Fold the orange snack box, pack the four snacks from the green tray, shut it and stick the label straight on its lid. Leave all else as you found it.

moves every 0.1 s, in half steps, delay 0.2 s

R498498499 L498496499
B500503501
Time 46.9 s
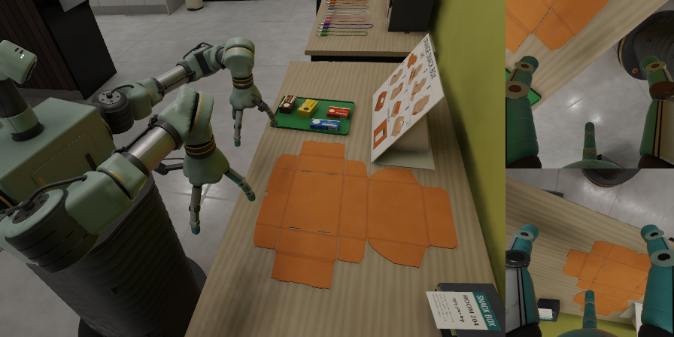C543 R464639374500600500541500591142t500418647i571541647m429541647e420588319 L480655465500600500458500409142t500582647i571459647m429459647e444622520

B501510504
L498498500 B501521508
B502533512
R500498508 B502543515
B503551518
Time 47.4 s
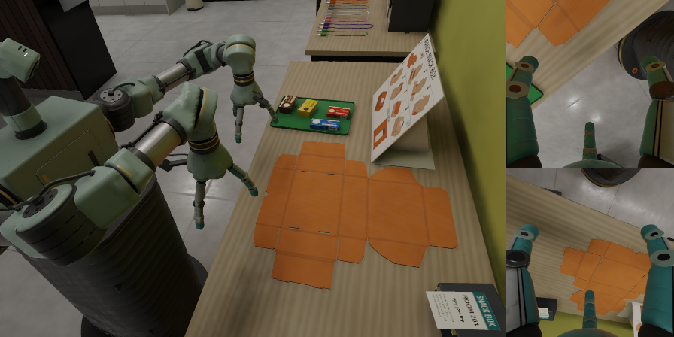C543 R468639384500600500539500592142t500418647i571541647m429541647e425588327 L482655476500600500461500408142t500582647i571459647m429459647e445622528

L499500504 B503557521
B503561523
B502563524
B502563523
B503561522
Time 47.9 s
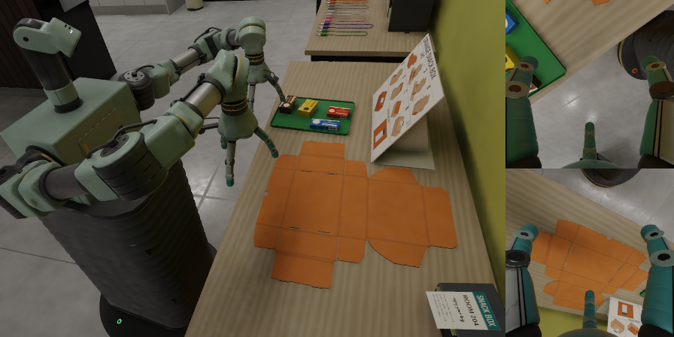C543 R481639416500600500533500594142t500418647i571541647m429541647e443588357 L489656508500600500467500406142t500582647i571459647m429459647e448622559

B503557521
B502550519
B502542515
B502532512
B501522508
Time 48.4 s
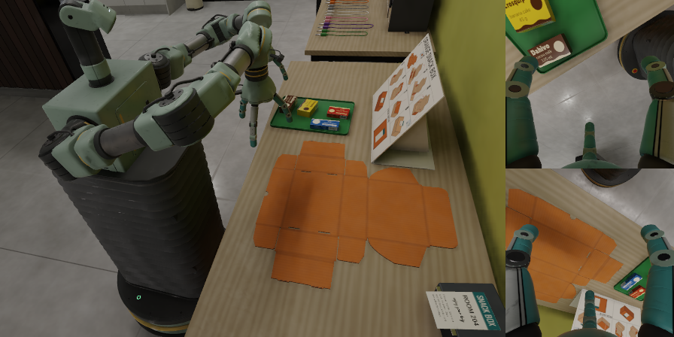C543 R493639451500600500526500597142t500418647i571541647m429541647e458588387 L493656543500600500474500404142t500582647i571459647m429459647e449622589

hold
hold
hold
hold
hold
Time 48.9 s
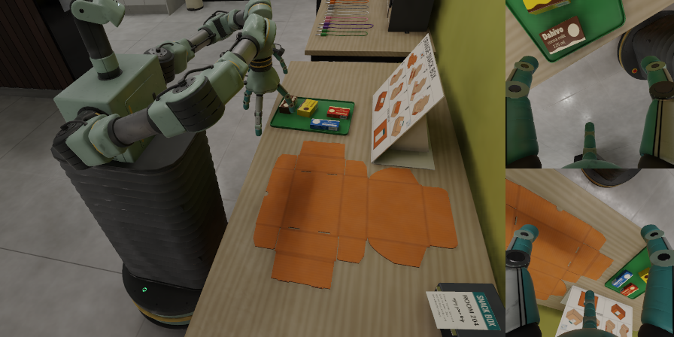C543 R493639454500600500525500597142t500418647i571541647m429541647e460588393 L493655547500600500475500403142t500582647i571459647m429459647e450622595

hold
hold
hold
hold
hold
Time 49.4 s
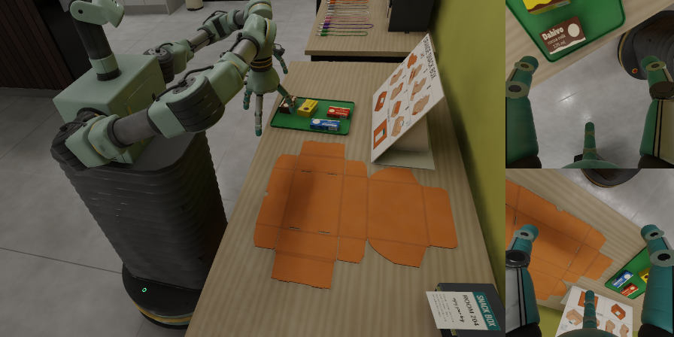C543 R494639456500600500525500597142t500418647i571541647m429541647e460588394 L494656548500600500475500403142t500582647i571459647m429459647e449622595

hold
hold
R509512452495488497500t500503500i497498500m503499500 L537502474500474494500t500497500i497502500m503502500e538504478
R522526406490474492500t500504501i495497502m505497502 L576506450503448489500t500496501i494503502m506503502e570502458
R535536366487464491500t500514504i482489505m518489505 L608510430504428484500t500486504i481511505m519511505e594498440
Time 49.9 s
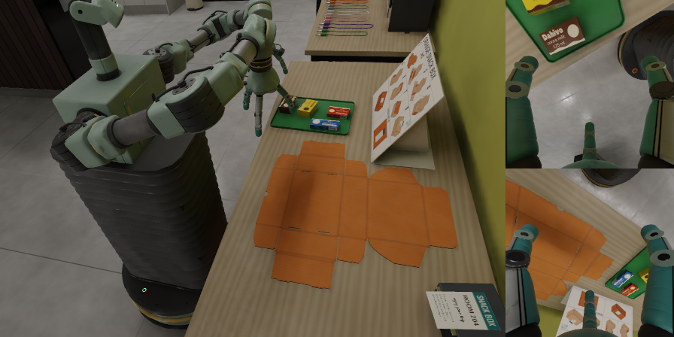C543 R494639454500600499524501597142t500419647i570541647m430541647e460588393 L495656547500600500477500403142t500581647i570459647m430459647e450623595

R539538358485462491500t500504500i497498500m503498500 L612508427504424483500t500496500i497502500m503502500e589492435
R538536361485462491500i500500498m500500498 L606508430501424479500i500500498m500500498e579490437
R537534367484462492500t500501497i502501496m498501496 L601506436499424478500t500499498i501499497m499499497
R535534368482462492500t500504500i501501499m499501499 L596506437497424478500t500496500i501499499m499499499
R537534367482462494500t500510501i487493502m513493502e491538457 L593506436494424477500t500490502i487507502m513507502e565492428
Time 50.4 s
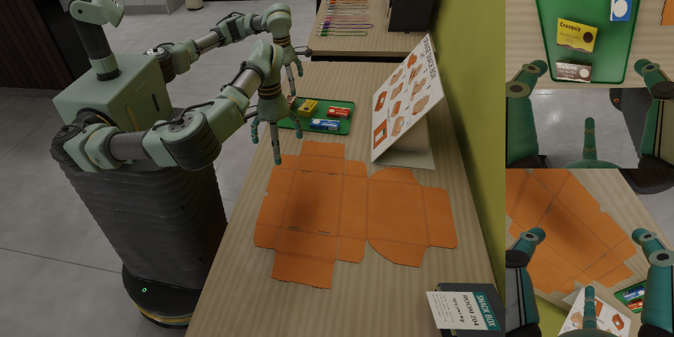C543 R503648424508599490496510599130t500426647i563536647m437536647e458599373 L519658532512599505532501405130t500574647i563464647m437464647e468621581

R541534366480464495500t500504500i496498500m504498500e479572439 L591508434492424477500t500496499i497502499m503502499e557486430
R541534366482464494500t500506499i494497499m506496499 L587508435490426476500t500494499i494504499m506504499e554484429
R541532366482464494500t500507499i496498498m504497498 L582506432487426474500t500494498i496503498m504503498e550490428
R541532366480464495500t500507499m504498499 L578510431487426474500t500492499e546490427
R540532371479464497500t500507500m503498500 L575512430485426475500t500493500i496502500m504502500e548492418
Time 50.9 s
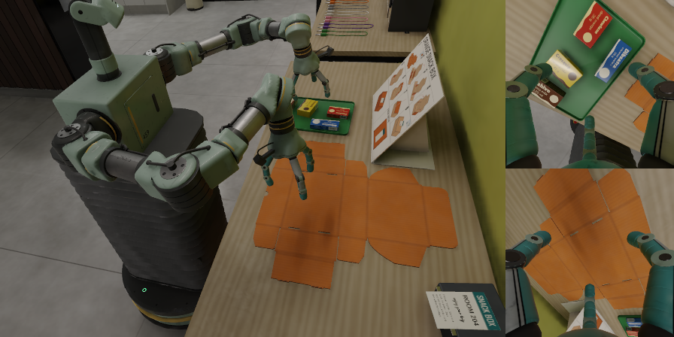C543 R512655395516597481470524592110t500437647i554532647m446531647e452614359 L539660518524597509578487438110t500564647i554469647m446469647e481619565

R540530372477464498500t500507500i496497500m504498500 L573510428483428473500t500492500i496502500m505502500e543490417
R542528372477464498500t500507500i496497500m504498500 L572512424483428471500t500493500i495502500m505502500e542492411
R542530372477464498500t500507500i492495500m507496500 L568518423481430472500t500493500i493504500m507504500e539492408
R543528374475464500500t500506500i496498500m504498500 L567518420478430470500t500494500i496503500m504503500e534494405
R539528383477468499500i495498500m504498500 L561518423477434473500i496503500m504503500e528500406
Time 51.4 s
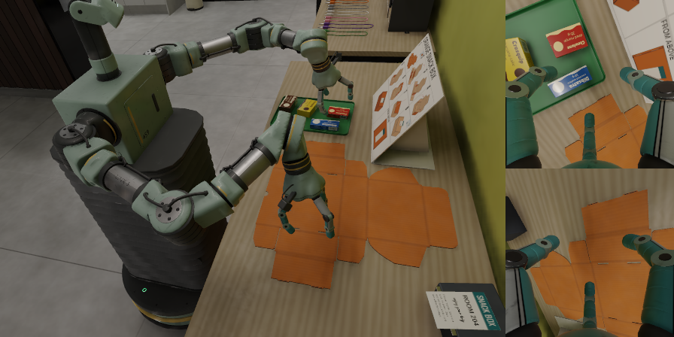C543 R522663367524593471447538576093t500448647i548527647m452528647e448629353 L556664502535592514593466490092t500552647i547472647m453472647e490616548

R526520421483478498500t500498500i496498500m504498500 L542512444483454480500t500502500i496502500m504502500e518506432
R513506460491488498500t500501500m504498500 L520504472491476490500t500499500i497501500m503501500
Rt500505500i495497500m505497500 L501498496t500493499i491505499m509505499
Rt500512498i488493498m512493498 Lt500498500i499501500m501501500
Rt500502500i497498500m503498500 Lt500495499i493504499m506504499
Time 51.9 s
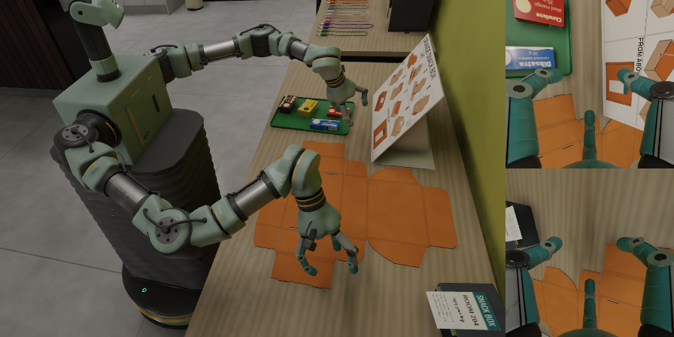C543 R527667350528589465436545562082t500451647i542524647m458525647e446636352 L565667491542589517586455522080t500548647i541476646m459476646e493616535

Rt500497500i502501500m498501500 Lt500503500i503498500m497498500
hold
R497496503 L498496500
L496494501
R495494503
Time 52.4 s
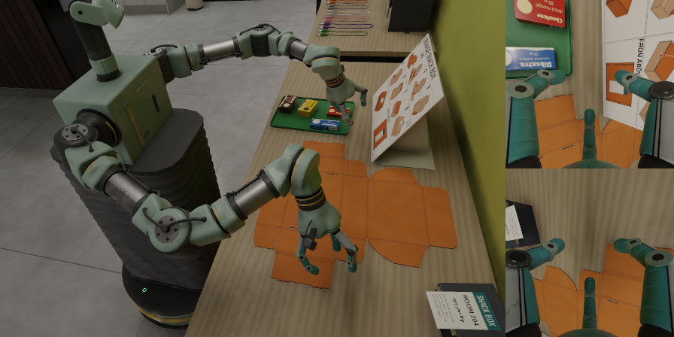C543 R527667350529589465436545562079t500452646i541524646m459524646e446636352 L565667492542589517586455522080t500548646i541476646m459476646e493616536

hold
hold
hold
R506532492 L499532478e506514474
R512566483 L500568457e510532456
R518598473500498500500 L501598438500498500500
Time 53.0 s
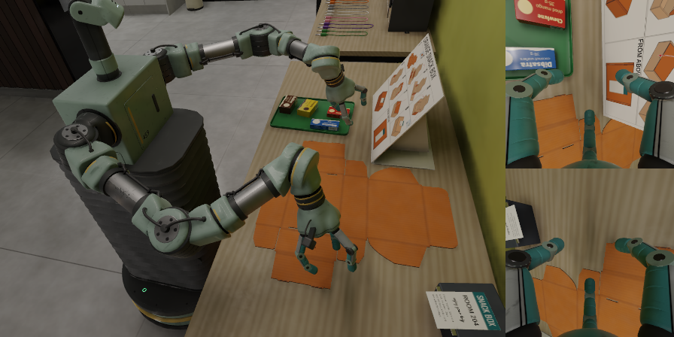C543 R527667350529589465436545562079t500452646i541524646m459524646e446636352 L565667492542589517586455522080t500548646i541476646m459476646e493616535

R518596471 L502596440
R510576481 L498576459
R499550494 L491552482
R492530502 L489532499
R489524505 L490524502500500498500e499514496
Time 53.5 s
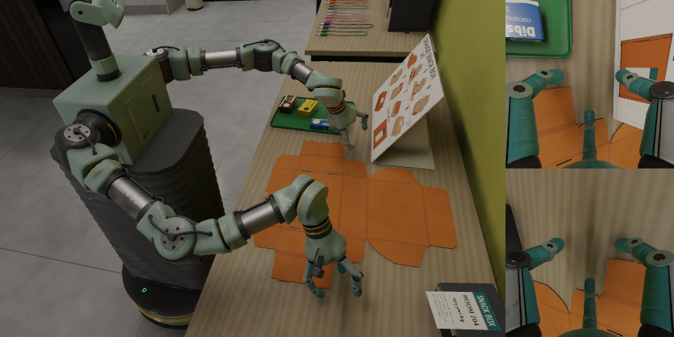C543 R531687345529589465435545562079t500452646i541524646m459524646e445645354 L565687481542589517586455523080t500548646i541476646m459476646e495626525

R492518502 L493518504
hold
Lm499499501
hold
Rm500502501 Lm499498501
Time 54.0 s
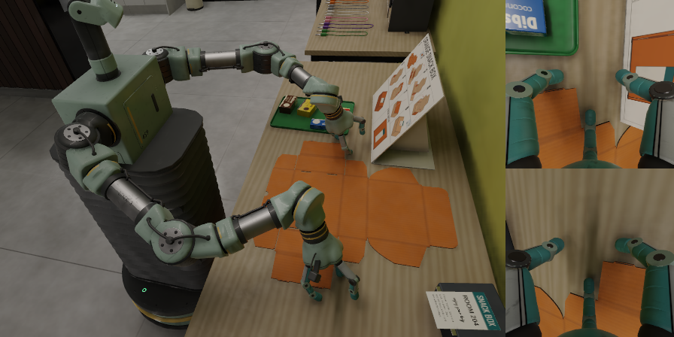C543 R530689346530589466435545562079t500452646i541524646m458522646e444647353 L564689481543589516586455523079t500548646i541476646m459478646e495627526

Rm500503501 Lm499497501
R498502500 L500502502
R498500499 L500498502m499496502
R498498499m500504501
Lm498496502
Rm500504501 Lm498497501
hold
Lm497497500
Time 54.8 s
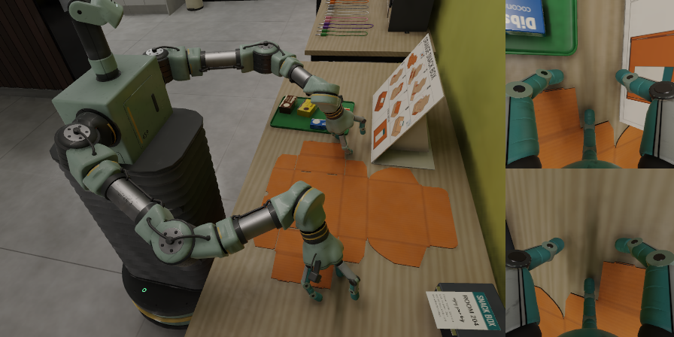C543 R530689346530589466436545562080t500452646i541524646m458524647e444647353 L564688481542589516586455523080t500548646i541476646m460476647e495627526

B499500500
B491496501
Lm497497500 B477491501
R492500500 B462485502
L484496500m497493501 B455483502
Rm502508501 Lm497492501 B457483503
Lm499493500 B468487502
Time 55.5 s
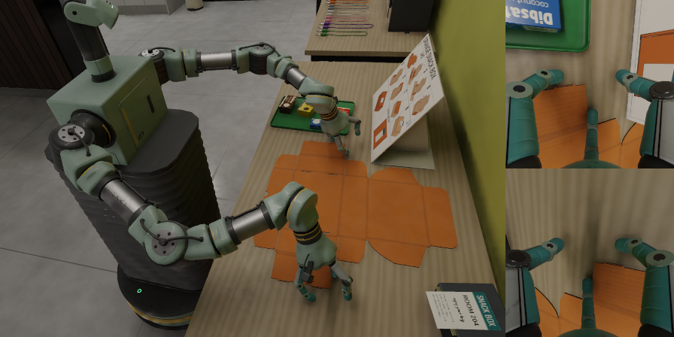C543 R521689345530589466435545562079t500452646i541524646m458522647e431647351 L554689481542589517586455524080t500548646i541476646m458480646e482626526

Rm501502500 Lm502498500 B484493501
Lm503500500
Rm501500499 Lm502502500
Lm501502500
Rm496501501
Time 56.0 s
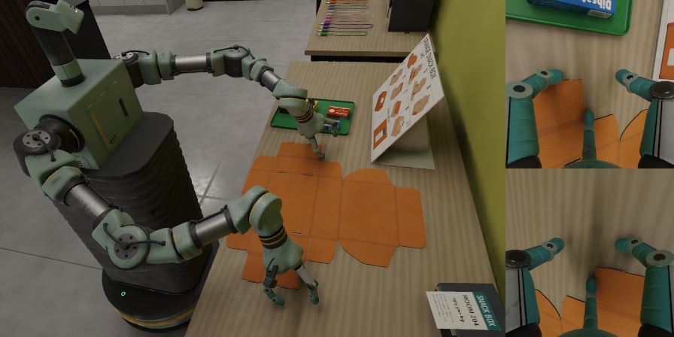C543 R509688344530589466435545561078t500452646i541524646m462526646e423647352 L542688479542589517586455524081t500548646i541476646m459475646e473627523

Rm494501501
Rm494501501
Rm494501501
Lm500498501
Rm494501501
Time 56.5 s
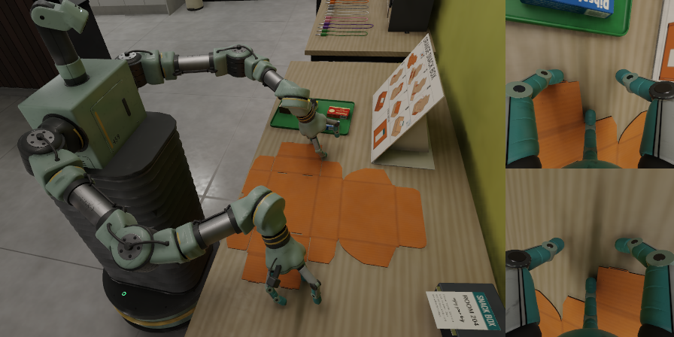C543 R509689344530589466435545561079t500452646i541524646m459523646e423647351 L542689480542589517586455524080t500548646i541476646m458477647e473627524

Lm500497501
Rm494502501
R495498503500500500500 L495498503500500500500
R474498513 L474498513
R449498525 L450498525m501496500
R428498532 L432500533
R420500534m499505500 L425500537
R422500534 L425500537m500496500
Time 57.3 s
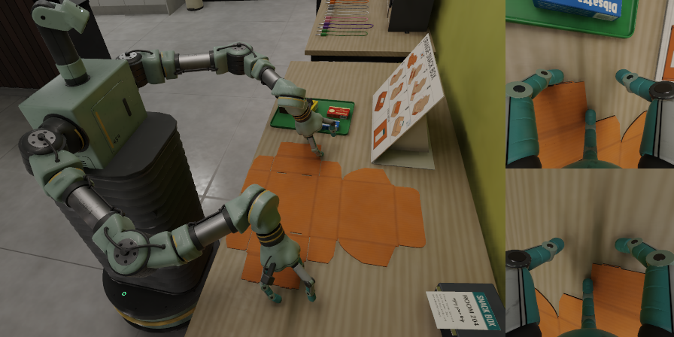C543 R503689347530589466435545561081t500452646i541524646m455522647e418649347 L536689483543589517586454524080t500548646i541476646m459477647e471626531

R424502535m501504500 L425500537
R424500535499502502500m502505500 L427500537m500496501
R422502536 L425502537502502501500
R422502534m503505500 L425502537m501495501
R426502533 L428502534
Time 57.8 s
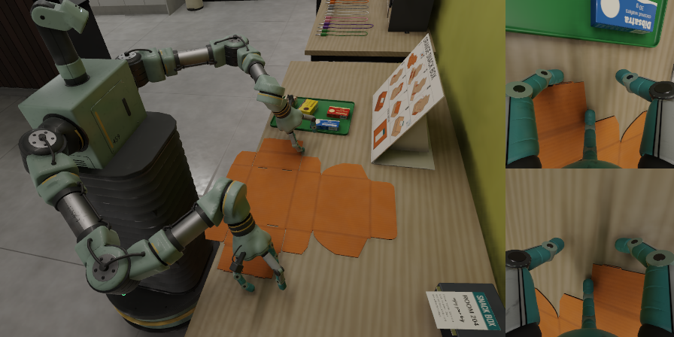C543 R485688356530589465436546561081t500452646i541524646m456523647e410650340 L519689491543589516586454524081t500548646i541476646m458477647e468625544

R448502523m503505500 L449502525
R474498511m503506500 L473500515m502495500
R502476500m503506500 L501478504m502495500
R517456494 L518458498
R519454495m502502500 L517456496m502497499
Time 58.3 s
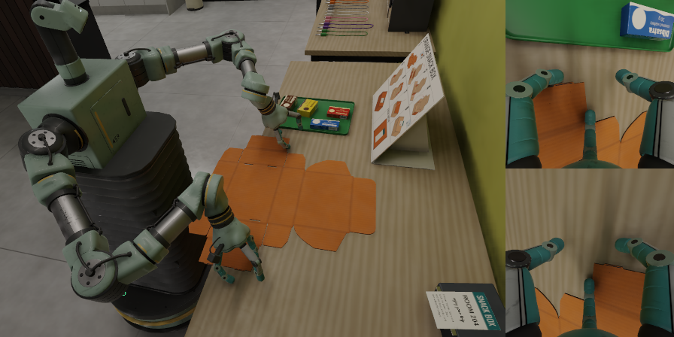C543 R477688359529589465435545561080t500452646i541524646m458526646e406649336 L512688495543589516586455524081t500548646i541476646m458475647e465624551

Rm499497500 Lm500502499
Rm499496500 L498490500m499504500
Rm499496500
hold
R498496507500502500500 L500496500498504500500
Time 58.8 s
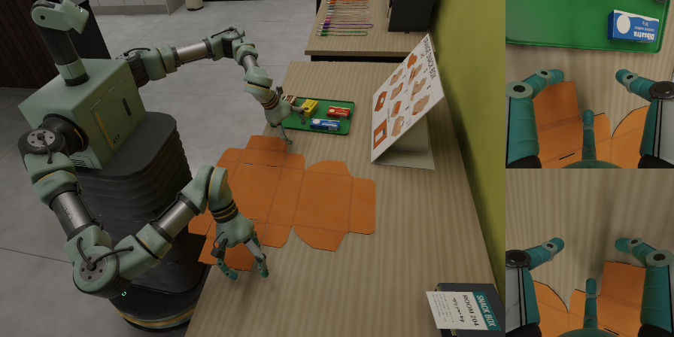C543 R480683358529589465435545561080t500452646i541524646m458525647e409645337 L514683494542589517586455523081t500548646i541476646m458476647e466621550

R490492550507510502500 L505488495486526512500
R479488598516518506500 L510478489473552523500
R473482639523526509500 L513470486462574528500
R471482647524528513500 L514468488456580523500
R475488648524528513500e574456566 L511466487452582516500
R479496647524528513500e569470571 L507466488448580507500
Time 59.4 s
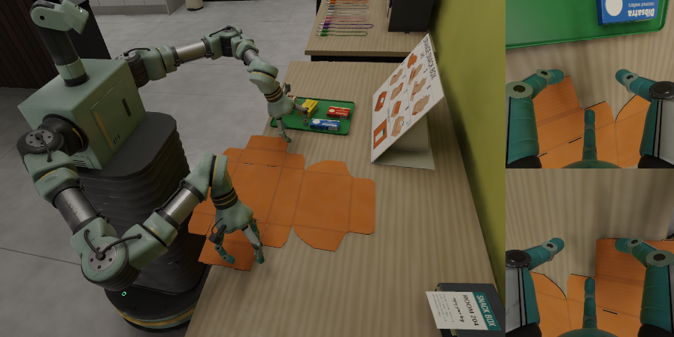C543 R477681375523593471441537572080t500452646i541524646m458524647e418637343 L516680491532595492595468501080t500548646i542476646m458476647e461623558

R485506648526528512500e565490579 L503470487443576496500
R489512647526530512500e563500587 L499478486436568485500
R491518646526530512500 L496488483431558472500
R493520646525528510500 L493498479425548465500
R495520646525528510500 L490508476422542460500
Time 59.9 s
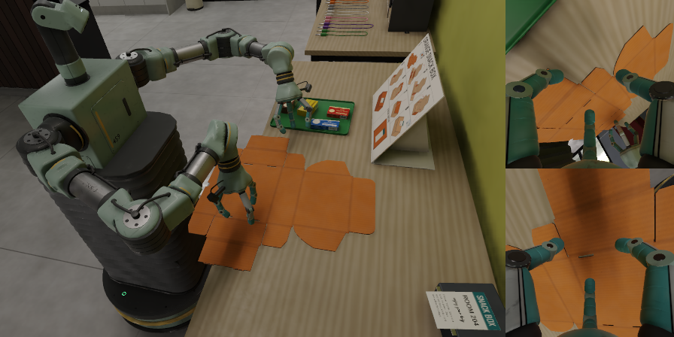C543 R473683411507599486458516589080t500452646i541524646m458524647e433633360 L517674486511577437581457461080t500548646i542476646m458476647e455632567

R495522637523526511500e537530592 L489518474422538460500
R494526594516518508500 L491528471422538460500
R497532546 L493532471426536461500
R498534509504502499500 L494522477446526472500
R498534499501500498500 L494508483471514484500
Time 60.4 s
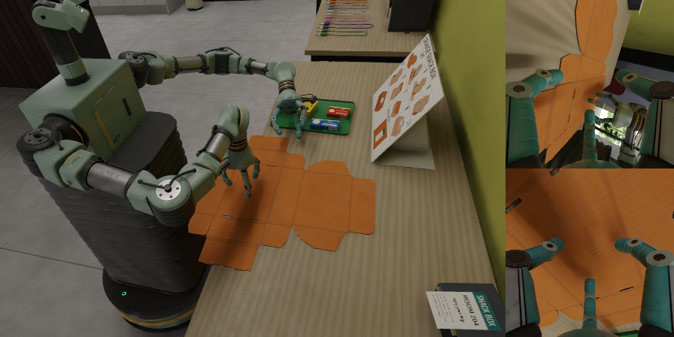C543 R473689437499600499473501596080t500452646i541524646m458524647e440638376 L516677481502528404552418477081t500548646i542476646m458476647e449655565

R495520497499500488500
R491514498494500477500
R489512499492500469500
R491512498489500466500i501501502
R491512498489500466500e493522496
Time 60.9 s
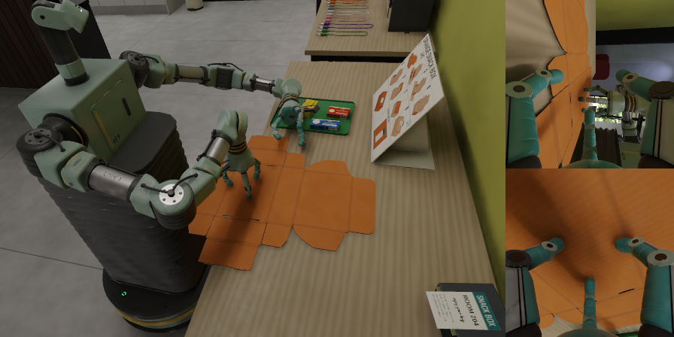C543 R473691437510599498473505596080t500452646i541523645m459523646e439641374 L515677479498515401545412485081t500548646i542476646m458476647e450660560

R493512498492500467500m499501501
R495512497494500477500i501502502
hold
Ri501502503
hold
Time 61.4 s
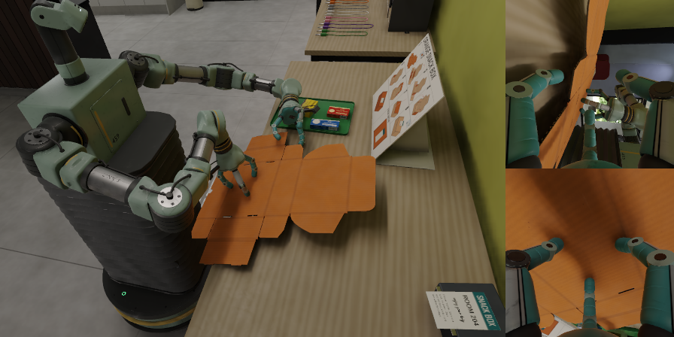C543 R472690437530595494475514596079t500452646i541523646m459523646e438642374 L515677479497515401545412485081t500548646i542476646m458476647e450660560

hold
Rt500501501i502503502m499502501
hold
Rm498502501
Ri502504501 L499500496
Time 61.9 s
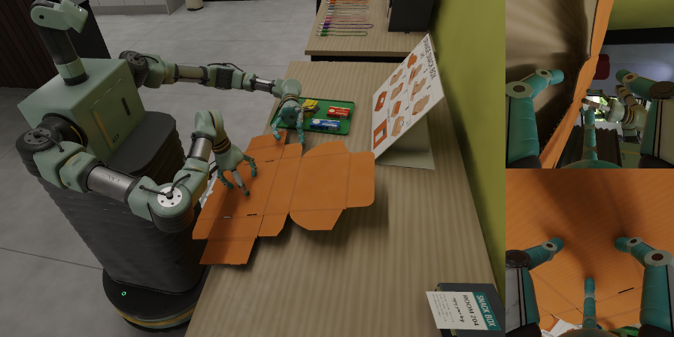C543 R472690437529595494475514596079t500452647i541523647m459523647e438642374 L515677479497516401545412485081t500548646i542476646m458476647e450660560

hold
hold
hold
Ri503504501
L500498494
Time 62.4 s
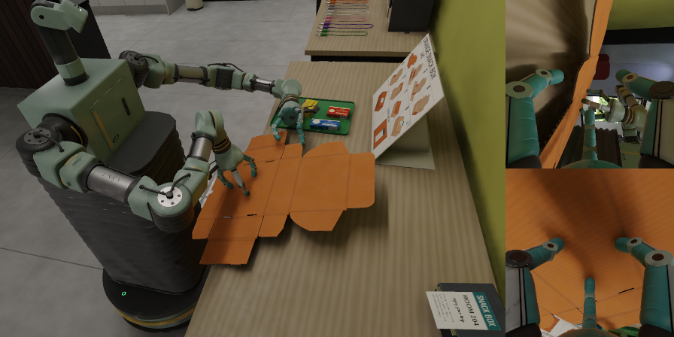C543 R472690437529595493475514596079t500452647i541523647m459524647e438642374 L515678478497516401545412485081t500548646i542476646m458476647e450660560

Rt500500499 L499498463
L498500426
Ri503505501m497502501 L495502396
L497502389
L497502389
R501516496498502500500 L497502398500500498500
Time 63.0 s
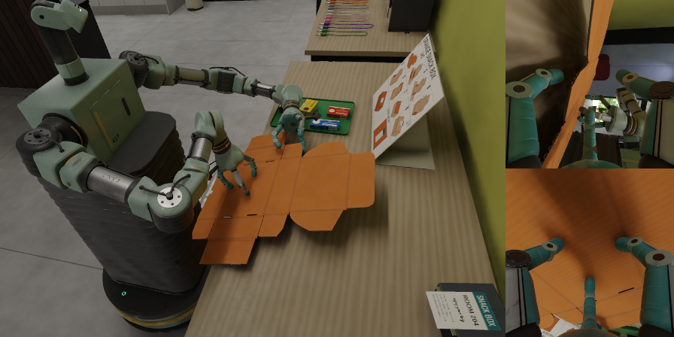C543 R472690437530595494475514596079t500453646i541523647m459524647e438642373 L514678464497516401545412485081t500548646i542476646m458476647e453663553

R503516495500502510500t500499501i503505501 L496502427503504487500
R505518495503502520500m496503500 L497502462503508472500
R509518494505500530500 L497502486505512464500i500500501
R507518496506500532500 L496504493506514459500
R507520494506500533500m495503500 L497504495506514459500i500501501
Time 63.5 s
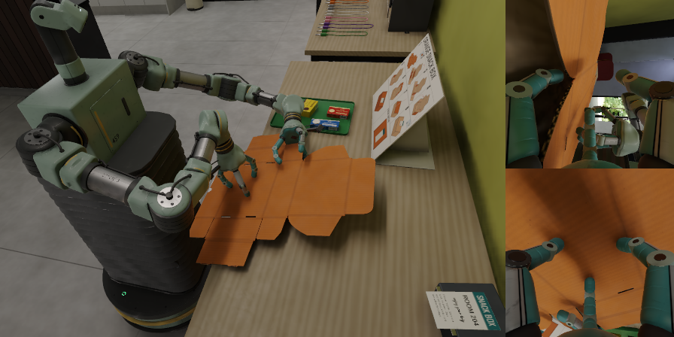C543 R472691437517598497474508596080t500452647i542525646m459524646e438641374 L514679450495518402531407481081t500548646i542475647m458476647e456664544

R505520495506500532500 L494500500507514455500
R501524496 L473482507504516439500i499504500
R499528496503500512500 L450460514500520424500
Rt500498500i501501500m495501501 L426454525496524417500i498507499
Rm495501502 L415462529495528423500i497508499
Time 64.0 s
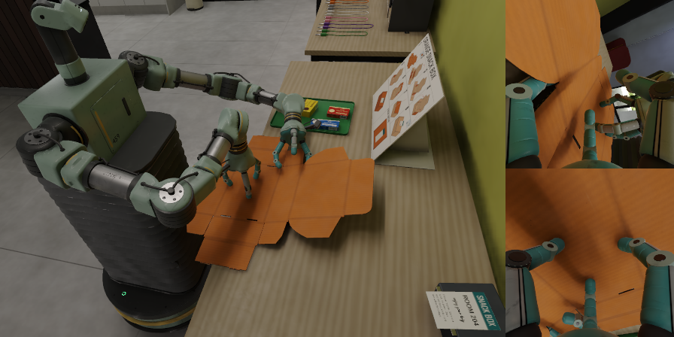C543 R473691437502600500474501596081t500453646i543526647m459525645e439640376 L508677451492524403486404477084t500548646i544470647m458476647e456663547

Ri501500500 L413482532497530439500i496510499
Rt500498501i500500501 L417498531500532459500i495510499
Rm495501503 L424510527503528479500i494511499
Ri499500501 L434516523506522492500
L442518516507514504500i493508499
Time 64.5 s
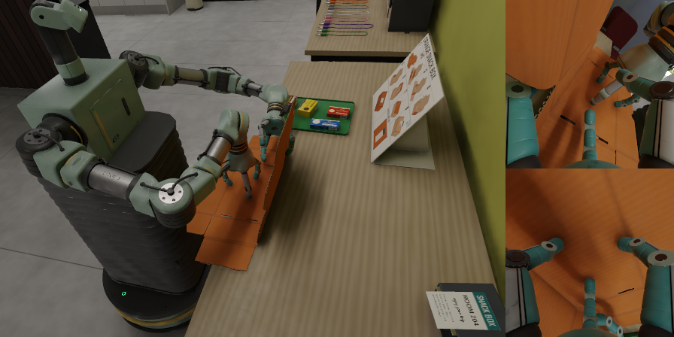C543 R473691437501600500474500596081t500452646i543526646m459524646e439640376 L492675458483526405449415486083t500548646i545475646m458476647e449662559

Ri499500501m494502502 L451516512509508512500i492506500
Rt500499501 L459516508511504518500
Ri498499501 L464516505511502520500i484509500
R497528495m494503501 L469516501509500518500i479508499
L475516500508500517500i475507499
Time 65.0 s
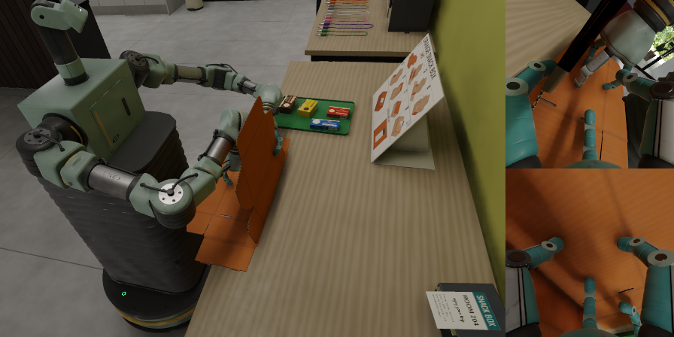C543 R473691437501600501474499596081t500452647i543525646m459523647e439640375 L483678461476531408453413483088t500548646i556479646m458476647e446661564

Ri497499501 L479514499505500513500i472506499
L485510498505502511500i472505498
Ri496499501 Li474504498
L497502495501502504500i475503497
Rt500499500i495498501 L516492490493502487500i475502497
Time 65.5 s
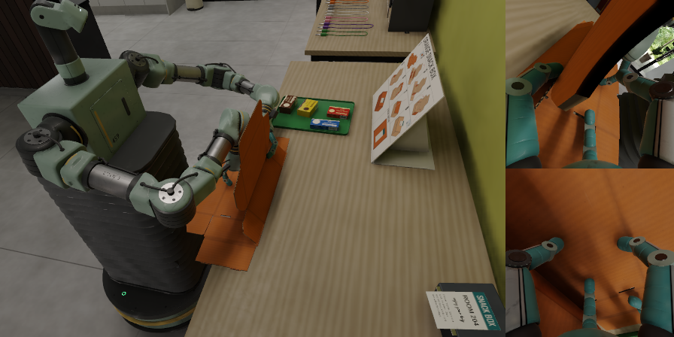C543 R473691437501600501474499596082t500452647i544525646m458524647e439640376 L480679462474532409460411480082t500548646i548481646m458476647e446661565

L542480486485502475500i475502497
L570470474484492477500i477501497
Ri494498502m496503501 L591468467488480495500i483500497
L601478460495468520500i489500498
L601490467499466537500i497497500
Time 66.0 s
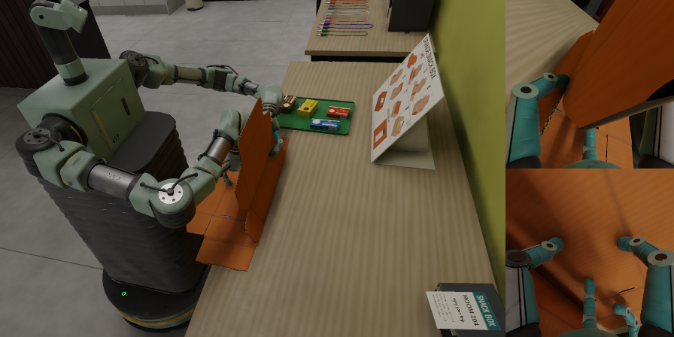C543 R473691437500600501473499596082t500452647i543525646m457524647e439640376 L490675458481527406450414486071t500548646i526479645m458476647e449663560

Ri493497501 L574496506500476533500i502495501
Rm497503501 L542492551501486520500i506495502
L518488590i509496501
Ri492497501 L510484600i510498501
Rt500500501i492497501 L510484598i511499501
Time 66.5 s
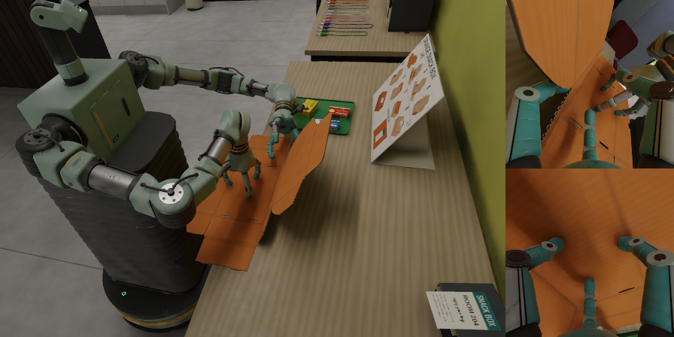C543 R473691437500600501473499596082t500452647i543525647m457524647e439640376 L505673462491524403469407480074t500548646i528474646m458476647e451661557

Rm498503501 L508486591i510503501
L505490563
Ri491497500m498503500
Rt500500499
Ri491496500 Li501500500
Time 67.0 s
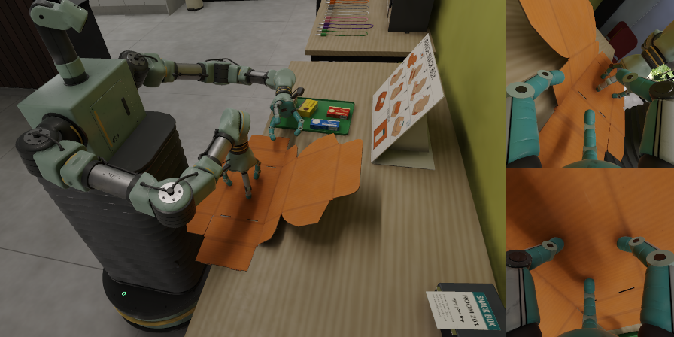C543 R473691437500600501473499596082t500452647i543525647m457524647e439640376 L506671479491524403470407480080t500548646i541476647m458476647e448657565

Ri490496501m499503501
R497522495t500495500i495498501m494506501 L498494500503498503500t500504501i504498500m496498500
R497500495t500485500i503503502m486511500 L488474503517490527500t500512501i511494500m489494500e502458524
R499478494t500473500i513509502m475517499 L477448508532482554500t500520500i518490500m482490500
R500472484t500477499i518511501m473518497 L471430507544470576500t500518500i516491500m484491500
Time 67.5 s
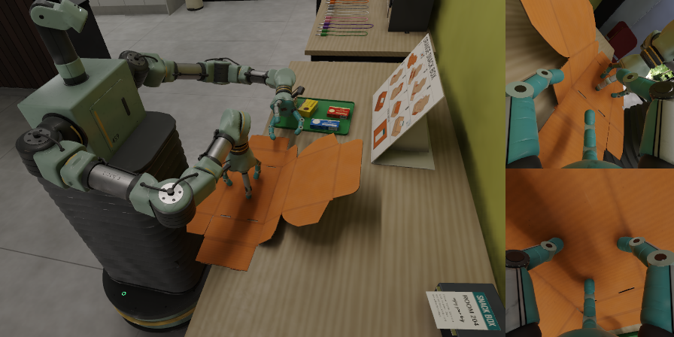C543 R473691437499600501474499596093t500443646i543526647m452529647e439640375 L506669479492528404478406474094t500555647i547473647m452473647e448656566

R500474473t500490500i517510499m487507498 L468428506547462581500t500511499m490494499
R501486461t500501500i508504498m501498500 L474436502549456581500
R502496458i503500499m506495502e488510476 L480446501548450579500
R506498457i500499499 L488456501550444576500
R506500457m503497501 L492466502549440572500
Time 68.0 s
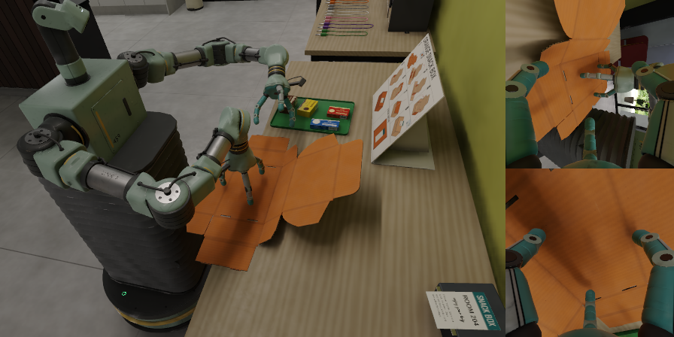C543 R473688432500600500473500596128t500429646i561536647m436538646e438637371 L501657481494554416536423448123t500570646i560466647m440465647e449636573

R504498458 L494476500547434567500
R502498458 L489486499546430563500
R502498460 L471502484545424557500
R504498460 L450516471546420551500
R503506470 L428532458543418541500e525468467
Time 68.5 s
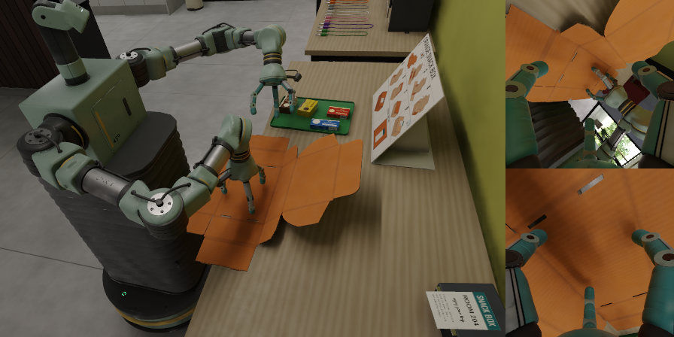C543 R475688422500600500473500596125t500430646i560535647m439535647e435638365 L498654481498580440591477466124t500570646i560466647m439465646e454623569

R500514484 L416540451544418535500e529470460
R497520497 L408542453540416527500
R498524500 L401544457539412523500
R498522500 L396542464537408518500
R498524499 L394542471536404512500
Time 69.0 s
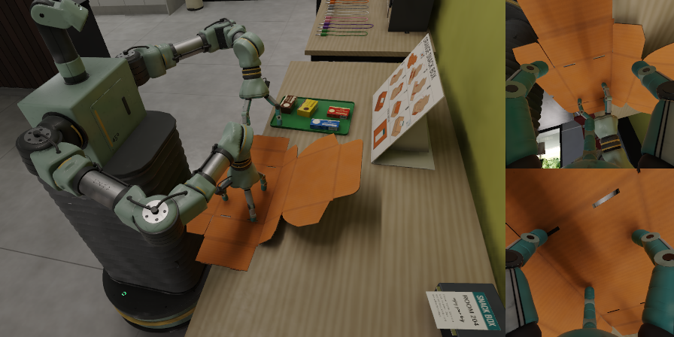C543 R475691419500600500474500596125t500430646i560535647m439535647e433640363 L482663473505594467598501519124t500570646i560466647m439465646e460617560

R496526499 L392546463527418500500
Re498530507 L390554449514442482500
Rt500501501 L390568432507466471500
L392578422507478469500
Ri498500501 L419576431507486471500
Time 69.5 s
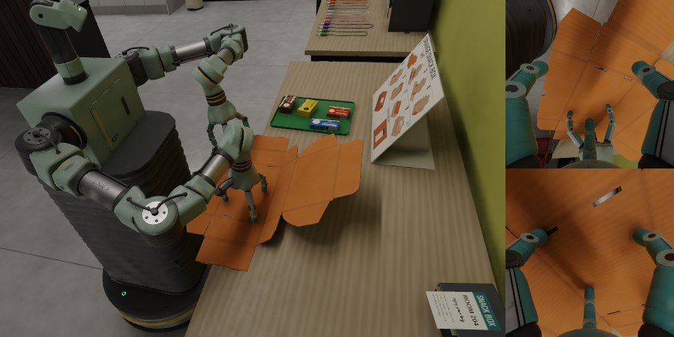C543 R476691419500600501474500596125t500429646i562535646m439535646e433642364 L459674465522597490574490566124t500570646i560466647m439465646e470618536

Ri498500502 L455566451506492474500
L487554472504496474500
Ri498500502m500501501 L500548484503498472500e495498415
L511540485498498476500e493472430
Ri497500502 L524528488491502480500e494446458
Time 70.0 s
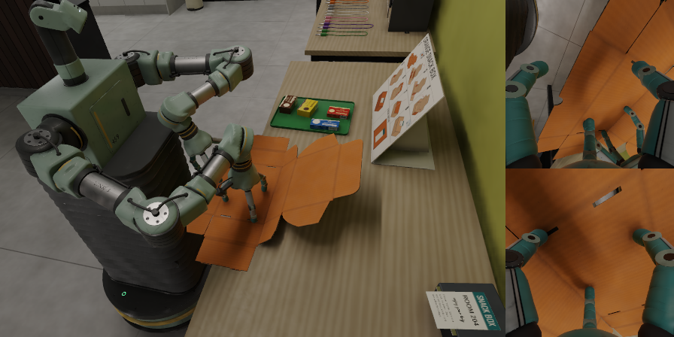C543 R476691419500600500474500596125t500430647i562535646m440535647e433642364 L449690454544589496564471571124t500570646i560466647m439465646e473622505

L534516489484504485500e490420476
Ri497500501 L539510492483506488500e486402477
L533500494485504491500e485412479
Rm499500500 L524482496491502496500e491444504
L514468497e501476529
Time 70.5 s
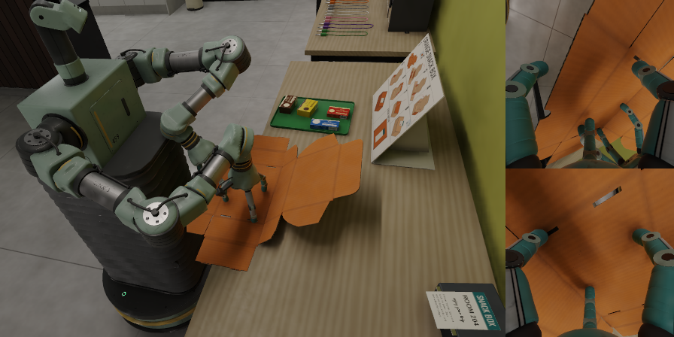C543 R476691419500600501474499596125t500430647i561535647m440535647e433642364 L456693452554583487563471572124t500570646i560466647m439465646e470606496

Ri496500501 L508460498500500502500e506494542
R496526499 L508460500501500504500e501496539
L510460500501500506500e500488541
L516462498502500510500
L519466495504500516500
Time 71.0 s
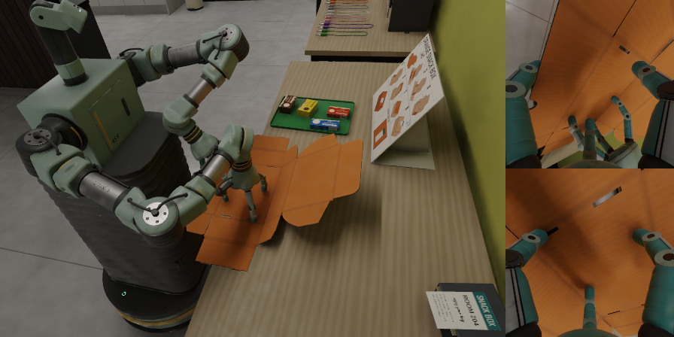C543 R476691419500600500473500596125t500430647i561535646m439535647e433642364 L458686451552584486563473572125t500570646i562464646m439465646e471602502

L524470498505500521500
L529472501506500525500i496503501
Ri496499502 L535478508508500531500i495504501
Rm500501500 L539484509509500535500i494505501
L544490510510500541500
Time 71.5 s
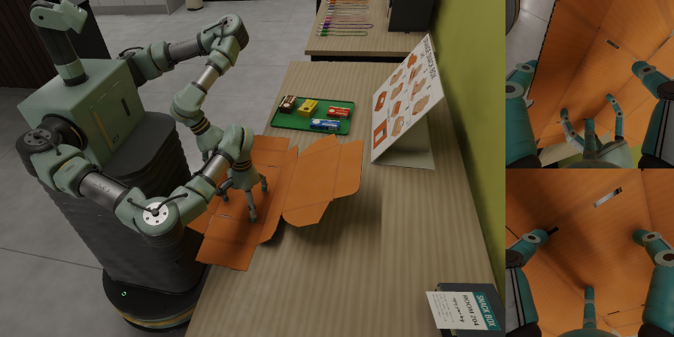C543 R476691419500600500474500596125t500430647i561536646m439535647e433642364 L463680451540591490567479571127t500570646i563462646m439465646e471599514

L546496509512500547500i494506501
Rm501501500 L546504509513500552500i494507502
L544512510514500556500i494507502
Rm502501500 L539518509514502558500i495508502
Ri497498501 L535520508514502556500i495508502
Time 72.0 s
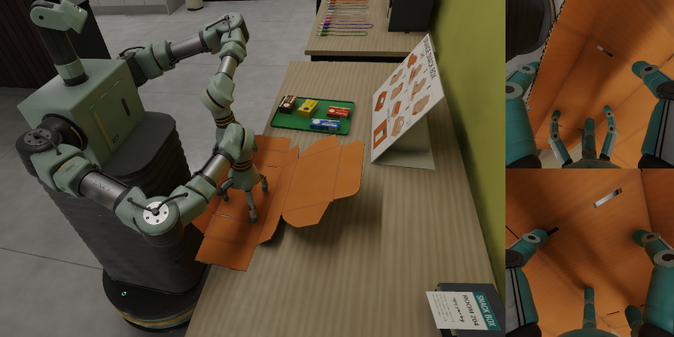C543 R476691419500600500474500597125t500430647i560536647m438535646e433642364 L472681454502600500570499571125t500570646i561463646m439465646e471602522

L531520507513502550500
L524518504511502543500
L515518502507502529500i496506502
Rm503501501 L507520502504500517500
Ri497497501 L500522502504500507500
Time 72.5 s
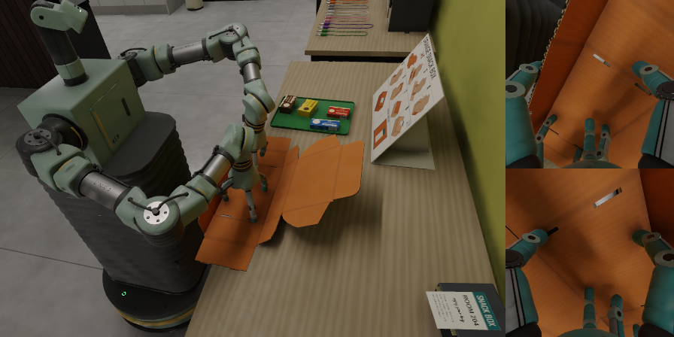C543 R476691419500600500474500597125t500430647i561536646m438535646e434642364 L476685455470595508569516571124t500570646i560465647m439465646e473609515

L499526502503500503500
L497530503
Rt500501501i496497502 L500536502
Rm504502501 L502532501i492505502
L502528501i491504502
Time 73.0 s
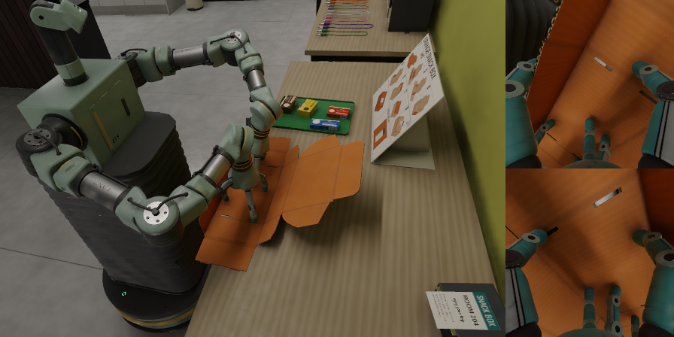C543 R476691419500600500474500597125t500430647i561535646m438535646e433642364 L475688455467594509568517572126t500570646i564466646m440464646e473612514

R495526497500498500500t500502500 L502528501500502500500i490504503
Ri497497502m504501502 Lt500500501i489504503
Li489504503m499502501
Li488504503m498502501
L502516501t500501501i488504503
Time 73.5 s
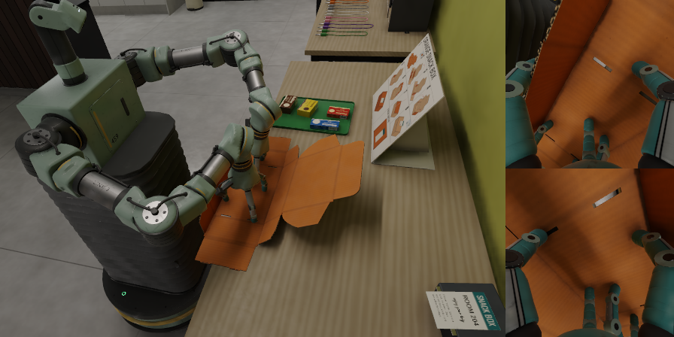C543 R476691419500600501474499596125t500429646i560535647m439535647e433642364 L475688455468594509567516572125t500570646i563466646m441464646e473612513

Rt500503501 L502500501i488503503m498503501
Rm505501501 L506488500500504502500i488503503
L512482499500504500500m498503501
L508490500500504498500m500501500
L500508502500502500500i496501501m501499500
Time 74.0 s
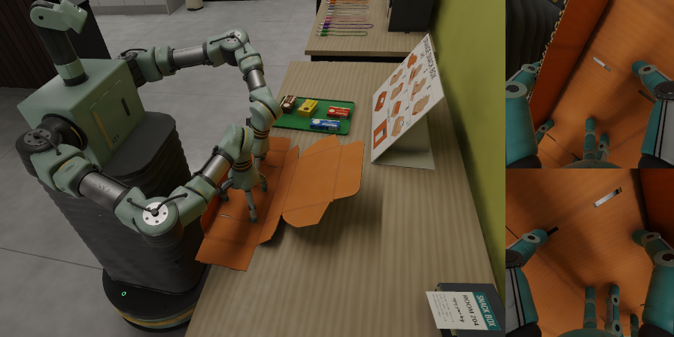C543 R476691419500600501474499597125t500430647i561536647m439536647e433642364 L476687455468594509569517571121t500571647i556467648m438466647e473611513

Rm504499500 L495526503500502502500t500499499i498501500
L497536503i500501499
L498532500i500501499
Ri497496502 Li500501500
Li500502501m499500500
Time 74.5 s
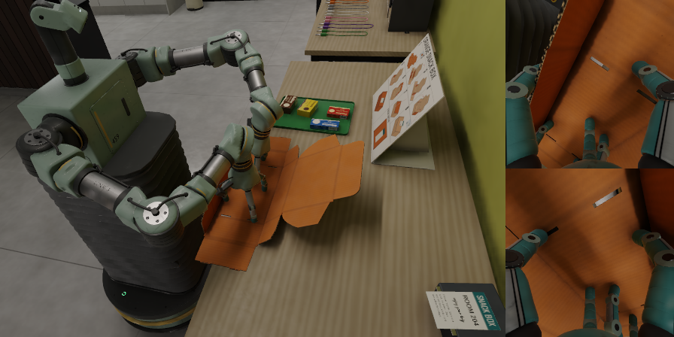C543 R476691419500600500474500597125t500430647i560535647m439536646e434642364 L476688455469595508569517570122t500570646i557465647m440465647e473612514

Rm505499501 Lt500500501i500502501
Ri498496501 L499526502i499502501m498501500
Rt500502500i499496501m504500501
R495512497t500500501i500497501m503500501 Li498502501
R495488497t500501500i498496501m505499501 Lm497501500
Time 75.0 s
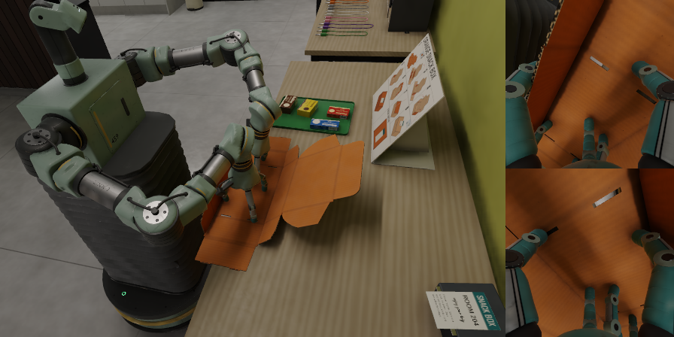C543 R476691419500600500474500597125t500429646i560535647m439535646e434642364 L476688455470595508569516571124t500570646i561465646m441464646e473612514

R500448490503488497500t500510500i492494500m510495500 Li497503501m497502500
R507400478509474494500t500512499i491495499m511493500
R516372463514458490500t500510500i491496499m509493500 Lm496503500
R517378452518446489500t500506500i490495500m510493500e482458459 Lt500501501
R516408447523432484500t500504500i490495500m509494500e470502456 Li496503502m495503501
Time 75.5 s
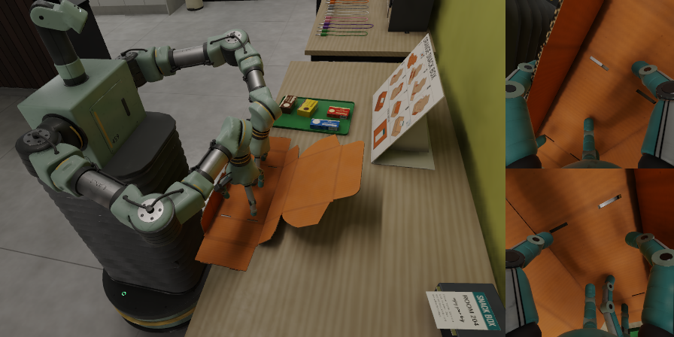C543 R476678416502600504462497592103t500440646i552529647m449530646e433634360 L476688455470595509569515571124t500570647i562465646m441464646e473611514

R511444444525420475500t500505500i495498500m504498500e460546454 L499526502
R506470441527412467500t500507500i496498500m504498500e452572454
R501480436525410461500t500500501i499499500m501500500e447584460 Li495502501
R497482429522410455500t500509500i483490498m517490498e444584464 Lm494502500
R490484426519412450500t500502500i498499500m501499500e441584471 Li494502501
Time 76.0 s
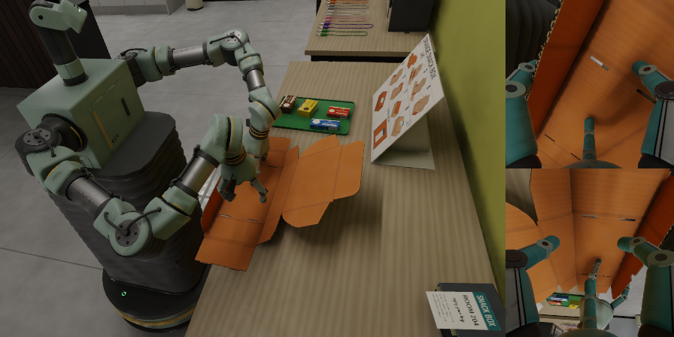C543 R479664403513595529413497549085t500447647i543525647m458525646e424641350 L476688455470595508569516571124t500570647i562465647m441465647e473611514

R485486423517414444500t500503499e441584478 Lt500500499
R483490424516416440500t500501500e446582489 Lm493502499
R496512427517422434500i504502500e452600514
R516542432517430428500e465620552
R536576439521438420500e482632595 Lt500500501m492503499
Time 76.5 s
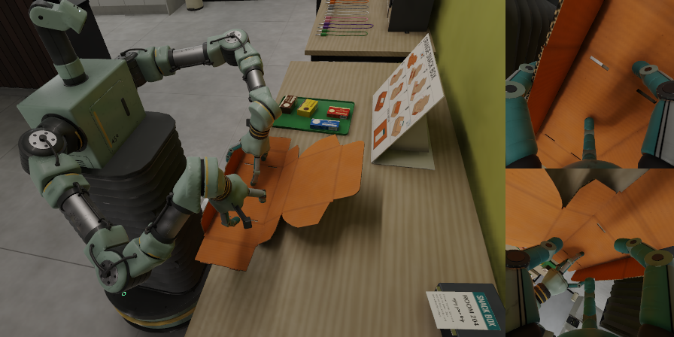C543 R476662389525582551405532495079t500452647i541524647m459523646e411660346 L476688455470595508569516571124t500570646i560465646m441465647e473612514

R549598447523442418500e503616621
R554598485522454431500e526582630
R556580536515468451500 Lt500499501
R536536569499482478500 Lm491502499
R504490567480492501500
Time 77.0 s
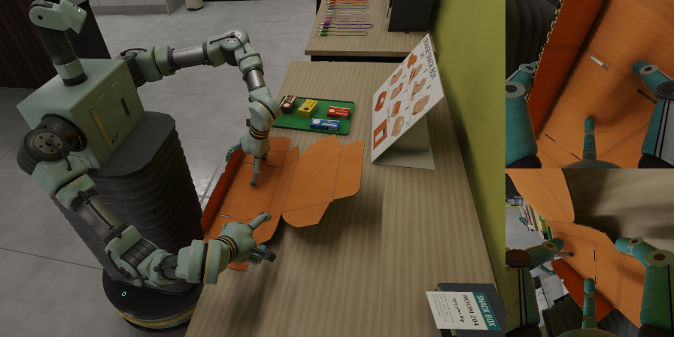C543 R487680383537553576445579473080t500452647i542524647m459524646e412682369 L476688455470595508569516570123t500571646i560465646m441465647e473612514

R477462557457496519500 Li497502502
R466454556442496533500 Lm491502499
R472462569433496539500
R479474575430496542500i498499500 Lm490502499
R489486581435498537500 Li495503501
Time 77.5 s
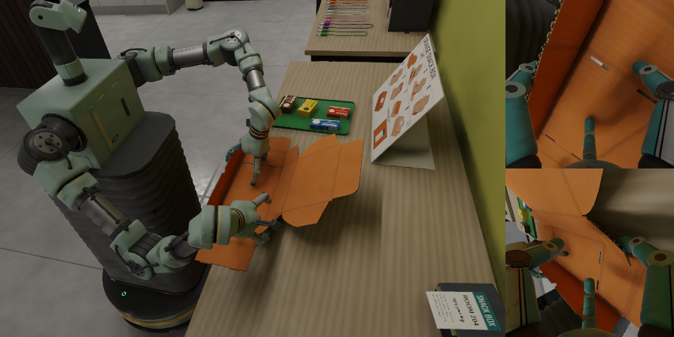C543 R482675397522582553434553446081t500452647i543525647m459524646e415674363 L476688455470595508569516570125t500571647i562464647m441465647e473611514

R497494581445498528500 Lt500498501
R506502581461500518500i497498500e559414522
R511510578e545446530 Li496503501m489502498
R518520572i496498500e531474534 Li496503501
R522528565e524506546
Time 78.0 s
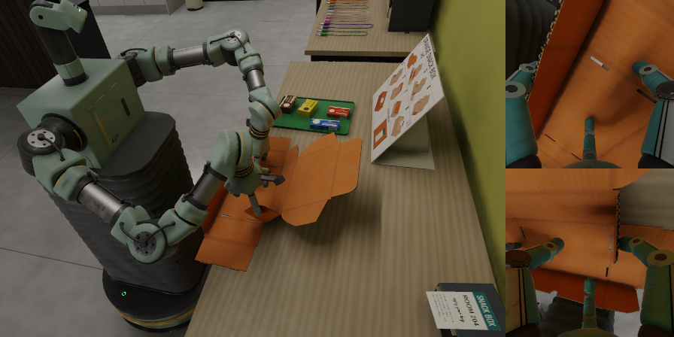C543 R482674411507597523428521434081t500452647i543525647m459524646e429652362 L476688455470595508569516570124t500570647i560465647m440465647e473611514

R526534555e519524553
R527540543 Lt500498500m489502498
R526540531
R525534518500500500500 Lm488502498
R512512505i500499500 Li497503501
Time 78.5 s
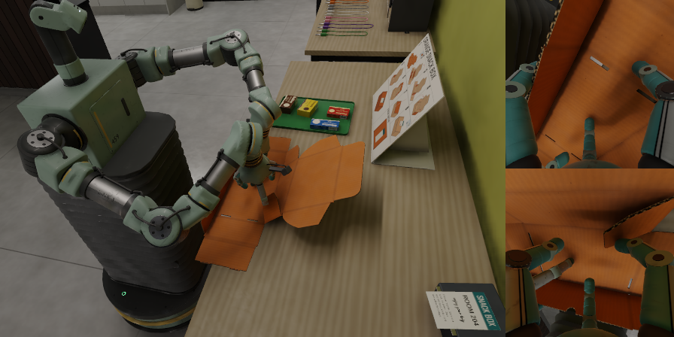C543 R488683423507597523428521433079t500452647i540524647m459524646e433655372 L476688455470595508569516570124t500570646i560465647m440465646e473612514

R492480492i501499500
R479440483 Lt500498501
R479408483i502500500 Lm488502498
R486390487
R492382492
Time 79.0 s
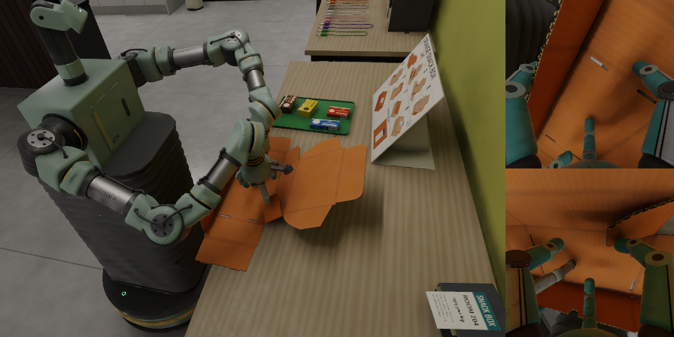C543 R486674422507597523428521433079t500452647i540523646m459524646e434650369 L476688455470595508569516570124t500570646i560465647m440465646e473612514

R477406466501518504500i501501500e495422456 Lm487502498
R448450424504548507500
R419496382505578513500 Lt500498501i498503501
R400516364508592515500
R393520366510596516500
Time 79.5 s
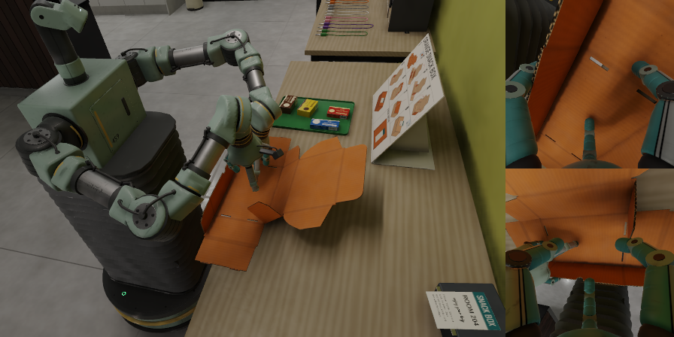C543 R476660408510597522411519458080t500452647i541524646m459524646e429636355 L476688455470595508570516570124t500570646i560465647m440465647e473611514

R388520371510596516500
R386524390512596516500e356500392
R385530419515596511500 Lm486502498
R387542460520594505500
R393554500525594500500
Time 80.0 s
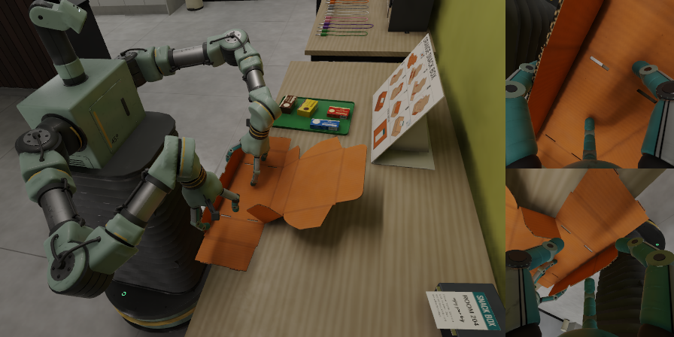C543 R454665385516596522403511522080t500452647i541524646m459524646e399635328 L476688455470595508569516570124t500570646i561465647m440465647e473611514

R415576521522576499500 Lt500497501m486501497
R450600523516546498500
R500598508507518504500 Lm485501497
R549564492505502511500 Li497502501
R584524491504498517500 Lm485501497
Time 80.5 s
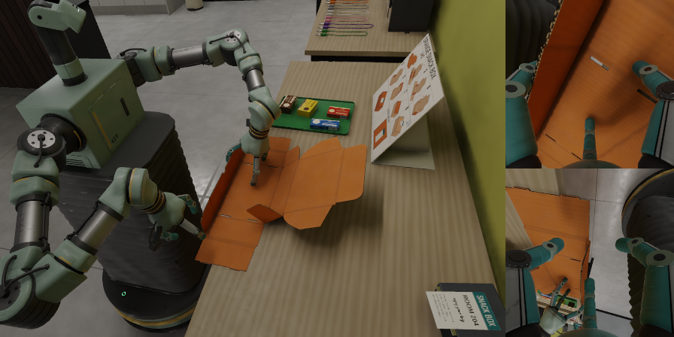C543 R439682386528593524426505567080t500452647i541524646m459524646e378643321 L476688455470595508570516570124t500571647i561465647m440465647e473612514

R596502503505496521500
R589498527505496521500 Lm485501496
R578496549506496523500
R562496567502496524500 Li498501500m485501496
R543492580494496526500
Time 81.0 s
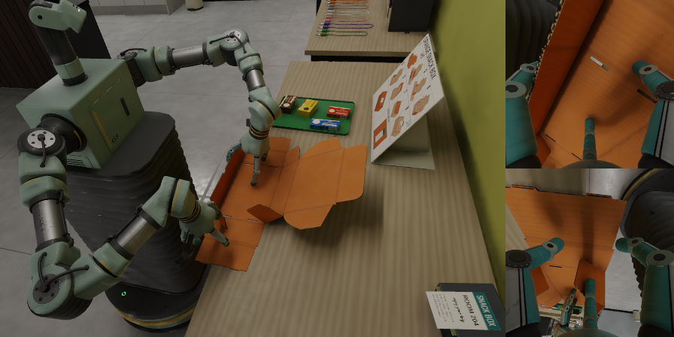C543 R457685390511595529424489564080t500452647i541524646m460524646e396646329 L476688455470595508569516570124t500570647i560466647m439465646e473611514

R519492586488496526500m498499500 Li499501500
R496490585486498526500m498500500 Lt500497501m486501497
R477494574488498519500e564476550
R465496560491498513500e539490534
R465498542e519498518
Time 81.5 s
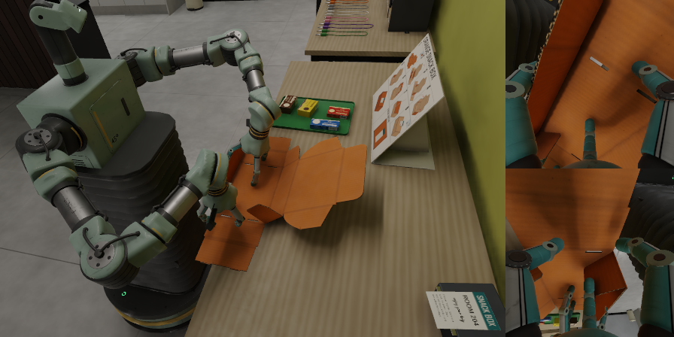C543 R460684406494597523426480564080t500452647i541524646m458523646e417639342 L476688455470595509570516570125t500570647i561465646m439465646e473611514

R473498525m499502500 Lm487501498
R496492501
R525480475504500499500 Li498501501
R541454465m500503501
R544422469 Lm487502498
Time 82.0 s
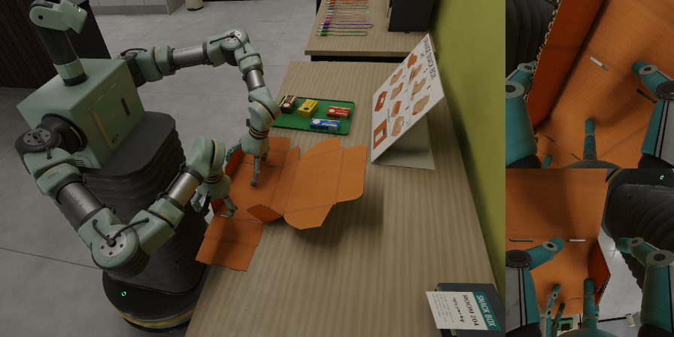C543 R456682410492597521425480564080t500452647i541524646m457523646e419638344 L476688455470595508570516570125t500570647i561465646m439465646e473611514

R529418485502500500500
R515442494m501500500 Li497503502m488502498
hold
Rm501499499
Li496504501m488502498
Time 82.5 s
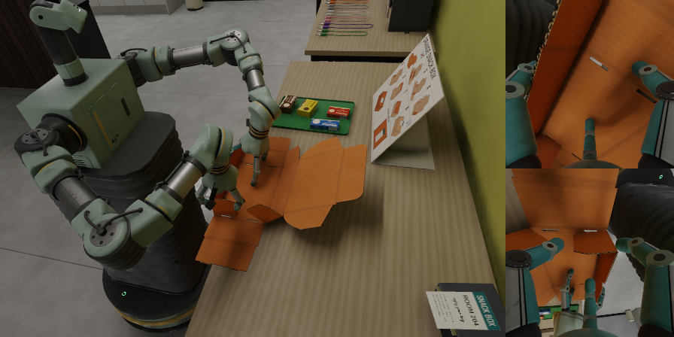C543 R462670406492597523425479563081t500452647i541524646m458525647e420629343 L476688455470595508570516570126t500570647i562464647m439465647e473611514

hold
hold
Li496503501
R504502499 Lm489502498
hold
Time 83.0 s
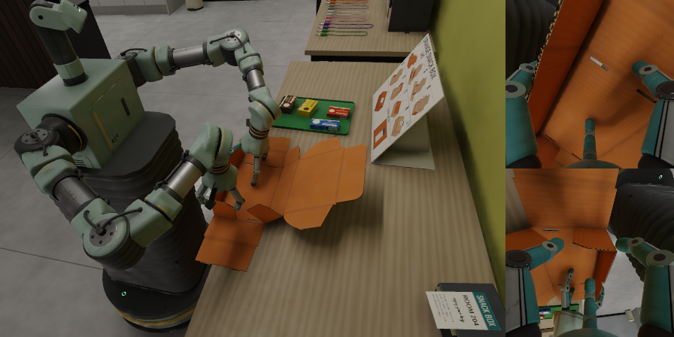C543 R462670406492597523425479563080t500452647i541524646m459524646e420629343 L476688455470595508570516570124t500570647i560465647m439465647e473611514

hold
Li497502501
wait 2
R495456487499488494500
R486418470497474488500 Li498502501
R473404433496462483500
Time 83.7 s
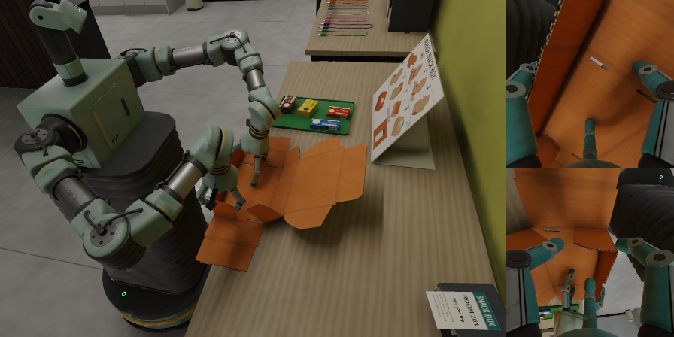C543 R462669405492597522425480562080t500452647i541524646m459524646e420629343 L476688455470595508570516570124t500570647i560465647m439465647e473611514

R457432403495456481500 Lm490502498
R449456379495456481500e412496427
R445468371496456483500
R447470369496458483500
R451472378496462484500 Lm490503499
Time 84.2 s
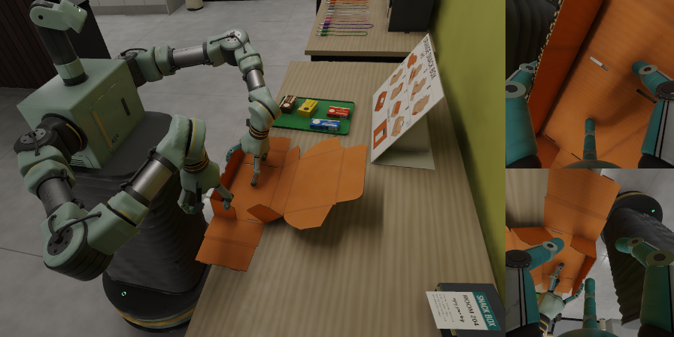C543 R453654385501598518407494537080t500452647i541524646m459524646e405621331 L476688455470595508570516570125t500570647i561465647m439465646e473611514

R465480416497474488500
R484490459
hold
hold
hold
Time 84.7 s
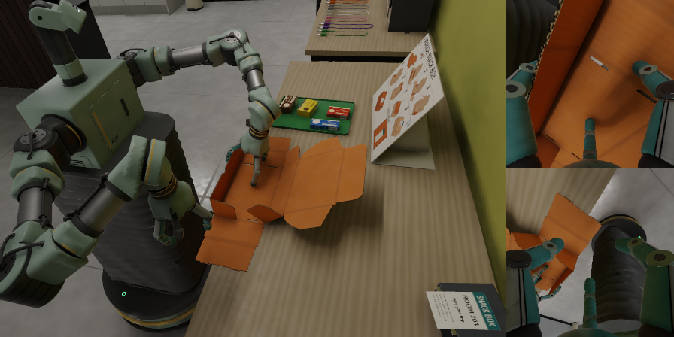C543 R446651368505598517402502519080t500452647i541524646m459524646e391622323 L476688455470595508569516570125t500570647i561465647m439465647e473612514

R500498502
Lm491502498
hold
R500498502 Li497501500
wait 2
Li497501501
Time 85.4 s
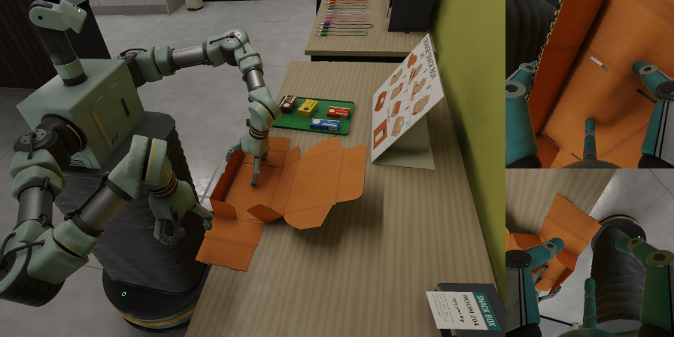C543 R446650368505598517402502520080t500452647i541524646m459524646e391622323 L476688455470595509570516570124t500570647i560465646m439465646e473611514

R503500503500502500500 Lm491503499
R505500503500504500500
R507502502500510500500
R509504502500514498500
R513506503501518498500 Lm492503500
R515506502501522496500e498500499
R519506503502526493500e496498499
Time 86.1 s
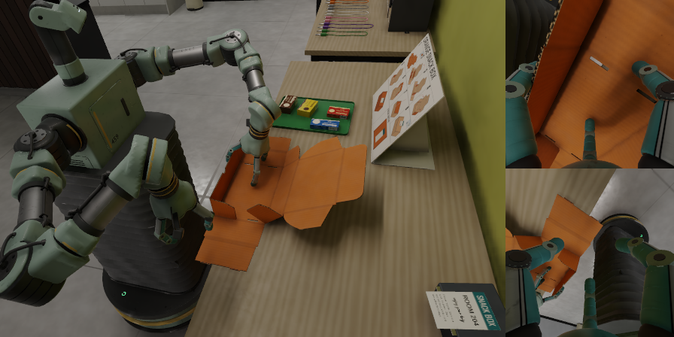C543 R447651369507598517403502526080t500452647i541524646m459524646e391622323 L476688455470595508570516570125t500570647i560465646m439465646e473611514

R523508502502530493500e493496496
R528510503504534491500e495498497
R532510502503536489500e495500497
R535510502505538486500e495500497 Lm492503499
R539508501506540484500e495500497 Li498502501
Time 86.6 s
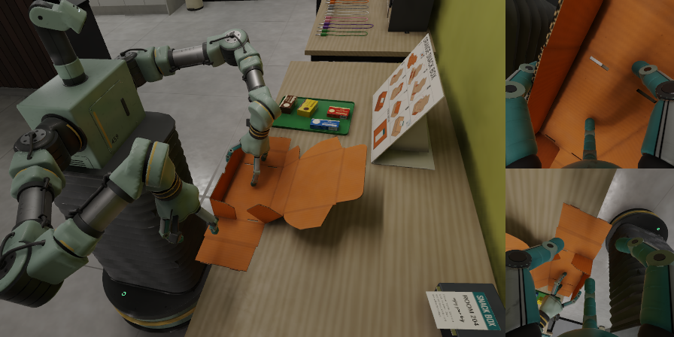C543 R453653369517597516413507548080t500452647i541524646m459524646e390621323 L476688455470595508569516570124t500570647i560465646m439465647e473612514

R544508502510544481500e493500496
R548506501511544479500e491500496
R551504500513544476500e488500495
R555498499516544471500e488500495
R558494500517542469500e488500495
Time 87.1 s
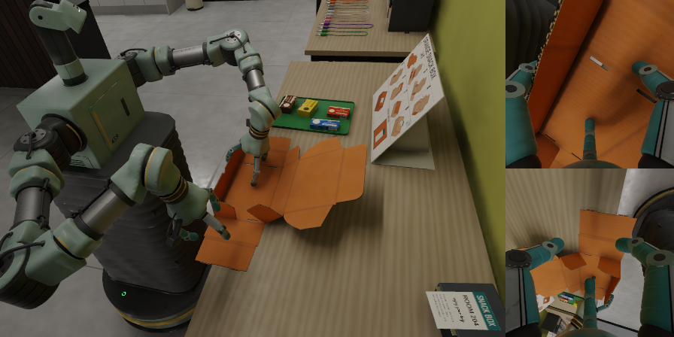C543 R462655369533593514431513572080t500452647i541524646m459524646e388621322 L476688455470595508569516570125t500570647i561465647m439465647e473612514

R560490500518540467500e488502495
R560486502520536464500e486502493 Li497501501
R560480502523534459500e486500495 Lm493503498
R559472504524530457500e484500494
R555466505526524456500e484502494
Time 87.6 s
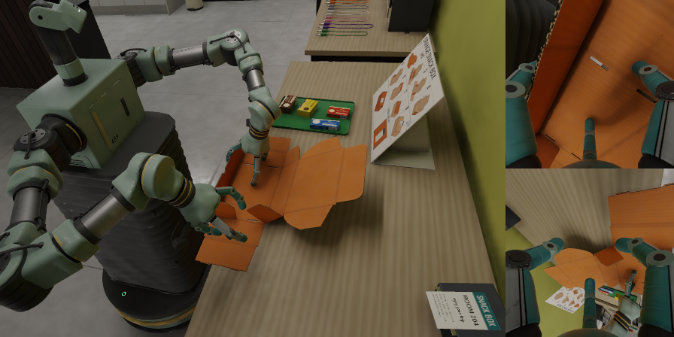C543 R475653368558581512460515590080t500452647i541524646m459524646e386621321 L476688455470595508569516570125t500570647i561465647m439465647e473612514

R549460506528518456500e480500493
R541456506526512454500e477502491 Lt500496501m493503500
R533450508526506454500e475500492
R525448508522500455500e473498492 Lm493504500
R516446508520494456500e471500491
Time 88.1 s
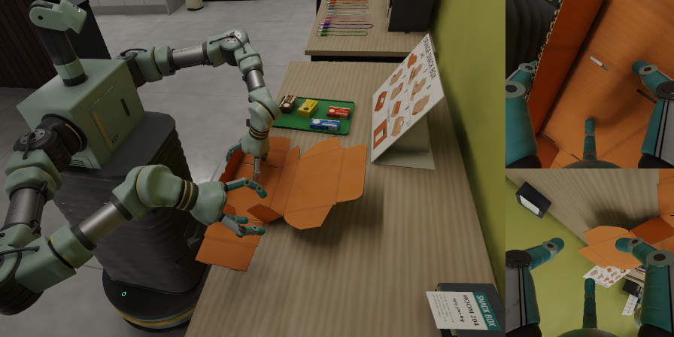C543 R487644369583554515479506598080t500452647i541524646m459524646e382621320 L476688455470595509570515570125t500570647i561465647m439465646e473611514

R507446511514488457500e469500491 Lm493504500
R498444515508480459500e469496493 Li496502501
R487446522500474459500e467496492 Lm494504500
R478446528494470460500e469498493
R468450539486466460500e472496495 Lm494504500
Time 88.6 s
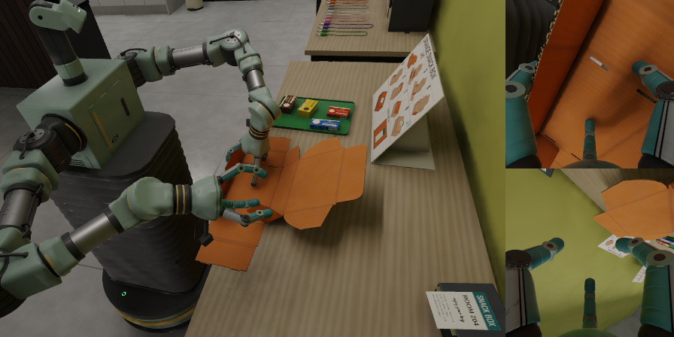C543 R489632372594523526472502596080t500452647i541524646m459524646e375620318 L476688455470595508569516570125t500570647i561465647m439465646e473611514

R458452547478460460500e474494496
R448458558468456461500
R440468566459452461500
R433476572451450461500
R428488576447448460500
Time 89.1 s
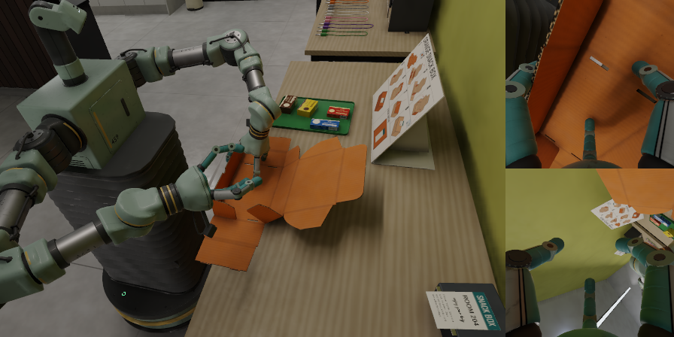C543 R479620383584501554449531580080t500452647i541524646m459524646e369619317 L476688455470595508569516570125t500570647i561465647m439465646e473612514

R423500573441448461500e494492500
R421516565439448462500
R422530552436450464500 Lm494504500
R426542541434452465500
R431552528432454467500
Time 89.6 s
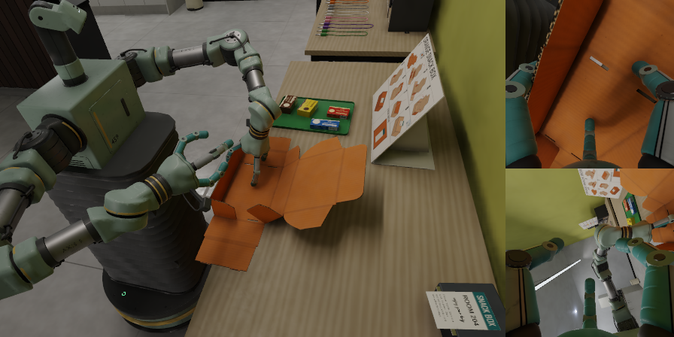C543 R463621398562508578441570540080t500452647i541524646m459524646e366617317 L476688455470595508569516570125t500570647i561465647m439465646e473612514

R437560513431458472500e498492500
R446564499432462476500e498492500
R453566485433466478500e498496500
R460566473434468481500
R468564461436472483500 Lm495505500
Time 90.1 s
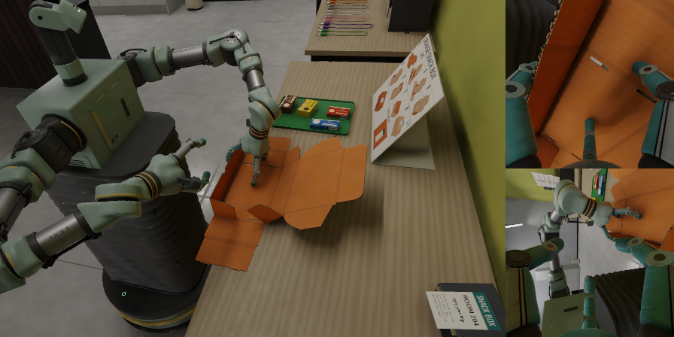C543 R447635402539542582458587475080t500452647i541524646m459524646e365615317 L476688455470595508569516570125t500570647i561465647m439465647e473612514

R474558453437476487500
R480552445439480488500
R485544440442484490500e498496500
R490540436444486491500
R494532434447490493500 Li497502501
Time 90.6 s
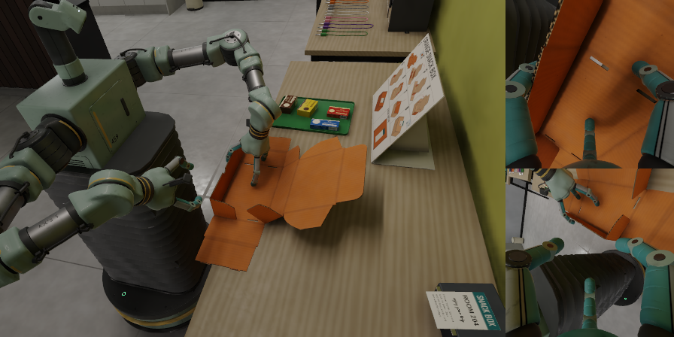C543 R441649390532572561475569432080t500452647i541524646m459524646e364613317 L476688455470595508569516570125t500570647i561465647m439465647e473612514

R496524435451492494500
R499518436455494495500
R499512438458496496500
R500508442460498496500
R501504446464500497500e500498500
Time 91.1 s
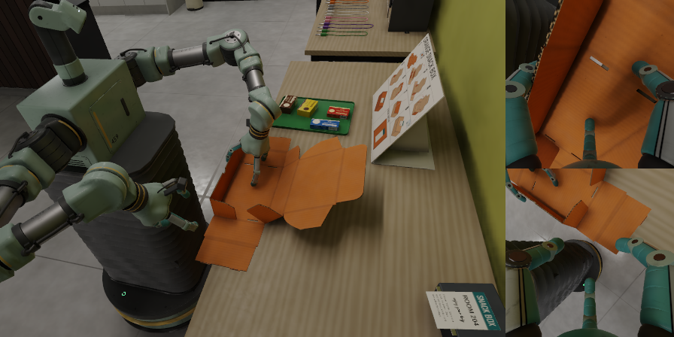C543 R439655376533587536483543412080t500452647i541524646m459524646e362612317 L476688455470595508569516570125t500570647i561465647m439465647e473612514

R501500452468500498500e500504498
R502498456473502498500e502502500
R501496461477502498500
R502496467479502499500
R500496473483502498500
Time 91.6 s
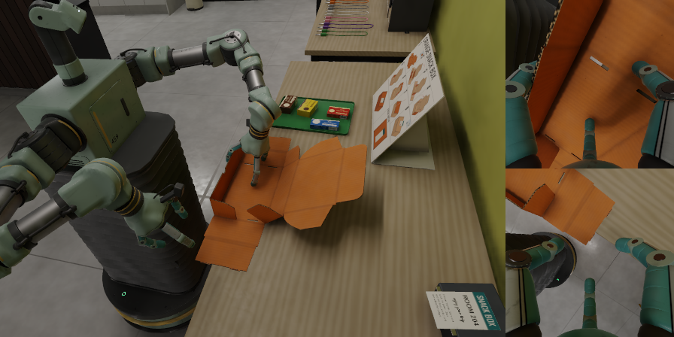C543 R439656364535593514483521404080t500452647i541524646m459524646e362612317 L476688455470595508569516570125t500570647i561465647m439465647e473612514

R501496479485502499500
R501496485489502499500
R501496489
hold
R501498498498500500500
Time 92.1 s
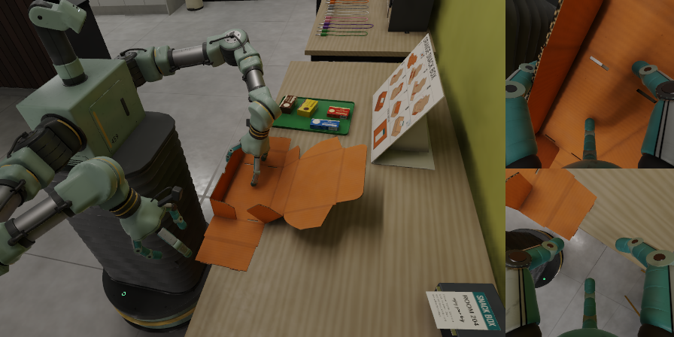C543 R439655358536593503482510402080t500452647i541524646m459524646e362611317 L476688455470595508569516570125t500570647i561465647m439465647e473612514

Li496501501
hold
Lm496505500
hold
R500520500495494497500
R500558492488482493500 Lm496505501
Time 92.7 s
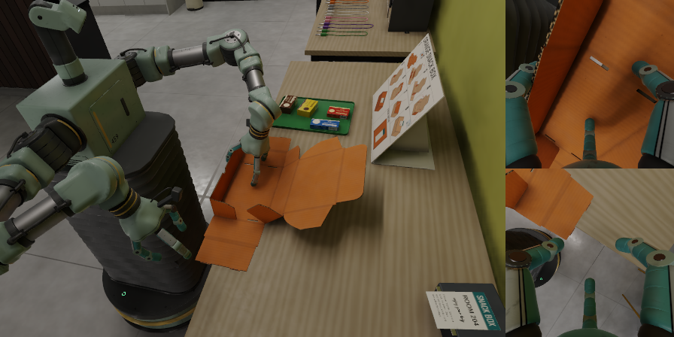C543 R439655358536593502482509402080t500452647i541524646m459524646e362611317 L476688455470595508569516570125t500570647i560465647m439465646e473612514

R499594486481472488500
R498612482478466485500 Lt500496502
R498614484477464483500 Li497502501
R499614488479466483500
R505616497483468482500
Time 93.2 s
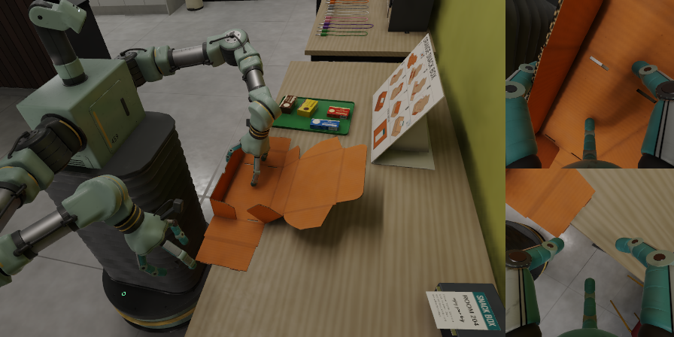C543 R439671355543590498499499400080t500452647i541524646m459524646e356618316 L476688455470595508569516570124t500570647i560465647m439465647e473611514

R510616506486474479500 Lm496505500
R520600532491478482500 Lt500495500
R531564568495486487500
R534516578510496489500t500498500i502501500m498501500
R524472556533506486500 Lt500496501m496505500
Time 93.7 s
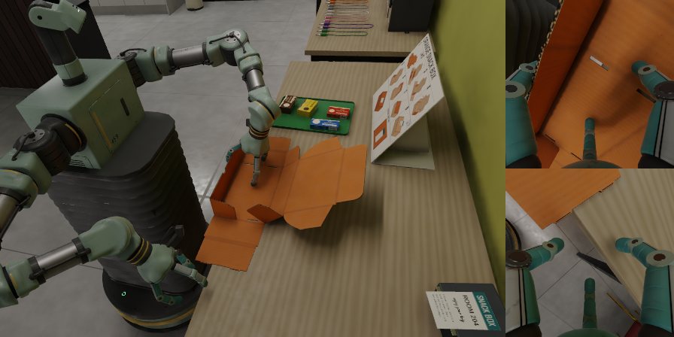C543 R442696358556583499520486403080t500452647i541524646m459524646e359626316 L476688455470595508569516570124t500570647i561465647m439465647e473612514

R510452522556518484500t500497500i503501500m497501500 Lt500496501
R500450508569524487500t500497500i502501500
R503460512571522497500t500495499i503502500m497502500
R513466519567514506500 Lm496506500
R523466525563506511500t500496499i502502500m497502500
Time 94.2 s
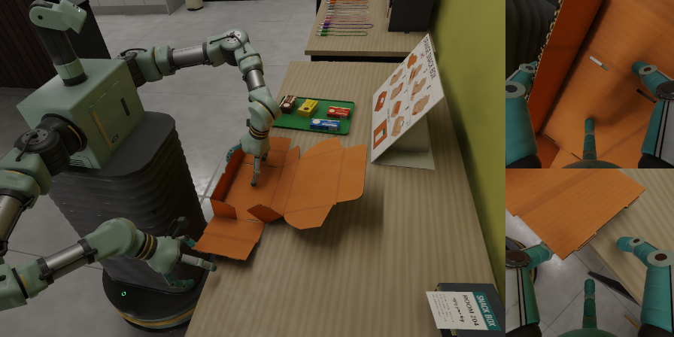C543 R445690366563575518510515402086t500448647i544525646m456525646e352626316 L476688455470595508569516570124t500570646i560465647m439465647e473612514

R528468530557498513500t500496500i503501500
R531472534553492514500i502501500m498501500 Li498502501
R533476535551490514500 Lm497505500
R543478541552484518500t500497500i503502500m497502500e561524504
R551480549557478521500e581544509
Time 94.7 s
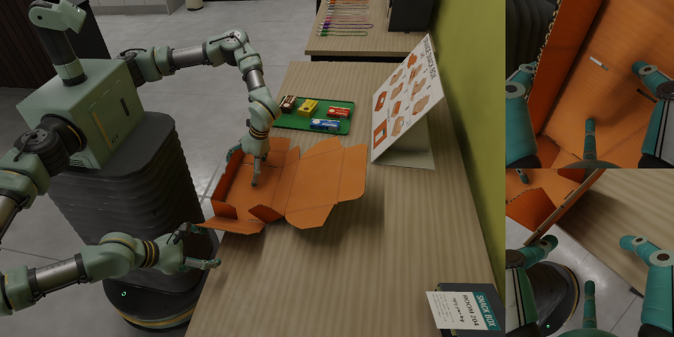C543 R449684372558565549506557418095t500443646i547527647m453527646e355626316 L476688455470595508569516570125t500570646i561464647m438465646e473612514

R567484553559472522500t500495500i504502500m496502500 Lt500497501
R580490548557474521500 Lm498505501
R594498538552476520500t500494500i503502500m497502500 Li497503501
R602506530546478518500
R604512530541478517500t500495500i502502500m497502500
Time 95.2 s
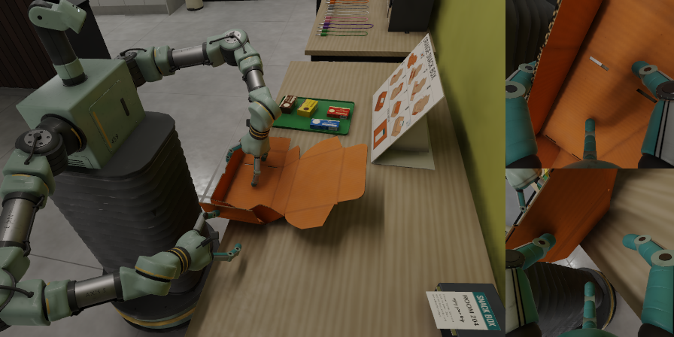C543 R462680382538546580506586449103t500439646i551529647m449529646e377637320 L476688455470595508569516570125t500570646i561464647m438465646e473611514

R601514533538478513500m498501500
R585516545538474511500 Lm498505501
R567512564536470503500t500500501i501500500
R548508570531468499500t500501500 Lm499505501
R528504553520478497500t500502500
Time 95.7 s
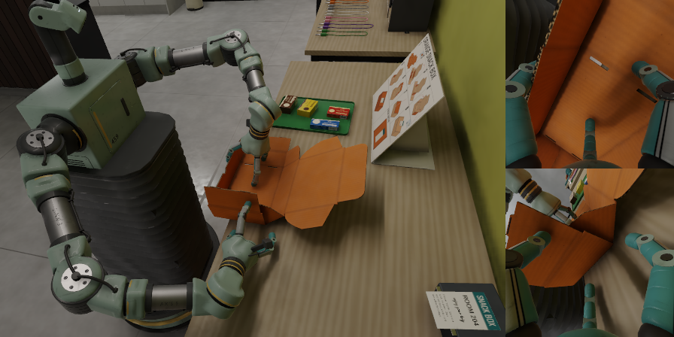C543 R483682390518520596503598479110t500434646i553531647m447531647e408650339 L476688455470595508569516570125t500570646i561465647m439465646e473611514

R511500526t500503500
Rt500503500 Lt500497502m499505502
Rt500503500
Li496503501
Rt500503501 Lt500497501m499504501
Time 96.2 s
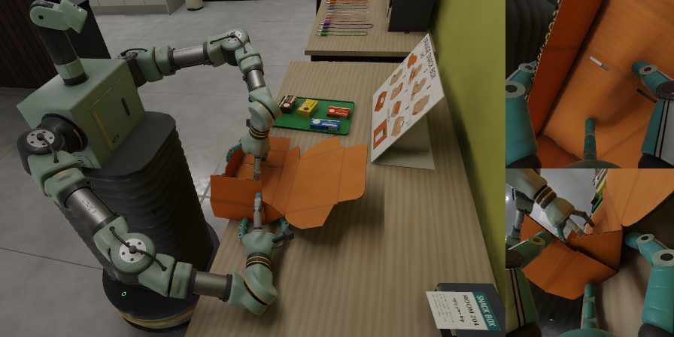C543 R487682398506507600506600493109t500436646i553531647m447531646e418654349 L476688455470595508569516570124t500570647i561465647m439465647e473611514

R497498505497498497500
R485488508497494486500t500504501 Li497502501
R474480513497490478500 Lt500497500
R463478515496492483500
R459484518493496496500e465486457 Lm499504500
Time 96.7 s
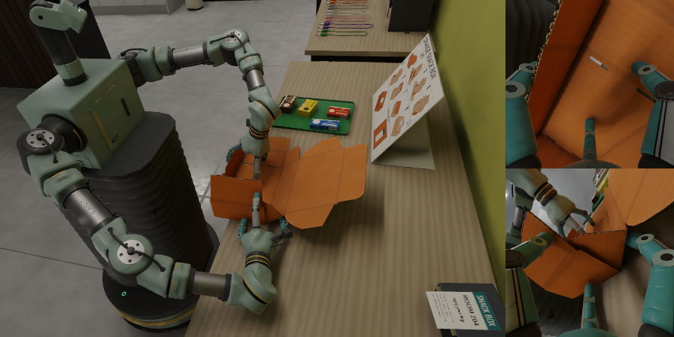C543 R485681399504508600512599492108t500439647i554532646m447531646e417653347 L476688455471595508569516571124t500570647i560465647m439465647e473611514

R466496519483502516500e467476457 Lt500498500
R476504520470506528500e478460462
R489508523450508529500i496499501e490434467 Lm500504501
R495506520450506523500t500498500i497500501m498501500e499436478
R496500509486504512500t500498499i496500501 Lt500498501
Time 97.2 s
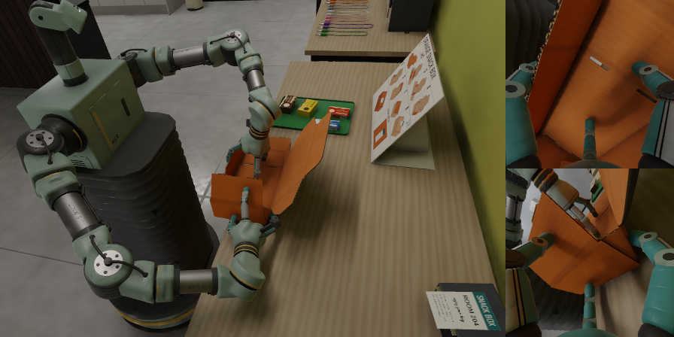C543 R479680402503523597503597477110t500439647i558531646m447531646e410647338 L476688455470595508569516571124t500570646i561465647m439465646e473612514

R497496495532502504500t500497499i495500501
R496492484562500499500t500497500i494500501
R500488484561500495500t500502501i495500501m502499501
R503488489542498496500t500511501i486493502m513493501 Lt500498501
R507488494t500521500i474484500m525486499
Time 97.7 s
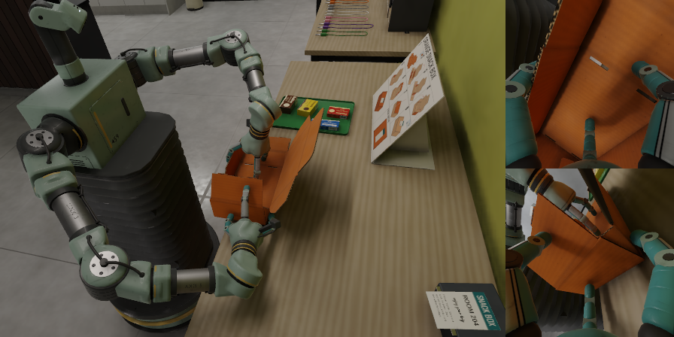C543 R478679401504508600500600492115t500436647i558535646m445532647e409652340 L476688455470595508569516571124t500570646i561465647m439465646e473611514

R508490498506496499500t500530497i461476496m537479494
R509490502502496500500t500526496i461476493m534480492
R509490502501494498500t500490500i503502499m490506500
R507492504t500484501i510506499m479513502 Li496500501m498506501
R507492504501496498500t500481502i515509500m471518504
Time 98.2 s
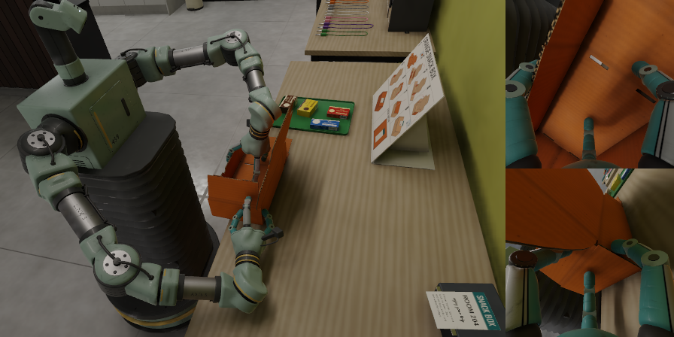C543 R480677399501499600502600501061t500459646i536521647m472516644e413654344 L476688455470595509570516570123t500570646i562467647m441464647e473611514

R509496504502496500500t500501500i502501500m486509501 Lm497506500
R509494502502494500500t500501500i501501500m494504500 Li496500501m496507500
R508494500t500509499i488493499m513492499 Li496499501
R508492500500496498500t500518497i476486495m529483495 Lt500498502
R508494500500496498500t500527494i463479489m540476488 Lm496507501
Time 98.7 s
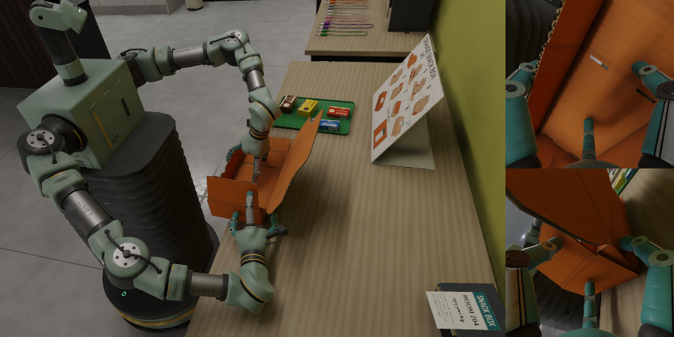C543 R481676399497498600503600502083t500454646i543525646m456526647e417653348 L476688455470595509570515570124t500570646i561465647m441464646e473611514

R509494502497494497500t500523494i467481489m533481488 Li496500501m495508501
R507496502493494498500t500495503i504502503m494504503
R507496504491492498500t500485506i514509506m479513509 Lt500498500
R505496503489492497500t500485506m475515511 Lm494508500
R507496504489492497500t500496501i506504502m482511505 Lt500499500
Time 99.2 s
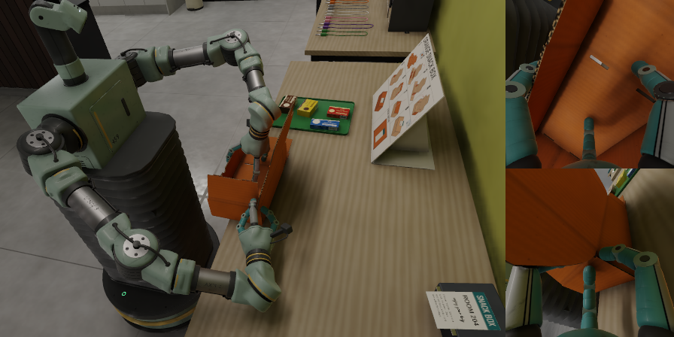C543 R483675398494501600505600499045t500467646i527516645m477513644e421651351 L476688455471595509570515569123t500570647i560465647m441464647e473611514

R507496504489494497500t500503499i498499499m498502500
Rt500513496i483490495m519489494
Rt500523492i471483487m534480486 Lm493508500
Rt500528489i464479481m538478480 Lm493508499
R499498504t500516494i477487488m524487488
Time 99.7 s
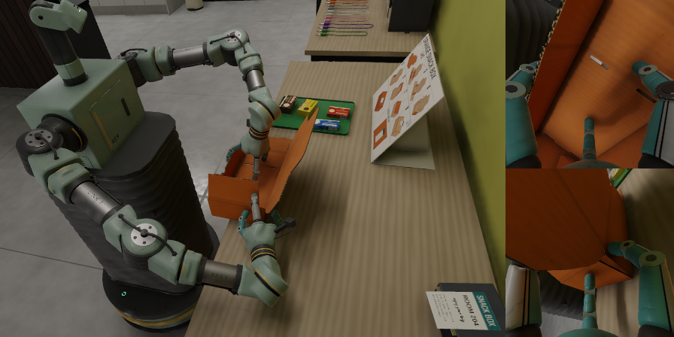C543 R484675398490508599507600493040t500473644i524514644m476514644e425649355 L476688455470595508570516569124t500570647i560465647m441465647e473611514

R498498507494500500500t500498501i495498499m501500501
R494500510489500499500t500487506i505504504m484509511 Lm492508499
R494498510489500499500t500483507i511508506m479512511 Li498501500
Rt500491505i505505504m488507508 L498526507502498508500
Rt500502502i498500502m498501503 Lt500497500
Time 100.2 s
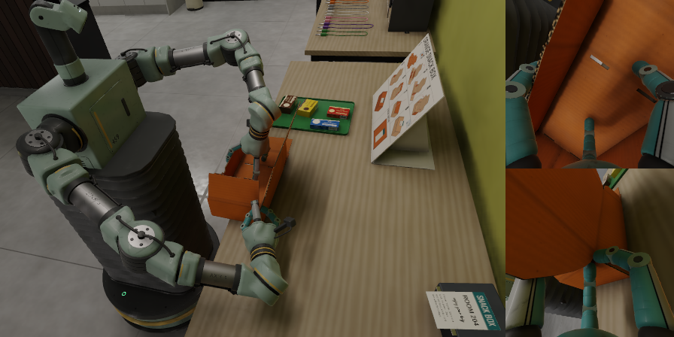C543 R484675398490512599508599489022t500478643i517508642m487507641e423647352 L476688455470595509571515569124t500571647i560465647m440465646e473611514

Rt500498501i501501501m496502502 L500526506
Rt500498500i501501500m497502501 Lt500497501m492507500
Rt500507498i493496498m507496499
Rt500501499i498499498m499500500 Lt500496502i499500501m491507500
R500500508m500499500
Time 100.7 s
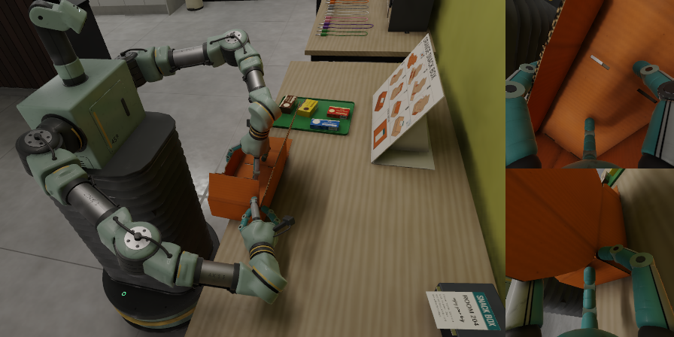C543 R484675398490513599508599488027t500477645i518510644m483510643e423647352 L476688455470595508570516569124t500571646i560465646m440465647e473611514

R494500508506506500500t500496500i501501499m497502500
R485500506513510503500t500492502i507505502m492505503
R483500504515512502500t500488503i511507503m487508504
Rt500489502i511507502m486507504 Lm490507499
R497498505t500491502i508506502m488506503 Lt500496501
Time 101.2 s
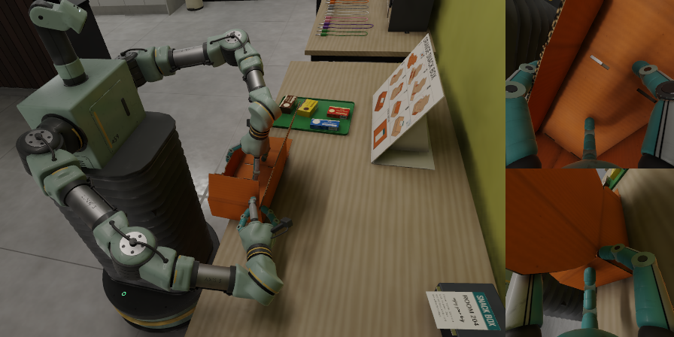C543 R482675398494508600507599493040t500470645i525513645m478513644e419649348 L476688455470595508570516569124t500571647i561465647m440465647e473611514

Rt500496501i506505501m492504502 Lm490506498
Rt500499500i503504501m494503501
hold
Ri501502500m501500500
Rt500505499i494497499m508496498 Lm490506499
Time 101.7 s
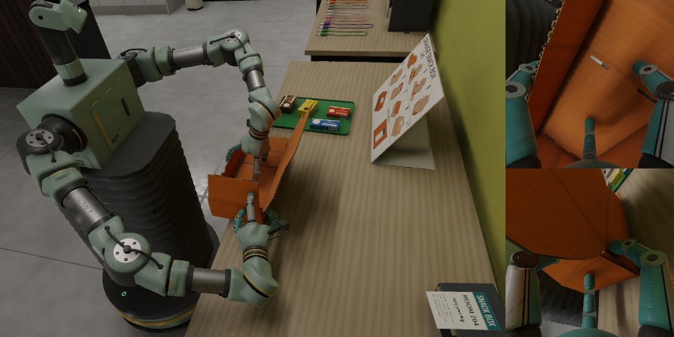C543 R482675399496506600507600494063t500463647i535520647m465520647e418650347 L476688455470595509570516569125t500570647i561464647m440465646e473611514

Rt500510498i487493497m514492496 Li498502500
Rt500515496i480489494m519489493
Ri481490494 Li497502500
Rt500507499i488493497m509495498 Lt500496501m489506499
Rt500502501i494497499m501500502
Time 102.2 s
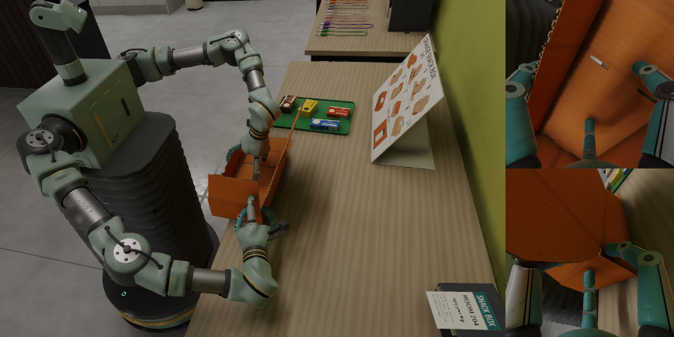C543 R482675399496506600507600494032t500476643i524514644m482510641e418650347 L476688455470595509570516569124t500570647i560465646m440465646e473611514

Rt500499502i497499500m497502503
Rt500498501i498500500m496503503
R497498505t500496501i499500500m494504503 Li499501501
R495496505500502502500t500491502i503503501m490506504
Rt500488502i507505501m486508504
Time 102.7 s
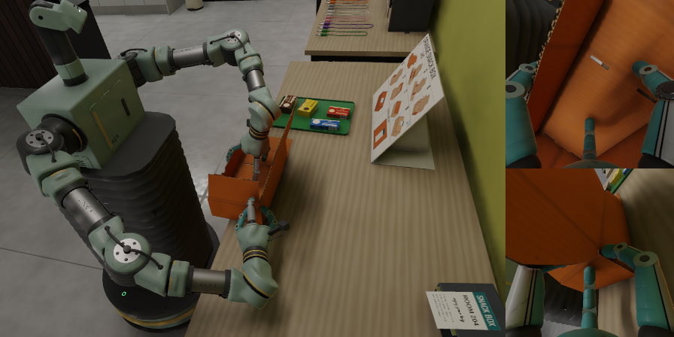C543 R482675398496506600507600494035t500474645i525514646m481511643e418650347 L476688455470595508570516569124t500570647i560465646m440465647e473611514

Rt500489502i507505501m487508503
R499498504500502500500t500493500i506504500m489506501 Lm488506498
Ri504503500m493504500
Rm498501500
Rt500499500i501502500m501500500
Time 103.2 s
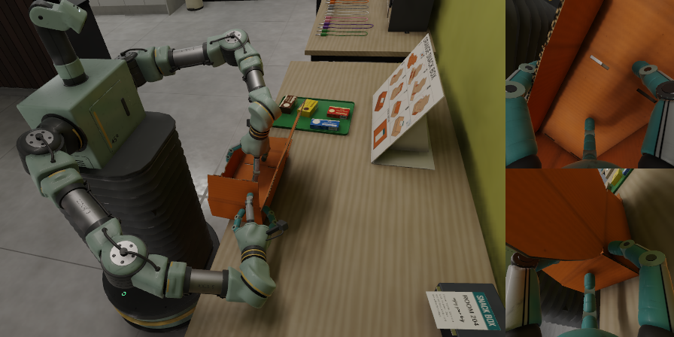C543 R481675399497506600506600494061t500462646i534519646m466519647e416650345 L476688455470595508570516569124t500570647i561465646m440465647e473611514

Rt500501500i498500500m502499500
Rt500505500i493497499m506496499
Rt500508498i488494497m510494497 Lm488505498
R499500504494500500500
R498500509479500499500t500505499i491495498m506497499
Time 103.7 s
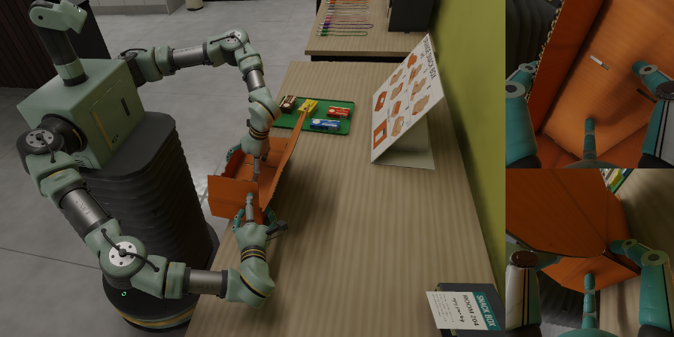C543 R481675399497506600506600494051t500467645i531518646m472516645e416650345 L476688455470595509570516569124t500570647i561465646m440465647e473611514

R495500512465502498500t500502501i495498500m501500501
R495510514451502500500t500500501i498500500m499501501
R494522516448504498500t500499501i498501501m497502502e491448471 L499522504496498507500i498502501
R498532515450504496500t500498500i499502500m497502501 L503512497477498506500
R498538515458504496500m497503501 L505500486454496507500
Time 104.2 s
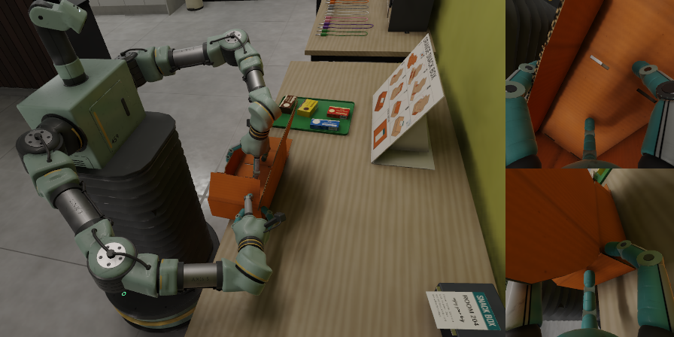C543 R481677400499530595507595470047t500468646i530515646m474514645e413643340 L476688455470595508570516569125t500570646i561465647m438466647e473611514

R499538515464502497500i499502500 L500492465436496508500t500495502m502499500
R499536513471502499500t500503500i501501501m498502501 L493490446429494512500m508496501
R499528511481500499500 L485492430431494513500i496501501m509495502
Ri500501500 L479496423440496515500t500491502i491503502m511499503
L473502416454498515500t500488501i486506502m513504503
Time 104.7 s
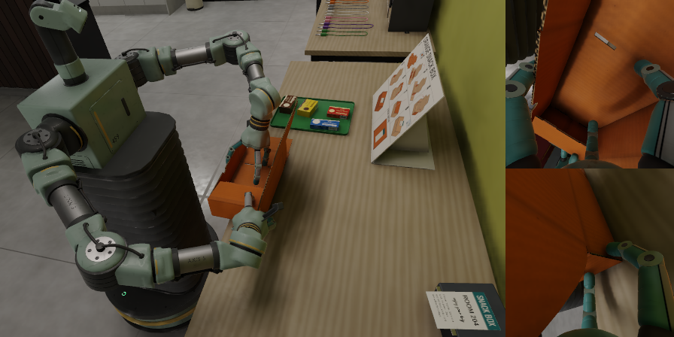C543 R481683401502552585508585448057t500461647i531517647m470517646e413637338 L476684447470591471567541562128t500572646i563466646m435466646e472619529

L472506418470500514500t500488501i483508502m515507503
L479508441m510505502
L490506469t500500501i488504502m503501500
L498506490495498503500t500505500i492501502m496497500
Lt500508500i495499502m492495499
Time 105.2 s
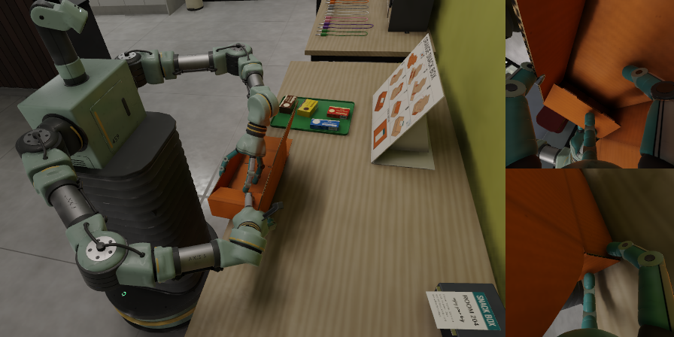C543 R481684401501553585508584447057t500461647i530518646m469517646e413637338 L472683433465582455563557553105t500557648i560469647m451471649e472627527

Lt500509499i496498501m492495499
R499508504502502500500 L501508498502500500500t500510499i498498500m493496498
R496502501516504496500 L500514498515502494500m495497499
R495496497534504496500 L497520497531504490500t500510499i498499500m496498499
R494490493550502496500 L492526492542506487500t500511499i498499500
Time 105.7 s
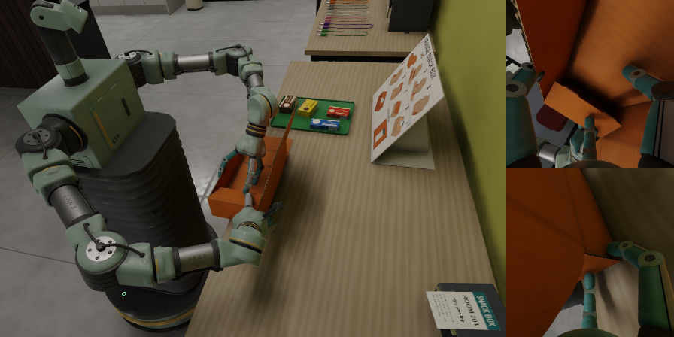C543 R481683401503549587509586450057t500462647i530518646m469518646e412638338 L472683432466584458564553555116t500558648i562466646m440465648e472627526

R496484493557498498500 L488528486549506488500m498500499
R499480494551498498500 L485528481552508495500
R500482500541498498500t500496500i500499500m498500500 L484526477550508504500
R501486506529498499500 L482522469540504504500
R500492510521498501500i500498500m498499500 L481520464525502502500
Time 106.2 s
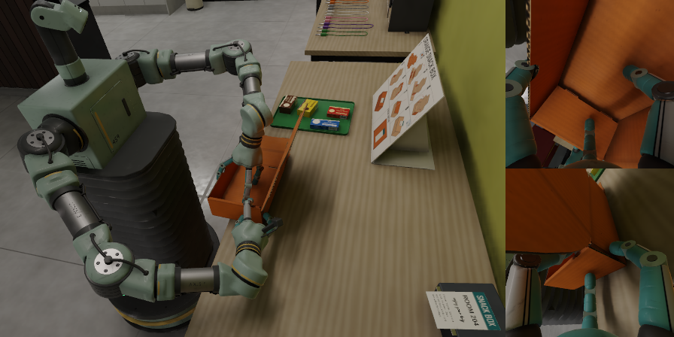C543 R481680399503517599510598483059t500465647i533520647m468520647e411649340 L470686429470595491570528565122t500562647i565465645m438465647e473616504

R504494516515498501500i499498500 L480518462
R503496520515498501500 L482514459
R503496522i498498499m499495500 L480512460497502505500m491489499
R504496524512500499500m500494501 L481510466493502506500
L485508473488504509500
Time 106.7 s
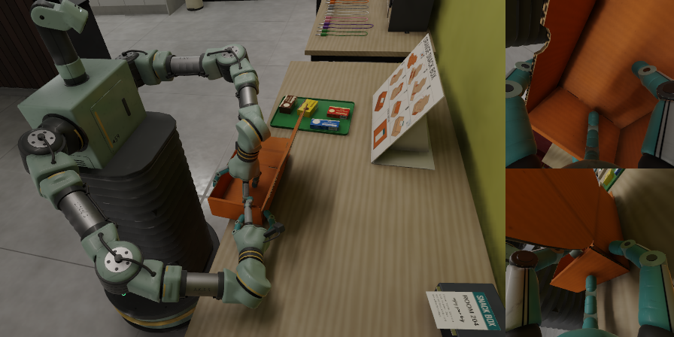C543 R481680399501509600510599491062t500462647i533519647m466522645e413652344 L468687423471595497569524568114t500569646i565465645m453483649e471615492

Rm502493503 L489504480483504508500t500498501
R504496524i499500500 L492502485478506510500
R504498524m503492503 L496500493476506510500
R501508520504502499500m503492503 L499500502483506508500
R498516517502502500500m504492502 L500502510495508505500i497501501
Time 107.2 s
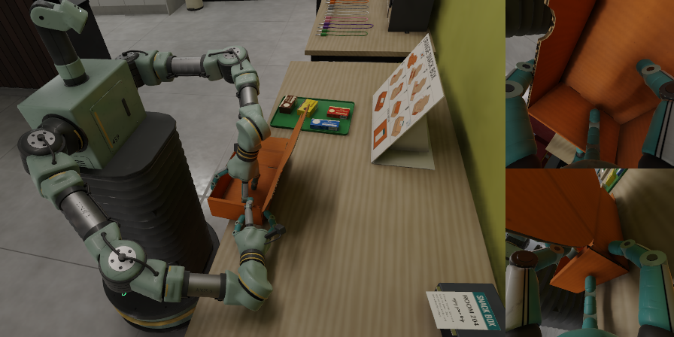C543 R481680399500508600511599492062t500462647i533518646m465520646e414653345 L468685421468594487567533567119t500574645i563464646m449479650e472617496

R497526513500504500500 L499502513505508503500
R498532507498504500500 L499500511511508501500
R497532505496504501500m501499501 L498500507
R495530503496502499500i499501501m502506502 L497500503506506500500t500501500m493491497
R491524506i500501500m501507501 Lt500501500m493491496
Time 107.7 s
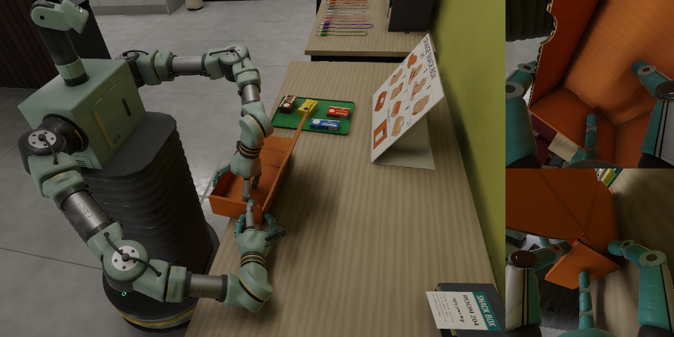C543 R481685399501509600510599491060t500457647i532518646m467509647e415655346 L469685424467594491568530567120t500569647i562464646m444472649e472616496

R490518509t500510499m501507501 L496500501502504500500i498502501m493490496
R488514509t500514499i501500500m499505500 Lm492489496
R490514509496500501500t500516498m499506500 L496500501i498503501m491488496
R493514506492502500500t500517498m499507500 L500500506502502500500m491488496
R497512505489502499500t500519497m498508499 L501500512504504499500i497503501m490487495
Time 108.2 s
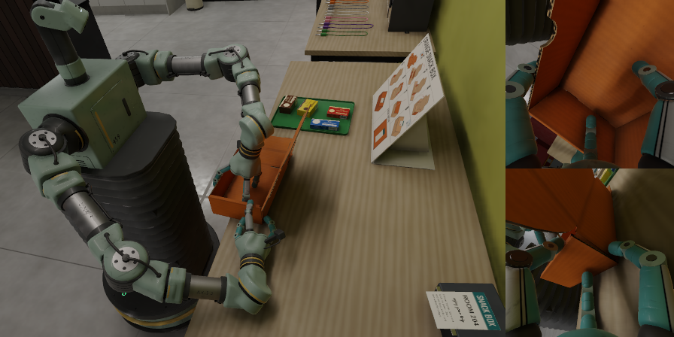C543 R481686399501510600510599490064t500453647i533519647m469514647e414655346 L469686424467594493569529567122t500570647i562464646m443470648e472615496

R499510502t500520497m498508499 L503500514i497503501m490488495
R499506502t500522496 L503498512i497503501m491490496
R495494503496502499500t500523496 L503498512498502499500
R493484506498504500500t500517497i505503500m494505500 L503496512496500499500
R493474504499504502500m495501500e489484482 L506496515492500502500i498503501m496495498
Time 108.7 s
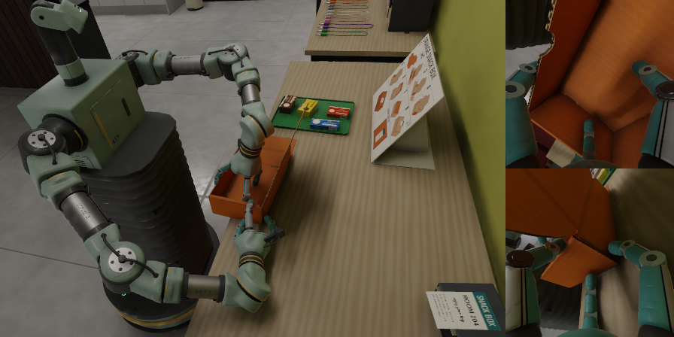C543 R481684399503513599510599487064t500459647i533519647m467523647e413654344 L469686427468594495570528566128t500570647i561464647m436461645e472615497

R495472503t500510497m496499500 L504496516492500502500m498498499
Rt500506498m499497500 Lm499500501
Rt500501499 Lm503505502
Rt500491501 Lm505507503
Rt500488502
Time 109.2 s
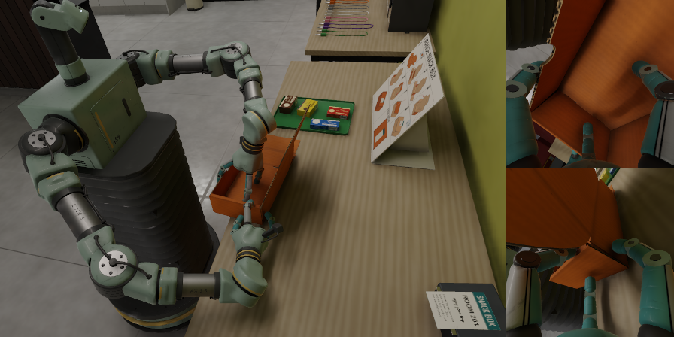C543 R481681400504513599509599487063t500470644i538522647m462522647e411651341 L470686429467594491569530566128t500570647i559467647m435460645e473615501

Rt500489502
Li500500499m502502501
Li501499499
R497496503t500499500 L497498505
R495494505t500499500 L498498507i501498500
Lt500500499
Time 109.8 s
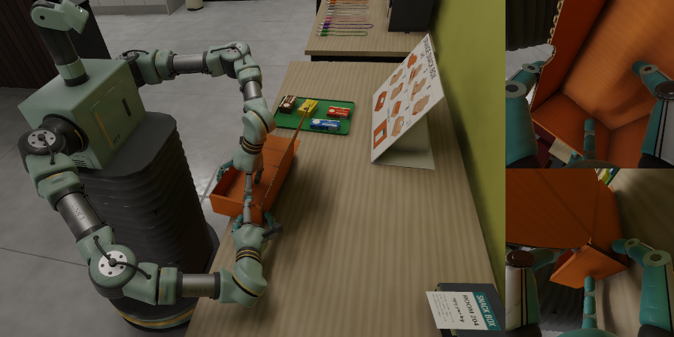C543 R481681399504513599509599487071t500458646i538522647m462522647e411651341 L470686429467594491569530565123t500570647i560467647m439465647e473615501

hold
hold
hold
R477488450t500491500i507504500m493504500 L491464504t500502501i502499500m498498500
R458476407497502505500t500483500i515508500m486508500 L486428512500500494500t500495501i497502500m503502500
R443462395485508522500t500483500i515509500m485509500 L494384532509506463500t500487501i490506500m510505500
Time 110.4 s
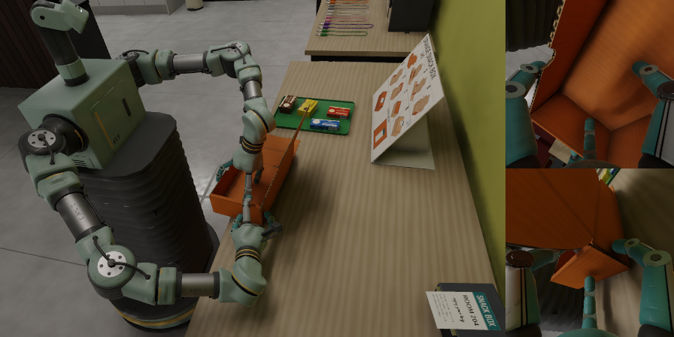C543 R480680399503513599509599487073t500455647i539522647m462522647e410651340 L470685429467594491569531566125t500571646i561465647m439465647e473615502

R442456434470514547500e437424435 L506372556516514432500t500488500
R451454477457524566500e439400439 L524400579513520435500t500492500i490506500m510505500
R460458504451534576500 L539446591503520464500t500496500i490506500m510506500e480430571
R467462516450542574500t500499500 L548488595498520490500t500497500i490506500m510506500
R472464521452548572500 L554498594494518501500t500496500i496502500m504503500
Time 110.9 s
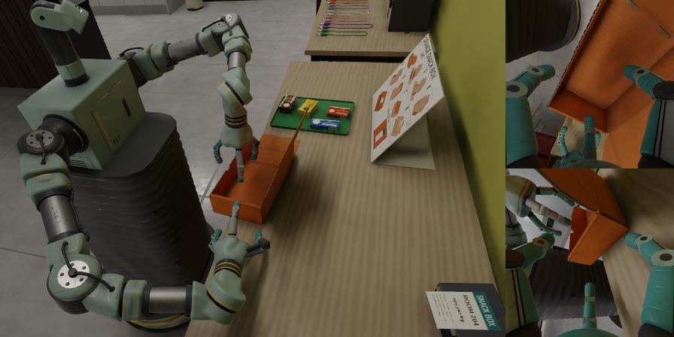C543 R469673384508536593473591467107t500439647i553531647m447531647e396634326 L473664441500600499580501559098t500558647i549472647m451471647e468591512

R470464522455552567500 L549500589494518501500t500493500i496502500m504503500
R468462522457558560500 L546498585494518501500t500499500i499501500m501501500
R469464524458562556500 L543496582496518499500t500495499i487508498m513507498
R473466525461566549500 L545496582496518499500i499501500m502501500
R481472531462570546500 L545498584496516501500t500496500
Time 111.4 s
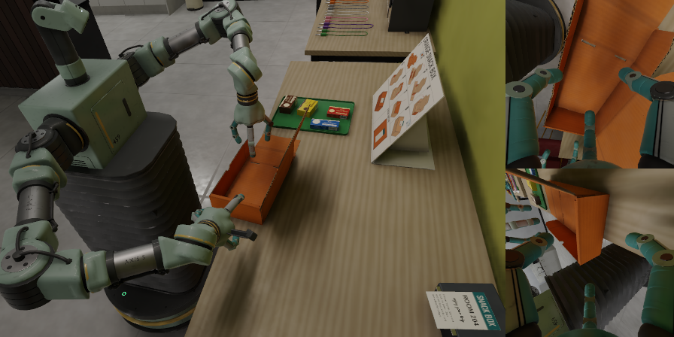C543 R463667388515570570422552465108t500438647i553531647m447531647e388615322 L485664460499600494588504547082t500553647i541477646m459476647e467592531

R488476536465572544500 L546500585494516501500
R501480547471580548500 L549498589494518501500t500499500
R512486557478588553500e582418566 L552498594494520501500t500499500i501499500
R526492570481598554500e602422586 L558498599494522500500
R536498578480604552500e610428603 L564500600494524500500
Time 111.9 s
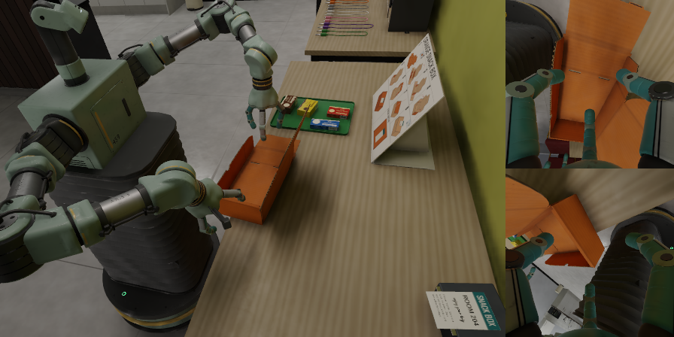C543 R461663395516589541401514508108t500438647i553531647m447531647e396597329 L495664478497599490593507535079t500548647i541476647m459476647e463595545

R541502583479608547500e614440618 L574504583500520490500
R544502584477610541500 L587510559507516480500
R543504582475610533500 L596518530517510467500
R540508579474610527500 L599526508521508460500
R538530571474596521500 L585540493526506454500
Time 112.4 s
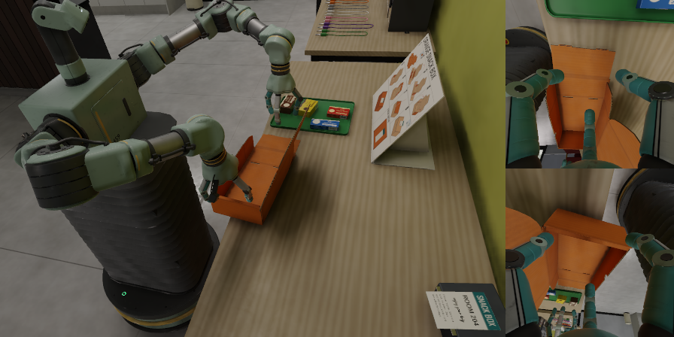C543 R470663412506598516437491577108t500438647i553531647m447531647e419584354 L513666495504600492598498522079t500548647i541476647m459476647e462597550

R536558563479578514500 L566560484525504453500
R530600546485548508500 L537578476525504451500
R524628529 L514590472521504453500
R511620512 L496576476515504468500
R503588503 L488554486508504484500
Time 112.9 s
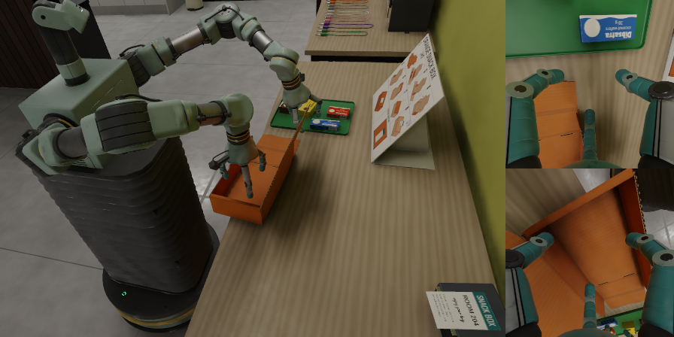C543 R478675424500600500485500599108t500438647i553531647m447531647e435589377 L528677494534594507592465515079t500548647i541476647m459476647e466602542

R498556499501500498500 L489534497
R496544501 L486526503500500498500e505514495
R498532500502496500500 L478518510500494500500
R496526499500490500500m499500500 L467508516500490500500
R497526497498486500500 L460504522500488500500m499498500
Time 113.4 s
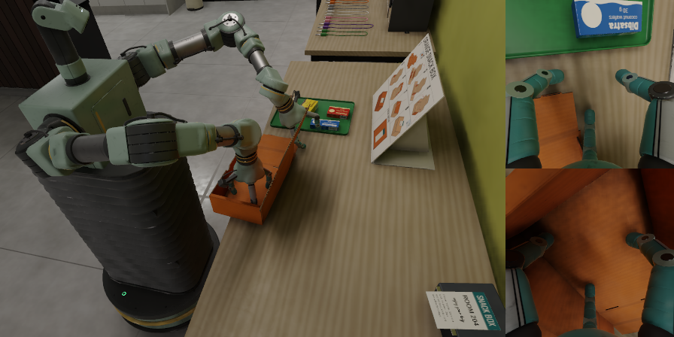C543 R479691425500600501485499599108t500438646i554530646m447530646e439598378 L526689492544589511588454512079t500548647i541476647m459478647e468606540

R497526497498484500500 L456504523500486500500
R498526499498484500500m500503501 L456502521500486500500m500496500
R495526497498482500500t500501501i500498502 L452502522502486501500m501495500
R495526497498482500500m499504501 L450500521502486501500m501495500
R495526497498482500500i498496502 L451500518503486503500m502494500
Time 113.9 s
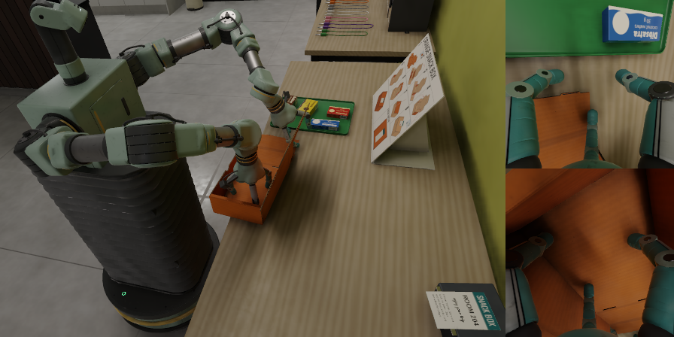C543 R479691425500600501478499598109t500437646i555533646m447529646e439598378 L518689496544589515586454521080t500548647i541476647m456481646e466605545

R497526497m496503501 L464500511m502493500
Ri496494502m495503501 L481498505m504490500
L504478501500500502500
Ri495493502m493503501 L521454501m503491500
Ri494492502 L523452501m504491500
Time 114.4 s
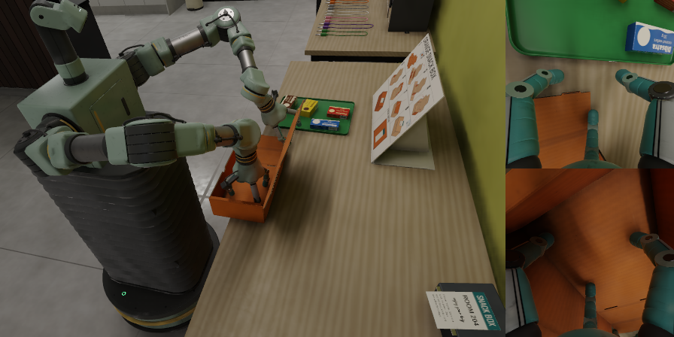C543 R479691425500600501471500596109t500438647i557534646m450531646e439598378 L511688500542589519585454527080t500548647i541476647m456480646e465604547

Ri493492502m492503501 L516468498m501499500
R499526494498496500500i493491502m491503501 L504490499m499503500
Ri492491501m490503500
Ri492490501 Lm499503500
Ri491489502m489504500
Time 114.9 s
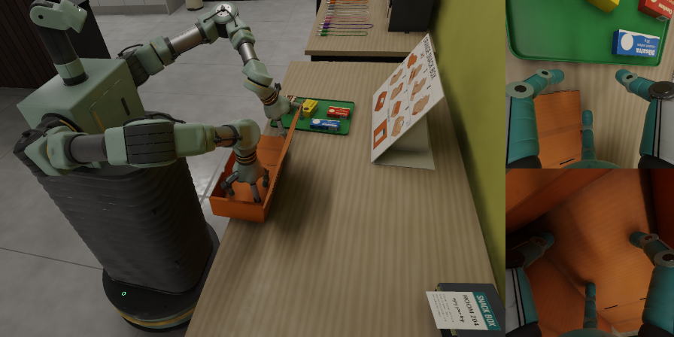C543 R479691426501600501470499595109t500438647i557534646m450530647e439598378 L514682500542589518585455527081t500548647i541476647m459474646e464601548

Ri491489502m489504500
Rm488504500 L501500496
Rt500501500i490488501m487505499 L504500493
hold
Ri490488501m487505498
Ri490488501
R499526494t500504500i492494501m502499500
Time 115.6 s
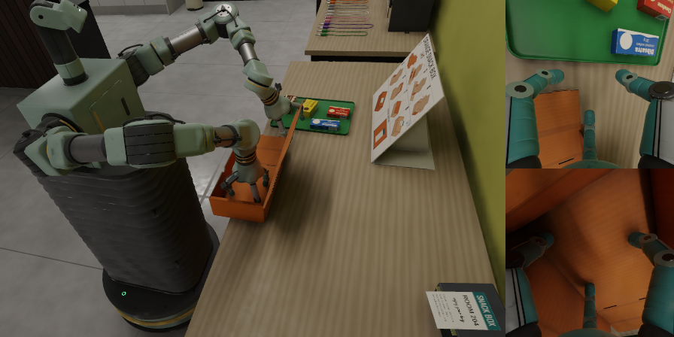C543 R479691426500600501470499595114t500438646i556532646m441533647e439598378 L514683499542589518585455527080t500548647i541476647m458475646e464601547

Rt500508501i489493502m512494502
Rt500513501i484490502m519490502 L499498494499502502500
Rt500515501i480488501m522488502 L488496476484518518500
Rt500517500i477486500m525486501 L478494454469534534500
L474490438456546548500
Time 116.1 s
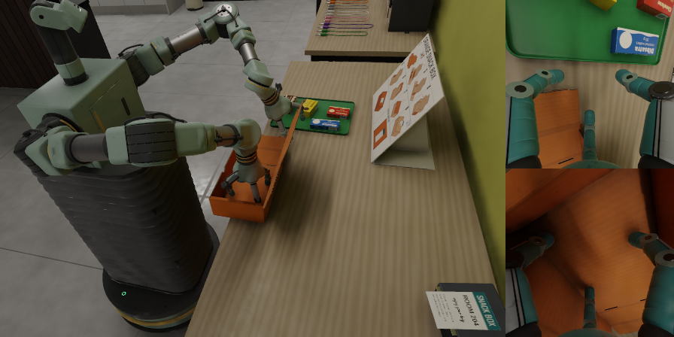C543 R479691425500600500470500595110t500441647i556533646m444533646e439598379 L514683498540590516587457526080t500548647i541476647m458475646e464601547

Rt500509500i484490500m515491500 L475492434451550551500
Rt500501500i493496501m509495500 L481492439449552554500
Rt500497500i498499501m504498500 L479492439450550549500
Rt500495501i501501502m501500501 L468494428464536536500
Rt500493501i502502502m499501501 L449498418
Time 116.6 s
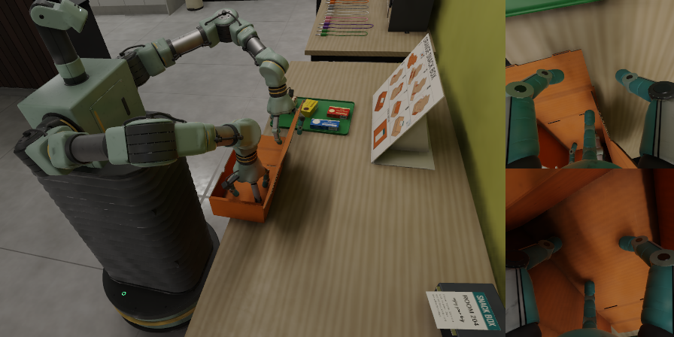C543 R479691426501600501469499595089t500449646i546526646m453527646e439598378 L508681484502597475600498499080t500548647i541476647m458476646e464609552

Rt500492501i504503502m498502501 L425498440493506506500
Rm497502500 L409498475
Rt500491500i505504501m496502500 L406496494e481492538
Ri506503501m496502500 L408498486500500498500e487486522
L418502461499498488500e497488503
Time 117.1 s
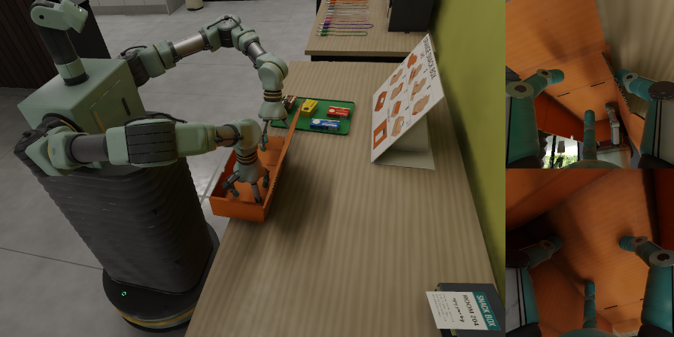C543 R480691426500600500469500595091t500447647i546526646m452528646e439598379 L492681474492594467599505490081t500549647i541476647m458476646e463611554

Rt500496500i506504501m495503501 L427510440498498476500t500498500
Ri507504501 L448514422504502460500
L469518415517508452500t500497500
Rt500496500 L495518415526512448500
L517518420529512450500
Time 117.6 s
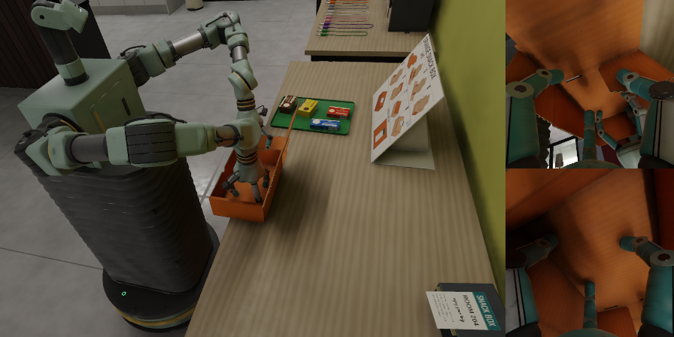C543 R480691425500600501469499595095t500442647i546527646m452528646e439598378 L479684461514595471598482488080t500548647i541476647m458476646e466607547

L534512436521512462500
L539508451515510476500
L536502470507506488500
L521498486503502495500
L490484511497498505500t500501499
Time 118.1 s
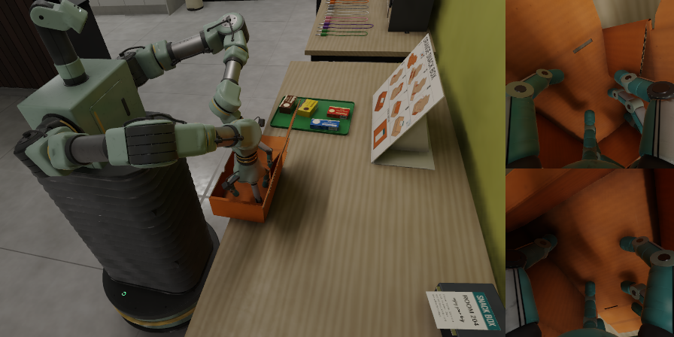C543 R480691425500600501469499595096t500441647i546527646m452528646e439598378 L485686449533592482590463478079t500546647i541476647m458476646e471603524

L464462528492494510500t500504500
L454430532492494510500e480456552
L458410531494494508500t500503500
L465428560491488513500
L466464603485478522500t500501500
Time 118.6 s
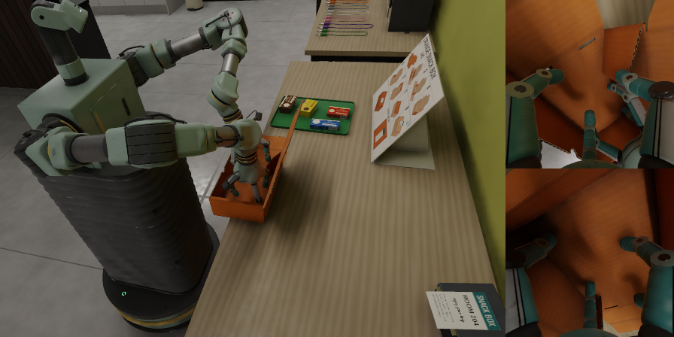C543 R480691425500600501469499595096t500441647i546527646m452528646e439598378 L480676454530593479592466482080t500548646i541476647m458476646e468597531

L467494640480468528500t500499500
L466504653477466531500e415548688
L463506651475464531500e392554681
L463516641477466531500e382560663
L472552604483474523500e411566613
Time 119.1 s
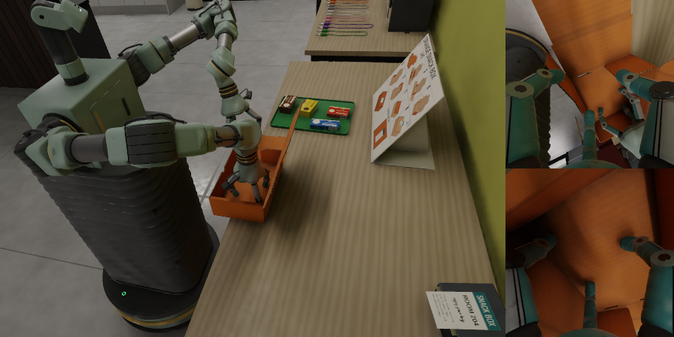C543 R480691425500600501469499595096t500441647i546527646m453528646e439598378 L471673484516594469599486509080t500548646i541476647m458476646e453602566

L492586560493486514500e461560549
L532580513501498512500e515534494
L568544483506502515500e552506450
L584508458507504519500
L574498440507504521500
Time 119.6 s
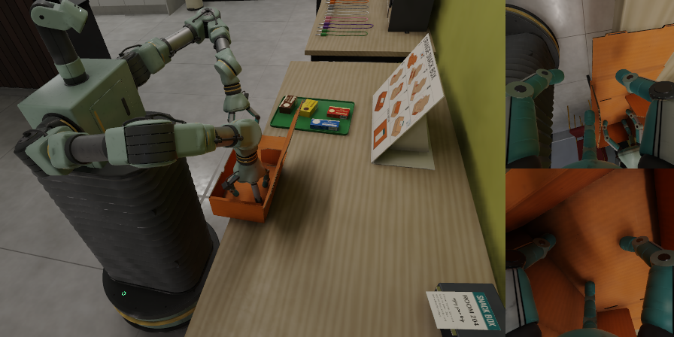C543 R480691425500600501469499595096t500441647i546527646m453528646e439598378 L475685493506594466599499517081t500548646i541476647m458475646e446612578

L553496423506502523500m500502500
L530496414508502523500
L505494410514502521500
L483492414521504517500m498502500
L460490421525504517500
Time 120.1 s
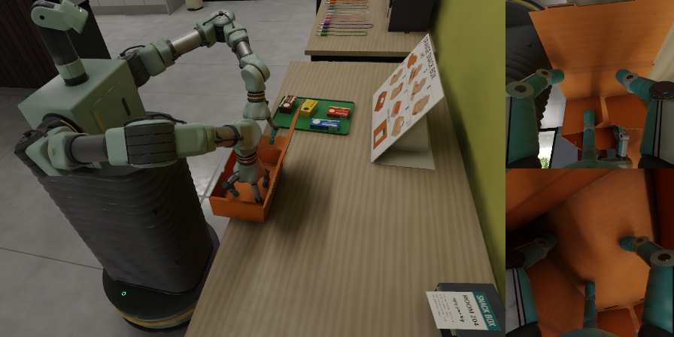C543 R480691425500600501469499595096t500441647i546527646m453528646e439598378 L484685479491595471598514515079t500548646i541476647m460476646e461609557

L447492435524502515500
L441494455516502508500m499499500
L444496473511502503500
L456496488m499498501e503490487
L474496496502500500500m499497501e500490494
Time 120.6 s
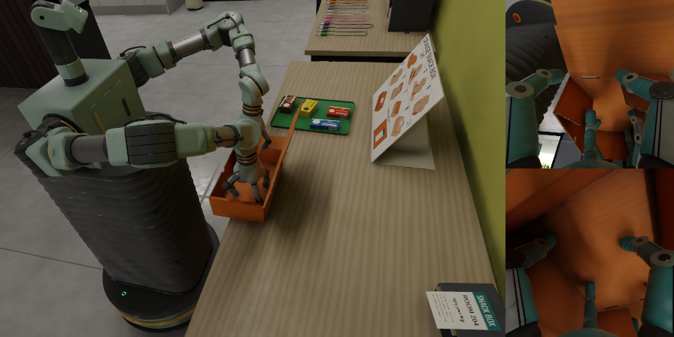C543 R480691425500600501469499595096t500441647i546527646m452528646e439598378 L473684466482597486597520515079t500548646i541476647m458478646e468605540

L512486505498500500500
L546470509496500501500
L556436509m500498500
L544414502
L521426495498500500500m500500499
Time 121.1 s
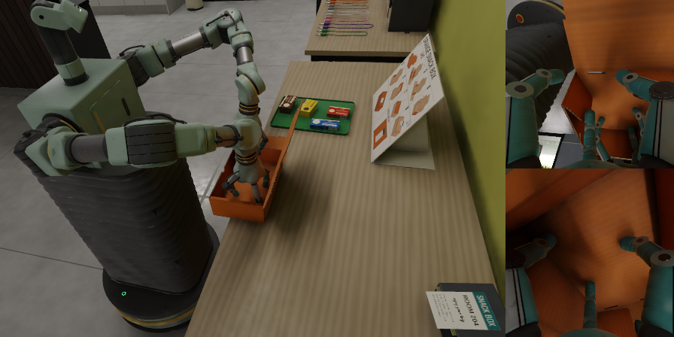C543 R480691425500600501469499595096t500441647i546527646m452528646e439598378 L476679467482597486597520515081t500548646i541476647m458476647e467602540

L509460496m501501499
L501490498
hold
hold
hold
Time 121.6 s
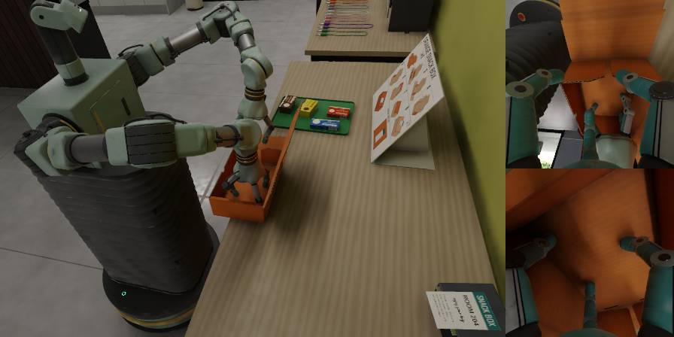C543 R480691425500600501469499595096t500441647i546527646m452528646e439598378 L479670467481597485597521515080t500548646i541476647m459476646e466598540

hold
hold
L485498524495532487500
L473496550487564474500
L466494570485590463500
L469494574486594460500
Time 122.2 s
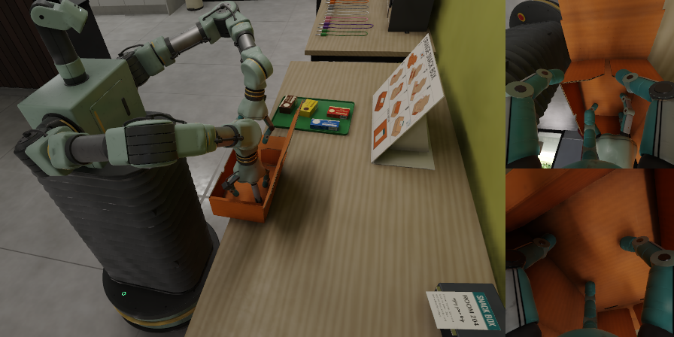C543 R480691425500600501469499595096t500441647i546527646m453529646e439598378 L477670470485598484599515500080t500548646i541476647m459476646e464597545

L476494570490596459500
L481494566492596459500e449494578
L489492563496596460500
L492490560500594459500
L499490556506594457500
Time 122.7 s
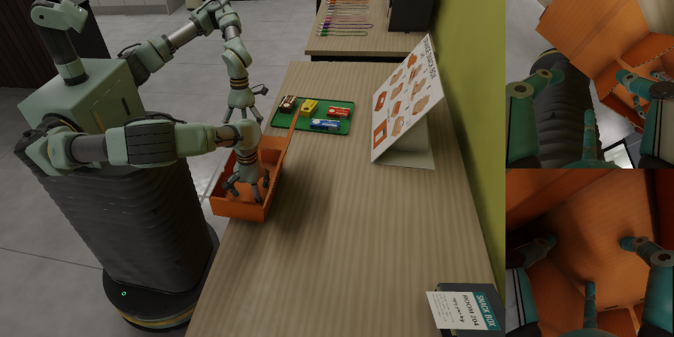C543 R480691425500600501469499595096t500441647i546527646m452528646e439598378 L473669485501598480578487439080t500548646i541476647m459476646e453596564

L503490553507594455500
L506498556514594455500
L507510562520592456500
L511532569526590454500e450546558
L512550575530590453500e446570563
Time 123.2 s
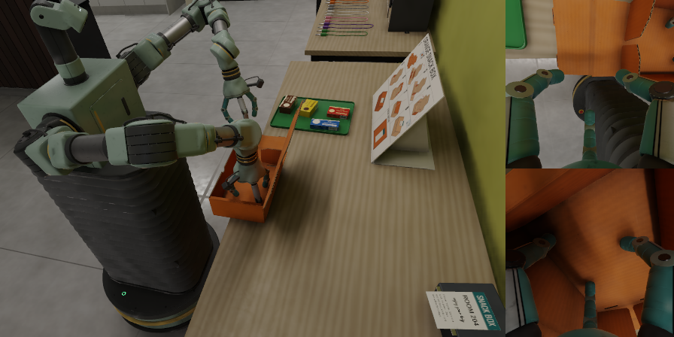C543 R480691425500600501469499595096t500441647i546527646m452528646e439598378 L474668497519596477512475404080t500548646i541476647m459476646e442598578

L514560575532588453500e440582564
L512564567530584455500e438582557
L512586547519568462500e447576544
L508608525507548469500e462572530
L508606506500528475500e486558512
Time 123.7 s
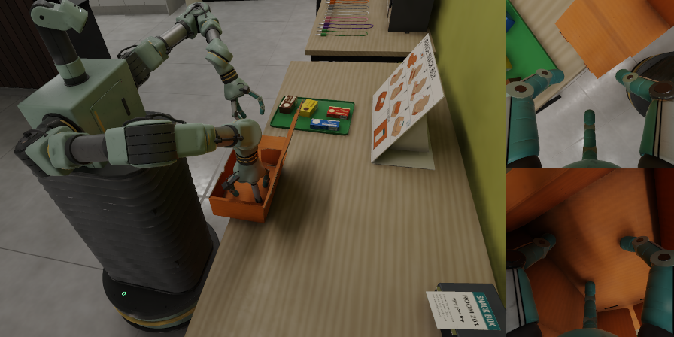C543 R480691425500600501469499595096t500441647i546527646m452528646e439599378 L478681514538590478441505419080t500548646i541476647m459476646e430614590

Re506512509 L512582491499516480500e507544496
L532544478500508484500e531524482
L548514470496504491500t500499500i499501500m501501500e539510474
L541482475479496497500e507500496
L521456485456490505500
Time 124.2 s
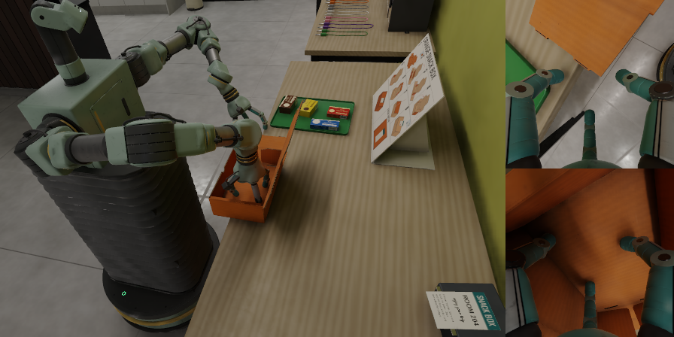C543 R480691425500600501469499595096t500440647i546527646m452528646e439598378 L482697513547584472432514428080t500548646i541476647m459476646e431623590

L500448492442480516500t500495500i494503500m506503500
L495452487438478526500t500490499i488507498m512507498
L496460476445480536500t500481497i479512495m521512495
L500460467448486540500t500479496i477513493m523513493
L502456460451494543500t500502501i506496502m494496502
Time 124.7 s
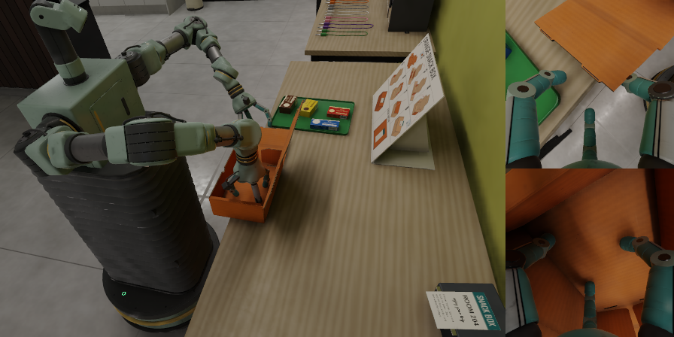C543 R480691425500600501469499595096t500440647i545527646m452527646e439598378 L484690509543575450440483422065t500543646i534481646m466481646e423623594

Re506514507 L503454456453498545500t500511503i514492504m486492504e517508492
L508456449463502548500i515491504m485491504e538512478
L510464442476508560500t500507502m494497501
L513468437488516567500t500502501i501500500m500500501
L515470435495520569500t500500501i499501500m501501500
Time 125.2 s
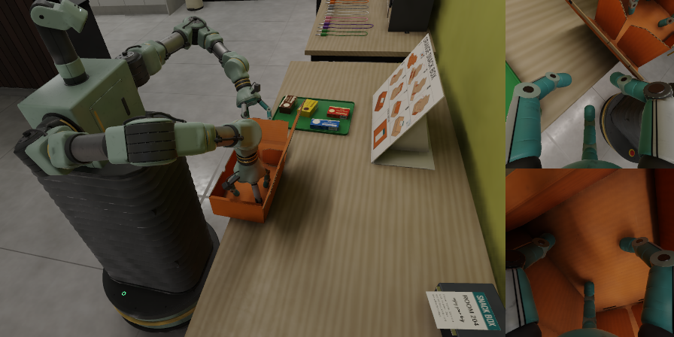C543 R480691425500600501470499595097t500440647i545528646m451527646e439598378 L484681499518566427458438434066t500543647i535480646m466480646e428624591

L513472435494518559500t500498499
L511480436490512542500t500490498i490506498m510506498
L509486438486506526500t500483495i481511494m519511494
L509492438483504516500t500475492i471517487m529517487
L508494434483502513500t500483494i479512491m521512491
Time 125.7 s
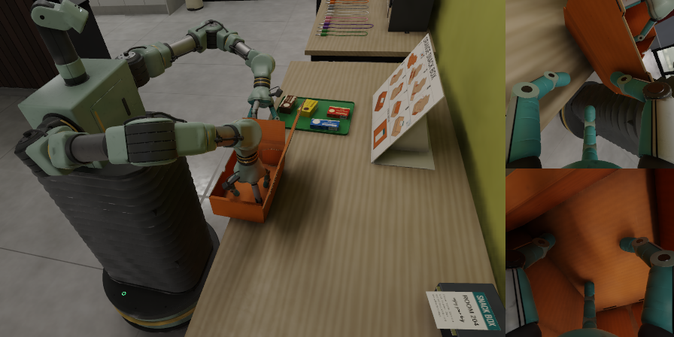C543 R480691425500600501470499595097t500440647i545528645m451527646e439598378 L486676485483561423479421442047t500533645i527485645m474485645e446625578

L508494424481500513500t500509504i510494505m489494505
L503496427483500513500t500521507i521488509m479488509
L497498439486500510500t500524507e525520467
L494498460491500504500t500517504i510494503e516508480
L495498479t500511502e508502490
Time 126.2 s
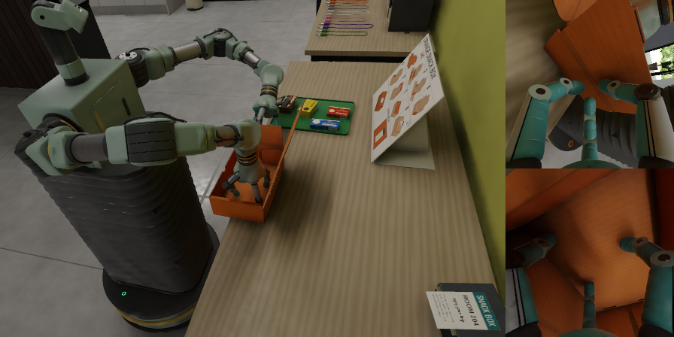C543 R480691425500600501470499595097t500440647i545528646m451527646e439598378 L487674470476549416487413453047t500534646i526485646m474485646e454630569

L495498489498500500500t500507501
Lt500503499
Lt500500499
Lt500498499
L500500498t500497500
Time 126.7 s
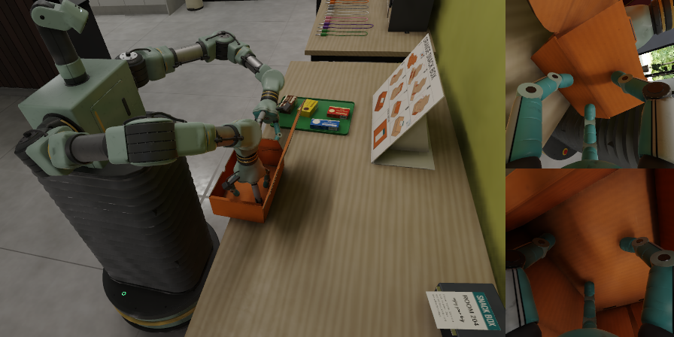C543 R480691425500600501470499595097t500440647i545528645m451527646e439598378 L487674468476546414488411456058t500542647i530483647m470483646e454630568

Lt500496500
Lt500494500
L500500498498500500500t500498499i499501499m501500500
L504500501486502503500t500497500i501499500m498499501
L509500502477504508500t500497500
L509502502479504505500t500497500i502499500
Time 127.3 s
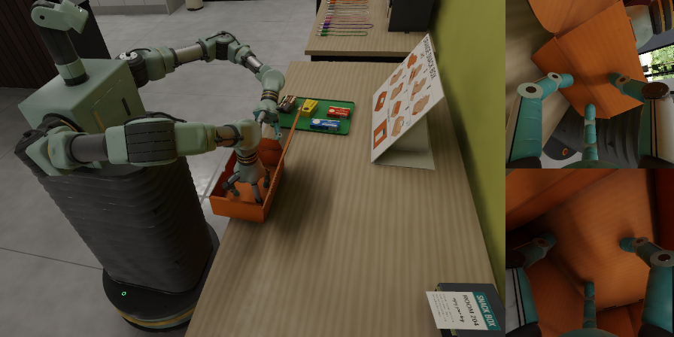C543 R480691425500600501470499595097t500440647i545528645m451527646e439598378 L487674468475544414488410458055t500538646i529483646m470483646e454631568

L506500499488502503500
hold
hold
hold
hold
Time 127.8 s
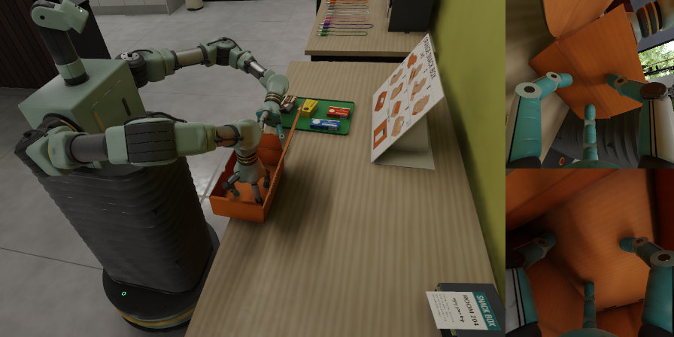C543 R480691425500600501470499595097t500440647i545528645m451527646e439598378 L488674468473535410490406467056t500535646i531482646m469482647e454636567

Lt500501500
hold
L498498499
Lt500501500
hold
Lt500502500
Lt500502501
hold
L496504491517500496500
L493510479542500487500
L491520473558500484500t500501500
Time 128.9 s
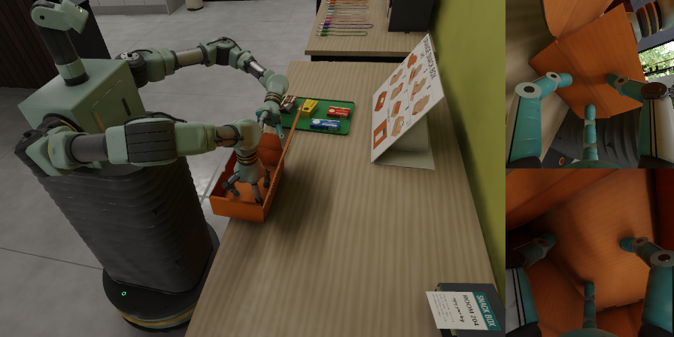C543 R480691425500600501470499595097t500440647i545528645m451527646e439598378 L488674469473536411490407465057t500537647i531482646m469482647e454635567

L494532475556500484500
R485518499509504502500 L496542484544500487500t500498500
R477506506528512505500 L498544490534500489500
R473486509546516511500 L496536493523500492500t500494499i496502500m505503499
R474464504558514517500 Lt500491498i493504499m508505498
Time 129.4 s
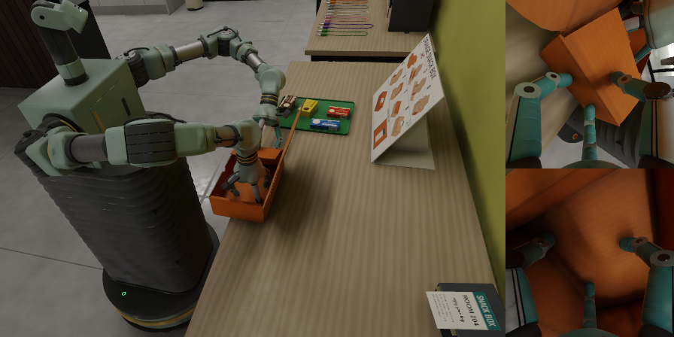C543 R479691426500600505471495596105t500436646i550529647m448530647e438598376 L487681465478567429481426436061t500542648i531482646m469482647e459623561

R484450510558508517500i502501500m498501500 L497506497506500499500i493504498
R500442525549502515500t500506501 Lt500492498i494504498m507505498
R511448545533500508500t500502501 Lt500491498i495504498m506505498
R518466564t500499500 Lt500493499i498502500m503503499
R514484558 Lt500495499i501501500m500502500
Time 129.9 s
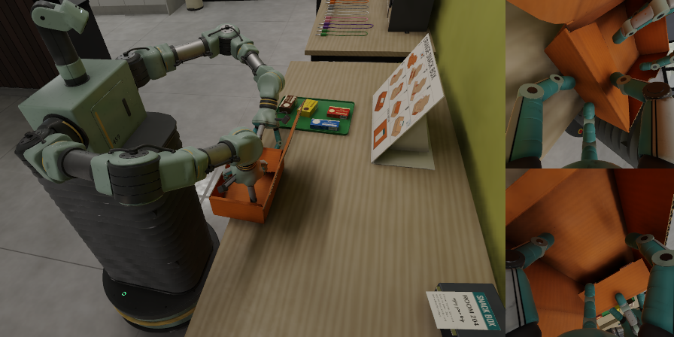C543 R478680432492591540479459589107t500439647i553531647m446531647e433605362 L487683465479571433479430432049t500539647i525484645m476484645e460622560

R507494537 Lt500496499i503500500m498500500
Lt500497500i504499501m497500501
Lm496499501
hold
Lt500496499m498500500
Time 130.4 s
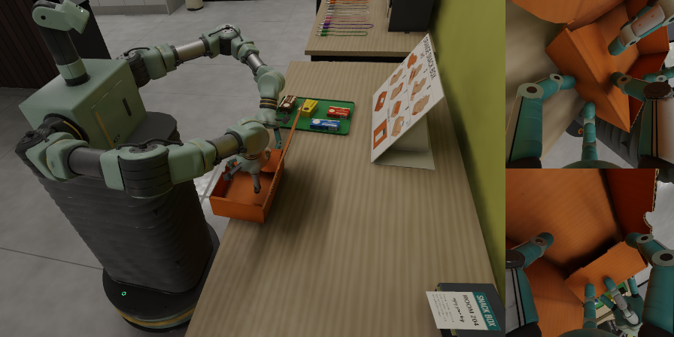C543 R480679439491591542479458588108t500438647i553531647m446531647e436606367 L487683465479571433479430432053t500541647i528484646m474484646e460622560

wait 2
R499498494 Lt500494499i497502499m503502499
Lt500491499i495503499m505503499
Lt500490498i494504498m506504498
hold
Lt500493499i499502500m501502500
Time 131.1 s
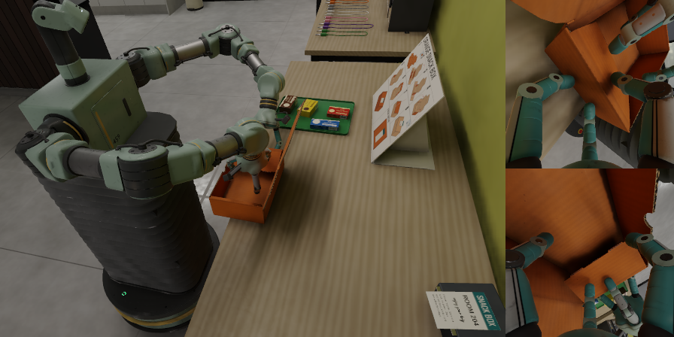C543 R480679438492591542479458588108t500438647i553531647m446531647e436606367 L487684465480571433479430432051t500540647i526484645m475484645e460622560

Lt500495499i502500500m498500500
R498502499 L498502499498500500500t500496499i504499501m496499501
R496518501 L498500500481500507500t500497499
R497534505 L501498504460500512500i504499501m496499501
R499544513494500501500 L508492508443500518500t500495499i501501500m499501500
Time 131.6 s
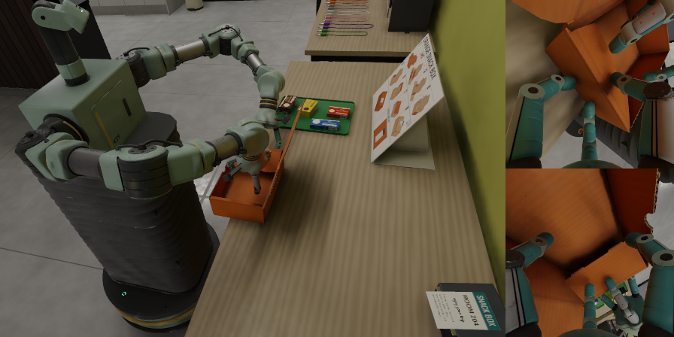C543 R480680438492591542479458588108t500438647i553531647m446531647e436606367 L487683465479570431480428433052t500541646i526483645m475484645e460623560

R503544520486500503500 L515484509436500518500t500493499i497503499m503503499
R504538526469498501500m501498500 L518480506444500516500m503503499e487572499
R505536530458498498500 L519482501455500511500t500500501i506498502m495497502
R508534539463496499500 L517488496471500507500
R511528545476496502500 L516494490481500505500t500503501i509497502m493496502
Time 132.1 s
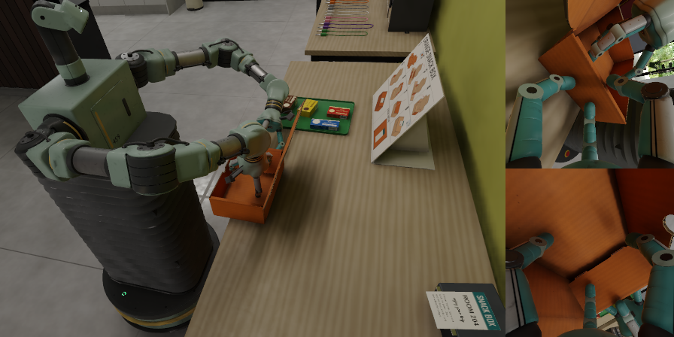C543 R480687441492596527480472594107t500438646i553531647m447530647e440605377 L490680466472535410490406467046t500533645i525484645m475485645e456639564

R510520539491496504500t500502501 L509498487488500503500i508498501
Rm496505500 L503498487492500502500i507499501m498499500
R497498497500500500500t500506502m491510500 L497498497500500500500
Rt500507502m488512499 L495498497
Rt500507501m487513498 Li507500502
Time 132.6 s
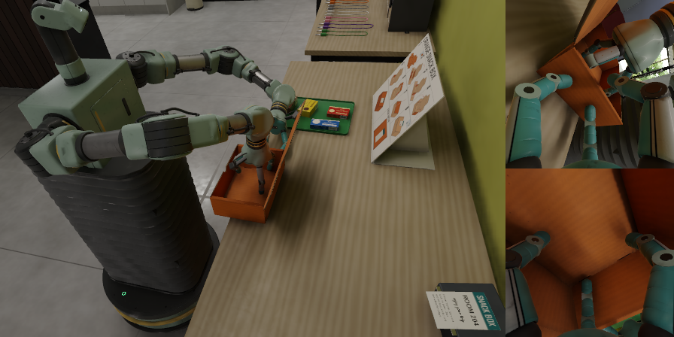C543 R483689446492599514480484597103t500433646i553531647m454520647e443603389 L493679466472525407493403476057t500536646i530481646m467481646e456643562

Rt500504500m489513497 Lm500500501
Rm489513497 Li503501501
R497498505m489514497 Li502501501
R502502524506498500500t500501500m490515497 L495498487494500501500i501501501
R507506552513496501500t500499500m489515497 L496500474487500505500
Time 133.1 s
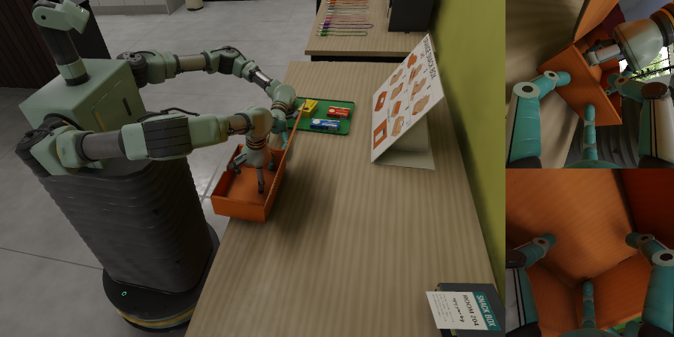C543 R483689444492599513481486597103t500441647i553531647m448526647e443603389 L493679466472526408492403475059t500536646i534481647m469481647e456642562

R507504560520494499500m488516497 L495500470485502506500i500502500m499501500
R502502549526494498500m484520497 Li500502500
R498502532528492495500m479527496 Li501503501m501502501
R495500522532492494500m476531494 L488498468m503502501
R492500508t500509501m479528493 L489506474498502500500m503502502
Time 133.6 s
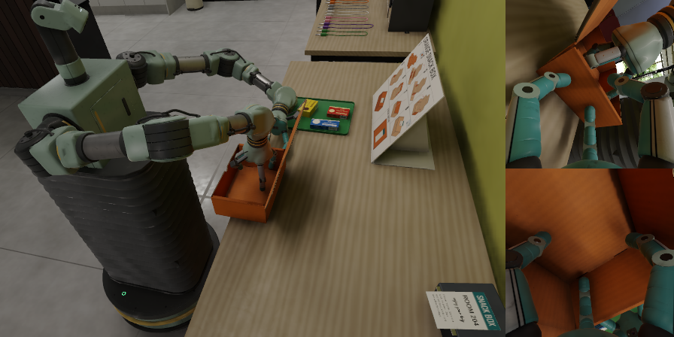C543 R484688450494597522482477596105t500432646i553531647m451520648e443605388 L493679466472520406494402480059t500536646i532481646m466481646e456645561

R490500502516492498500t500510502m478529492 L490514478500502500500i502503502m504502502
R490502500503490503500t500511502m479529491 L491524482502502500500
R489500499493490506500t500510502m481528490 L492534485504502499500m505499501
R490498502491492506500t500507501m483527489 L491538488506500499500m504498501
R493498506t500501500m487525490 L491536488506502499500i505495503m503496501
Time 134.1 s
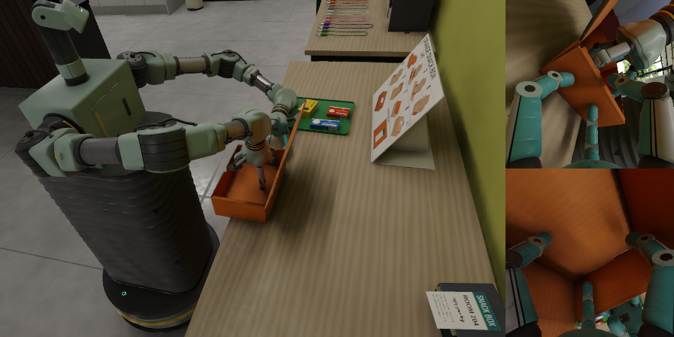C543 R483687447494597525481474595107t500442647i553531647m443530647e442605383 L494682466472522407494402479053t500536646i530490645m468487646e456646560

R496498509499494502500t500496499 L489530488t500497500i505491504m502495502
Rt500495500m491521493 L491524488t500493499i506492503m501495501
R495496505498494500500t500495500m492520494 L491520488508502500500t500489499i506491503m499498500
R494496500496492501500t500496500m493519494 L491516488512502499500t500486499i506491502m498501499
R493498496m494518495 L491512488514502497500t500483499i505490502
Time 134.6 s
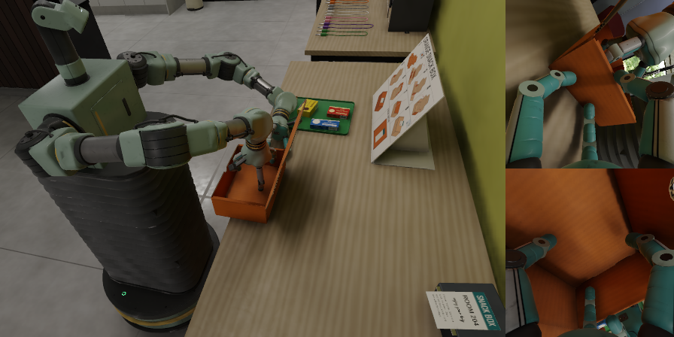C543 R483688446492597522482477596111t500441647i553531647m441535645e443605385 L494686466472522407494402479061t500547647i531486647m471481648e456648559

R493498496t500497499m496515496 L491510490t500481498
R491496496m498512497 L489500490508502498500t500479497i501495500
R490494494504496499500m500510498 L488490493504502501500t500484498i502500499m495497500
R492494492506496499500m502509499 L486480493t500485497i501502498
R493492487509498496500t500501500m503505500 L484474496i501504498
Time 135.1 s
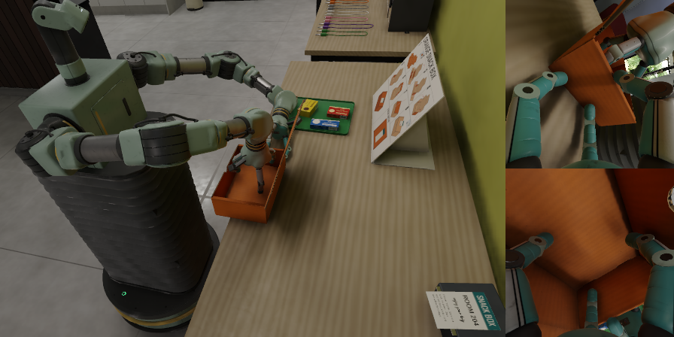C543 R482688445491598520480479596117t500437646i553531647m440542644e442604384 L494684466472525407493403476065t500542647i536476648m469482647e456646560

R493492489m503501501 L487474497
Rm503497502 Lt500496499i500504499
R495496497502498500500m504490503 Lt500505501
Rm504488502 L498498500500500500500t500510502
Rm502488502 Lt500510502i499500501
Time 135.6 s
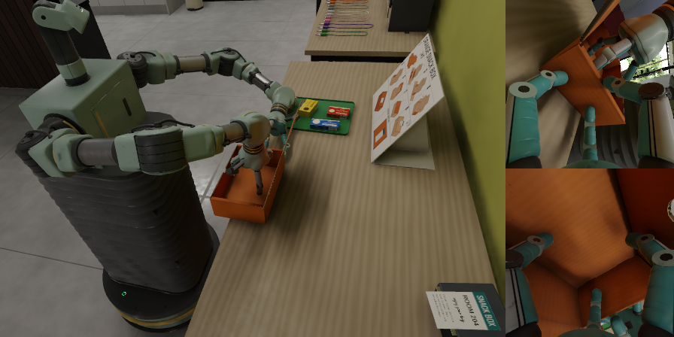C543 R481687443493597524479475595115t500437646i553531647m444546645e441604380 L492680465471526408493403475060t500530645i537479646m465479647e456644562

Rm500492501 Lt500506501i498500501
L505490528t500504500i500499501m499499500
Rm500498500 L517482568t500502500i500499500m499500500e496482516
R502490491488500495500 L523472599505498505500t500503500i502498500m498499500
R506478482474500486500 L519464602511496512500t500501500i501499500
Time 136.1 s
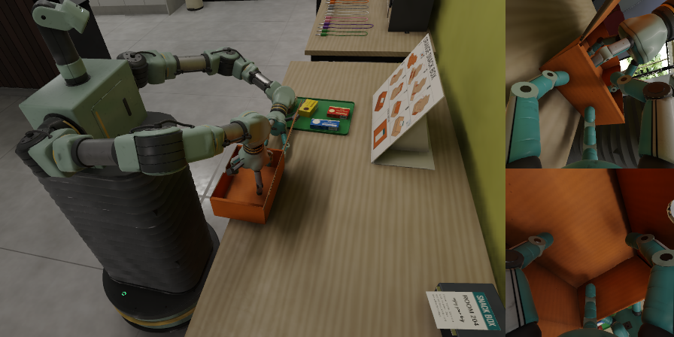C543 R481687443492597524479474594109t500437646i553531647m446532647e441604380 L493680470471526408493403475067t500542647i536479647m464479647e455643563

R513476468462500479500 L510462580528488528500t500502500i502499500m498499500
R518486456457500478500 L501464555544478545500
R534496454467500483500 L496464534558470558500t500502500i502499500m498499500
R554500462481498490500 L494466524562462561500
R569500471 L493464522562456561500t500502500i502499500m498499500
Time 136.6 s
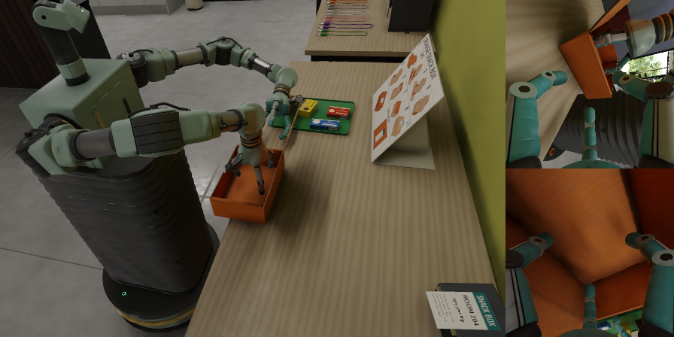C543 R485684436504600501477500597108t500437646i553531647m447531647e440594387 L496673487474540412519413455072t500544647i538478647m462478647e451631571

R574500475 L491464523562452559500
R575498477500498500500 L489462523559446555500t500502500i502499500m498499500e497424503
R575496479 L487460522558442552500
R575496477500496498500 L487460522557438548500t500502500i502499500m498499500
R575498479 L488462519557436546500t500502500
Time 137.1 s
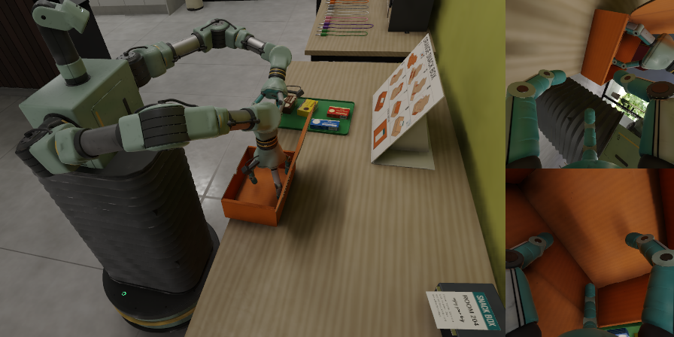C543 R501685430505600498476503597108t500438646i553531647m447531647e443601393 L495667493480567429568457441076t500546647i540477647m460477647e449615574

R567498479 L502472508548440537500
R558498484 L518484489538448530500
R548498484500498498500 L533496475529454524500
R532494488 L541502465526454522500
R504484493 L550502459529446524500
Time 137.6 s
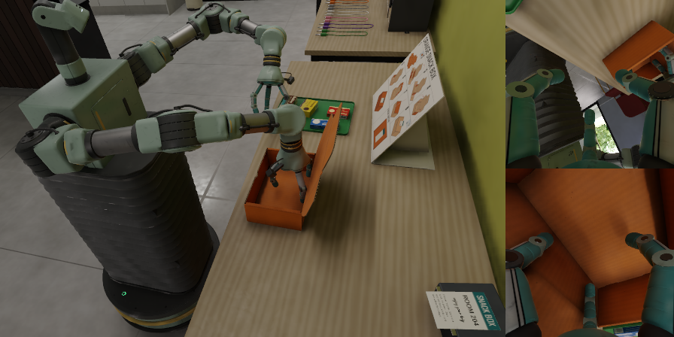C543 R515685426506600498474503597108t500438646i553531647m447531647e446612405 L496662495486583446594494466079t500548647i541476647m459476647e451604570

R477466498500502500500 L556502453533438525500e553462405
R461430501504510507500 L560500450535430524500
R461404493505520513500t500505501i496498500m504497500 L559500446536424522500
R467408465505530513500t500512501i490494500m510494500 L557500449536422520500
R469434432502534508500t500512500m510494500e488464443 L555500449535420518500
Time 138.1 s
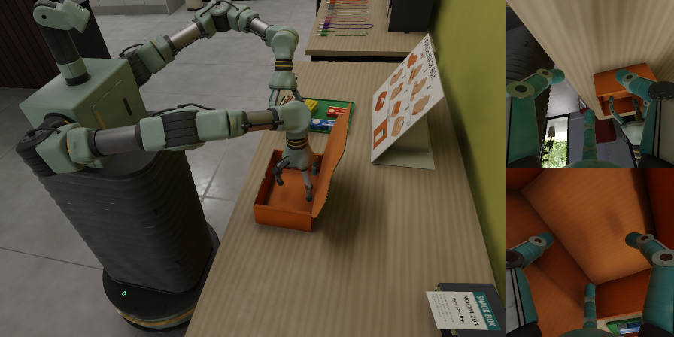C543 R515678425504600499476502597108t500438646i553531647m447531647e446606404 L508664486490592461598515511079t500548647i541476647m459476647e461596551

R466460403500536502500i492495500m508495500 L547500449534418514500e534496387
R461474394500536500500t500504500 L533502442533418508500
R457482393500536500500t500493500i498499500 L516506430532418504500
R454492398500538500500t500502500i488493498m512493498 L505510420529418501500e517502387
R457506401500536500500i499499500m501500500 L493516413529416499500e514510383
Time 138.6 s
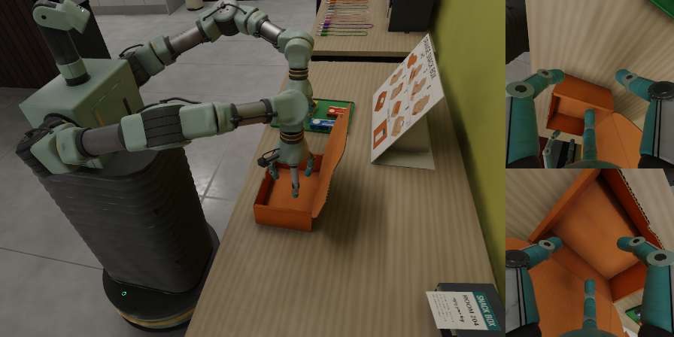C543 R508666409500600500502500600083t500450647i543525647m457525647e440596385 L520665475496598482571515569079t500548647i541476647m459476647e468592527

R463518408500532500500t500511499i490494499m510494499 L486518419526422498500e511516386
R476518438500522502500t500502500i505503501m495503501 L486512444518446498500
hold
L495498497502492500500
Ri503502500
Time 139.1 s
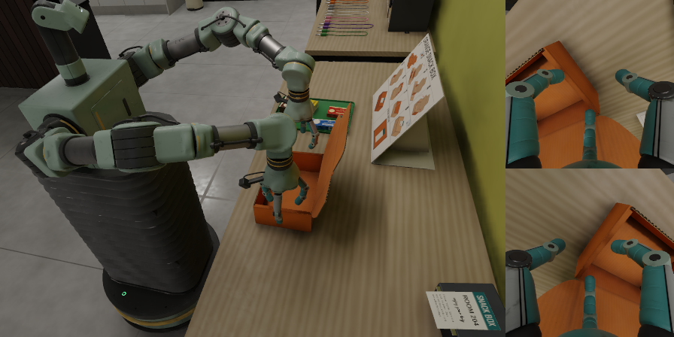C543 R501668390499600501525499597075t500453647i539522647m462522647e435594370 L518668459501600501525499597079t500548647i541476647m459476647e469593508

hold
hold
hold
L496496501
R496498501
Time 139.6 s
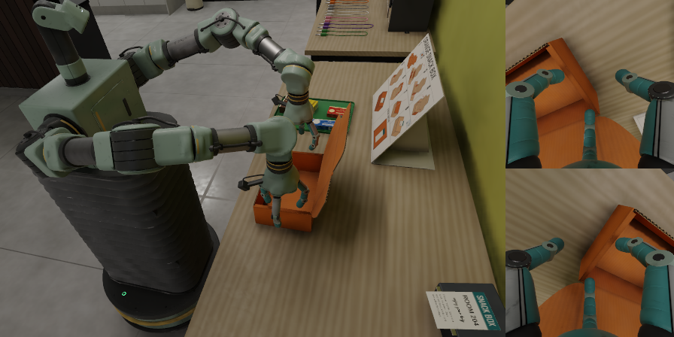C543 R501668391499600500525500597080t500452647i542524647m459524647e435594371 L518668459501600501524499597079t500548647i541476647m459476647e469593508

hold
hold
hold
R492510500500502498500 L498510499500504500500
R488522501500504498500 L500522498500506500500
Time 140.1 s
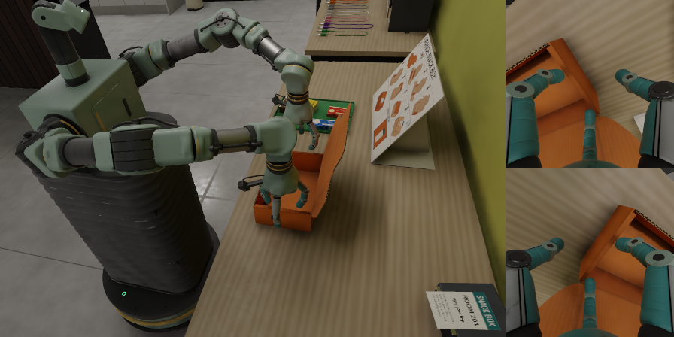C543 R501668391499600500525500597080t500452647i542524647m459524647e435594370 L518668460501600501524499597079t500548647i541476647m459476647e469593508

R488532501500504500500 L500532498
R492530500 L500532498
R496518501 L498534500
L497538503
R498514500 L499540502
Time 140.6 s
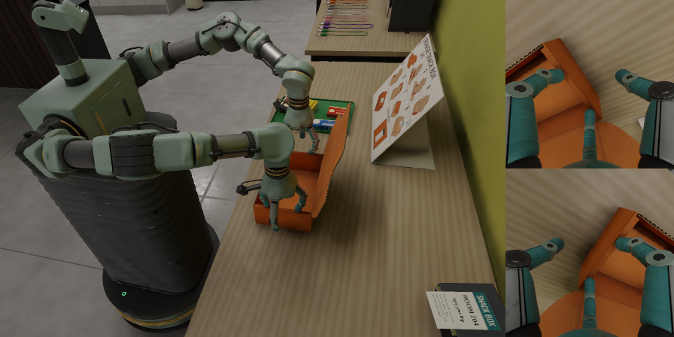C543 R500672391500600501527499596080t500452647i541524646m458524646e434596369 L518672459501600500527499596079t500548647i541477646m459477647e470596507

R500518500 L499536504m500499500
R500528500 L499524504i501498502m500498501
R500538500i502500500 L499512504i501497503
R498538499i502500501 L499510504
R495534497t500497500i503502501m498502501 L499506502t500503500i504496503m498496501
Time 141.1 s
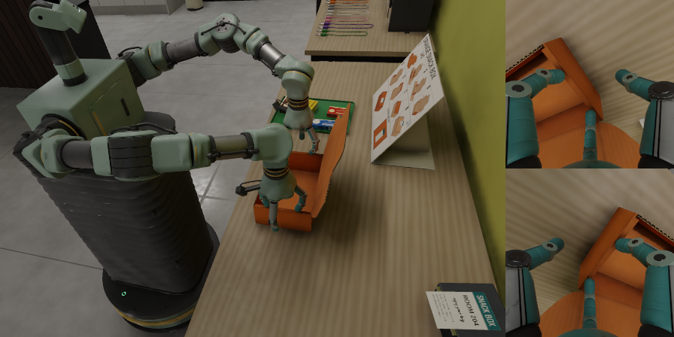C543 R500673391501600502527498596080t500452647i542524645m459524646e435597369 L518673459501600499526501596079t500548647i541477645m458477646e470597507

R495516497i503503502 L500490502i505496502
R495496497m496503502 L500470500i506496502
R493474498i504503503m496503502 L500450500i507496501m499499500
R485456498496498501500m494503502 L491436504500502498500i501500500m500501500
R449448484498488500500i500501500m496502501 L456440531500516500500i499502499
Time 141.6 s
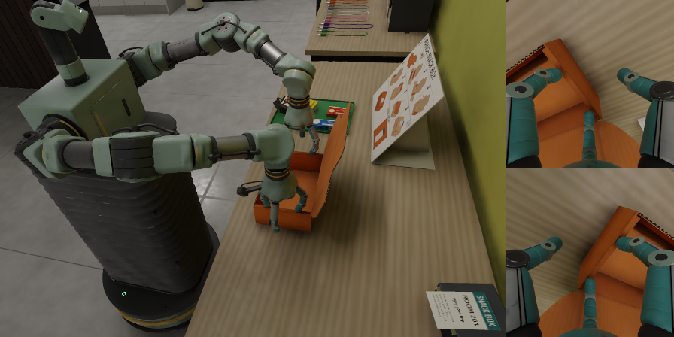C543 R500671391499600501527499596087t500449647i546526647m457526647e434596369 L519668459500600501527499596088t500551647i546472648m456473647e469594507

R407452465498478500500t500501500i497499499m500499500 L422450560500530500500t500499500i500501499m501502500
R376460450498468500500t500504500i496498499m505496499 L397458581500540500500i498502499
R367462446500464500500t500501500i498499499m501499499 L391462585500542500500t500496499i498502499m505503499
R367464446500464500500t500504499i495497499m504497499 L391462585500544500500t500499500i498501500m500501500
R369466446500464502500t500499500i500499500m500501500 L392464587500544502500i499500500m500501500
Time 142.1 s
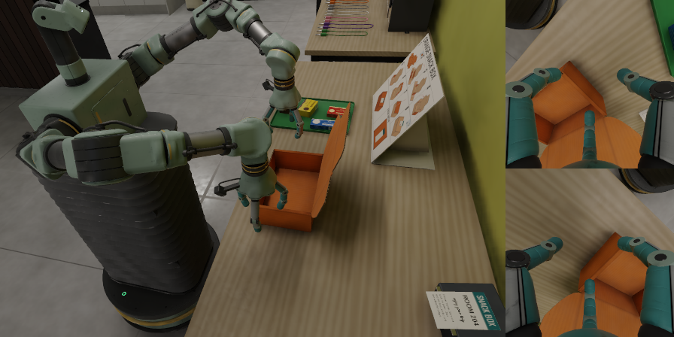C543 R479662382500600500508500600082t500452647i543525647m457525647e420585354 L502658473502600500548499588082t500548646i544475647m458476646e463582526

R369468446500464502500e395488417 L392464587500544502500i499500500m499499500
R369466444500464502500m499501500e390496422 L392464589500544502500i499501500
R367466446500464502500i501501500e386514421 L392464587502544501500
R367466444499464502500i500501500e381520428 L392462587502546501500t500499500m501501500e437502604
R369466446499464502500e381530435 L392462587502544501500m500501500
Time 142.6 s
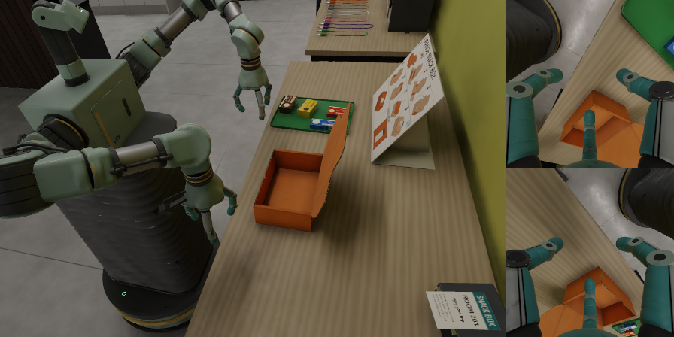C543 R451655371500600500481500598083t500451647i543524647m457525647e395582335 L479650492502600500574499567082t500549647i542476647m458475646e450575552

R371466445499464502500e376536442 L394462586500544502500i499500500m501501500
R370466448500464502500e374548449 L394464586500544502500e428534600
R369466446500464502500t500501500i499499500m501499500e373560455 L399466583500542502500e434546593
R369466446499464502500e377574460 L428476559502530501500e458540562
R369464446499464502500e386586471
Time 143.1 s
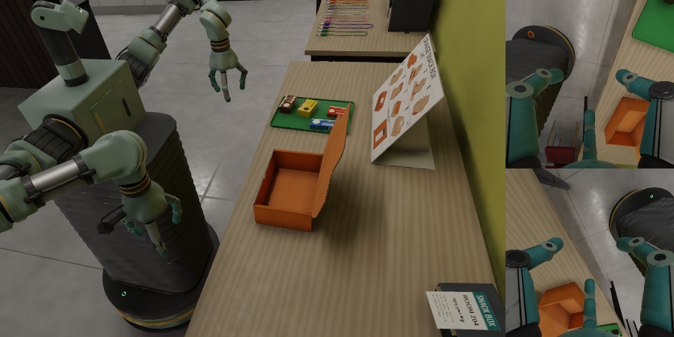C543 R422648359500600500455500590082t500451647i542525647m458525647e366591322 L456642510502600499592498539081t500548647i542476647m459476646e434580575

R369464444499464502500e392596479
R377468446499466502500e406594488
R413478464500476502500
R455486484
hold
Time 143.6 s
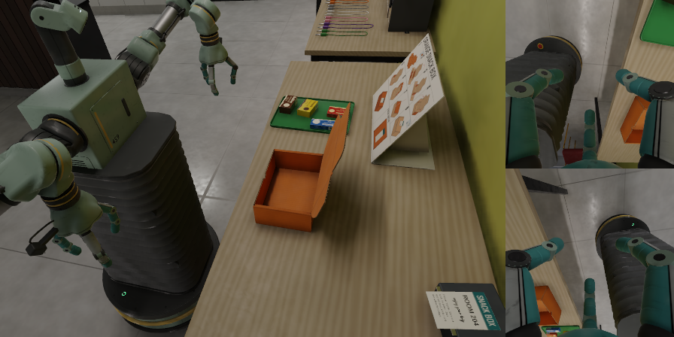C543 R397642349501600500436500577081t500452647i542524647m458524647e342612317 L454642512502600500593499536081t500548647i542476647m459476646e432583579

hold
R500498500499500502500 L499498502
R498498500
hold
hold
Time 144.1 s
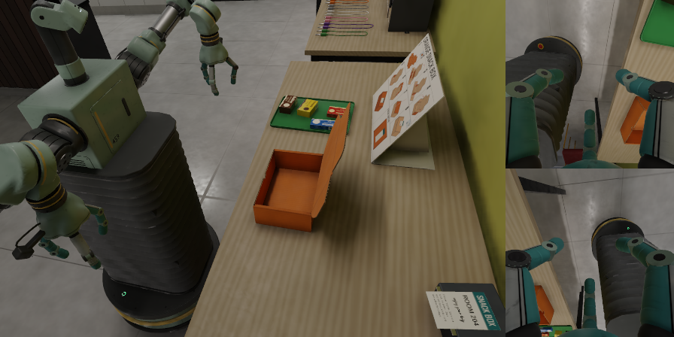C543 R397642349499600500435500576081t500452647i542524647m458524647e342612317 L454642512501600500593499536081t500548647i542476647m459476646e432583579

L499498502
L499498504
hold
hold
hold
hold
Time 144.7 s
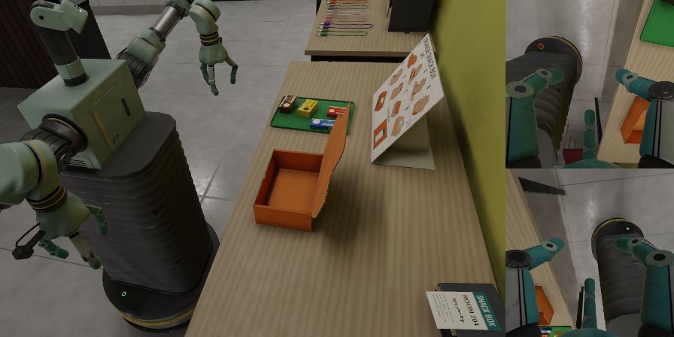C543 R397642349499600500435500576081t500452647i542524647m458524647e342612317 L454642512501600500593499536081t500548647i542476647m459476646e431583579

B502502506
B507506517
B512511532
B517515544
B521520556
B525524566
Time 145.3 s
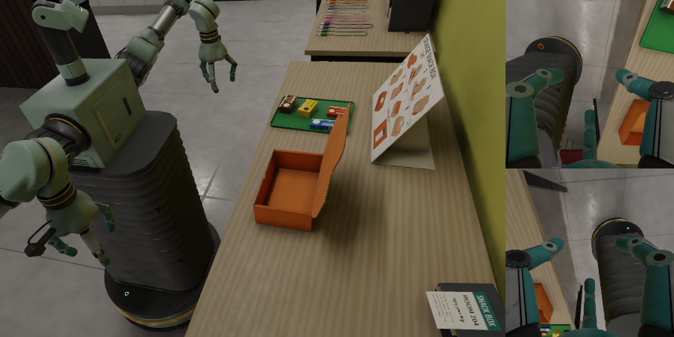C543 R410642354500600500430500571081t500452647i542524647m458524647e358612319 L455641522501600501591498542081t500548647i542476647m459476646e427583587

B528527574
B530528579
B531530583
B531531585
B531531584
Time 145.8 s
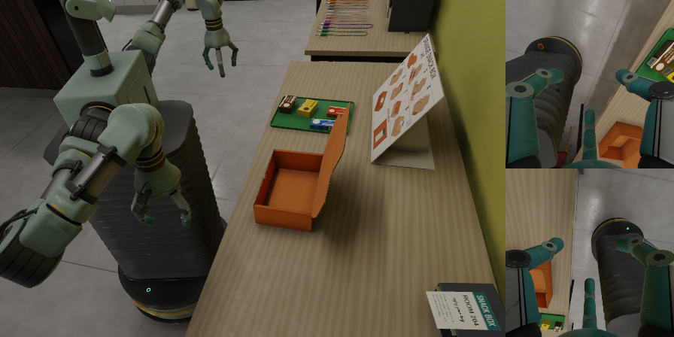C543 R447642377499600500416500554081t500452647i542524647m458524647e409612334 L454642551501600501579499562081t500548647i542476647m459476646e410583610

B530529581
B528527575
B525524567
B522520557
B517516547
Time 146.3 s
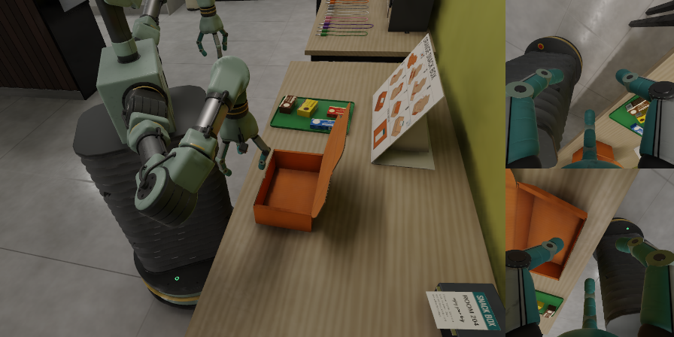C543 R486642420499600499404500527081t500452647i542524647m458524647e458612363 L442642587501600501557499582081t500548647i542476647m459476646e385583630

B513512534
B508507520
hold
hold
hold
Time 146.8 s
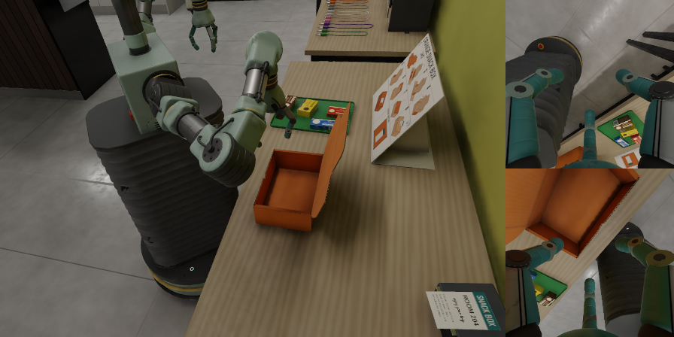C543 R497642438500600499401500516081t500452647i542524647m458524647e475612378 L435642600501600501548499588081t500548647i542476647m459476646e374583635

hold
hold
hold
hold
hold
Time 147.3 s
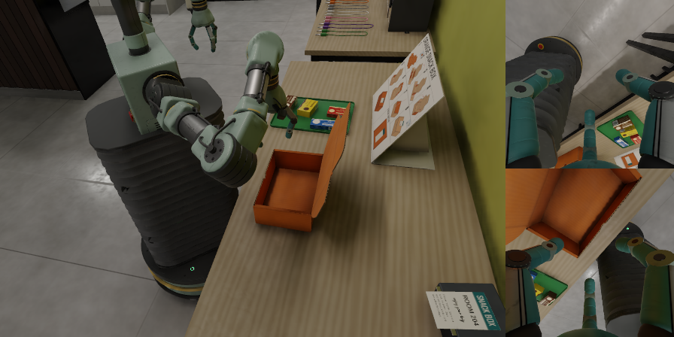C543 R497642437500600499401500516081t500452647i542524647m458524647e475612377 L435642599501600501548499587081t500548647i542476647m459476646e375583635

hold
R507508544500466500500
R516520589500434500500
R522530629500406500500
R522534637502402501500t500499500i501500500m499500500
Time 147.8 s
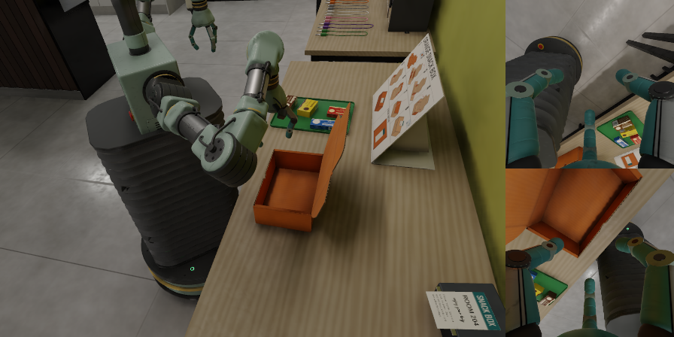C543 R498643442500600499400500500081t500452647i542524647m458524647e479607380 L435641598501600501548498587081t500548647i542476647m459476646e374583635

R520534637502400501500
R521532635502400501500i501501500m499501500e582440614
R521532635504400501500
R521532635504400501500
R521534635504402501500
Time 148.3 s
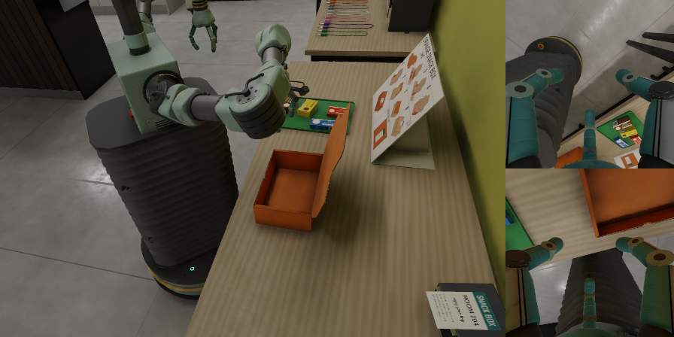C543 R503650469499600498421498438082t500451647i542524647m457524647e497592403 L435642599501600501548499587081t500548647i542476647m459476646e374583635

R523532634502400500500t500499500i501500500m499500500
R523532634502400500500
R523532632504400499500
R523532632504402499500t500499500i501501500
R523532632504402499500m499501500
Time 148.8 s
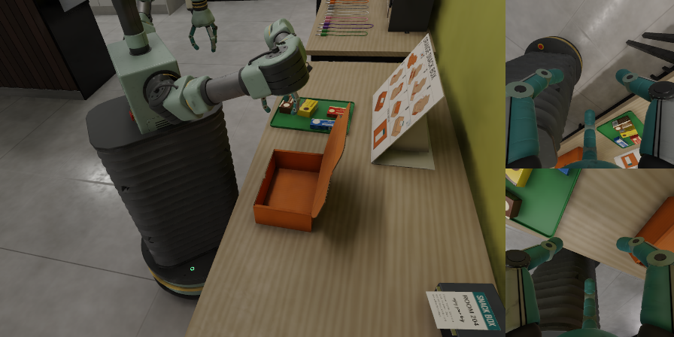C543 R509658501499600499492499400084t500450647i543525647m457525647e510589433 L435642599501600501548499587081t500548647i542476647m459476646e374583635

R523532634502400500500
R523532632502400500500t500499500
R523532626502400500500
R521532616502402500500t500499500i501500500
R519538602502410500500
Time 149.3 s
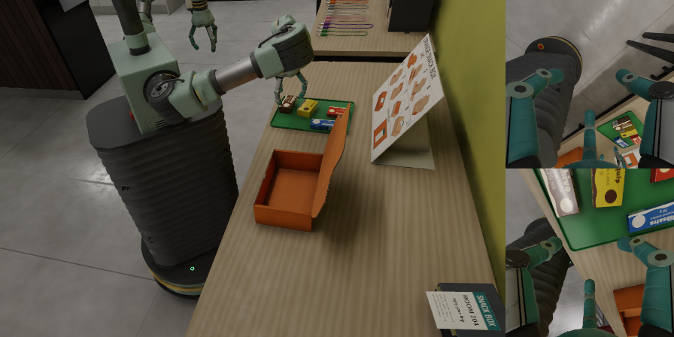C543 R514665528499600499556500417085t500449647i544525647m456525647e514592462 L435642599501600501548499587081t500548647i542476647m459476646e374583635

R515542587504422499500
R509534553502448500500
R504516524
hold
hold
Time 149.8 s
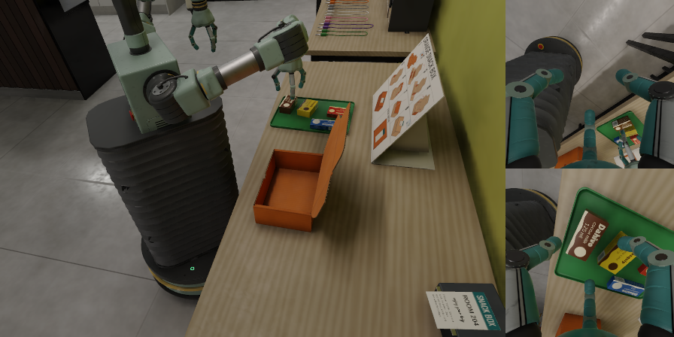C543 R518674548499600499593501462086t500449647i544525647m456525647e512598480 L435642599501600501548499587081t500548647i542476647m459476646e374583635

hold
hold
hold
R499520494502502500500 L500498498
R498542490
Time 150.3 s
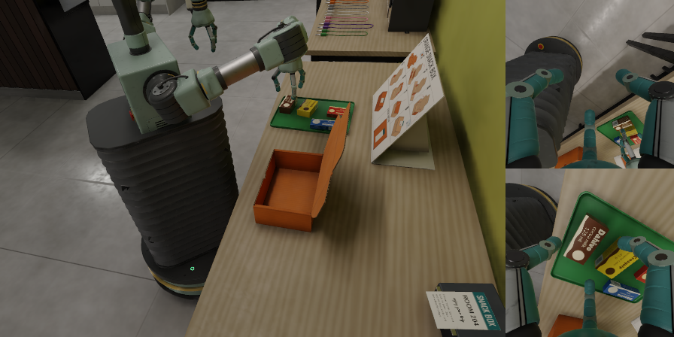C543 R518674548499600499593500463086t500449647i544525647m456525647e512598479 L435642599501600501548499587081t500548647i542476647m459476646e374583635

R497562488500504500500
R498562492500504500500
R499552496
R498540499
R498522499
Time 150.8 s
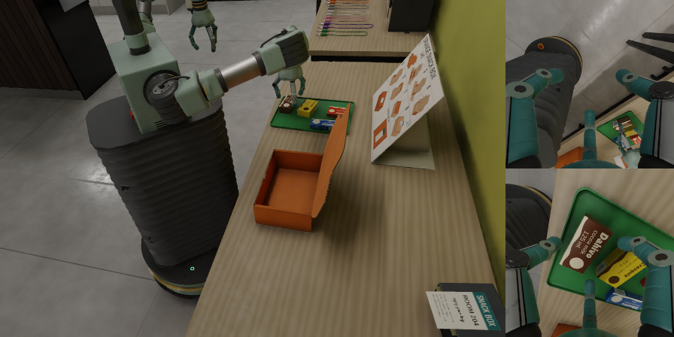C543 R518684546499600500592501460086t500449647i544525647m456525647e514605479 L435642599501600501548499587081t500548647i542476647m459476646e374583635

R497510497
hold
R499498496t500504500i496498500m504498500
Rt500512500i489494500m510494500
Rt500512500m510494500
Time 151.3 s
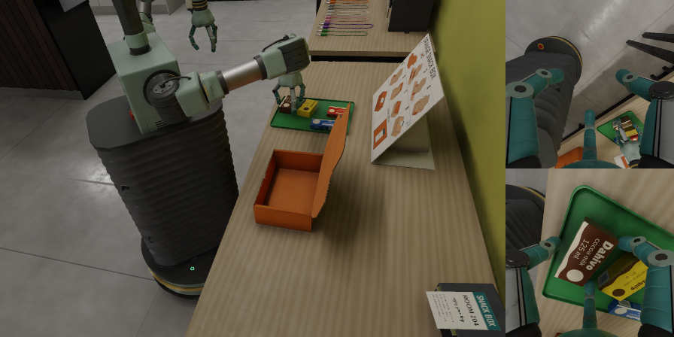C543 R518688547499600500592500460086t500449647i544525647m456525647e514607479 L435642599501600501548499587081t500548647i542476647m459476646e374583635

Rt500512500i489494500m510494500
Rt500503499i497498499m503498499
Rt500506498i493496498m507496498
Rt500510497i489493497m511493497
Rt500511498i489492497m511492497
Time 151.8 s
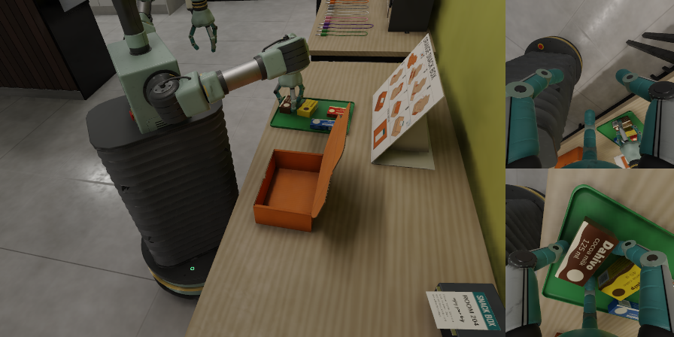C543 R518688547499600500592500460063t500460646i533520646m467520646e514607479 L435642599501600501548499587081t500548647i542476647m459476646e374583635

R500494498t500514497i490491497m511491497
R500482498t500515497m508491498
R500462498i494491498m506491498
R498424499t500513497i494490498
R497398497
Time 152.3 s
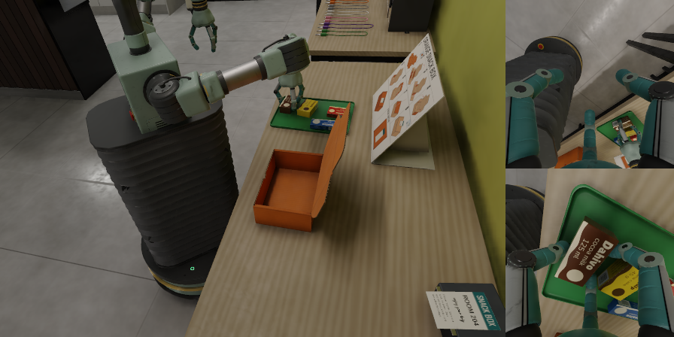C543 R518686547499600500592500460055t500461647i528519645m473519646e514606479 L435642599501600501548499587081t500548647i542476647m459476646e374583635

R498414499i495489497m505489497
R497452497
hold
Rt500514497i496490498m504490498
hold
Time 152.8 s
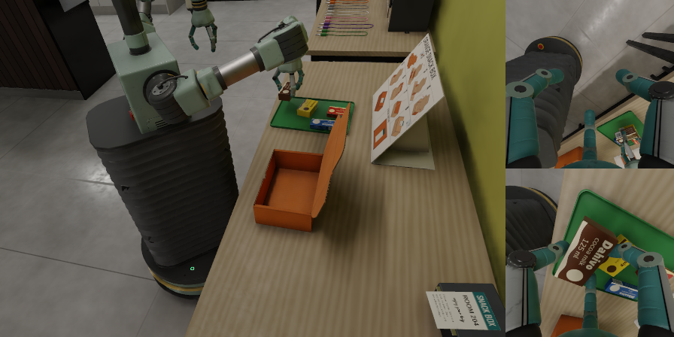C543 R517673547500600500592500460055t500460647i528518646m472518645e512597478 L435642599501600501548499587081t500548647i542476647m459476646e374583635

R500494490500502500500
R497472455500514500500
R497450414500528500500i497489498m503490498
R496436377500536500500i490493497m509493497
R494438359500538500500
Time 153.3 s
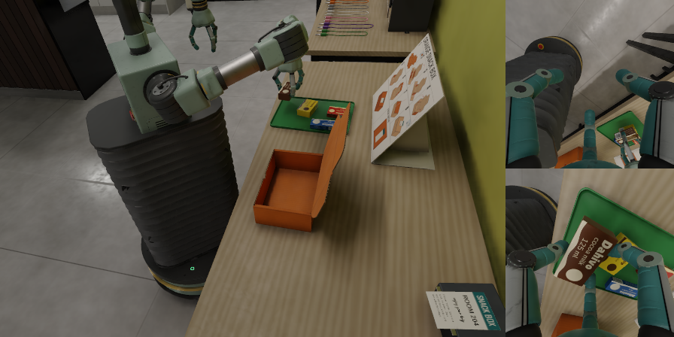C543 R517671543500600500590500457055t500460647i528517646m472517646e513594472 L435642599501600501548499587081t500548647i542476647m459476646e374583635

R493444355500538500500
R492450353500538500500
R491462354498538500500i495491497m506492497e476480360
R488476351498538500500e469492357
R485492349498540500500e463504359
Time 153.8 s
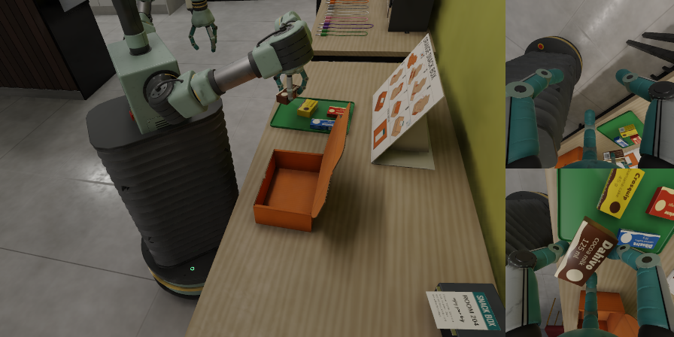C543 R516659513500600501574500433052t500460647i525518645m475518645e511587440 L435642599501600501548499587081t500548647i542476647m459476646e374583635

R483500348500540500500
R483506348500538500500m505491497
R483506348499538502500
R483506348499538502500i496490497
R481506350498538500500
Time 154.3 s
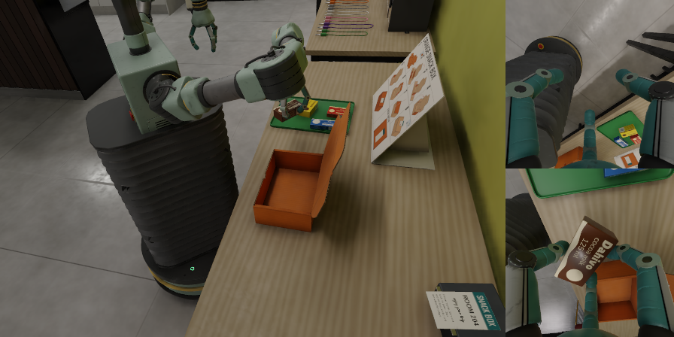C543 R513658481500600501551501414052t500460647i525518645m475518645e500592408 L435642599501600501548499587081t500548647i542476647m459476646e374583635

R481506350498538500500m504490498
R483506350498538500500
R483506350498538500500
R483506350498538500500
R483508350498538500500e406622435
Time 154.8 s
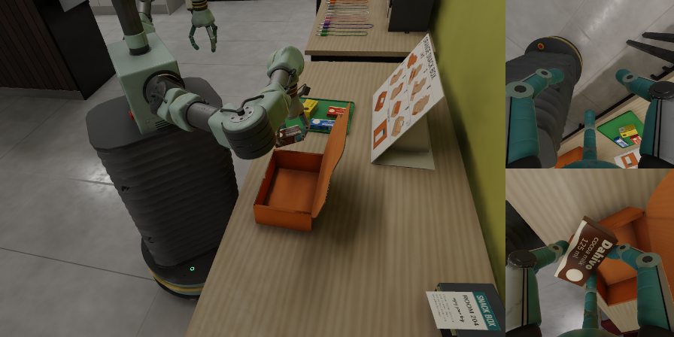C543 R509660448500600501525501403052t500460647i525517645m475518645e480611381 L435642599501600501548499587081t500548647i542476647m459476646e374583635

R482514354498540500500i497491498m503490498e404602452
R485544372496544501500e404570460
R487576398496544501500e412548470
R493612438496542501500
R495626470498538499500i493493497m507493497
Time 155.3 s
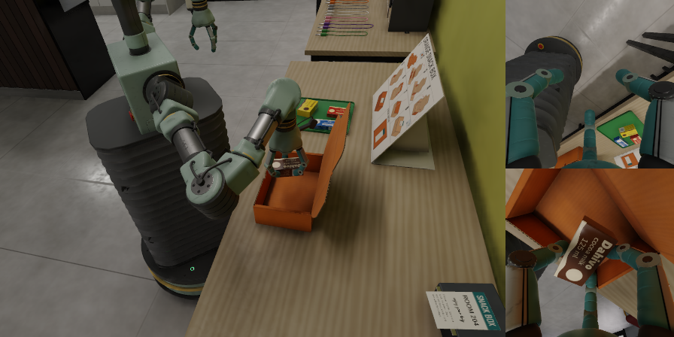C543 R505665418500600502494502400052t500460647i525517645m474517645e458633369 L435642599501600501548499588081t500548647i542476647m459476646e375583635

R498606492498526499500e474524496
R498570500
R498530500
hold
R498498500
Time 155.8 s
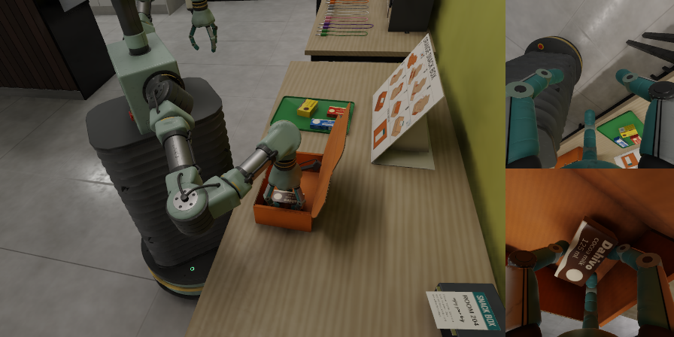C543 R505688412500600500473500404052t500460647i524518645m475518645e451638368 L435642599501600501548499587081t500548647i542476647m459476646e375583635

hold
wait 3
R497496503
hold
hold
hold
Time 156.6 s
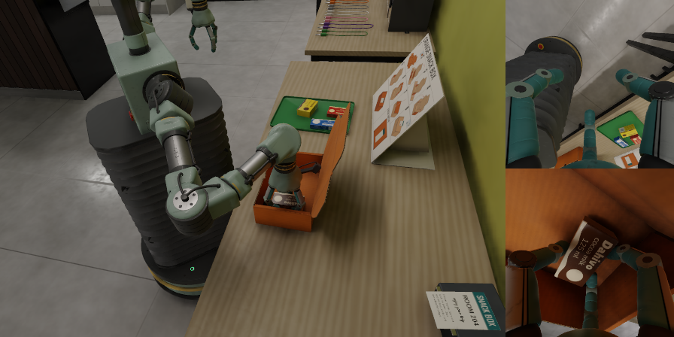C543 R505688412500600500474500404051t500460647i524518645m475518645e451638368 L435642599501600501548499587081t500548647i542476647m459476646e375583635

Rt500511497i496494498m504494498
Rt500504499i498498499m502498499
Rt500499500i501500500m499500500
Rt500498500i502501500m498501500
Rt500497500i503501500m497501500
Rt500496500i504502500m496502500
Rt500492500i513505501m487505501
Rt500496500i512504501m488504501
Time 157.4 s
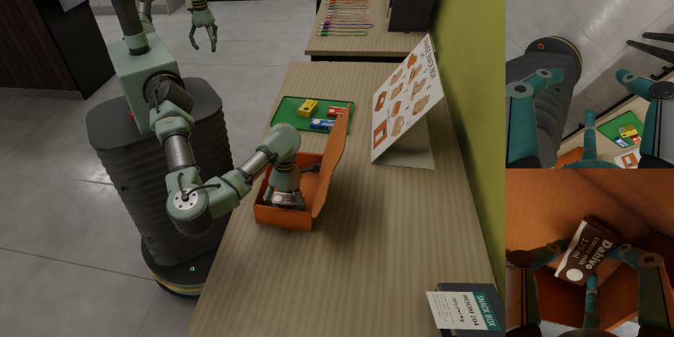C543 R505688412500600500474500404058t500456647i527520645m473520645e451638368 L435642599501600501548499587081t500548647i542476647m459476646e375583635

Rt500499500i510503501
Ri505501501m495501501
R498488500i503500501
R498444500500502500500
R500392506500506500500i501500500m499500500
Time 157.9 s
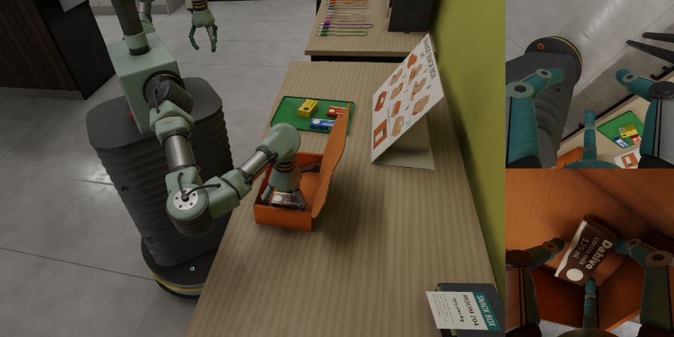C543 R505688412500600500474500404078t500453647i540524647m460524647e451638368 L435642599501600501548499587081t500548647i542476647m459476646e375583635

R505368538500508500500
R512378575500508500500t500499500i501500500m499500500
R521418616500508500500
R526452640500508500500m499500500
R528478654500508500500
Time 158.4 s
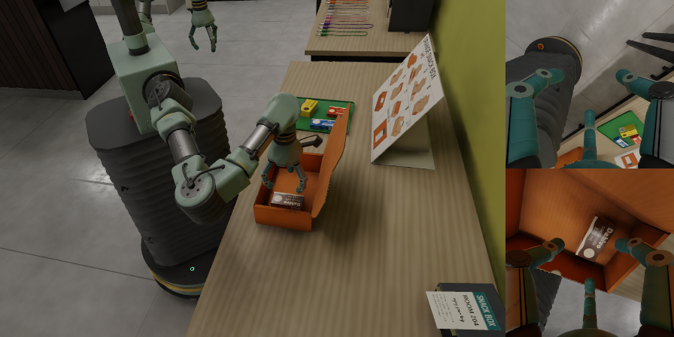C543 R508665426500600500468500405079t500452647i541524647m459524647e463627371 L435642599501600501548499587081t500548647i542476647m459476646e375583635

R527486658500508500500i501501500e625402589
R527488658502508500500
R527486658502508500500t500499500m499501500
R527486660502508501500
R527488660502508501500
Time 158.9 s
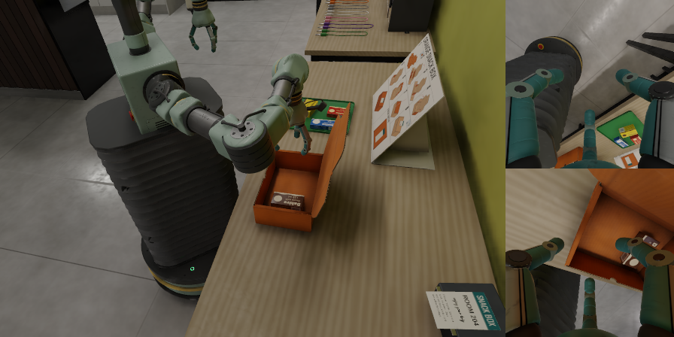C543 R514662459500600499463499407081t500452647i542524647m458524647e490607390 L435642599501600501548499587081t500548647i542476647m459476646e375583635

R529490660502508500500i501500500m499500500
R531492659504508499500t500499500i501501500m499500500
R533500659503508497500
R535508656502508500500i501501500m499501500
R538520653502508500500
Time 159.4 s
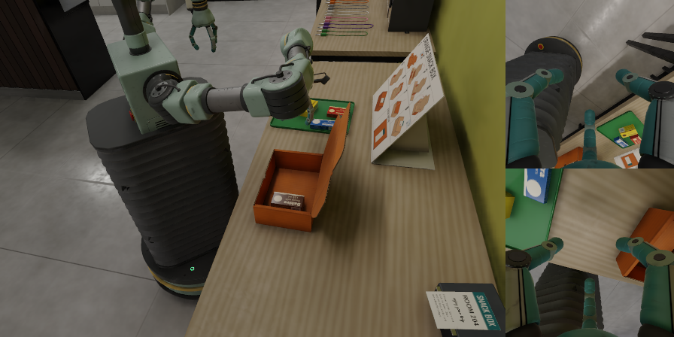C543 R521660491500600500458499409082t500451647i542525647m458524647e510599422 L435642599501600501548499587081t500548647i542476647m459476646e374583635

R542526652502508500500t500499500m499501500
R543532650i501500500
R545534648501506498500m499500500
R543544640501508498500
R537550625501508498500
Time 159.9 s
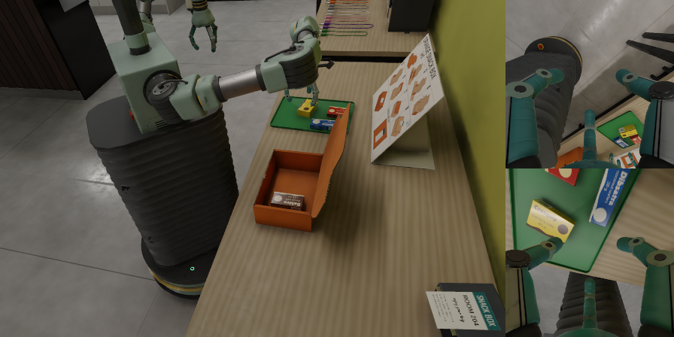C543 R531667528499600499453499412084t500450647i543525647m457525647e517602456 L435642599501600501548499587081t500548647i542476647m459476646e374583635

R525540583
R514520538
R505504505
hold
hold
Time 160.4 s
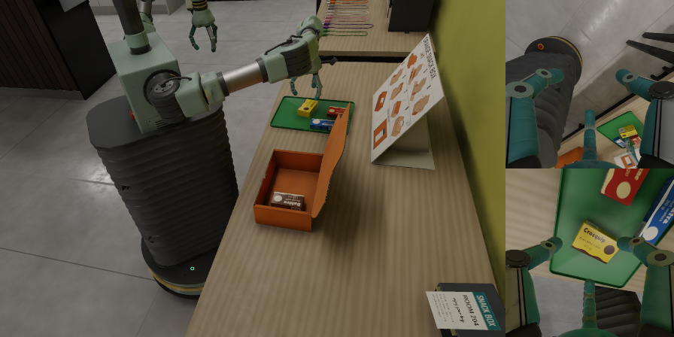C543 R535674542500600500450500413084t500450647i543525647m456525647e515607474 L435642599501600501548499587081t500548647i542476647m459476646e374583635

hold
hold
R499498496
R500498494
hold
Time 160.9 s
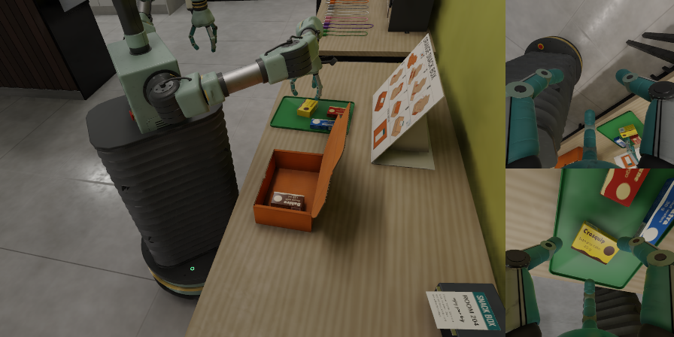C543 R535674542500600500450500413084t500450647i543525647m456525647e516607474 L435642599501600501548499587081t500548647i542476647m459476646e374583635

hold
hold
R499518494500502500500
R496542491
R496562491
R498562492
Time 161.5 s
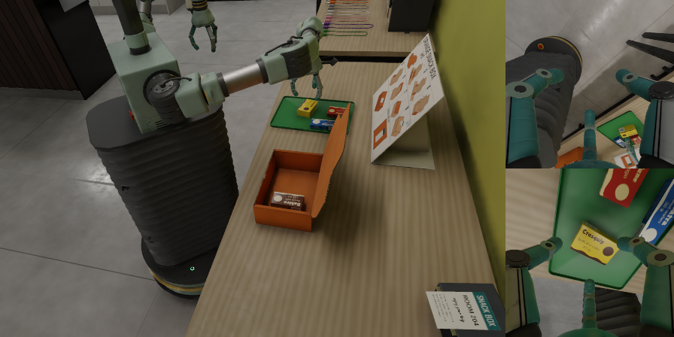C543 R535675541500600500450500414084t500450647i543525647m456525647e516609474 L435642599501600501548499587081t500548647i542476647m459476646e374583635

R499552496
R499540496
R498522499
hold
hold
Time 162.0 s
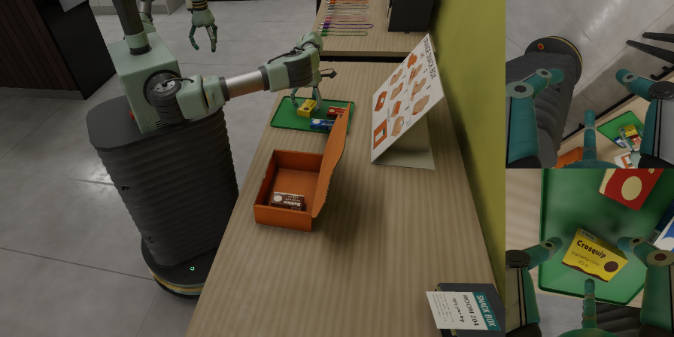C543 R535687541500600500449500414084t500450647i543525647m456525647e517616473 L435642599501600501548499587081t500548647i542476647m459476646e374583635

R499498496t500504500i496498500m504498500
Rt500512500i490494500m510494500
Ri490494500m510494500
Rt500512500i490494500m510494500
Rt500503499i496498499m504498499
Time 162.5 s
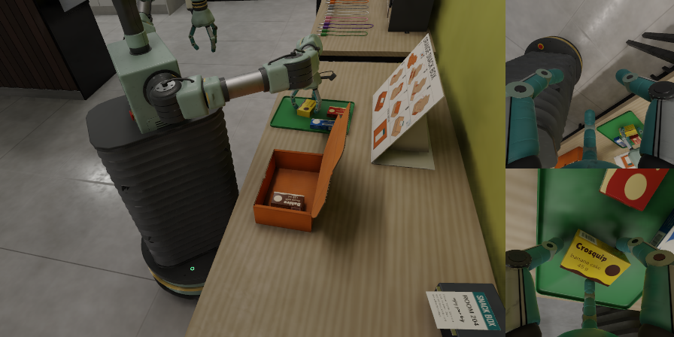C543 R535688540500600500449500414072t500457647i538522647m462522647e517616473 L435642599501600501548499587081t500548647i542476647m459476646e374583635

Rt500506498i492496498m508495498
Rt500510497i486493496m514493496
Rt500511497i486492496m515492496
R500494498
R500480498
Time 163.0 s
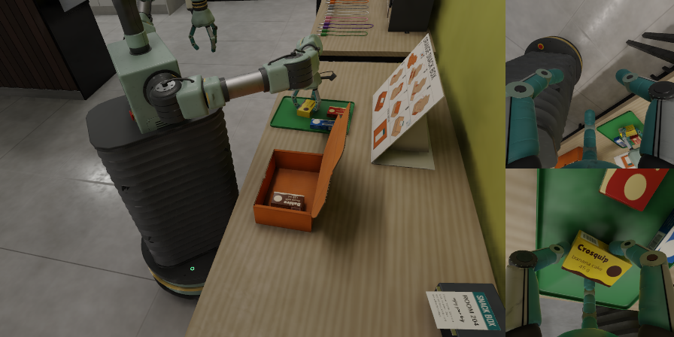C543 R535688540500600500449500414059t500463646i533519646m467519646e517616473 L435642599501600501548499587081t500548647i542476647m459476646e374583635

R500460498i486493496
R498426499
R497402497
R498416499
hold
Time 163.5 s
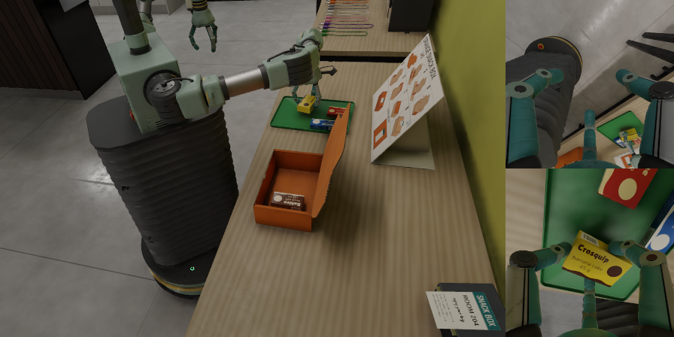C543 R535678541500600500449500414059t500463646i533518646m467519646e516610473 L435642599501600501548499587081t500548647i542476647m459476646e374583635

R499488496
hold
hold
hold
hold
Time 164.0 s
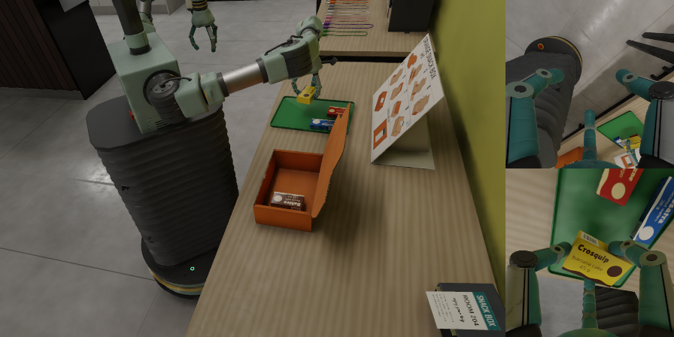C543 R535673540500600500449500414059t500463646i533518646m467519646e516606473 L435642599501600501548499587081t500548647i542476647m459476646e374583635

hold
R497496497
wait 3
R494478458500482500500
R488460417500462500500
R485450374500446500500
R481454358500440500500
R480460353500440502500
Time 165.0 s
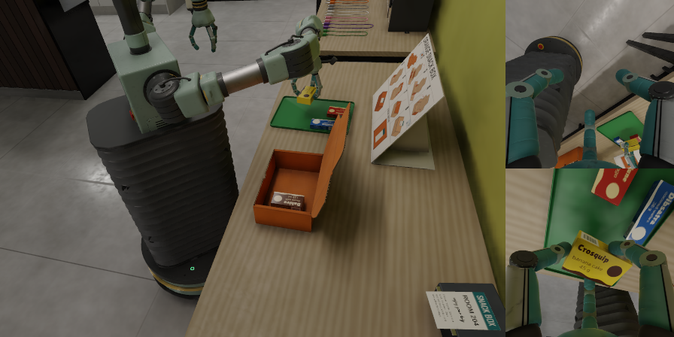C543 R534668530500600500465500406059t500463646i533518646m467519646e516602461 L435642599501600501548499587081t500548647i542476647m459476646e374583635

R480460353500440502500
R480460354500442502500
R480462354498440500500
R476470353498440500500
R472478352498440500500
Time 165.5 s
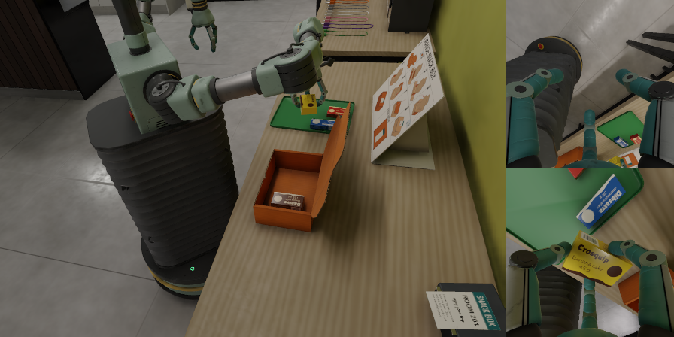C543 R529660498500600501510501400059t500463646i533518646m467519646e511596429 L435642599501600501548499587081t500548647i542476647m459476646e374583635

R465492352498442500500
R460502353498442500500
R456512356498440500500
R454514357498440500500
R456516356498440500500t500509498i485494496m514494496
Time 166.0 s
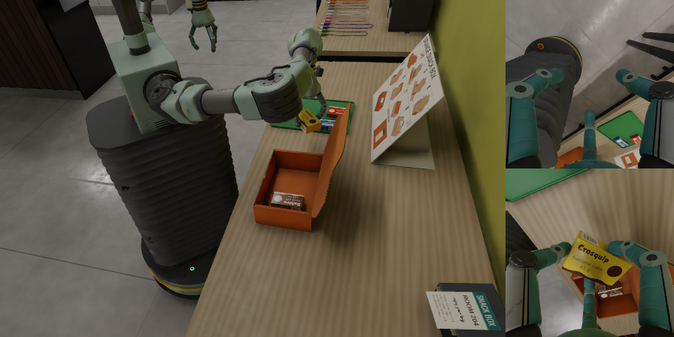C543 R522658466500600500552500415059t500463646i533518646m467519646e497599400 L435642599501600501548499587081t500548647i542476647m459476646e374583635

R457522360498438500500
R462550382499436502500
R472584410498434500500
R485618446498436500500
R492630475498440500500
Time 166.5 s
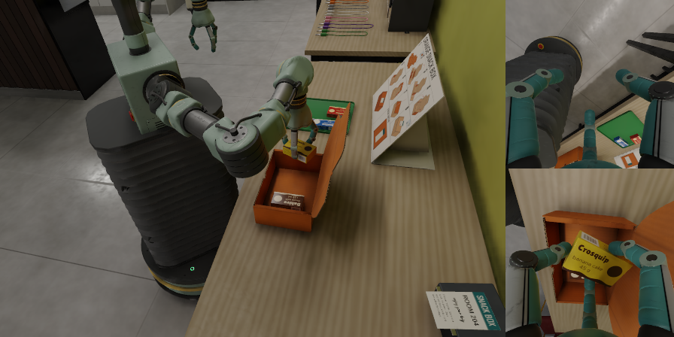C543 R513665440500600501583501444059t500464646i533519646m467519646e477616378 L435642599501600501548499587081t500548647i542476647m459476646e374583635

R496606493498460500500
R498570500
R498530500
R498510500
hold
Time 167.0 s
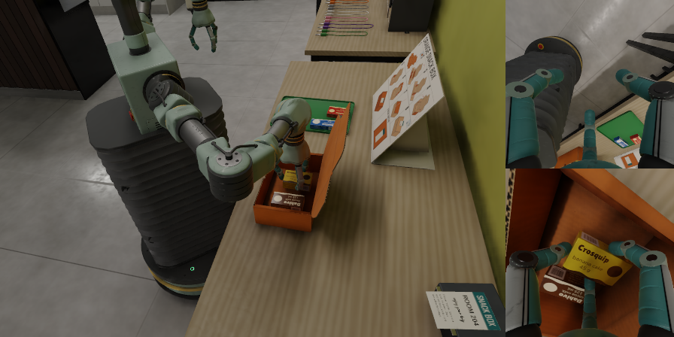C543 R512688435499600500596501474059t500464646i533519646m467519646e475622377 L435642599501600501548499587081t500548647i542476647m459476646e375583635

hold
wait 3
R499496502
hold
hold
hold
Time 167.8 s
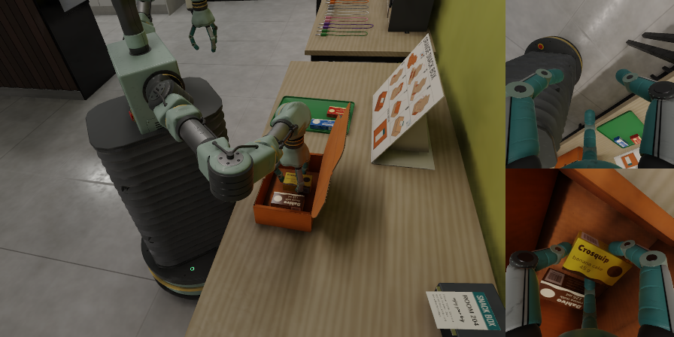C543 R512688436499600500596500473059t500464646i533519646m467519646e475622377 L435642599501600501548499587081t500548647i542476647m459476646e375583635

Rt500506499i489495497m511495497
Rt500502499i496498499m504498499
Rt500499500i501500500m499500500
Rt500498500i502501500m498501500
Rt500497500i503502500m498502500
Rt500496500i503502500m497502500
Rt500494500i505503500m495503500
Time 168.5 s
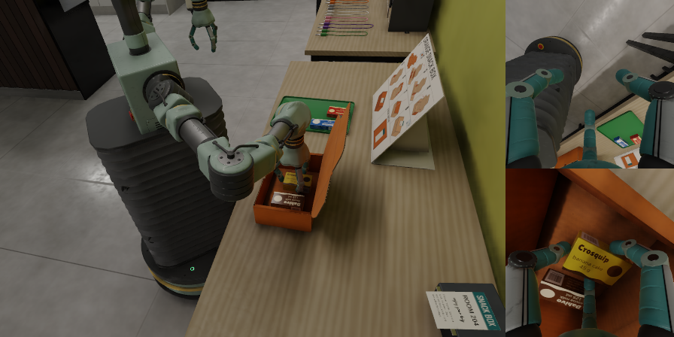C543 R512688436499600500596500473064t500461646i535520646m465520646e475622377 L435642599501600501548499587081t500548647i542476647m459476646e375583635

Rt500495500m496502500
Rt500496500
Ri501501500
R498488500500502500500
R498446500500520500500
R501398504500542500500t500501500i499499500m501499500
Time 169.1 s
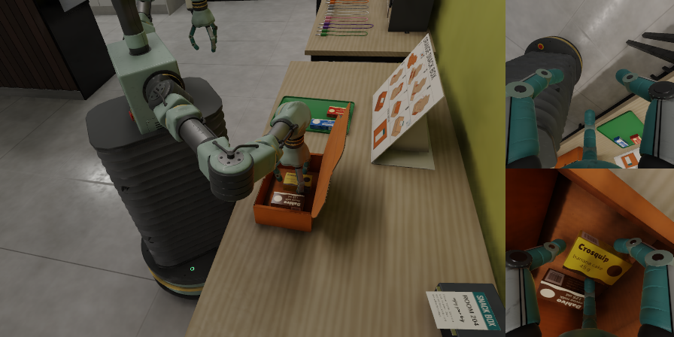C543 R512688436500600500596500473075t500455646i540523646m461522646e475622377 L435642599501600501548499587081t500548647i542476647m459476646e375583635

R509370527500562498500i499500500m501500500
R518376555500570500500t500500501
R533408591500572500500t500500501i499500500
R544440619500570500500
R550466634500566500500t500505499i495497499m505497499
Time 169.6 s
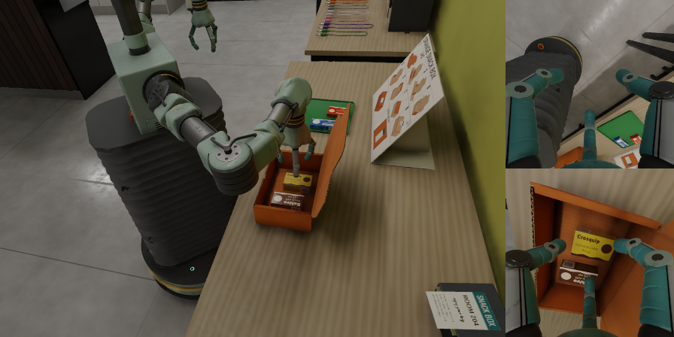C543 R514667441500600500580500441074t500455647i539523646m461522646e482613382 L435642599501600501548499587081t500548647i542476647m459476646e375583635

R551478640500564500500t500501499i500499500m500499500
R555488639502564500500t500504499i495497499m505497499
R557498638502564500500t500499501i501500501m499500501
R562514635502564500500t500500501
R565526630502564500500i501501501m499501501
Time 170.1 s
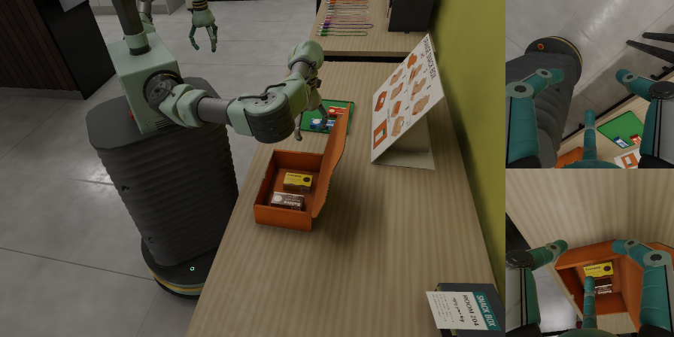C543 R526661470500600499542500409067t500458646i536521646m464520646e503601407 L435642599501600501548499587081t500548647i542476647m459476646e374583635

R569534627501564498500
R566540626501564498500t500501500
R561554613500564498500
R550564595501562498500
R533552558501544498500
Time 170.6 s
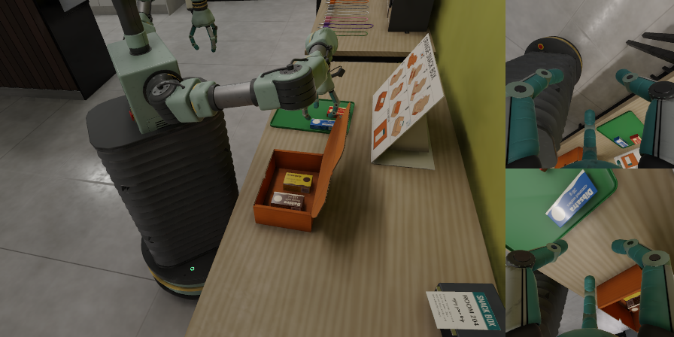C543 R541667499499600500495500400069t500458647i537521647m463521647e515605437 L435642599501600501548499587081t500548647i542476647m459476646e374583635

hold
hold
hold
hold
hold
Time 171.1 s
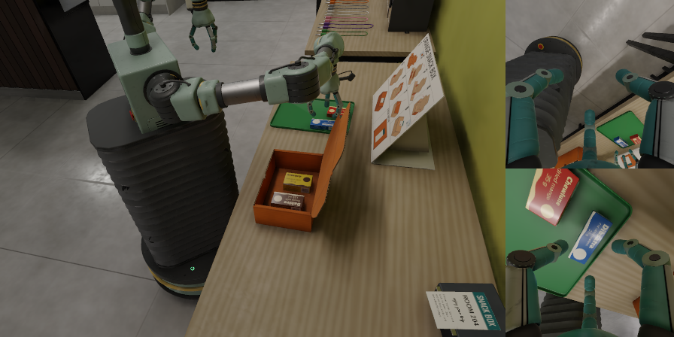C543 R546675509500600500471500404069t500458647i537521647m463521647e517609445 L435642599501600501548499587081t500548647i542476647m459476646e374583635

hold
R501500496
hold
hold
hold
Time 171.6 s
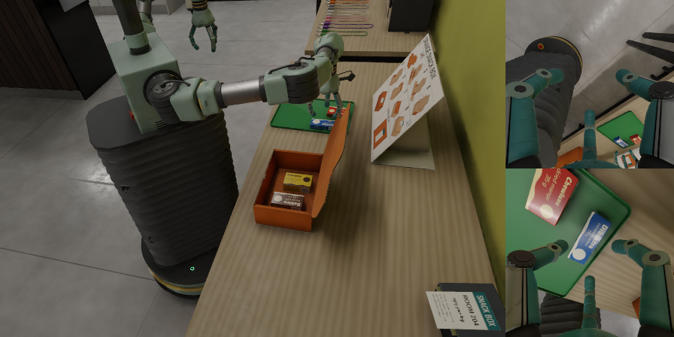C543 R546675509500600500471500404069t500458647i537521647m463521647e517610444 L435642599501600501548499587081t500548647i542476647m459476646e374583635

hold
R497520495
R496542493
R496562491
R499562494
R497552497
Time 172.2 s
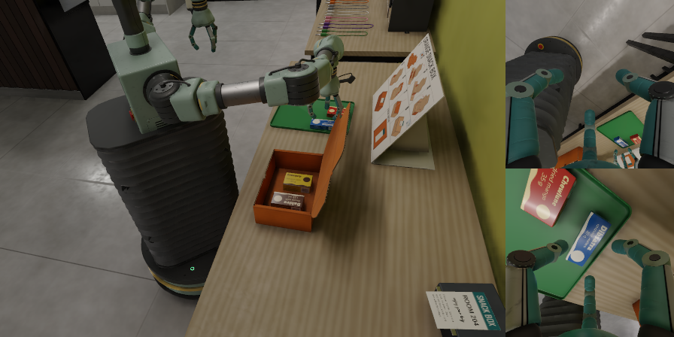C543 R546682508500600500471500404069t500458647i537521647m463521647e518613444 L435642599501600501548499587081t500548647i542476647m459476646e374583635

R498540499
R498522499
hold
R500508498t500509500i493496500m507495501
Rt500512500i490494500m510494501
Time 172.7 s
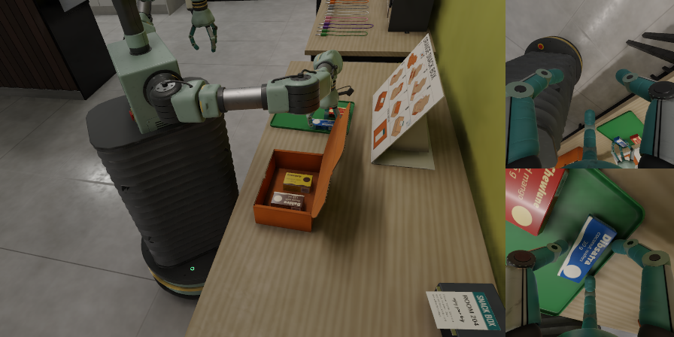C543 R546689508499600501471500404068t500458647i537521647m464522646e518618444 L435642599501600501548499587081t500548647i542476647m459476646e374583635

Rt500505500i493496500m507495501
Rt500504499i495497499m507495499
Rt500507497i492494497m511492497
Rt500512495i488492495m512492495
R499490496t500512496i490492496m510492497
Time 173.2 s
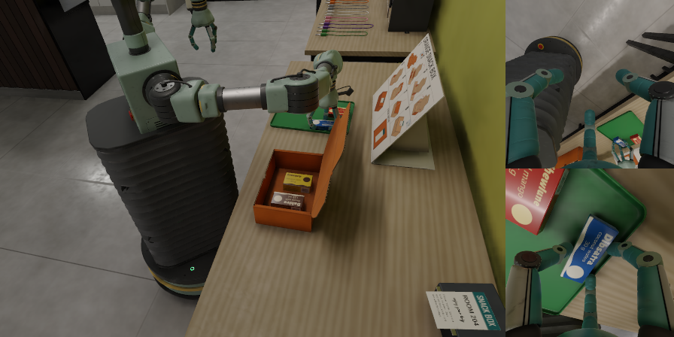C543 R546690508499600500471500404052t500466647i528517646m471519646e518618444 L435642599501600501548499587081t500548647i542476647m459476646e374583635

R497474497t500514496i491491496m508491497
R498442499t500513497i496490498m503492499
R498406499i498489498m501492499
R500402500
R498434499i499489498m500491499
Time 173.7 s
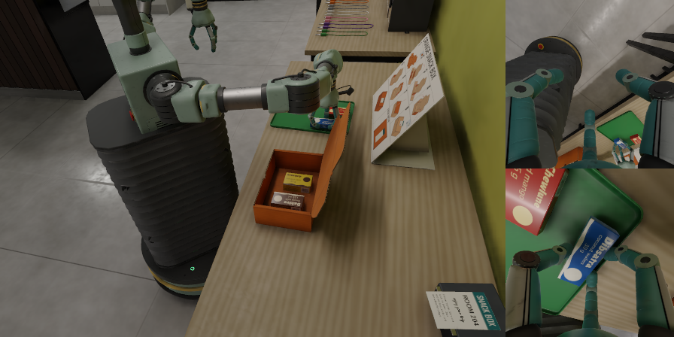C543 R546685508500600500471500404044t500466646i522516644m478517645e518614443 L435642599501600501548499587081t500548647i542476647m459476646e374583635

R498474499
Ri500489498
hold
Ri500488498m499492499
R485486481
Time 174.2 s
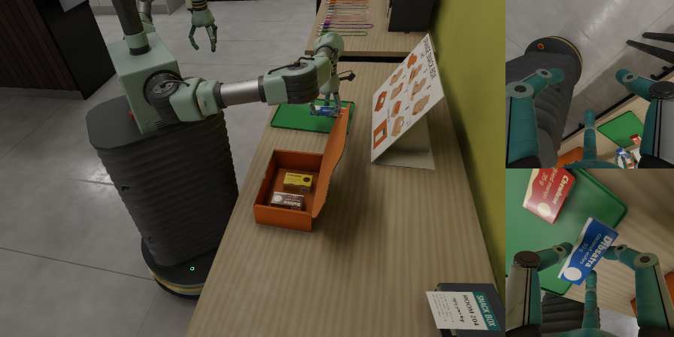C543 R546675508500600501471500404044t500465647i523515645m477516645e517609443 L435642599501600501548499587081t500548647i542476647m459476646e374583635

R461462452i500489498m498491499
R437448419
R417450397500500500500
R413466381
R417476372
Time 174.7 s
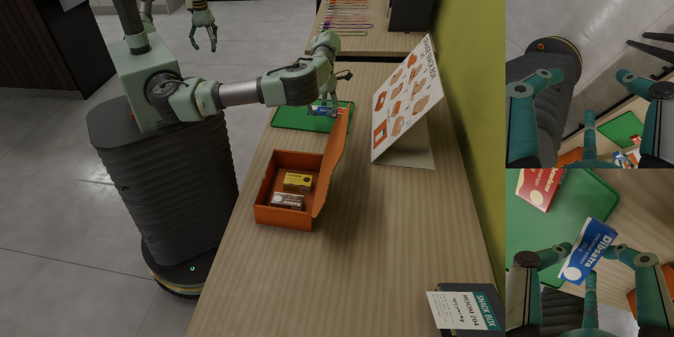C543 R539669499500600501471501404044t500465647i523514645m477515645e514605430 L435642599501600501548499587081t500548647i542476647m459476646e374583635

R429484365
R440490358499498502500
R449496354
R453498351
R453498353
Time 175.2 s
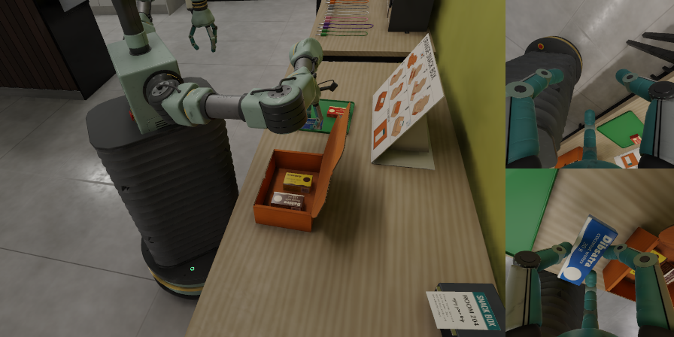C543 R523665471500600501472501404044t500465647i523514645m477515645e500607401 L435642599501600501548499587081t500548647i542476647m459476646e374583635

R454498355500498500500
R454498355
R454498355
R454502355
R454508355
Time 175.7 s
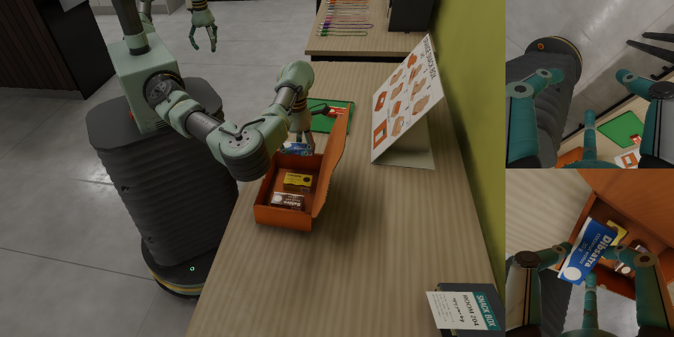C543 R512665436500600501473501404044t500465647i523514645m477515645e475619377 L435642599501600501548499587081t500548647i542476647m459476646e374583635

R461536376
R474578412e412556470
R486598454496498501500t500515495i499490498m497491499e447542486
R494584483e474532496
R499546496e492516500
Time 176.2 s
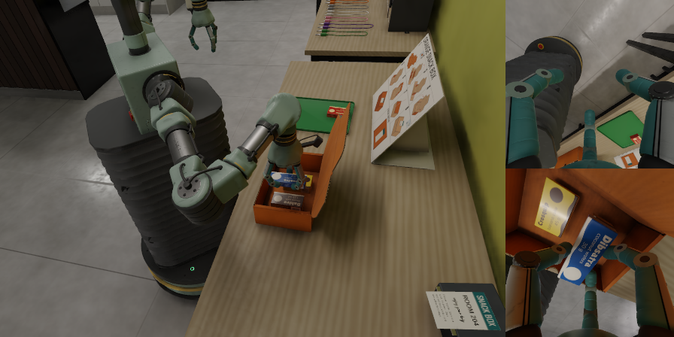C543 R505674413500600501473501404044t500465647i523514645m477515645e453633368 L435642599501600501548499587081t500548647i542476647m459476646e375583635

R498518500e496508499
R498504499
hold
hold
R498498500
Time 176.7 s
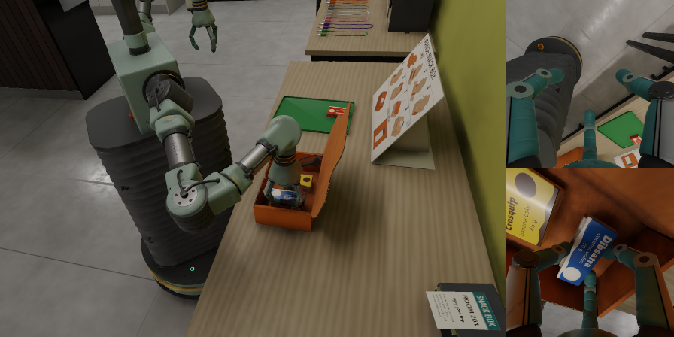C543 R505682412500600500474500403044t500464647i523514645m477515645e452635368 L435642599501600501548499587081t500548647i542476647m459476646e375582635

Rt500508498i500496499m499497500
Rt500500501i500500501m501500500
Rt500498500i501501500m499501500
Rt500497500i503501500m497501500
Rt500497499i504501499m495501500
Rt500494500i511505501m489504501
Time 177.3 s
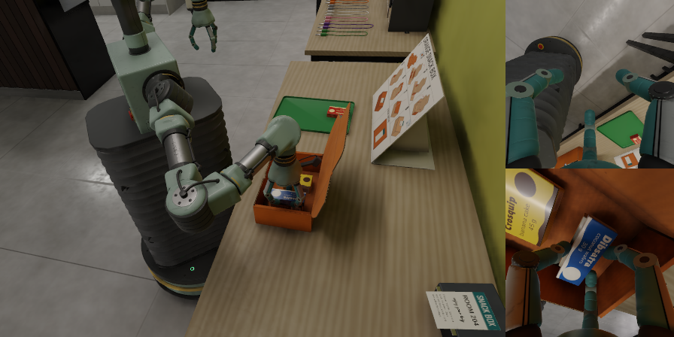C543 R505683412500600500474500404048t500461647i523516645m476516645e452635368 L435642599501600501548499587081t500548647i542476647m459476646e375582635

Ri511505501m490504501
Rt500499500
Ri505502501m496502501
hold
R499470502500492500500t500500499i502501501m498501501
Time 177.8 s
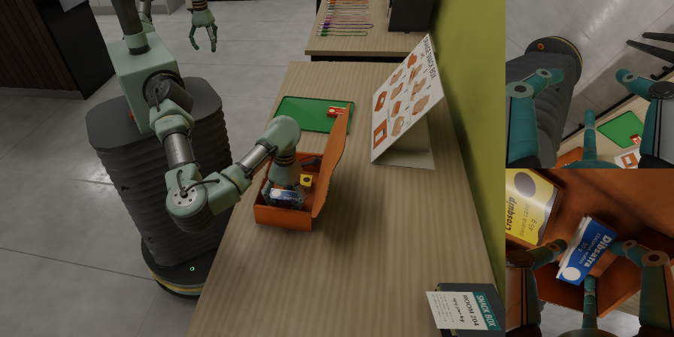C543 R505683412500600500474500404067t500458647i535521646m465520646e452635368 L435642599501600501548499587081t500548647i542476647m459476646e375582635

R501420506500478500500
R510390533500464500500t500499500i502500500m498501500
R523398575500454500500i501500500
R537432615500452500500t500499500i502500500m498501500
R546460637500452500500t500499500
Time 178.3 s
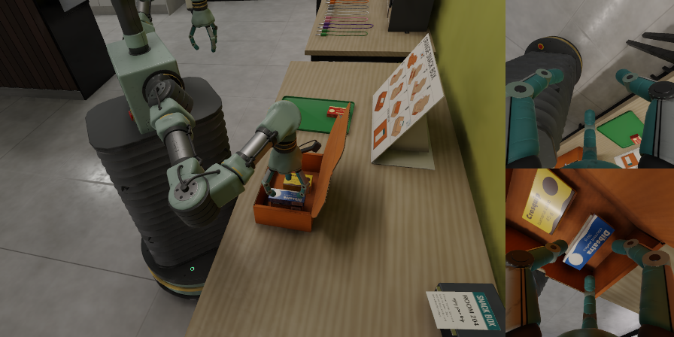C543 R507668417500600500491500400070t500457647i537521647m463521647e459628369 L435642599501600501548499587081t500548647i542476647m459476646e375582635

R548476643500456500500i501501500
R548482645500458500500t500499500
R548484645502458500500t500498500i501501500m499501500
R549484647502458500500e610440611
R551486646502458500500i502501500m498501500e599444618
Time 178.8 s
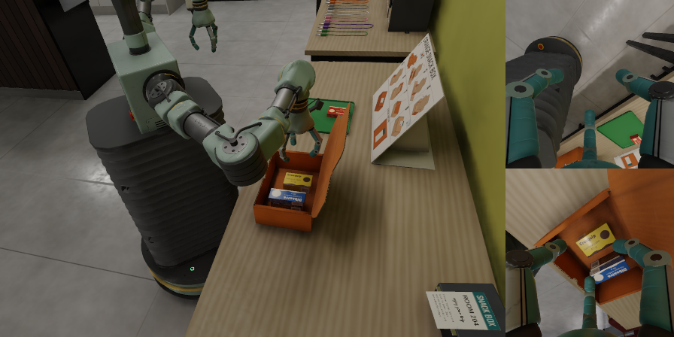C543 R519662450500600499528499404073t500455646i538522647m462522647e486612385 L435642599501600501548499587081t500548647i542476647m459476646e375582635

R554490643502458500500e591454626
R559498640502458500500t500499500
R565508636502458500500
R570516633502458500500t500498500i501501500m499501500
R574520632502458500500t500499500
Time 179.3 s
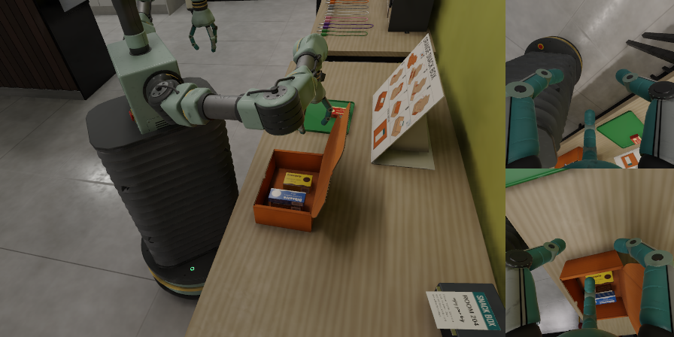C543 R531661478500600499554500416076t500454646i540523647m460523647e506603413 L435642599501600501548499587081t500548647i542476647m459476646e374583635

R578522631502456500500t500498500i502501500m498501500
R577522629501458498500t500499500
R577522627501458498500t500499500
R577522627501458498500t500499500
R574532622501456498500i501501500m499501500
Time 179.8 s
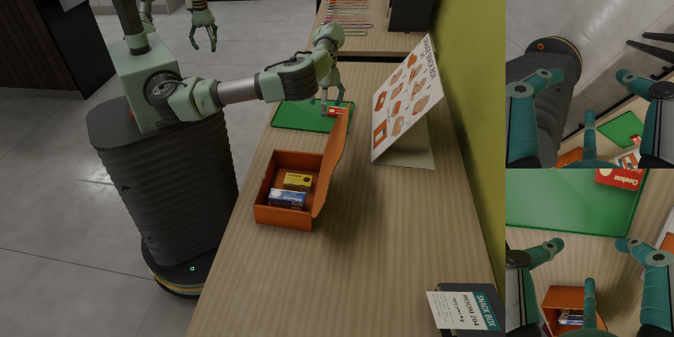C543 R547666507499600500578501438080t500452646i541524647m459524647e516603444 L435642599501600501548499587081t500548647i542476647m459476646e374583635

R568550609501454498500t500499500
R551552580501462498500
R529536542m499500500
hold
hold
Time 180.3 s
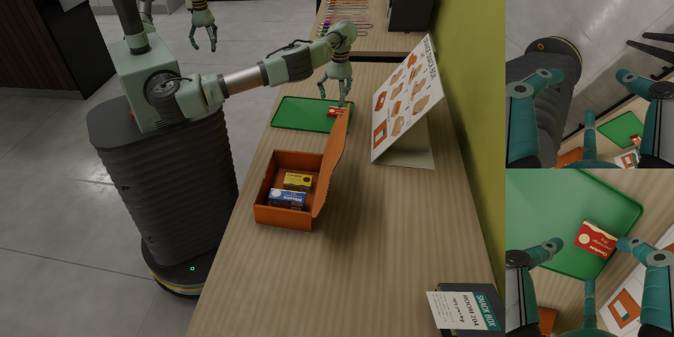C543 R561676530499600500593501464082t500451646i542525647m458524647e516611475 L435642599501600501548499587081t500548647i542476647m459476646e374583635

hold
hold
hold
R499542496
R496580493
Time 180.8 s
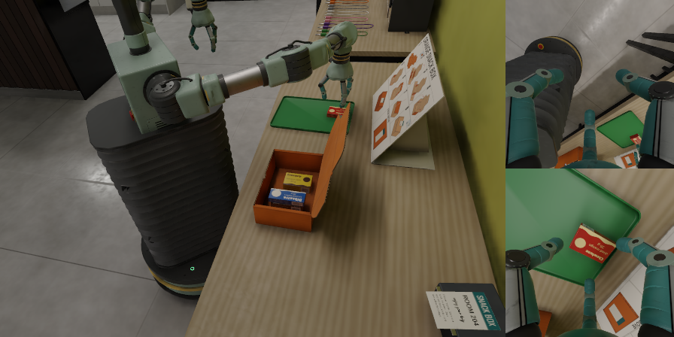C543 R561676529500600500593500463082t500451646i542525647m458524647e516611475 L435642599501600501548499587081t500548647i542476647m459476646e374583635

R496592491
R497562495
R497528497
hold
hold
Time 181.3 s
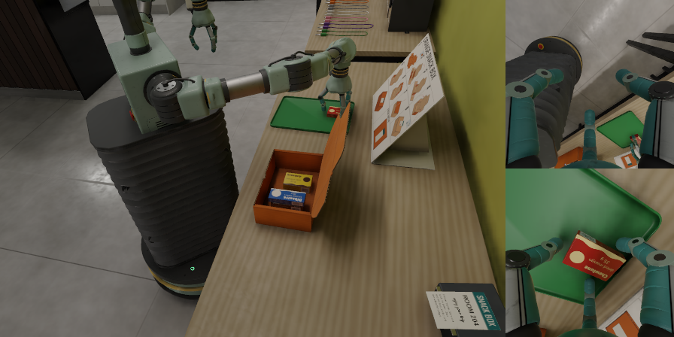C543 R561690529500600500593500463082t500451646i542525647m458524647e517619475 L435642599501600501548499587081t500548647i542476647m459476646e374583635

Rt500504500i497498500m504498500
Rt500512500i490494500m510494500
R500498498t500512500i490494500m510494500
Rt500512500i490494500m510494500
Rt500502499i497498499m503498499
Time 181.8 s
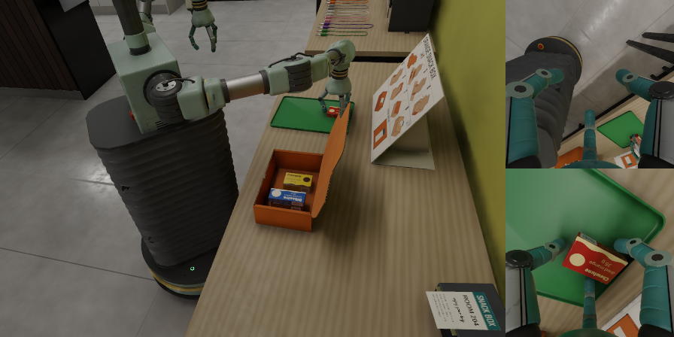C543 R561690529500600500593500463065t500460647i535521647m465520647e517619474 L435642599501600501548499587081t500548647i542476647m459476646e374583635

Rt500505499i493496498m508496498
Rt500509497i488493496m513493496
Rt500511497i486492496m514492496
R497494497
R497482497
R499460496
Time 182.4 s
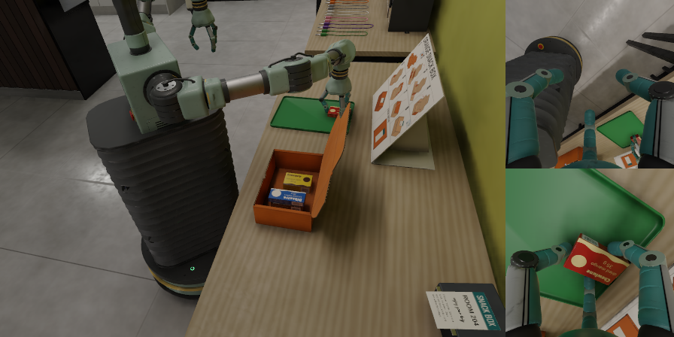C543 R561690529500600500593500463056t500465646i532518646m469518646e517619475 L435642599501600501548499587081t500548647i542476647m459476646e374583635

R499424496
R498400499
R497416497
hold
R497488497
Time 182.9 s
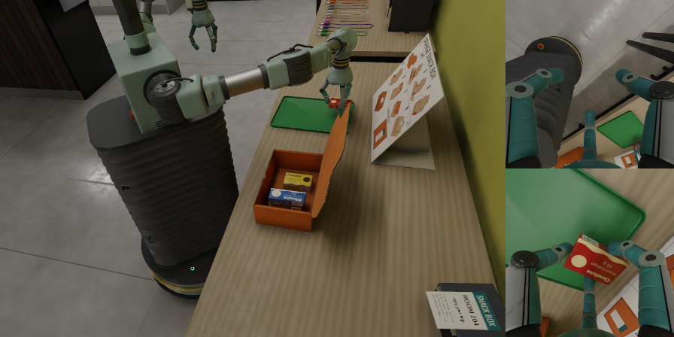C543 R561676529500600500593500463055t500465646i531518646m469517646e516611474 L435642599501600501548499587081t500548647i542476647m459476646e374583635

hold
hold
hold
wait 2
R497496497
Rt500509498i487494496m514494496
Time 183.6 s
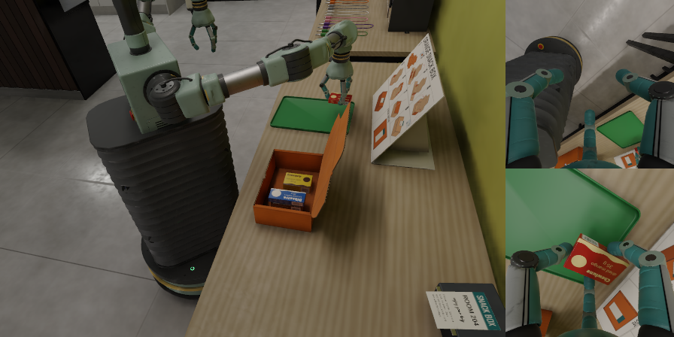C543 R561674529500600500593500463055t500465646i531518646m469518646e516610474 L435642599501600501548499587081t500548647i542476647m459476646e374583635

hold
R497498497
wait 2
R476478463
R455460427500498500500
R435456386500496500500
R425468372
R421480365500496502500
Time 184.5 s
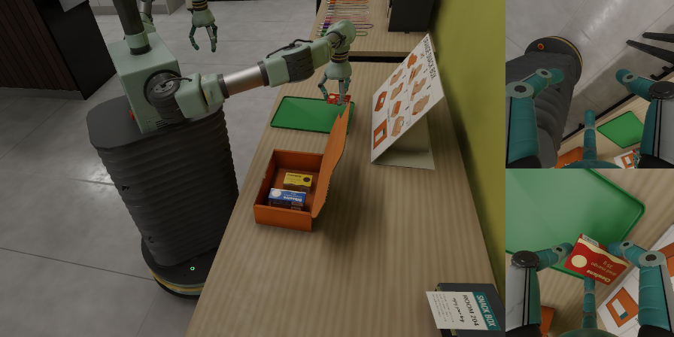C543 R556671522500600500593500464055t500466646i531518646m469518646e517605459 L435642599501600501548499587081t500548647i542476647m459476646e374583635

R419484365e478494347
R420486367499496502500e470502355
R420486367499496502500e461506361
R422484367e450502364
R423486363500496502500
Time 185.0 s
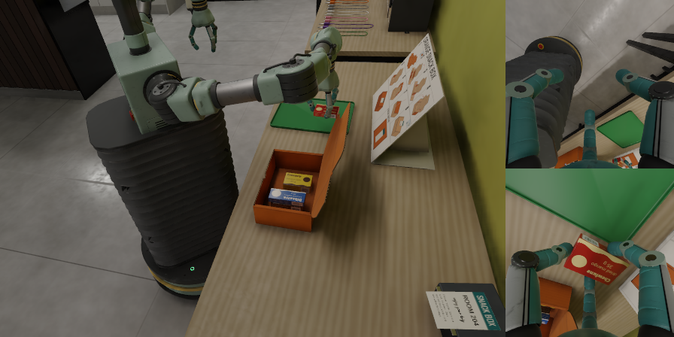C543 R540667494500600500594500467055t500466646i531518646m469518646e512603425 L435642599501600501548499587081t500548647i542476647m459476646e374583635

R427488362
R432492358498496500500
R438496357498496500500
R442498356
R444506357499496502500
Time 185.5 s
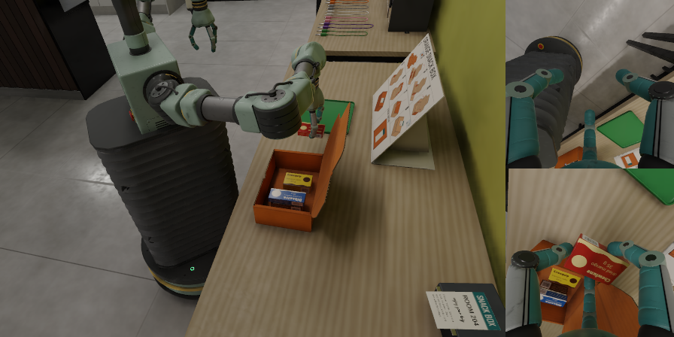C543 R523665461501600501595499470055t500466646i531518646m469518646e496606396 L435642599501600501548499587081t500548647i542476647m459476646e374583635

R448520365499496502500
R460562399499494502500
R474598438
R487598474
R494570491i486494496
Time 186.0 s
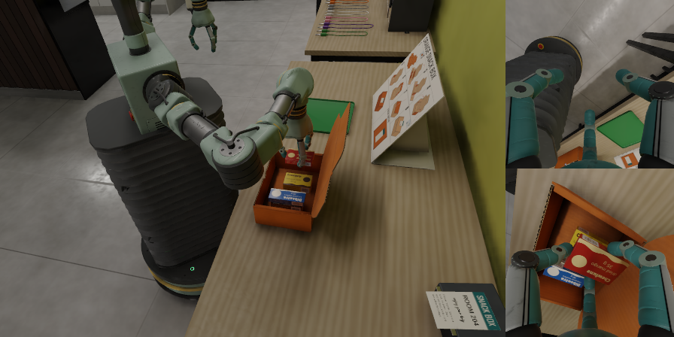C543 R513671437500600501596500473055t500466646i531518646m469518646e475620377 L435642599501600501548499587081t500548647i542476647m459476646e374583635

R498532499
hold
hold
hold
hold
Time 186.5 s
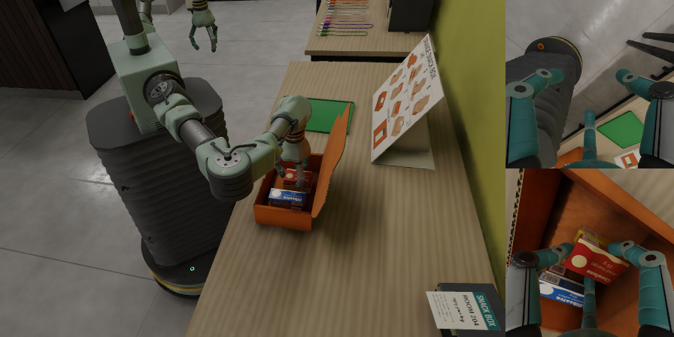C543 R512683435499600500596501473055t500466646i531518646m469518646e474622376 L435642599501600501548499587081t500548647i542476647m459476646e375583635

hold
hold
R499496502
hold
R500496502
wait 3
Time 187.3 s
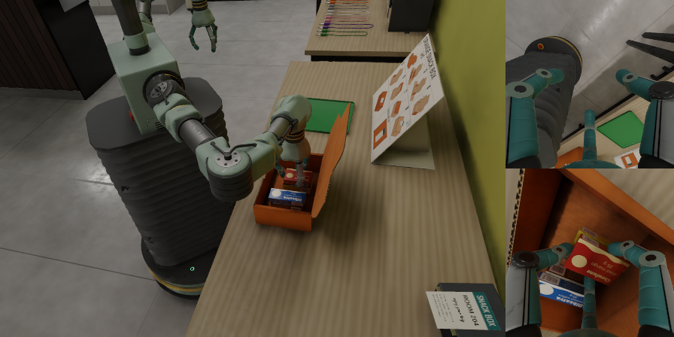C543 R513683436499600500596501473055t500466646i531518646m469518646e475621377 L435642599501600501548499587081t500548647i542476647m459476646e375583635

Rt500506498i489496497m511496497
Rt500502499i496499499m504499499
Rt500499500i501500500m499500500
Rt500498500i502501500m498501500
Rt500497500i503501500m497501500
Rt500496500i503502500m497502500
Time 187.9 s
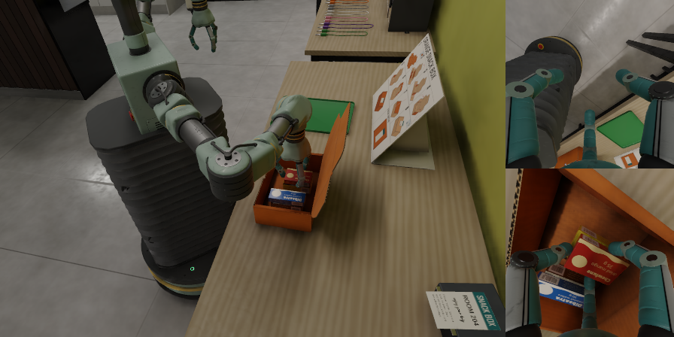C543 R513683436499600500596501473060t500464646i533519646m467519646e475621377 L435642599501600501548499587081t500548647i542476647m459476646e375583635

Rt500493500i505503500m495503500
Ri503502500m497503500
R498498500
Rt500498501
R498492500
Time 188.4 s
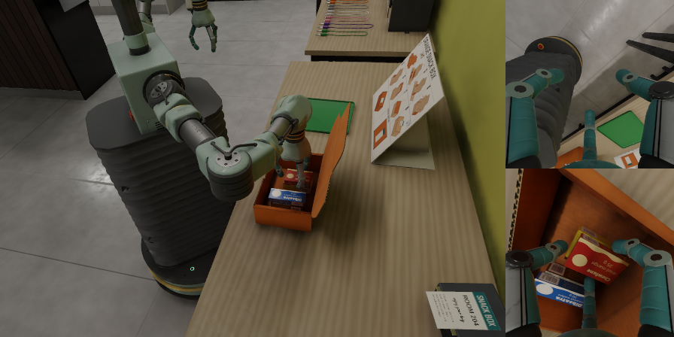C543 R513683436499600500596501473071t500456646i537522646m463522646e475621377 L435642599501600501548499587081t500548647i542476647m459476646e375583635

R498464500i501500500m499500500
R498430500
R498406500
R497402505t500504500i497498501m503498501
R494420524i495498500m505497500
R488444544t500514497i483491496m517491496
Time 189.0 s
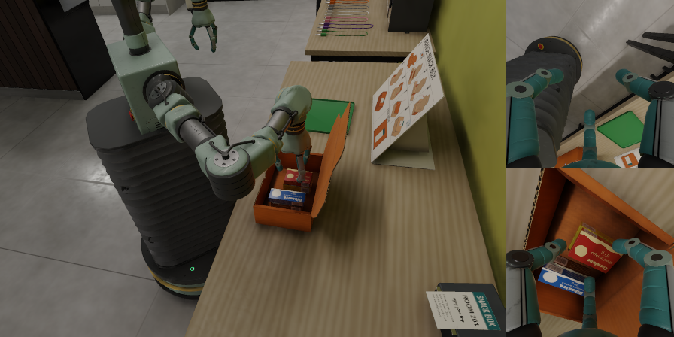C543 R513670436500600500596500473071t500456647i538521646m462522646e475620377 L435642599501600501548499587081t500548647i542476647m459476646e375583635

R490470542t500503500i497499500m503498500
R494488524i501501501m499501501
R498496507500500500500t500495501
hold
Rt500499500
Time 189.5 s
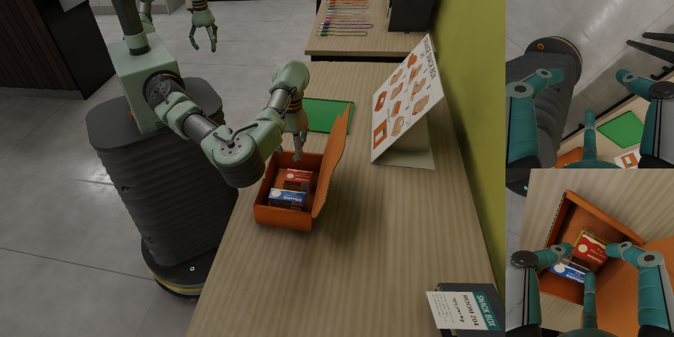C543 R512663442500600500596500473058t500463646i531518646m469518646e480615380 L435642599501600501548499587081t500548647i542476647m459476646e375583635

Ri501500500
B500497494
B499493483
B498487468
B497482456
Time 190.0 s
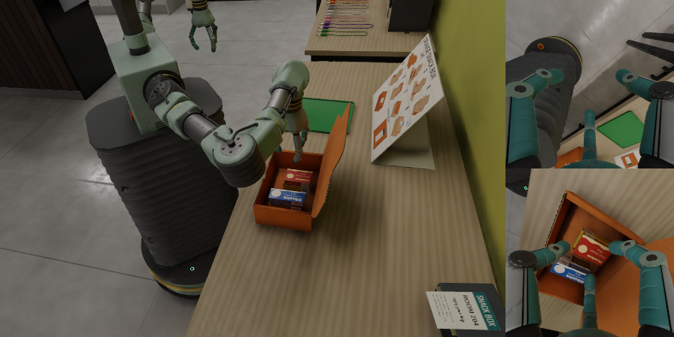C543 R511663440500600500596500472062t500461646i534519647m467519647e478615378 L437642598501600501550499587081t500548647i542476647m459476646e377583634

B496476444
B495472434
B494469426
B493467420
B493466417
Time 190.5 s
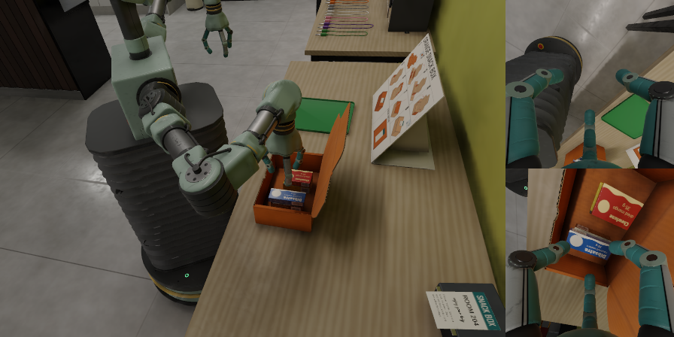C543 R502663410500600500590500456062t500461646i534519647m467519647e456615352 L456642579501600501564499577081t500548647i542476647m459476646e407583624

B493465415
B493466416
B493467419
B494469425
B495472433
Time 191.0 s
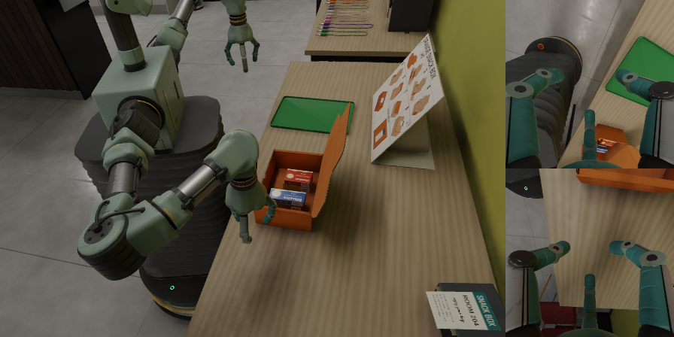C543 R472663363500600500572501430062t500461646i534519647m467519647e415615324 L480642537501600501585499553081t500548647i542476647m459476646e445583598

B496476443
B496481454
B497486466
B499492479
hold
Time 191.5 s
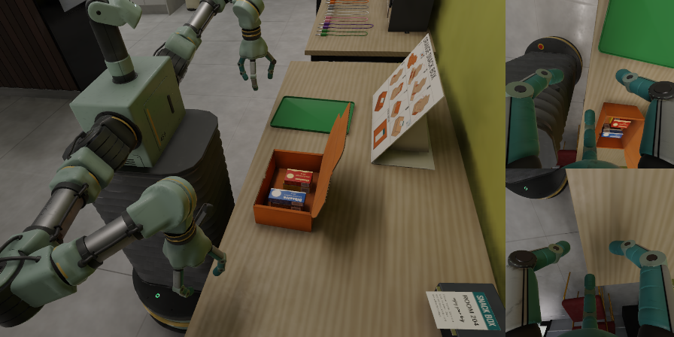C543 R448663340500600501558501418062t500461646i534519647m467519647e385615312 L488642509501600501593499537081t500548647i542476647m459476646e464583576

hold
hold
hold
hold
hold
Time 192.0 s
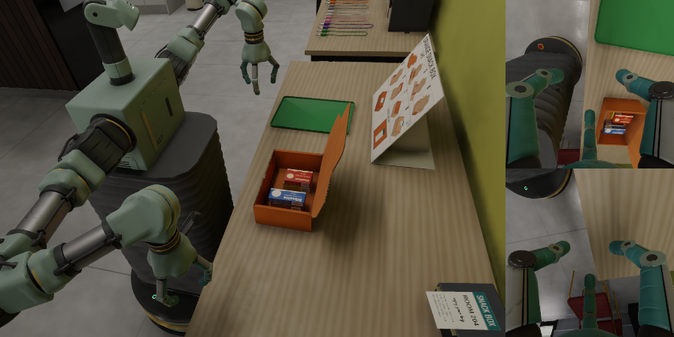C543 R446663339500600500557500418062t500461646i534519647m467519647e382615312 L489642508501600500593499536081t500548647i542476647m459476646e466583574

hold
hold
R525484517508530498500 L533484467482498502500t500498500i499501500m501500500
R549470531515562494500 L568472432467494506500t500496500i495503500m505503500
R570458542523586494500 L598460404452492508500t500497500i498502500m502501500
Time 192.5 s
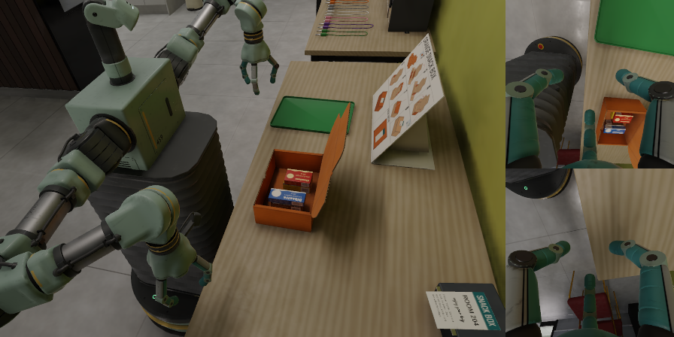C543 R446663338500600500556500417062t500461646i534519647m467519647e383615312 L489642507501600500593499536081t500548647i542476647m459476646e467583574

R573458546526590496500 L604462398451490508500t500495499i493504499m507504499
R573456546529590499500 L604460398448490507500t500499500i499501500m501500500
R569456547530590503500 L602460396448492507500e556516453
R571456546530590505500 L601458399448492507500t500499500i501500500m499500500
R571458546531588509500 L602458396448492507500t500500501i499500500
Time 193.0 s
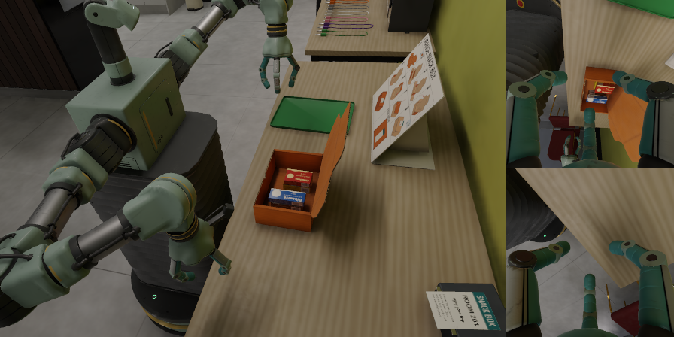C543 R462655348507599516498516401062t500461647i534519647m467519647e395610312 L510634486496594467591517539070t500544646i537479646m464479646e478586565

R571458546533588510500e554484509 L602460396449490509500t500496499i494503499m505504499
R571458546534586514500 L602462396449490509500t500497500i498501500m502501500
R571458546537586518500 L602468396447490509500t500493499i493504499m507504499
R571458546538584519500 L602478396445492512500t500498501i500500501m501500501
R571458546539584523500 L604504398449496519500t500497500i494503499m505503500
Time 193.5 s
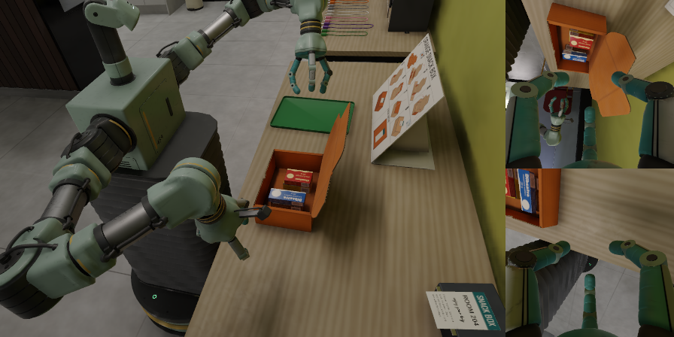C543 R478646358515594532437534430062t500461647i534519647m467519647e407607314 L532625462493575435586537534064t500541646i534480646m465480646e491592552

R573458546539582525500 L600526405455500526500t500501500i502499500m499499501
R573458546542580529500 L570530433468500520500
R573458546545578530500 Lt500501500
R569458547546576534500
R568456549546574536500e557496523
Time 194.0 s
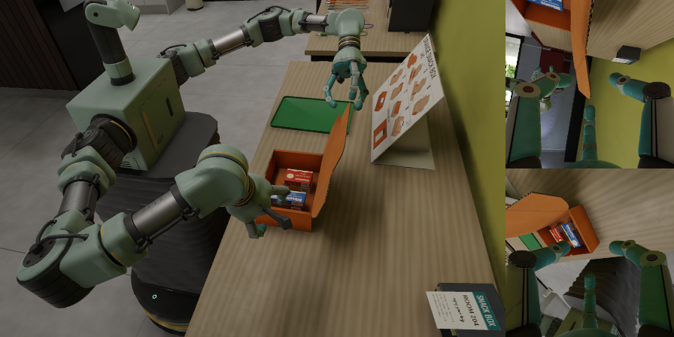C543 R497636369524584549404528498062t500461647i534519647m467519647e419607317 L552627441485549414578559520061t500539646i533481646m467481647e503606533

R570456549547572540500 L495496503
R573458546547570542500
R573460544548568544500
R571462544550564545500
R570468542550558545500
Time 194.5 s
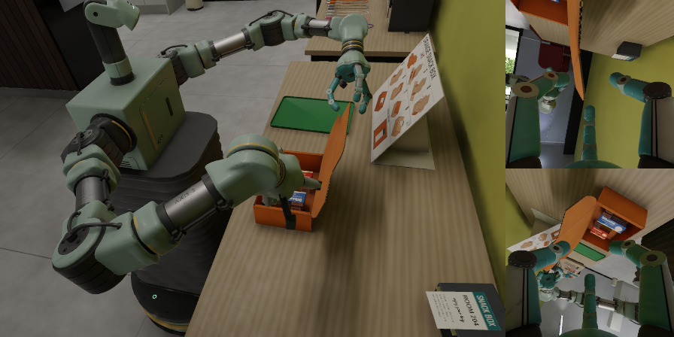C543 R511628378530574561413495548062t500461647i534519647m467519647e431606322 L552627441486548414579559520062t500539646i534480646m467481647e503606534

R574480539551548541500
R594504537551528533500
R608528535550510520500 L498500500499502502500
R587546526546498511500 L500516498494504508500
R548550517537494507500 L501532496487508515500
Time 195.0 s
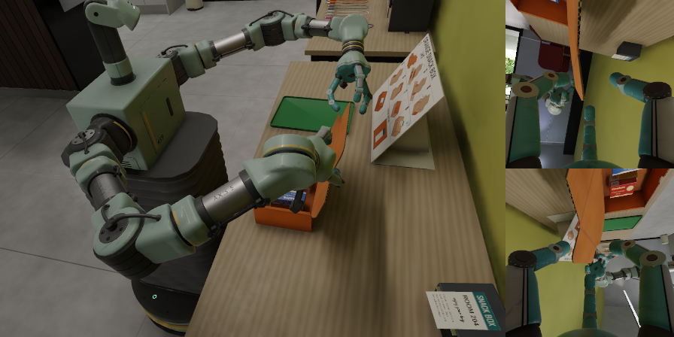C543 R532624388532555577443446562062t500461647i534519647m467519647e446611331 L552627441486548414579559520062t500539646i534480646m467481647e503606534

R511548510525490502500 L495544495485510514500
R494540510518488498500 L488538493485514508500
R490526509509490496500 L486526495490510500500
R493512506 L491512498
hold
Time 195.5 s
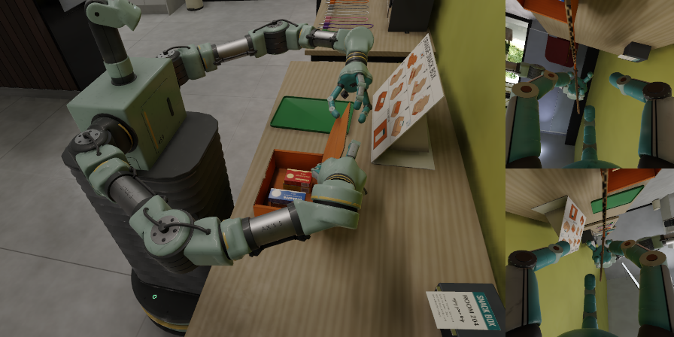C543 R538634391525539589440434546062t500461647i534519647m467519647e453623336 L551634440476539411575566508062t500539646i534480646m467481647e505615530

hold
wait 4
R494498501
hold
hold
hold
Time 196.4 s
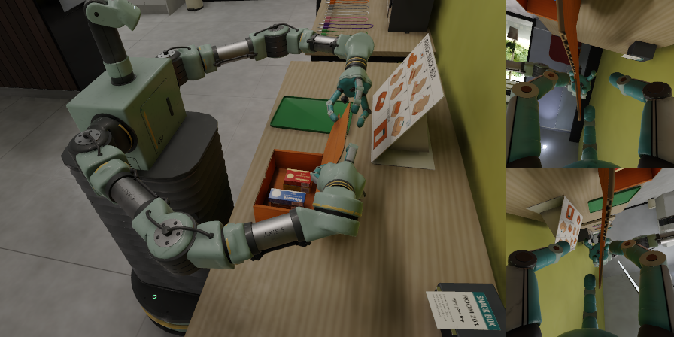C543 R537635391525538589440434545062t500461647i534519647m467519647e452623336 L551635440476538411575565508062t500539646i534480646m467481647e505616530

R497500505498486482500i499499500m501499500 L495500497494514485500m501501500
R498502509493474465500i500500499m499500500 L495502495488526468500m499500500
R493500514487466450500i500500499 L488500493486532450500
R489496515483470447500t500499500i501501500 L482496494487530446500t500501500m499499500
R482490517475474449500 L476490494494526444500m499499500
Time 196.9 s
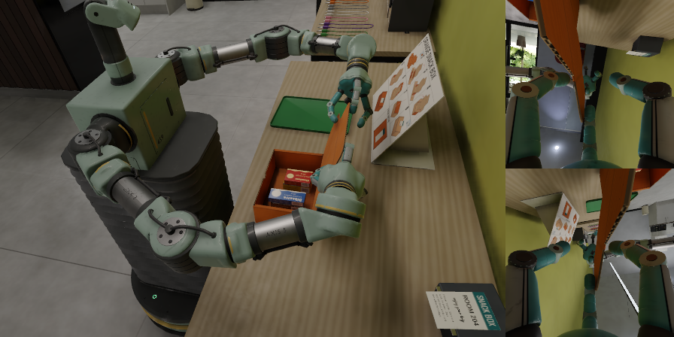C543 R537635392520538590422450538062t500461647i533519646m466519647e455623338 L550636439471538412586550493062t500539646i534480646m467481647e506617527

R478486520470476452500t500498500i502501501m499502500 L471488493503526444500t500502500i502500501m498498500
R481486523459476459500i502500500 L473486490515524443500
R483488525452476465500t500498500i504500500m497504499 L472486488523524445500t500502500i504501501m497497500
R484488527449478467500m498504499 L474486486528522446500i504503500m497497500
R482488527449480467500t500497500i505498500m496506499 L472488486528520446500t500503500i505503500m496496500
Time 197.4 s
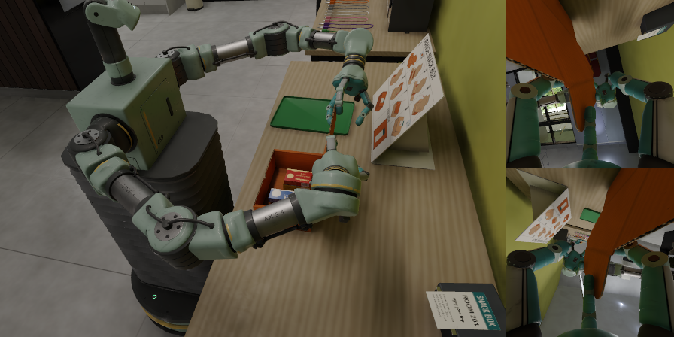C543 R534634396518553583406484530066t500459646i535524647m465518647e454617338 L546634438473553419596516478067t500541646i535476647m465481647e505611528

R477490524453484460500m496506500 L468492489522514441500i504504500m496496500
R473492523456488455500t500496500i506497500m495507500 L466494494516510438500t500504500i505504500m495495500e482454533
R470498520457492461500i505496500m496507501 L465498498517508444500i505506500m496495500
R469502518454492474500t500497500i506496500m495508501 L465502500524508457500t500503500i507505500m496494500
R472508513450494498500i506496500 L469508501541506473500i507506499m496493500
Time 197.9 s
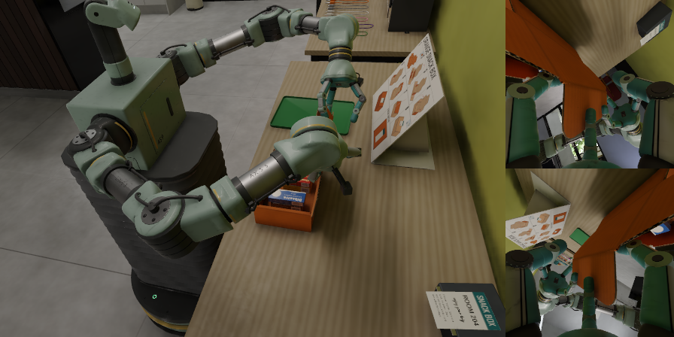C543 R529633400528573563404520519075t500455646i539525646m461521646e451608335 L540633436492573432592479467075t500545646i538474647m460479646e502599532

R473514509447496517500t500497500i507498500m494509501 L473514507555504488500t500503500i509504499m495492500
R471514501442500523500m495509500 L477512516562500491500
R468510489439502519500t500496500i507501500m495508500 L480508526563500487500t500504500i508501500m496493500
R471504482441498513500 L485502531557504482500i507500500
R476500479447490511500t500495500i505503500m498506500 L491500529551510483500t500505500i508499500m499496500
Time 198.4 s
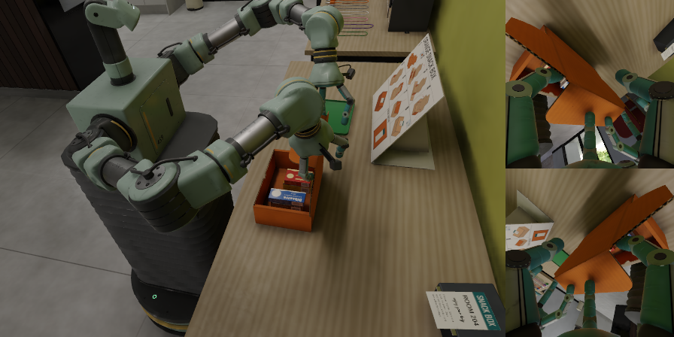C543 R523636400521593530402519508088t500451646i546523647m452528646e454593343 L535636439502593463588481457087t500549646i545477646m452472646e499584523

R493500479459476510500i500503500m501503500 L503500522540524488500i506498500
R507502480471464509500t500495500i500504500m500502500 L516502515529536493500t500505500i504496500m499498501
R516502482485458508500 L523504509516542498500i499496500
R517502484495456505500t500495500i502503500m500500501 L522504507507544502500t500505500i499496500m500499501
R517504487503458503500m501499501 L519504503499542504500m501501501
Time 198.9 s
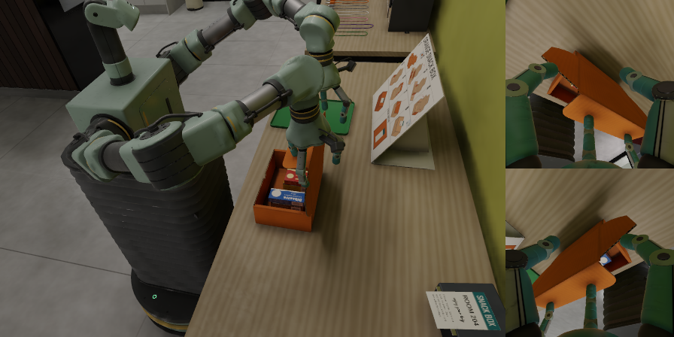C543 R522636395511599505402511486100t500445646i548527647m447534646e457584353 L536636445506599490577488437101t500555646i552474646m447467646e496576512

R516506490513460501500t500497500i503502500m501498501 L519506501491542506500t500503500i500498500m503501501
R513510493525466500500t500498500m503497501 L516512500480534511500t500502500m504502501
R511514493535474500500t500499500i501501500m505497501 L513518501469526518500t500501500
R505520495538490503500m506497501 L505522503466510523500m505502500
R499522496535506508500t500501500i499500500m505498500 L501524506471496526500t500499500i499500500m505502500
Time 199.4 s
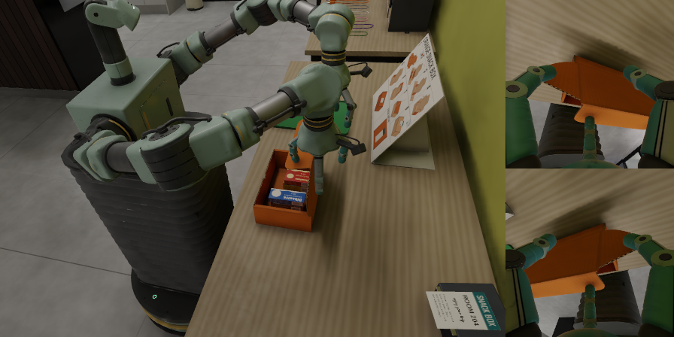C543 R525638393506598519409513461105t500441647i551529647m445532647e458588351 L540638445495598481558487419106t500559646i551471646m444469647e499582512

R491522496520526516500t500503500i496498500 L494522510489474523500m505502500
R485518498503540522500t500509500i489494500m510494501 L490518511507460521500t500496501i493504501m506502501
R481512499494546524500t500510500i487492500m512493501 L484512510517452518500t500494500i491505500m508504501
R480506501493546520500t500504500i495497500m505496501 L482508509516454515500t500494500i491505500m507504501
R480506501496544517500t500504500i496498500m505496500 L482504509511456512500t500495500i494504500m506504501
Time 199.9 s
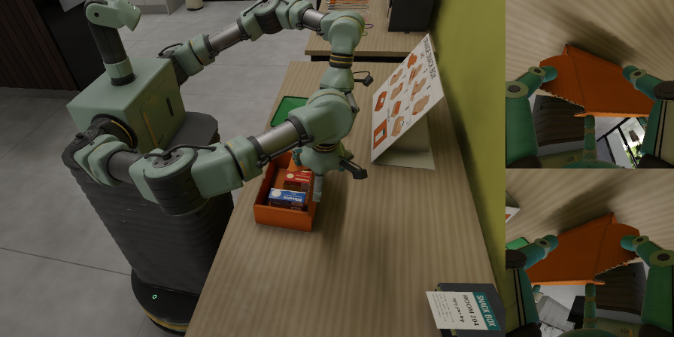C543 R523642392499595532403507478088t500448647i543525647m453528647e458594348 L539642446483595473573493432095t500556647i546473647m450471647e501588515

R480504503497544513500t500504500i496499500m504496500 L482502509507460511500t500495500i494503500m505504500
R479502505500540508500t500501500i502503500m501497500 L481502507502462508500t500496500i494502500m505505500
R479500507502538501500i498502500m499497500 L478500503499464504500t500494499i491502499m507506499
R480500509506536499500t500499500i500504500m502495500 L478498501496464501500t500494499i491501499m507507499
R482500511506534499500t500504500i497503500m499498500e482508476 L479498497494466501500
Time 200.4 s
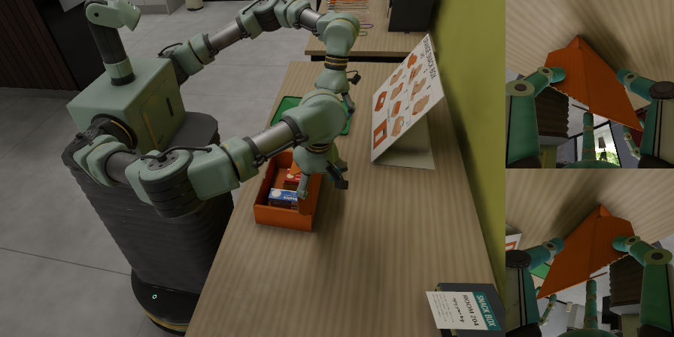C543 R519643393502595531401498512082t500451647i542520646m456528647e455595344 L535643448485595472591503459081t500547646i542481646m457471647e501587520

R483502515510528508500t500507499i490499499m507494499 L480500493494470510500
R486504520513522517500 L478504487497478519500
R487506524516516523500 L478506485498484527500
R490506525515512519500t500501500 L477508483498488525500
R487504522511512503500 L478504487492486510500e502510508
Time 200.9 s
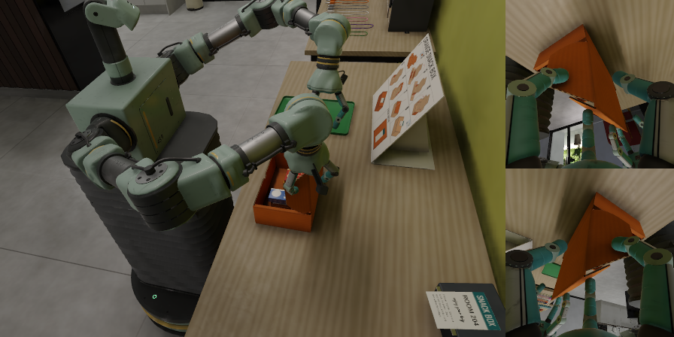C543 R516644395501593538405489528071t500458646i539518646m462524646e453597341 L531644447482593467596510474072t500544646i538482646m462475646e501588524

R484500520505514486500 L475502492488484493500
R480498517502518475500 L474498496485482479500
R478496518501518469500 L470496497483482473500
R471502515499514463500 L467500500484486467500
R463508515495510456500 L458508504482490459500
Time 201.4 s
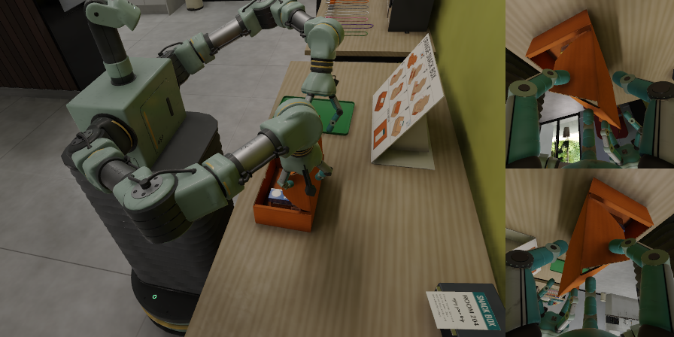C543 R514644399512590541407495538067t500458646i535517646m463523646e449600336 L527645445489590458599505484070t500544646i537482645m462476646e499589532

R450520516491502449500 L449520511482498451500
R442530516490494445500 L442530514480506445500
R440540517490484443500 L440540515480516445500
R442546516490478445500 L442546514479524448500
R450550514493468448500 L450550513480532453500
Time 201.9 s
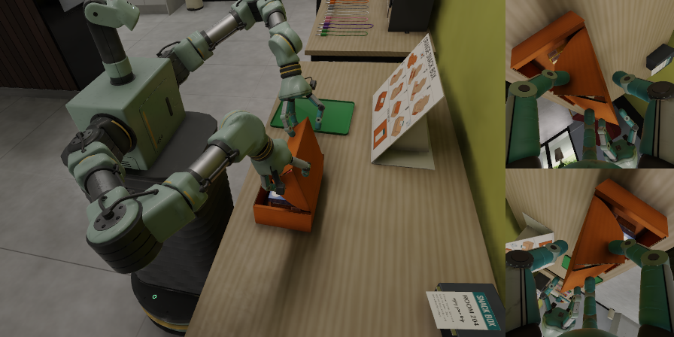C543 R504649403545581537413532537067t500458646i534518645m462522646e436605325 L517649447520581445593467486070t500544646i536481645m461477646e493589547

R460550512493464454500 L457550511481536457500e492566551
R473536507494472468500 L473536507488528470500t500494500i493502500m506504500
R486518503496484484500t500506500i494497500m506497500 L486518503
Lt500494500i493503500m507503500
Rt500506499i494496499 Li494504499
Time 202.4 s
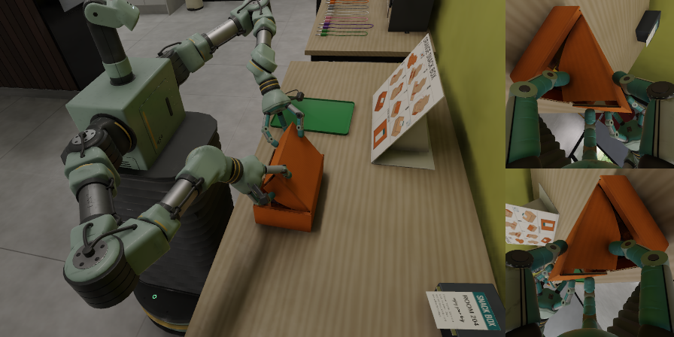C543 R497657405559567544421559516065t500459646i532519646m464521646e426616319 L509657448528567431576441474066t500542646i533481646m463479646e491600557

Rt500508499i493494498m506497499 Lt500494499i494505499m506504499
Rt500509499i492493498m507496499 Lt500494499
Rt500510499i491493498m508495499
Rt500510498i490494498m509493498
hold
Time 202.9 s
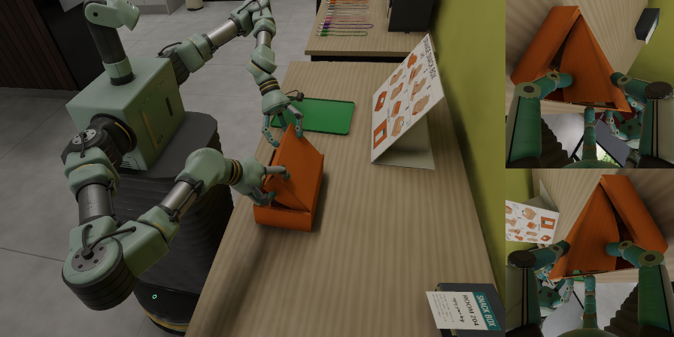C543 R497657405559567544421559516058t500462646i530516646m466520646e426616319 L509657449528567431576441473061t500540646i531483646m465479646e491600557

R500500502t500509498i492495498m508493498
R500504500505496505500t500504499i497498499m503497499 L500502502500506506500m504505499
R501510498511490512500t500499500i501500500m499500500e491500496 L500508502498512515500i496502499m503504499
R501514496516484517500t500498500i502501500m498501500 L503512503494518524500t500498500i498501500m501502500
R503514495519480520500t500499500i501500500m499501500 L505514503492520527500t500501500i500499500m500499500
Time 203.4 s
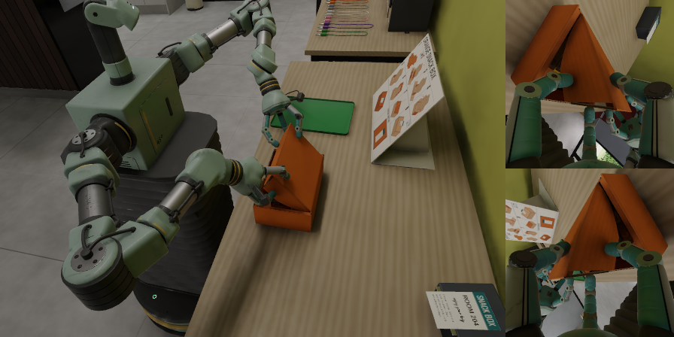C543 R497658405555568549418555515059t500461646i529516646m466520646e425616318 L509658449521568430578445470059t500538646i530483646m466481646e490599557

R503512495521480519500t500499500i501501500m499501500 L509512504492520527500t500502500i502499500m498498500
R502512493521480519500t500498500i501501500m499500500 L509512504494520526500t500501500i501499500m500499500
R502512493519480520500t500493500i509507500m494503500 L505514503493520529500t500501500i502499500m500499500
R501512496519480520500t500496500i507506500m497501500 L503512503492520527500t500502500i502499500m501500500
R497516495525482508500t500493500i512509500m493503500 L500518508483518521500t500507501i510494501m497498500
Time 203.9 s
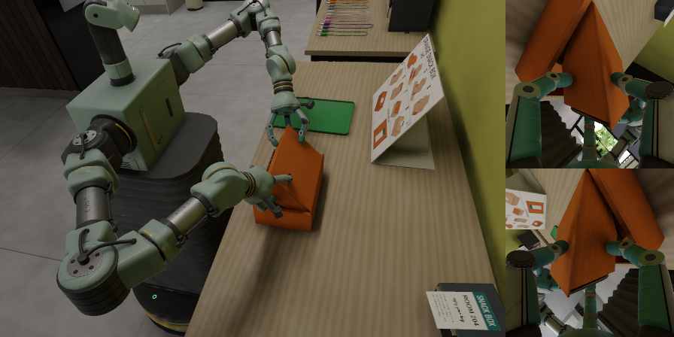C543 R497661404536566566409540509071t500456646i535519646m461524646e424619318 L510661449496566425583460460067t500542646i532482646m461476647e491604558

R492522492532490494500t500497500i509507500 L497524513470512512500t500507501i511493501m497499500
R492522492518504491500i507506500m496501500 L497524511480498503500t500507501i511493501m497500500
R498516500494516500500t500499500m499500500 L498518500505484495500t500504500i507495500
R503512512469520508500t500506500i498499501m508495500 L497512488531478490500t500498499i502498500m503502499
R504514517458518513500t500513499i491495500m516491498 L496512483541482490500t500492499i495502499m509505499
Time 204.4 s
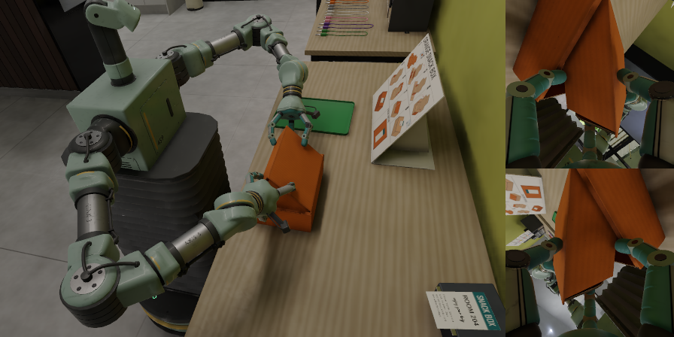C543 R496664403534558574409539512082t500450646i540523645m455526646e420625316 L510664451490558419584460462082t500551647i538479646m454474647e490615562

R505514519453512512500t500518497i485492498m521488496 L494514483546490486500t500491499
R503514520451504508500t500514498i488493498m513490497 L492514483547498482500t500492500i495502500m507505500
R499514521448496505500t500505500i496498500m501493500e578430549 L488512486548502476500t500493500i494503500m505504500e522412406
R495514522447492503500t500499501i504502501m493496501e579430554 L486512487545506474500t500494500i495504500m506504500e521434408
R494514524448490498500t500496501i508504501m490497501e579430561 L485512487542508471500t500494500i495504500m505503500e520454413
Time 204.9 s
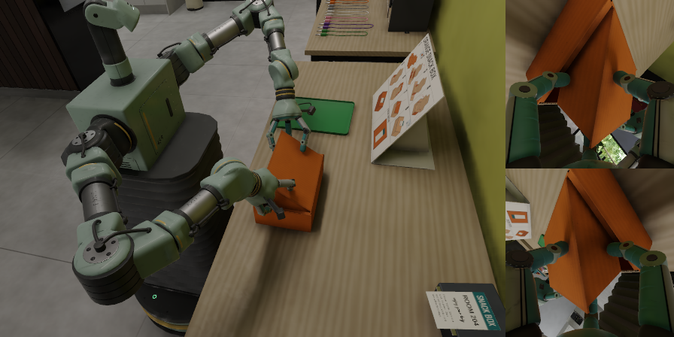C543 R497667405535580548407537506058t500461645i530517645m470521645e433612322 L510668448504581441582464456066t500543646i533481645m464479646e494592546

R495512522447490495500t500496501i506504501m491500501 L485512487540512470500t500496500i497502500m502502500e514456408
R496510516459492494500t500497501i506504501m494502501 L485510489531510474500t500497500i499501500m499502500
Rt500497500m498504500 Lt500498500m498501500
Rt500498500i506504501m499503500 Li500499500m498501500
Rm499503500 Lt500498500i501499500m498502500
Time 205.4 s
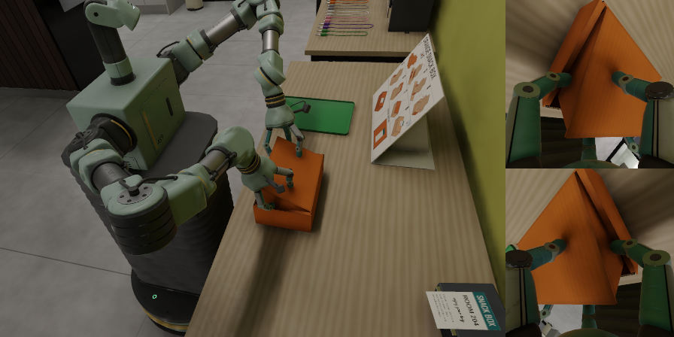C543 R497670408535591521408538487072t500454646i536520645m460522647e446599334 L508670447519591463571461442065t500543646i532482646m465477646e496583531

R498502499500500500500t500499500 Li500498500
Rm500501500
Rt500501500i505505502m501499500 L497502497502500500500t500498500i500498501m499503501
R495500503484492500500i506506502m501499500 L490500494517508492500t500499500i500499500m500501500
R488496509461482499500i503504502 L482496492536518479500t500501500i501500500m501500500
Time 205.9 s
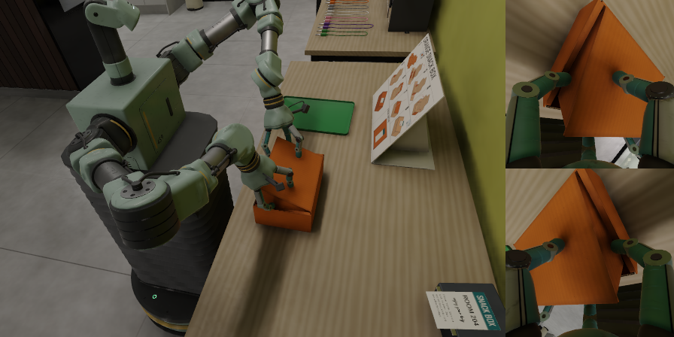C543 R497670408535591521408538487074t500453646i536519645m459524647e446599334 L508670447519591463571461441068t500543647i533482646m463476646e496582530

R477492499468474494500t500504500i496500501m505497500 L476494504528526479500m500500499
R467490483499472488500t500509499i486492497m512493498 L476492527498528490500t500499500i499500500m500503500e496514548
R456492465534474487500t500506500i488492498m507496499 L477492549467526506500t500492499i491504499m506507499e494572650
R454494462549474488500t500507500i493496499m507496499 L480494559452526514500m507507500e483604688
R462506470538478488500t500508499i496498500m506497499 L483506548459522510500e479602647
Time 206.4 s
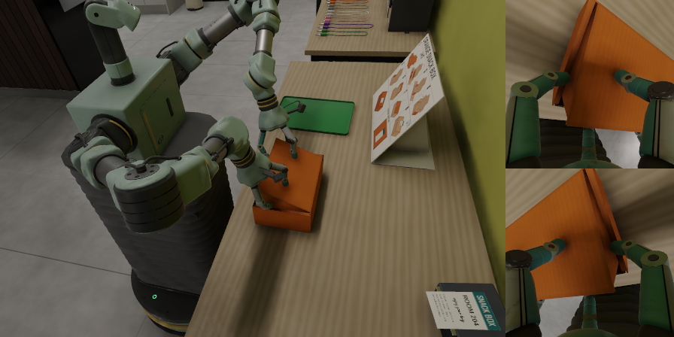C543 R491669405536590523415542469061t500457646i528516645m465520646e443596333 L504669451519590461556458429065t500544647i531482646m464479646e495581532

R475522482522482490500t500502500i508505502m498501501 L489524530474518504500t500499500i506496501m499500501e489584587
R486538493508482490500t500501500m497502501 L493538512488518495500
R493546496503480489500 L497546505493522489500t500500501
R497534497501484489500 L497534503496518491500m499499500
hold
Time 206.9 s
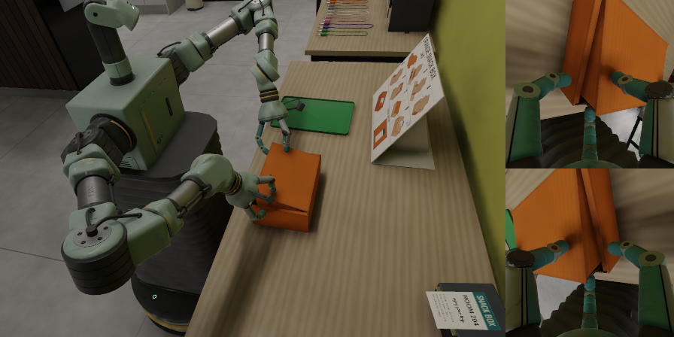C543 R487675402538583542424554463065t500459646i535520647m465520647e428609320 L502675456511582444545446429066t500541647i535480647m464480647e493598553

hold
L498498500
hold
hold
R500516500500494494500 L498514500499508494500
R500526498501488487500 L498526500496514491500
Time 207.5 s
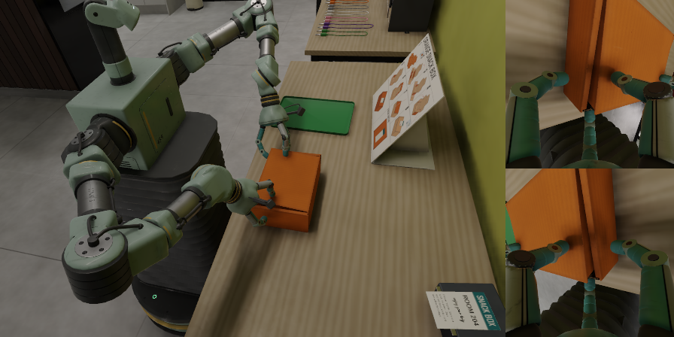C543 R487676402539582542426555461066t500459646i535520647m465520647e427611320 L502676456511582444543445428066t500541647i535479647m465480647e493600554

R494512493 L498510507t500499499e497524513
R491476488501498496500 L497478513500502498500e487506524
R484448477503524514500 L498448527505476513500e478482528
R482436467507550529500 L499438539509452529500e475466523
R480434460510570539500 L501436545512432538500t500501500e474458521
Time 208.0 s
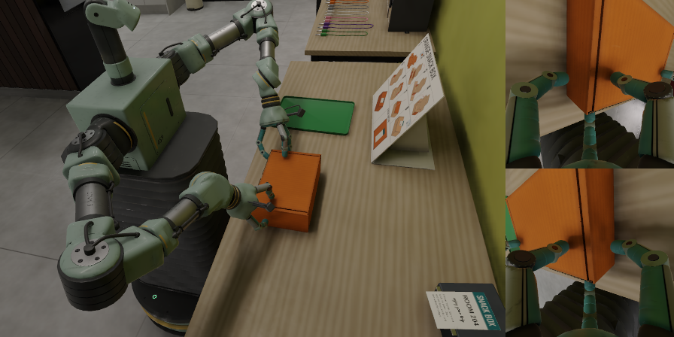C543 R486675400541580544429558461066t500459647i535520647m465520647e423612318 L502675458511581442539443428065t500540646i535479647m465480647e491602558

R479436456510576541500 L504436549512424540500e475456515
R479438456508578539500 L504436549511420536500e474456511
R479436456507580537500 L504436549511420534500e475456506
R479436456506582533500 L504438549512418530500e475454506
R480438460505578528500 L505440546511422526500e478458503
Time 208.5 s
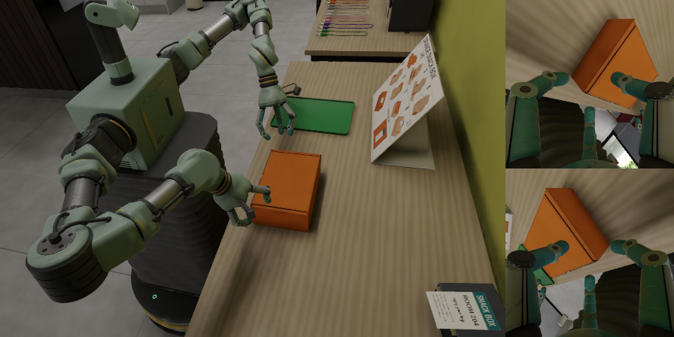C543 R481661389536590526407532518066t500459647i535520647m465520647e418603318 L504661470516590459588468465066t500541646i535479647m465480647e485593562

R485458471502554518500 L502458533509446518500e486470501
L500478516504472509500e495484497
L499494504
hold
R498498500500500500500
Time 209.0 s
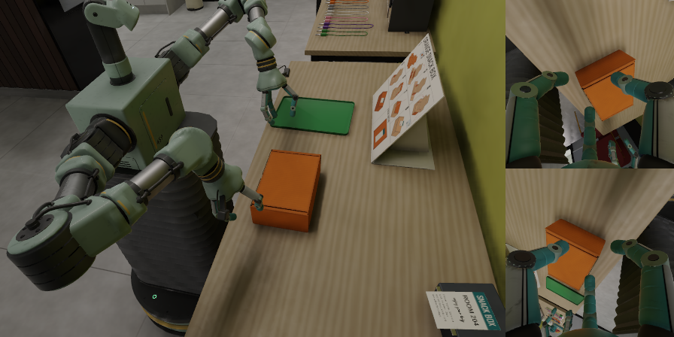C543 R479654384533593518414522546066t500459647i535520647m465520647e416598318 L504654476518593468598479493066t500541646i535479647m465480647e481587563

hold
hold
R540502470493496489500t500501500i499499500m501499500
R582506439484494477500
R617512413480492468500t500504499i494497499m505497499e508518498
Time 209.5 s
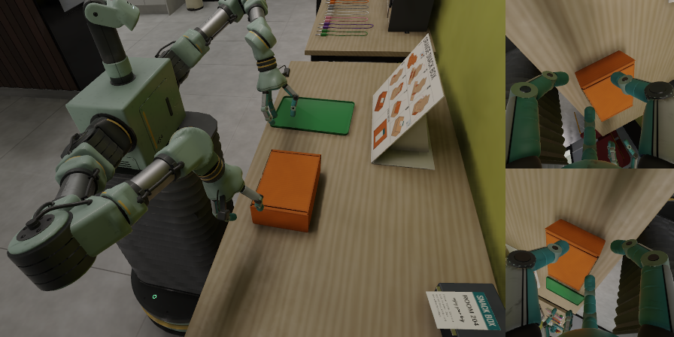C543 R480654383534592517414523545065t500460647i535520647m465520647e416598318 L504654476518593468597479493066t500541646i535479647m465480647e481587563

R619512409477490466500t500503500i497499500m502499500e510516500
R621512406477490466500t500505499i493496498m506496498e512518499
R619510407477490466500t500502500i499500500m501499500
R619512409477490465500t500503500i495497499m504497499
R621510408477490465500t500501501i501500501m500500501
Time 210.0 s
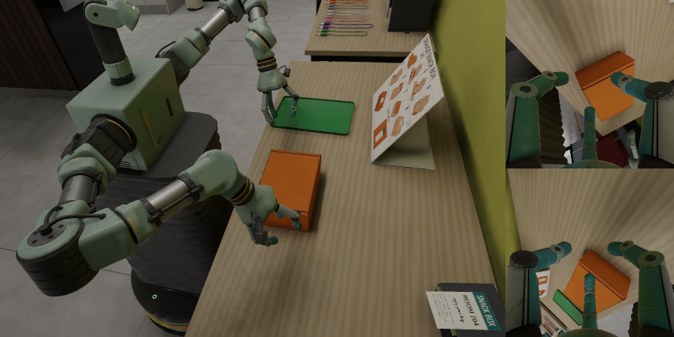C543 R509657361556583505420551532054t500464646i530517646m470517646e418602318 L504654475518593468597479493066t500541646i535479647m465480647e481587563

R621512408477490465500t500503500i496497500m504498500
R621510408479490464500t500501501i501500501m500500501e542534510
R621512408479490464500t500503499i496498499m504498499e542536512
R621512408477490465500t500501500i499500500m500500501e552538518
R621512408477490465500i500501500e562546524
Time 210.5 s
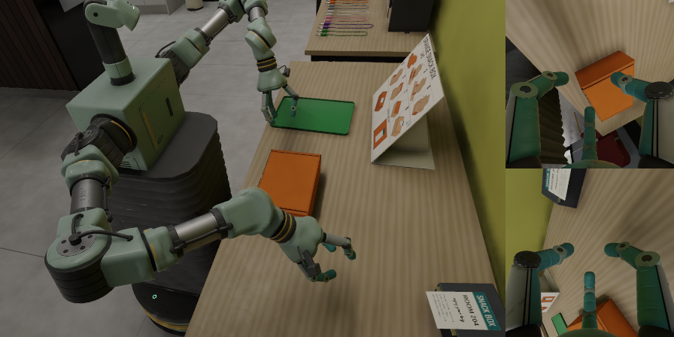C543 R536660340574567498434574516048t500468646i527516646m472516646e425609319 L504654475518593468597479493066t500541646i535479647m465480647e481587563

R617514413479490466500i501501501m499501501e565548529
R598534437485494475500e568550535
R574554467i501500500
R560572491
R551570500
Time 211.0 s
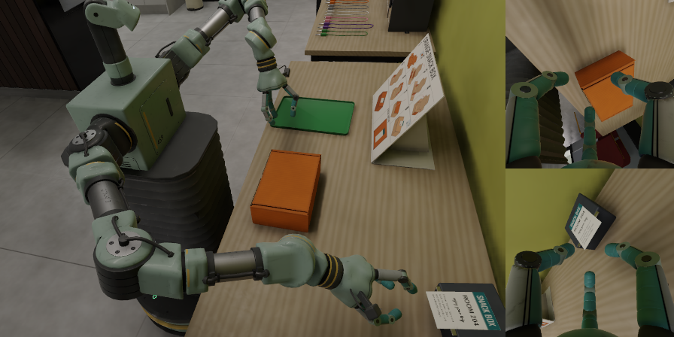C543 R557666326585553496447585504049t500468646i528516647m472516647e438618325 L504654475518593468597479493066t500541646i535479647m465480647e481587563

R535550502
hold
hold
hold
hold
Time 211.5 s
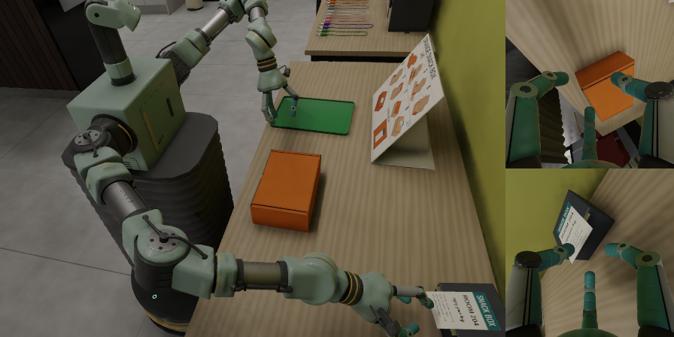C543 R564676325585552495448585504049t500468646i528516646m472516647e446625330 L504654475518593468597479493066t500541646i535479647m465480647e481587563

hold
hold
R497498505
hold
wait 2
R519498503
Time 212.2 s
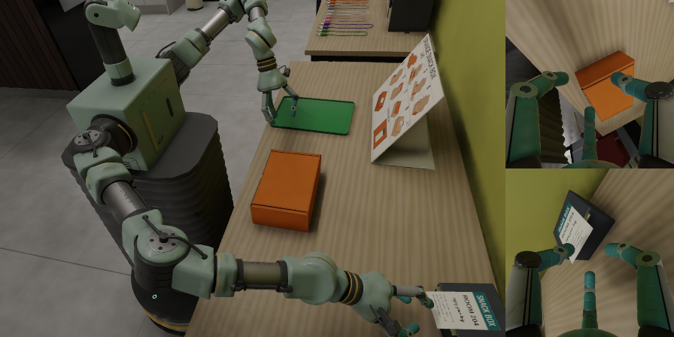C543 R564676326585552495448585504049t500468646i528516646m472516647e446625330 L504654476518593468597479493066t500541646i535479647m465480647e481587563

R542498502t500504500i497498500m504498500
R554498501t500511500i490494500m511494500
R546496501t500511500m511494500
R525498500t500512500i490494500m511493500
Rt500501499i498499499m503498498
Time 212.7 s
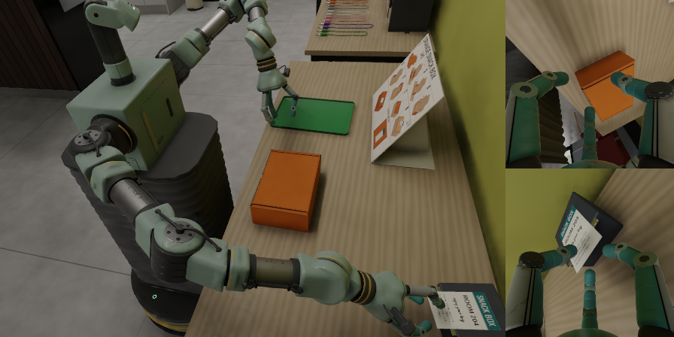C543 R572676325585552495448585504032t500476646i521512647m479512647e454628337 L505654476518593468597479493066t500541646i535479647m465480647e481587563

Rt500505498i493496497m507496496
Rt500504500i496498500m505497500
R495496503t500503501i497499501m502499501
Rt500502502i499499502m501500502
Rt500504501i497498501m503498501
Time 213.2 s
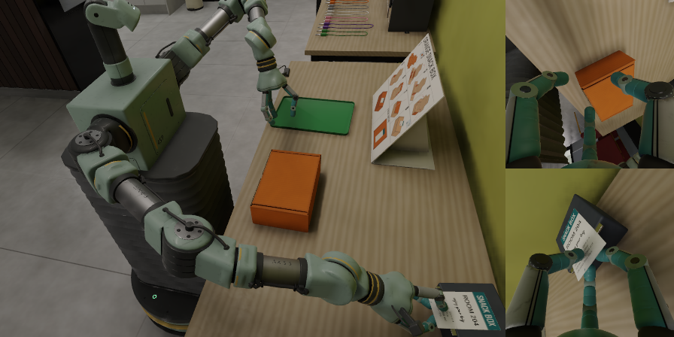C543 R574676325585552495448585504016t500484646i514508646m487507646e455629339 L504654476518593468597479493066t500541646i535479647m465480647e481587563

Rt500505500i496497500m504498500
Rt500506500i495497500m505497500
Rt500506500i495497500m505497500
Rt500503500i495497500m505497500
Rt500500499i494497499m505496499
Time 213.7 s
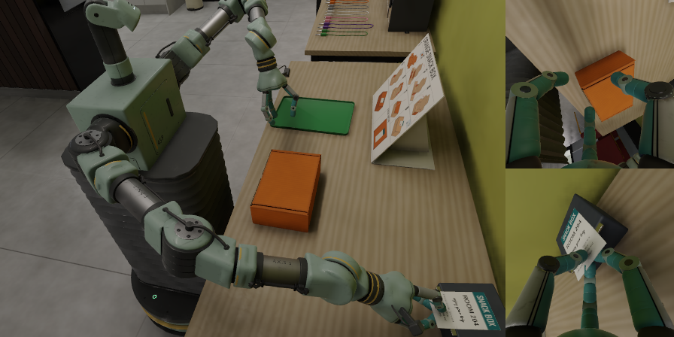C543 R574676325585552495448586504005t500489648i510505647m492506648e455629339 L504654476518593468597479493066t500541646i535479647m465480647e481587563

Rt500504498i497498498m503497498
Rt500508497i494496496m506495496
Rt500509497i493496495m508495495
hold
Rt500508496
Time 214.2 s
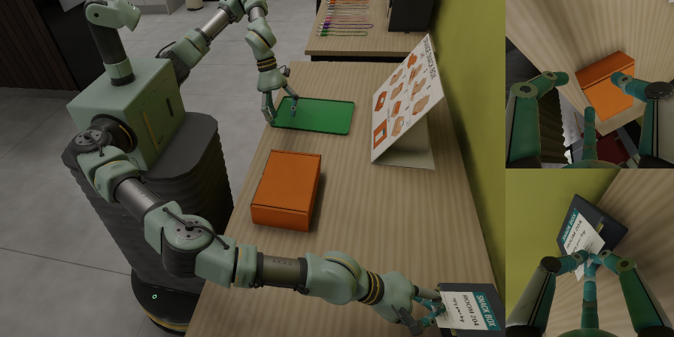C543 R574676325585552495448586504001t500490647i507504647m494504647e455629339 L504654476518593468597479493066t500541646i535479647m465480647e481587563

Rm507495495
hold
hold
R488492503
R483486504
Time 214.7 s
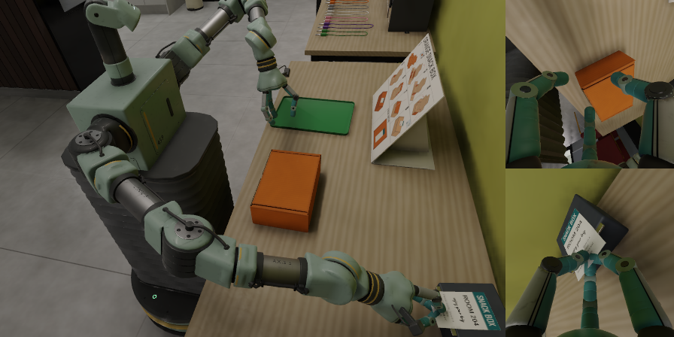C543 R574676325586552495449586504001t500490647i507504646m494504647e455629339 L504654476518593468597479493066t500541646i535479647m465480647e481587563

R478476503
R474466504
R478456503e486466487
R483456504500498500500e491468490
R486444503500498506500
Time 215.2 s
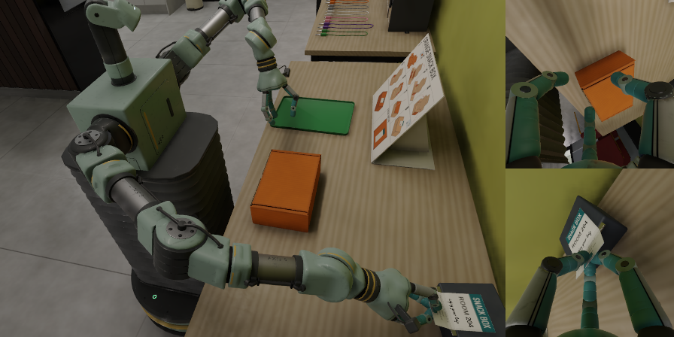C543 R571671325585552495448586504000t500491647i506504646m494504646e452624335 L504654476518593468597479493066t500541646i535479647m465480647e481587563

R488430503501500512500
R488416503500500518500
R489412505501500520500
R489410505501500520500
R489416505500500518500
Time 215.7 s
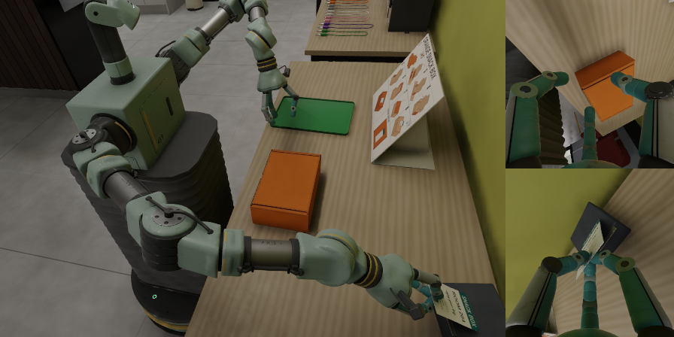C543 R569657325581559496441581504000t500491647i506504646m494504646e451613335 L504654475518593468597479493066t500541646i535479647m465480647e481586563

R491442504
R494470501
R496492501500500502500
hold
hold
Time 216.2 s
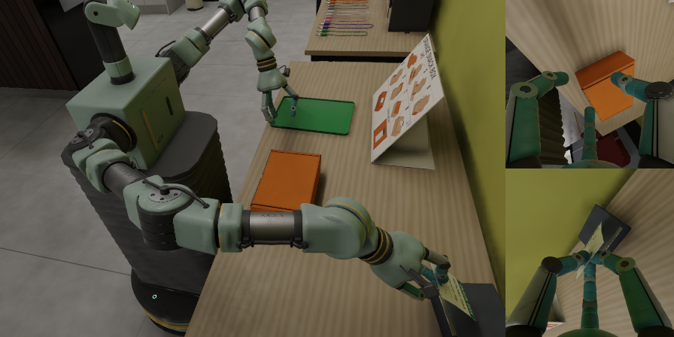C543 R568647326575566496434575504000t500491647i506504646m494504646e453606338 L504654476518593468597479493066t500541646i535479647m465480647e481586563

R476498535500502500500
R453498569500504502500
R431496604500506502500
R422496616500508502500
R418498625500508502500
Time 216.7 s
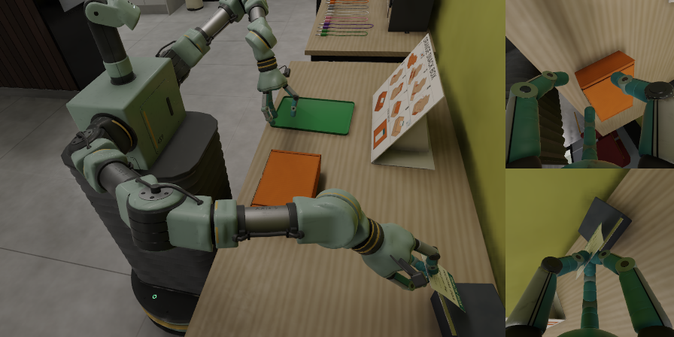C543 R562647335575566495434575506000t500491647i506504646m494504646e447600334 L504654475518593468597479493066t500541646i535479647m465480647e481586563

R417498630501508504500
R418500627501508504500
R418498627501508504500e501458522
R418500627501508504500e510458531
R417498630501508504500e521458542
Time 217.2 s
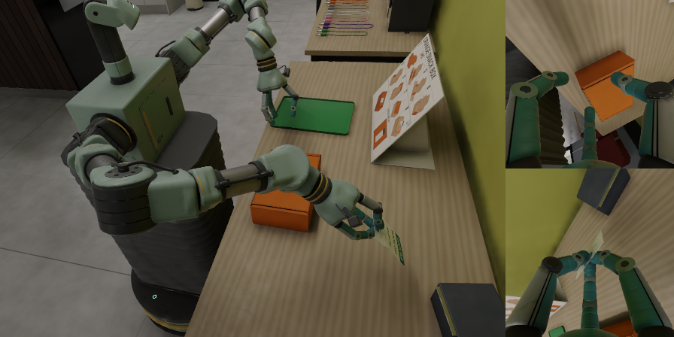C543 R545647362573567490433574510000t500491647i506504646m494504646e442588335 L504654476518593468597479493066t500541646i535479647m465480647e481586563

R416498628501508504500e529460549 L512496489502490508500t500498500i497502500m503502500
R418496627501508504500e535458559 L535494467508472523500t500492499i489507498m511506498
R418498625501508504500e541456572 L559494446513456536500t500496500i496503500m504502500
R420498625501508504500e545456584 L570494435517446543500t500499500i499501500
R418500625500508502500e548458595 L574494432517444543500t500493499i492505498m508505498
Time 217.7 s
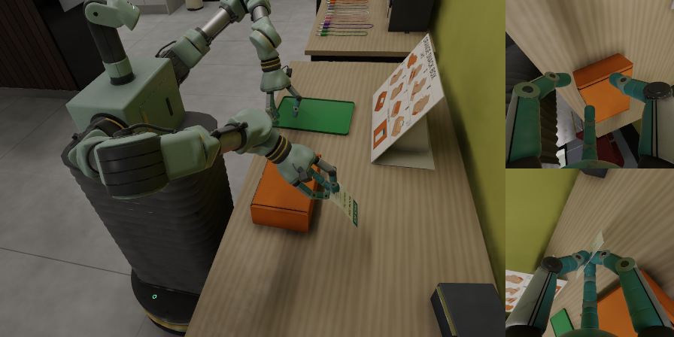C543 R525647393571569486432572515000t500491647i506504646m494504646e447579346 L511654470509596475599493509053t500536646i529483646m471483646e486584554

R418498627500508502500e549460607 L572492435517444543500t500498501i499501501m501501501
R416498628500508502500e548462618 L571494437515444544500t500497501i497502501m503502501
R416496628501508504500e543468625 L571494439515444544500t500500501i501499501m499499501
R431498604e533476607 L559494448513454534500t500494499i492504498m508505498
R458498562 L535496469t500497500i499500500m501500500
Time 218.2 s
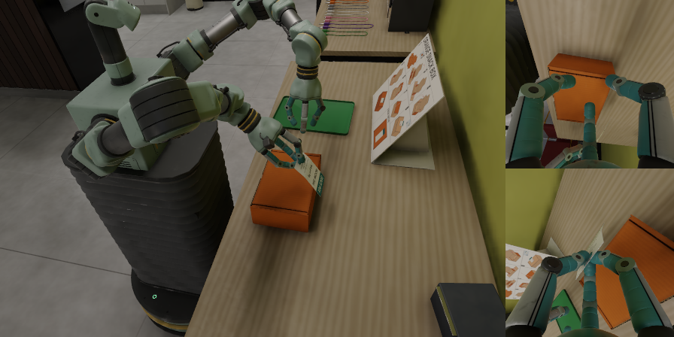C543 R508647421569570482432571519000t500491647i506504646m494504646e457569370 L526653456483598486584521550047t500533647i527485647m473485647e498583526

L511496487503490505500t500496499i494503498m506503498
Lt500501501i503498501m497498501
R498498499
hold
hold
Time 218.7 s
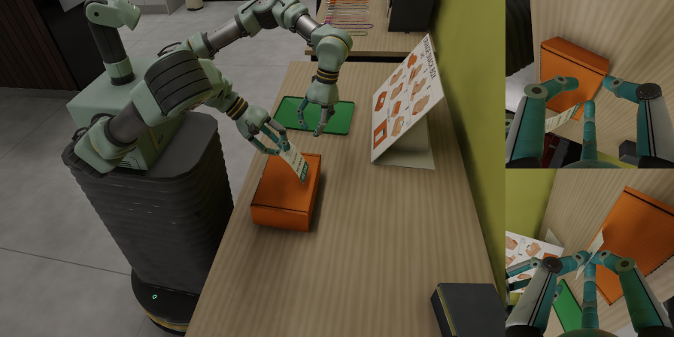C543 R505647426568571481432571519000t500491647i506504646m494504646e459567378 L529653454479597487579524557043t500530647i525485646m475485646e500585518

hold
R499498496 L500498500
R499498496
hold
hold
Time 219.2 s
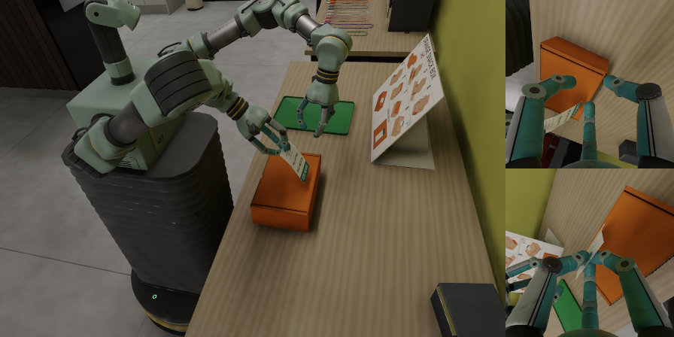C543 R505647426568571481432571519000t500491647i506504646m494504646e459567378 L529653454479597487579524557044t500530647i526485647m474485647e500585518

R494516500502498500500 L496502493504502501500
R489532499504496499500 L497508486508502500500
R489542499 L497512478514504499500
R491536498 L497512478514504499500
R488526503501500498500 L497510478514506499500
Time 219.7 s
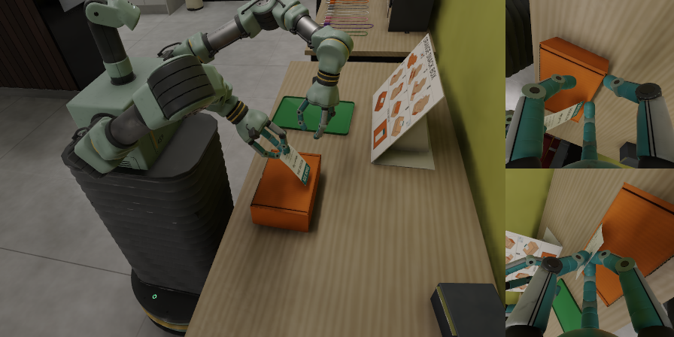C543 R504652425569571484432570520000t500491647i506504646m494504646e462570377 L529655452479598493580521557044t500530647i526485647m474485647e501585514

R479522505499500494500 L495512481514504499500
R475520506498500492500 L495512481514504499500
R473524507498500492500 L496510483514504499500
R477524506498500492500 L497506488
R477524506498500492500
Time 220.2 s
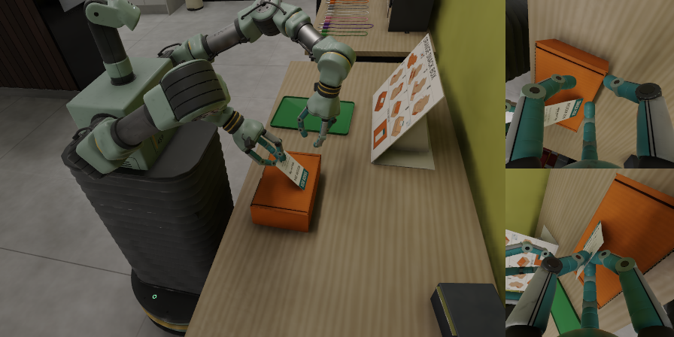C543 R501657426571568483434573519000t500491647i506504646m494504646e465573382 L529657448480598503581515556044t500530647i526485647m474485647e501585503

R484516504
hold
hold
hold
hold
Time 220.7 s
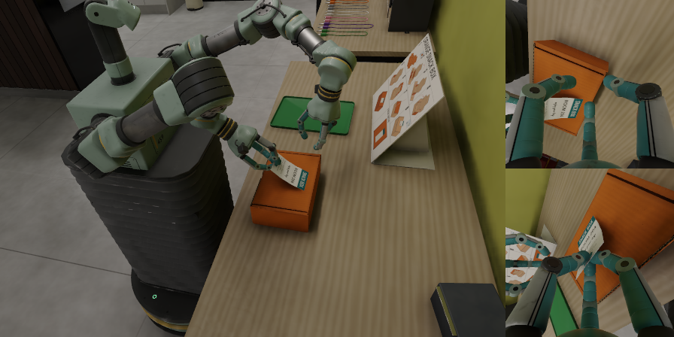C543 R498661427573566483437575518000t500491647i506504646m494504646e467575387 L529658447480598505582514556044t500530647i526485647m474485647e501586501

L498498499
hold
R496496501
hold
hold
R494508501 L481500474496524493500
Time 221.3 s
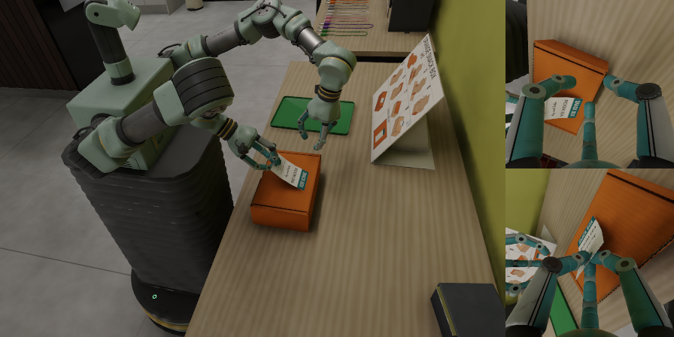C543 R498661427573566483437575518000t500491647i506504646m494504646e467575387 L529658447480598504582514556044t500530647i526485647m474485647e501586501

R490518502500498500500 L467504449493548487500
R486528503500498498500 L451506428490568484500
R486530501499498496500e514518532 L451510426490572484500
R486532503498500490500e512506563 L449514428490572484500
R486530503497500488500e503494586 L448522432488572484500
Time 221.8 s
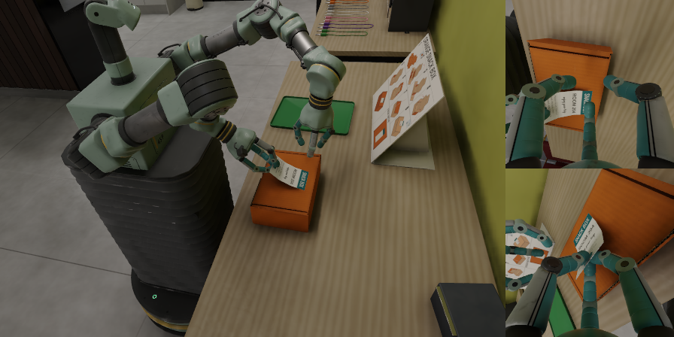C543 R496665428574565483437576518000t500491647i506504646m494504646e470578391 L523660437489599505596509525044t500530647i526485647m474485647e500584496

R490518502498500490500e497492573 L445530437488572484500
R494506501499500494500e498494535 L447534445488568484500
L462526462493546489500
L481514480497522495500
L495502495
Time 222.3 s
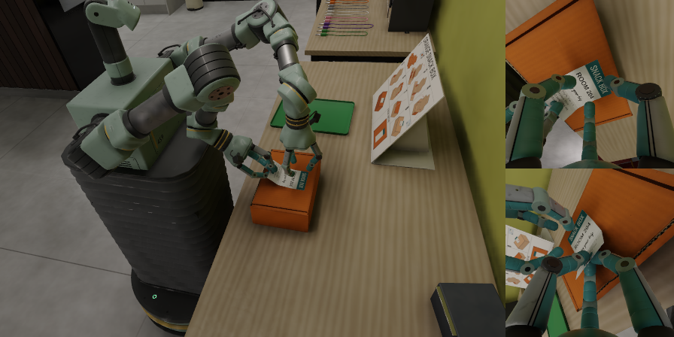C543 R495669428578560483442580516000t500491647i506504646m494504646e470577404 L513666424502600499596498474044t500530647i526485647m474485647e499585490

hold
L499496502498500500500
hold
hold
R500500498 L498508500
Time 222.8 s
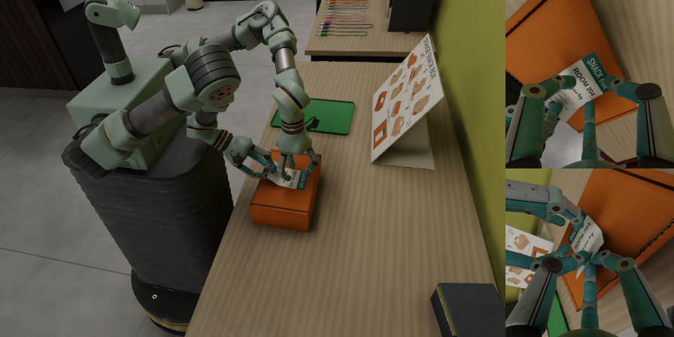C543 R495669428578560482442580516000t500491647i506504646m494504646e470577404 L512666423502600498596497472044t500530647i526485647m474485647e499586490

R501502498e498498500 L498516500
R501504498e498498507 L496524501
R500504498e497496511 L498526500
Re500500506 L498526500
L498524500
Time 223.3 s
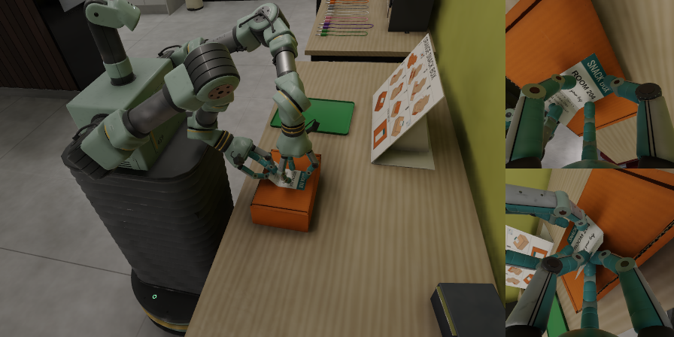C543 R495670428578560483442580516000t500491647i506504646m494504646e469576405 L512671423502600498596497472044t500530647i526485647m474485647e500588490

L498516499
R498498500t500506497
Rt500503498i497497498m503497497
Rt500498499i502500499m498500499
Rt500495499i506502500m494502500
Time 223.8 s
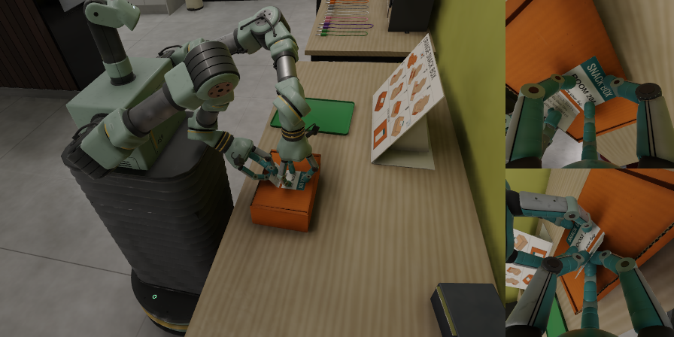C543 R496671428578561482442580516000t500491647i506505646m494505646e470576406 L512673423502600498596497472044t500530647i526485646m475485646e501590490

Rt500494500i506502501m494503501 Li500500501m499500500
Ri505502501m494502501 Lt500500499
Rt500498501i504501501m493502501 Li500501502
Rm493501501 Lm498500501
Ri501500500m493501501 Lm498500501
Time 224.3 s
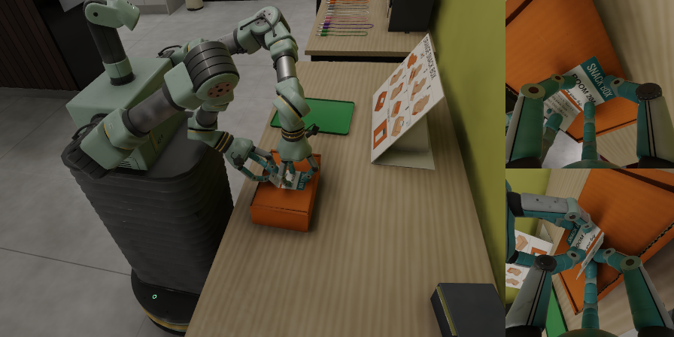C543 R495670428578560482442580517011t500485647i512508647m491507646e469576406 L512673423502600498596497472044t500530646i526485646m475485646e501590489

Rm493500502 Lt500500501m499500501
Ri499500500m493500502 L498508500
Rm492500502
R497498503
R487498507497504505500m495500502
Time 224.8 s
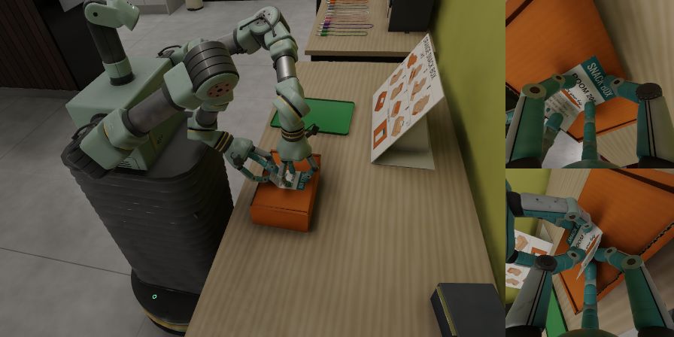C543 R495670428578560482442580517015t500485647i513508647m486507646e469576406 L512672423502600499596498472044t500530647i526486647m474485647e500589489

R475498508492512508500m502500500 Li501499501m500499500
R464498513490514511500m504500500
R461494508493512512500t500499499i501500499m503501499e493492522
R461476485501508529500i501500500e481464439
R465452457510504549500m501500500e459442341
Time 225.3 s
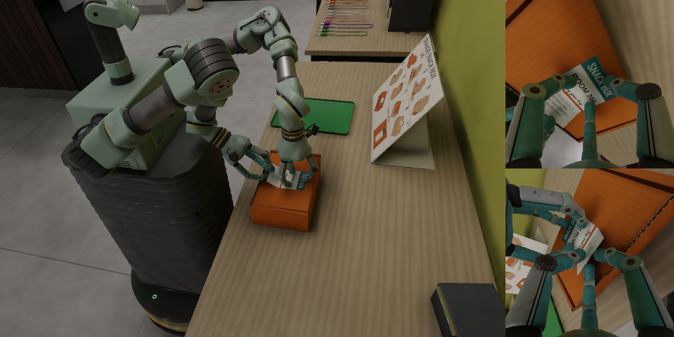C543 R489670430572564474438576517015t500485647i513508646m486508647e469576410 L512673423502600498596498472044t500530647i526485646m474485647e500590489

R477444425520500555500t500498500i502501500m498501500e442448267
R494456401524494548500m499500500e425478249 Li502499502
R512476392530496536500t500497501i503502500m497501500e419514265
R525492401534504529500t500499500i501501500m499500500e418540294
R531500424544516528500t500497500i503502500m497502500e426560327 Li501499502
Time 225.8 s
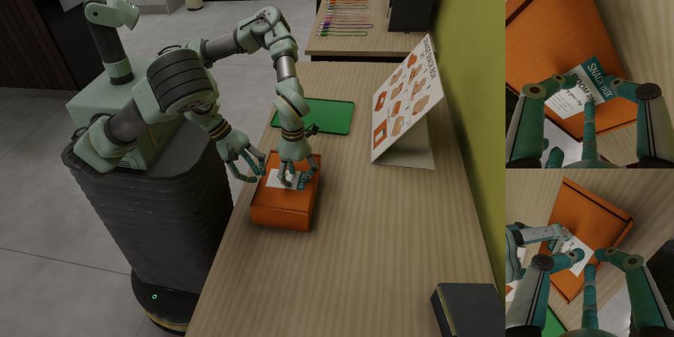C543 R486663414548586484417550524018t500483646i515509646m485509647e456568369 L512673423502600499596497472044t500530647i526485646m474485647e501589490

R530504447555526530500t500499500i501500500m499501500
R532504463563534532500t500496500i504502500m496502500 Li501498502
R532506471568536533500t500499500i501500500m499501500
R534508473568538533500t500496500i504502500m496502500
R533510473568538533500
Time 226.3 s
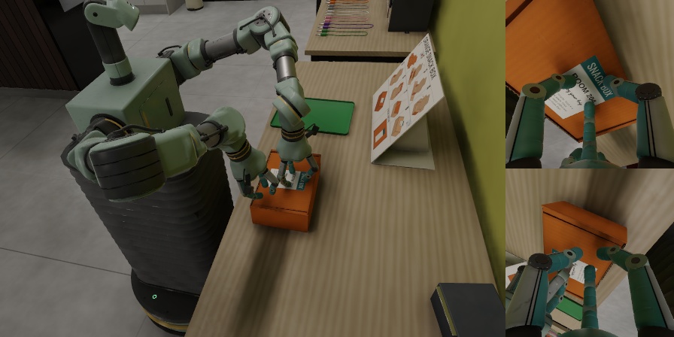C543 R492664403527595516417515554026t500479647i518510646m482510647e442584337 L512672423502600499596497472044t500530647i526485647m474485647e500589489

R526516479554530526500
R516526488
R506532499512506505500
R501536504 Li500498501
R497528503
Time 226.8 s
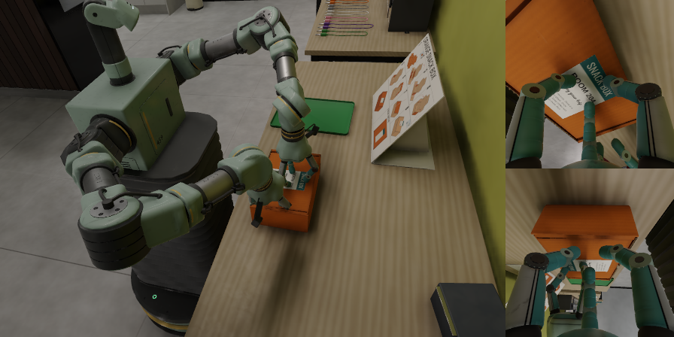C543 R497668399518588544429481568032t500476647i521512647m479512647e437601327 L512672423502600499596498472045t500530647i527485647m474485647e500589489

R497516503
hold
hold
Rt500499501i502500501 L485508506
L469508510m500501500
Rt500498501 L456508513
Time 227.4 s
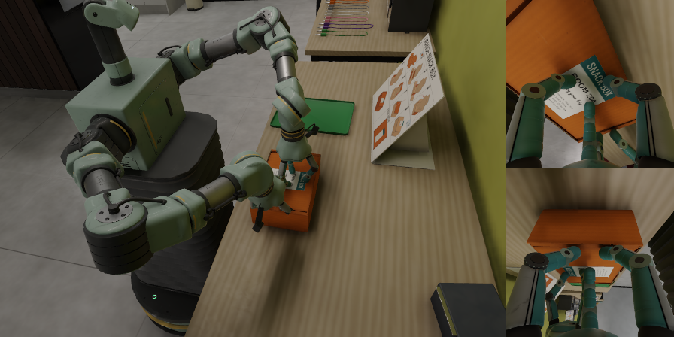C543 R497671399518588544429481568031t500477646i519512646m479512647e437602326 L512673423502600499596497472044t500530647i526486646m474485647e500589490

Ri503499501 L450508514t500497499i500495502
L446508515t500492498i501496501
Rt500497501i504499501 L450508516500500502500i502495502
L452506516i503494502m500499500
R496506501 L456506515t500501500i504493502
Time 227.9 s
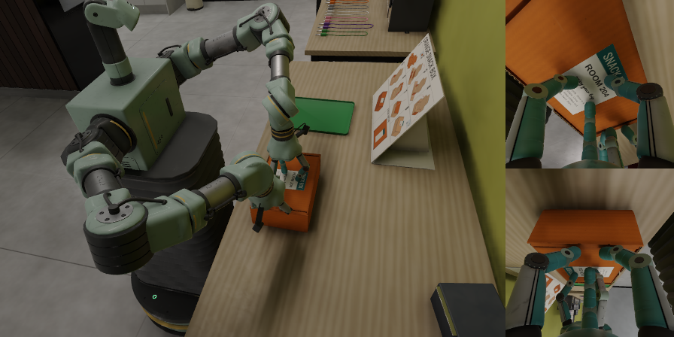C543 R497671399518588544429481568031t500477646i519512646m479512647e437602326 L504673425503600498596496472041t500530646i523488646m474486646e500587492

Ri505499502 L467506510i505493502
R496502501 L481502507i506492502m499498500
R496486501t500497502 L493484504m499498501
R496462499497498503500 L498460509500498500500i506492503m498498501
R485430483481496507500t500497501i506500501e496438516 L503432530500490500500i504496501m499500500
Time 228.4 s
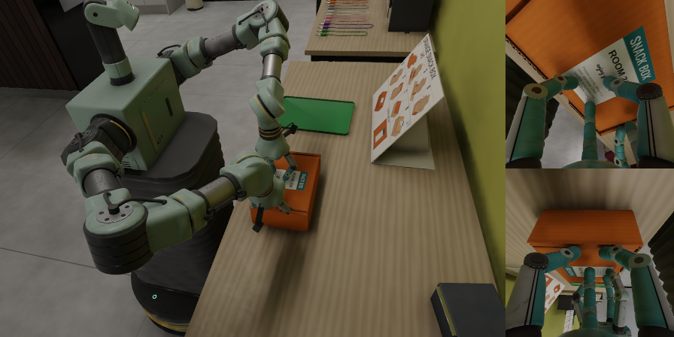C543 R497671399518588544429481568031t500476647i520512647m479512647e437602326 L497673427502600499596497472044t500530646i525484647m474485646e500586493

R469408466466494511500t500501499i500501500e490406527 L508416558499480502500i499503500
R450408440452492514500t500502499i498501499e479392530 L517424593499472502500i497505499
R436422423448490515500i497501499 L523442618499470502500
R430434408447490517500 L528458631500472502500
R430444408449490517500 L528464631500472502500i499501499
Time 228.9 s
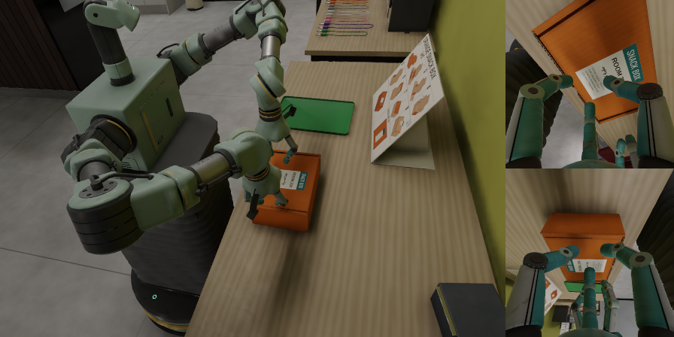C543 R490655390510597523427491568033t500475647i522512647m479512647e432585330 L500658440502600498599498485045t500530646i527484648m474485646e497577508

R451460434464494511500 L526464632502472501500
L526464632502472501500e463488616
R492494492 L526464632502472501500e456490612
L526466623501474504500e455496602
R498498500499500502500 L517476586500482502500
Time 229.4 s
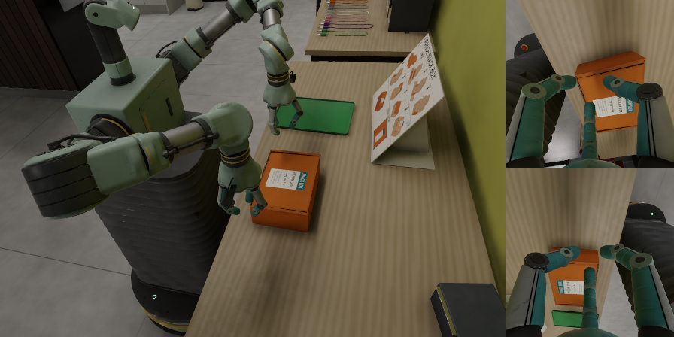C543 R480648377502600500425502566033t500476647i522512647m479512647e426575332 L506652466501600499600499504044t500530646i526485647m474485646e490574536

L507486544
hold
hold
R498500499
hold
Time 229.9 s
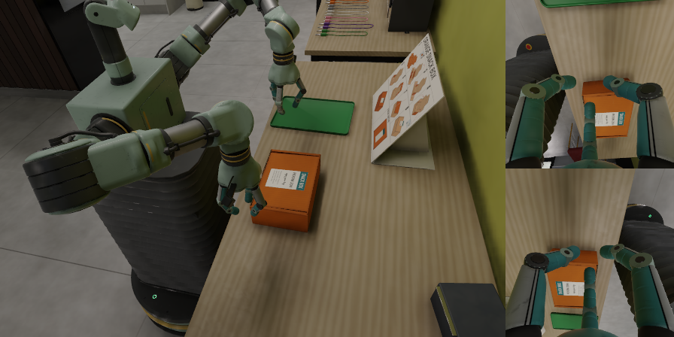C543 R480648377501600500425501566033t500476647i522512647m479512647e426575333 L509648480500600499599500515044t500530646i526485647m474485646e485574546

hold
hold
R497498503
hold
hold
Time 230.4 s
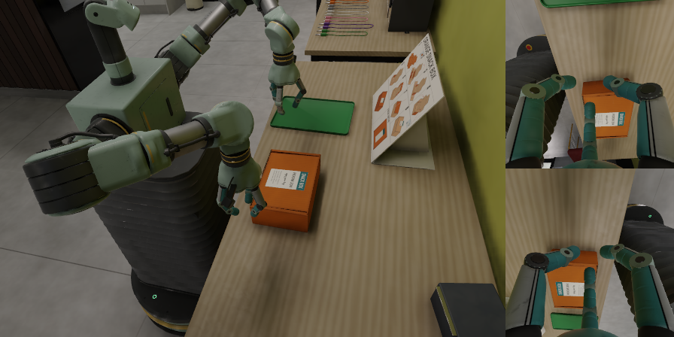C543 R480648377501600500425501566033t500476647i522512647m479512647e426575333 L509648480500600499599500514044t500530646i526485647m474485646e486574545

R498498500
hold
hold
hold
hold
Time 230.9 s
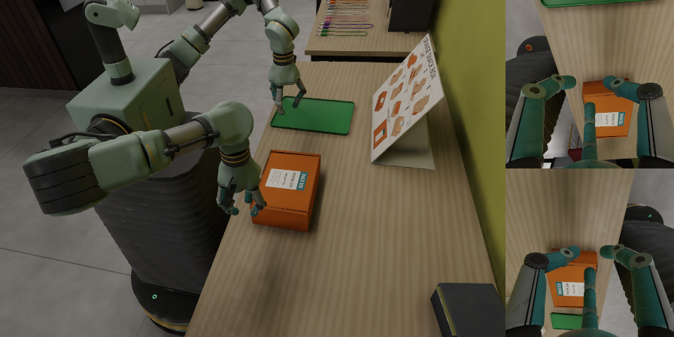C543 R480648377501600500425501566033t500476647i522512647m479512647e426575333 L509648480500600499599500514044t500530646i526485647m474485646e486574545

done
